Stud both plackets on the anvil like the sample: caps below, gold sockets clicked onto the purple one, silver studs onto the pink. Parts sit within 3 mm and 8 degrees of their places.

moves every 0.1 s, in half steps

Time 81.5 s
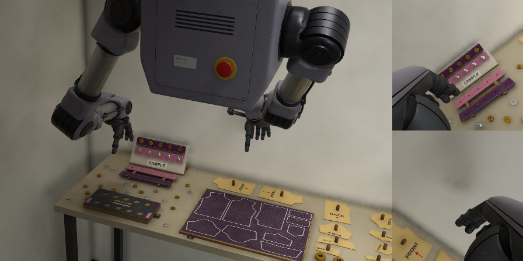C525 R564704670500600500533500594096t515488623i526605624m505606625r484606622l460602603e567629569 L446708660500600500467500406096t515512623i526395624m505394625r484394622l460398603e428640559

hold
Lm500502500
Lm500519499r501511501l500502501
Lm500544485r504542494l505524507
Lm500555462r505563467l511553495
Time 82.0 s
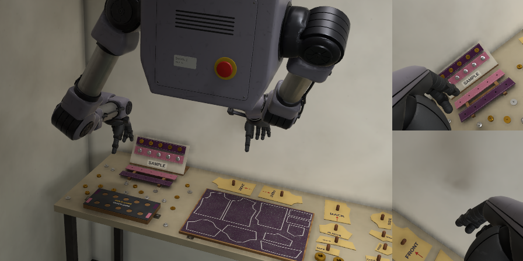C525 R564704670500600500533500594096t515488623i526605624m505606625r484606622l460602603e567629569 L446708660500600500467500406092t515512623i526395624m505416623r485410622l462404606e428640559

Li500501500m500541456r503551447l512560467
Lm500518469r501522457l507538454
Lr500504479l502511466
Li500499500m500501494r500501493l499499485
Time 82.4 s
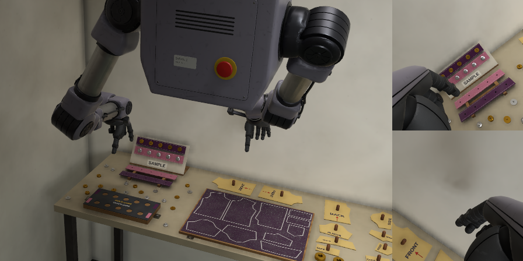C525 R564704670500600500533500594096t515488623i526605624m505606625r484606622l460602603e567629569 L446708660500600500467500406071t515512623i526396625m505457579r489460571l473463565e428640559

Lm500500495r500500495l500499494
R502500501 Ll500500496
R508500503504502501500
R516502505510506500500
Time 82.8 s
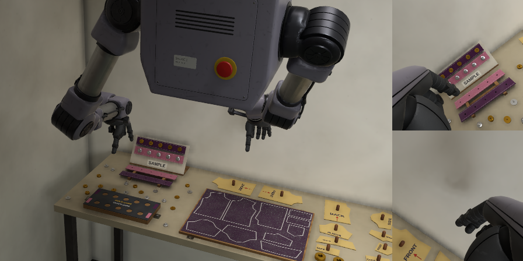C525 R564704670500600501533499594096t515488623i526605624m505606625r484606622l460602603e567629569 L446708660500600500467500406072t515512623i526395625m505456574r489460566l473463560e428640559

R529504505516510499500
R541502509523514500500
R550500510530516500500
R557496508537516501500
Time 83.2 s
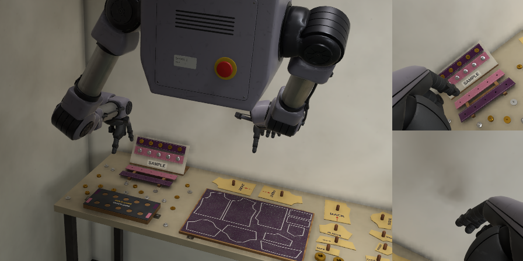C525 R574704673501598521543481588096t515488623i526605624m505606625r484606622l460602603e569633565 L446708660500600500467500406072t515512623i526395625m505456574r489460566l473463560e428640559

R562492505543516503500
R563486500546514505500
R560476493551508506500
R555466484555502507500
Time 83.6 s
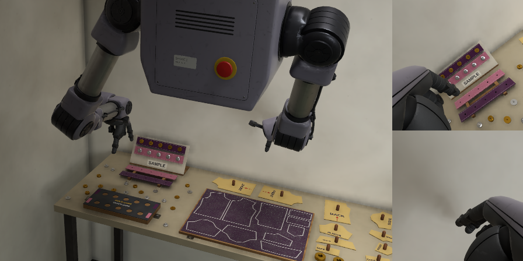C525 R587700674500584554552454572096t515488623i526605624m505606625r484606622l460602603e574639556 L446708660500600500467500406072t515512623i526395625m505456574r489460566l473463560e428640559

R546442482559492505500
R532398494564478496500
R518348503569464482500
R494324495565450474500
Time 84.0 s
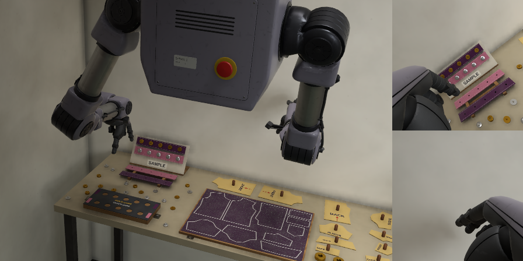C525 R593679674492555583540425554096t515488623i526605624m505606625r484606622l460602603e579644545 L446708660500600500467500406072t515512623i526395625m505456574r489460566l473463560e428640559

R468332473556438470500
R450362450541432466500
R442398431522430461500
R444432415506430456500
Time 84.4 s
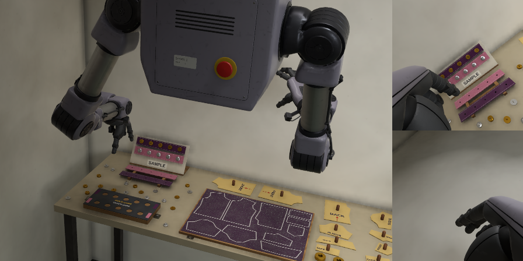C525 R581647662456537582490407536096t515488623i526605624m505606625r484606622l460602603e584646538 L446708660500600500467500406072t515512623i526395625m505456574r489460566l473463560e428640559

R457466404490436454500
R475490398474446452500
R495506395462458451500
R517516399455470450500
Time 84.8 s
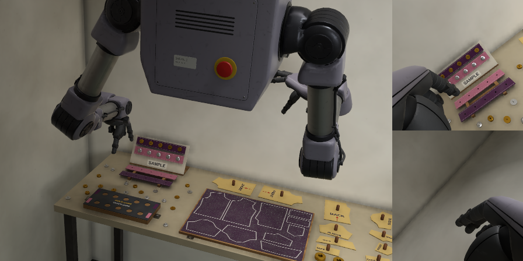C525 R576646642448564557450423540096t515488623i526605624m505606625r484606622l460602603e589647532 L446708660500600500467500406072t515512623i526395625m505456574r489460566l473463560e428640559

R534518403452482451500
R545512408452496454500
R551506413454506458500
R554502420460512464500
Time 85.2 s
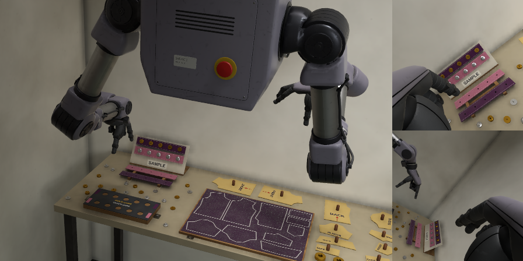C525 R588650617476595523427467560096t515488623i526605624m505606625r484606622l460602603e593647527 L446708660500600500467500406072t515512623i526395625m505456574r489460566l473463560e428640559

R551496430465514470500
R545492438469516474500
R539490446475518476500
R529490459482514481500
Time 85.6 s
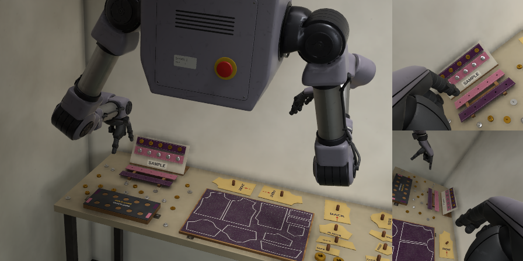C525 R598649604496600504432494573096t515488623i526605624m505606625r484606622l460602603e596646523 L446708660500600500467500406072t515512623i526395625m505456574r489460566l473463560e428640559

R519492475489510489500
R509494489494506495500
R502498497
hold
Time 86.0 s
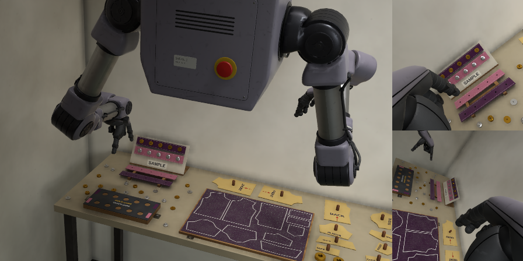C525 R600648601500600500435500576096t515488623i526605624m505606625r484606622l460602603e596646523 L446708660500600500467500406072t515512623i526395625m505456574r489460566l473463560e428640559

hold
hold
R500500500 L505488476500494500500t500498501i500502501
L510476450500488500500t500494501i499506501
L513468424500482500500t500491501i499509501
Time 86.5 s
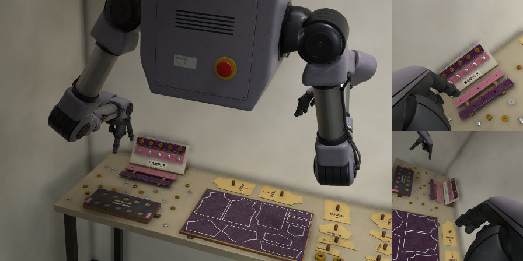C525 R600648601500600500435500576096t515488623i526605624m505606625r484606622l460602603e596646523 L447706655500600500471500404068t515511623i526398625m505456574r489460566l473463560e426640553

L517460412500478500500t500489501i499510500
L519456406500476500500t500489500i499510499
L519456406498476499500i499510495
L519456406498476499500i499510490
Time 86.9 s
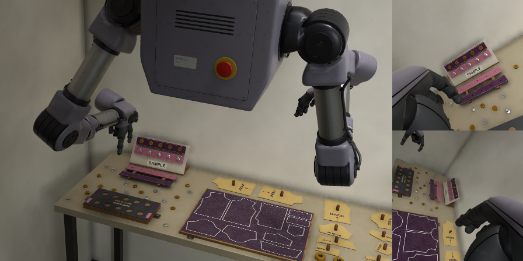C525 R600648601500600500435500576096t515488623i526605624m505606625r484606622l460602603e596646523 L451697635500600500488500401047t515496626i524412624m505456574r489460566l473463560e423637534

L519454403500476500500t500499496i500509487
L520456405500476500500t500495492i499509489
L518458408498478499500t500492489i499509494
L517458412498478499500t500490487i499510498
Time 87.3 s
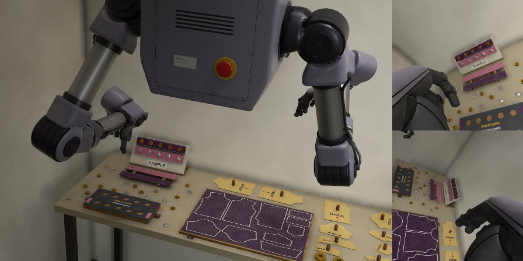C525 R600648601500600500435500576096t515488623i526605624m505606625r484606622l460602603e596646523 L455688617500600501504501400037t515492620i524423611m505456574r489460566l473463560e430633513

L515462421500480500500t500490491i499510499
L513470434499484502500t500490495i499505500
L508482456497490500500t500490499i500504500
L503490480498494499500t500494499
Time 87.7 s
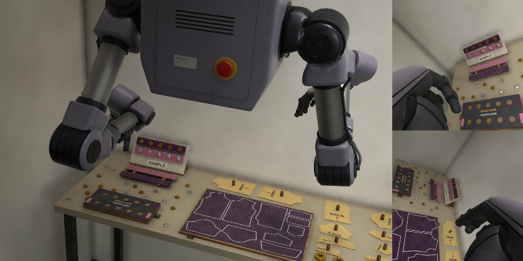C525 R600648601500600500435500576096t515488623i526605624m505606625r484606622l460602603e596646523 L458680601500600500518500402018t515478609i523434610m505456574r489460566l473463560e444629497

Lt500497500
L500500500t500499500
Lt500498500
B501500501
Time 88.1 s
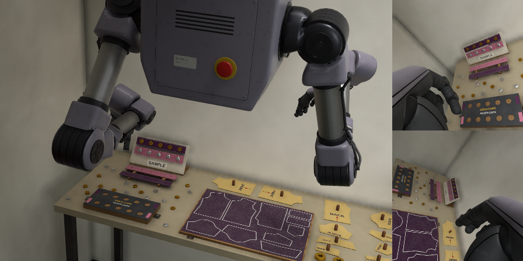C525 R600648601500600500435500576096t515488623i526605624m505606625r484606622l460602603e596646523 L458679600500600500519500402013t516474609i523435610m505456574r489460566l473463560e445629496

Lt500498499i500503499m500500499r500500499l500500499 B509499505
Lt500499500i500501500m500500501r500500499l500499500 B521498511
Lt500499500i500501500m500500501 B527498515
Lt500499500i500499500r500500501 B522498512
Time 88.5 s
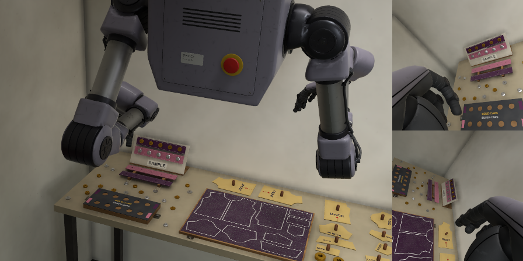C525 R601648612500600500432500574096t515488623i526605624m505606625r484606622l460602603e599646532 L459679607500600500522500402011t516473608i522437610m505456575r489460565l473462560e449629501

Lt500499500i500499500r500500501 B512499506
Ll500501500 B513499507
Lm500500499 B522498512
B526497515
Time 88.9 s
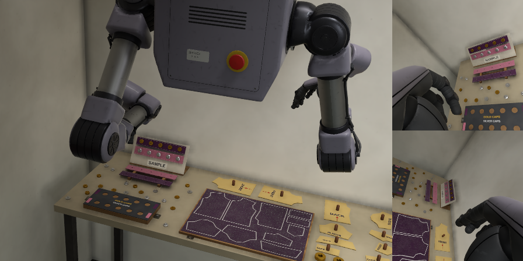C525 R601649619500600500431500572096t515488623i526605624m505606625r484606622l460602603e602646541 L459680610500600500524500403011t516472608i522436609m505456575r489460566l473462560e453629506

B519497510
B512498506
B515498508
L500500500 B523496514
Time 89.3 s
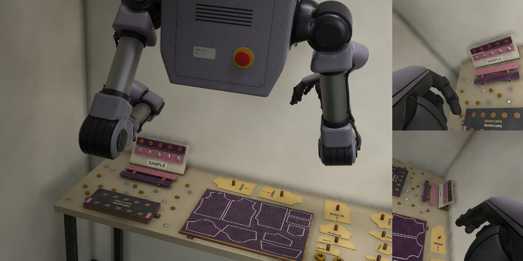C525 R601649630500600500428500570096t515488623i526605624m505606625r484606622l460602603e605646550 L460680616500600500528500404011t516472608i522436609m505456574r489460566l473463560e456629511

B525496515
B517497509
B512498506
B517497510
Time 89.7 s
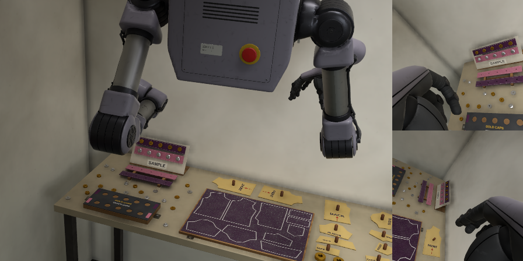C525 R602649639500600500426500567096t515488623i526605624m505606625r484606622l460602603e608646560 L461680621500600500531500405011t516472608i522436609m505456574r489460566l473463560e461629516

B525495515
B524495514
B514497508
B512497508
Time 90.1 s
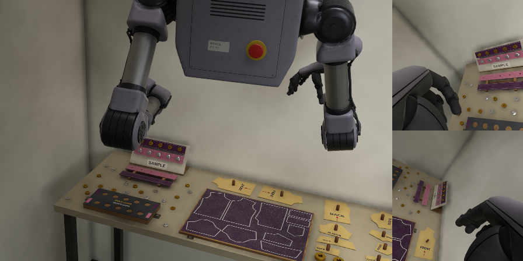C525 R603648650500600500424500565096t515488623i526605624m505606625r484606622l460602603e611646571 L462679627500600500534500406011t516472608i522436609m505456574r489460566l473463560e466629522

B520495512
B526494515
B521496512
hold
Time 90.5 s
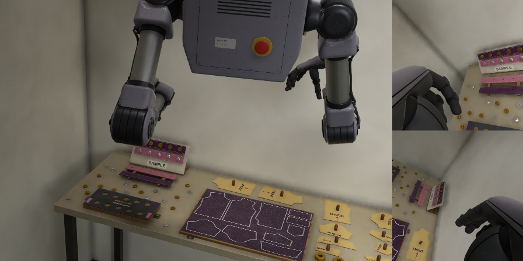C525 R603648661500600500422500562096t515488623i526605624m505606625r484606622l460602603e614646583 L463679633500600500537500407011t516472608i522436609m505456574r489460566l473463560e471629528

hold
hold
hold
hold
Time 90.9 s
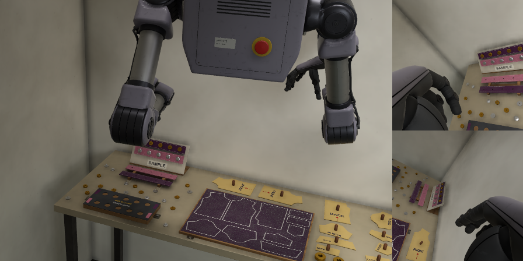C525 R602648660500600500422500562096t515488623i526605624m505606625r484606622l460602603e614646583 L463680632500600500537500407011t516472608i522436609m505456574r489460566l473463560e471629528

hold
R500502500 L500502500
R500508500e500508500 L500508500e500508500
R500518500e500518500 L500518500e500518500
R500528500e502528501 L500526500e500530500
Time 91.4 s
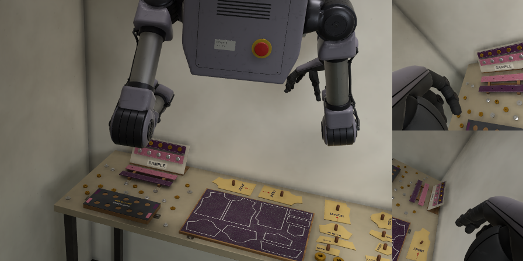C525 R602650660500600500422500562096t515488623i526605624m505606625r484606622l460602603e614648583 L463682632500600500537500407011t516472608i522436609m505456574r489460566l473463560e471630528

R500536500e502538501 L500536500e500538500
R500544500e500542500 L500544500e500542500
R500552500e495544496 L500552500e500544500
R500548500e495542496 L500548500e500542500
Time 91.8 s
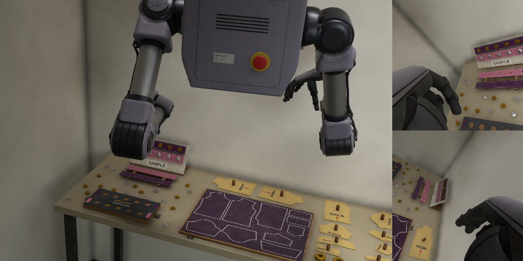C525 R602660660500600500422500562096t515488623i526605624m505606625r484606622l460602603e613657582 L463691632500600500537500407011t516472608i522436609m505456574r489460566l473463560e471639528

R500546500e497542498 L500546500e500540500
R500540500e500542500 L500540500e500540500
R500540500e500542500 L500540500e500542500
R500540500e500542500 L500542500e500542500
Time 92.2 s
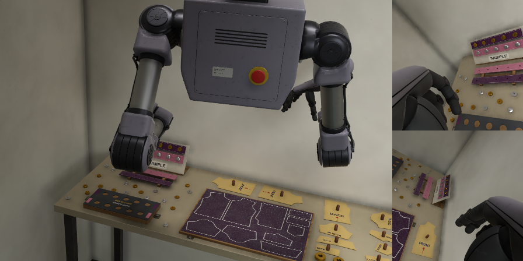C525 R602668660500600500422500562096t515488623i526605624m505606625r484606622l460602603e613666582 L463699632500600500537500407011t516472608i522436609m505456574r489460566l473463560e471648528

R500544500e500542500 L500544500e500542500
R500540500e500542500 L500540500e500542500
R500540500e500540500 L500540500e500540500
R500540500e500540500 L500538500e500540500
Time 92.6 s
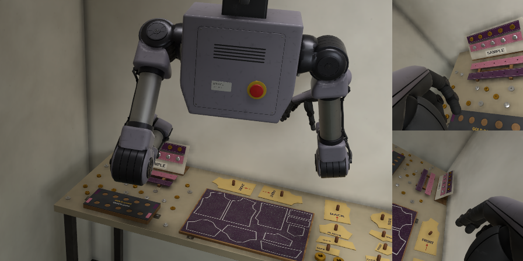C525 R602679660500600500422500562096t515488623i526605624m505606625r484606622l460602603e613675582 L463710632500600500537500407011t516472608i522436609m505456574r489460566l473463560e471657528

R500542500e500542500 L500540500e500540500
R500540500e502542501 L500540500e500542500
R500540500e502542501 L500542500e500542500
R500540500e500540500 L500540500e500540500
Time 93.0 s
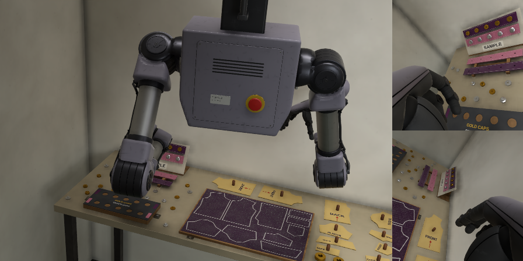C525 R602686660500600500422500562096t515488623i526605624m505606625r484606622l460602603e613684582 L463718632500600500537500407011t516472608i522436609m505456574r489460566l473463560e471666528

R500540500e500540500 L500540500e500540500
R500540500e500540500 L500538500e500540500
R500538500e500540500 L500540500e500540500
R500540500e500542500 L500542500e500542500
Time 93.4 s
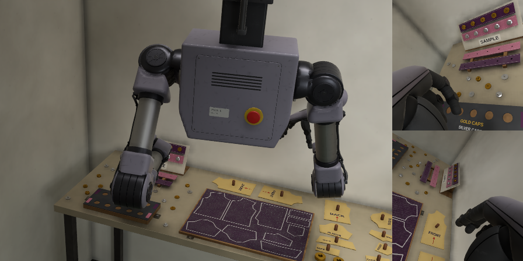C525 R602695660500600500422500562096t515488623i526605624m505606625r484606622l460602603e613693582 L463726632500600500537500407011t516472608i522436609m505456574r489460566l473463560e471675528

R500542500e500542500 L500542500e500542500
R500542500e500542500 L500542500e500542500
R500538500e502542501 L500538500e500542500
R500530500e505540506 L500530500e498542499
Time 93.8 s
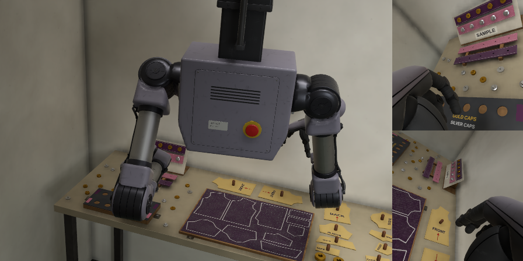C525 R602705660500600500422500562096t515488623i526605624m505606625r484606622l460602603e613702582 L463736632500600500537500407011t516472608i522436609m505456574r489460566l473463560e471684528

R500520500e504528505 L500518500e498530499
L500510500
hold
hold
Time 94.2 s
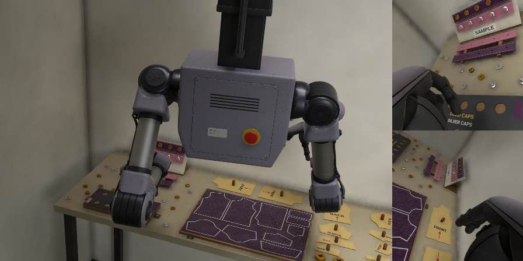C525 R602707660500600500422500562096t515488623i526605624m505606625r484606622l460602603e614706583 L463739632500600500537500407011t516472608i522436609m505456574r489460566l473463560e471688528

hold
R500502500
hold
L491506516500496500500
L476514537500488500500
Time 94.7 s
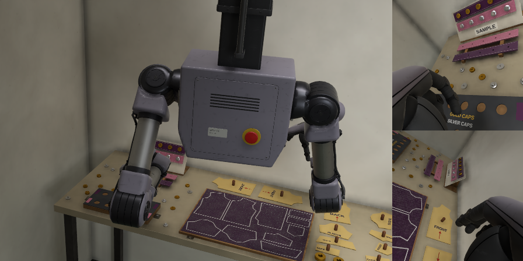C525 R603708660500600500422500562096t515488623i526605624m505606625r484606622l460602603e614706583 L463739633500600500538500408011t516472608i522436609m505456574r489460566l473463560e469688529

L461522561500482500500
L452530576500476500500
L448532581500474500500
L448536581500474503500
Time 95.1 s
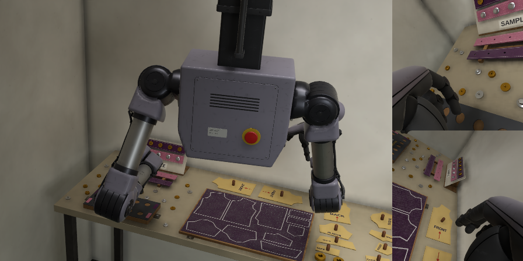C525 R602708660500600500422500562096t515488623i526605624m505606625r484606622l460602603e614706583 L451746651501600500555500416011t516472608i522436609m505456574r489460566l473463560e456696546

L449538580500476503500
L450542578500476500500
L452544576500476500500
L454542570500478503500
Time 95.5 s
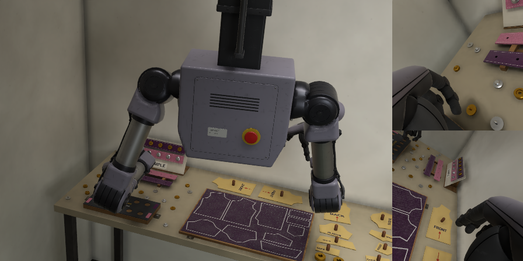C525 R602708660500600500422500562096t515488623i526605624m505606625r484606622l460602603e614706583 L441754665501600500567499426011t516472608i522436609m505456574r489460566l473463560e452702565

L463536558500482503500
L474528543500486500500
L486518525500492500500
hold
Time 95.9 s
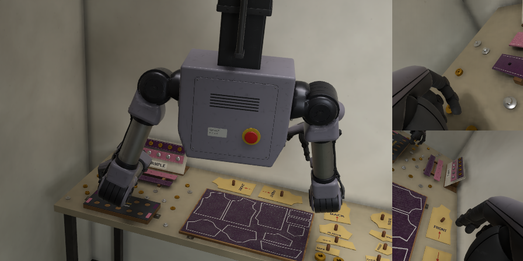C525 R602708660500600500422500562096t515488623i526605624m505606625r484606622l460602603e614706583 L435760675500600500575499434011t516472608i522436609m505456574r489460566l473463560e453704577

hold
hold
L500500500
L500504500
L497514498
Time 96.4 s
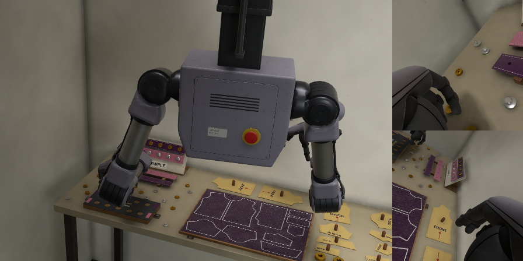C525 R602708660500600500422500562096t515488623i526605624m505606625r484606622l460602603e614706583 L435761675500600500575500434011t516472608i522436609m505456574r489460566l473463560e453704577

L498522496
L500524497
L500524500
L500522500
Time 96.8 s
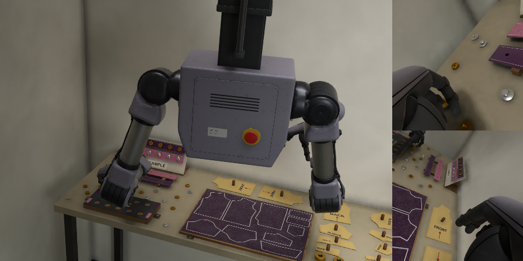C525 R602708660500600500422500562096t515488623i526605624m505606625r484606622l460602603e614706583 L435766675500600500575500434011t516472608i522436609m505456574r489460566l473463560e455705577

L500520500
L500512500
hold
hold
Lt500499500
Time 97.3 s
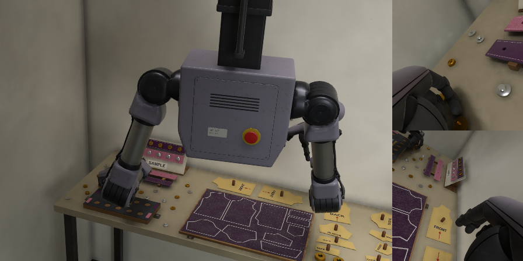C525 R602708660500600500422500562096t515488623i526605624m505606625r484606622l460602603e614706583 L435768675500600500575500434011t516472608i522436609m505456574r489460566l473463560e456705578

Lt500496500i500504500
Lt500495500i500505500
hold
Lt500497500i500505500
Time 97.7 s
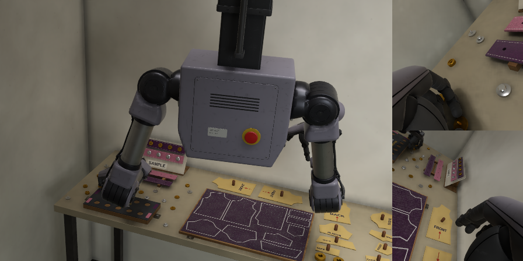C525 R602708660500600500422500562096t515488623i526605624m505606625r484606622l460602603e614706583 L435768675500600500575500434005t515468609i522440610m505456574r489460566l473463560e456705577

Lt500500499i500502499r500500499
Lt501498498i500504498m500500497r500500497l500500498
L498484496
L497456490t501495498i500504498m500500497r500500497l500500497
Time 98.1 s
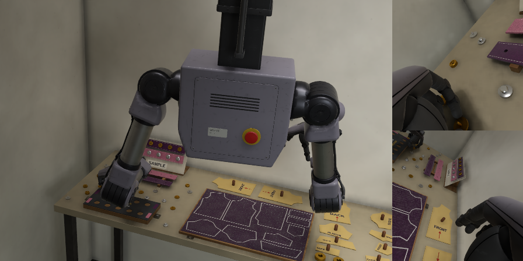C525 R603708660500600500422500562096t515488623i526605624m505606625r484606622l460602603e614706583 L435766674500600500575500434006t516469608i522441609m505456571r489460564l473463558e455705577

L486448472m500500497r500500497
L476456446m500500497r500500497l500500498
L473468437m500500497r500500497l500500498
L477480445500500500500
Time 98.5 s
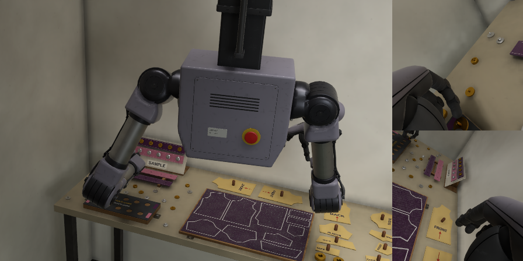C525 R602708660500600500422500562096t515488623i526605624m505606625r484606622l460602603e614706583 L431757665500600500575500434005t515469608i522441609m505456568r489460560l473463556e444699567

L486490466m500500497r500499498l500500498
hold
hold
Lm500499499r500499499l500499499
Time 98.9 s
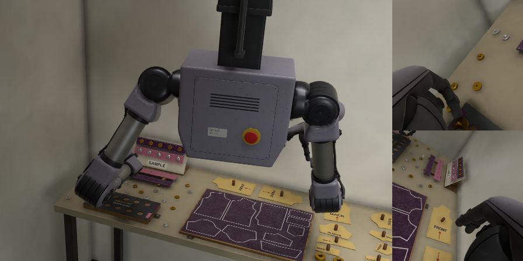C525 R602708660500600500422500562096t515488623i526605624m505606625r484606622l460602603e614706583 L429756661500600500575500434005t515469608i522441609m505456565r488459558l473463554e440696563

hold
L498506499
L500524500
L500536500l500499499
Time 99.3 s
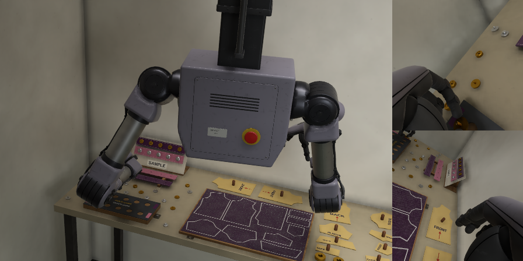C525 R602708660500600500422500562096t515488623i526605624m505606625r484606622l460602603e614706583 L429759660500600500575500434006t515469608i522441609m505455565r488458558l473462553e441696563

L500536500
L499526502
L499512502
hold
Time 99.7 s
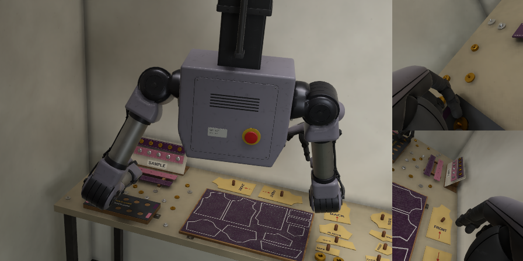C525 R602708660500600500422500562096t515488623i526605624m505606625r484606622l460602603e614706583 L429764661500600500575500434006t515469608i522441609m505455565r488458558l472461552e444698564

hold
Lt501497499i500503499
Lt500499500i500501500
Lt500501500i500499500
hold
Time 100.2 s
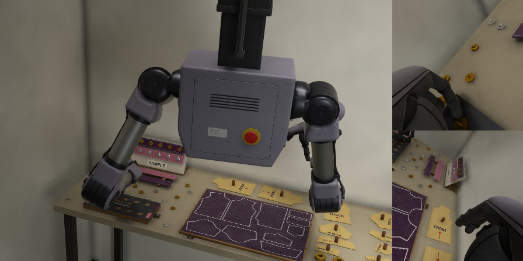C525 R602708660500600500422500562096t515488623i526605624m505606625r484606622l460602603e614706583 L429764661500600500575500434006t515469608i522440610m505455565r488458558l472461552e444698564

Lt500502500i500498500
Lt500503500i500495500m500501504r500501503l500501503
Lm500501505r500501505l500501504
Lt500501500m500501505l500501504
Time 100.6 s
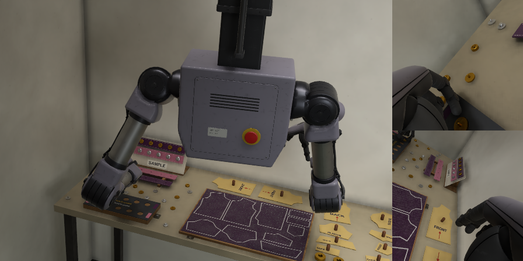C525 R602708660500600500422500562096t515488623i526605624m505606625r484606622l460602603e614706583 L429764661500600500575500434011t515472608i522436610m505456569r489459561l473462555e444698564

L500494500m500500504r500501504l500501503
L499474504m500500504r500501503l500500503
L493462515
L484472541m500500502r500500502l500500502
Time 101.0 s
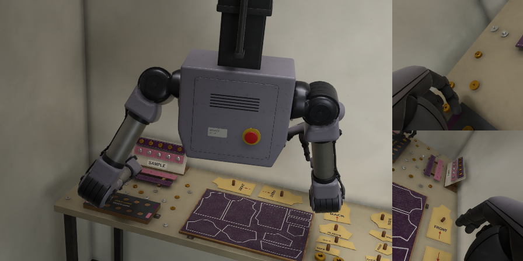C525 R602708660500600500422500562096t515488623i526605624m505606625r484606622l460602603e614706583 L428759662500600500575500434011t515472608i522435610m505457573r489460565l473462558e442697564

L476490565
L473502575m500500501
L475510569500498500500
L480512553
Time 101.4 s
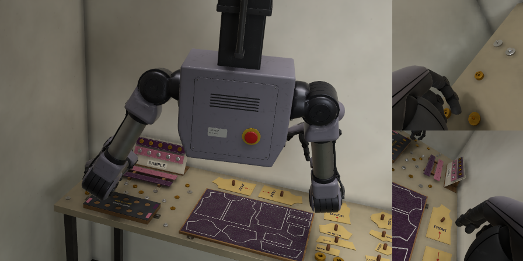C525 R602708660500600500422500562096t515488623i526605624m505606625r484606622l460602603e614706583 L423759676500600500575500434011t515472608i522435610m505457574r489460566l473462559e442699578

L488510536
L492504517
hold
L500500500
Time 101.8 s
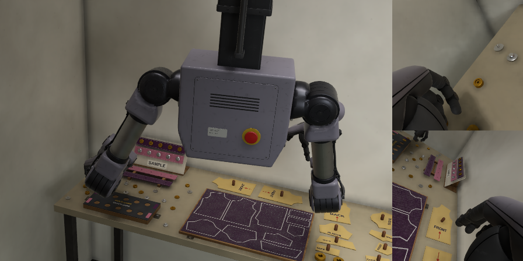C525 R602708660500600500422500562096t515488623i526605624m505606625r484606622l460602603e614706583 L421760681500600500576500435011t515472608i522435610m505457574r489460566l473462559e443700583

hold
L500506500
L500522497
L500536497
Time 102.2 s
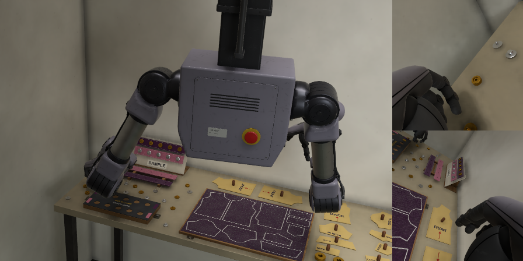C525 R602708660500600500422500562096t515488623i526605624m505606625r484606622l460602603e614706583 L421764681500600500576500435011t515472608i522435610m505457574r489460566l473462559e444701583

L501538498
L500528500
L500514500
hold
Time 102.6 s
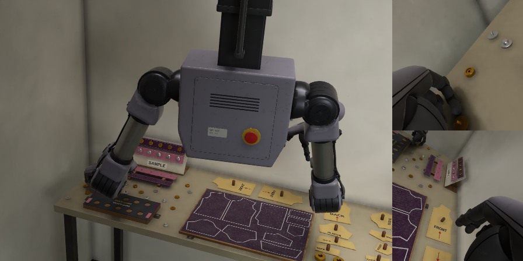C525 R602708660500600500422500562096t515488623i526605624m505606625r484606622l460602603e614706583 L421769681500600500576500435011t515472608i522435610m505457574r489460566l473462559e447702584

L500500500
hold
Lt500498500i500502500
Lt500495500i499505500
hold
Li499505500
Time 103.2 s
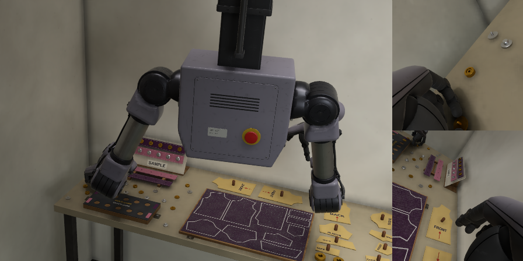C525 R602708660500600500422500562096t515488623i526605624m505606625r484606622l460602603e614706583 L421768681500600500576500435005t515468609i522439610m505457574r489460566l473462559e447702584

Lt500503500i500501500
Lt501500499i500502499m500500499r500500499l500500499
Lt501497498i500503498m500500497r500500497l500500497
Lt501495498i500505498
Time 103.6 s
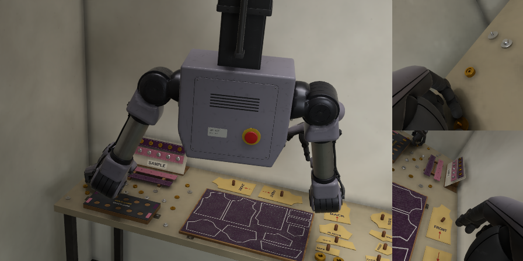C525 R602708660500600500422500562096t515488623i526605624m505606625r484606622l460602603e614706583 L421768681500600500576500435006t516469608i522441609m505457572r489460564l473462558e447702584

Lm500500497r500500497
Lm500500497r500500497l500500498
L500494500m500500497l500500498
L502474497m500500497r500500497l500500498
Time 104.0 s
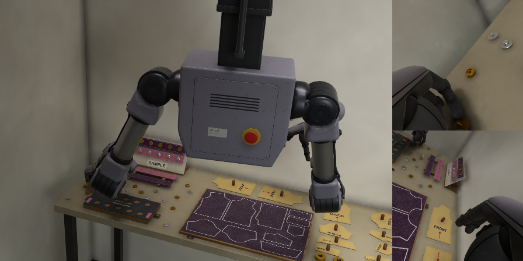C525 R602708660500600500422500562096t515488623i526605624m505606625r484606622l460602603e614706583 L421767680500600500576500435005t516469608i522441610m505456569r489460561l473462555e446702584

L509460489
L522458469m500500497r500499498l500499498
L538468451
L549476436
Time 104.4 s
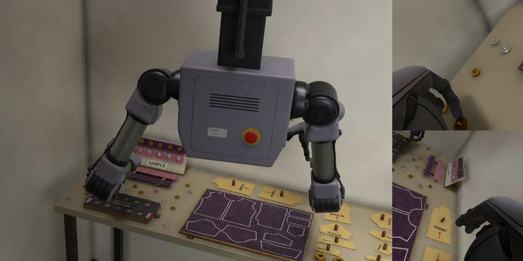C525 R602708660500600500422500562096t515488623i526605624m505606625r484606622l460602603e614706583 L427759673500600500576500435006t516469608i522441610m505456565r488459558l473462553e444700576

L551482433m500499499r500499499l500499499
L549486436
L544492443
L535496454
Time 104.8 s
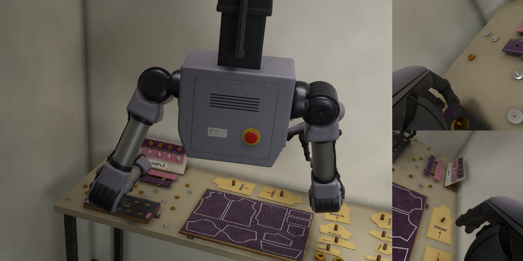C525 R602708660500600500422500562096t515488623i526605624m505606625r484606622l460602603e614706583 L437756660500600500576500435006t516469608i522441610m505456565r488458558l472461552e449700563

L523498470
L511500486
hold
hold
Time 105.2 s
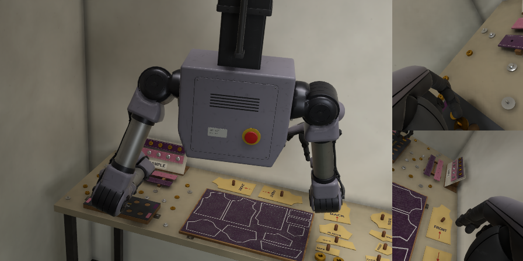C525 R602708660500600500422500562096t515488623i526605624m505606625r484606622l460602603e614706583 L439756657500600500576500435006t516469608i522441610m505456565r488458558l472461552e452700559

L499518502
L498536503
L500538503
L502526501
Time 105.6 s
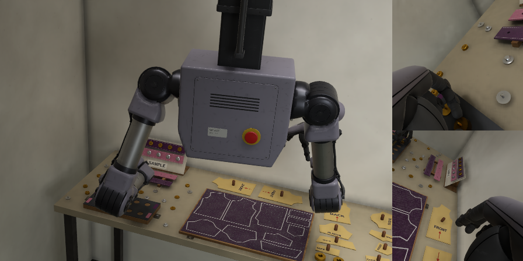C525 R602708660500600500422500562096t515488623i526605624m505606625r484606622l460602603e614706583 L439763657500600500576500435006t516469608i522441610m505455565r488458558l472461552e454701560

L500514500
hold
hold
hold
L500502500t500497499i500504498
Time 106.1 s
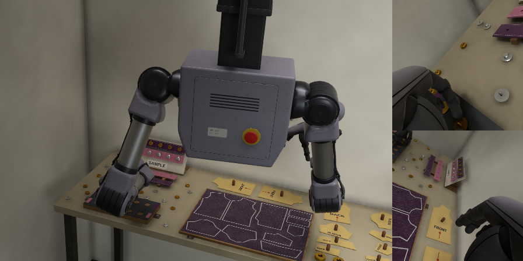C525 R602708660500600500422500562096t515488623i526605624m505606625r484606622l460602603e614706583 L439764657500600500576500435006t516469608i522441610m505455565r488458558l472461552e455701560

Lt500499500i500501500
L500500500t500501500i500499500
hold
Lt500502500i500498500
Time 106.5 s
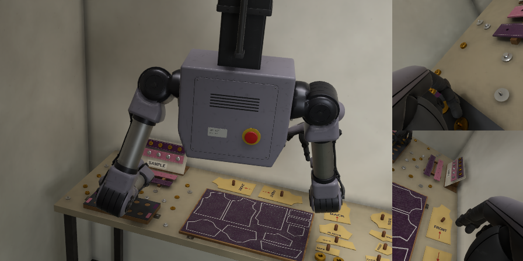C525 R602708660500600500422500562096t515488623i526605624m505606625r484606622l460602603e614706583 L439764657500600500576500435007t515470608i522440610m505455565r488458558l472461552e455701560

Lt500503500i500496500m500500501r500500501l500500501
Lt500503500i500496500
Lt500501500
L500496500i500498500m500500501
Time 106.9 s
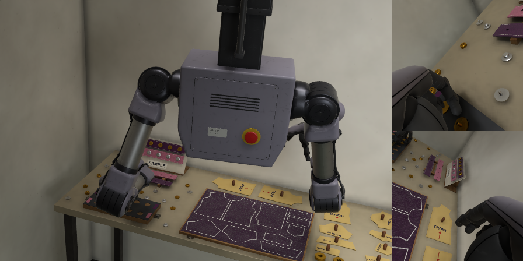C525 R602708660500600500422500562096t515488623i526605624m505606625r484606622l460602603e614706583 L439764657500600500576500435012t515473608i522436610m505455566r488458558l472461553e455701560

L503480502i500499500
L506464505500502500500m500501503r500501503l500501502
L514468511500512500500m500501505r500501505l500501504
L521482516500520500500m500500506r500501505l500501504
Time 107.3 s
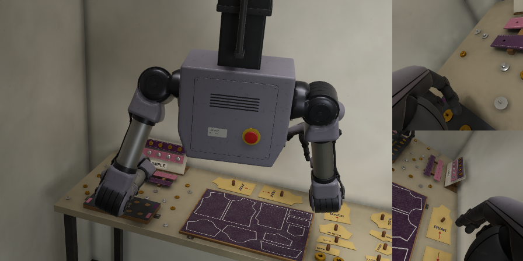C525 R602708660500600500422500562096t515488623i526605624m505606625r484606622l460602603e614706583 L441758659500600500572500430011t515472608i522436610m505457570r489459562l473462556e454701560

L529492522500526500500m500500505r500501504l500501504
L535496524500532500500
L538500526500534500500r500500502
L538502526500534500500m500500501r500500501l500500501
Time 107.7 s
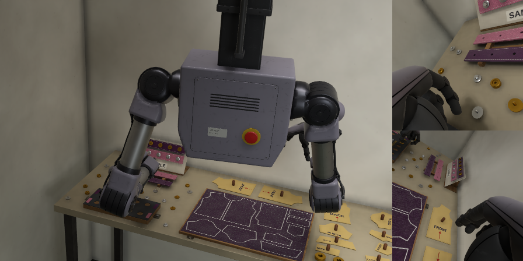C525 R602708660500600500422500562096t515488623i526605624m505606625r484606622l460602603e614706583 L449757664500600500554500416011t515472608i522436610m505456574r489460566l473462559e457703561

L537504528500532500500
L538508529501532498500
L538508529501534498500
L538508526500532500500
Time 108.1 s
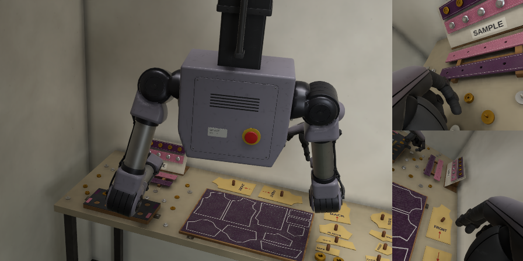C525 R602708660500600500422500562096t515488623i526605624m505606625r484606622l460602603e614706583 L456759670500600500534500406011t515472608i522436610m505456574r489460566l473462560e461705565

L535510524500530500500
L531510522500528500500
L517504513500516500500
hold
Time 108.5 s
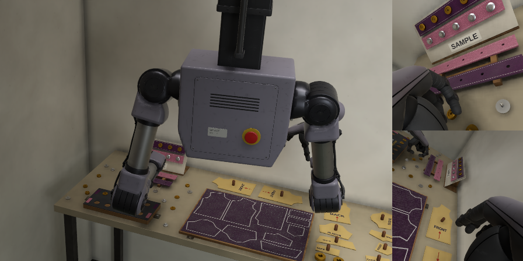C525 R602708660500600500422500562096t515488623i526605624m505606625r484606622l460602603e614706583 L462760674499600500516500401011t515472608i522436610m505456574r489460566l473462560e464706569

hold
hold
hold
L500520500
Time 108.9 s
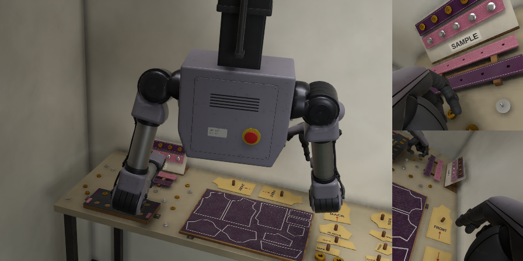C525 R602708660500600500422500562096t515488623i526605624m505606625r484606622l460602603e614706583 L462761674499600500516500401011t515472608i522436610m505456574r489460566l473462560e464706569

L499538502
L500538500
L499530502
L499516502501502498500
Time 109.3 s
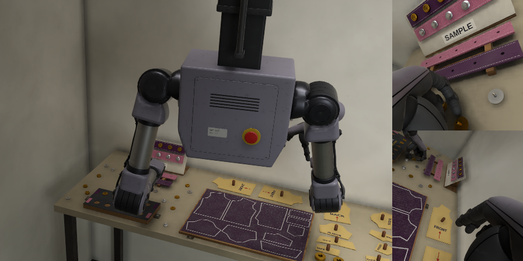C525 R602708660500600500422500562096t515488623i526605624m505606625r484606622l460602603e614706583 L462768674500600500516500401011t515472608i522436610m505456574r489460566l473462560e466707570

L500504500
L500500500500500500500
hold
hold
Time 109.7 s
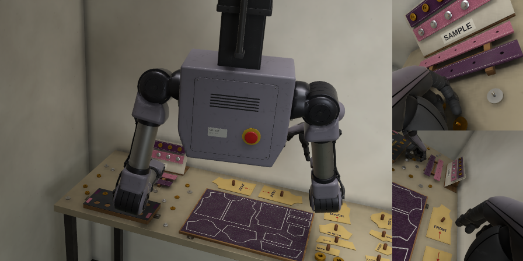C525 R602708660500600500422500562096t515488623i526605624m505606625r484606622l460602603e614706583 L462769674500600500516500401011t515472608i522436610m505456574r489460566l473462560e465707570

Lt500498500i500502500
Lt500495500i499505500
hold
Li499505500
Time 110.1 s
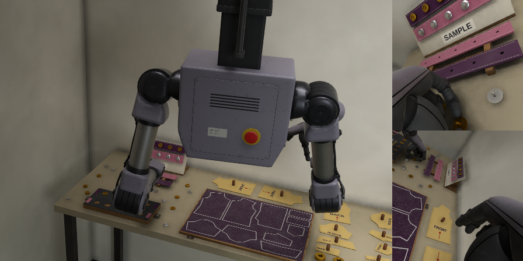C525 R602708660500600500422500562096t515488623i526605624m505606625r484606622l460602603e614706583 L462768674500600500516500401005t515468609i522440610m505456574r489460566l473462560e465707570

Lt500502500i500501500
Lt501500499i500503498m500500499r500500499l500500499
L500498497t501497498i500504497m500500497r500500497l500500497
L498478493t501495498i500505498
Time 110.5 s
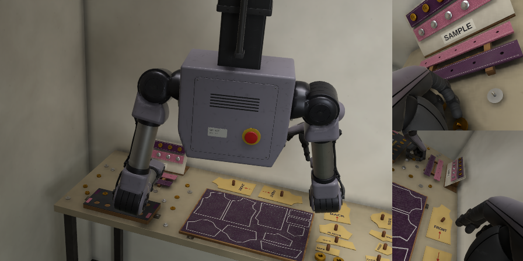C525 R602708660500600500422500562096t515488623i526605624m505606625r484606622l460602603e614706583 L462768674500600500516500401006t516470608i522441609m505456572r489460564l473462558e465707570

L493456490m500500497r500500497
L479454469m500500497r500500497l500500498
L467462444t500495498m500500497l500500498
L458474430m500500497r500500497l500500498
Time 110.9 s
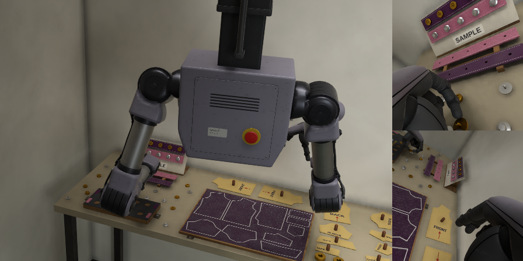C525 R602708660500600500422500562096t515488623i526605624m505606625r484606622l460602603e614706583 L457759666500600500516500401006t515470608i522441610m505456569r489460561l473462555e457703562

L456480429m500500497r500499497l500500498
L464486442
L474492458m500500497l500499498
L487498477m500499498r500499499
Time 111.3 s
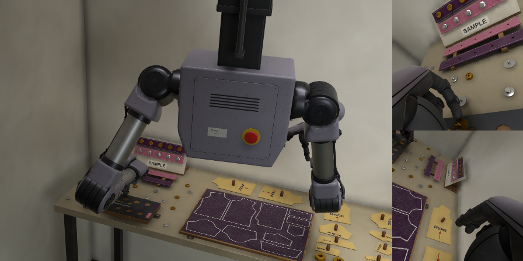C525 R602708660500600500422500562096t515488623i526605624m505606625r484606622l460602603e614706583 L450756654500600500515500401006t515469608i522441610m505456565r488459558l473462553e443693551

L498500493
hold
hold
L499520502
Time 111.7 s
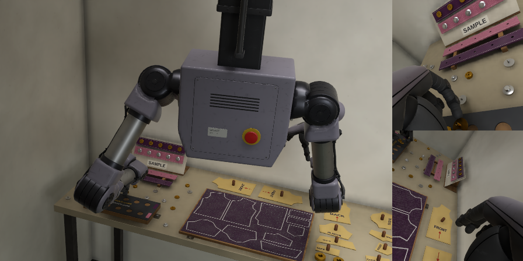C525 R602708660500600500422500562096t515488623i526605624m505606625r484606622l460602603e614706583 L450756654500600500515500401006t515469608i522441610m505455564r488458557l473461552e442692550

L498538503
L502538504501500498500
L502528501
L500516500
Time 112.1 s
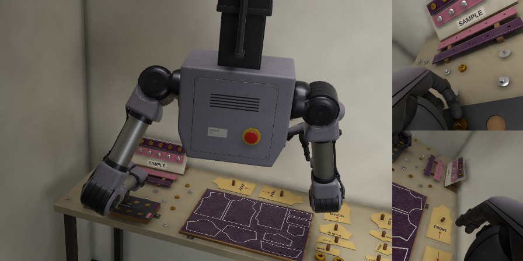C525 R602708660500600500422500562096t515488623i526605624m505606625r484606622l460602603e614706583 L450764654501600500515500401006t515469608i522441610m505455564r488458557l473461552e446695551

hold
L500500500
hold
Lt501497499i500503498l500499500
Lt500499500i500501500
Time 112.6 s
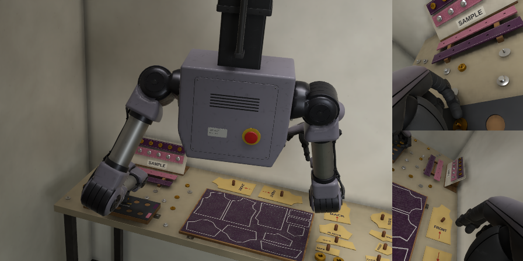C525 R602708660500600500422500562096t515488623i526605624m505606625r484606622l460602603e614706583 L450764654501600501515501401006t515470608i522441610m505455564r488458557l473461552e447695551

Lt500501500i500499500l500501500
Ll500501500
Lt500502500i500498500
hold
Lt500504500i500496500
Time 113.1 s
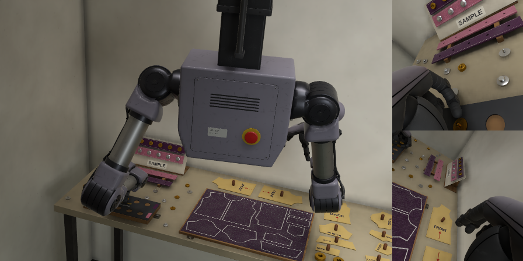C525 R602708660500600500422500562096t515488623i526605624m505606625r484606622l460602603e614706583 L450764654501600501516500401008t515471608i522440610m505455564r488458557l473462552e447695551

Lt500503500
Li500498500
hold
L500496500
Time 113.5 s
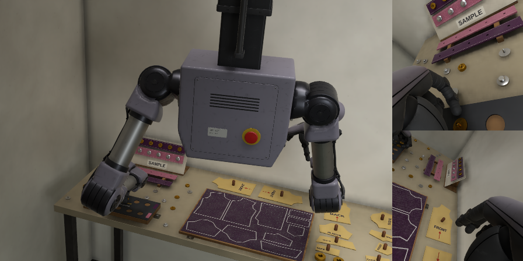C525 R602708660500600500422500562096t515488623i526605624m505606625r484606622l460602603e614706583 L450764654501600501516500401012t515474608i522437610m505455564r488458557l473462552e447695551

L506480499
L514464498500502500500t500499500i500498500m500501504r500501503l500500503
L522468497500510500500t500498500m500500506r500501505l500501505
L531482496500520500500i500499500m500501507r500501506l500501505
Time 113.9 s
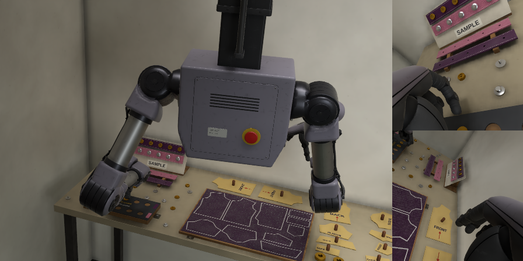C525 R602708660500600500422500562096t515488623i526605624m505606625r484606622l460602603e614706583 L454758654500600501510501401012t515473608i522435610m505456569r489459561l473462556e446694550

L538492496500528500500m500500505r500501505l500500504
L544494496500532500500m500500504r500501504
L549496495500534500500m500500502
L555498494500536500500l500500501
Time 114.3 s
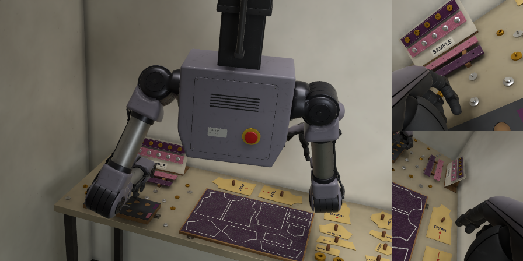C525 R602708660500600500422500562096t515488623i526605624m505606625r484606622l460602603e614706583 L462757653500600501489501401011t515472608i522436610m505456574r489460566l473462559e450695549

L555500494498534499500
L555502494498534499500
L555504494500534500500
L556504493500534500500
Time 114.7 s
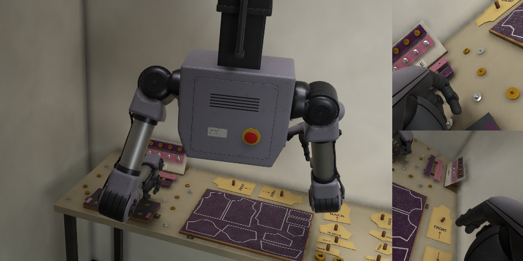C525 R602708660500600500422500562096t515488623i526605624m505606625r484606622l460602603e614706583 L474757652500600500465500406011t515472608i522436610m505456574r489460566l473462560e458699550

L556506493498536499500
L555508494498536499500
L555510494500536500500
L556510493500534500500
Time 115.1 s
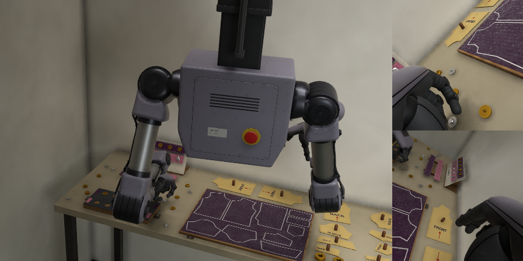C525 R602708660500600500422500562096t515488623i526605624m505606625r484606622l460602603e614706583 L488759650500600500439500421011t515472608i522436610m505456574r489460566l473462560e468702552

L552510494500532500500
L544508496500528500500
L525504497498516499500
hold
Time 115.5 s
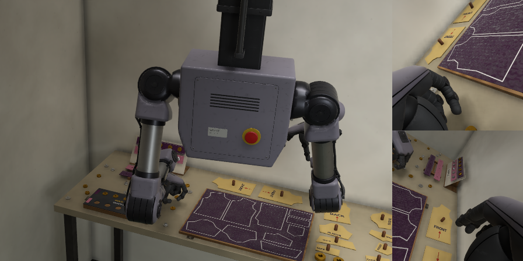C525 R602708660500600500422500562096t515488623i526605624m505606625r484606622l460602603e614706583 L495761649500600500427500432011t515472608i522436610m505456574r489460566l473462560e476704555

hold
hold
L499518502
L498536503
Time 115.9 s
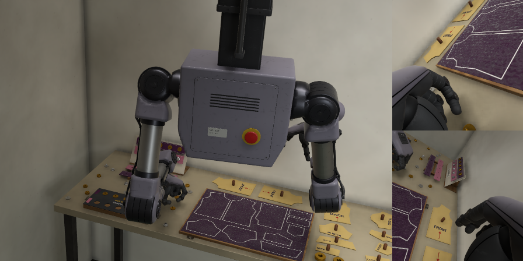C525 R602708660500600500422500562096t515488623i526605624m505606625r484606622l460602603e614706583 L495763650500600499427500432011t515472608i522436610m505456574r489460566l473462560e475704555

L498538503
L499530502
L500518500
hold
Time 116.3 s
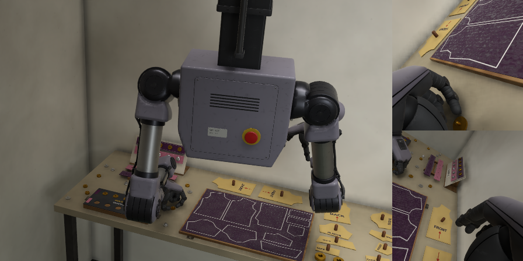C525 R602708660500600500422500562096t515488623i526605624m505606625r484606622l460602603e614706583 L495768650500600500427500432011t515472608i522436610m505456574r489460566l473462560e475705557

hold
Lt500499500i500502500
Lt500495500i499505500
hold
Li499505500
Lt500502500i500501500
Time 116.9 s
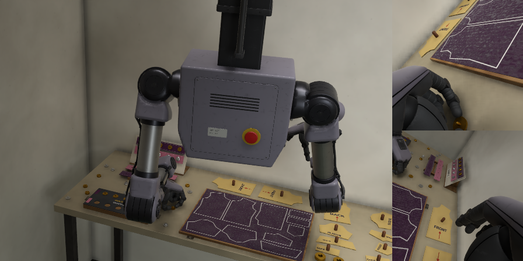C525 R602708660500600500422500562096t515488623i526605624m505606625r484606622l460602603e614706583 L495768650500600500427500432005t515468609i522440610m505456574r489460566l473462560e475705557

Lt501499499i500503498m500500499r500500499l500500499
L500498500t501497498i500504497m500500497r500500497l500500497
L496478499
L484458501t501495498i500504498m500500497r500500497
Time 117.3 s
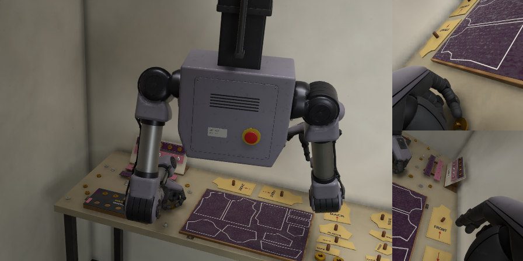C525 R602708660500600500422500562096t515488623i526605624m505606625r484606622l460602603e614706583 L495768650500600500427500432006t515470608i522441609m505456572r489460564l473462558e475705556

L459458501m500500497r500500497l500500498
L435464503m500500497l500500498
L416472504m500500497r500500497l500500498
L409480504m500500497r500499498l500500498
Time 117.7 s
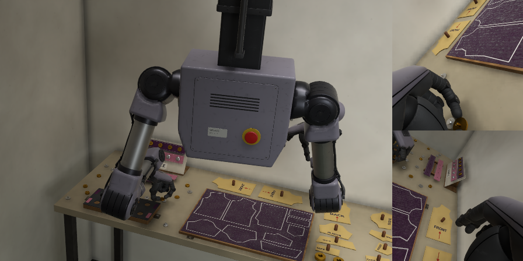C525 R602708660500600500422500562096t515488623i526605624m505606625r484606622l460602603e614706583 L482759650500600500427500432006t515470608i522441609m505456568r489460560l473462555e454700556

L409486504
L415492503m500499498r500499499l500499498
L432496503
L450498502r500499499
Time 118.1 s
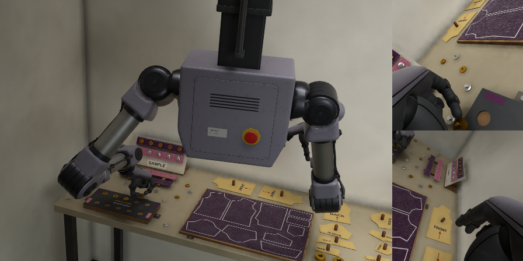C525 R602708660500600500422500562096t515488623i526605624m505606625r484606622l460602603e614706583 L464756651500600499427500432006t515470608i522441609m505455565r488459558l473461553e427686560

L476500502
hold
hold
L500500500
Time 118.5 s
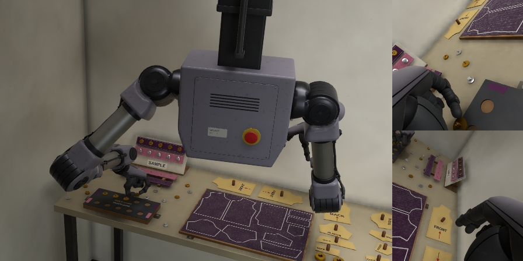C525 R602708660500600500422500562096t515488623i526605624m505606625r484606622l460602603e614706583 L461756651500600500427500432007t515470608i522441609m505455565r488458558l473461552e423682561

L498502499
L500518500
L500536500
L502538501
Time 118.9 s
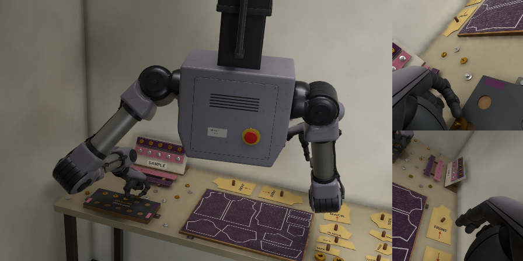C525 R602708660500600500422500562096t515488623i526605624m505606625r484606622l460602603e614706583 L461759651500600500427500432007t515470608i522441609m505455565r488458558l473461552e427685561

L499528502
L500514500
L500504500
hold
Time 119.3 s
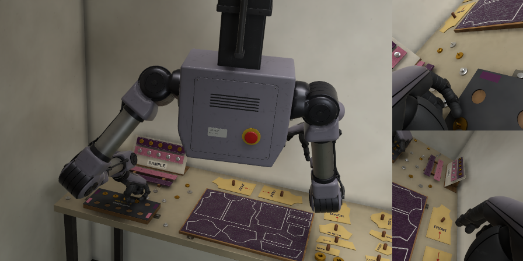C525 R602708660500600500422500562096t515488623i526605624m505606625r484606622l460602603e614706583 L461764651500600500427500432007t515470608i522441609m505455565r488458558l473461552e430688561

hold
Lt500498499i500502499
Lt500501500i500501500
Li500499500
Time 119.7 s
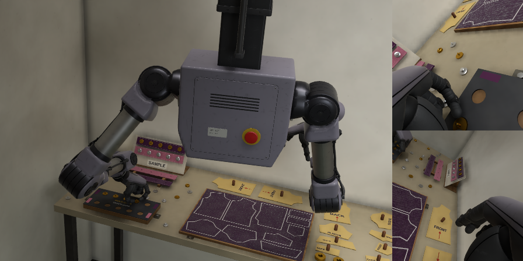C525 R602708660500600500422500562096t515488623i526605624m505606625r484606622l460602603e614706583 L461764651500600500427500432007t515470608i522441609m505455565r488458558l473461552e430688561

Lt500501500
Lt500502500i500497500m500500501r500500501l500500501
Li500496500m500501505r500501504l500501504
Li500496500m500501507r500501505l500501505
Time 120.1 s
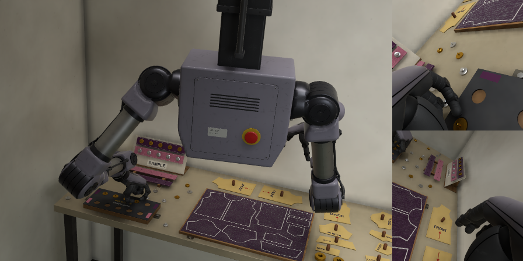C525 R602708660500600500422500562096t515488623i526605624m505606625r484606622l460602603e614706583 L461764651500600500427500432010t515471608i522438609m505456566r488459559l473462554e430688561

Lm500501506r500501505l500501505
L503488502m500500504r500501504
L508470503l500500502
L523462510500506500500m500500502r500500502
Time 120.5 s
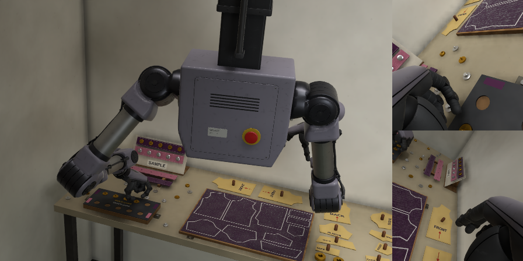C525 R602708660500600500422500562096t515488623i526605624m505606625r484606622l460602603e614706583 L462760652500600500427500432011t515472608i522436609m505456573r489460565l473462559e428687561

L544472521500516500500
L566486533500522500500
L579494538500524500500
L582500538500526500500
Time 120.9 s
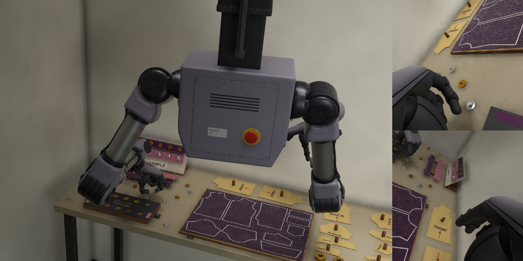C525 R602708660500600500422500562096t515488623i526605624m505606625r484606622l460602603e614706583 L476757659500600500417500445011t515472608i522436609m505457574r489460566l473462559e441697567

L582506538500526500500
L581510539500526500500
L575514537500524500500
L563512530500520500500
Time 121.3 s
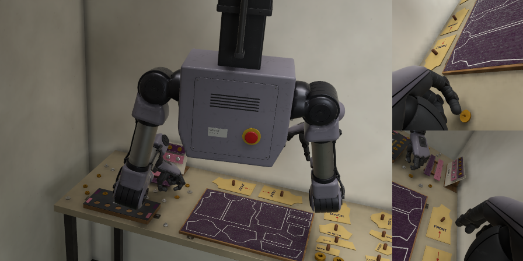C525 R602708660500600500422500562096t515488623i526605624m505606625r484606622l460602603e614706583 L493759667500600500408500461011t515472608i522436609m505457574r489460566l473462559e464707579

L549510522500516500500
L530506513500510500500
L512502507
L502500501
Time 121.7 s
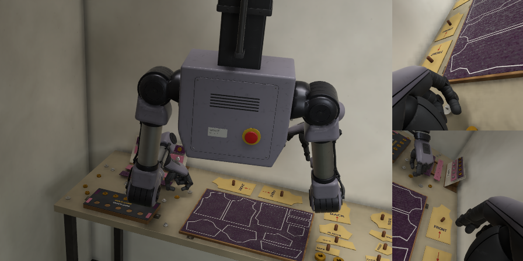C525 R602708660500600500422500562096t515488623i526605624m505606625r484606622l460602603e614706583 L499760669500600500406500467011t515472608i522436609m505457574r489460566l473462559e473709584

hold
hold
L499520502
L499538502
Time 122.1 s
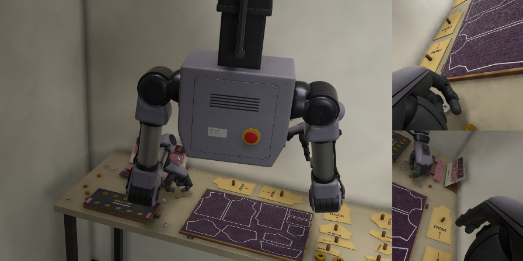C525 R602708660500600500422500562096t515488623i526605624m505606625r484606622l460602603e614706583 L498763670500600500406500467011t515472608i522436609m505457574r489460566l473462559e473709584

L500538500
L500528500
L500516500
hold
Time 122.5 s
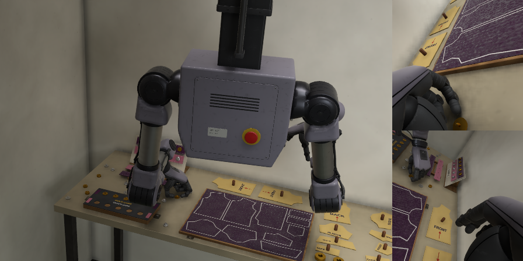C525 R602708660500600500422500562096t515488623i526605624m505606625r484606622l460602603e614706583 L498768670500600500406500467011t515472608i522436609m505457574r489460566l473462559e474709585

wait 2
Lt501496500i500503500
Lt500495500i499505500
hold
Lt500497500i500505500
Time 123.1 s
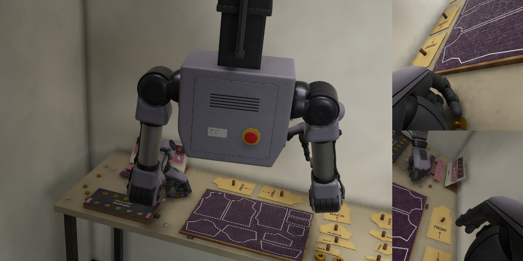C525 R602708660500600500422500562096t515488623i526605624m505606625r484606622l460602603e614706583 L498768670500600500406500467005t515468608i522439610m505457574r489460566l473462559e474709585

Lt500501499i500501499
Lt501499498i500503498m500500498r500500498l500500499
L497490498t501498498i500503498m500500497r500500497l500500497
L492466494t501496499i500504499m500500497
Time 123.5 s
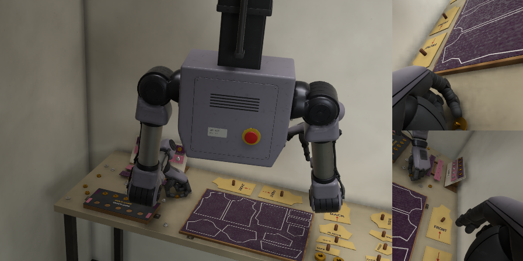C525 R602708660500600500422500562096t515488623i526605624m505606625r484606622l460602603e614706583 L498768669500600500406500467006t515469608i522440609m505457573r489460565l473462559e474709585

L478456483m500500497r500500497
L457460467t501495499m500500497r500500497l500500498
L439470451i500505498m500500497l500500498
L428476443m500500497r500500497l500500498
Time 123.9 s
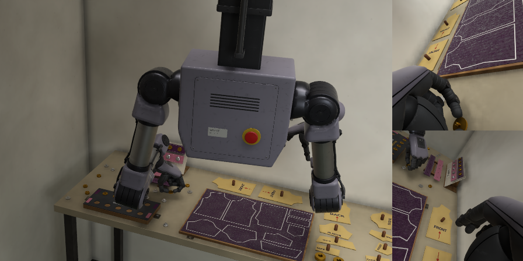C525 R602708660500600500422500562096t515488623i526605624m505606625r484606622l460602603e614706583 L490759663500600500406500467006t515469608i522440610m505456569r489460561l473462555e462707577

L425484440
L428490443m500500497r500499498l500499498
L438494450
L454496462
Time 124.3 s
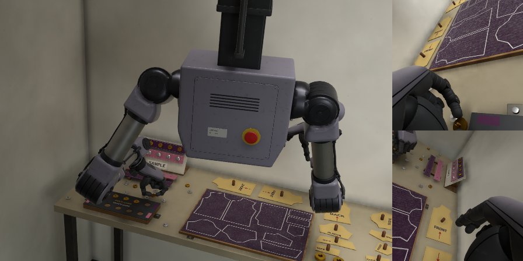C525 R602708660500600500422500562096t515488623i526605624m505606625r484606622l460602603e614706583 L475756650500600500406500467006t515469609i522440610m505456565r488459558l473462553e437695567

L473498477m500499499r500499499l500499499
hold
hold
hold
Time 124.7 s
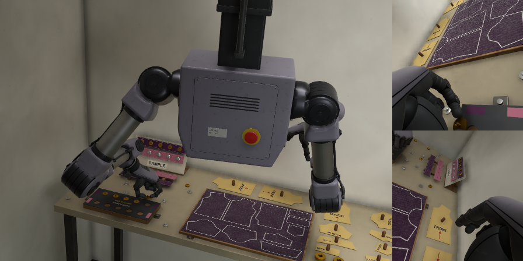C525 R602708660500600500422500562096t515488623i526605624m505606625r484606622l460602603e614706583 L472756647500600500406500467006t515469609i522440610m505455564r488458557l472461552e430690565

hold
L497520500
L497538500
L500538500
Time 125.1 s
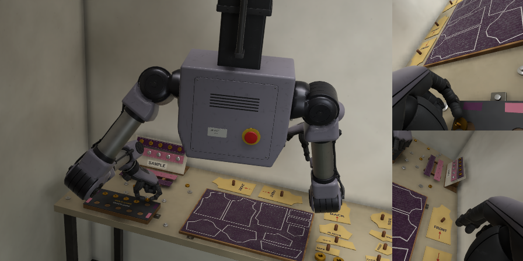C525 R602708660500600500422500562096t515488623i526605624m505606625r484606622l460602603e614706583 L471759648500600500406500467006t515469609i522440610m505455564r488458557l472461552e433692565

L500526500
L500514500
hold
hold
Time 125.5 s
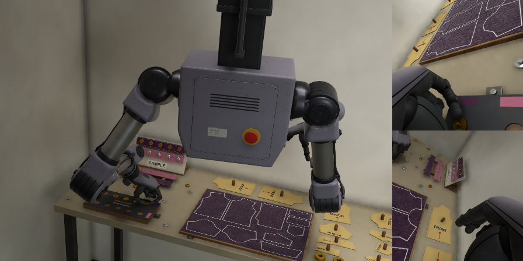C525 R602708660500600500422500562096t515488623i526605624m505606625r484606622l460602603e614706583 L472764647500600500406500467006t515469609i522440610m505455564r488458557l472461552e436694565

L500500500
Lt500496498i500504498
Lt500499499i500501499
Lt500501500i500499500
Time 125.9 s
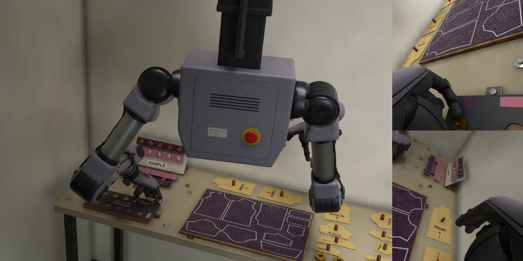C525 R602708660500600500422500562096t515488623i526605624m505606625r484606622l460602603e614706583 L472764648500600500406500467006t515469608i522440610m505455564r488458557l472461552e436694565

hold
Lt500502500i500498500
Lt500504500i500495500m500501504r500501503l500501503
Lt500502500m500500506r500501505l500501504
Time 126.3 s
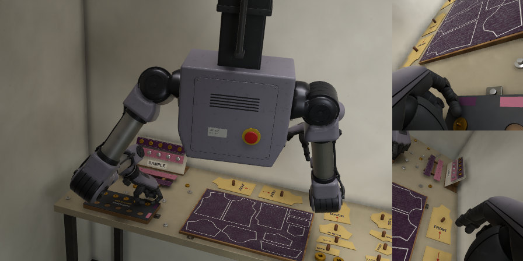C525 R602708660500600500422500562096t515488623i526605624m505606625r484606622l460602603e614706583 L472764648500600500406500467010t515472608i522437610m505456567r488459559l473461554e436694565

Lm500501507r500502506l500501505
L499496502m500500505r500501505l500501504
L495480504m500500504r500501504l500501503
L489462511500502500500
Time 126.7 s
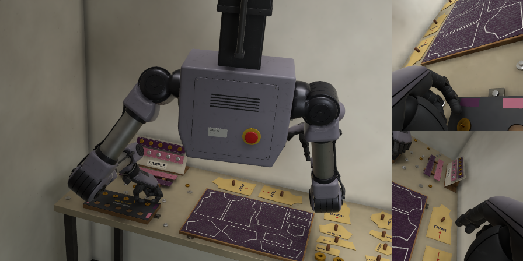C525 R603708660500600500422500562096t515488623i526605624m505606625r484606622l460602603e614706583 L471761648500600500406500467011t515472608i523435610m505456573r489460565l473463559e434693566

L471466531500512500500r500500501l500500501
L455482549500522500500
L443494565500526500500
L439504567500528500500
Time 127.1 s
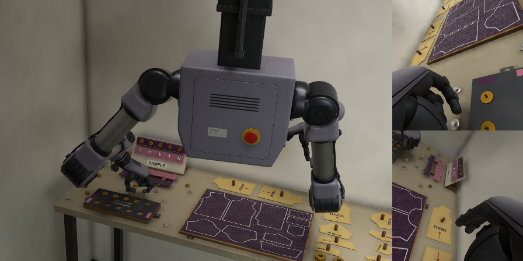C525 R602708660500600500422500562096t515488623i526605624m505606625r484606622l460602603e614706583 L461757659500600500402500482012t515472608i523435610m505456574r489460566l473462559e427689578

L440510565500526500500
L445514561500524500500
L458512548500520500500
L469510534499514502500
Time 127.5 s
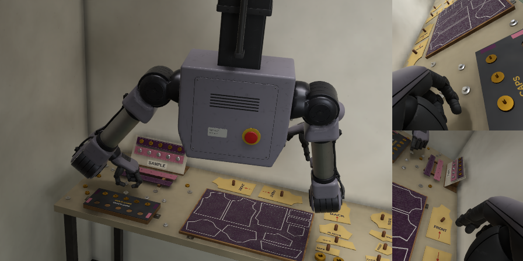C525 R602708660500600500422500562096t515488623i526605624m505606625r484606622l460602603e614706583 L450760671501600500400501499012t515472609i523435610m505456574r489460566l473462559e430691595

L482506517499508502500
hold
hold
hold
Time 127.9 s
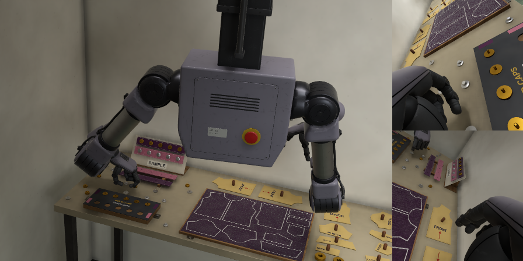C525 R602708660500600500422500562096t515488623i526605624m505606625r484606622l460602603e614706583 L449761672500600500400500502012t515472609i523435610m505456574r489460566l473462559e432692599

L502518501
L502536501
L502540501
L500530500
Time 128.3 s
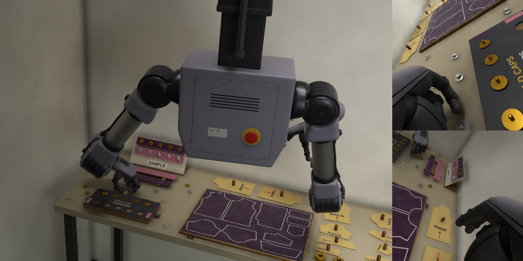C525 R603708660500600500422500562096t515488623i526605624m505606625r484606622l460602603e614706583 L449767672500600500400500501012t515472609i523435610m505456574r489460566l473462559e435694601

L500516500
hold
hold
hold
Lt500497500i499504500
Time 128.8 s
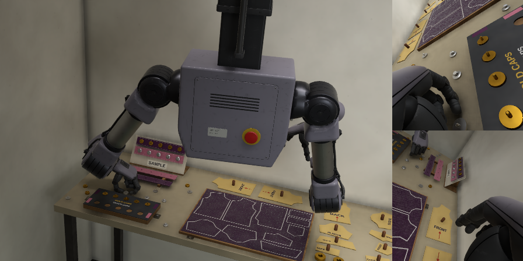C525 R602708660500600500422500562096t515488623i526605624m505606625r484606622l460602603e614706583 L449769672500600500400500501011t515472608i523435610m505456574r489460566l473462559e437695601

Lt500495500i499505500
Li499505500
Lt500497500i499506500
Lt500502499i500501499
Lt501499498i500503497m500500499r500500499l500500499
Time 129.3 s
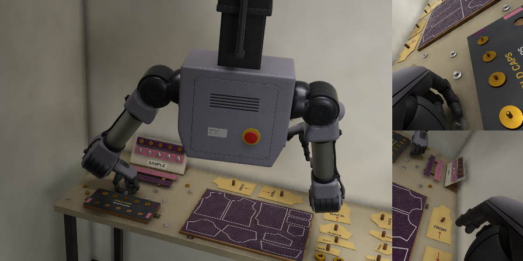C525 R602708660500600500422500562096t515488623i526605624m505606625r484606622l460602603e614706583 L449768672500600500400500501006t515469609i522441610m505456574r489460566l473462559e436695601

Lt501497498i500503497m500500497r500500497l500500497
Lt501496499i500503499
L498488499t501497499i500502500m500500497r500500497
L494466495m500500497r500500497l500499498
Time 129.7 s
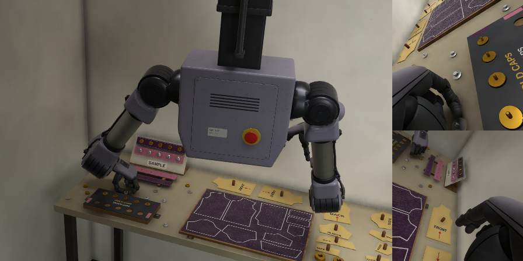C525 R602708660500600500422500562096t515488623i526605624m505606625r484606622l460602603e614706583 L449768672500600500400500501006t515469608i522441609m505456571r489460563l473462557e436694601

L480454480500504500500m500500497r500499498
L463460459500512500500i500503499
L447468441500520500500
L437476431498522499500
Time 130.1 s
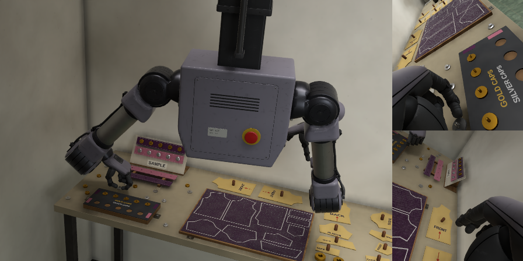C525 R602708660500600500422500562096t515488623i526605624m505606625r484606622l460602603e614706583 L443760666499600500400499507006t515469608i522440610m505456568r489459561l473461555e424686594

L435482430498522499500t500497499r500499499
L440490434501520498500t500496499i499504498m500500499l500500499
L449494441501518498500
L458498453498514499500t501497499
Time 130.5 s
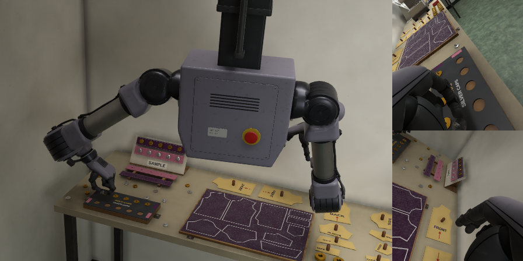C525 R602708660500600500422500562096t515488623i526605624m505606625r484606622l460602603e614706583 L430757651500600501403500523006t515469608i522441610m505456568r488458560l473461554e411673587

L475498473497510500500
L490500490m500500501
L498500499500500500500l500500501
hold
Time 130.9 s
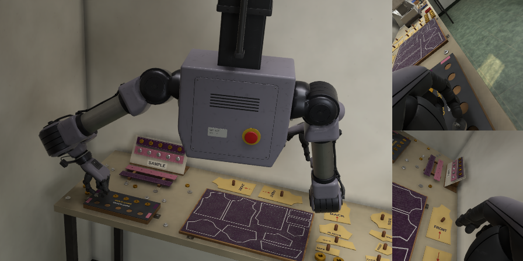C525 R602708660500600500422500562096t515488623i526605624m505606625r484606622l460602603e614706583 L425756646500600500404500529006t515469608i522441610m505456568r488458560l473462554e409670586

hold
L498520499
L498538499
L501538498
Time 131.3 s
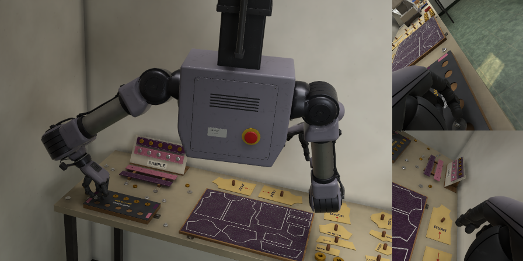C525 R602708660500600500422500562096t515488623i526605624m505606625r484606622l460602603e614706583 L425760646500600500404500528006t515469608i522441610m505456568r488458560l473461555e412674587

L500528500
hold
L498504499
L500500500
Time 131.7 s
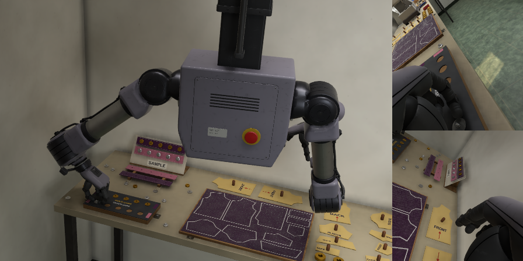C525 R602708660500600500422500562096t515488623i526605624m505606625r484606622l460602603e614706583 L425764646500600500404500528006t515469608i522441610m505456568r488458560l473461555e415677587

hold
Lt501498499i500502499
Lt500499500i500501500
Lt500501500i500499500
hold
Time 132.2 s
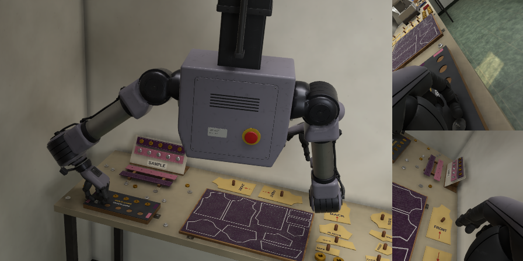C525 R602708660500600500422500562096t515488623i526605624m505606625r484606622l460602603e614706583 L425764646500600500404500528006t515470608i522441610m505456568r488458560l473461555e415677587

Lt500502500i500498500
Lt500504500i500495500m500500502r500501502l500500502
Lt500502500m500500504r500501504l500501503
Lm500500505r500501505l500501503
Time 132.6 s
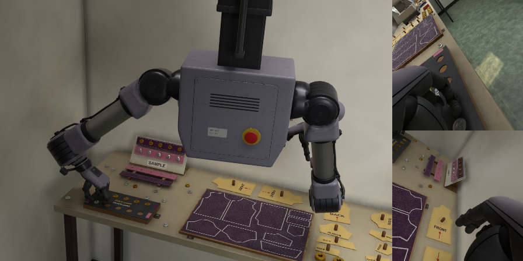C525 R602708660500600500422500562096t515488623i526605624m505606625r484606622l460602603e614706583 L425764646500600500404500528012t515473608i522436610m505456571r489459563l473462557e415677587

L500496500t500499500l500501503
L493478502m500500502
L485462506500498500500r500500501l500500501
L465468513500488500500
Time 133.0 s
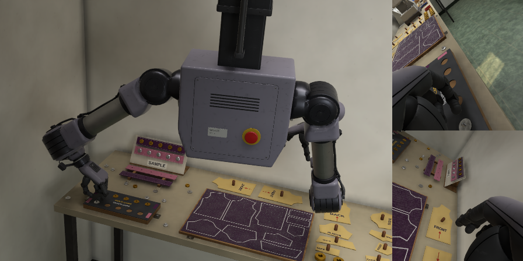C525 R602708660500600500422500562096t515488623i526605624m505606625r484606622l460602603e614706583 L423758647500600500404500527011t515472608i522435610m505456574r489460565l473463559e411673587

L449484521500476500500
L435496526500470500500
L424502530500468500500
L420508532500468500500m500500501
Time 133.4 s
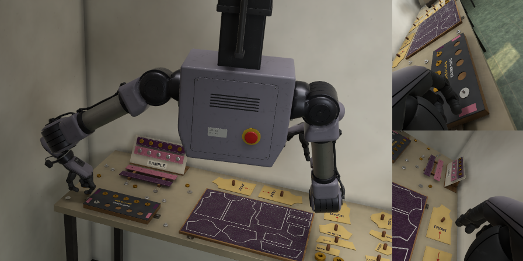C525 R602708660500600500422500562096t515488623i526605624m505606625r484606622l460602603e614706583 L407758653500600500400500504011t515472608i522435610m505456574r489460566l473463559e410670592

L424514530500470500500
L442514523500476500500
L457512517502482501500
L477506507500490503500
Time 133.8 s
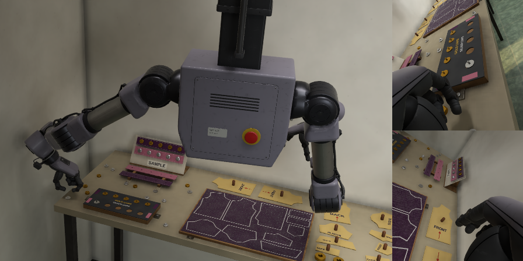C525 R602708660500600500422500562096t515488623i526605624m505606625r484606622l460602603e614706583 L396760657501600500401501489011t515472608i522435610m505456575r489460566l473463559e414673602

hold
L500502500
hold
hold
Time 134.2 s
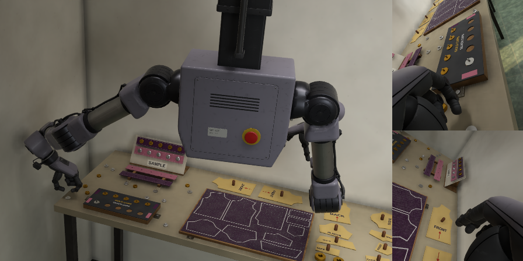C525 R602708660500600500422500562096t515488623i526605624m505606625r484606622l460602603e614706583 L395761657500600500401500487011t515472608i522435610m505456575r489460566l473463559e414673603

L499518502
L499536502
L503538502
L502530501
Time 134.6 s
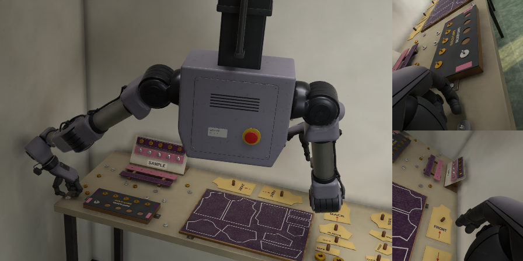C525 R603708660500600500422500562096t515488623i526605624m505606625r484606622l460602603e614706583 L396766658500600500401500487011t515472608i522435610m505456575r489460566l473463559e419677610

L500518500
hold
hold
hold
Lt501497500i500504500
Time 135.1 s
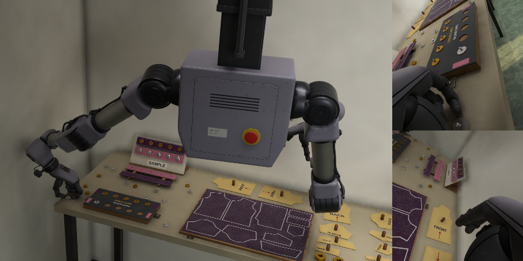C525 R602708660500600500422500562096t515488623i526605624m505606625r484606622l460602603e614706583 L396768658500600500401500487011t515472608i522435610m505456575r489460566l473463559e421677613

Lt500495500i499506500
hold
Lt500497500i499506499
Lt501501499i500502498
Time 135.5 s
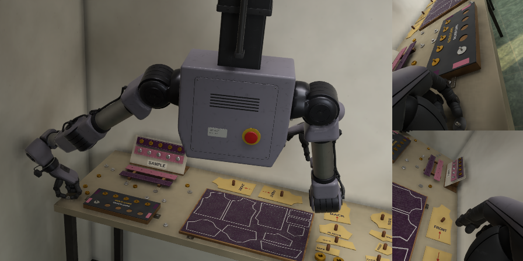C525 R602708660500600500422500562096t515488623i526605624m505606625r484606622l460602603e614706583 L396768658500600500401500487005t515469609i522440611m505456575r489460566l473463559e421677613

Lt501498498i500504497m500500497r500500498l500500498
L501490498t501497498r500500497
L507468498t501495498i500504499m500500497l500500497
L516460492500506500500m500500497r500500497
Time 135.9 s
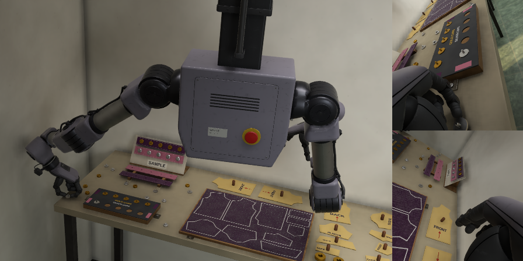C525 R603708660500600500422500562096t515488623i526605624m505606625r484606622l460602603e614706583 L396767658500600500401500487006t516470608i522441609m505456572r489459563l473463558e418676607

L528466486501516498500m500500497r500500497l500500498
L541478486501524498500t500495498m500500497l500500498
L547484485500530500500m500500497r500499497l500500498
L553486480498534499500
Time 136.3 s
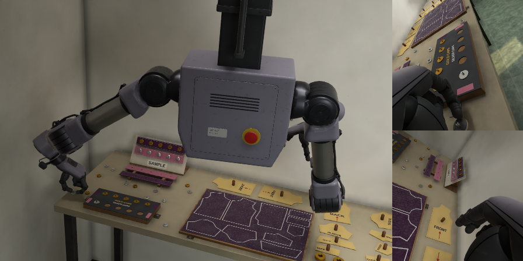C525 R602708660500600500422500562096t515488623i526605624m505606625r484606622l460602603e614706583 L404760655499600500400499504006t515469608i522441610m505456568r488459560l473463555e413673597

L554486479498534499500m500500497r500499498l500499498
L555488477500534497500
L558490477500534497500
L558492477500534500500
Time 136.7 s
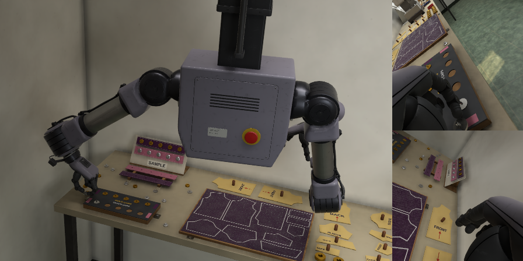C525 R602708660500600500422500562096t515488623i526605624m505606625r484606622l460602603e614706583 L416757650500600500404500529006t515469608i522441610m505456565r488458558l473462553e411673591

L557494478500536500500m500499499l500499499
L557496478498534499500
L559498479498534499500
L553500480500532500500
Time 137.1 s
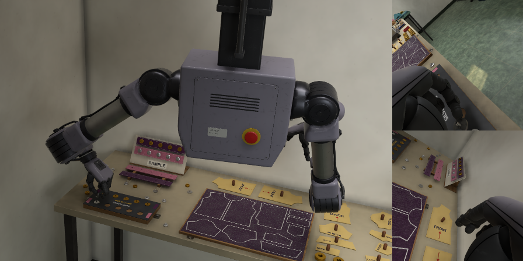C525 R602708660500600500422500562096t515488623i526605624m505606625r484606622l460602603e614706583 L429756645500600500415500553006t515469608i522441610m505455564r488458558l472461552e414677588

L547500481500528500500
L534498488500520500500
L516500495
L503500500
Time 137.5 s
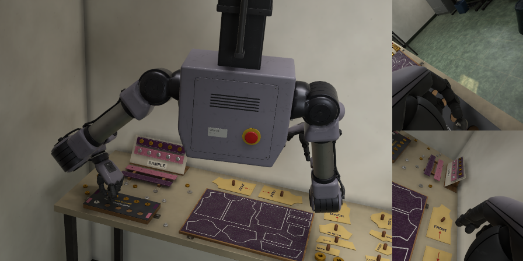C525 R602708660500600500422500562096t515488623i526605624m505606625r484606622l460602603e614706583 L436756642500600500424499565006t515469608i522441610m505455564r488458558l472461552e418681586

L497500500498500499500
hold
hold
L500520500
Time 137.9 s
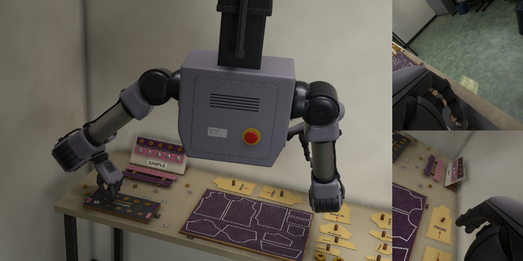C525 R602708660500600500422500562096t515488623i526605624m505606625r484606622l460602603e614706583 L436756642500600500424500565006t515469608i522441610m505455564r488458558l472461552e418682586

L500538500
L503538500
L502526501
L497514500
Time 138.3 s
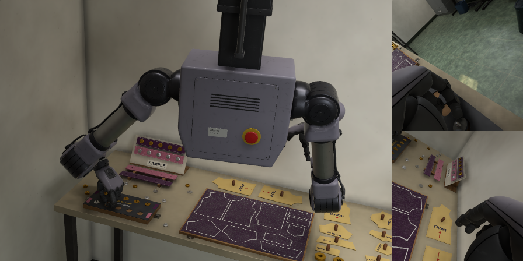C525 R603708660500600500422500562096t515488623i526605624m505606625r484606622l460602603e614706583 L436763643500600500424501565006t515469608i522441610m505455564r488458558l472461552e424687587

L498504499
hold
hold
Lt501497499
Lt500499500i500501500
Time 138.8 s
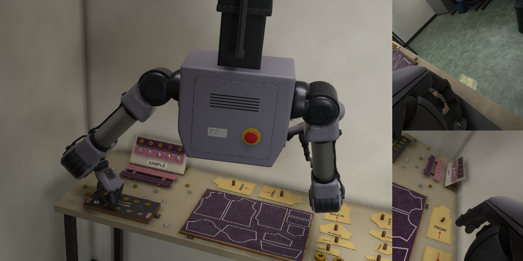C525 R602708660500600500422500562096t515488623i526605624m505606625r484606622l460602603e614706583 L436764642500600500424500565006t515469608i522441610m505455564r488458558l472461552e424688587

Lt500501500i500499500
hold
Lt500502500i500498500
Li500498500
Lt500504500i500496500
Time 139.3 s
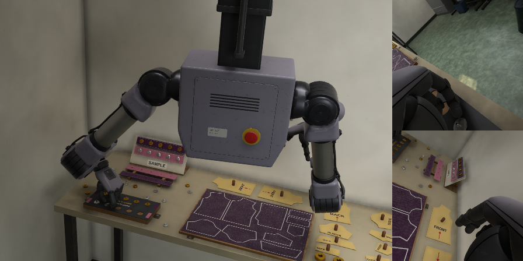C525 R602708660500600500422500562096t515488623i526605624m505606625r484606622l460602603e614706583 L436764642500600500424500565009t515471608i522439610m505455564r488458558l472461552e424688587

Lt500502500
hold
Lt500499500
L502496501
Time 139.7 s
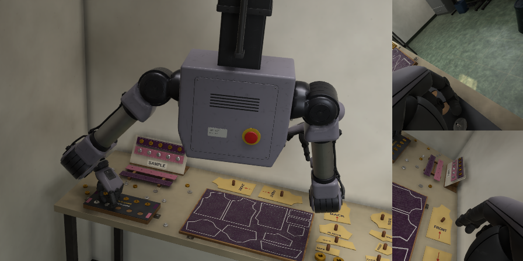C525 R602708660500600500422500562096t515488623i526605624m505606625r484606622l460602603e614706583 L436764642500600500424500565012t515473608i522436610m505455564r488458558l472461552e424688587

L506480505
L514464511i500499500m500501504r500501503l500501503
L529466527500490500500m500501507r500501505l500501505
L550480543500480500500m500501507r500501506l500502505
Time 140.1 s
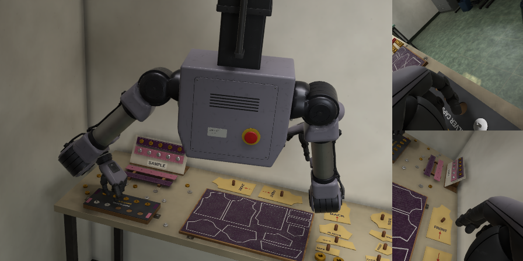C525 R602708660500600500422500562096t515488623i526605624m505606625r484606622l460602603e614706583 L440758647500600500421500561011t515472608i522435610m505456569r489459561l473462555e423686588

L567490554498476499500m500500505r500501505l500501504
L574496562500476500500m500500503l500500503
L574500564500474500500m500500502r500500502l500500502
L574504562500474500500
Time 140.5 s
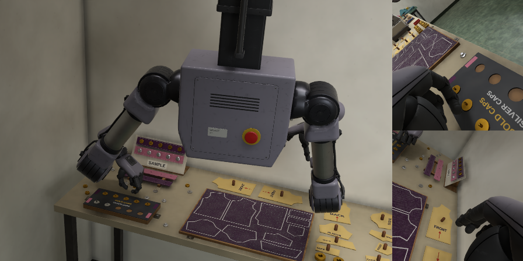C525 R602708660500600500422500562096t515488623i526605624m505606625r484606622l460602603e614706583 L456757660500600499411500545011t515472608i522435610m505456573r489460566l473462559e434694595

L574508562501476498500m500500501
L572510560503476500500
L567510557502478501500
L561512552502480501500
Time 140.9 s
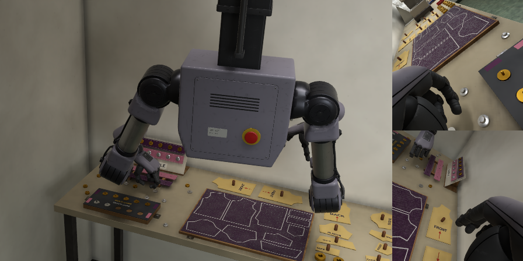C525 R602708660500600500422500562096t515488623i526605624m505606625r484606622l460602603e614706583 L469759671500600500405500531011t515472608i522435610m505456574r489460566l473463559e449701603

L548510542500484500500
L534506528500488500500
L518502516
L506500505502498501500
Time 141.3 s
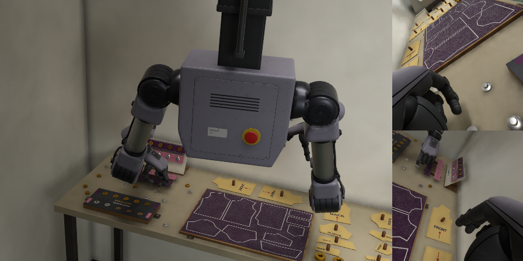C525 R602708660500600500422500562096t515488623i526605624m505606625r484606622l460602603e614706583 L477760678500600500403500522011t515472608i522435610m505456574r489460566l473463559e458703608

L500500500
hold
L498504499
L500518500
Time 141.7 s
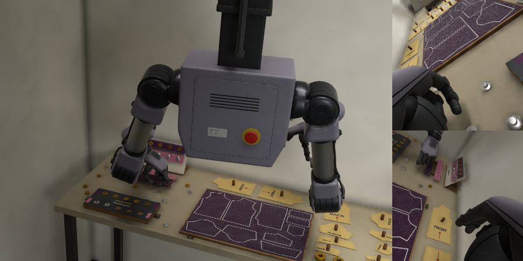C525 R602708660500600500422500562096t515488623i526605624m505606625r484606622l460602603e614706583 L477761678500600500402500522011t515472608i522435610m505456574r489460566l473463559e458703608

L500534500
L500538500
L500530500
L500518500
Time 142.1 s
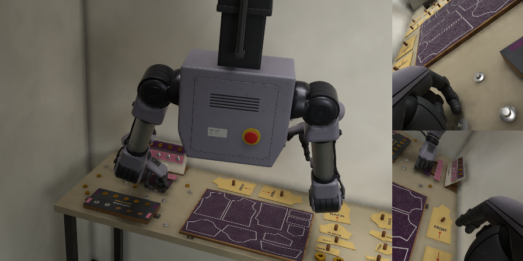C525 R602708660500600500422500562096t515488623i526605624m505606625r484606622l460602603e614706583 L477768678500600500402500522011t515472608i522435610m505456574r489460566l473463559e460703609

hold
hold
hold
Lt500497500i499504499
Lt500495500i499506499
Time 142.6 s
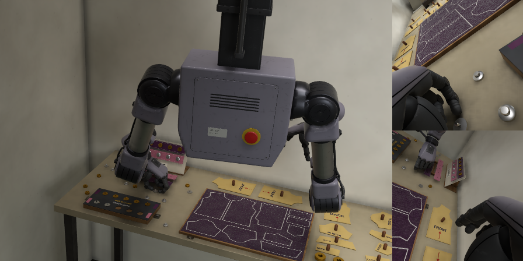C525 R602708660500600500422500562096t515488623i526605624m505606625r484606622l460602603e614706583 L477768678500600500402500522009t515471608i522437610m505456574r489460566l473463559e460703609

hold
Lt500497500i499505500
Lt501501499i500501499
Lt501498498i500503498m500500498r500500498l500500498
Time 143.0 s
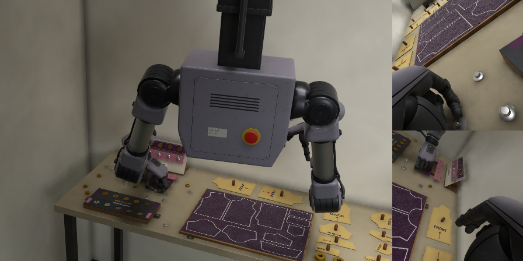C525 R602708660500600500422500562096t515488623i526605624m505606625r484606622l460602603e614706583 L477768678500600500402500522006t515469609i522441610m505456574r489460566l473463559e460703609

L495488496m500500497r500500497
L492466491t501495499i500504499m500500497l500500497
L478456473500506500500m500500497r500500497
L462464451500518497500m500500497r500500497l500500498
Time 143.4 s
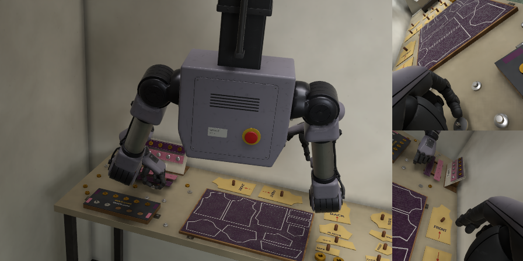C525 R602708660500600500422500562096t515488623i526605624m505606625r484606622l460602603e614706583 L474761674500600500403499526006t515469609i522441610m505456570r489460562l473463556e456703606

L447474434498526499500i500505498m500500497l500500498
L437478424500530500500m500500497r500500497l500500498
L435482420500530500500
L435488417498530499500m500500497r500499498l500499498
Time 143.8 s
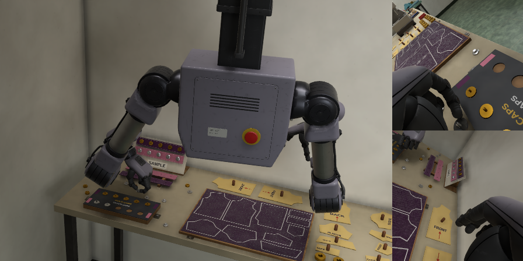C525 R602708660500600500422500562096t515488623i526605624m505606625r484606622l460602603e614706583 L461757657500600501411499546006t515469609i522441610m505456567r489460559l473463554e440698594

L436494419498530499500
L438498423498528499500
L447498434498524499500m500499499r500499499l500499499
L459498451500518500500
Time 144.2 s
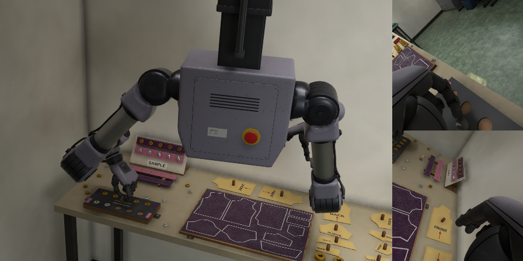C525 R602708660500600500422500562096t515488623i526605624m505606625r484606622l460602603e614706583 L449756642500600500422500563006t515469609i522441610m505456564r488458558l473461552e425688584

L476500469500510500500
L490500487497504500500
hold
L502500501
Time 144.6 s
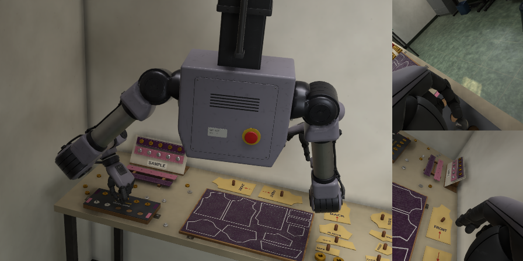C525 R602708660500600500422500562096t515488623i526605624m505606625r484606622l460602603e614706583 L446756639500600500424500565006t515469609i522441610m505455564r488458557l472461552e422685582

L500500500500500500500
L498510499
L500528500
L502536501
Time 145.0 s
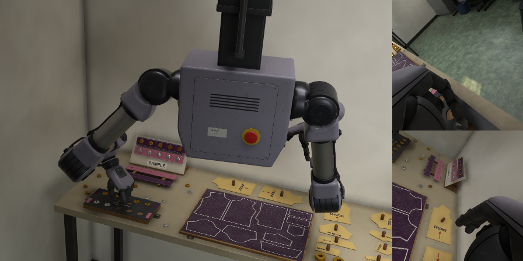C525 R602708660500600500422500562096t515488623i526605624m505606625r484606622l460602603e614706583 L446760639501600500424501565006t515469609i522441610m505455564r488458557l472461552e424687582

L502532501
L499522502
hold
hold
hold
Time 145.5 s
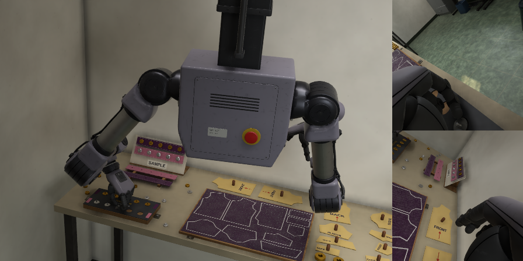C525 R602708660500600500422500562096t515488623i526605624m505606625r484606622l460602603e614706583 L446764639500600500424500565006t515469609i522441610m505455564r488458557l472461552e428691582

Lt500497498i500503498
Lt500499499i500501499
Lt500501500i500499500
hold
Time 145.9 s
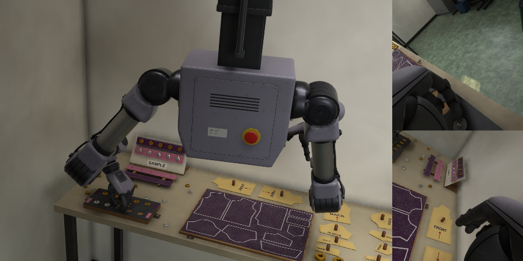C525 R602708660500600500422500562096t515488623i526605624m505606625r484606622l460602603e614706583 L446764639500600500424500565006t515469608i522441610m505455564r488458557l472461552e428691582

Lt500502500i500498500
Lt500504500i500495500m500501504r500501503l500501503
Lt500502500m500500506r500501505l500501505
Lm500500506r500501506
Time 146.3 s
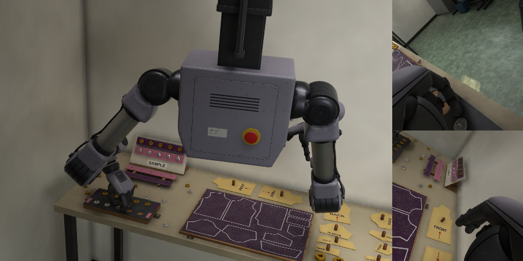C525 R602708660500600500422500562096t515488623i526605624m505606625r484606622l460602603e614706583 L446764639500600500424500565010t515472608i522437610m505456566r488459559l473462553e428691582

L502496501m500500506r500501505l500501504
L509478504r500501504
L521462511500498500500l500500502
L545468530500486500500
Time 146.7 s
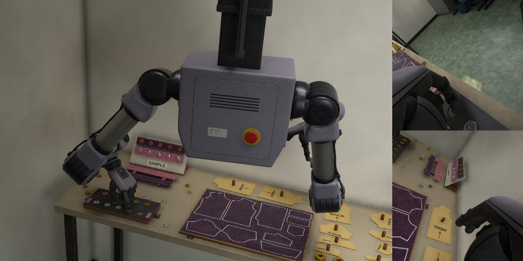C525 R602708660500600500422500562096t515488623i526605624m505606625r484606622l460602603e614706583 L449759640500600500424500565011t515472609i522435610m505456573r489460566l473463559e427690582

L569482545500476500500m500500501l500500501
L587492554500470500500
L595496557500470500500
L592498558500472500500
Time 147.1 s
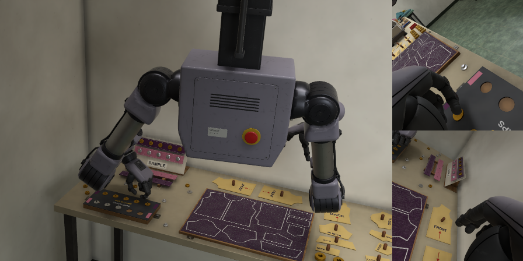C525 R602708660500600500422500562096t515488623i526605624m505606625r484606622l460602603e614706583 L463757650500600500413500550011t515472609i522435610m505456574r489460566l473463559e440698588

L592500558500472500500
L592504558503472500500
L595506557503472500500
L593508556500472500500
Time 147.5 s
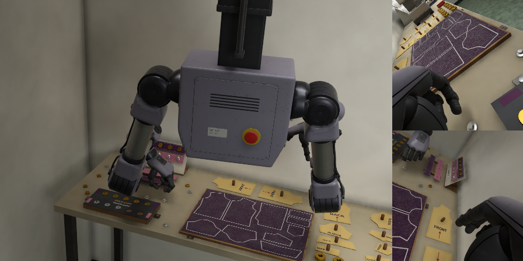C525 R602708660500600500422500562096t515488623i526605624m505606625r484606622l460602603e614706583 L486757664500600500404500528011t515472609i522435610m505456574r489460566l473463559e460706595

L592510558500472500500
L589512555502472501500
L582510550502474501500
L565506540501480498500
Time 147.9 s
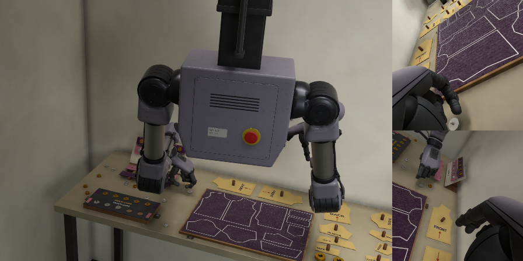C525 R602708660500600500422500562096t515488623i526605624m505606625r484606622l460602603e614706583 L503760675500600499401500510011t515472609i522435610m505456574r489460566l473463559e480708602

L545504530501486498500
L522504514502492501500
hold
hold
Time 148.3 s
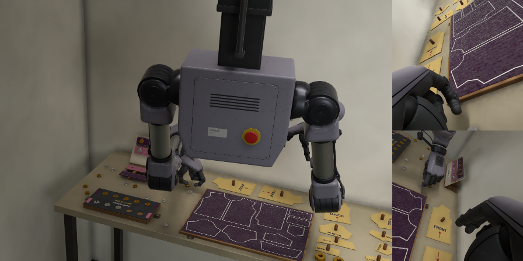C525 R602708660500600500422500562096t515488623i526605624m505606625r484606622l460602603e614706583 L511760680500600500400500501011t515472609i522435610m505456574r489460566l473463559e486707604

hold
hold
hold
L500518500
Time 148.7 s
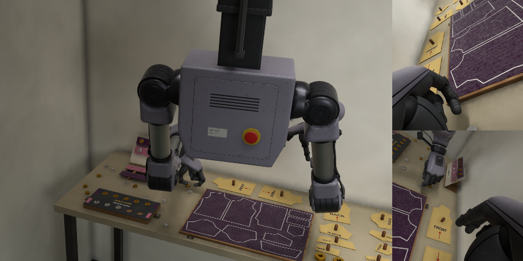C525 R602708660500600500422500562096t515488623i526605624m505606625r484606622l460602603e614706583 L511761680500600500400500501011t515472609i522435610m505456574r489460566l473463559e486707604

L499536502
L499538502
L500530500
L500518500
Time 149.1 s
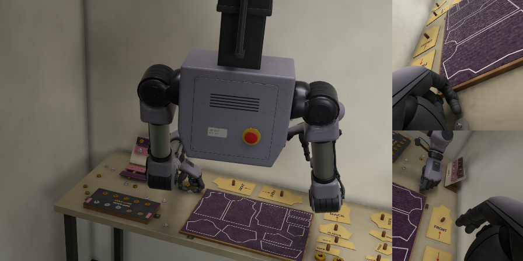C525 R602708660500600500422500562096t515488623i526605624m505606625r484606622l460602603e614706583 L511768680500600500400500501011t515472609i522435610m505456574r489460566l473463559e486707605

hold
L500500500
hold
Lt501498500i500502500
Lt500495500i499505500
Lt500495500
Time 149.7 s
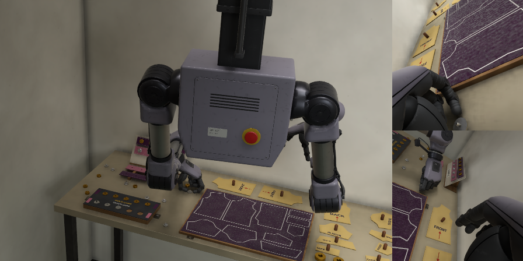C525 R602708660500600500422500562096t515488623i526605624m505606625r484606622l460602603e614706583 L511768680500600500400500501009t516470609i522437610m505456574r489460566l473463559e486707605

Li500505500
Lt500502500i500501500
Lt501500499i500503498m500500499r500500499l500500499
L498498499t501497498i500504497m500500497r500500497l500500497
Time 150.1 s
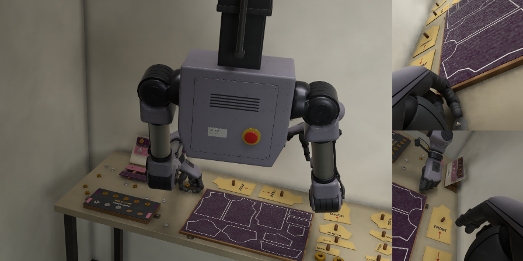C525 R602708660500600500422500562096t515488623i526605624m505606625r484606622l460602603e614706583 L511768680500600500400500501006t515470609i522440610m505456574r489460566l473463559e486707605

L494478495t501495498i500505498
L484460488m500500497r500500497
L463462472500496500500m500500497r500500497l500500498
L442472453500492500500m500500497l500500498
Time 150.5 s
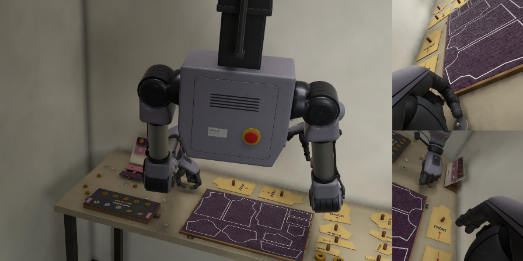C525 R603708661500600500422500562096t515488623i526605624m505606625r484606622l460602603e614706583 L507762677500600501400500500006t515470609i522441610m505456570r489460562l473463556e482708601

L427480441498492499500m500500497r500500497l500500498
L420484436498492499500
L419486438500492500500m500500497r500499498l500499498
L419488435500492500500
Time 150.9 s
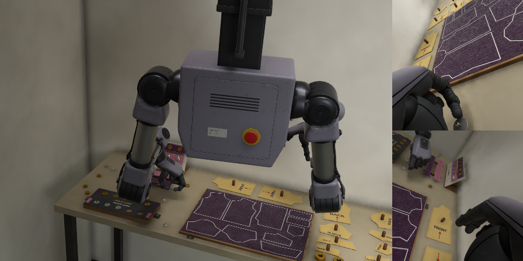C525 R602708660500600500422500562096t515488623i526605624m505606625r484606622l460602603e614706583 L491758664500600501400500494006t515470609i522441610m505456567r489460559l473462554e463707586

L417492434498490499500
L419494435498490499500m500499498r500499499l500499499
L420496436500492500500
L420498436500492500500
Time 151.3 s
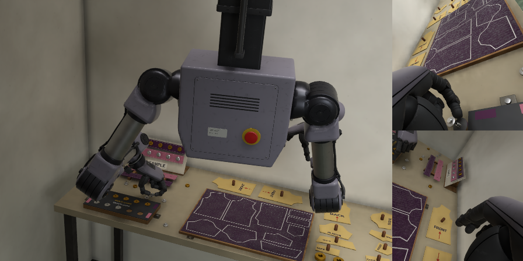C525 R602708660500600500422500562096t515488623i526605624m505606625r484606622l460602603e614706583 L476756652500600500401500487006t515470609i522441610m505455565r488459558l473461552e435695572

L423500439500492500500
L430500444500492500500
L444500457501494498500
L459500468498496499500
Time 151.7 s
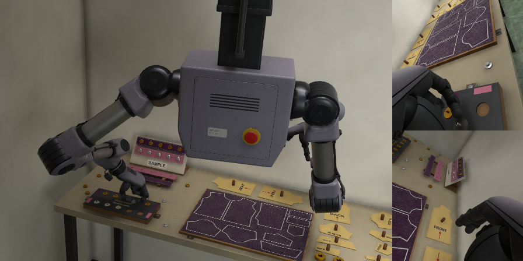C525 R602708660500600500422500562096t515488623i526605624m505606625r484606622l460602603e614706583 L460756639500600500402500482007t515470609i522441610m505455564r488458558l472461552e412671567

L479500484498498499500
hold
hold
hold
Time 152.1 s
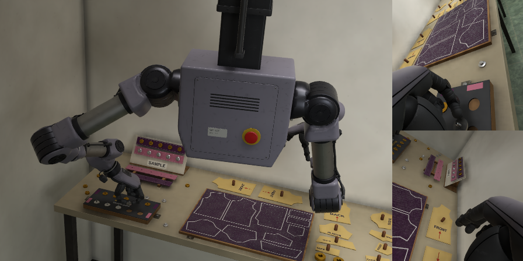C525 R602708660500600500422500562096t515488623i526605624m505606625r484606622l460602603e614706583 L456756636500600500402500480007t515470609i522441610m505455564r488458558l472461552e409666569

L499520502
L499536502
L503538500
L500526500
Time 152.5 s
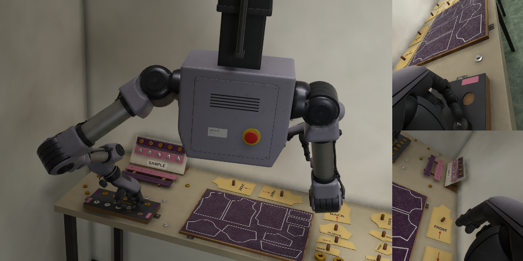C525 R602708660500600500422500562096t515488623i526605624m505606625r484606622l460602603e614706583 L456761636501600500402501480007t515470609i522441610m505455564r488458558l472461552e414674566

L499514502
hold
hold
hold
Lt500498499i500502499
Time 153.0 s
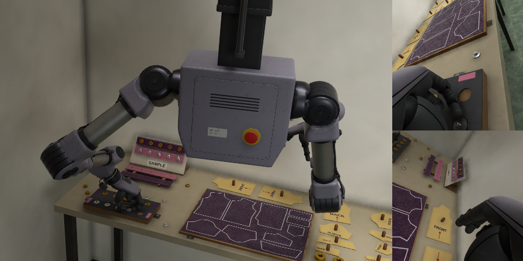C525 R602708660500600500422500562096t515488623i526605624m505606625r484606622l460602603e614706583 L456764636500600500402500481007t515470609i522441610m505455564r488458558l472461552e416676566

Lt500501500i500501500
Li500499500
Lt500501500
Lt500502500i500497500m500500501r500500501l500500501
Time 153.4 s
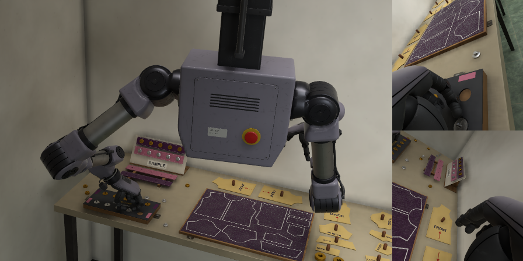C525 R602708660500600500422500562096t515488623i526605624m505606625r484606622l460602603e614706583 L456764636500600500402500481008t515471609i522440610m505455564r488458558l472461552e416676566

Lt500503500i500495500m500501505r500501504l500501504
Lt500501500m500500506r500501505l500501505
Lm500500506r500501505l500501505
Lm500501505r500501504
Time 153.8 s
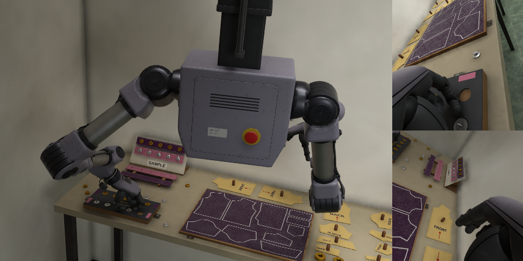C525 R602708660500600500422500562096t515488623i526605624m505606625r484606622l460602603e614706583 L456764636500600500402500481012t515472609i522436610m505455571r489460563l473462558e416676566

Lm500501504r500501503l500500502
L498488503r500500502l500500501
L495468514
L487462527500492500500r500500501
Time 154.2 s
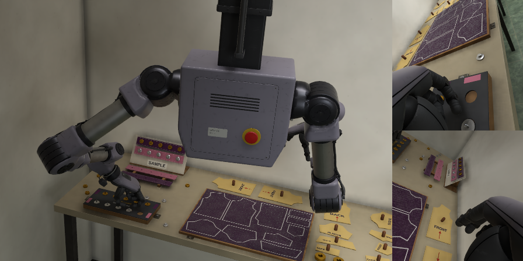C525 R602708660500600500422500562096t515488623i526605624m505606625r484606622l460602603e614706583 L455759638500600500402500480011t515472609i522436610m505456574r489460566l473462559e413673567

L482474544500480500500
L477490560500472500500
L471496574500466500500
L467496583502464501500
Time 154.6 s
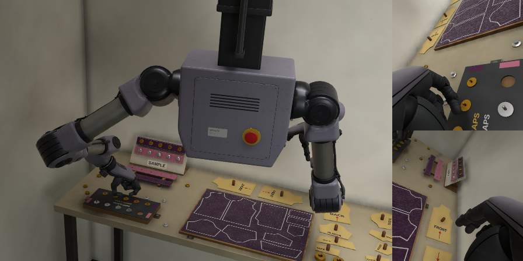C525 R602708660500600500422500562096t515488623i526605624m505606625r484606622l460602603e614706583 L450757652500600500409500459011t515472609i522436610m505456574r489460566l473462559e411671573

L463498588502464501500
L466498587500464500500
L466498587500464500500
L465500589502464501500
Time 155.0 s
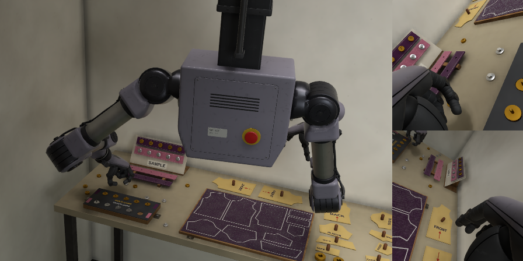C525 R602708660500600500422500562096t515488623i526605624m505606625r484606622l460602603e614706583 L443756668501600499421500439011t515472609i522436610m505456574r489460566l473462559e416679581

L464502586502464501500
L464504586502464501500
L464504586502464501500
L464506586500464503500
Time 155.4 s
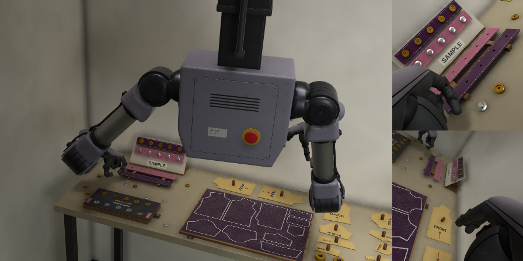C525 R602708660500600500422500562096t515488623i526605624m505606625r484606622l460602603e614706583 L435757687501600500440500420011t515472609i522436610m505456574r489460566l473462559e424687591

L464508586500464503500
L466508587502464501500
L467508586502464501500
L466510587500464503500
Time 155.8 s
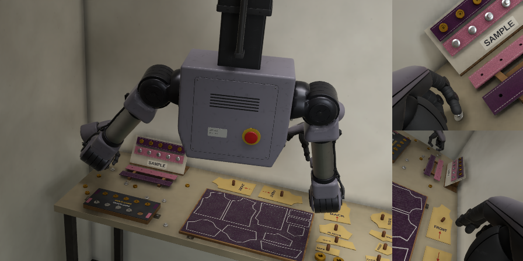C525 R602708660500600500422500562096t515488623i526605624m505606625r484606622l460602603e614706583 L426759708501600500467500406011t515472609i522436610m505456574r489460566l473462559e434691607

L466508587500464503500
L470506573500470503500
L476506555500478503500
L486506535500486503500
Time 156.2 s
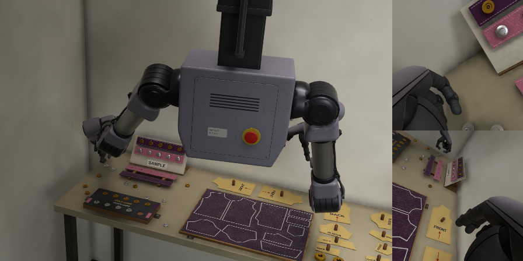C525 R602708660500600500422500562096t515488623i526605624m505606625r484606622l460602603e614706583 L420760722501600500487500401011t515472609i522436610m505456574r489460566l473462559e443688626

hold
L499502502
hold
hold
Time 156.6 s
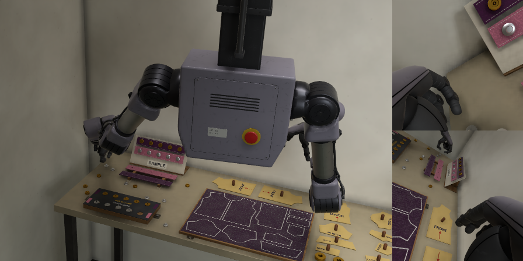C525 R602708660500600500422500562096t515488623i526605624m505606625r484606622l460602603e614706583 L420760723500600500488500401011t515472609i522436610m505456574r489460566l473462559e445687628

L500518500
L498536499500498500500
L501538498
L502530501
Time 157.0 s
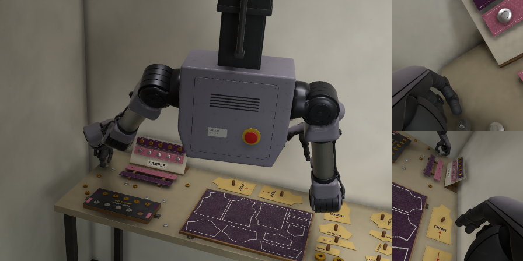C525 R602708660500600500422500562096t515488623i526605624m505606625r484606622l460602603e614706583 L420767723500600500489500401011t515472609i522436610m505456574r489460566l473462559e447686632

L500516500
hold
L498500499
hold
Lt500498500i500502500
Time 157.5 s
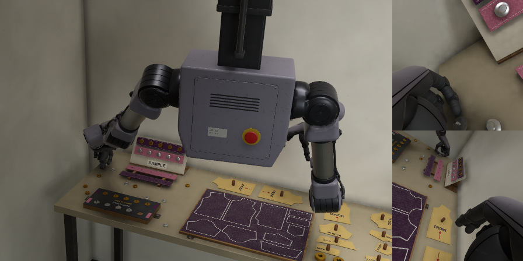C525 R602708660500600500422500562096t515488623i526605624m505606625r484606622l460602603e614706583 L420768723500600500489500401011t515472609i522436610m505456574r489460566l473462559e448685634

Lt500495500i499506500
L500500500
Li499506500
Lt500502499i500501499
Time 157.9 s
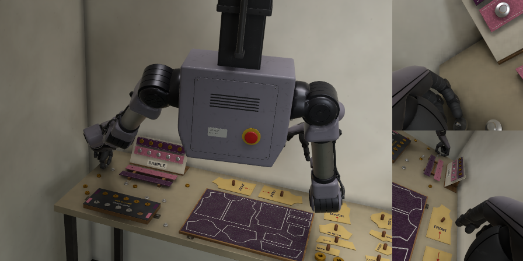C525 R602708660500600500422500562096t515488623i526605624m505606625r484606622l460602603e614706583 L420768723500600500489500401005t515469609i522440611m505456574r489460566l473462559e448685634

Lt501499498i500503498m500500499r500500499l500500499
L501498498t501497497i500504497m500500497r500500497l500500497
L502480494t501495499i500505498
L508462483m500500497r500500497
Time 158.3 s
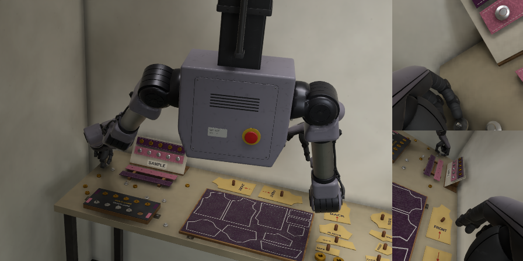C525 R602708660500600500422500562096t515488623i526605624m505606625r484606622l460602603e614706583 L420767723500600500489500401006t515470608i522441610m505456572r489460564l473462557e447687631

L518466456m500500497r500500497l500500498
L533476434t501495498m500500497l500500498
L542484416m500500497r500500497l500500498
L545490411
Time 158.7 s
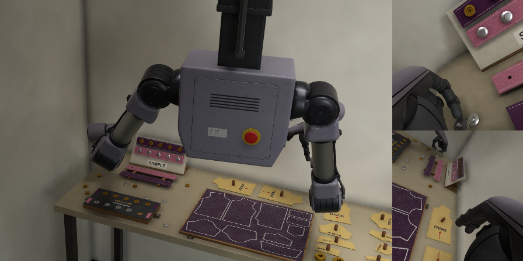C525 R602708660500600500422500562096t515488623i526605624m505606625r484606622l460602603e614706583 L425760713499600500489500401006t515470609i522442610m505456568r489460561l473462555e440695609

L546492410m500500497r500499498l500499498
L545492411
L545490408
L546492407m500499499r500499499l500499499
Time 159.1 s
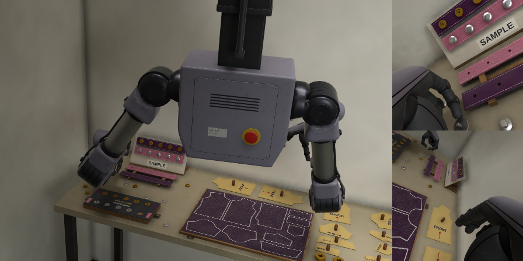C525 R602708660500600500422500562096t515488623i526605624m505606625r484606622l460602603e614706583 L436758691499600500489500401006t515470609i522442610m505456565r488459559l473461553e435696587

L546494407
L546494410
L545496408
L544500410
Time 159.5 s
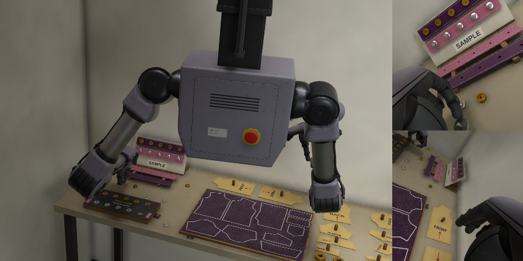C525 R602708660500600500422500562096t515488623i526605624m505606625r484606622l460602603e614706583 L446756671500600500489500401006t515470609i522442610m505455564r488458558l472460552e434693567

L545500408
L546500410
L546500410
L545502411
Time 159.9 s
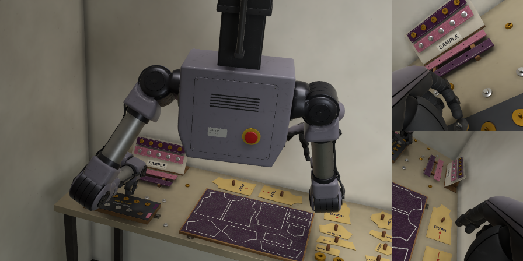C525 R602708660500600500422500562096t515488623i526605624m505606625r484606622l460602603e614706583 L455756654500600500489500401006t515470609i522442610m505455564r488458558l472460552e441690549

L542502416
L540500422
L530500437
L519500459
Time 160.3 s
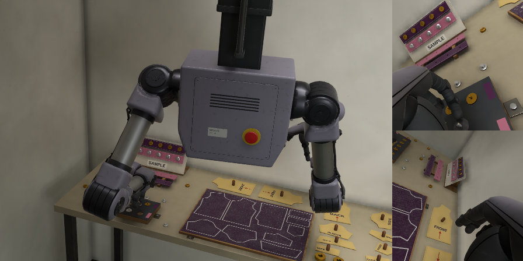C525 R603708660500600500422500562096t515488623i526605624m505606625r484606622l460602603e614706583 L465756635500600500489500401006t515470609i522442610m505455564r488458558l472460552e453686533

L509500482
hold
hold
L500500500
L500502500
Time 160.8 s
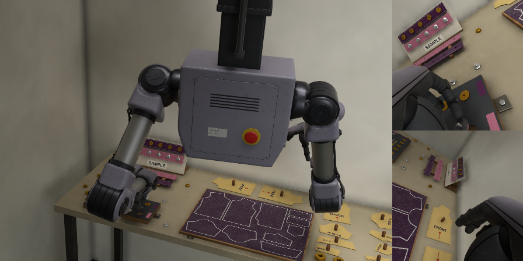C525 R602708660500600500422500562096t515488623i526605624m505606625r484606622l460602603e614706583 L466756632500600500489500401006t515470609i522442610m505455564r488458558l472460552e455685531

L500518500
L499534502
L499534502
L500526500
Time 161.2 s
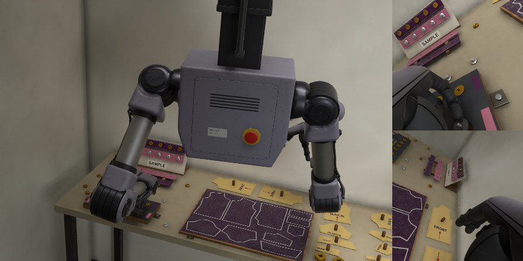C525 R602708660500600500422500562096t515488623i526605624m505606625r484606622l460602603e614706583 L466762632500600500489500401006t515470609i522442610m505455564r488458558l472460552e457687532

L500514500
hold
L500500500
L500500500
Lt500496498i500503498
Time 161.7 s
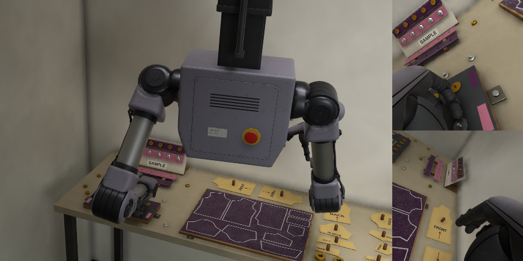C525 R602708660500600500422500562096t515488623i526605624m505606625r484606622l460602603e614706583 L466764632500600500489500401006t515470609i522442610m505455564r488458558l472460552e457688532

Lt500499499i500501499
Lt500501500i500499500
hold
Lt500502500i500499500
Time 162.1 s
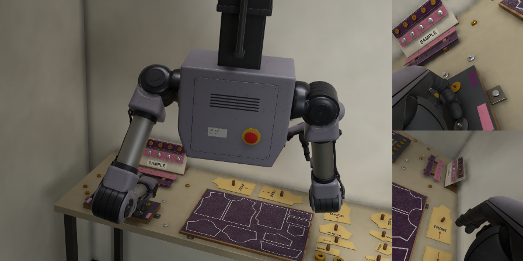C525 R602708660500600500422500562096t515488623i526605624m505606625r484606622l460602603e614706583 L466764632500600500489500401007t515470609i522441610m505455564r488458558l472460552e458688532

Lt500503500i500495500m500501504r500501503l500501503
Lt501506500i501492500m500500506r500501505l500501504
Lt501508500i501489500m500500506r500501506l500502505
Lt500508501i501491500m500500505r500501505l500501504
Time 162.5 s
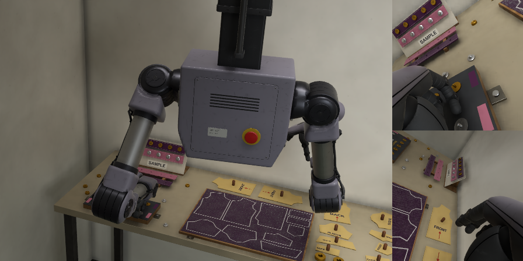C525 R602708660500600500422500562096t515488623i526605624m505606625r484606622l460602603e614706583 L466764632500600500489500401016t516476609i523433610m505456570r489460562l473462556e458688532

Lt500504500m500501504l500501503
Lr500500502l500500502
hold
L500496503m500500501l500500501
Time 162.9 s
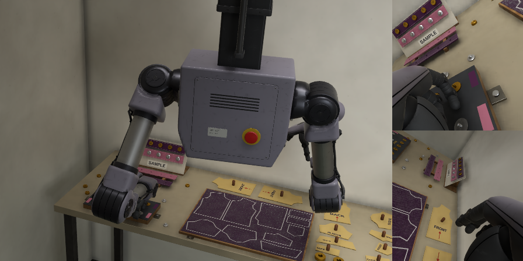C525 R602708660500600500422500562096t515488623i526605624m505606625r484606622l460602603e614706583 L466764632500600500489500401023t516480609i523428610m505457574r489460566l473462559e458688532

L500478510
L499460524
L497464553500502500500
L500476583500504500500
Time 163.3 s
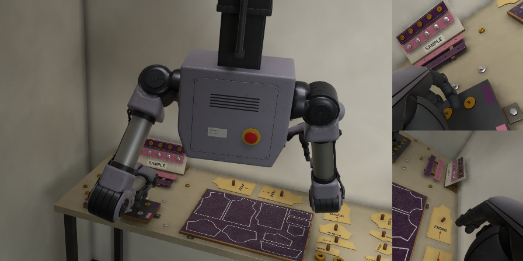C525 R602708660500600500422500562096t515488623i526605624m505606625r484606622l460602603e614706583 L465757641500600500488500401023t516480609i523428610m505457574r489460566l473462559e454689536

L501486601500504500500
L500490608500504500500
L499494607500504500500
L499496610500504500500
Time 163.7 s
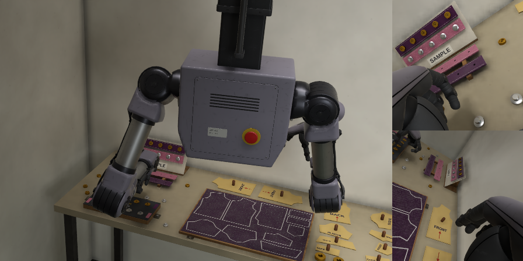C525 R602708660500600500422500562096t515488623i526605624m505606625r484606622l460602603e614706583 L465755664500600500485500401023t516480609i523428610m505457574r489460566l473462559e453700557

L499502610502504501500
L499504610502504501500
L500506606500504500500
L500506596500504500500
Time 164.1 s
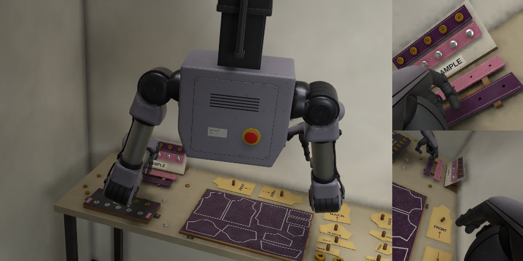C525 R602708660500600500422500562096t515488623i526605624m505606625r484606622l460602603e614706583 L465756685500600500482500402023t516480609i523428610m505457574r489460566l473462559e457706580

L500504576
L499504554502502501500
L499502527
L500500507
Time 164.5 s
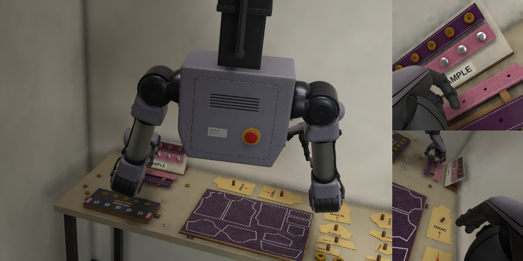C525 R602708660500600500422500562096t515488623i526605624m505606625r484606622l460602603e614706583 L465757697500600500480500402023t516480609i523428610m505457574r489460566l473462560e460706593

hold
hold
L500520500
L500540500
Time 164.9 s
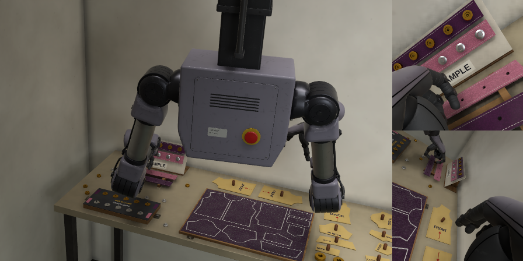C525 R602708660500600500422500562096t515488623i526605624m505606625r484606622l460602603e614706583 L464760697500600500480500402023t516480609i523428610m505457574r489460566l473462560e460706593

L501546498
L500534500
L500520500
hold
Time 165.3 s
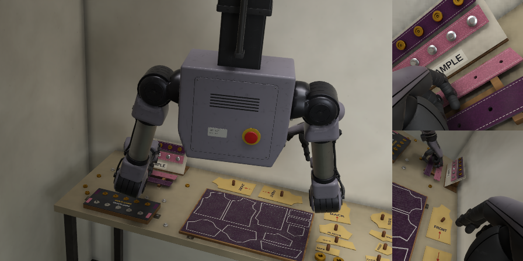C525 R602708660500600500422500562096t515488623i526605624m505606625r484606622l460602603e614706583 L465766697500600500480500402023t516480609i523428610m505457574r489460566l473462560e462707594

hold
hold
Lt500496500i500504500
Lt500495500i500505500
Lt500495500i500505500
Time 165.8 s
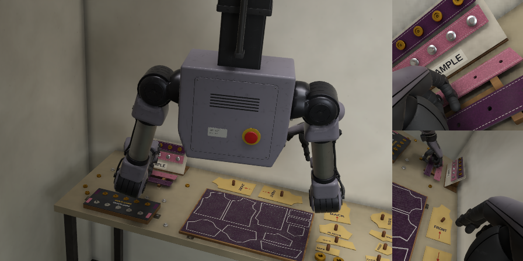C525 R602708660500600500422500562096t515488623i526605624m505606625r484606622l460602603e614706583 L465766697500600500480500402018t516477609i523431610m505457574r489460566l473462560e462707593

Li500505500
Lt500502499i500501499
Lt500500499i500503498m500500499r500500499l500500499
Lt500498499i500503498m500500497r500500497l500500498
Li500504499l500500497
L498488496t501496499m500500497r500500497
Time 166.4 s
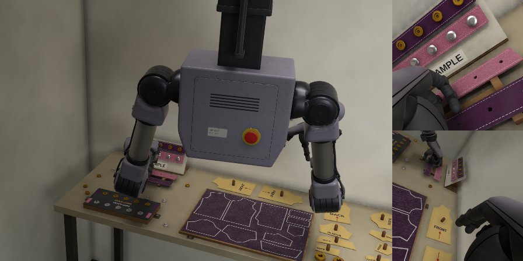C525 R602708660500600500422500562096t515488623i526605624m505606625r484606622l460602603e614706583 L465766697500600500480500402016t515476608i523433609m505457572r489460564l473462558e462707593

L496468489t501495499i500506499m500500497r500500497l500500498
L491458473t501494498i500507498m500500497l500500498
L482464451t500493498i499508497m500500497r500500497l500500498
L475474433
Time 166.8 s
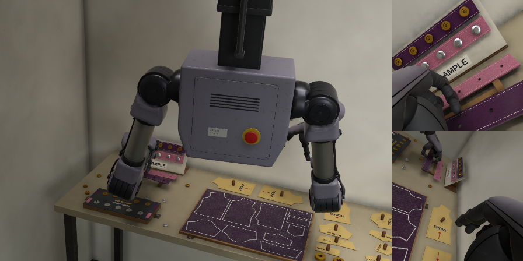C525 R602708660500600500422500562096t515488623i526605624m505606625r484606622l460602603e614706583 L462758691500600500480500402016t515476609i523434610m505457568r489460560l473462555e457706586

L474482425t501493498m500500497r500499497l500499498
L474486422
L474492422m500500497r500499498l500499498
L473496424
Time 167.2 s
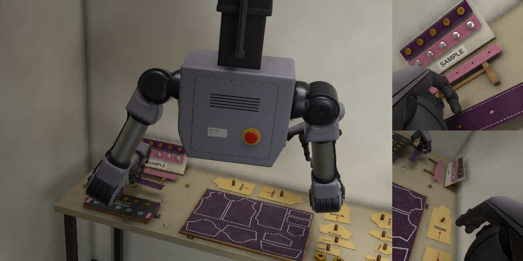C525 R602708660500600500422500562096t515488623i526605624m505606625r484606622l460602603e614706583 L458755677500600501480500402016t515476609i523434610m505457566r488459558l473462553e444699570

L474500425
L477502432m500499499r500499499l500499499
L481502445
L487500465
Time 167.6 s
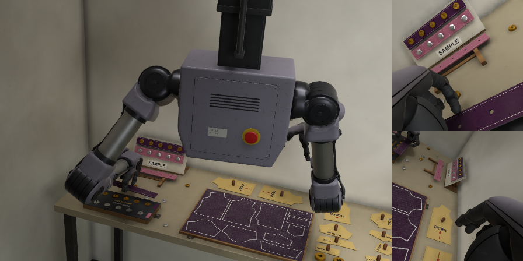C525 R602708660500600500422500562096t515488623i526605624m505606625r484606622l460602603e614706583 L452755660500600500480500402016t515476609i523434610m505456563r488458556l472461552e433689558

L494500485
hold
hold
hold
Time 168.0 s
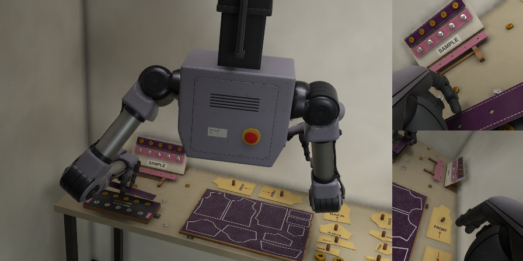C525 R602708660500600500422500562096t515488623i526605624m505606625r484606622l460602603e614706583 L451755658500600500480500402017t515476609i523434610m505456563r488458556l472460551e432688556

L496514489496496495500
L493528480496494492500
L495530481498496493500
L499524489499498494500
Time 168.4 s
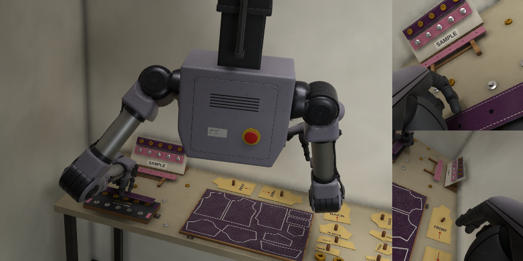C525 R602708660500600500422500562096t515488623i526605624m505606625r484606622l460602603e614706583 L450760655504600498483499401017t515476609i523434610m505456563r488458556l472460551e432687555

L500520497500500497500
L498516499
L500510500
hold
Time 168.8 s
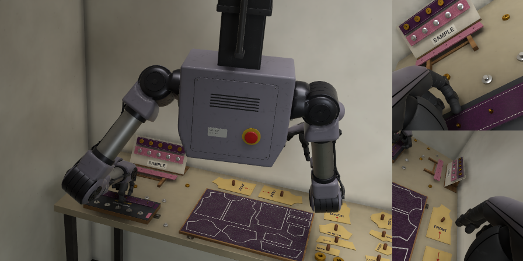C525 R602708660500600500422500562096t515488623i526605624m505606625r484606622l460602603e614706583 L450763654505600498483499401017t515476609i523434610m505456563r488458556l472460551e433688555

hold
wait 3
Lt502494498m500499499l500499499
Lt501497499i500503499m500500499
Lt500501500i500499500m500501500l500501500
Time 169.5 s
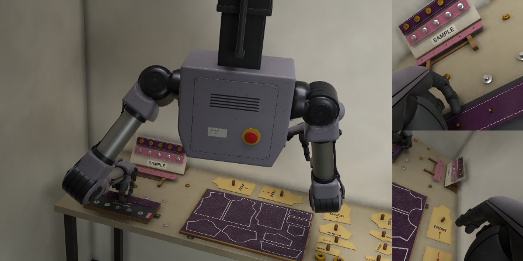C525 R602708660500600500422500562096t515488623i526605624m505606625r484606622l460602603e614706583 L450763654505600498483499401017t515476609i523434610m505456563r488458556l472460551e433688555

Lm500501501l500501501
hold
Lt500503500i501496500m500500503r500501503l500501503
Lt500503500i500495500m500500506r500501505l500501505
Lm500500506r500501505
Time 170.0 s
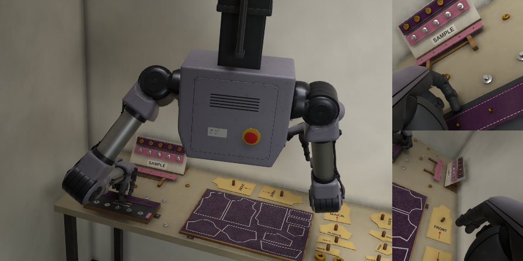C525 R602708660500600500422500562096t515488623i526605624m505606625r484606622l460602603e614706583 L450763654505600498483499401022t515480609i523429610m505456568r488459560l473462555e433688555

Lm500500506r500501506l500501505
Lm500500505r500501505
L500498500t500499500
L502482507m500500502l500500501
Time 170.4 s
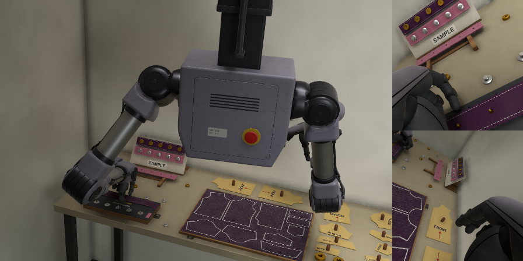C525 R602708660500600500422500562096t515488623i526605624m505606625r484606622l460602603e614706583 L451763654505600498483499401023t515480609i523428610m505456573r489460565l473462559e433688555

L505462516m500500501r500500501
L512462540
L521474564500500503500
L531486584500502503500
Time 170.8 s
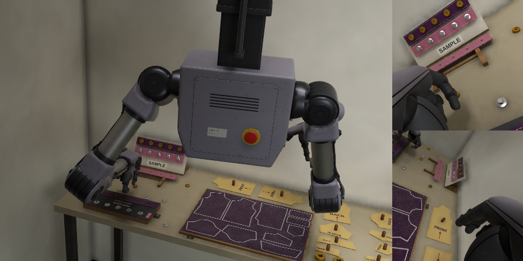C525 R602708660500600500422500562096t515488623i526605624m505606625r484606622l460602603e614706583 L454756665504600498483499401022t515479609i523428610m505456574r489460566l473462559e434691561

L534490594500502503500
L533494596500502503500
L531496597502502504500
L533500596
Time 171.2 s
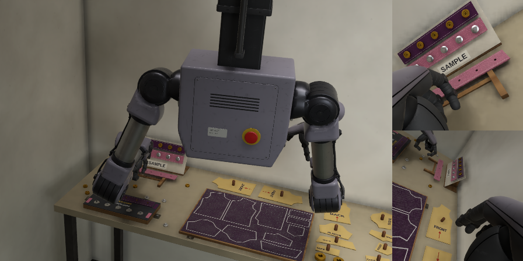C525 R602708660500600500422500562096t515488623i526605624m505606625r484606622l460602603e614706583 L460755686502600499481499402022t515479609i523428610m505456574r489460566l473462559e449703579

L534504597
L532506593502500504500
L530506586502502504500
L525506569
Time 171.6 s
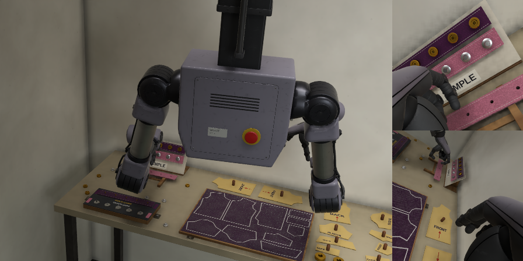C525 R602708660500600500422500562096t515488623i526605624m505606625r484606622l460602603e614706583 L466756703501600499481499402022t515479609i523428610m505456574r489460566l473462559e463706599

L518504552502500501500
L509504527
hold
hold
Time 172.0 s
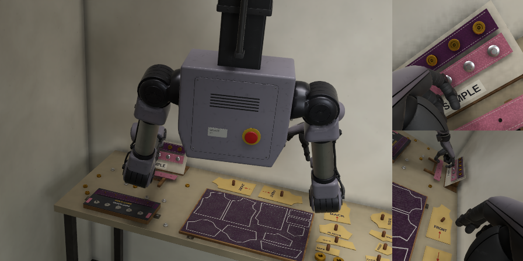C525 R602708660500600500422500562096t515488623i526605624m505606625r484606622l460602603e614706583 L469757710500600500481500402022t515479609i523428610m505456574r489460566l473462559e467705606

hold
L499520502
L499540502
L500544500
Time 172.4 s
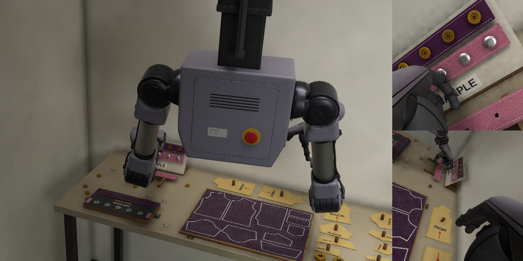C525 R602708660500600500422500562096t515488623i526605624m505606625r484606622l460602603e614706583 L469762710500600500481500402022t515479609i523428610m505456574r489460566l473462559e468705607

L501534498
L500520497
hold
L500500500
hold
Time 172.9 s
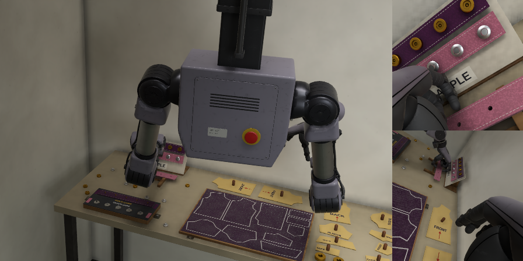C525 R602708660500600500422500562096t515488623i526605624m505606625r484606622l460602603e614706583 L469766710500600500481500402022t515479609i523428610m505456574r489460566l473462559e469705607

hold
hold
Lt500497500i499504500
Lt500495500i499505500
Li499505500
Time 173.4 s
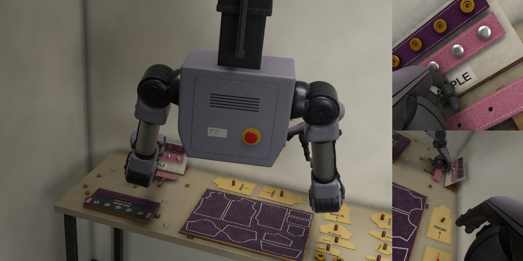C525 R602708660500600500422500562096t515488623i526605624m505606625r484606622l460602603e614706583 L469766710500600500481500402020t515478609i523430610m505456574r489460566l473462559e469705607

Lt500497499i499505499
Lt501501499i500502499
Lt501498498i500504498m500500498r500500498l500500499
L496490495m500500497r500500497l500500497
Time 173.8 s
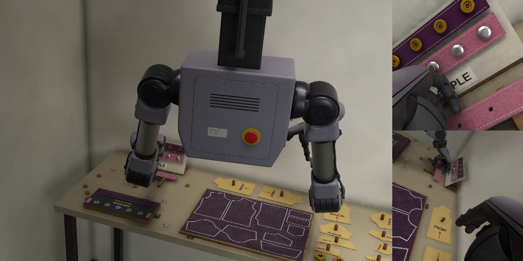C525 R602708660500600500422500562096t515488623i526605624m505606625r484606622l460602603e614706583 L469766710500600500481500402017t515477608i523434609m505456573r489460565l473462559e469705607

L495468486t501494498i500505498m500500497
L490458470i499507498m500500497r500500497
L480468447t500493498m500500497r500500497l500500498
L473480429i499508497m500500497l500500498
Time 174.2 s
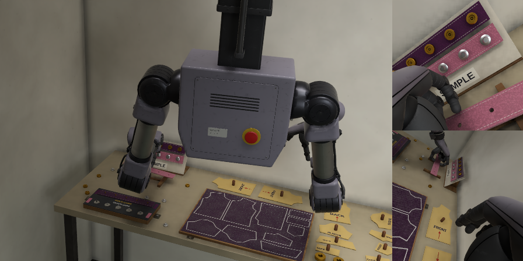C525 R602708661500600500422500562096t515488623i526605624m505606625r484606622l460602603e614706583 L467759704500600500481500402016t515476608i523433610m505456569r489460562l473462556e464706600

L472486418m500500497r500500497l500500498
L474490419m500500497l500499498
L472492421
L471492420t502493498m500500497r500499498l500499498
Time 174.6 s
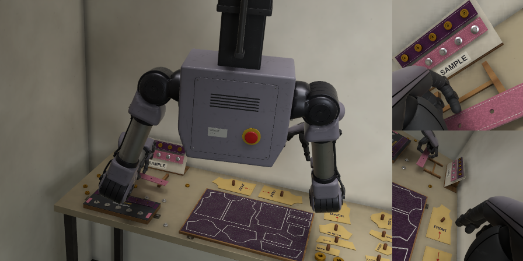C525 R602708660500600500422500562096t515488623i526605624m505606625r484606622l460602603e614706583 L460756684500600500481500402016t514476609i523434610m505456566r489460559l473461553e453704582

L471492420
L471496420
L472498421m500499498r500499499l500499499
L471500420
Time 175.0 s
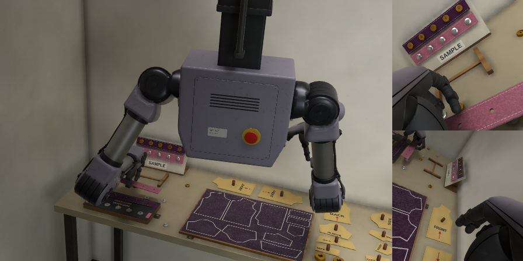C525 R602708660500600500422500562096t515488623i526605624m505606625r484606622l460602603e614706583 L454755666500600500481500402016t515476609i523434610m505456563r488458557l472461552e439696565

L471500420
L472502418500500500500
L472502421
L476502429
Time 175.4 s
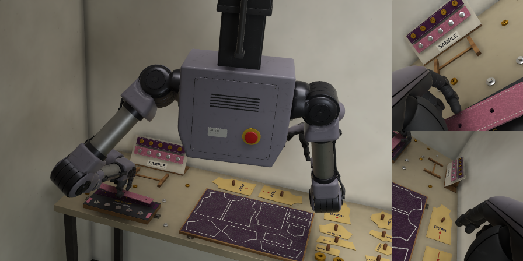C525 R602708660500600500422500562096t515488623i526605624m505606625r484606622l460602603e614706583 L448755649500600500481500402017t515476609i523434610m505455562r488458557l472460551e427681552

L483500444
L488500466
L495502486
hold
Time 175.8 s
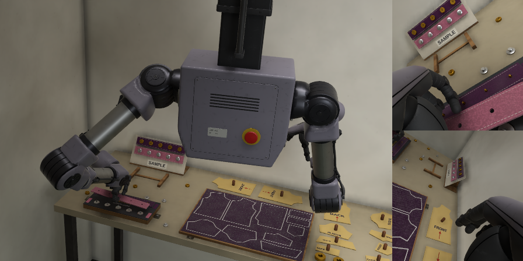C525 R602708660500600500422500562096t515488623i526605624m505606625r484606622l460602603e614706583 L446755643500600500481500402017t515476609i523434610m505455562r488458557l472460551e422673548

L500500500
hold
hold
L496514489498500496500
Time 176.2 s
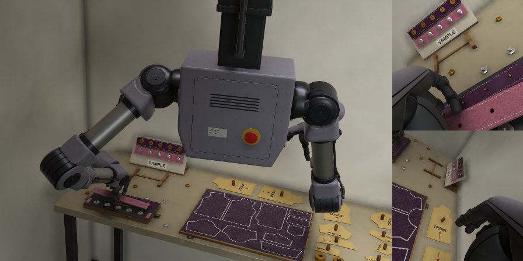C525 R602708660500600500422500562096t515488623i526605624m505606625r484606622l460602603e614706583 L446755643500600500481500402017t515476609i523434610m505455562r488458557l472460551e421673548

L490528480497498490500
L490530480496498492500
L496524489498498496500
L501518498
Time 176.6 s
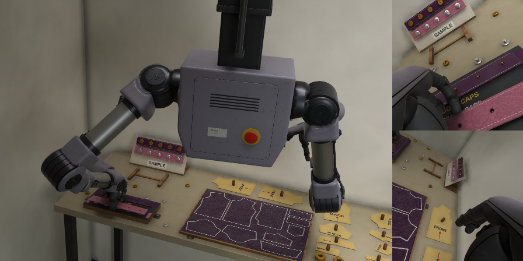C525 R602708660500600500422500562096t515488623i526605624m505606625r484606622l460602603e614706583 L445761639505600498482499402017t515476609i523434610m505455562r488458557l472460551e422673547

L500516500
L500510500
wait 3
Lt501497499i500504498
Lt499500500i500501500
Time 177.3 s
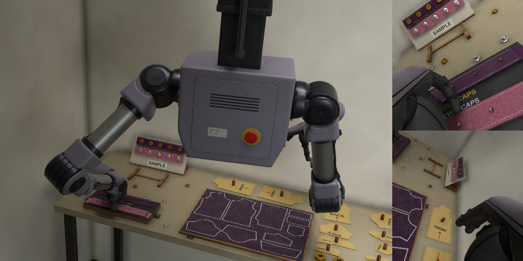C525 R602708660500600500422500562096t515488623i526605624m505606625r484606622l460602603e614706583 L445763639505600498482499402017t515476609i523434610m505455562r488458557l472460551e425675546

Lt500501500i500499500
hold
Lt500502500i500498500
Lt500504500i500494500m500501505r500501504l500501503
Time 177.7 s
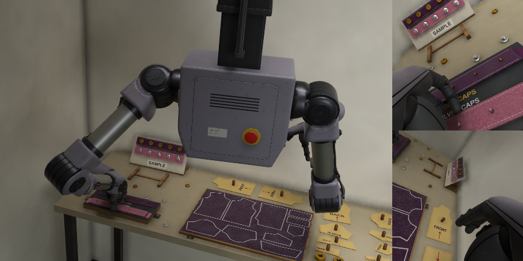C525 R602708660500600500422500562096t515488623i526605624m505606625r484606622l460602603e614706583 L445763639505600498482499402018t515477609i523433610m505455562r488458557l472460551e425675546

Lt501503500m500502507r500501505l501502505
Lt501501500m500502508r500501505l501502506
Lm500500506r500501505l500501505
Li500500499m500499505r500501504
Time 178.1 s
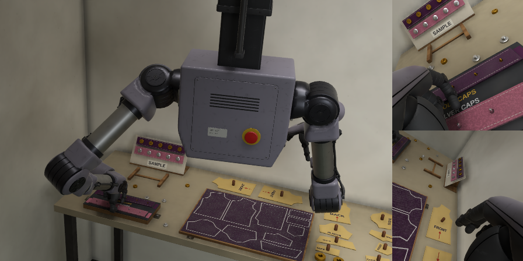C525 R602708660500600500422500562096t515488623i526605624m505606625r484606622l460602603e614706583 L445763639505600498482499402023t516480609i523427610m505457570r489459562l473463557e425675546

L496490502r500501503
L490470507r500500502
L475462519
L458470536502500501500
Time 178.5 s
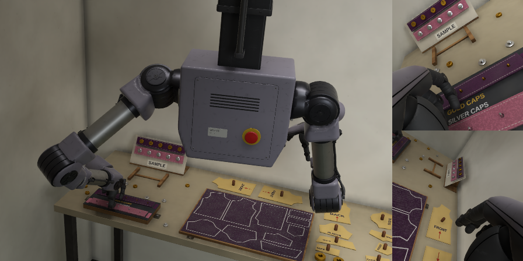C525 R602708660500600500422500562096t515488623i526605624m505606625r484606622l460602603e614706583 L442758641505600498482499402023t516480609i523428609m505456574r489460566l473462559e418669550

L443486552500500503500
L434496560502500504500
L429502564502500504500
L427506563502500504500
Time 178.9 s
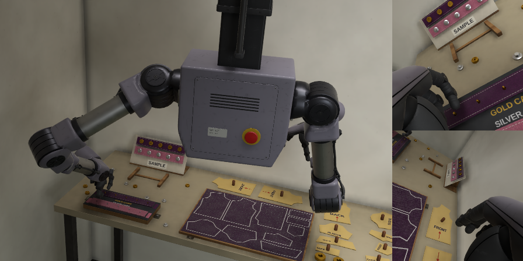C525 R602708660500600500422500562096t515488623i526605624m505606625r484606622l460602603e614706583 L430756651503600499482500402023t516480609i523428609m505456574r489460566l473462559e409664562

L428510561
L435514556502500504500
L445514549
L460510535500500503500
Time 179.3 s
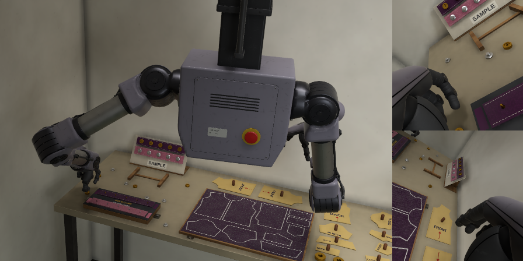C525 R602708660500600500422500562096t515488623i526605624m505606625r484606622l460602603e614706583 L414759665501600500482500402023t516480609i523428609m505456574r489460566l473462559e409668572

L475506523
hold
hold
hold
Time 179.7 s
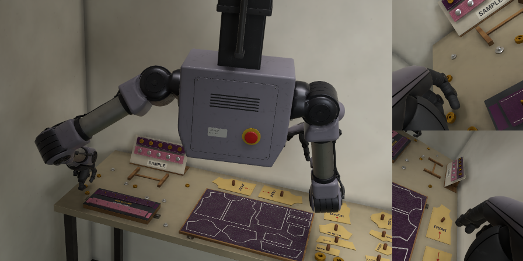C525 R602708660500600500422500562096t515488623i526605624m505606625r484606622l460602603e614706583 L411760668500600500482500402023t516480609i523428609m505456574r489460566l473462559e410670575

L500500500
Lt500498499i500501500
Lt500495499i500505500
Lt500495500
Li500505500
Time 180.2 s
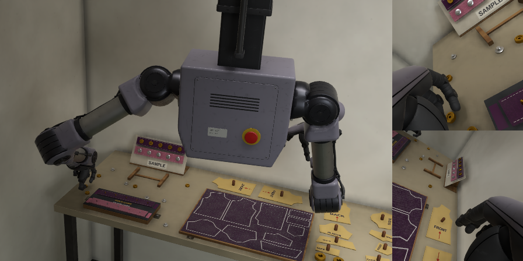C525 R602708660500600500422500562096t515488623i526605624m505606625r484606622l460602603e614706583 L411760668500600500482500402017t516476608i523431609m505456574r489460566l473462559e410670575

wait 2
Lt500499500
hold
Lt500503499
Lt500500499i500504499m500500499r500500499
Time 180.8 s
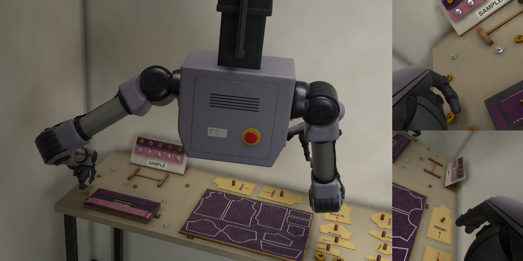C525 R602708660500600500422500562096t515488623i526605624m505606625r484606622l460602603e614706583 L411760668500600500482500402014t516474609i523434609m505456574r489460566l473462559e410670575

L500504500i500501500m500500501r500501500
L497520500m500500501r500501500
L497534500t500499501i500498501r500500501
L502536501
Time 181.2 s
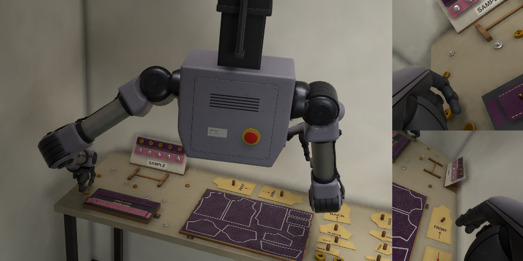C525 R602708660500600500422500562096t515488623i526605624m505606625r484606622l460602603e614706583 L410764668500600500482500402013t516474608i523435609m505456575r489461566l473462559e413674575

L502530501
L500518500
hold
hold
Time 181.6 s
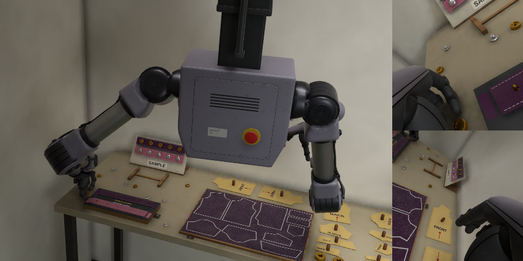C525 R602708660500600500422500562096t515488623i526605624m505606625r484606622l460602603e614706583 L411768668500600500482500402013t516473609i523434610m505456575r489460567l473462559e416678575

hold
Lt500498500i500502500
Lt500495500i500505500
hold
Li500505500
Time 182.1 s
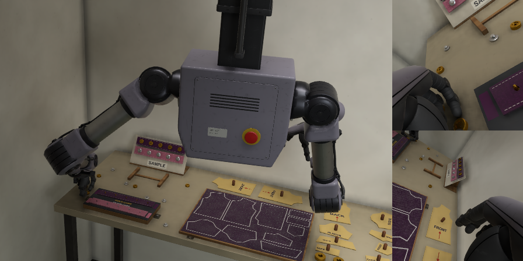C525 R602708660500600500422500562096t515488623i526605624m505606625r484606622l460602603e614706583 L411768668500600500482500402006t516469609i522439610m505456575r489460567l473462559e416678575

Lt500498500i500505500
Lt500498500i500505500
Lt500501499i500501499
Lt500498498i500503498m500500498r500500498l500500499
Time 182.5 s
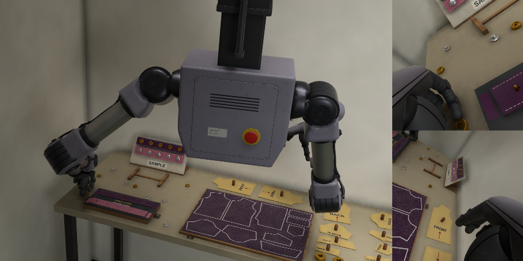C525 R602708660500600500422500562096t515488623i526605624m505606625r484606622l460602603e614706583 L411768668500600500482500402005t516469609i522442610m505456575r489460567l473462559e416678575

L501498498t500497497i500503497m500500497r500500497l500500497
L501478498t500495498i499504498m500500497r500500497
L507458498m500500497r500500497
L527454491m500500497r500500497l500500498
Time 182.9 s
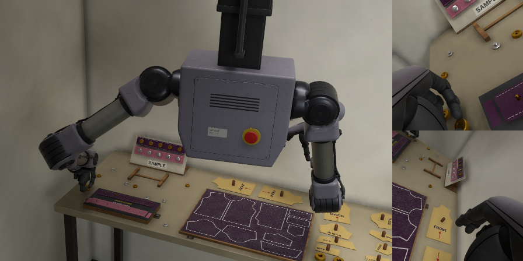C525 R602708660500600500422500562096t515488623i526605624m505606625r484606622l460602603e614706583 L412762668500600500482500402004t515469608i522442609m505456571r489460563l473462556e413674574

L550460480m500500497r500500497l500500498
L567468475m500500497r500500497l500500498
L567476475
L555484481500500500500i500505498m500500497r500499498l500499498
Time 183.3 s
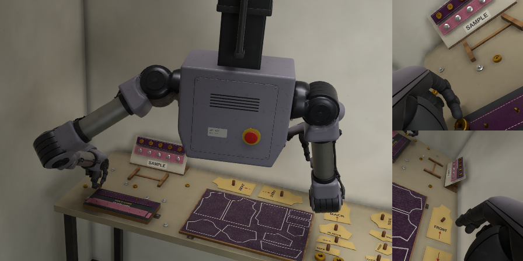C525 R602708660500600500422500562096t515488623i526605624m505606625r484606622l460602603e614706583 L424756663500600500482500402004t515468608i522442609m505456567r489460559l473462554e411669568

L541488486
L522494491
Lm500499499r500499499l500499499
hold
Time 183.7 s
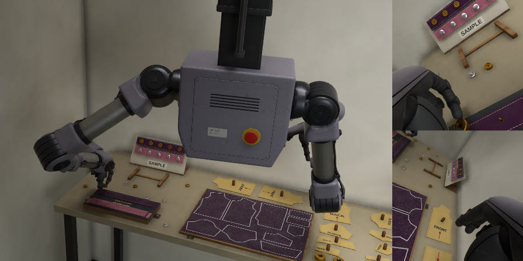C525 R602708660500600500422500562096t515488623i526605624m505606625r484606622l460602603e614706583 L429754661500600500482500402005t515469608i522442610m505456565r488459558l473461552e412670566

hold
L499518502
L499534502
L502536501
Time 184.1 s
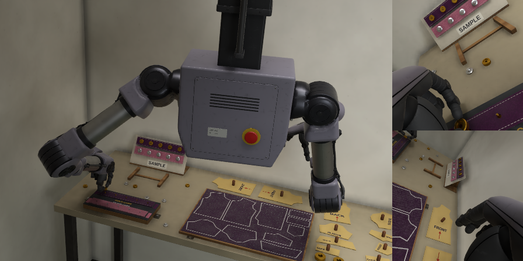C525 R602708660500600500422500562096t515488623i526605624m505606625r484606622l460602603e614706583 L429759662500600500482500402005t515469608i522442610m505455565r488458558l472461552e415674565

L500526500
L500512500
hold
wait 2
Lt501498500i500502499
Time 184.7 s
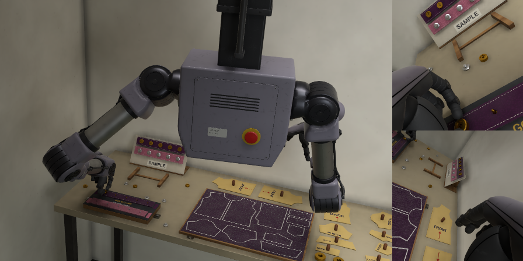C525 R602708660500600500422500562096t515488623i526605624m505606625r484606622l460602603e614706583 L429761662500600500482500402005t515469608i522442610m505455565r488458558l472461552e418678565

Lt500500499i500501500
Lt500501500i500499500
hold
Lt500502500i500498500
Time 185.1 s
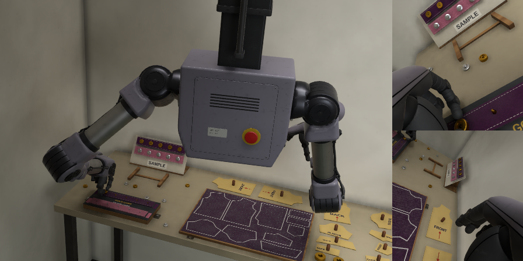C525 R602708660500600500422500562096t515488623i526605624m505606625r484606622l460602603e614706583 L429761662500600500482500402006t515469608i522442610m505455565r488458558l472461552e418678565

Lt500504500i501495500m500501503r500501503l500501503
Lt500504500i501493500m500501505r500501505l500501505
Lt500502500m500501507r500501506
Lm500500506r500501505l500501504
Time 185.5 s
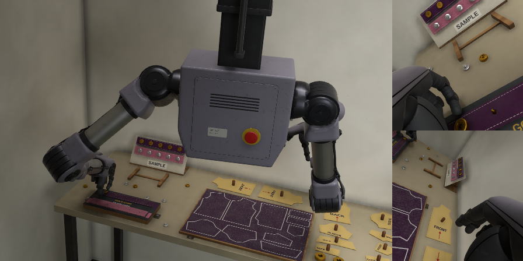C525 R602708660500600500422500562096t515488623i526605624m505606625r484606622l460602603e614706583 L429761662500600500482500402012t515473608i522436610m505456568r489459561l473462555e418678565

Lm500500504l500501503
L495488504m500500502r500500502
L488468509m500500501
L469464524
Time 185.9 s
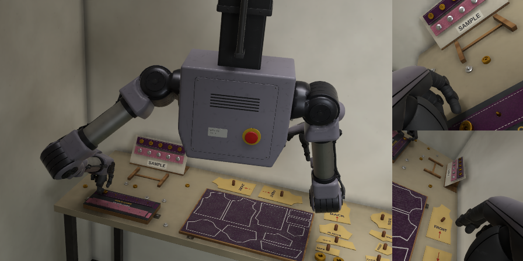C525 R603708660500600500422500562096t515488623i526605624m505606625r484606622l460602603e614706583 L429760662500600500482500402013t515473608i523434610m505456574r489460565l473463559e415674566

L443482545
L428500561
L426514564
L433518555
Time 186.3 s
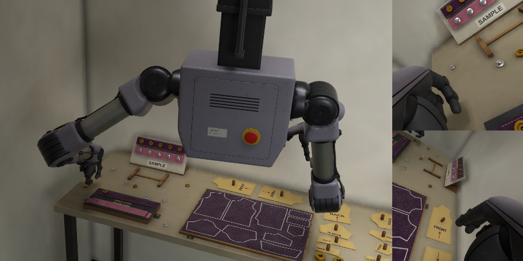C525 R602708660500600500422500562096t515488623i526605624m505606625r484606622l460602603e614706583 L416757672500600500482500402013t515473608i523434610m505456574r489460566l473463559e412673577

L447518543
L468512526
L487506510
hold
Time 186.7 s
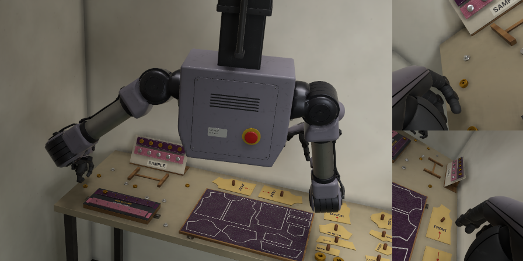C525 R602708660500600500422500562096t515488623i526605624m505606625r484606622l460602603e614706583 L406760680500600500482500402013t515473608i523434610m505456574r489460566l473463559e414677584

hold
hold
L500518500
L500536500
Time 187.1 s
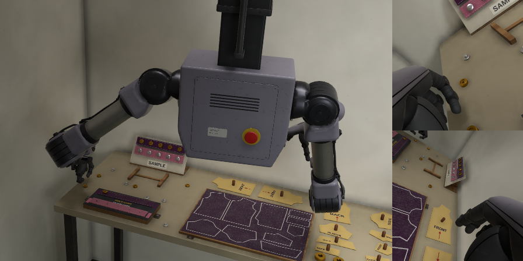C525 R602708660500600500422500562096t515488623i526605624m505606625r484606622l460602603e614706583 L406761680500600500482500402013t515473608i523434610m505456574r489460566l473463559e415678584

L503540500
L502530501
L500516500
hold
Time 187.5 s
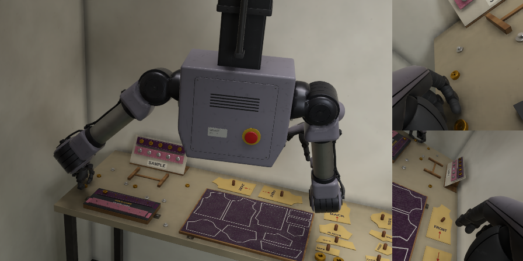C525 R602708660500600500422500562096t515488623i526605624m505606625r484606622l460602603e614706583 L406768680500600500482500402013t515473608i523434610m505456574r489460566l473463559e420683586

hold
hold
Lt500497501i500504500
Lt500495501i499505500
Lt500496500i499505500
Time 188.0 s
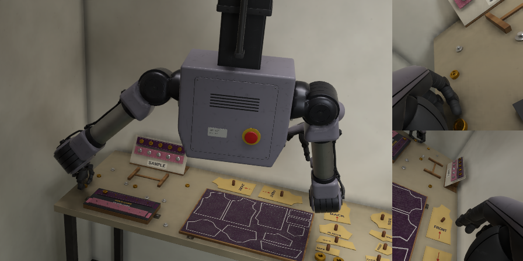C525 R602708660500600500422500562096t515488623i526605624m505606625r484606622l460602603e614706583 L406768680500600500482500402009t515471609i522437610m505456574r489460566l473463559e420683586

Lt500497500i499505500
Li499505500
Lt500498500i499505500
Lt500501499i500501499
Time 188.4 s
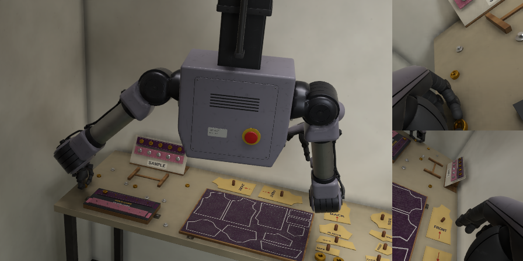C525 R602708660500600500422500562096t515488623i526605624m505606625r484606622l460602603e614706583 L406768680500600500482500402004t515468609i522442610m505456574r489460566l473463559e420683586

L498502499t501498498i500503498m500500498r500500498l500499499
L502488497t501497498i500503497m500500497r500500497l500500497
L510464493t501495498i500504498m500500497
L527452481m500500497r500500497l500500498
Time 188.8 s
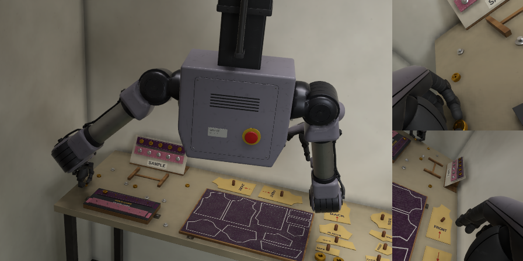C525 R602708660500600500422500562096t515488623i526605624m505606625r484606622l460602603e614706583 L407764679500600500482500402004t515469608i522443609m505456571r489460563l473462557e417680584

L552458464m500500497r500500497l500500498
L576468450m500500497l500500498
L587476443m500500497r500500497l500500498
L589482440
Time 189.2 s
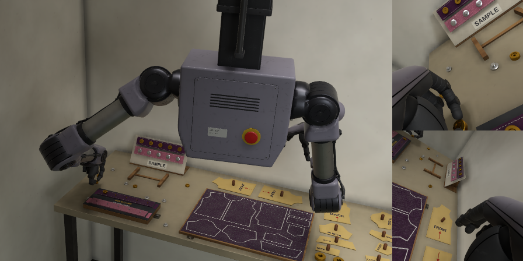C525 R602708660500600500422500562096t515488623i526605624m505606625r484606622l460602603e614706583 L421757670499600500482500402004t515469608i522443609m505456568r489460560l473462554e413674572

L588488441m500500497r500499498l500499498
L576492450
L556496463
L534498476
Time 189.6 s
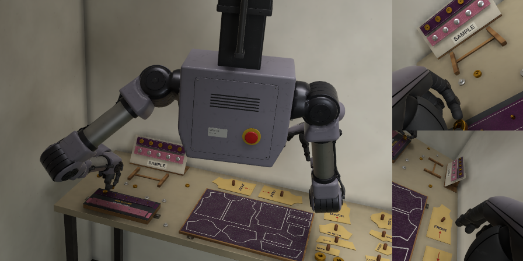C525 R603708660500600500422500562096t515488623i526605624m505606625r484606622l460602603e614706583 L438755659499600500482500402004t515469608i522443609m505456565r488459558l473462552e418676561

L516498489
hold
hold
hold
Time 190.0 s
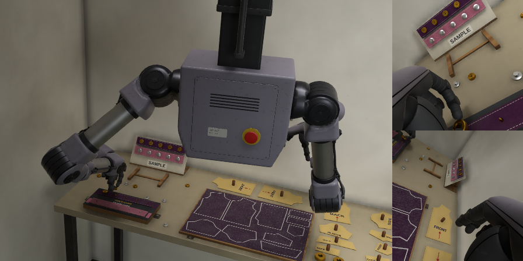C525 R602708660500600500422500562096t515488623i526605624m505606625r484606622l460602603e614706583 L440754658500600500482500402004t515469608i522443609m505456565r488459558l473462552e419676560

L502516501
L502528501
L504526501
L502520501
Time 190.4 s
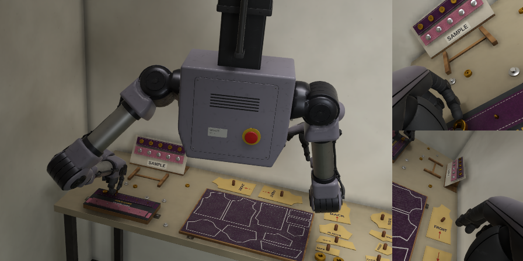C525 R603708660500600500422500562096t515488623i526605624m505606625r484606622l460602603e614706583 L440759658500600500482500402004t515469608i522443609m505456565r488459558l473462552e423681559

L499516502
L500514500
hold
hold
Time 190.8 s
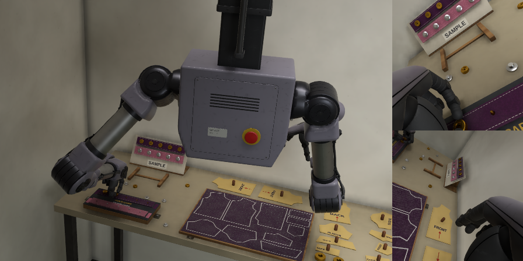C525 R602708660500600500422500562096t515488623i526605624m505606625r484606622l460602603e614706583 L440761658500600500482500402004t515469608i522443609m505456565r488459558l473462552e425683559

L500502500
L500502500
hold
hold
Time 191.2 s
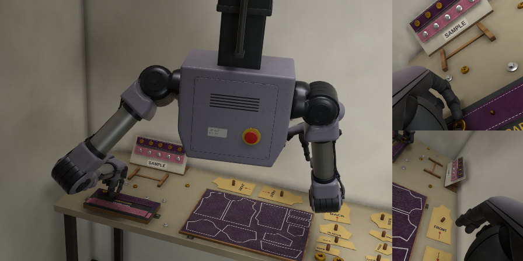C525 R602708660500600500422500562096t515488623i526605624m505606625r484606622l460602603e614706583 L440761658500600500482500402004t515469608i522443609m505456565r488459558l473462552e425683559

Lt501498499i500502499l500499500
Lt500499500i500501500l500499500
Lt500501500i500499500l500501500
Ll500501500
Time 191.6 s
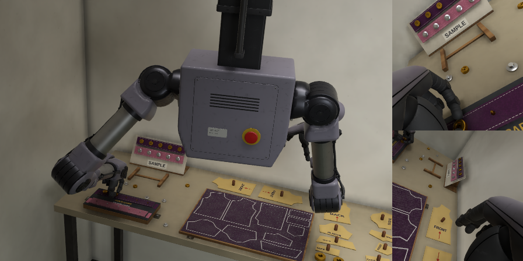C525 R602708660500600500422500562096t515488623i526605624m505606625r484606622l460602603e614706583 L440761658500600500482500402005t515469608i522442609m505456565r488459558l473461552e425683559

Lt500502500i500498500
Lt500502500i500498500
Lt500505500i500494500m500500501r500500501l500500501
Lt500504500i500494500m500500505r500501504l500500504
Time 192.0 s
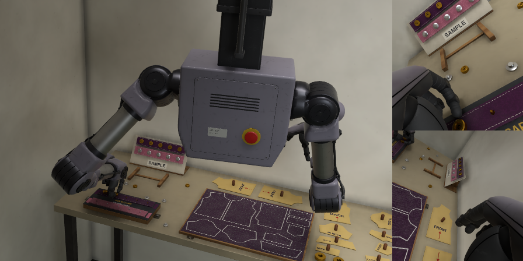C525 R602708660500600500422500562096t515488623i526605624m505606625r484606622l460602603e614706583 L440762658500600500482500402008t515471608i522440609m505456565r488459558l473462553e425683559

Lt500501500m500500506r500501506l500501505
Lm500500506r500501505l500501505
L498490503i500499500m500500505r500500504
L493470512l500500502
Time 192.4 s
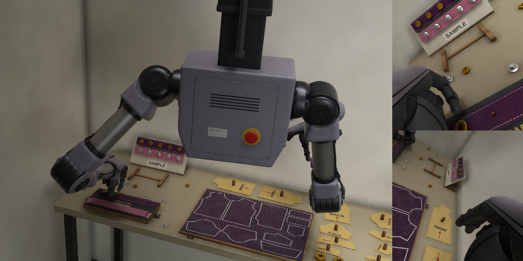C525 R603708660500600500422500562096t515488623i526605624m505606625r484606622l460602603e614706583 L440760659500600500482500402012t515473608i523435609m505456573r489460565l473463559e425683560

L483462529
L469474554m500500501r500500501
L460488575
L454498586
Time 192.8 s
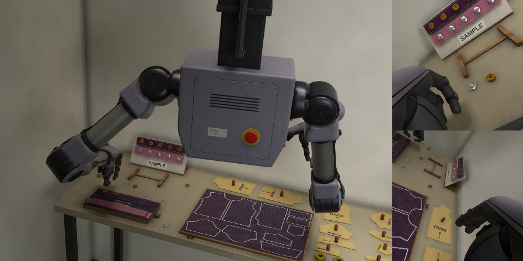C525 R602708660500600500422500562096t515488623i526605624m505606625r484606622l460602603e614706583 L433755671500600500482500402012t515472608i523435609m505457574r489460566l473463559e419680569

L452504589
L450510592
L452514589
L454516586
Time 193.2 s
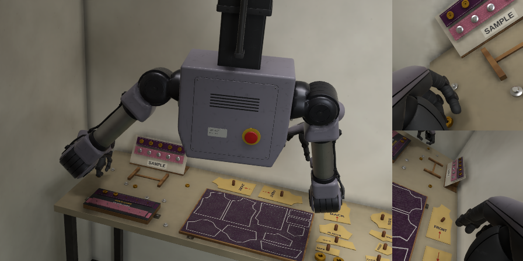C525 R602708660500600500422500562096t515488623i526605624m505606625r484606622l460602603e614706583 L422758691500600500482500402012t515472608i523435609m505456574r489460566l473463559e424687587

L460516575
L469512557
L480508535
L492504514
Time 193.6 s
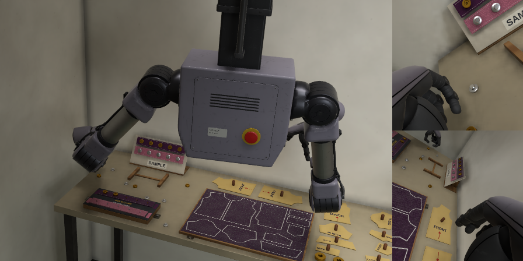C525 R602708660500600500422500562096t515488623i526605624m505606625r484606622l460602603e614706583 L416760702500600500482500402012t515472608i523435609m505456574r489460566l473463559e430690602

hold
L498500499
hold
L500508500
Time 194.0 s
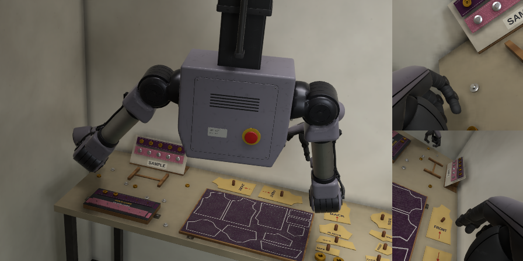C525 R602708660500600500422500562096t515488623i526605624m505606625r484606622l460602603e614706583 L416760701500600500482500402012t515472608i523435609m505456574r489460566l473463559e430690602

L500526500
L500538500
L500534500
L500526500
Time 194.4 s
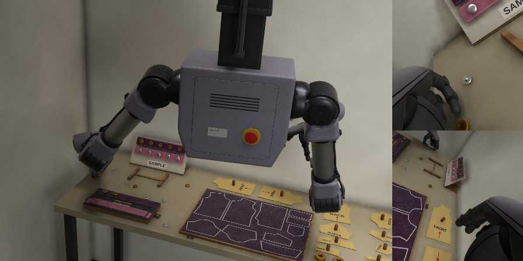C525 R602708660500600500422500562096t515488623i526605624m505606625r484606622l460602603e614706583 L416767701500600500482500402012t515472608i523435609m505456574r489460566l473463559e433691605

L500512500
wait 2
Lt500499500i500501500
Lt500495500i499505500
hold
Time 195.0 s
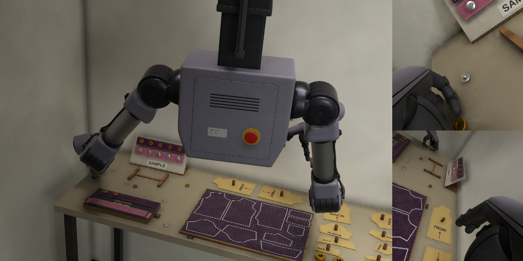C525 R602708660500600500422500562096t515488623i526605624m505606625r484606622l460602603e614706583 L416768701500600500482500402010t515471608i522436609m505456574r489460566l473463559e434692606

Li499505500
Li499505500
Lt500499500i499505500
Lt500502500i500501500
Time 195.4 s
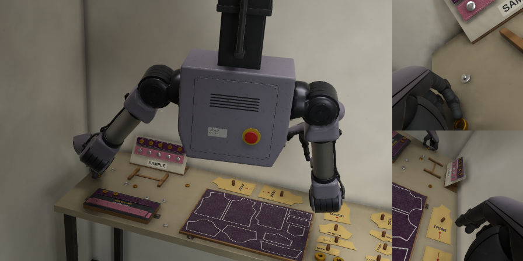C525 R602708660500600500422500562096t515488623i526605624m505606625r484606622l460602603e614706583 L416768702500600500482500402004t515468608i522441610m505456574r489460566l473463559e434692606

Lt501498499i500502498m500500498r500500498l500500499
L500500497t501497498m500500497r500500497l500500497
L504480495t501495498i500504498m500500497
L510460487m500500497r500500497
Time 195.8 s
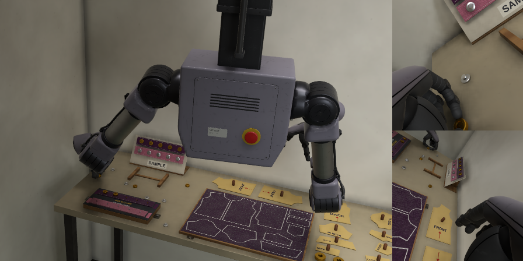C525 R602708660500600500422500562096t515488623i526605624m505606625r484606622l460602603e614706583 L416766701500600500482500402005t515469608i522441609m505456572r489460563l473463557e433692604

L523458467m500500497r500500497l500500498
L538468444m500500497l500500498
L552476426m500500497r500500497l500500498
L558480421m500500497l500499498
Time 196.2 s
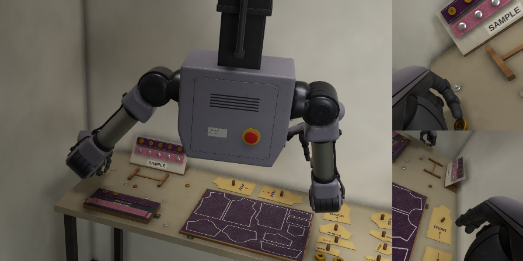C525 R602708660500600500422500562096t515488623i526605624m505606625r484606622l460602603e614706583 L424759690499600500482500402005t515469608i522442610m505456568r489460560l473463555e426689588

L559484419
L559486419t500496499m500499498r500499498
L559490417
L559494417r500499499l500499499
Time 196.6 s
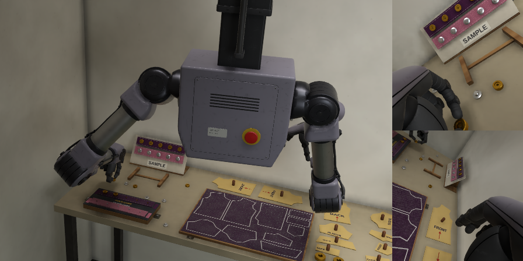C525 R602708660500600500422500562096t515488623i526605624m505606625r484606622l460602603e614706583 L437755673499600500482500402005t515469608i522442610m505456565r488459558l473462553e423685571

L556496420
L553498427
L542498442
L529498459
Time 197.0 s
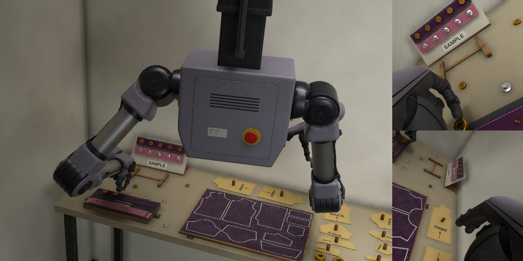C525 R602708660500600500422500562096t515488623i526605624m505606625r484606622l460602603e614706583 L448755657499600501482500402005t515469608i522442610m505455565r488459557l472461552e427684557

L516500479
L505500494
hold
hold
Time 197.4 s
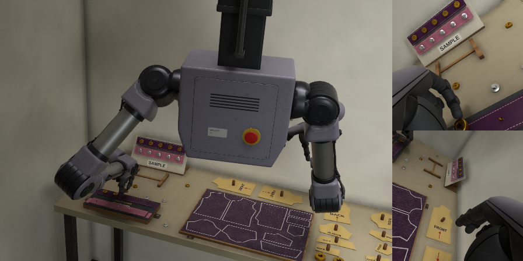C525 R602708660500600500422500562096t515488623i526605624m505606625r484606622l460602603e614706583 L450754654500600500482500402005t515469608i522442610m505455565r488459557l472461552e429684554

L500520500
L502536501
L504536501
L502524501
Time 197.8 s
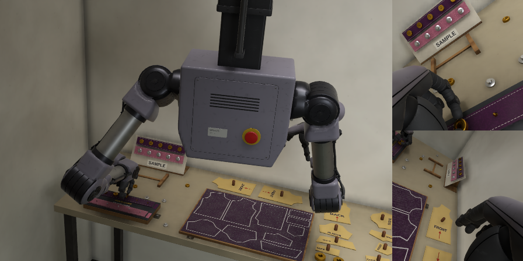C525 R602708660500600500422500562096t515488623i526605624m505606625r484606622l460602603e614706583 L450759654500600500482500402005t515469608i522442610m505455565r488459557l472461552e434688554

L500512500
L498504499
hold
hold
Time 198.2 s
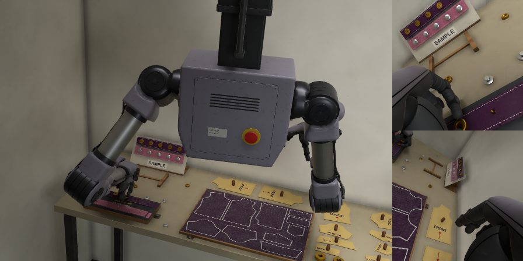C525 R602708660500600500422500562096t515488623i526605624m505606625r484606622l460602603e614706583 L450761655500600500482500402005t515469608i522442610m505455565r488459557l472461552e435689554

hold
Lt501497499i500503499r500499500
Lt500499500i500501500r500499500
Lt500501500i500499500r500501500
Lr500501500
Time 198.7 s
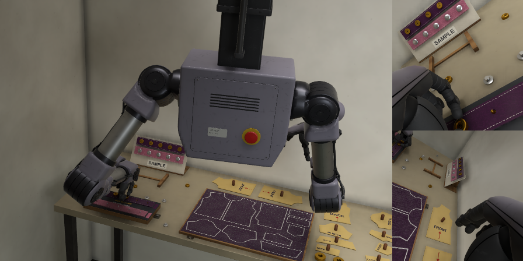C525 R602708660500600500422500562096t515488623i526605624m505606625r484606622l460602603e614706583 L450761655500600500482500402005t515469608i522442610m505455565r488458557l472461552e435689554

Lt500502500i500498500
Lt500502500
Lt500503500i500496500m500500501r500500501l500500501
Lt500504500i500494500m500501505r500501504l500501504
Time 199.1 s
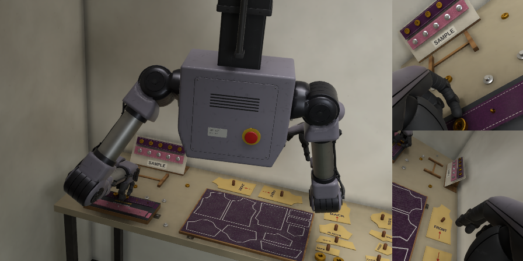C525 R602708660500600500422500562096t515488623i526605624m505606625r484606622l460602603e614706583 L450762654500600500482500402010t515472608i522438610m505455565r488459558l472461553e435689554

Lt500502500m500500506r500501506l500501505
Lm500500506r500501506l500501504
L502496501m500500504r500500504l500501503
L501480506t501500500m500501503r500500503
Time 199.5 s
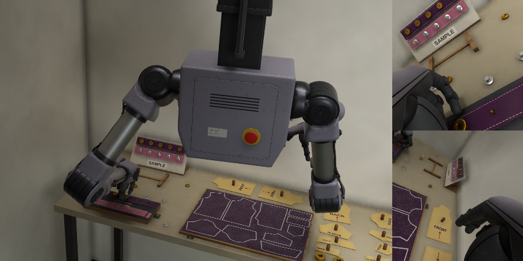C525 R602708660500600500422500562096t515488623i526605624m505606625r484606622l460602603e614706583 L450761655500600500482500402013t515473608i523434610m505456573r489460565l473462558e435689554

L501466508500502500500l500500502
L501470516500510500500l500500501
L504484521500520500500
L505492526500528500500
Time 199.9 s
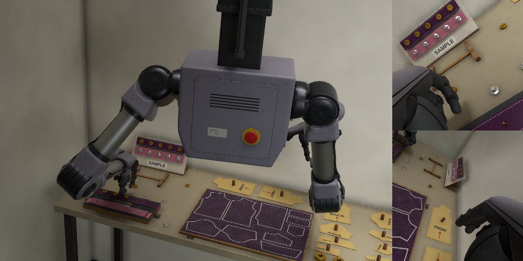C525 R602708660500600500422500562096t515488623i526605624m505606625r484606622l460602603e614706583 L451756658500600500472500404013t516473608i523434610m505457574r489460566l473462559e429686557

L505496529500532500500
L504500534498534499500
L508502536498534499500
L506502538500534500500
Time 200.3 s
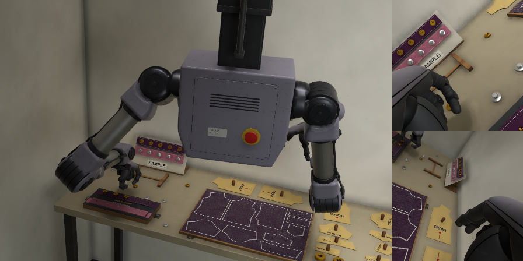C525 R602708660500600500422500562096t515488623i526605624m505606625r484606622l460602603e614706583 L452756666500600500449500414013t516473608i523434610m505457574r489460566l473462559e426687567

L506504538500534500500
L508504536500534500500
L508506536500534500500
L508508536500534500500
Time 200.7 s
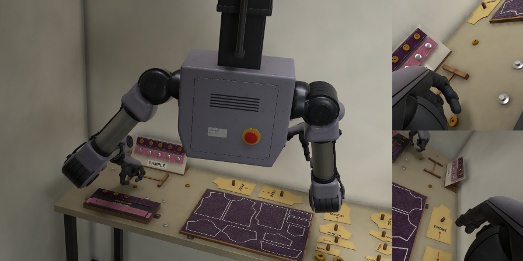C525 R602708660500600500422500562096t515488623i526605624m505606625r484606622l460602603e614706583 L454757673500600500429500430013t516473608i523434610m505457574r489460566l473462559e427690578

L506508538500534500500
L506508538500534500500
L506510538500534500500
L508510536500532500500
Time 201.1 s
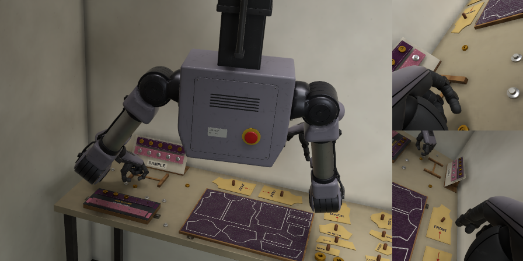C525 R602708660500600500422500562096t515488623i526605624m505606625r484606622l460602603e614706583 L455759681500600500415500448013t516473608i523434610m505457574r489460566l473462559e433694591

L506508532500530500500
L504504518500518500500
L501502506500506500500
hold
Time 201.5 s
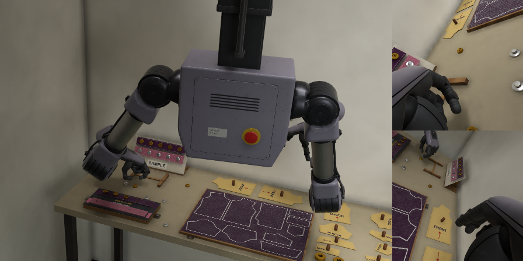C525 R602708660500600500422500562096t515488623i526605624m505606625r484606622l460602603e614706583 L456760685500600500408500461013t516473608i523434610m505457574r489460566l473462559e437696600

L500500500
hold
hold
L500518500
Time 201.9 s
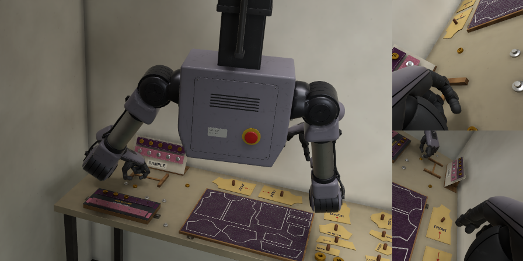C525 R602708660500600500422500562096t515488623i526605624m505606625r484606622l460602603e614706583 L456760685500600500408500461013t516473608i523434610m505457574r489460566l473462559e438696600

L500536500
L502540501
L502530501
L500516500
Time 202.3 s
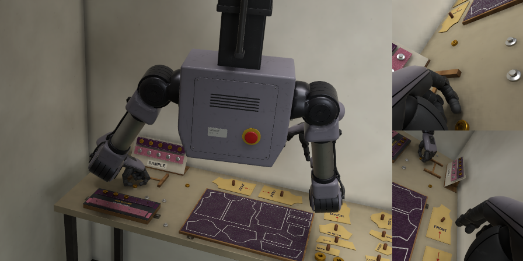C525 R602708660500600500422500562096t515488623i526605624m505606625r484606622l460602603e614706583 L456768685500600500408500461013t516473608i523434610m505457574r489460566l473462559e441697602

hold
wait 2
Lt500497500i500504500
Lt500495500i500505500
Li500505500
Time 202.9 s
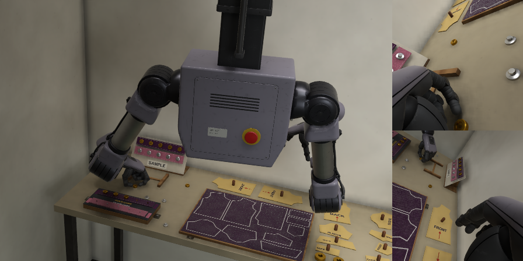C525 R602708660500600500422500562096t515488623i526605624m505606625r484606622l460602603e614706583 L456768685500600500408500461009t516471608i522437610m505457574r489460566l473462559e442698602

Li500505500
Lt500498500i500505500
Li500505500
Lt500501500i500501499
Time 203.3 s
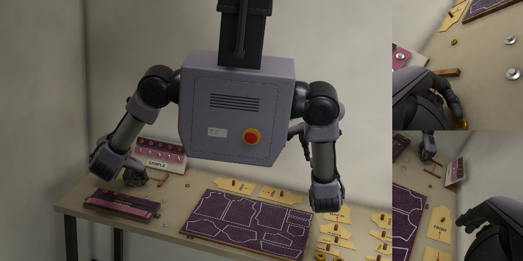C525 R602708660500600500422500562096t515488623i526605624m505606625r484606622l460602603e614706583 L456768685500600500408500461004t516469609i522442610m505457574r489460566l473462559e442698602

Lt500498498i500503497m500500499r500500499l500500499
Li500503497m500500497r500500497l500500497
Lt500495498i499505498
L500488497i500504499m500500497r500500497
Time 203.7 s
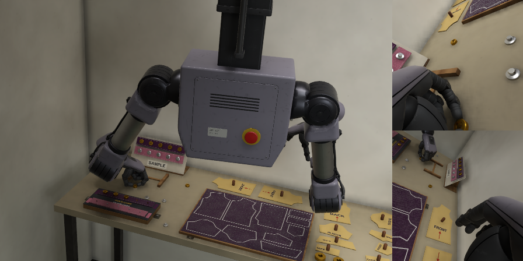C525 R602708660500600500422500562096t515488623i526605624m505606625r484606622l460602603e614706583 L456768685500600500408500461005t515469608i522442609m505457571r489460564l473462557e442698602

L500466493m500500497r500500497l500500498
L502456474m500500497l500500498
L507460448i500505498m500500497r500500497l500500498
L511468423t501496499m500500497l500499498
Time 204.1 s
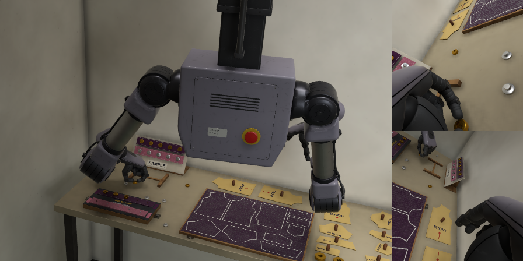C525 R602708661500600500422500562096t515488623i526605624m505606625r484606622l460602603e614706583 L457760680500600500408500460004t515469608i522442610m505457568r489460560l473462555e435695594

L515474408
L515480405m500499498r500499498l500499498
L514486410
L512492421
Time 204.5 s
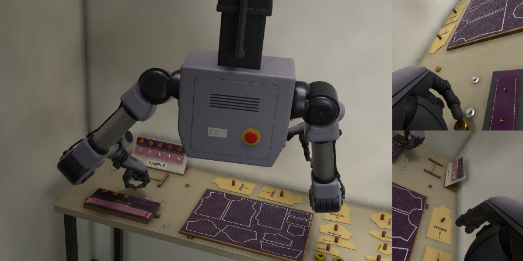C525 R602708660500600500422500562096t515488623i526605624m505606625r484606622l460602603e614706583 L460755660500600500408500460005t515469608i522443610m505456565r488459558l473461553e423686576

L509496439
L505498464
L503498487
hold
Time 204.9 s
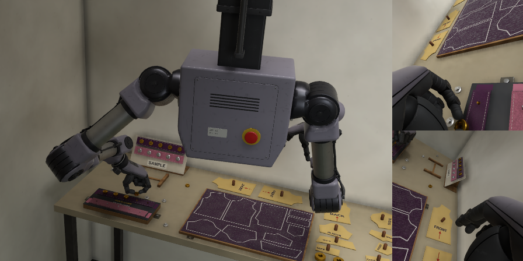C525 R602708660500600500422500562096t515488623i526605624m505606625r484606622l460602603e614706583 L461754651500600500408500461005t515469608i522443610m505456565r488459557l473461552e419680570

hold
hold
L500518500
L502534501
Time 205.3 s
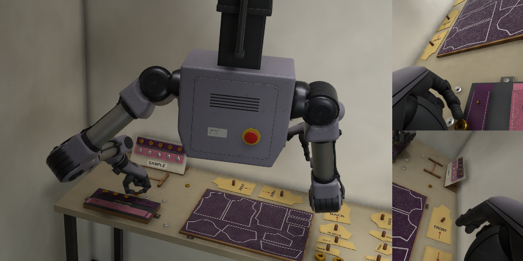C525 R602708660500600500422500562096t515488623i526605624m505606625r484606622l460602603e614706583 L461756651500600500408500461005t515469608i522443610m505456565r488459557l473461552e420681570

L503534500
L500524500
L497512500
L500504500
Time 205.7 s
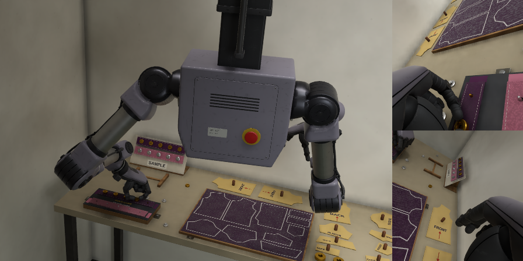C525 R602708660500600500422500562096t515488623i526605624m505606625r484606622l460602603e614706583 L461761651500600500408500461005t515469608i522443610m505456565r488459557l473461552e425686569

hold
hold
Lt501498499i500502499r500499500
Lt500501500i500501500r500500499
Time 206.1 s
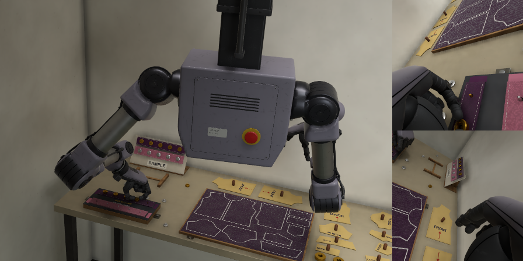C525 R602708660500600500422500562096t515488623i526605624m505606625r484606622l460602603e614706583 L461761651500600500408500461005t516469608i522443610m505456565r488458557l473461552e425686569

Li500499500r500501500
Lr500501500
Lt500501500i500498500
Lt500502500i500497500r500500501
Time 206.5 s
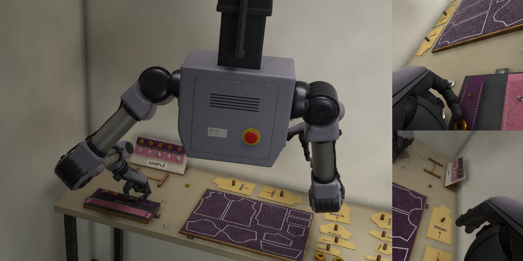C525 R602708660500600500422500562096t515488623i526605624m505606625r484606622l460602603e614706583 L461761651500600500408500461007t516470608i522441610m505456565r488459557l473461552e425686569

Lt500505500i501493500m500501504r500500504l500501503
Lt500504500m500500506r500501506l500501505
Lt500502500m500500506r500501506
Lt500499500m500500505r500500504l500500504
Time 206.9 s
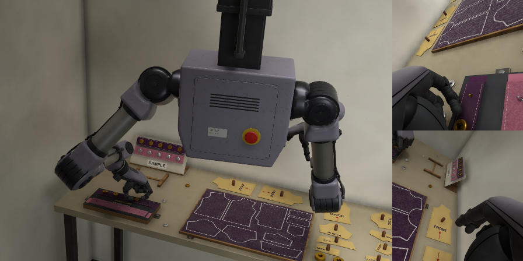C525 R602708660500600500422500562096t515488623i526605624m505606625r484606622l460602603e614706583 L461761651500600500408500461014t516474608i523435610m505456571r489460564l473462557e425686569

L505488504i500499499r500500503
L513468510m500500502l500500502
L527464523500502500500m500500501r500500501
L549476545500504500500m500500501
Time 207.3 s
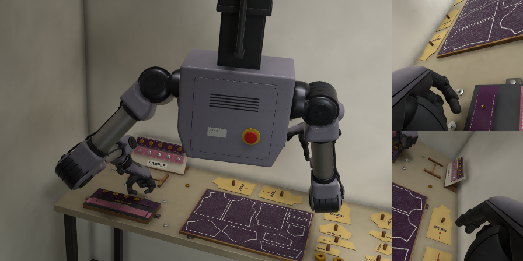C525 R602708660500600500422500562096t515488623i526605624m505606625r484606622l460602603e614706583 L464756654500600500408500461013t516473608i523434609m505456573r489460566l473462559e425687570

L568490559500506500500
L579498568500506500500
L581502569500508500500
L582504570499508502500
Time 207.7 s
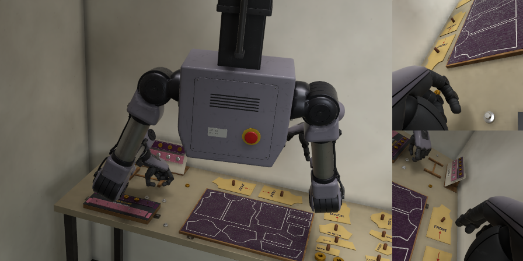C525 R602708660500600500422500562096t515488623i526605624m505606625r484606622l460602603e614706583 L482756669500600500406500467013t516473608i523434609m505456574r489460566l473462559e448703582

L579508568499506502500
L581512569500506500500
L577514567500506500500
L574514564502506501500
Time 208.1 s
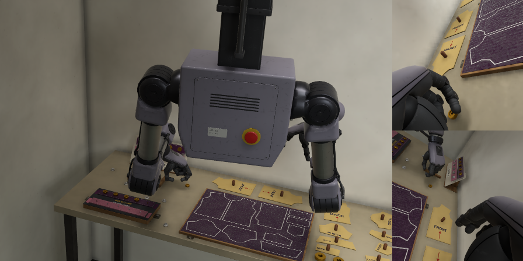C525 R602708660500600500422500562096t515488623i526605624m505606625r484606622l460602603e614706583 L499758684500600499404500471013t516473608i523434609m505456574r489460566l473462559e472708599

L563512553502506501500
L550510540
L529506525500502500500
L513502510
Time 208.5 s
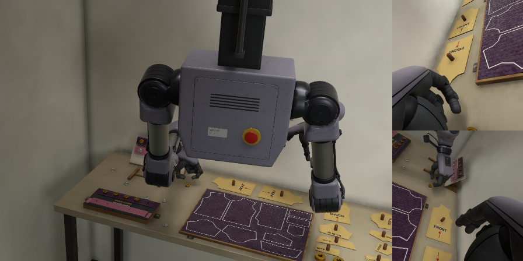C525 R602708660500600500422500562096t515488623i526605624m505606625r484606622l460602603e614706583 L508760692500600499404500474013t516473608i523434609m505456574r489460566l473462559e484706609

hold
L498500499
hold
hold
L499518502
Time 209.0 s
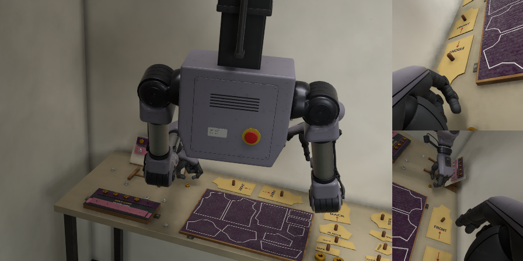C525 R602708660500600500422500562096t515488623i526605624m505606625r484606622l460602603e614706583 L508760692500600499404500474013t516473608i523434609m505456574r489460566l473462559e484706609

L497536500
L498538499
L500530500
L502516501
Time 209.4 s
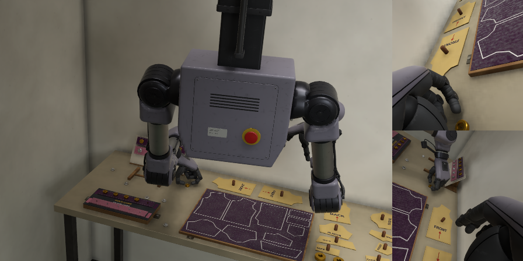C525 R602708660500600500422500562096t515488623i526605624m505606625r484606622l460602603e614706583 L508767692500600499404500474013t516473608i523434609m505456574r489460566l473462559e484706610

L500506500
hold
hold
Lt500498500i500501500
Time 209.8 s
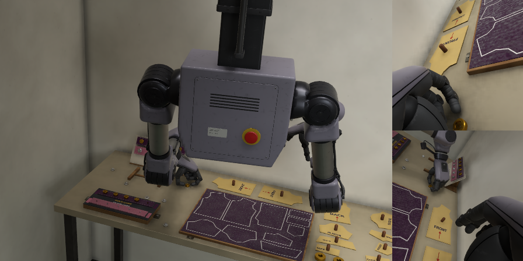C525 R602708660500600500422500562096t515488623i526605624m505606625r484606622l460602603e614706583 L508768692500600499404500473013t516473608i523434609m505456574r489460566l473462559e484706610

Lt500495500i500505500
hold
Li500505500
Lt500498500i500505500
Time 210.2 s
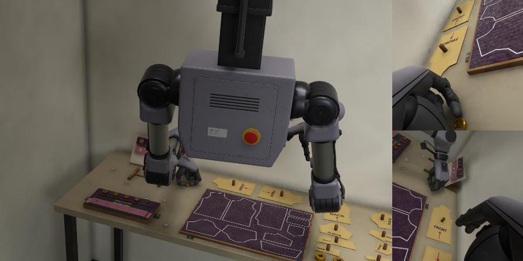C525 R602708660500600500422500562096t515488623i526605624m505606625r484606622l460602603e614706583 L508768692500600499404500473005t516468608i522440609m505456574r489460566l473462559e484706610

Li500505500
Lt500502500i500501500
Lt500499498i500502498m500500499r500500499l500500499
L498498499t501497498i500502498m500500497r500500497l500500497
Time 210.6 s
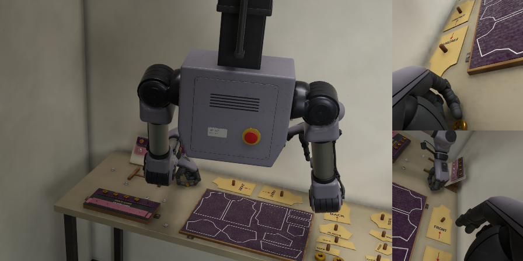C525 R602708660500600500422500562096t515488623i526605624m505606625r484606622l460602603e614706583 L508768692500600499404500473005t515469608i522442609m505456574r489460565l473462559e484706610

L496478495t501495498i500504498
L488460486i500503499m500500497r500500497
L473460467t500497500i500502500m500500497r500500497l500500498
L456470446500500500500i500503499m500500497
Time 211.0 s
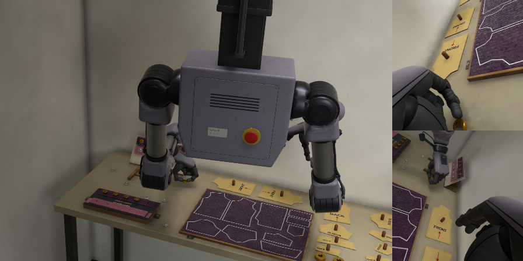C525 R602708661500600500422500562096t515488623i526605624m505606625r484606622l460602603e614706583 L504760687500600500404500473004t515468608i522441610m505456569r489460561l473462556e481707605

L444476432m500500497r500499498l500499498
L439480425t501496499i500504498
L437484424t501495498i499505498m500500498r500499498l500499498
L434486422m500499498r500499498
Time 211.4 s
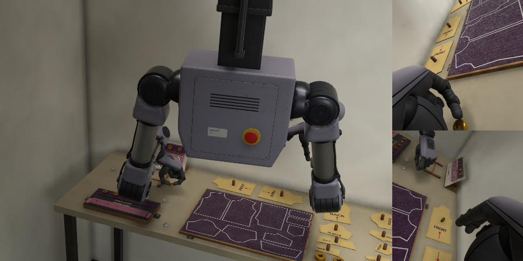C525 R602708660500600500422500562096t515488623i526605624m505606625r484606622l460602603e614706583 L491756671500600500404500473004t515468609i522442610m505456567r488459559l473461554e466708589

L436490423
L436494423m500500498r500499499l500499499
L437496427m500500499
L443498433
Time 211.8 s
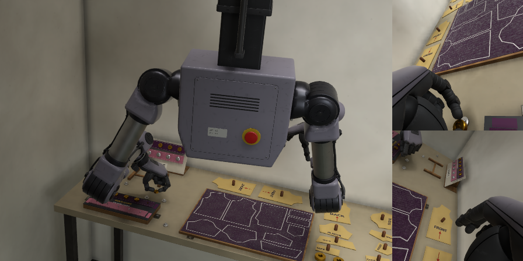C525 R602708660500600500422500562096t515488623i526605624m505606625r484606622l460602603e614706583 L479755656500600500404500473004t515468609i522442610m505456565r488458558l472460552e443699574

L456498446t502497499i500503498m500500501l500500501
L469500461m500500502r500501501l500501501
L485500481r500501502l500501502
Lm500500502
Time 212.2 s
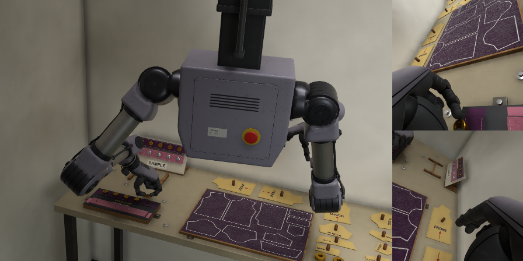C525 R602708660500600500422500562096t515488623i526605624m505606625r484606622l460602603e614706583 L472754647500600500404500473005t516469609i522442610m505456566r488459559l473461554e429689567

hold
hold
L500518500
L501534498
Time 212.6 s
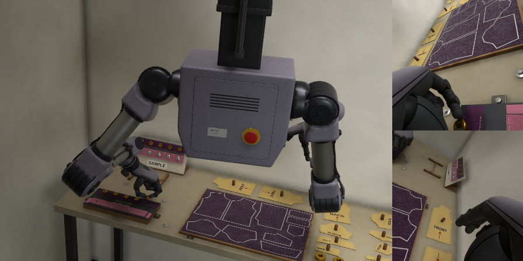C525 R602708660500600500422500562096t515488623i526605624m505606625r484606622l460602603e614706583 L472756648500600500404500473005t516469609i522442610m505456567r488459560l473461554e430690567

L504534498
L502524501
L499514502
hold
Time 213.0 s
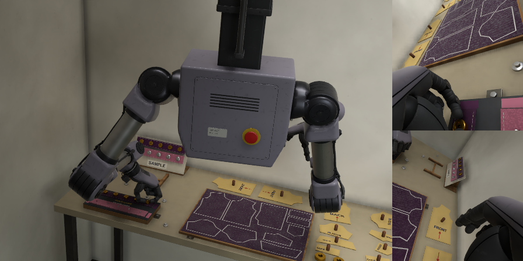C525 R602708660500600500422500562096t515488623i526605624m505606625r484606622l460602603e614706583 L472761648500600500404500474005t516469609i522442610m505456567r488459560l473461554e435693567

hold
hold
Lt500498499i500502499
Lt500499500i500501500
Lt500501500i500499500
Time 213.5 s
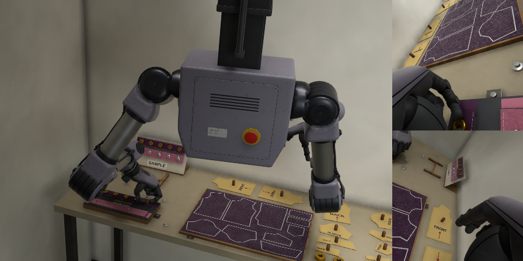C525 R602708660500600500422500562096t515488623i526605624m505606625r484606622l460602603e614706583 L472761647500600500404500473005t516469609i522442610m505456567r488459560l473461554e435693567

hold
Lt500502500i500498500
Lt500502500i500498500
Lt500503500i501495500m500501503r500501503l500501502
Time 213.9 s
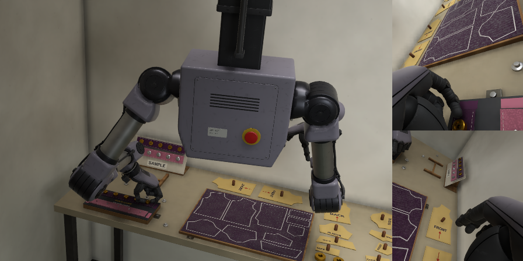C525 R602708660500600500422500562096t515488623i526605624m505606625r484606622l460602603e614706583 L472762647500600500404500473008t516471609i522440610m505456568r488459560l473461554e435693567

Lt500501500m500501505r500501505l500501504
Lm500500505
Lr500500503l500500503
L500496500m500500502r500500502
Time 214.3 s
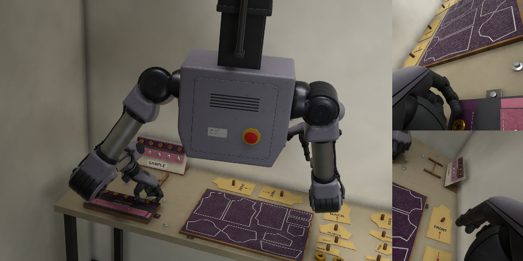C525 R602708660500600500422500562096t515488623i526605624m505606625r484606622l460602603e614706583 L472762647500600500404500473010t516472609i522436610m505456573r489460565l473462558e435693567

L499480502
L498466509500502500500
L494474531500510500500
L493492552500518500500
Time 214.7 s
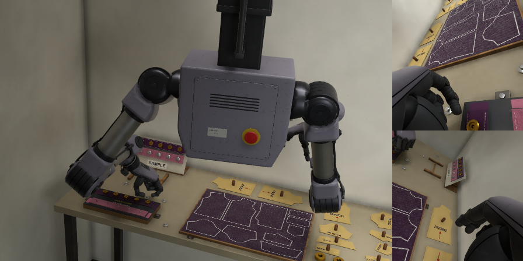C525 R602708660500600500422500562096t515488623i526605624m505606625r484606622l460602603e614706583 L471757650500600500403500476010t516471609i522436610m505457574r489460566l473462559e432692570

L493508565500522500500
L493518565500522500500
L496520552500518500500
L498514536500512500500
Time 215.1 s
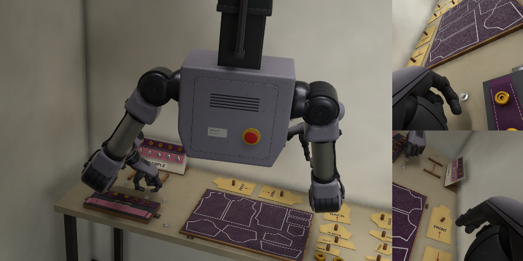C525 R602708660500600500422500562096t515488623i526605624m505606625r484606622l460602603e614706583 L470760664500600500400500493010t516471609i522436610m505457574r489460566l473462559e439698585

L497508518500506500500
hold
L500500500
hold
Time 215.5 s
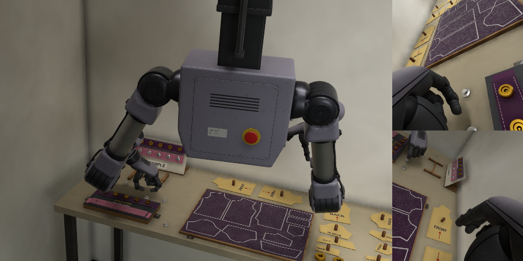C525 R602708660500600500422500562096t515488623i526605624m505606625r484606622l460602603e614706583 L470761666500600500400500494010t516471609i522436610m505457574r489460566l473462559e441699588

L500504500
L498520499
L500536500
L502536501
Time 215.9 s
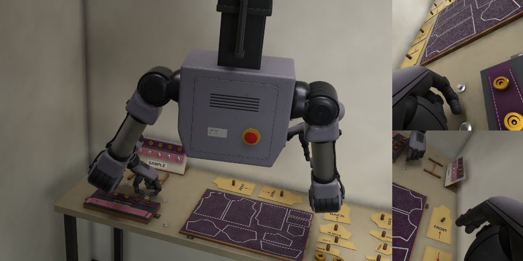C525 R602708660500600500422500562096t515488623i526605624m505606625r484606622l460602603e614706583 L469765665500600500400500494010t516471609i522436610m505457574r489460566l473462559e443700589

L502528501
L499516502
hold
hold
hold
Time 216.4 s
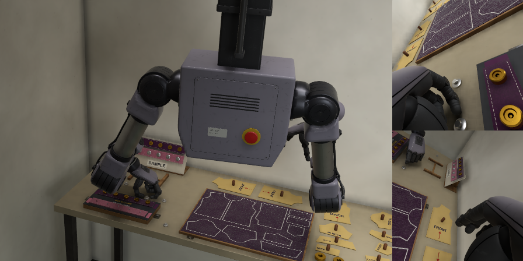C525 R602708660500600500422500562096t515488623i526605624m505606625r484606622l460602603e614706583 L470769666500600500400500494010t516471609i522436610m505457574r489460566l473462559e446701590

Lt500496500i500504500
Lt500495500i500505500
Li500505500
Lt500497500i500505500
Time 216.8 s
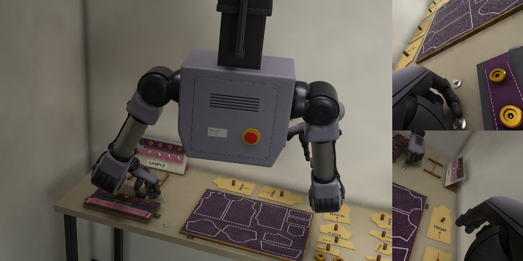C525 R602708660500600500422500562096t515488623i526605624m505606625r484606622l460602603e614706583 L470769666500600500400500494004t516468609i522440610m505457574r489460566l473462559e446701590

Lt500501499i500501499
Lt500499498i500503498m500500498r500500498l500500499
L495488496t501498497i500503497m500500497r500500497l500500497
L489466494t500497499i499504499m500500497
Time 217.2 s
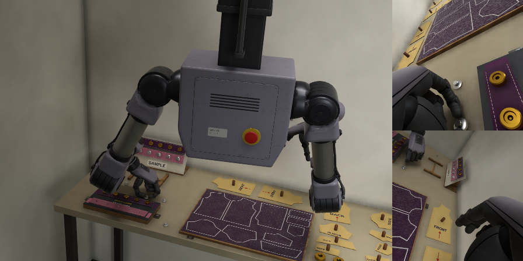C525 R603708660500600500422500562096t515488623i526605624m505606625r484606622l460602603e614706583 L469767665500600500400500494004t516468608i522441609m505457572r489460564l473462557e445701589

L471456488500506500500t500498500i500503500m500500497r500500497
L450462480500520500500m500500497r500500497l500500498
L429470471500530500500i500502499r500499498l500499498
L414476464500532500500t501496499i500503498
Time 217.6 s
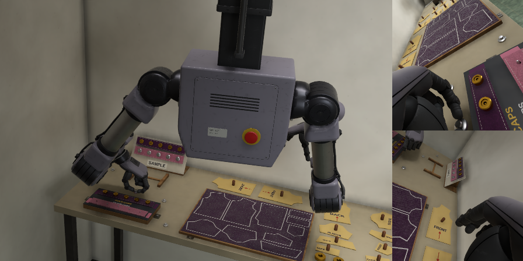C525 R602708660500600500422500562096t515488623i526605624m505606625r484606622l460602603e614706583 L457759660500600500401500510004t515469609i522442610m505457568r489459561l473461555e432693588

L406480458500534500500
L402484457498536499500
L405490460498534499500
L409494461500532500500
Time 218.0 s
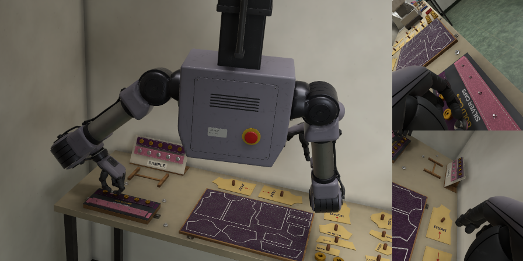C525 R602708660500600500422500562096t515488623i526605624m505606625r484606622l460602603e614706583 L437756651500600500406500535004t516468609i522442610m505457568r488459561l473461555e417680588

L423496466499528502500
L439498474499522502500
L464498485500514500500
L485498493
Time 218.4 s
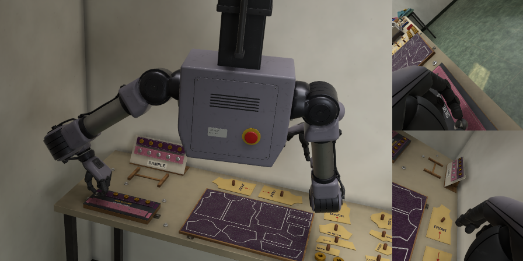C525 R602708660500600500422500562096t515488623i526605624m505606625r484606622l460602603e614706583 L426755646500600501412500547004t516468609i522442610m505457568r488459561l473461555e412674588

L497500498
L501502498499500502500
hold
L502500501
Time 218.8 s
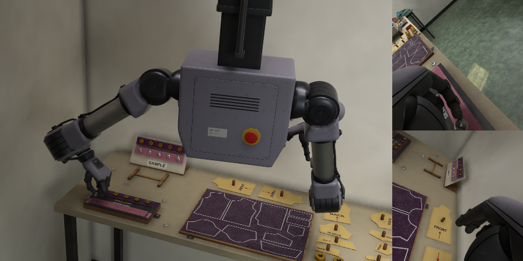C525 R602708660500600500422500562096t515488623i526605624m505606625r484606622l460602603e614706583 L425755646500600500412500548004t516468609i522442610m505457568r488459561l473461555e412674588

L500508503
L499526502
L500534500
L503530500
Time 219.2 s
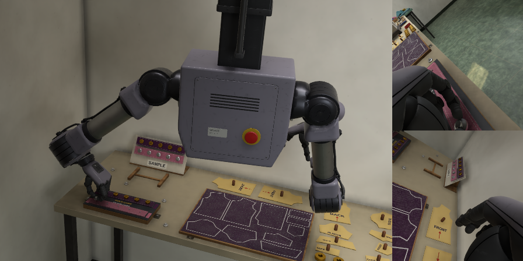C525 R602708660500600500422500562096t515488623i526605624m505606625r484606622l460602603e614706583 L425760646500600500412500548004t516468609i522442610m505457568r488459561l473461555e416678589

L500518500
hold
hold
hold
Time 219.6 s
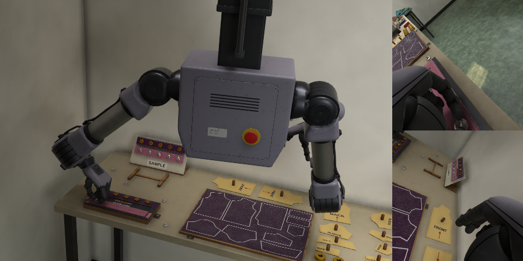C525 R602708660500600500422500562096t515488623i526605624m505606625r484606622l460602603e614706583 L425762646500600500412500548004t516468609i522442610m505457568r488459561l473461555e418680589

hold
Lt500498499i500502499
Lt499500500i500501500
Lt500501500i500499500
hold
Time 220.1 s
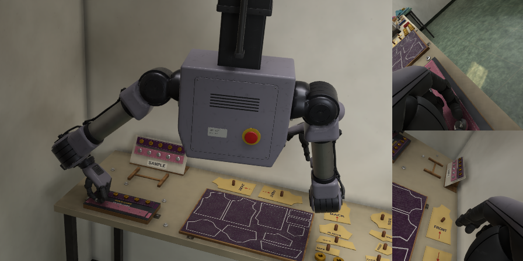C525 R602708660500600500422500562096t515488623i526605624m505606625r484606622l460602603e614706583 L425762646500600500412500548004t515469609i522442610m505457568r488459561l473461555e417680589

Lt500502500i500498500
Lt500504500i500495500m500500503r500501502l500501502
Lt500502500m500500504r500501504l500501503
Lm500500504r500501504l500501504
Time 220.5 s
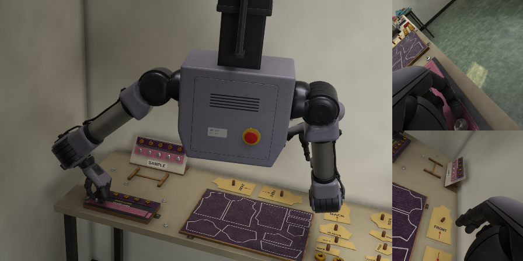C525 R602708660500600500422500562096t515488623i526605624m505606625r484606622l460602603e614706583 L425762646500600500412500548010t515472609i522437610m505457571r489460563l473462556e417680589

Lm500500503r500500503
hold
L504490505r500500501l500500501
L506470512m500500501
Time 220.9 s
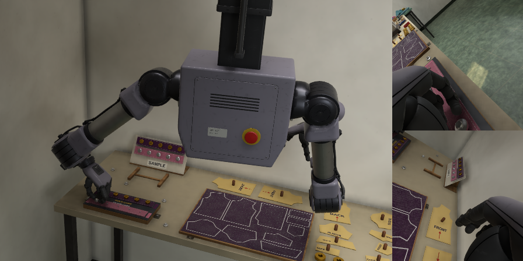C525 R602708660500600500422500562096t515488623i526605624m505606625r484606622l460602603e614706583 L425762646500600500412500548010t515472609i522436610m505457574r489460565l473462559e417680589

L514462531500498500500
L526474555500492500500
L540490576500488497500
L546500588500486500500
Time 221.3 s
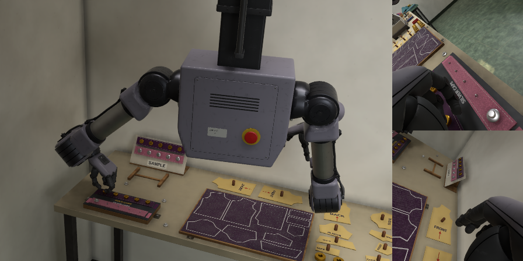C525 R602708660500600500422500562096t515488623i526605624m505606625r484606622l460602603e614706583 L431756657500600500410500543010t515472609i522436610m505457574r489460566l473462559e421683596

L547506594500486500500
L545510590500488500500
L546514588500488500500
L544518584502488501500
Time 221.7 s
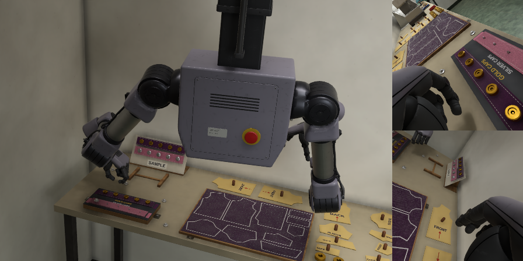C525 R602708660500600500422500562096t515488623i526605624m505606625r484606622l460602603e614706583 L440758677501600499406501534010t515472609i522436610m505457574r489460566l473462559e436691614

L538516572502490501500
L529512555502494501500
L516508532500496503500
L506504515
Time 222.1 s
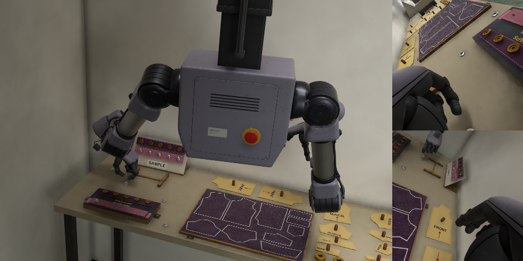C525 R602708660500600500422500562096t515488623i526605624m505606625r484606622l460602603e614706583 L447760688501600500404501529010t515472609i522436610m505457574r489460566l473462559e447690627

hold
hold
hold
hold
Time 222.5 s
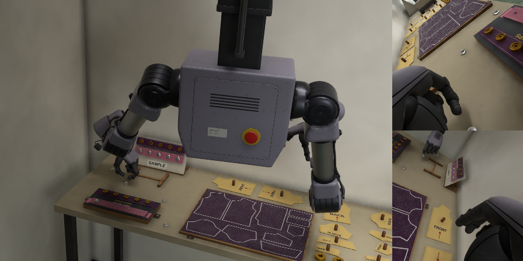C525 R602708660500600500422500562096t515488623i526605624m505606625r484606622l460602603e614706583 L447761689500600500404500529010t515472609i522436610m505457574r489460566l473462559e447690627

L500518500
L499536502
L502540501
L502530501
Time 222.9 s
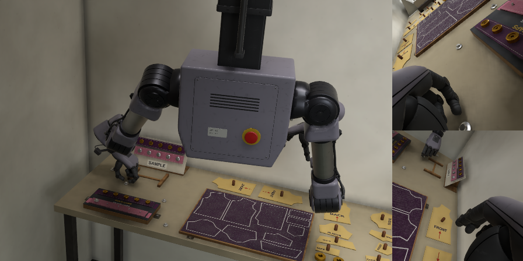C525 R602708660500600500422500562096t515488623i526605624m505606625r484606622l460602603e614706583 L447766689500600500404500529010t515472609i522436610m505457574r489460566l473462559e450689631

L500516500
L500506500
hold
L500500500
Lt500498500i500502500
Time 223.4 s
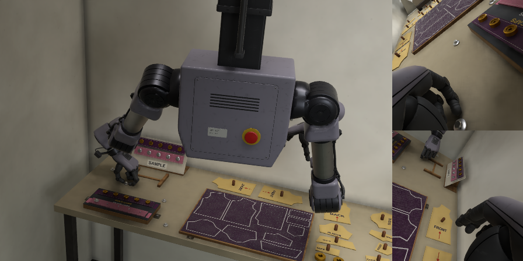C525 R602708660500600500422500562096t515488623i526605624m505606625r484606622l460602603e614706583 L447769689500600500404500529010t515472609i522436610m505457574r489460566l473462559e451688633

Lt500495500i499505500
hold
Lt500496500i499505500
Lt500500499i499505500
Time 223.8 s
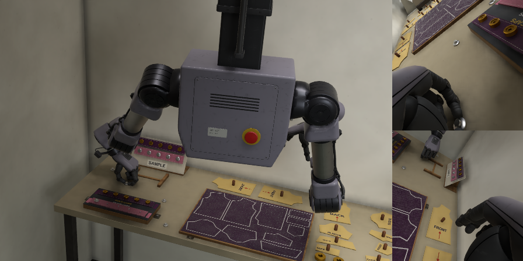C525 R602708660500600500422500562096t515488623i526605624m505606625r484606622l460602603e614706583 L447769689500600500404500529004t515467609i522441610m505457574r489460566l473462559e451688632

Li500502498m500500499
Lt501497498i500503497m500500497r500500497l500500497
hold
L500496500t501495499i500504499m500500497r500500497
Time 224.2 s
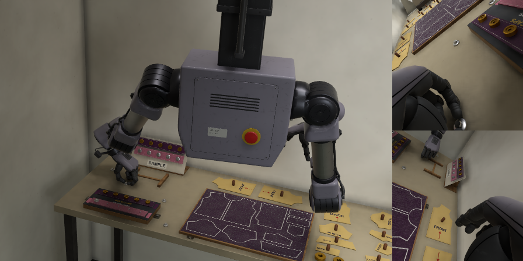C525 R602708660500600500422500562096t515488623i526605624m505606625r484606622l460602603e614706583 L447769689500600500404500529004t515468608i522442609m505457572r489460564l473462557e451688632

L498478493m500500497r500500497l500500498
L495458481501502498500m500500497l500500498
L488458456500512500500t501496498m500500497r500500497l500500498
L484468435498524499500
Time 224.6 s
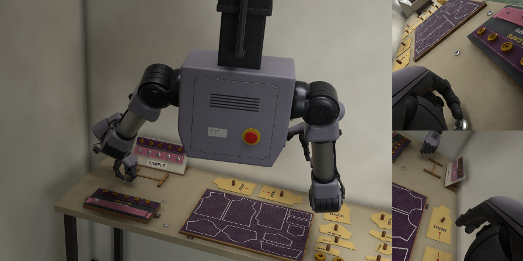C525 R602708660500600500422500562096t515488623i526605624m505606625r484606622l460602603e614706583 L446763687500600500405500531003t515468609i522442610m505457569r489460561l473462555e445691623

L482476415498532499500m500500497r500499498l500499498
L476478403500534500500
L473482397498534499500
L473486397498536499500i500505497m500499499r500499499l500499499
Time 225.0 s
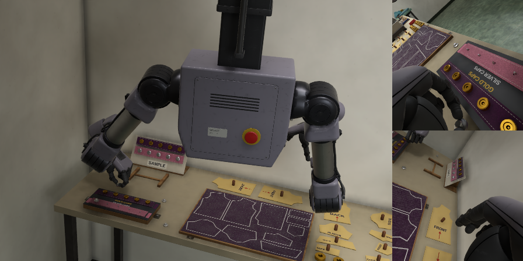C525 R602708660500600500422500562096t515488623i526605624m505606625r484606622l460602603e614706583 L441757665499600500416499554003t515468608i522442610m505457565r488459559l473461553e433692604

L477492402498534499500
L479496406498532499500
L483498427498524499500
L486498449498518499500
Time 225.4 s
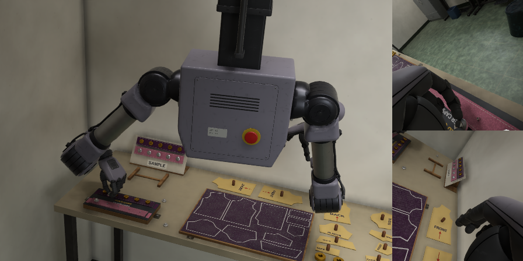C525 R602708660500600500422500562096t515488623i526605624m505606625r484606622l460602603e614706583 L437755647500600500429499571004t515468608i522442610m505456565r488458558l472461552e423686589

L492498474
hold
L500500500
hold
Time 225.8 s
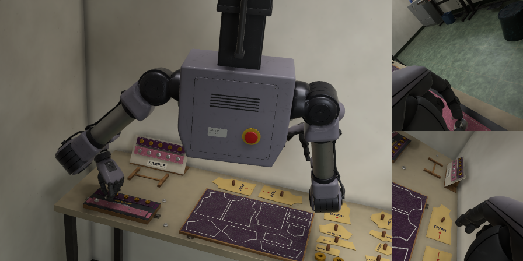C525 R602708660500600500422500562096t515488623i526605624m505606625r484606622l460602603e614706583 L436755642500600500434500575004t515468608i522442610m505456565r488458558l472461552e421684587

L500504500
L500518500
L500532500
L500532500
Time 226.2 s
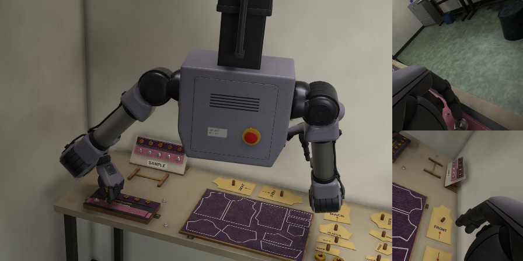C525 R602708660500600500422500562096t515488623i526605624m505606625r484606622l460602603e614706583 L436760642500600500434500575004t515468608i522442610m505456565r488458558l472461552e424687587

L500526500500502500500
L500512500
L500504500
hold
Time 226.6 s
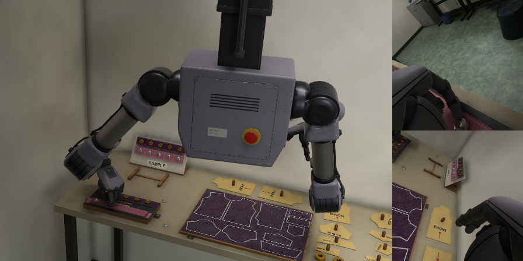C525 R602708660500600500422500562096t515488623i526605624m505606625r484606622l460602603e614706583 L436762642500600500434500575004t515468608i522442610m505456565r488458558l472461552e426689588

hold
Lt500497499i500503499
Lt500499500i500501500
Lt500501500i500499500
hold
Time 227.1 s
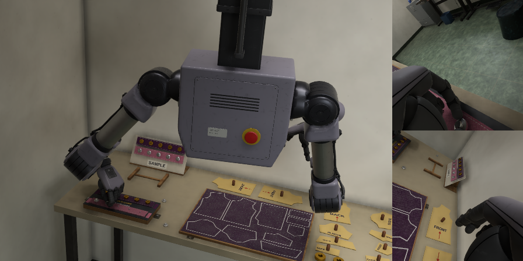C525 R602708660500600500422500562096t515488623i526605624m505606625r484606622l460602603e614706583 L436762642500600500434500575004t515468609i522442610m505456565r488458558l472461552e426689588

Lt500502500i500498500
Lt500502500
Lt500503500i500495500m500500502r500501502l500501501
Lm500501505r500501505l500501504
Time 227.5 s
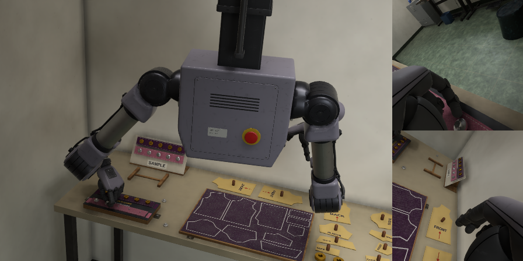C525 R602708660500600500422500562096t515488623i526605624m505606625r484606622l460602603e614706583 L436762642500600500434500575009t515471608i522439610m505456566r488459559l473461553e427689588

Lt500501500m500500506r500501506l500501505
Lm500500506r500501505l500501505
L502496501m500500504r500501503
L508480503m500500503r500500502l500501502
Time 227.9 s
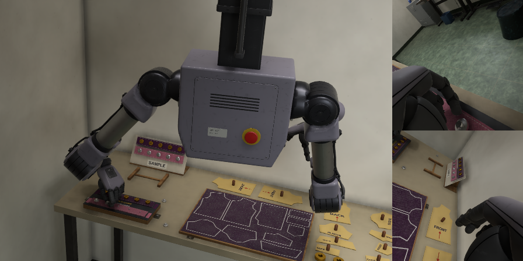C525 R602708660500600500422500562096t515488623i526605624m505606625r484606622l460602603e614706583 L436761642500600500434500575010t515472608i522437610m505456573r489460565l473462558e426689588

L516464505500498500500l500500501
L533468513500488500500m500500501r500500501
L554482521500478500500
L577494528500470500500
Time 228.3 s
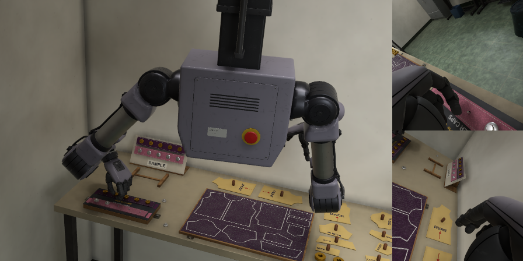C525 R602708660500600500422500562096t515488623i526605624m505606625r484606622l460602603e614706583 L445756646500600500426500567010t515472608i522437610m505456574r489460566l473462559e425688588

L586500533501468498500
L590504534501468498500
L593506536500468500500
L594510535500466500500
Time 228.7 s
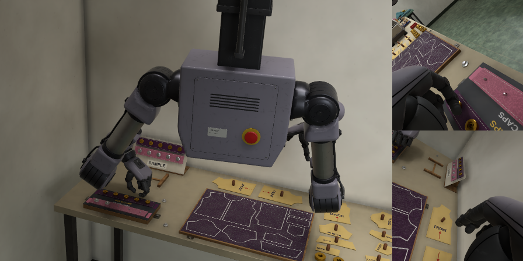C525 R602708660500600500422500562096t515488623i526605624m505606625r484606622l460602603e614706583 L465757654500600500412500547010t515472608i522437610m505456574r489460566l473462559e438697589

L593512533500468500500
L584514532500470500500
L580514531501472498500
L561512522501478498500
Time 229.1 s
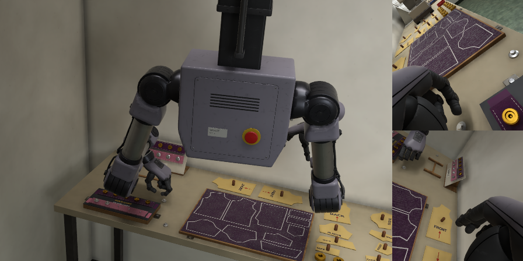C525 R603708660500600500422500562096t515488623i526605624m505606625r484606622l460602603e614706583 L483760660500600500404501527010t515472608i522436610m505456574r489460566l473462559e455705591

L542508514502484501500
L521504509
hold
hold
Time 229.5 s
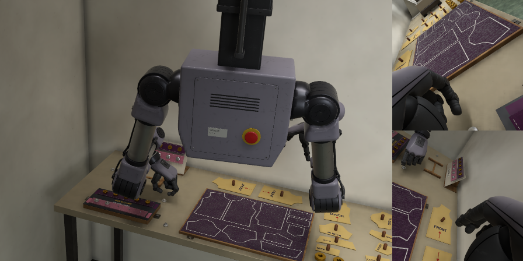C525 R602708660500600500422500562096t515488623i526605624m505606625r484606622l460602603e614706583 L487760662500600500402500522010t515472608i522436610m505456574r489460566l473462559e461707591

hold
L500520500
L500538500
L500538500
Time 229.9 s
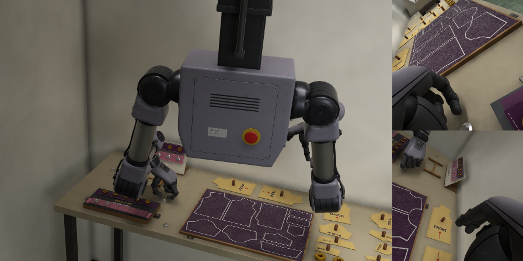C525 R602708660500600500422500562096t515488623i526605624m505606625r484606622l460602603e614706583 L487765662500600500402500522010t515472608i522436610m505456574r489460566l473462559e462707591

L500530500
L500518500
hold
hold
Lt500498500i500502500
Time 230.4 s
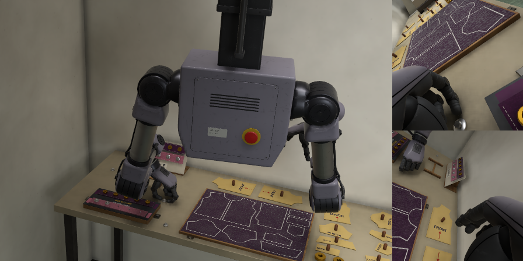C525 R602708660500600500422500562096t515488623i526605624m505606625r484606622l460602603e614706583 L487769662500600500402500522010t515472608i522437610m505456574r489460566l473462559e464707592

Lt500495500i499505500
hold
Lt500496500i499505500
Lt501500500
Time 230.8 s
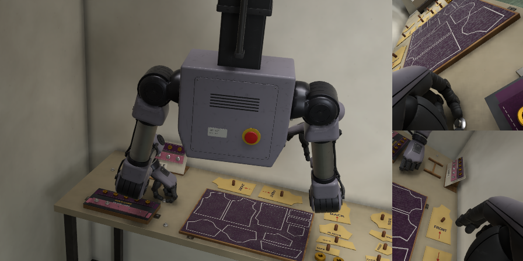C525 R602708660500600500422500562096t515488623i526605624m505606625r484606622l460602603e614706583 L487769662500600500402500522004t515468609i522441610m505456574r489460566l473462559e464707592

Lt501500499i500503498m500500499r500500499
L498496499t501498498i500504497m500500497r500500497l500500498
L492478497t500497498
L483458492498502499500t500495498i500504499m500500497r500500497l500500497
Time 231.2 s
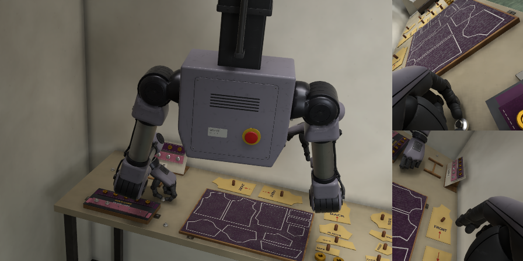C525 R603708660500600500422500562096t515488623i526605624m505606625r484606622l460602603e614706583 L486765661500600500403500522004t516468608i522442609m505456571r489460563l473462557e462707591

L465458480498512499500m500500497r500500497
L446468469500524500500m500500497l500500498
L429476461500530500500m500500497r500500497l500500498
L418478455500534500500m500500497l500500498
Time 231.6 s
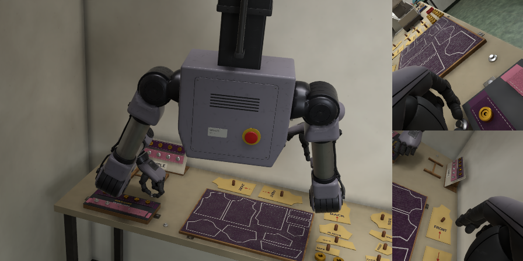C525 R602708660500600500422500562096t515488623i526605624m505606625r484606622l460602603e614706583 L473758654500600500408500540004t515468608i522442610m505456568r489460560l473462555e449703588

L414482452498534499500
L412486450498534499500m500500497r500499498l500499498
L414492452500534500500
L420496456500532500500
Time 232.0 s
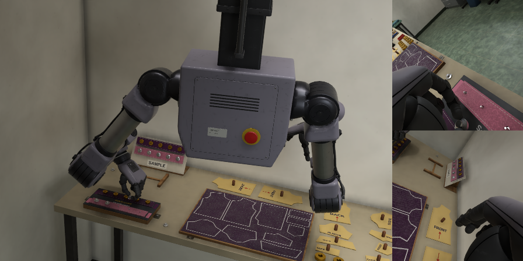C525 R602708660500600500422500562096t515488623i526605624m505606625r484606622l460602603e614706583 L457756645500600501419500559004t515468608i522442610m505456565r488459558l473461553e431693584

L437496464498526499500m500499500r500498499l500499499
L454498475497518500500
L475500486499510502500
hold
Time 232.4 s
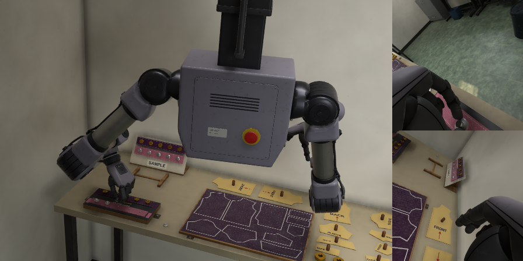C525 R602708660500600500422500562096t515488623i526605624m505606625r484606622l460602603e614706583 L446755639500600500429500571004t515468608i522442610m505455565r488457557l472461552e423686582

hold
hold
L500516503
L502532504497500500500
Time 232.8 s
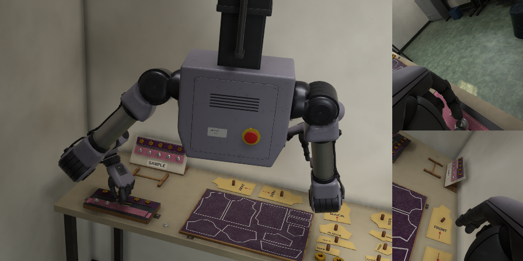C525 R602708660500600500422500562096t515488623i526605624m505606625r484606622l460602603e614706583 L446758639500600499429500570004t515468608i522442610m505455565r488457557l472461552e424687582

L503534502
L502524501
L498512499
hold
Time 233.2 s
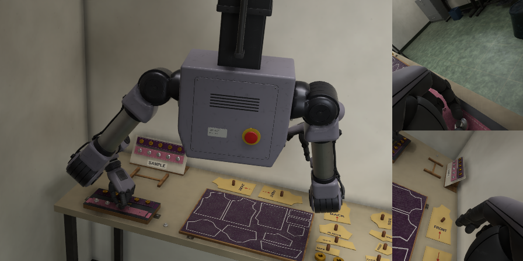C525 R602708660500600500422500562096t515488623i526605624m505606625r484606622l460602603e614706583 L446762639500600498429501570004t515468608i522442610m505455565r488457557l472461552e429692583

hold
hold
Lt500497499i500503498
Lt500499500i500501500
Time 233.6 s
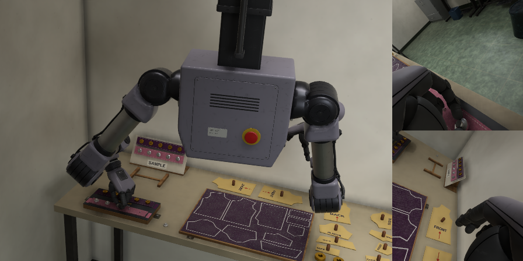C525 R602708660500600500422500562096t515488623i526605624m505606625r484606622l460602603e614706583 L447762639500600499429501571004t515468608i522442610m505455565r488457557l472461552e429692583

Lt500501500i500499500
hold
Lt500502500i500498500
Lt500504500i500495500m500501504r500501504l500501503
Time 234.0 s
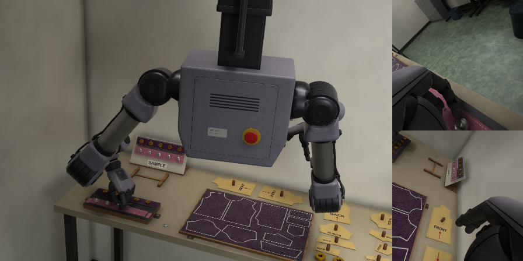C525 R602708660500600500422500562096t515488623i526605624m505606625r484606622l460602603e614706583 L447762639500600499429501571006t515469608i522441610m505455565r488457557l472461552e429692583

Lt500503500i500495500m500501506r500502506l500501505
Lt500501500m500501507r500502507l500502505
Lm500500505r500501505l500501504
Lm500500503l500501503
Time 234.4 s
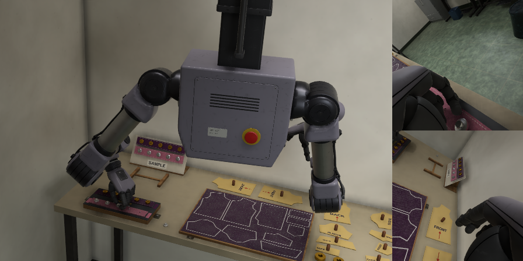C525 R602708660500600500422500562096t515488623i526605624m505606625r484606622l460602603e614706583 L447762639500600499429501571010t515471608i522436610m505456572r489460565l473463558e429692583

L503498500m500500502r500500502l500500502
L508480499
L518462493500498500500
L537468485500486500500
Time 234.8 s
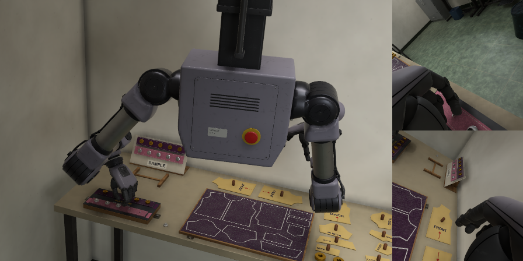C525 R602708660500600500422500562096t515488623i526605624m505606625r484606622l460602603e614706583 L448758639500600499429501570010t515471608i522436610m505457574r489460566l473462559e427690582

L559484475500474500500
L580496468501468498500
L592502465501466498500
L595508465501464498500
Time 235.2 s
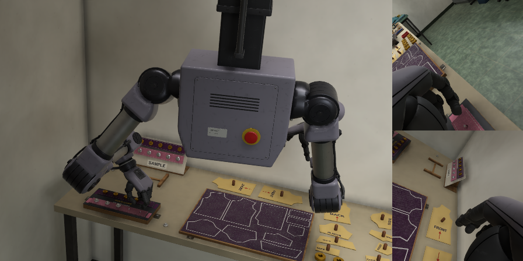C525 R602708660500600500422500562096t515488623i526605624m505606625r484606622l460602603e614706583 L464756632500600499415500553010t515471608i522436610m505457574r489460566l473462559e429691572

L596514463501464498500
L592516465500466500500
L586518467500470500500
L567514475500476500500
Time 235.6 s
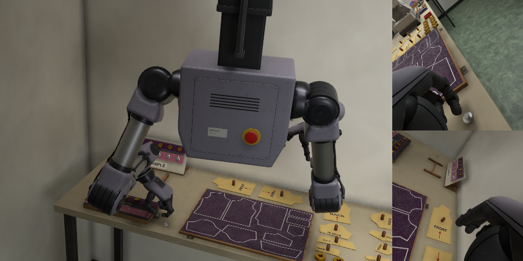C525 R603708660500600500422500562096t515488623i526605624m505606625r484606622l460602603e614706583 L486760624500600499404500528010t515471608i522436610m505457574r489460566l473462559e449699558

L546510482500482500500
L524504491
L508502496
hold
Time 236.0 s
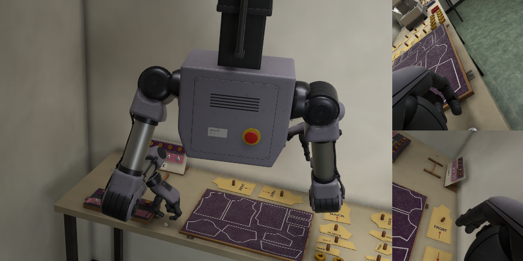C525 R602708660500600500422500562096t515488623i526605624m505606625r484606622l460602603e614706583 L491761623500600500402500522010t515471608i522436610m505457574r489460566l473462559e460701553

hold
L499520502
L499536502
L502538501
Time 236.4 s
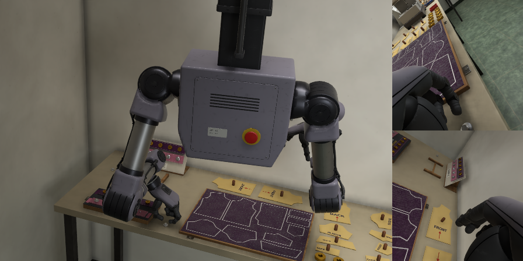C525 R602708660500600500422500562096t515488623i526605624m505606625r484606622l460602603e614706583 L491765623500600500403500522010t515471608i522436610m505457574r489460566l473462559e460701554

L500530500
L500516500
L500506500
hold
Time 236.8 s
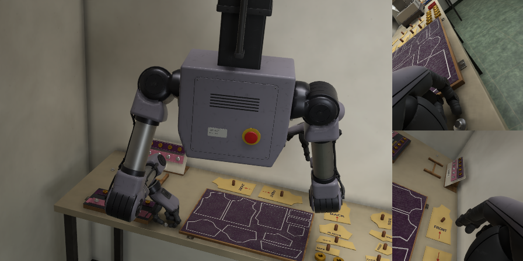C525 R602708660500600500422500562096t515488623i526605624m505606625r484606622l460602603e614706583 L491769623500600500403500522010t515471608i522436610m505457574r489460566l473462559e462702554

hold
Lt500498500i500502499
Lt500495500i499506499
hold
Li499505500
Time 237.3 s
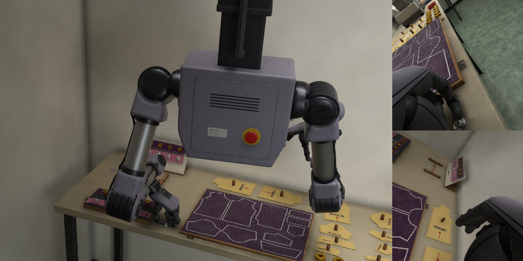C525 R602708660500600500422500562096t515488623i526605624m505606625r484606622l460602603e614706583 L491769623500600500403500522004t515468609i522441610m505457574r489460566l473462559e462702554

Lt500502500i500501500
Lt501499499i500502499m500500499r500500499l500500499
L497496500t501497498i500503498m500500497r500500497l500500497
L492476504t501495498i500504498
L482456507502496501500m500500497r500500497
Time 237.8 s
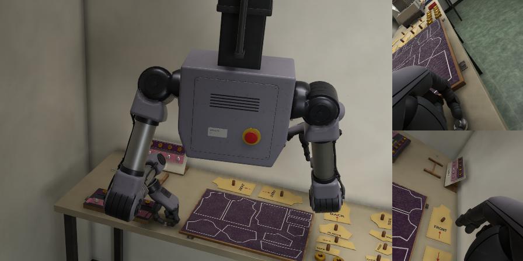C525 R603708660500600500422500562096t515488623i526605624m505606625r484606622l460602603e614706583 L490766623500600500402500522004t516468608i522442609m505456571r489460564l473462557e460701554

L459456514500484500500t500496499m500500497r500500497l500500498
L437466523500472500500m500500497l500500498
L420472532501464498500m500500497r500500497l500500498
L413476534501462498500
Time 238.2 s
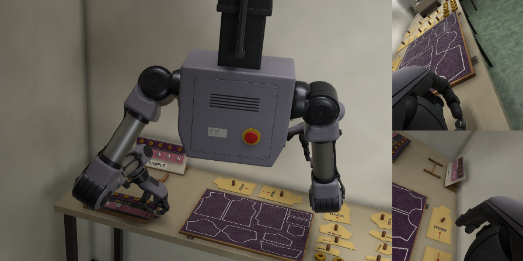C525 R602708660500600500422500562096t515488623i526605624m505606625r484606622l460602603e614706583 L480759627499600500400499508004t515468608i522442609m505456568r489460561l473462555e436690556

L410482535501462498500m500500497r500499497l500499498
L413490534501464498500
L427494530500470500500
L445496523500478500500
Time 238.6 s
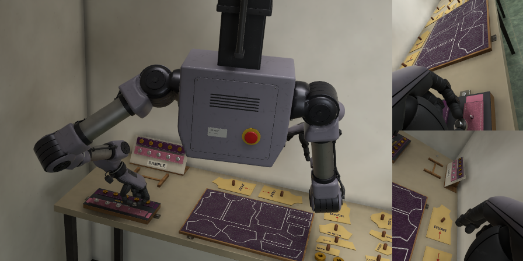C525 R602708660500600500422500562096t515488623i526605624m505606625r484606622l460602603e614706583 L460755635500600500402500479004t515468608i522442609m505456565r488459558l473462553e411668566

L471498511500488500500m500499499r500499500l500499499
hold
hold
hold
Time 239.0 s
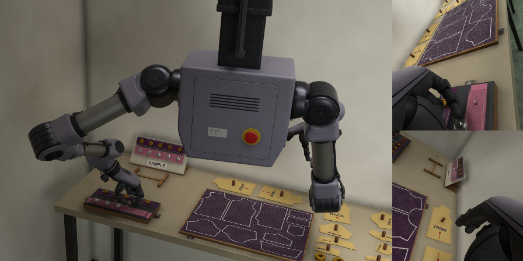C525 R602708660500600500422500562096t515488623i526605624m505606625r484606622l460602603e614706583 L456755636500600499404500473005t515468608i522442609m505455564r488458558l472461552e407663569

L499518502
L497536500
L501536498
L503524500
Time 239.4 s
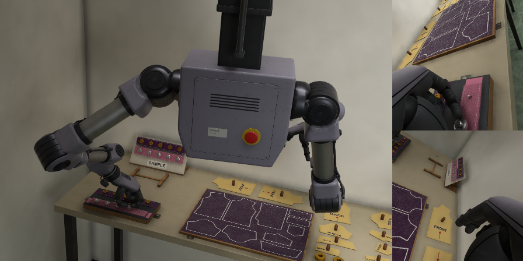C525 R603708660500600500422500562096t515488623i526605624m505606625r484606622l460602603e614706583 L456761636500600500404500473005t515468608i522442609m505455564r488458558l472461552e413671566

L500512500
hold
hold
hold
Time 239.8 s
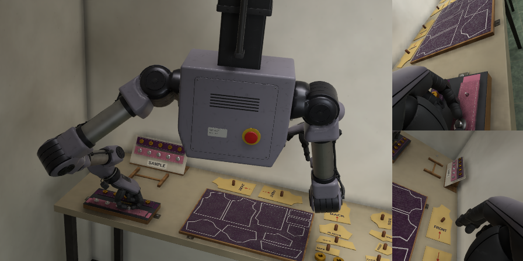C525 R602708660500600500422500562096t515488623i526605624m505606625r484606622l460602603e614706583 L456762636500600500404500473005t515468608i522442609m505455564r488458558l472461552e414673565

Lt500498499i500502499
Lt501500500i500501500
Lt500501500i500499500
hold
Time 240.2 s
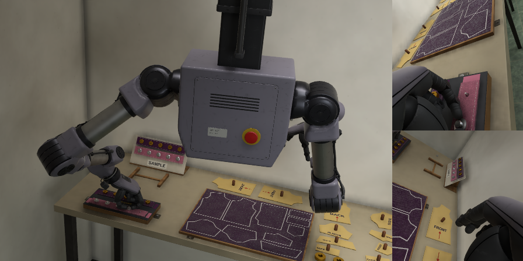C525 R602708660500600500422500562096t515488623i526605624m505606625r484606622l460602603e614706583 L456762636500600500404500474005t516468608i522442610m505455564r488458558l472461552e414673565

Lt499502500i500498500
Lt500504500i501495500m500501504r500501503l500501503
Lt500502500m500500506r500501505l500501505
Lm500500506r500501505
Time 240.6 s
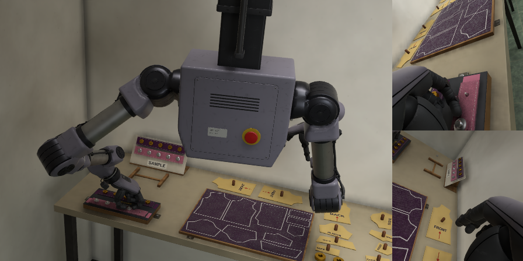C525 R602708660500600500422500562096t515488623i526605624m505606625r484606622l460602603e614706583 L456762636500600500404500474010t515472608i522437609m505456568r488459560l473462555e414673565

Lm500500506r500501505l500501504
Ll500501503
L498490506
L495468514m500500501r500500501
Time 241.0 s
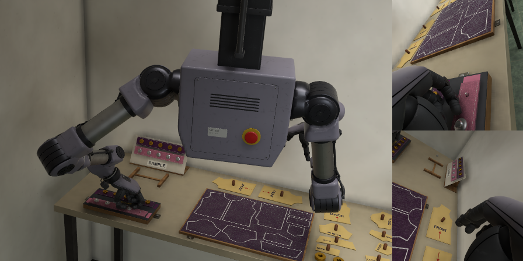C525 R602708660500600500422500562096t515488623i526605624m505606625r484606622l460602603e614706583 L456761636500600500404500474010t515471608i522436610m505456573r489460565l473463559e414672565

L488462536500494500500
L479474564501482498500
L472490587501472498500
L468496594500470500500
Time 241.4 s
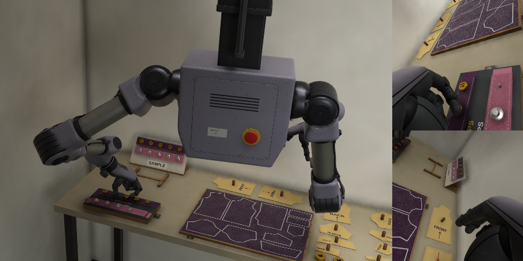C525 R602708660500600500422500562096t515488623i526605624m505606625r484606622l460602603e614706583 L451756649501600500407501462010t515471608i522436610m505456574r489460566l473463559e410670573

L467500598500472500500
L465500602502472501500
L466502600502474501500
L467504598502474501500
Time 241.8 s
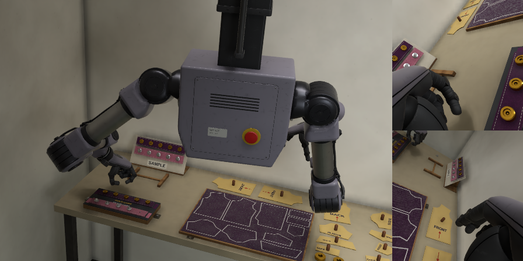C525 R602708660500600500422500562096t515488623i526605624m505606625r484606622l460602603e614706583 L444756670501600500417501444010t515471608i522436610m505456574r489460566l473463559e417680583

L466506600502472501500
L466508600500472503500
L465512602500472503500
L465512602502472501500
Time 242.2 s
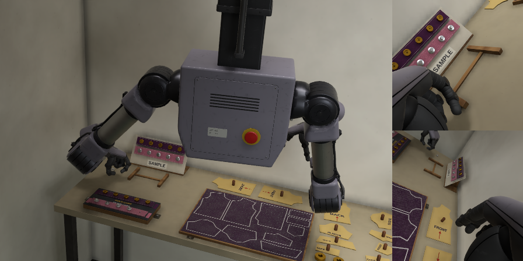C525 R602708660500600500422500562096t515488623i526605624m505606625r484606622l460602603e614706583 L437757689500600500429500430010t515471608i522436610m505456574r489459566l473463559e428689599

L467512596502474501500
L468512591500474503500
L474510581500478503500
L480506563500484503500
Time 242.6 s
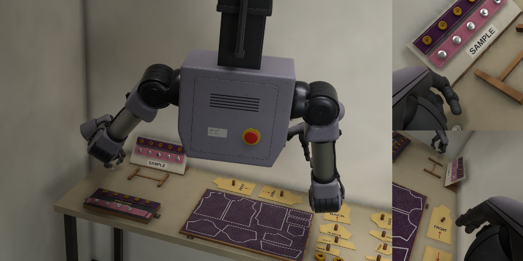C525 R602708660500600500422500562096t515488623i526605624m505606625r484606622l460602603e614706583 L430760711501600500445500417010t515471608i522436610m505456574r489460566l473463559e439689619

L486506537500490503500
L493504512502494501500
L497502500502498501500
hold
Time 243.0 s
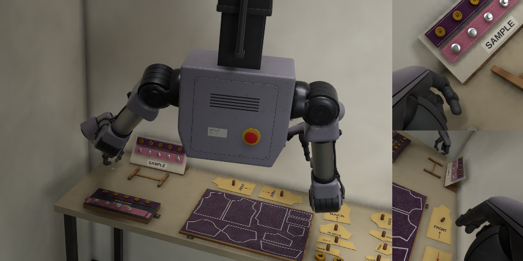C525 R602708660500600500422500562096t515488623i526605624m505606625r484606622l460602603e614706583 L428760716500600500449500414010t515471608i522436610m505456574r489459566l473463559e441688625

hold
L500520500
L500538500
L502538501
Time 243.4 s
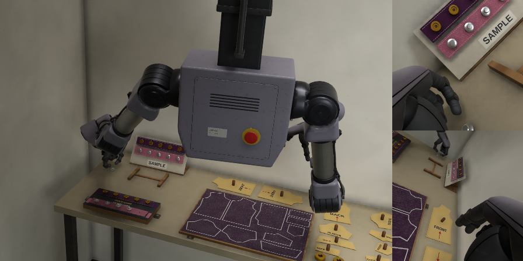C525 R602708660500600500422500562096t515488623i526605624m505606625r484606622l460602603e614706583 L428764716500600500449500414010t515471608i522436610m505456574r489459566l473463559e443687628

L500528500
L500516500
L500506500
hold
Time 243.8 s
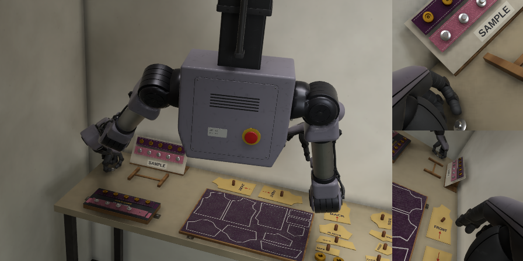C525 R602708660500600500422500562096t515488623i526605624m505606625r484606622l460602603e614706583 L428768716500600500449500414010t515471608i522436610m505456574r489459566l473463559e445686631

hold
Lt500498500i500502500
Lt500495500i499505500
hold
Li499505500
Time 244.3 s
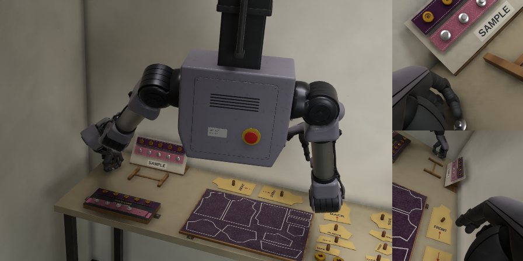C525 R602708660500600500422500562096t515488623i526605624m505606625r484606622l460602603e614706583 L428768716500600500449500414004t515468608i522440610m505456574r489459566l473463559e445686631

Lt500498500i499505500
Lt500502500i500501500
Lt501499498i500502498m500500499r500500499l500500499
Lt501497497i500503497m500500497r500500497l500500497
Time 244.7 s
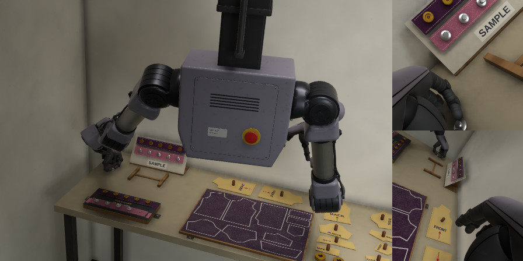C525 R602708660500600500422500562096t515488623i526605624m505606625r484606622l460602603e614706583 L428768716500600500449500414004t515468609i522442610m505456574r489459566l473463559e445686631

L501498498t501495498i500505498
L502478494m500500497r500500497
L506460482m500500497r500500497l500500498
L518464456m500500497l500500498
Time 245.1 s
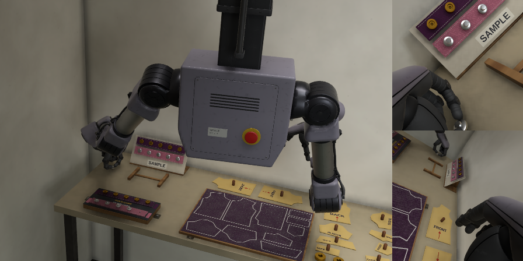C525 R602708660500600500422500562096t515488623i526605624m505606625r484606622l460602603e614706583 L429764715500600500449500414004t515468608i522443610m505456570r489459562l473463556e442689624

L529474432m500500497r500500497l500500498
L538482414
L542486409m500500497r500499498l500499498
L545488406
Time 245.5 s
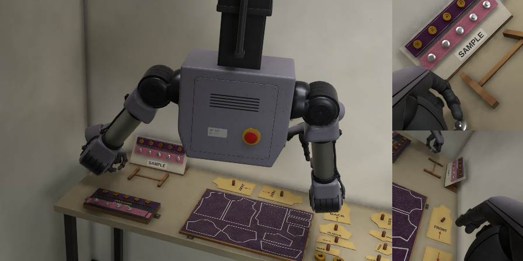C525 R602708660500600500422500562096t515488623i526605624m505606625r484606622l460602603e614706583 L436759698499600500449500414004t515468608i522443610m505456566r488459559l473462554e433693600

L542488406
L542490406
L542490406m500499499r500499499l500499499
L543492407
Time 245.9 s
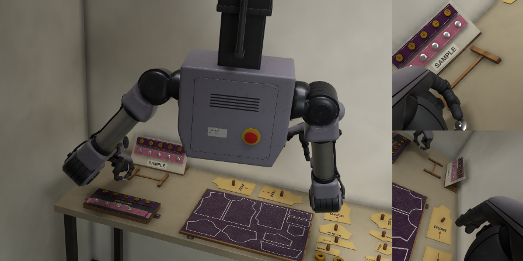C525 R602708660500600500422500562096t515488623i526605624m505606625r484606622l460602603e614706583 L445757678500600501449500414004t515468608i522443610m505456565r488458558l473461552e427689579

L542494409
L542496406
L542500406
L542500406
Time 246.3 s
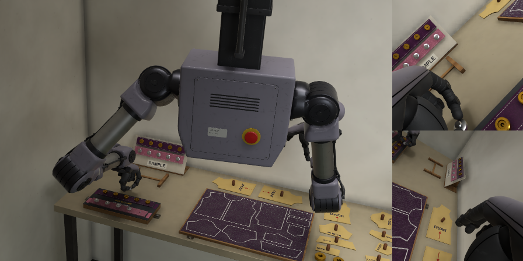C525 R602708660500600500422500562096t515488623i526605624m505606625r484606622l460602603e614706583 L455756657500600501449500414004t515468608i522443610m505455564r488458557l472461552e425684561

L542500409
L540498412
L535498418
L527498438
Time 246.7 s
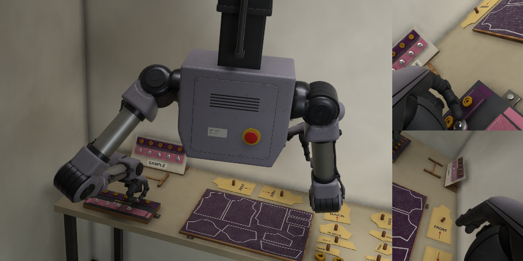C525 R602708660500600500422500562096t515488623i526605624m505606625r484606622l460602603e614706583 L463755638500600501449500414004t515468608i522443610m505455564r488458557l472461552e431680544

L520500457
L509500479
L503500492
hold
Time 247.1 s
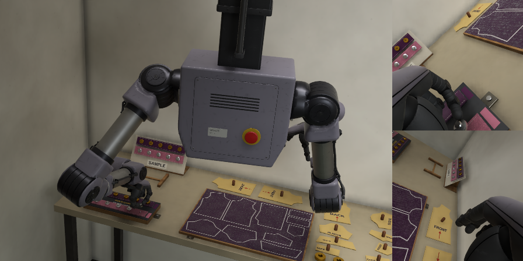C525 R602708660500600500422500562096t515488623i526605624m505606625r484606622l460602603e614706583 L466755632500600501449500414004t515468608i522443610m505455564r488458557l472461552e435679538

hold
L500518500
L500534500
L502534501
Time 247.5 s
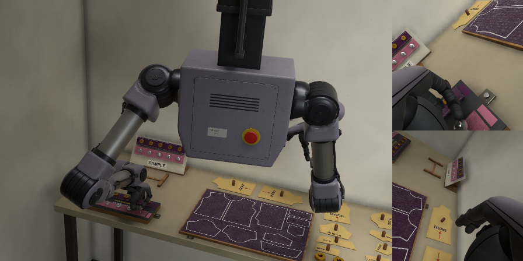C525 R602708660500600500422500562096t515488623i526605624m505606625r484606622l460602603e614706583 L466759632500600500449500414004t515468608i522443610m505455564r488458557l472461552e438681538

L502524501
L500512500
hold
hold
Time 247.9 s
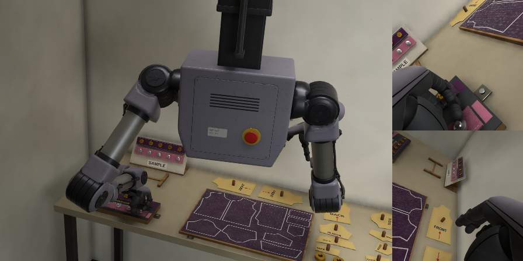C525 R602708660500600500422500562096t515488623i526605624m505606625r484606622l460602603e614706583 L466762632500600500449500414004t515468608i522443610m505455564r488458557l472461552e440683538

Lt501497499i500504498
Lt500499499i500501499
Lt500501500i500499500
hold
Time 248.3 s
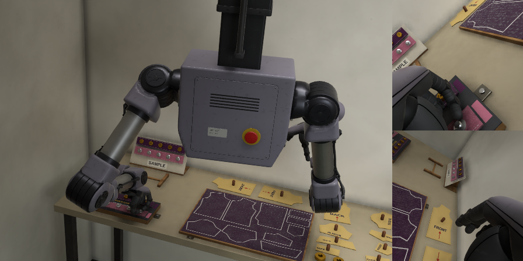C525 R602708660500600500422500562096t515488623i526605624m505606625r484606622l460602603e614706583 L466762632500600500449500414005t515469608i522442610m505455564r488458557l472461552e440683538

Lt500501500i500498500
Lt500503500i500495500m500501504r500501503l500501503
Lt500504500i500494500m500501507r500501505l500501505
Lt500502500m500501507r500501505l500502505
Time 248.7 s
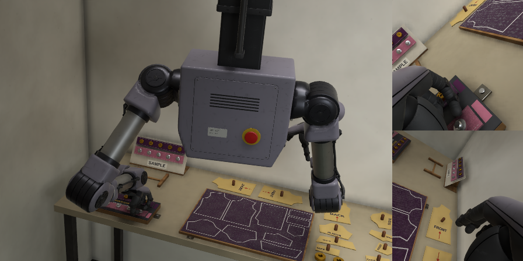C525 R602708660500600500422500562096t515488623i526605624m505606625r484606622l460602603e614706583 L466762632500600500449500414009t515471608i522438610m505456568r488458560l473462554e440683538

Li500498500m500500505r500501505l500501504
Lm500500503r500501504l500500503
L500496500m500500502l500500502
L500480503
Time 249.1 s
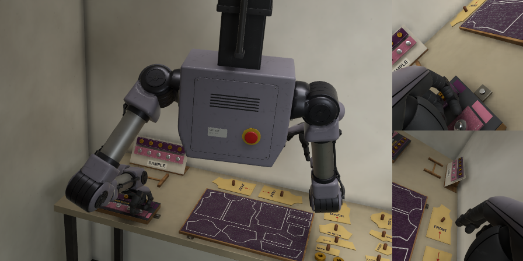C525 R602708660500600500422500562096t515488623i526605624m505606625r484606622l460602603e614706583 L466762632500600500449500414010t515472608i522436610m505456573r489460565l473462559e440683538

L502464504500502500500m500500501
L501468506500508500500
L502482507500516500500
L504488511500526500500r500500501
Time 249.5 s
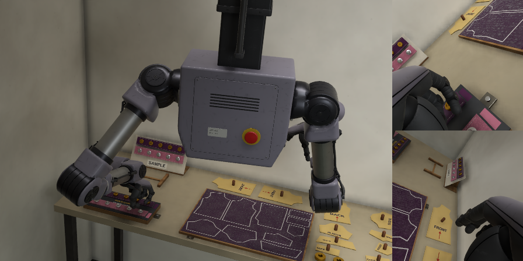C525 R602708660500600500422500562096t515488623i526605624m505606625r484606622l460602603e614706583 L467756634500600500442500419010t515472608i522436610m505456574r489460565l473463559e434680540

L504492511500532500500
L501494511500534500500
L504494511500534500500
L506494512500534500500
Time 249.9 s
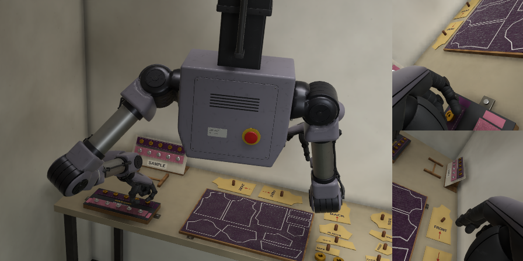C525 R602708660500600500422500562096t515488623i526605624m505606625r484606622l460602603e614706583 L468754636500600501423500436010t515472608i522436610m505456574r489460566l473463559e426678548

L505494514498534499500
L505494514498534499500
L505494514500534500500
L505496514500534500500
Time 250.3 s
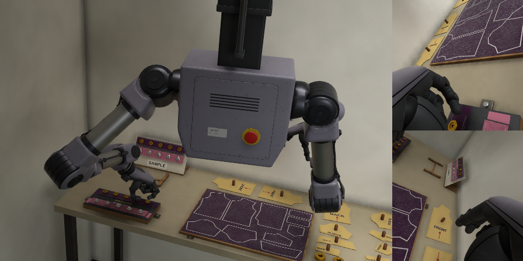C525 R602708660500600500422500562096t515488623i526605624m505606625r484606622l460602603e614706583 L469753639500600501409500458010t515472608i522436610m505456574r489460566l473463559e421678557

L505496514500534500500
L505496514498534499500
L506498512498534499500
L505498514500534500500
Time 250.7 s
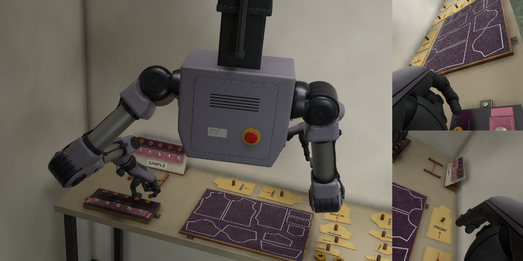C525 R602708660500600500422500562096t515488623i526605624m505606625r484606622l460602603e614706583 L470752642500600500402500482010t515472608i522436610m505456574r489460566l473463559e422682565

L506498515500534500500
L506498515500534500500
L506498512500534500500
L504498511499534502500
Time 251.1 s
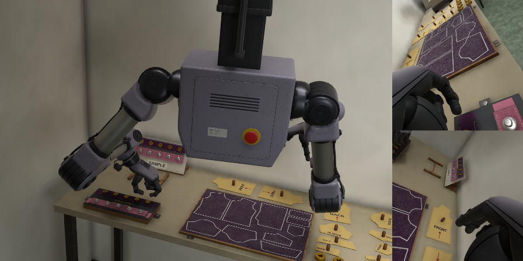C525 R602708660500600500422500562096t515488623i526605624m505606625r484606622l460602603e614706583 L471752644500600501400500505010t515472608i522436610m505456574r489460566l473463559e427688572

L505498514499534502500
L506498515500534500500
L505498514500532500500
L502498507499518502500
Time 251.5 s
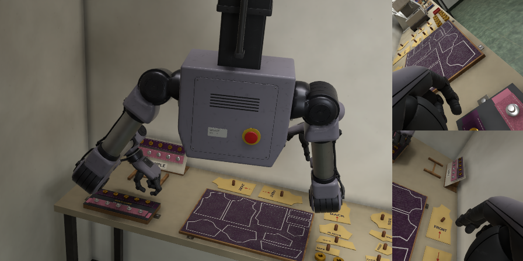C525 R602708660500600500422500562096t515488623i526605624m505606625r484606622l460602603e614706583 L472751648500600501405500531010t515472608i522436610m505456574r489460566l473463559e434695579

L500498503497506500500
L500500500
L500500500500500500500
Lt500500507i499510502
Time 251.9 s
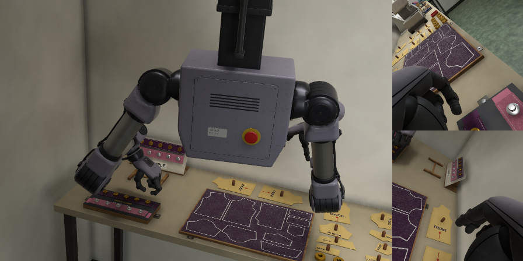C525 R602708660500600500422500562096t515488623i526605624m505606625r484606622l460602603e614706583 L472751648500600500405500532010t515472608i522436610m505456574r489460566l473463559e436696580

Lt503481506i499511502
Lt504475503i499511502
Lt503480501i499511500
Lt501492503i499511500
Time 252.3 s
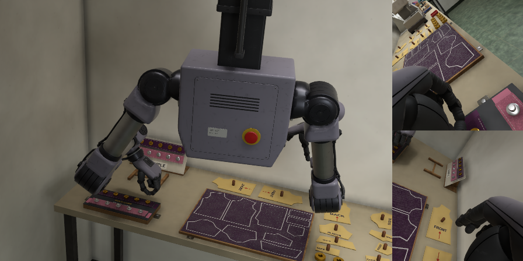C525 R602708660500600500422500562096t515488623i526605624m505606625r484606622l460602603e614706583 L472751648500600500405500532000t517455617i521446615m505456574r489460566l473463559e436696580

Lt500496503i499512500
Lt501496502i499512499
Lt500497501i499508500
Lt501497501i500505502
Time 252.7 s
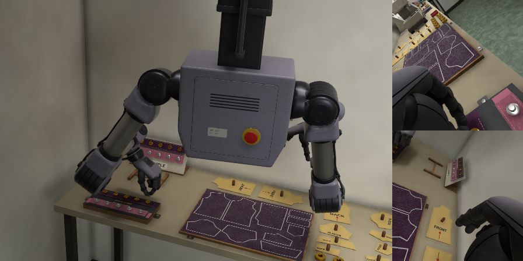C525 R602708660500600500422500562096t515488623i526605624m505606625r484606622l460602603e614706583 L472751648500600500405500532000t516459623i521450620m505456574r489460566l473463559e436696580

Lt500498500i500502502
Li500501502
hold
hold
L500516500t501497500
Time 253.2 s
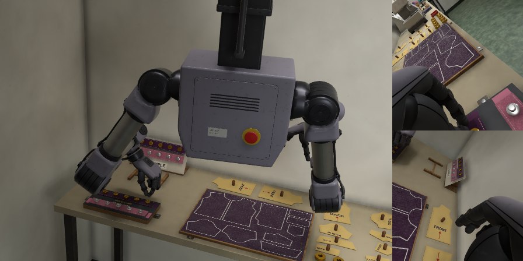C525 R602708660500600500422500562096t515488623i526605624m505606625r484606622l460602603e614706583 L472752648500600500405500532000t516460624i521449623m505456574r489460566l473463559e436696580

L498530499
L500530500
L500526500
L497526500t500497499
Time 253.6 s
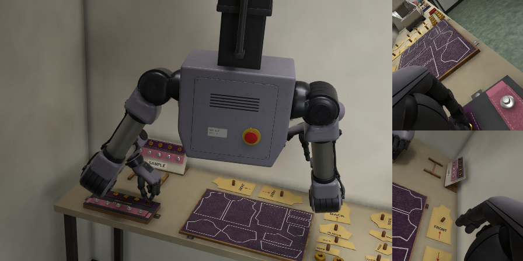C525 R602708660500600500422500562096t515488623i526605624m505606625r484606622l460602603e614706583 L472757648501600500405501532000t516460624i521449623m505456574r489460566l473463559e440698580

L496528502t501496498
L496532502t501494498i500503499
L497526500t501492497i499505498
L500514500t502489497i500507498
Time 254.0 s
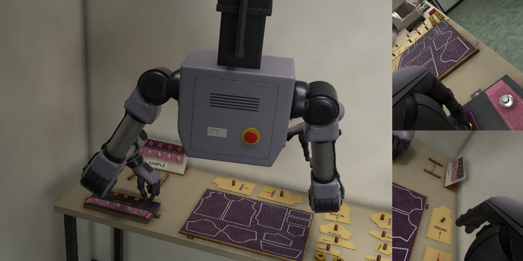C525 R602708660500600500422500562096t515488623i526605624m505606625r484606622l460602603e614706583 L472758647501600499405501532000t516459624i521448623m505456574r489460566l473463559e440698580

L501498498t502487496i499509498
L501482498t503485495i499511497
L499472502t502491497i500506498
L478478509t501497499i500503498
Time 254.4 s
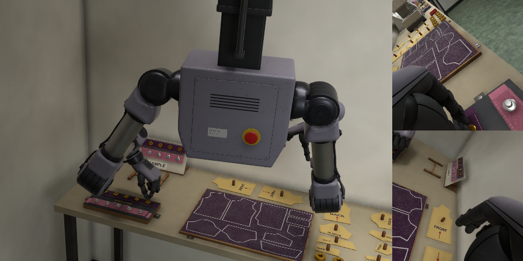C525 R602708660500600500422500562096t515488623i526605624m505606625r484606622l460602603e614706583 L471754648500600500405500532000t516458624i521449624m505456574r489460566l473463559e437697580

L459488514t501498499i500502498
L449494517t501498499
L455500516t501498499i500502499
L474510511
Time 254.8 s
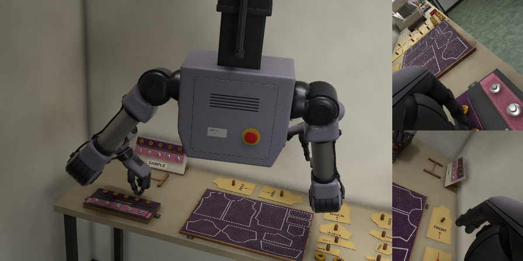C525 R602708660500600500422500562096t515488623i526605624m505606625r484606622l460602603e614706583 L462753651500600500405500532000t516459624i521448623m505456574r489460566l473463559e429691584

L493518502
L501522498
L500524500
L497528500
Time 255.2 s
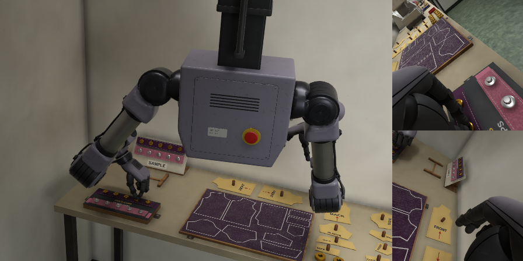C525 R602708660500600500422500562096t515488623i526605624m505606625r484606622l460602603e614706583 L461757651500600500405500532000t516459624i521449623m505456574r489460566l473463559e431693584

L497532500t501496499
L498532496t500496499
L501530496t500497500i499505498
L504516495t500498501i499509497
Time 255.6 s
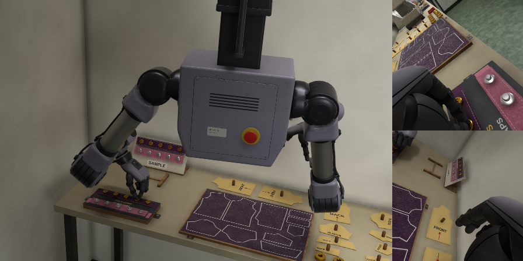C525 R602708661500600500422500562096t515488623i526605624m505606625r484606622l460602603e614706583 L461757652500600500405500532000t517456623i521447624m505456574r489460566l473463559e432693585

L505500494i499512496
L505486494t500499501i499508497
L498474499i500503498
L478476509t501497498i500501499
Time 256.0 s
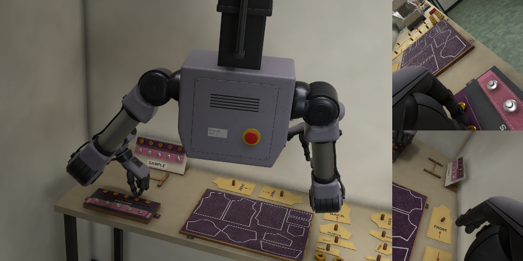C525 R602708660500600500422500562096t515488623i526605624m505606625r484606622l460602603e614706583 L461754651500600500405500532000t516459625i521449623m505456574r489460566l473463559e429692584

L458488516i500501499
L451496518
L458500516
L476510509
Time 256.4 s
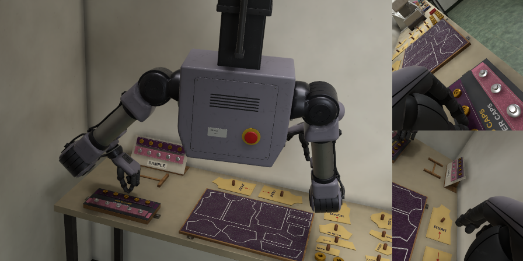C525 R602708660500600500422500562096t515488623i526605624m505606625r484606622l460602603e614706583 L451753654500600500405500532000t516459624i521448623m505456574r489460566l473463559e423686588

L492518501
L501524498
L500524500
L498528503
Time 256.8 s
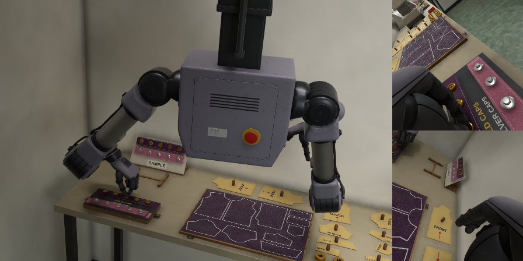C525 R602708660500600500422500562096t515488623i526605624m505606625r484606622l460602603e614706583 L451757655500600500405500532000t516459624i521448623m505456574r489460566l473463559e426689588

L497530500t501496499
L500532497t500497500i500504499
L501530496i499508498
L504516495t500500501i499512497
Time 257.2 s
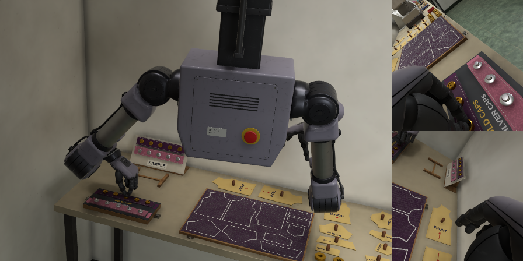C525 R602708661500600500422500562096t515488623i526605624m505606625r484606622l460602603e614705583 L450757655500600499405500532000t517455623i521446624m505456574r489460566l473463559e427689589

L505500494t499502502i499515496
L504486495t499502501i499513495
L501474498i500505498
L500478500t501496498i500500499
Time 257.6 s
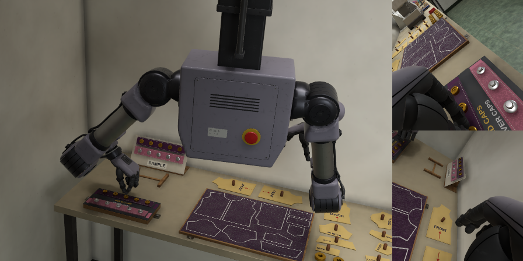C525 R602708660500600500422500562096t515488623i526605624m505606625r484606622l460602603e614706583 L451754655500600500405500532000t515462625i521451624m505456574r489460566l473463559e424687588

Li500499499
Lt501496498i500500499
hold
L496500502
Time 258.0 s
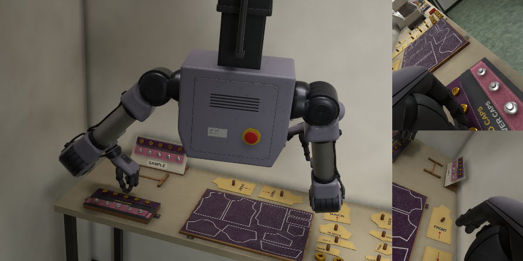C525 R602708660500600500422500562096t515488623i526605624m505606625r484606622l460602603e614706583 L451753654500600500405500532000t516460624i521449624m505456574r489460566l473463559e423686588

L478498509
L461498515
L452498516
L456500514
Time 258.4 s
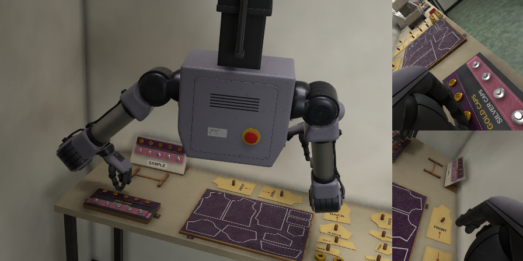C525 R602708660500600500422500562096t515488623i526605624m505606625r484606622l460602603e614706583 L443753657500600500405500532000t516460624i521449624m505456574r489460566l473463559e421684591

L473508509
L490518503
L501524498
L500526500
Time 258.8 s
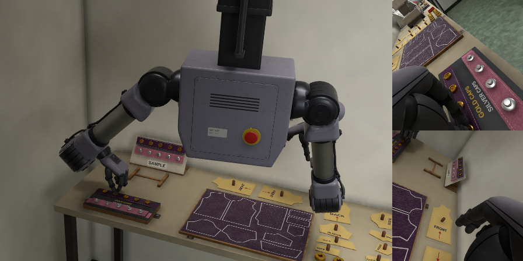C525 R602708660500600500422500562096t515488623i526605624m505606625r484606622l460602603e614706583 L441757658501600500405501532000t516459624i521449624m505456574r489460566l473463559e422685593

L499526502
L497530500t501497499
L500532497t501496500
L501528496i500506498
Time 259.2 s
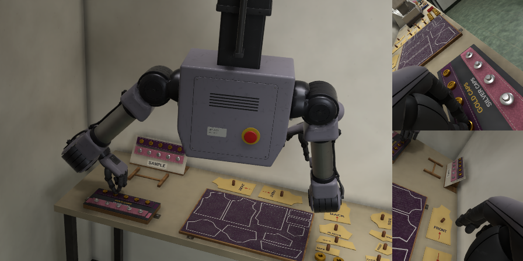C525 R602708661500600500422500562096t515488623i526605624m505606625r484606622l460602603e614705583 L440757659500600500405500532000t516456622i521447624m505456574r489460566l473463559e424686594

L505516494i499509497
L508500493t500500501i499513495
L508486493t500501502i499508497
L500474497t501499500i500504498
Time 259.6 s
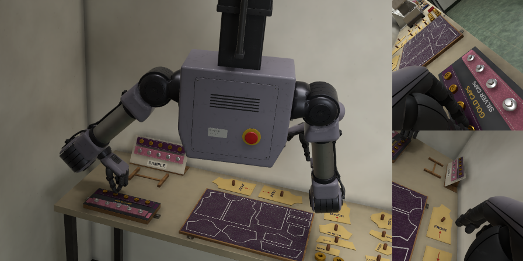C525 R603708660500600500422500562096t515488623i526605624m505606625r484606622l460602603e614706583 L441756658500600500405500532000t515460625i521450623m505456574r489460566l473463559e422685593

L477476507i500501499
L458490516t501497498
L454496518i500501499
L456500514
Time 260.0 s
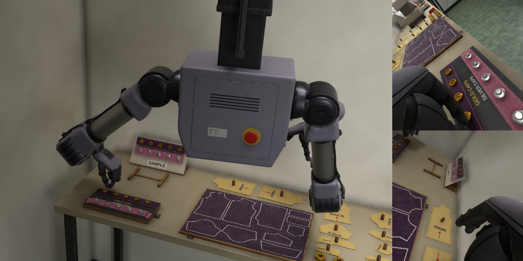C525 R602708660500600500422500562096t515488623i526605624m505606625r484606622l460602603e614706583 L433753661500600500405500532000t515459624i521448623m505456574r489460566l473463559e419681596

L473508509t501498499
L490518503
L500524500
L500526500
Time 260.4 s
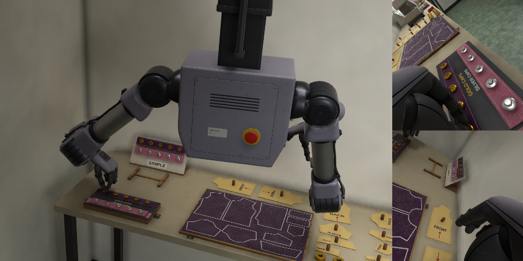C525 R602708660500600500422500562096t515488623i526605624m505606625r484606622l460602603e614706583 L430757661501600500405501532000t515459624i521448623m505456574r489460566l473463559e421683598

L499528502
L497530500t501498499
L500532497t501499500i500505499
L504528495i499510498
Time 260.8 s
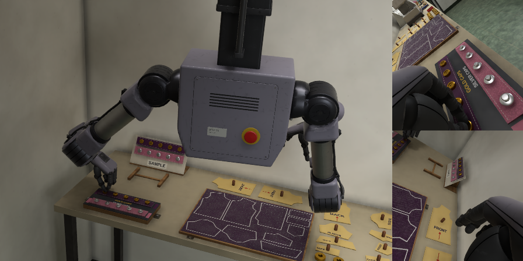C525 R602708660500600500422500562096t515488623i526605624m505606625r484606622l460602603e614705583 L429757662500600499405501532000t516456622i521445623m505456574r489460566l473463559e423684600

L506516495t500502502i499513497
L506500495t500502502i499514496
L505486496i499510496
L501474498t501499500i500503498
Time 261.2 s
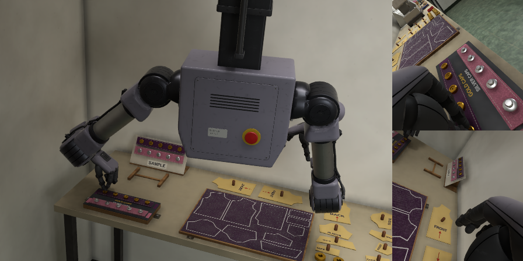C525 R603708660500600500422500562096t515488623i526605624m505606625r484606622l460602603e614706583 L431755661500600500405500532000t515462625i520452623m505456574r489460566l473463559e421683598

L499478502t502495498i500499499
hold
L501500498i500500499
hold
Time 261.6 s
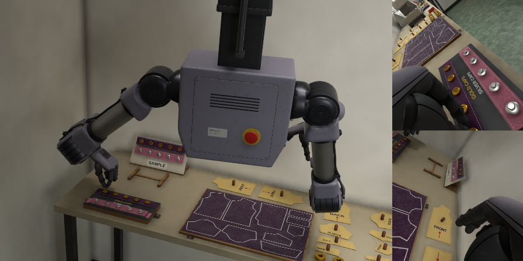C525 R602708660500600500422500562096t515488623i526605624m505606625r484606622l460602603e614706583 L430753662500600500405500532000t515459624i521449623m505456574r489460566l473463559e419681597

hold
hold
L489498471
L478496440
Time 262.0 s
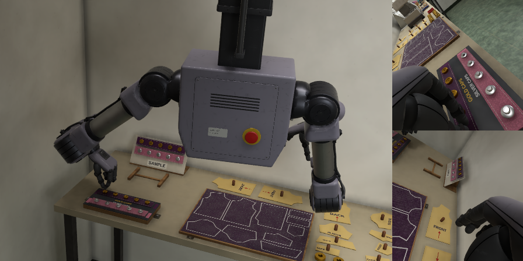C525 R603708661500600500422500562096t515488623i526605624m505606625r484606622l460602603e614706583 L429753658500600500405500532000t516459624i521448623m505456574r489460566l473463559e417679595

L473494427
L479496436
L488506460
L495518486
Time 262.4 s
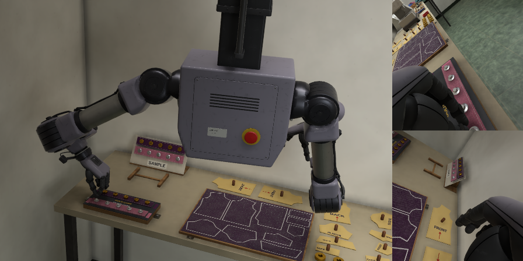C525 R602708660500600500422500562096t515488623i526605624m505606625r484606622l460602603e614706583 L425753647500600500405500532000t516459624i521448623m505456574r489460566l473463559e408667587

L501524498
L502524501
L497528500
L496528502
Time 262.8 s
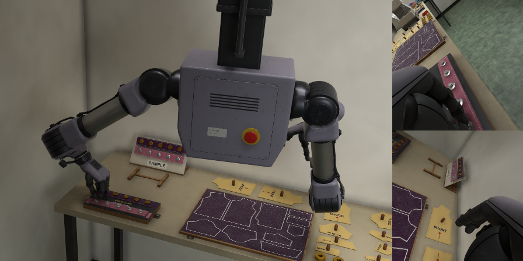C525 R602708661500600500422500562096t515488623i526605624m505606625r484606622l460602603e614706583 L425757647500600500405501532000t516456623i521446624m505456574r489460566l473463559e411672587

L500528497t501498499i500504499
L502524497t500501500i499509497
L502510497t500502501i499513496
L504494495i499514496
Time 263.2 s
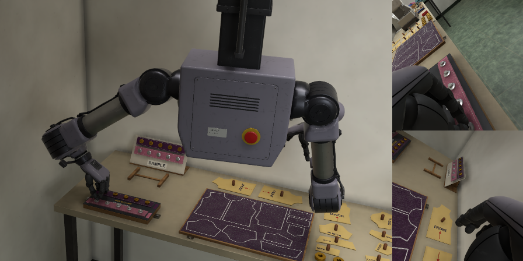C525 R602708660500600500422500562096t515488623i526605624m505606625r484606622l460602603e614706583 L425757647500600500405501532000t516457623i521448624m505456574r489460566l473463559e411673587

L504480498i499515495
L504470498i499506498
L520476493t502495499i500500499
L539490485i500498500
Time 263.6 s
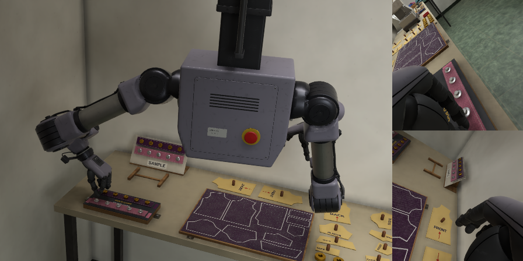C525 R602708660500600500422500562096t515488623i526605624m505606625r484606622l460602603e614706583 L428752645500600500405500532000t515461625i521451623m505456574r489460566l473463559e407666587

L549498482i500499499
L544500486i500500499
L526508492t501497499
L510518497
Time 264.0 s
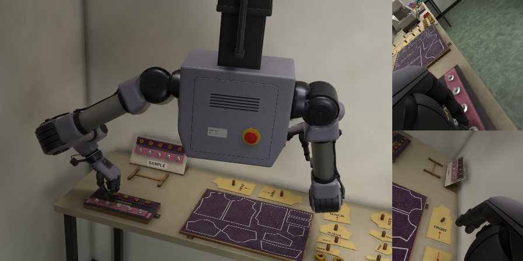C525 R602708660500600500422500562096t515488623i526605624m505606625r484606622l460602603e614706583 L436753643500600500405500532000t516459624i521448623m505456574r489460566l473463559e408667583

L500522500
L497524500
L497528500
L497530500
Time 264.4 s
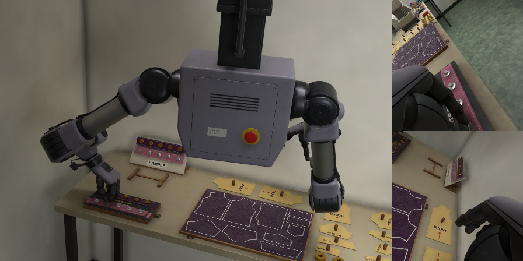C525 R602708660500600500422500562096t515488623i526605624m505606625r484606622l460602603e614706583 L435757643500600500405501532000t515458624i521448623m505456574r489460566l473463559e411673583

L498528499t501497499i499504499
L500524497t501497499i499507498
L502510497t501496499i499511497
L504494498t502495499i499513497
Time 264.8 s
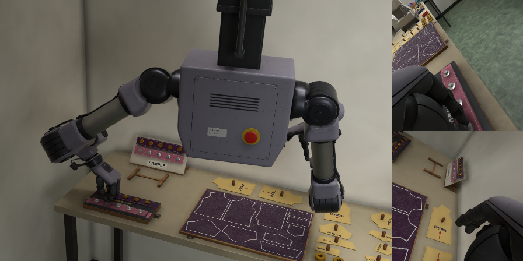C525 R602708660500600500422500562096t515488623i526605624m505606625r484606622l460602603e614706583 L435757643500600500405500532000t515459624i521449624m505456574r489460566l473463559e411673583

L504480498i499514495
L504470498t502494498i500506497
L519476492t502495499i500501499
L538490486t502496499i500499499
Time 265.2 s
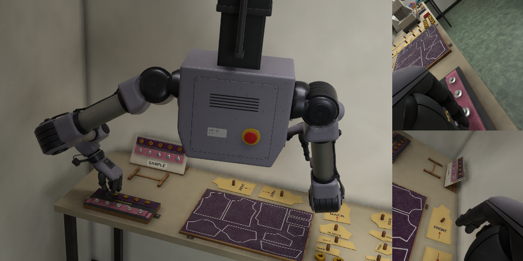C525 R602708660500600500422500562096t515488623i526605624m505606625r484606622l460602603e614706583 L438752642500600500405500532000t515460624i521450624m505456574r489460566l473463559e407667583

L549498482i500500499
L547500485t501497499
L526508492
L508518496
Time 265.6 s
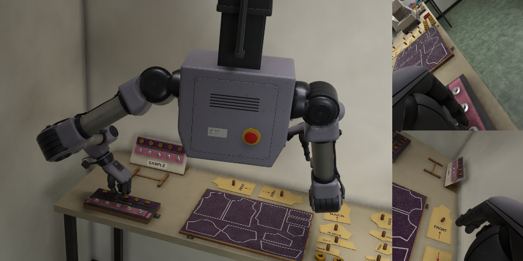C525 R602708660500600500422500562096t515488623i526605624m505606625r484606622l460602603e614706583 L446753639500600500405500532000t515459624i521449623m505456574r489460566l473463559e410670580

L500522500i500502499
L499524502
L497528500
L497528500
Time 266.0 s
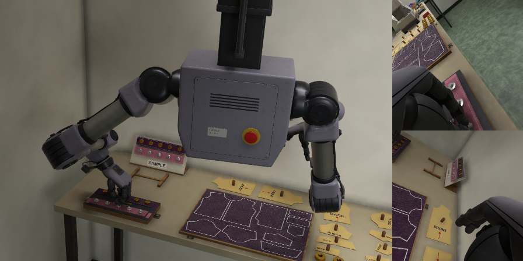C525 R602708660500600500422500562096t515488623i526605624m505606625r484606622l460602603e614706583 L446757640501600500405501532000t515458624i521448623m505456574r489460566l473463559e414676579

L497526498t502496499i500503499
L498524499t502495498i500506498
L500510497t502494498i499508498
L502494497t502493498i499510498
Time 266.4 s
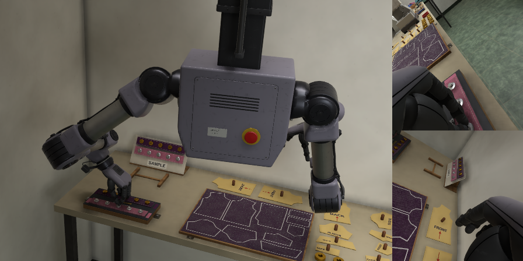C525 R602708660500600500422500562096t515488623i526605624m505606625r484606622l460602603e614706583 L446757640500600500405500532000t515458623i521449623m505456574r489460566l473463559e414676579

L502480497t503492498i499512497
L501470498t502495499i500506498
L500478500t502497499i500502498
L500492500i500500499
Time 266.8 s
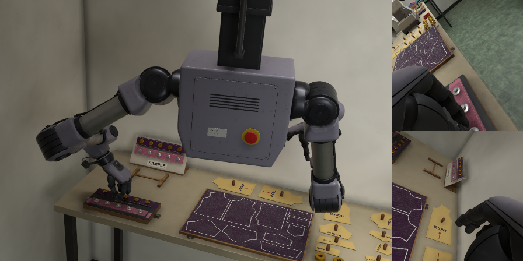C525 R602708660500600500422500562096t515488623i526605624m505606625r484606622l460602603e614706583 L446753639500600500405500532000t515460624i521450624m505456574r489460566l473463559e409670579

Lt501497499i500500499
L500500500
hold
hold
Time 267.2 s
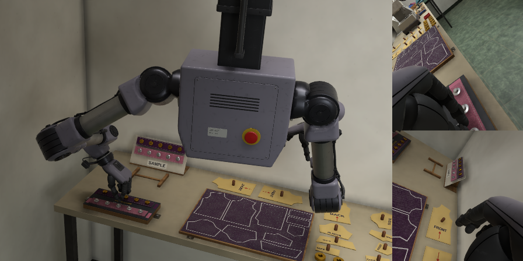C525 R602708660500600500422500562096t515488623i526605624m505606625r484606622l460602603e614706583 L446753639500600500405500532000t515459624i521448624m505456574r489460566l473463559e409670580

L520500493
L541498486
L549498482
L545500484
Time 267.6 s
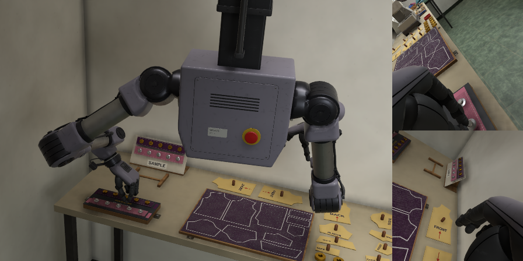C525 R602708660500600500422500562096t515488623i526605624m505606625r484606622l460602603e614706583 L454752637500600500405500532000t515459624i521448624m505456574r489460566l473463559e412673577

L527508491
L510518497
L500522500
L497524500
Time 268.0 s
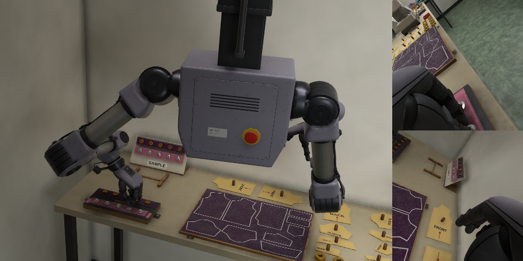C525 R602708660500600500422500562096t515488623i526605624m505606625r484606622l460602603e614706583 L456756636500600500405500532000t515459624i521448624m505456574r489460566l473463559e417679574

L497528500
L497528500
L494526501t502495498i500502499
L496524499t503493497i500504499
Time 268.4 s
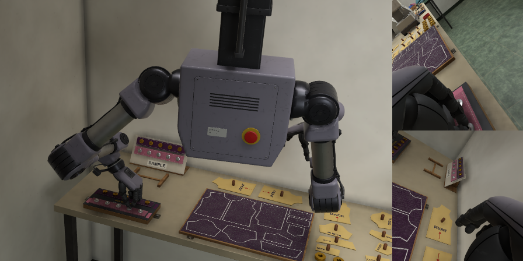C525 R602708660500600500422500562096t515488623i526605624m505606625r484606622l460602603e614705583 L456757636501600499405501532000t515459623i521449622m505456574r489460566l473463559e419681574

L498510499t503491497i500505499
L500494497t503489497i499506500
L501480498t503487497i499508499
L504470498t502495499i500505498
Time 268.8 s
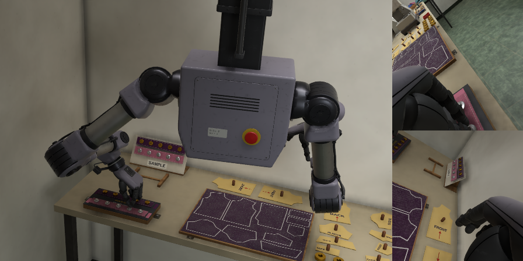C525 R602708660500600500422500562096t515488623i526605624m505606625r484606622l460602603e614706583 L457755636500600500405500532000t515457624i521448625m505456574r489460566l473463559e417679574

L520476493t502498500i500503498
L540490488t502499499i500502498
L551498483t501499499
L545500484
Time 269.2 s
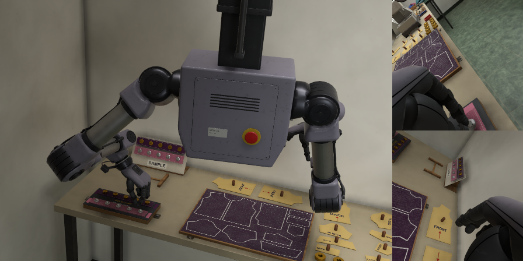C525 R603708660500600500422500562096t515488623i526605624m505606625r484606622l460602603e614706583 L465752633500600500405500532000t515459624i521448624m505456574r489460566l473463559e419681571

L524508491
L507518498
L500522500
L500524500
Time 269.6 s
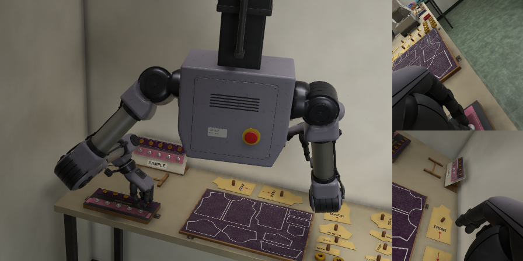C525 R602708660500600500422500562096t515488623i526605624m505606625r484606622l460602603e614706583 L467756632500600500405500532000t515459624i521448624m505456574r489460566l473463559e425686569

L499526502
L496528502
L494528501t502495499i500503499
L496522499t502494498i499504498
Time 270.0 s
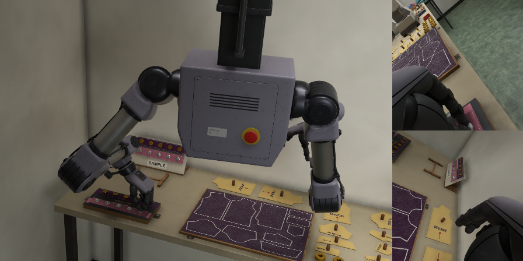C525 R602708660500600500422500562096t515488623i526605624m505606625r484606622l460602603e614705583 L467757633501600500405501532000t515459623i521448623m505456574r489460566l473463559e427688569

L498510499t503492498i500506498
L500494497t503491498i499508498
L502480497t503490498i499510497
L501470498t502494498i500505498
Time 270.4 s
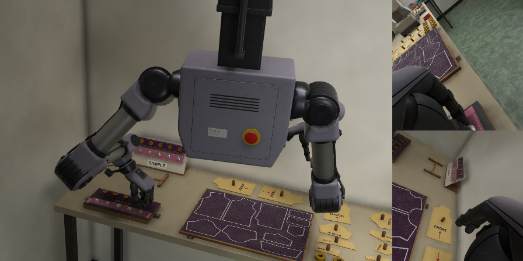C525 R602708660500600500422500562096t515488623i526605624m505606625r484606622l460602603e614706583 L467755632500600500405500532000t515457624i521449624m505456574r489460566l473463559e425686569

L499478502t502498499i500503498
Lt501499499i500502499
Li500502499
L501500498
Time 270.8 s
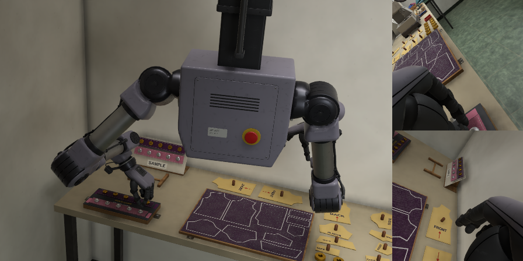C525 R602708660500600500422500562096t515488623i526605624m505606625r484606622l460602603e614706583 L467753632500600500405500532000t515459624i521448624m505456574r489460566l473463559e422684569

L501496498t500522503i501487502
L507476500t500542500i504465499
L520454500t499535500
L541450499t500519496i502478498
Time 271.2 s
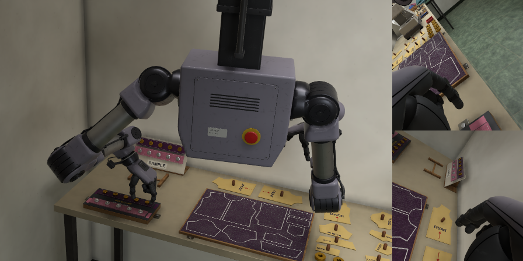C525 R602708660500600500422500562096t515488623i526605624m505606625r484606622l460602603e614706583 L470746632500600500405500532043t515494625i524417623m505456574r489460566l473463559e420681570

L565456497500500500500t500493500i499507498m500500499r500500498l500500499
L582466498t500501500i500498500m500500501r500501500l500500501
L581476499t500499498i500498500m500500501l500500501
L564482499t500504497i501492500m500500501r500500501l500500501
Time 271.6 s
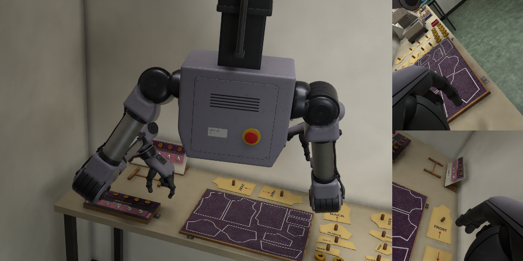C525 R602708660500600500422500562096t515488623i526605624m505606625r484606622l460602603e614706583 L486739632500600500405500532042t515493624i524415623m505456575r489461566l473463560e437695567

L547486498
L524494498
L507498500t500501499
hold
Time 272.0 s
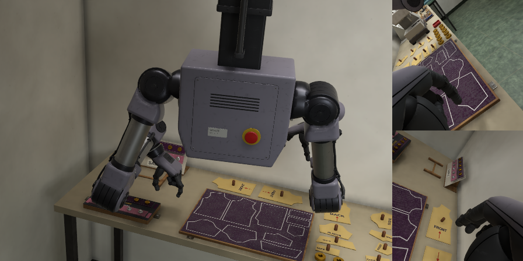C525 R602708660500600500422500562096t515488623i526605624m505606625r484606622l460602603e614706583 L491738632500600500405500532045t515494622i524413623m505456575r489460566l473463560e451701566

hold
hold
hold
hold
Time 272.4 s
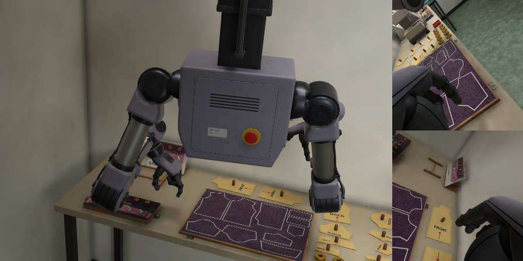C525 R602708660500600500422500562096t515488623i526605624m505606625r484606622l460602603e614706583 L491738632500600500405500532045t515495621i524413623m505456575r489460566l473463560e450701566

hold
hold
hold
hold
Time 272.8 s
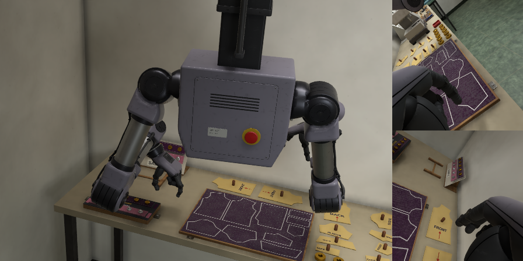C525 R602708660500600500422500562096t515488623i526605624m505606625r484606622l460602603e614706583 L491738632500600500405500532045t515495621i524413623m505456575r489460566l473463560e450701566

done
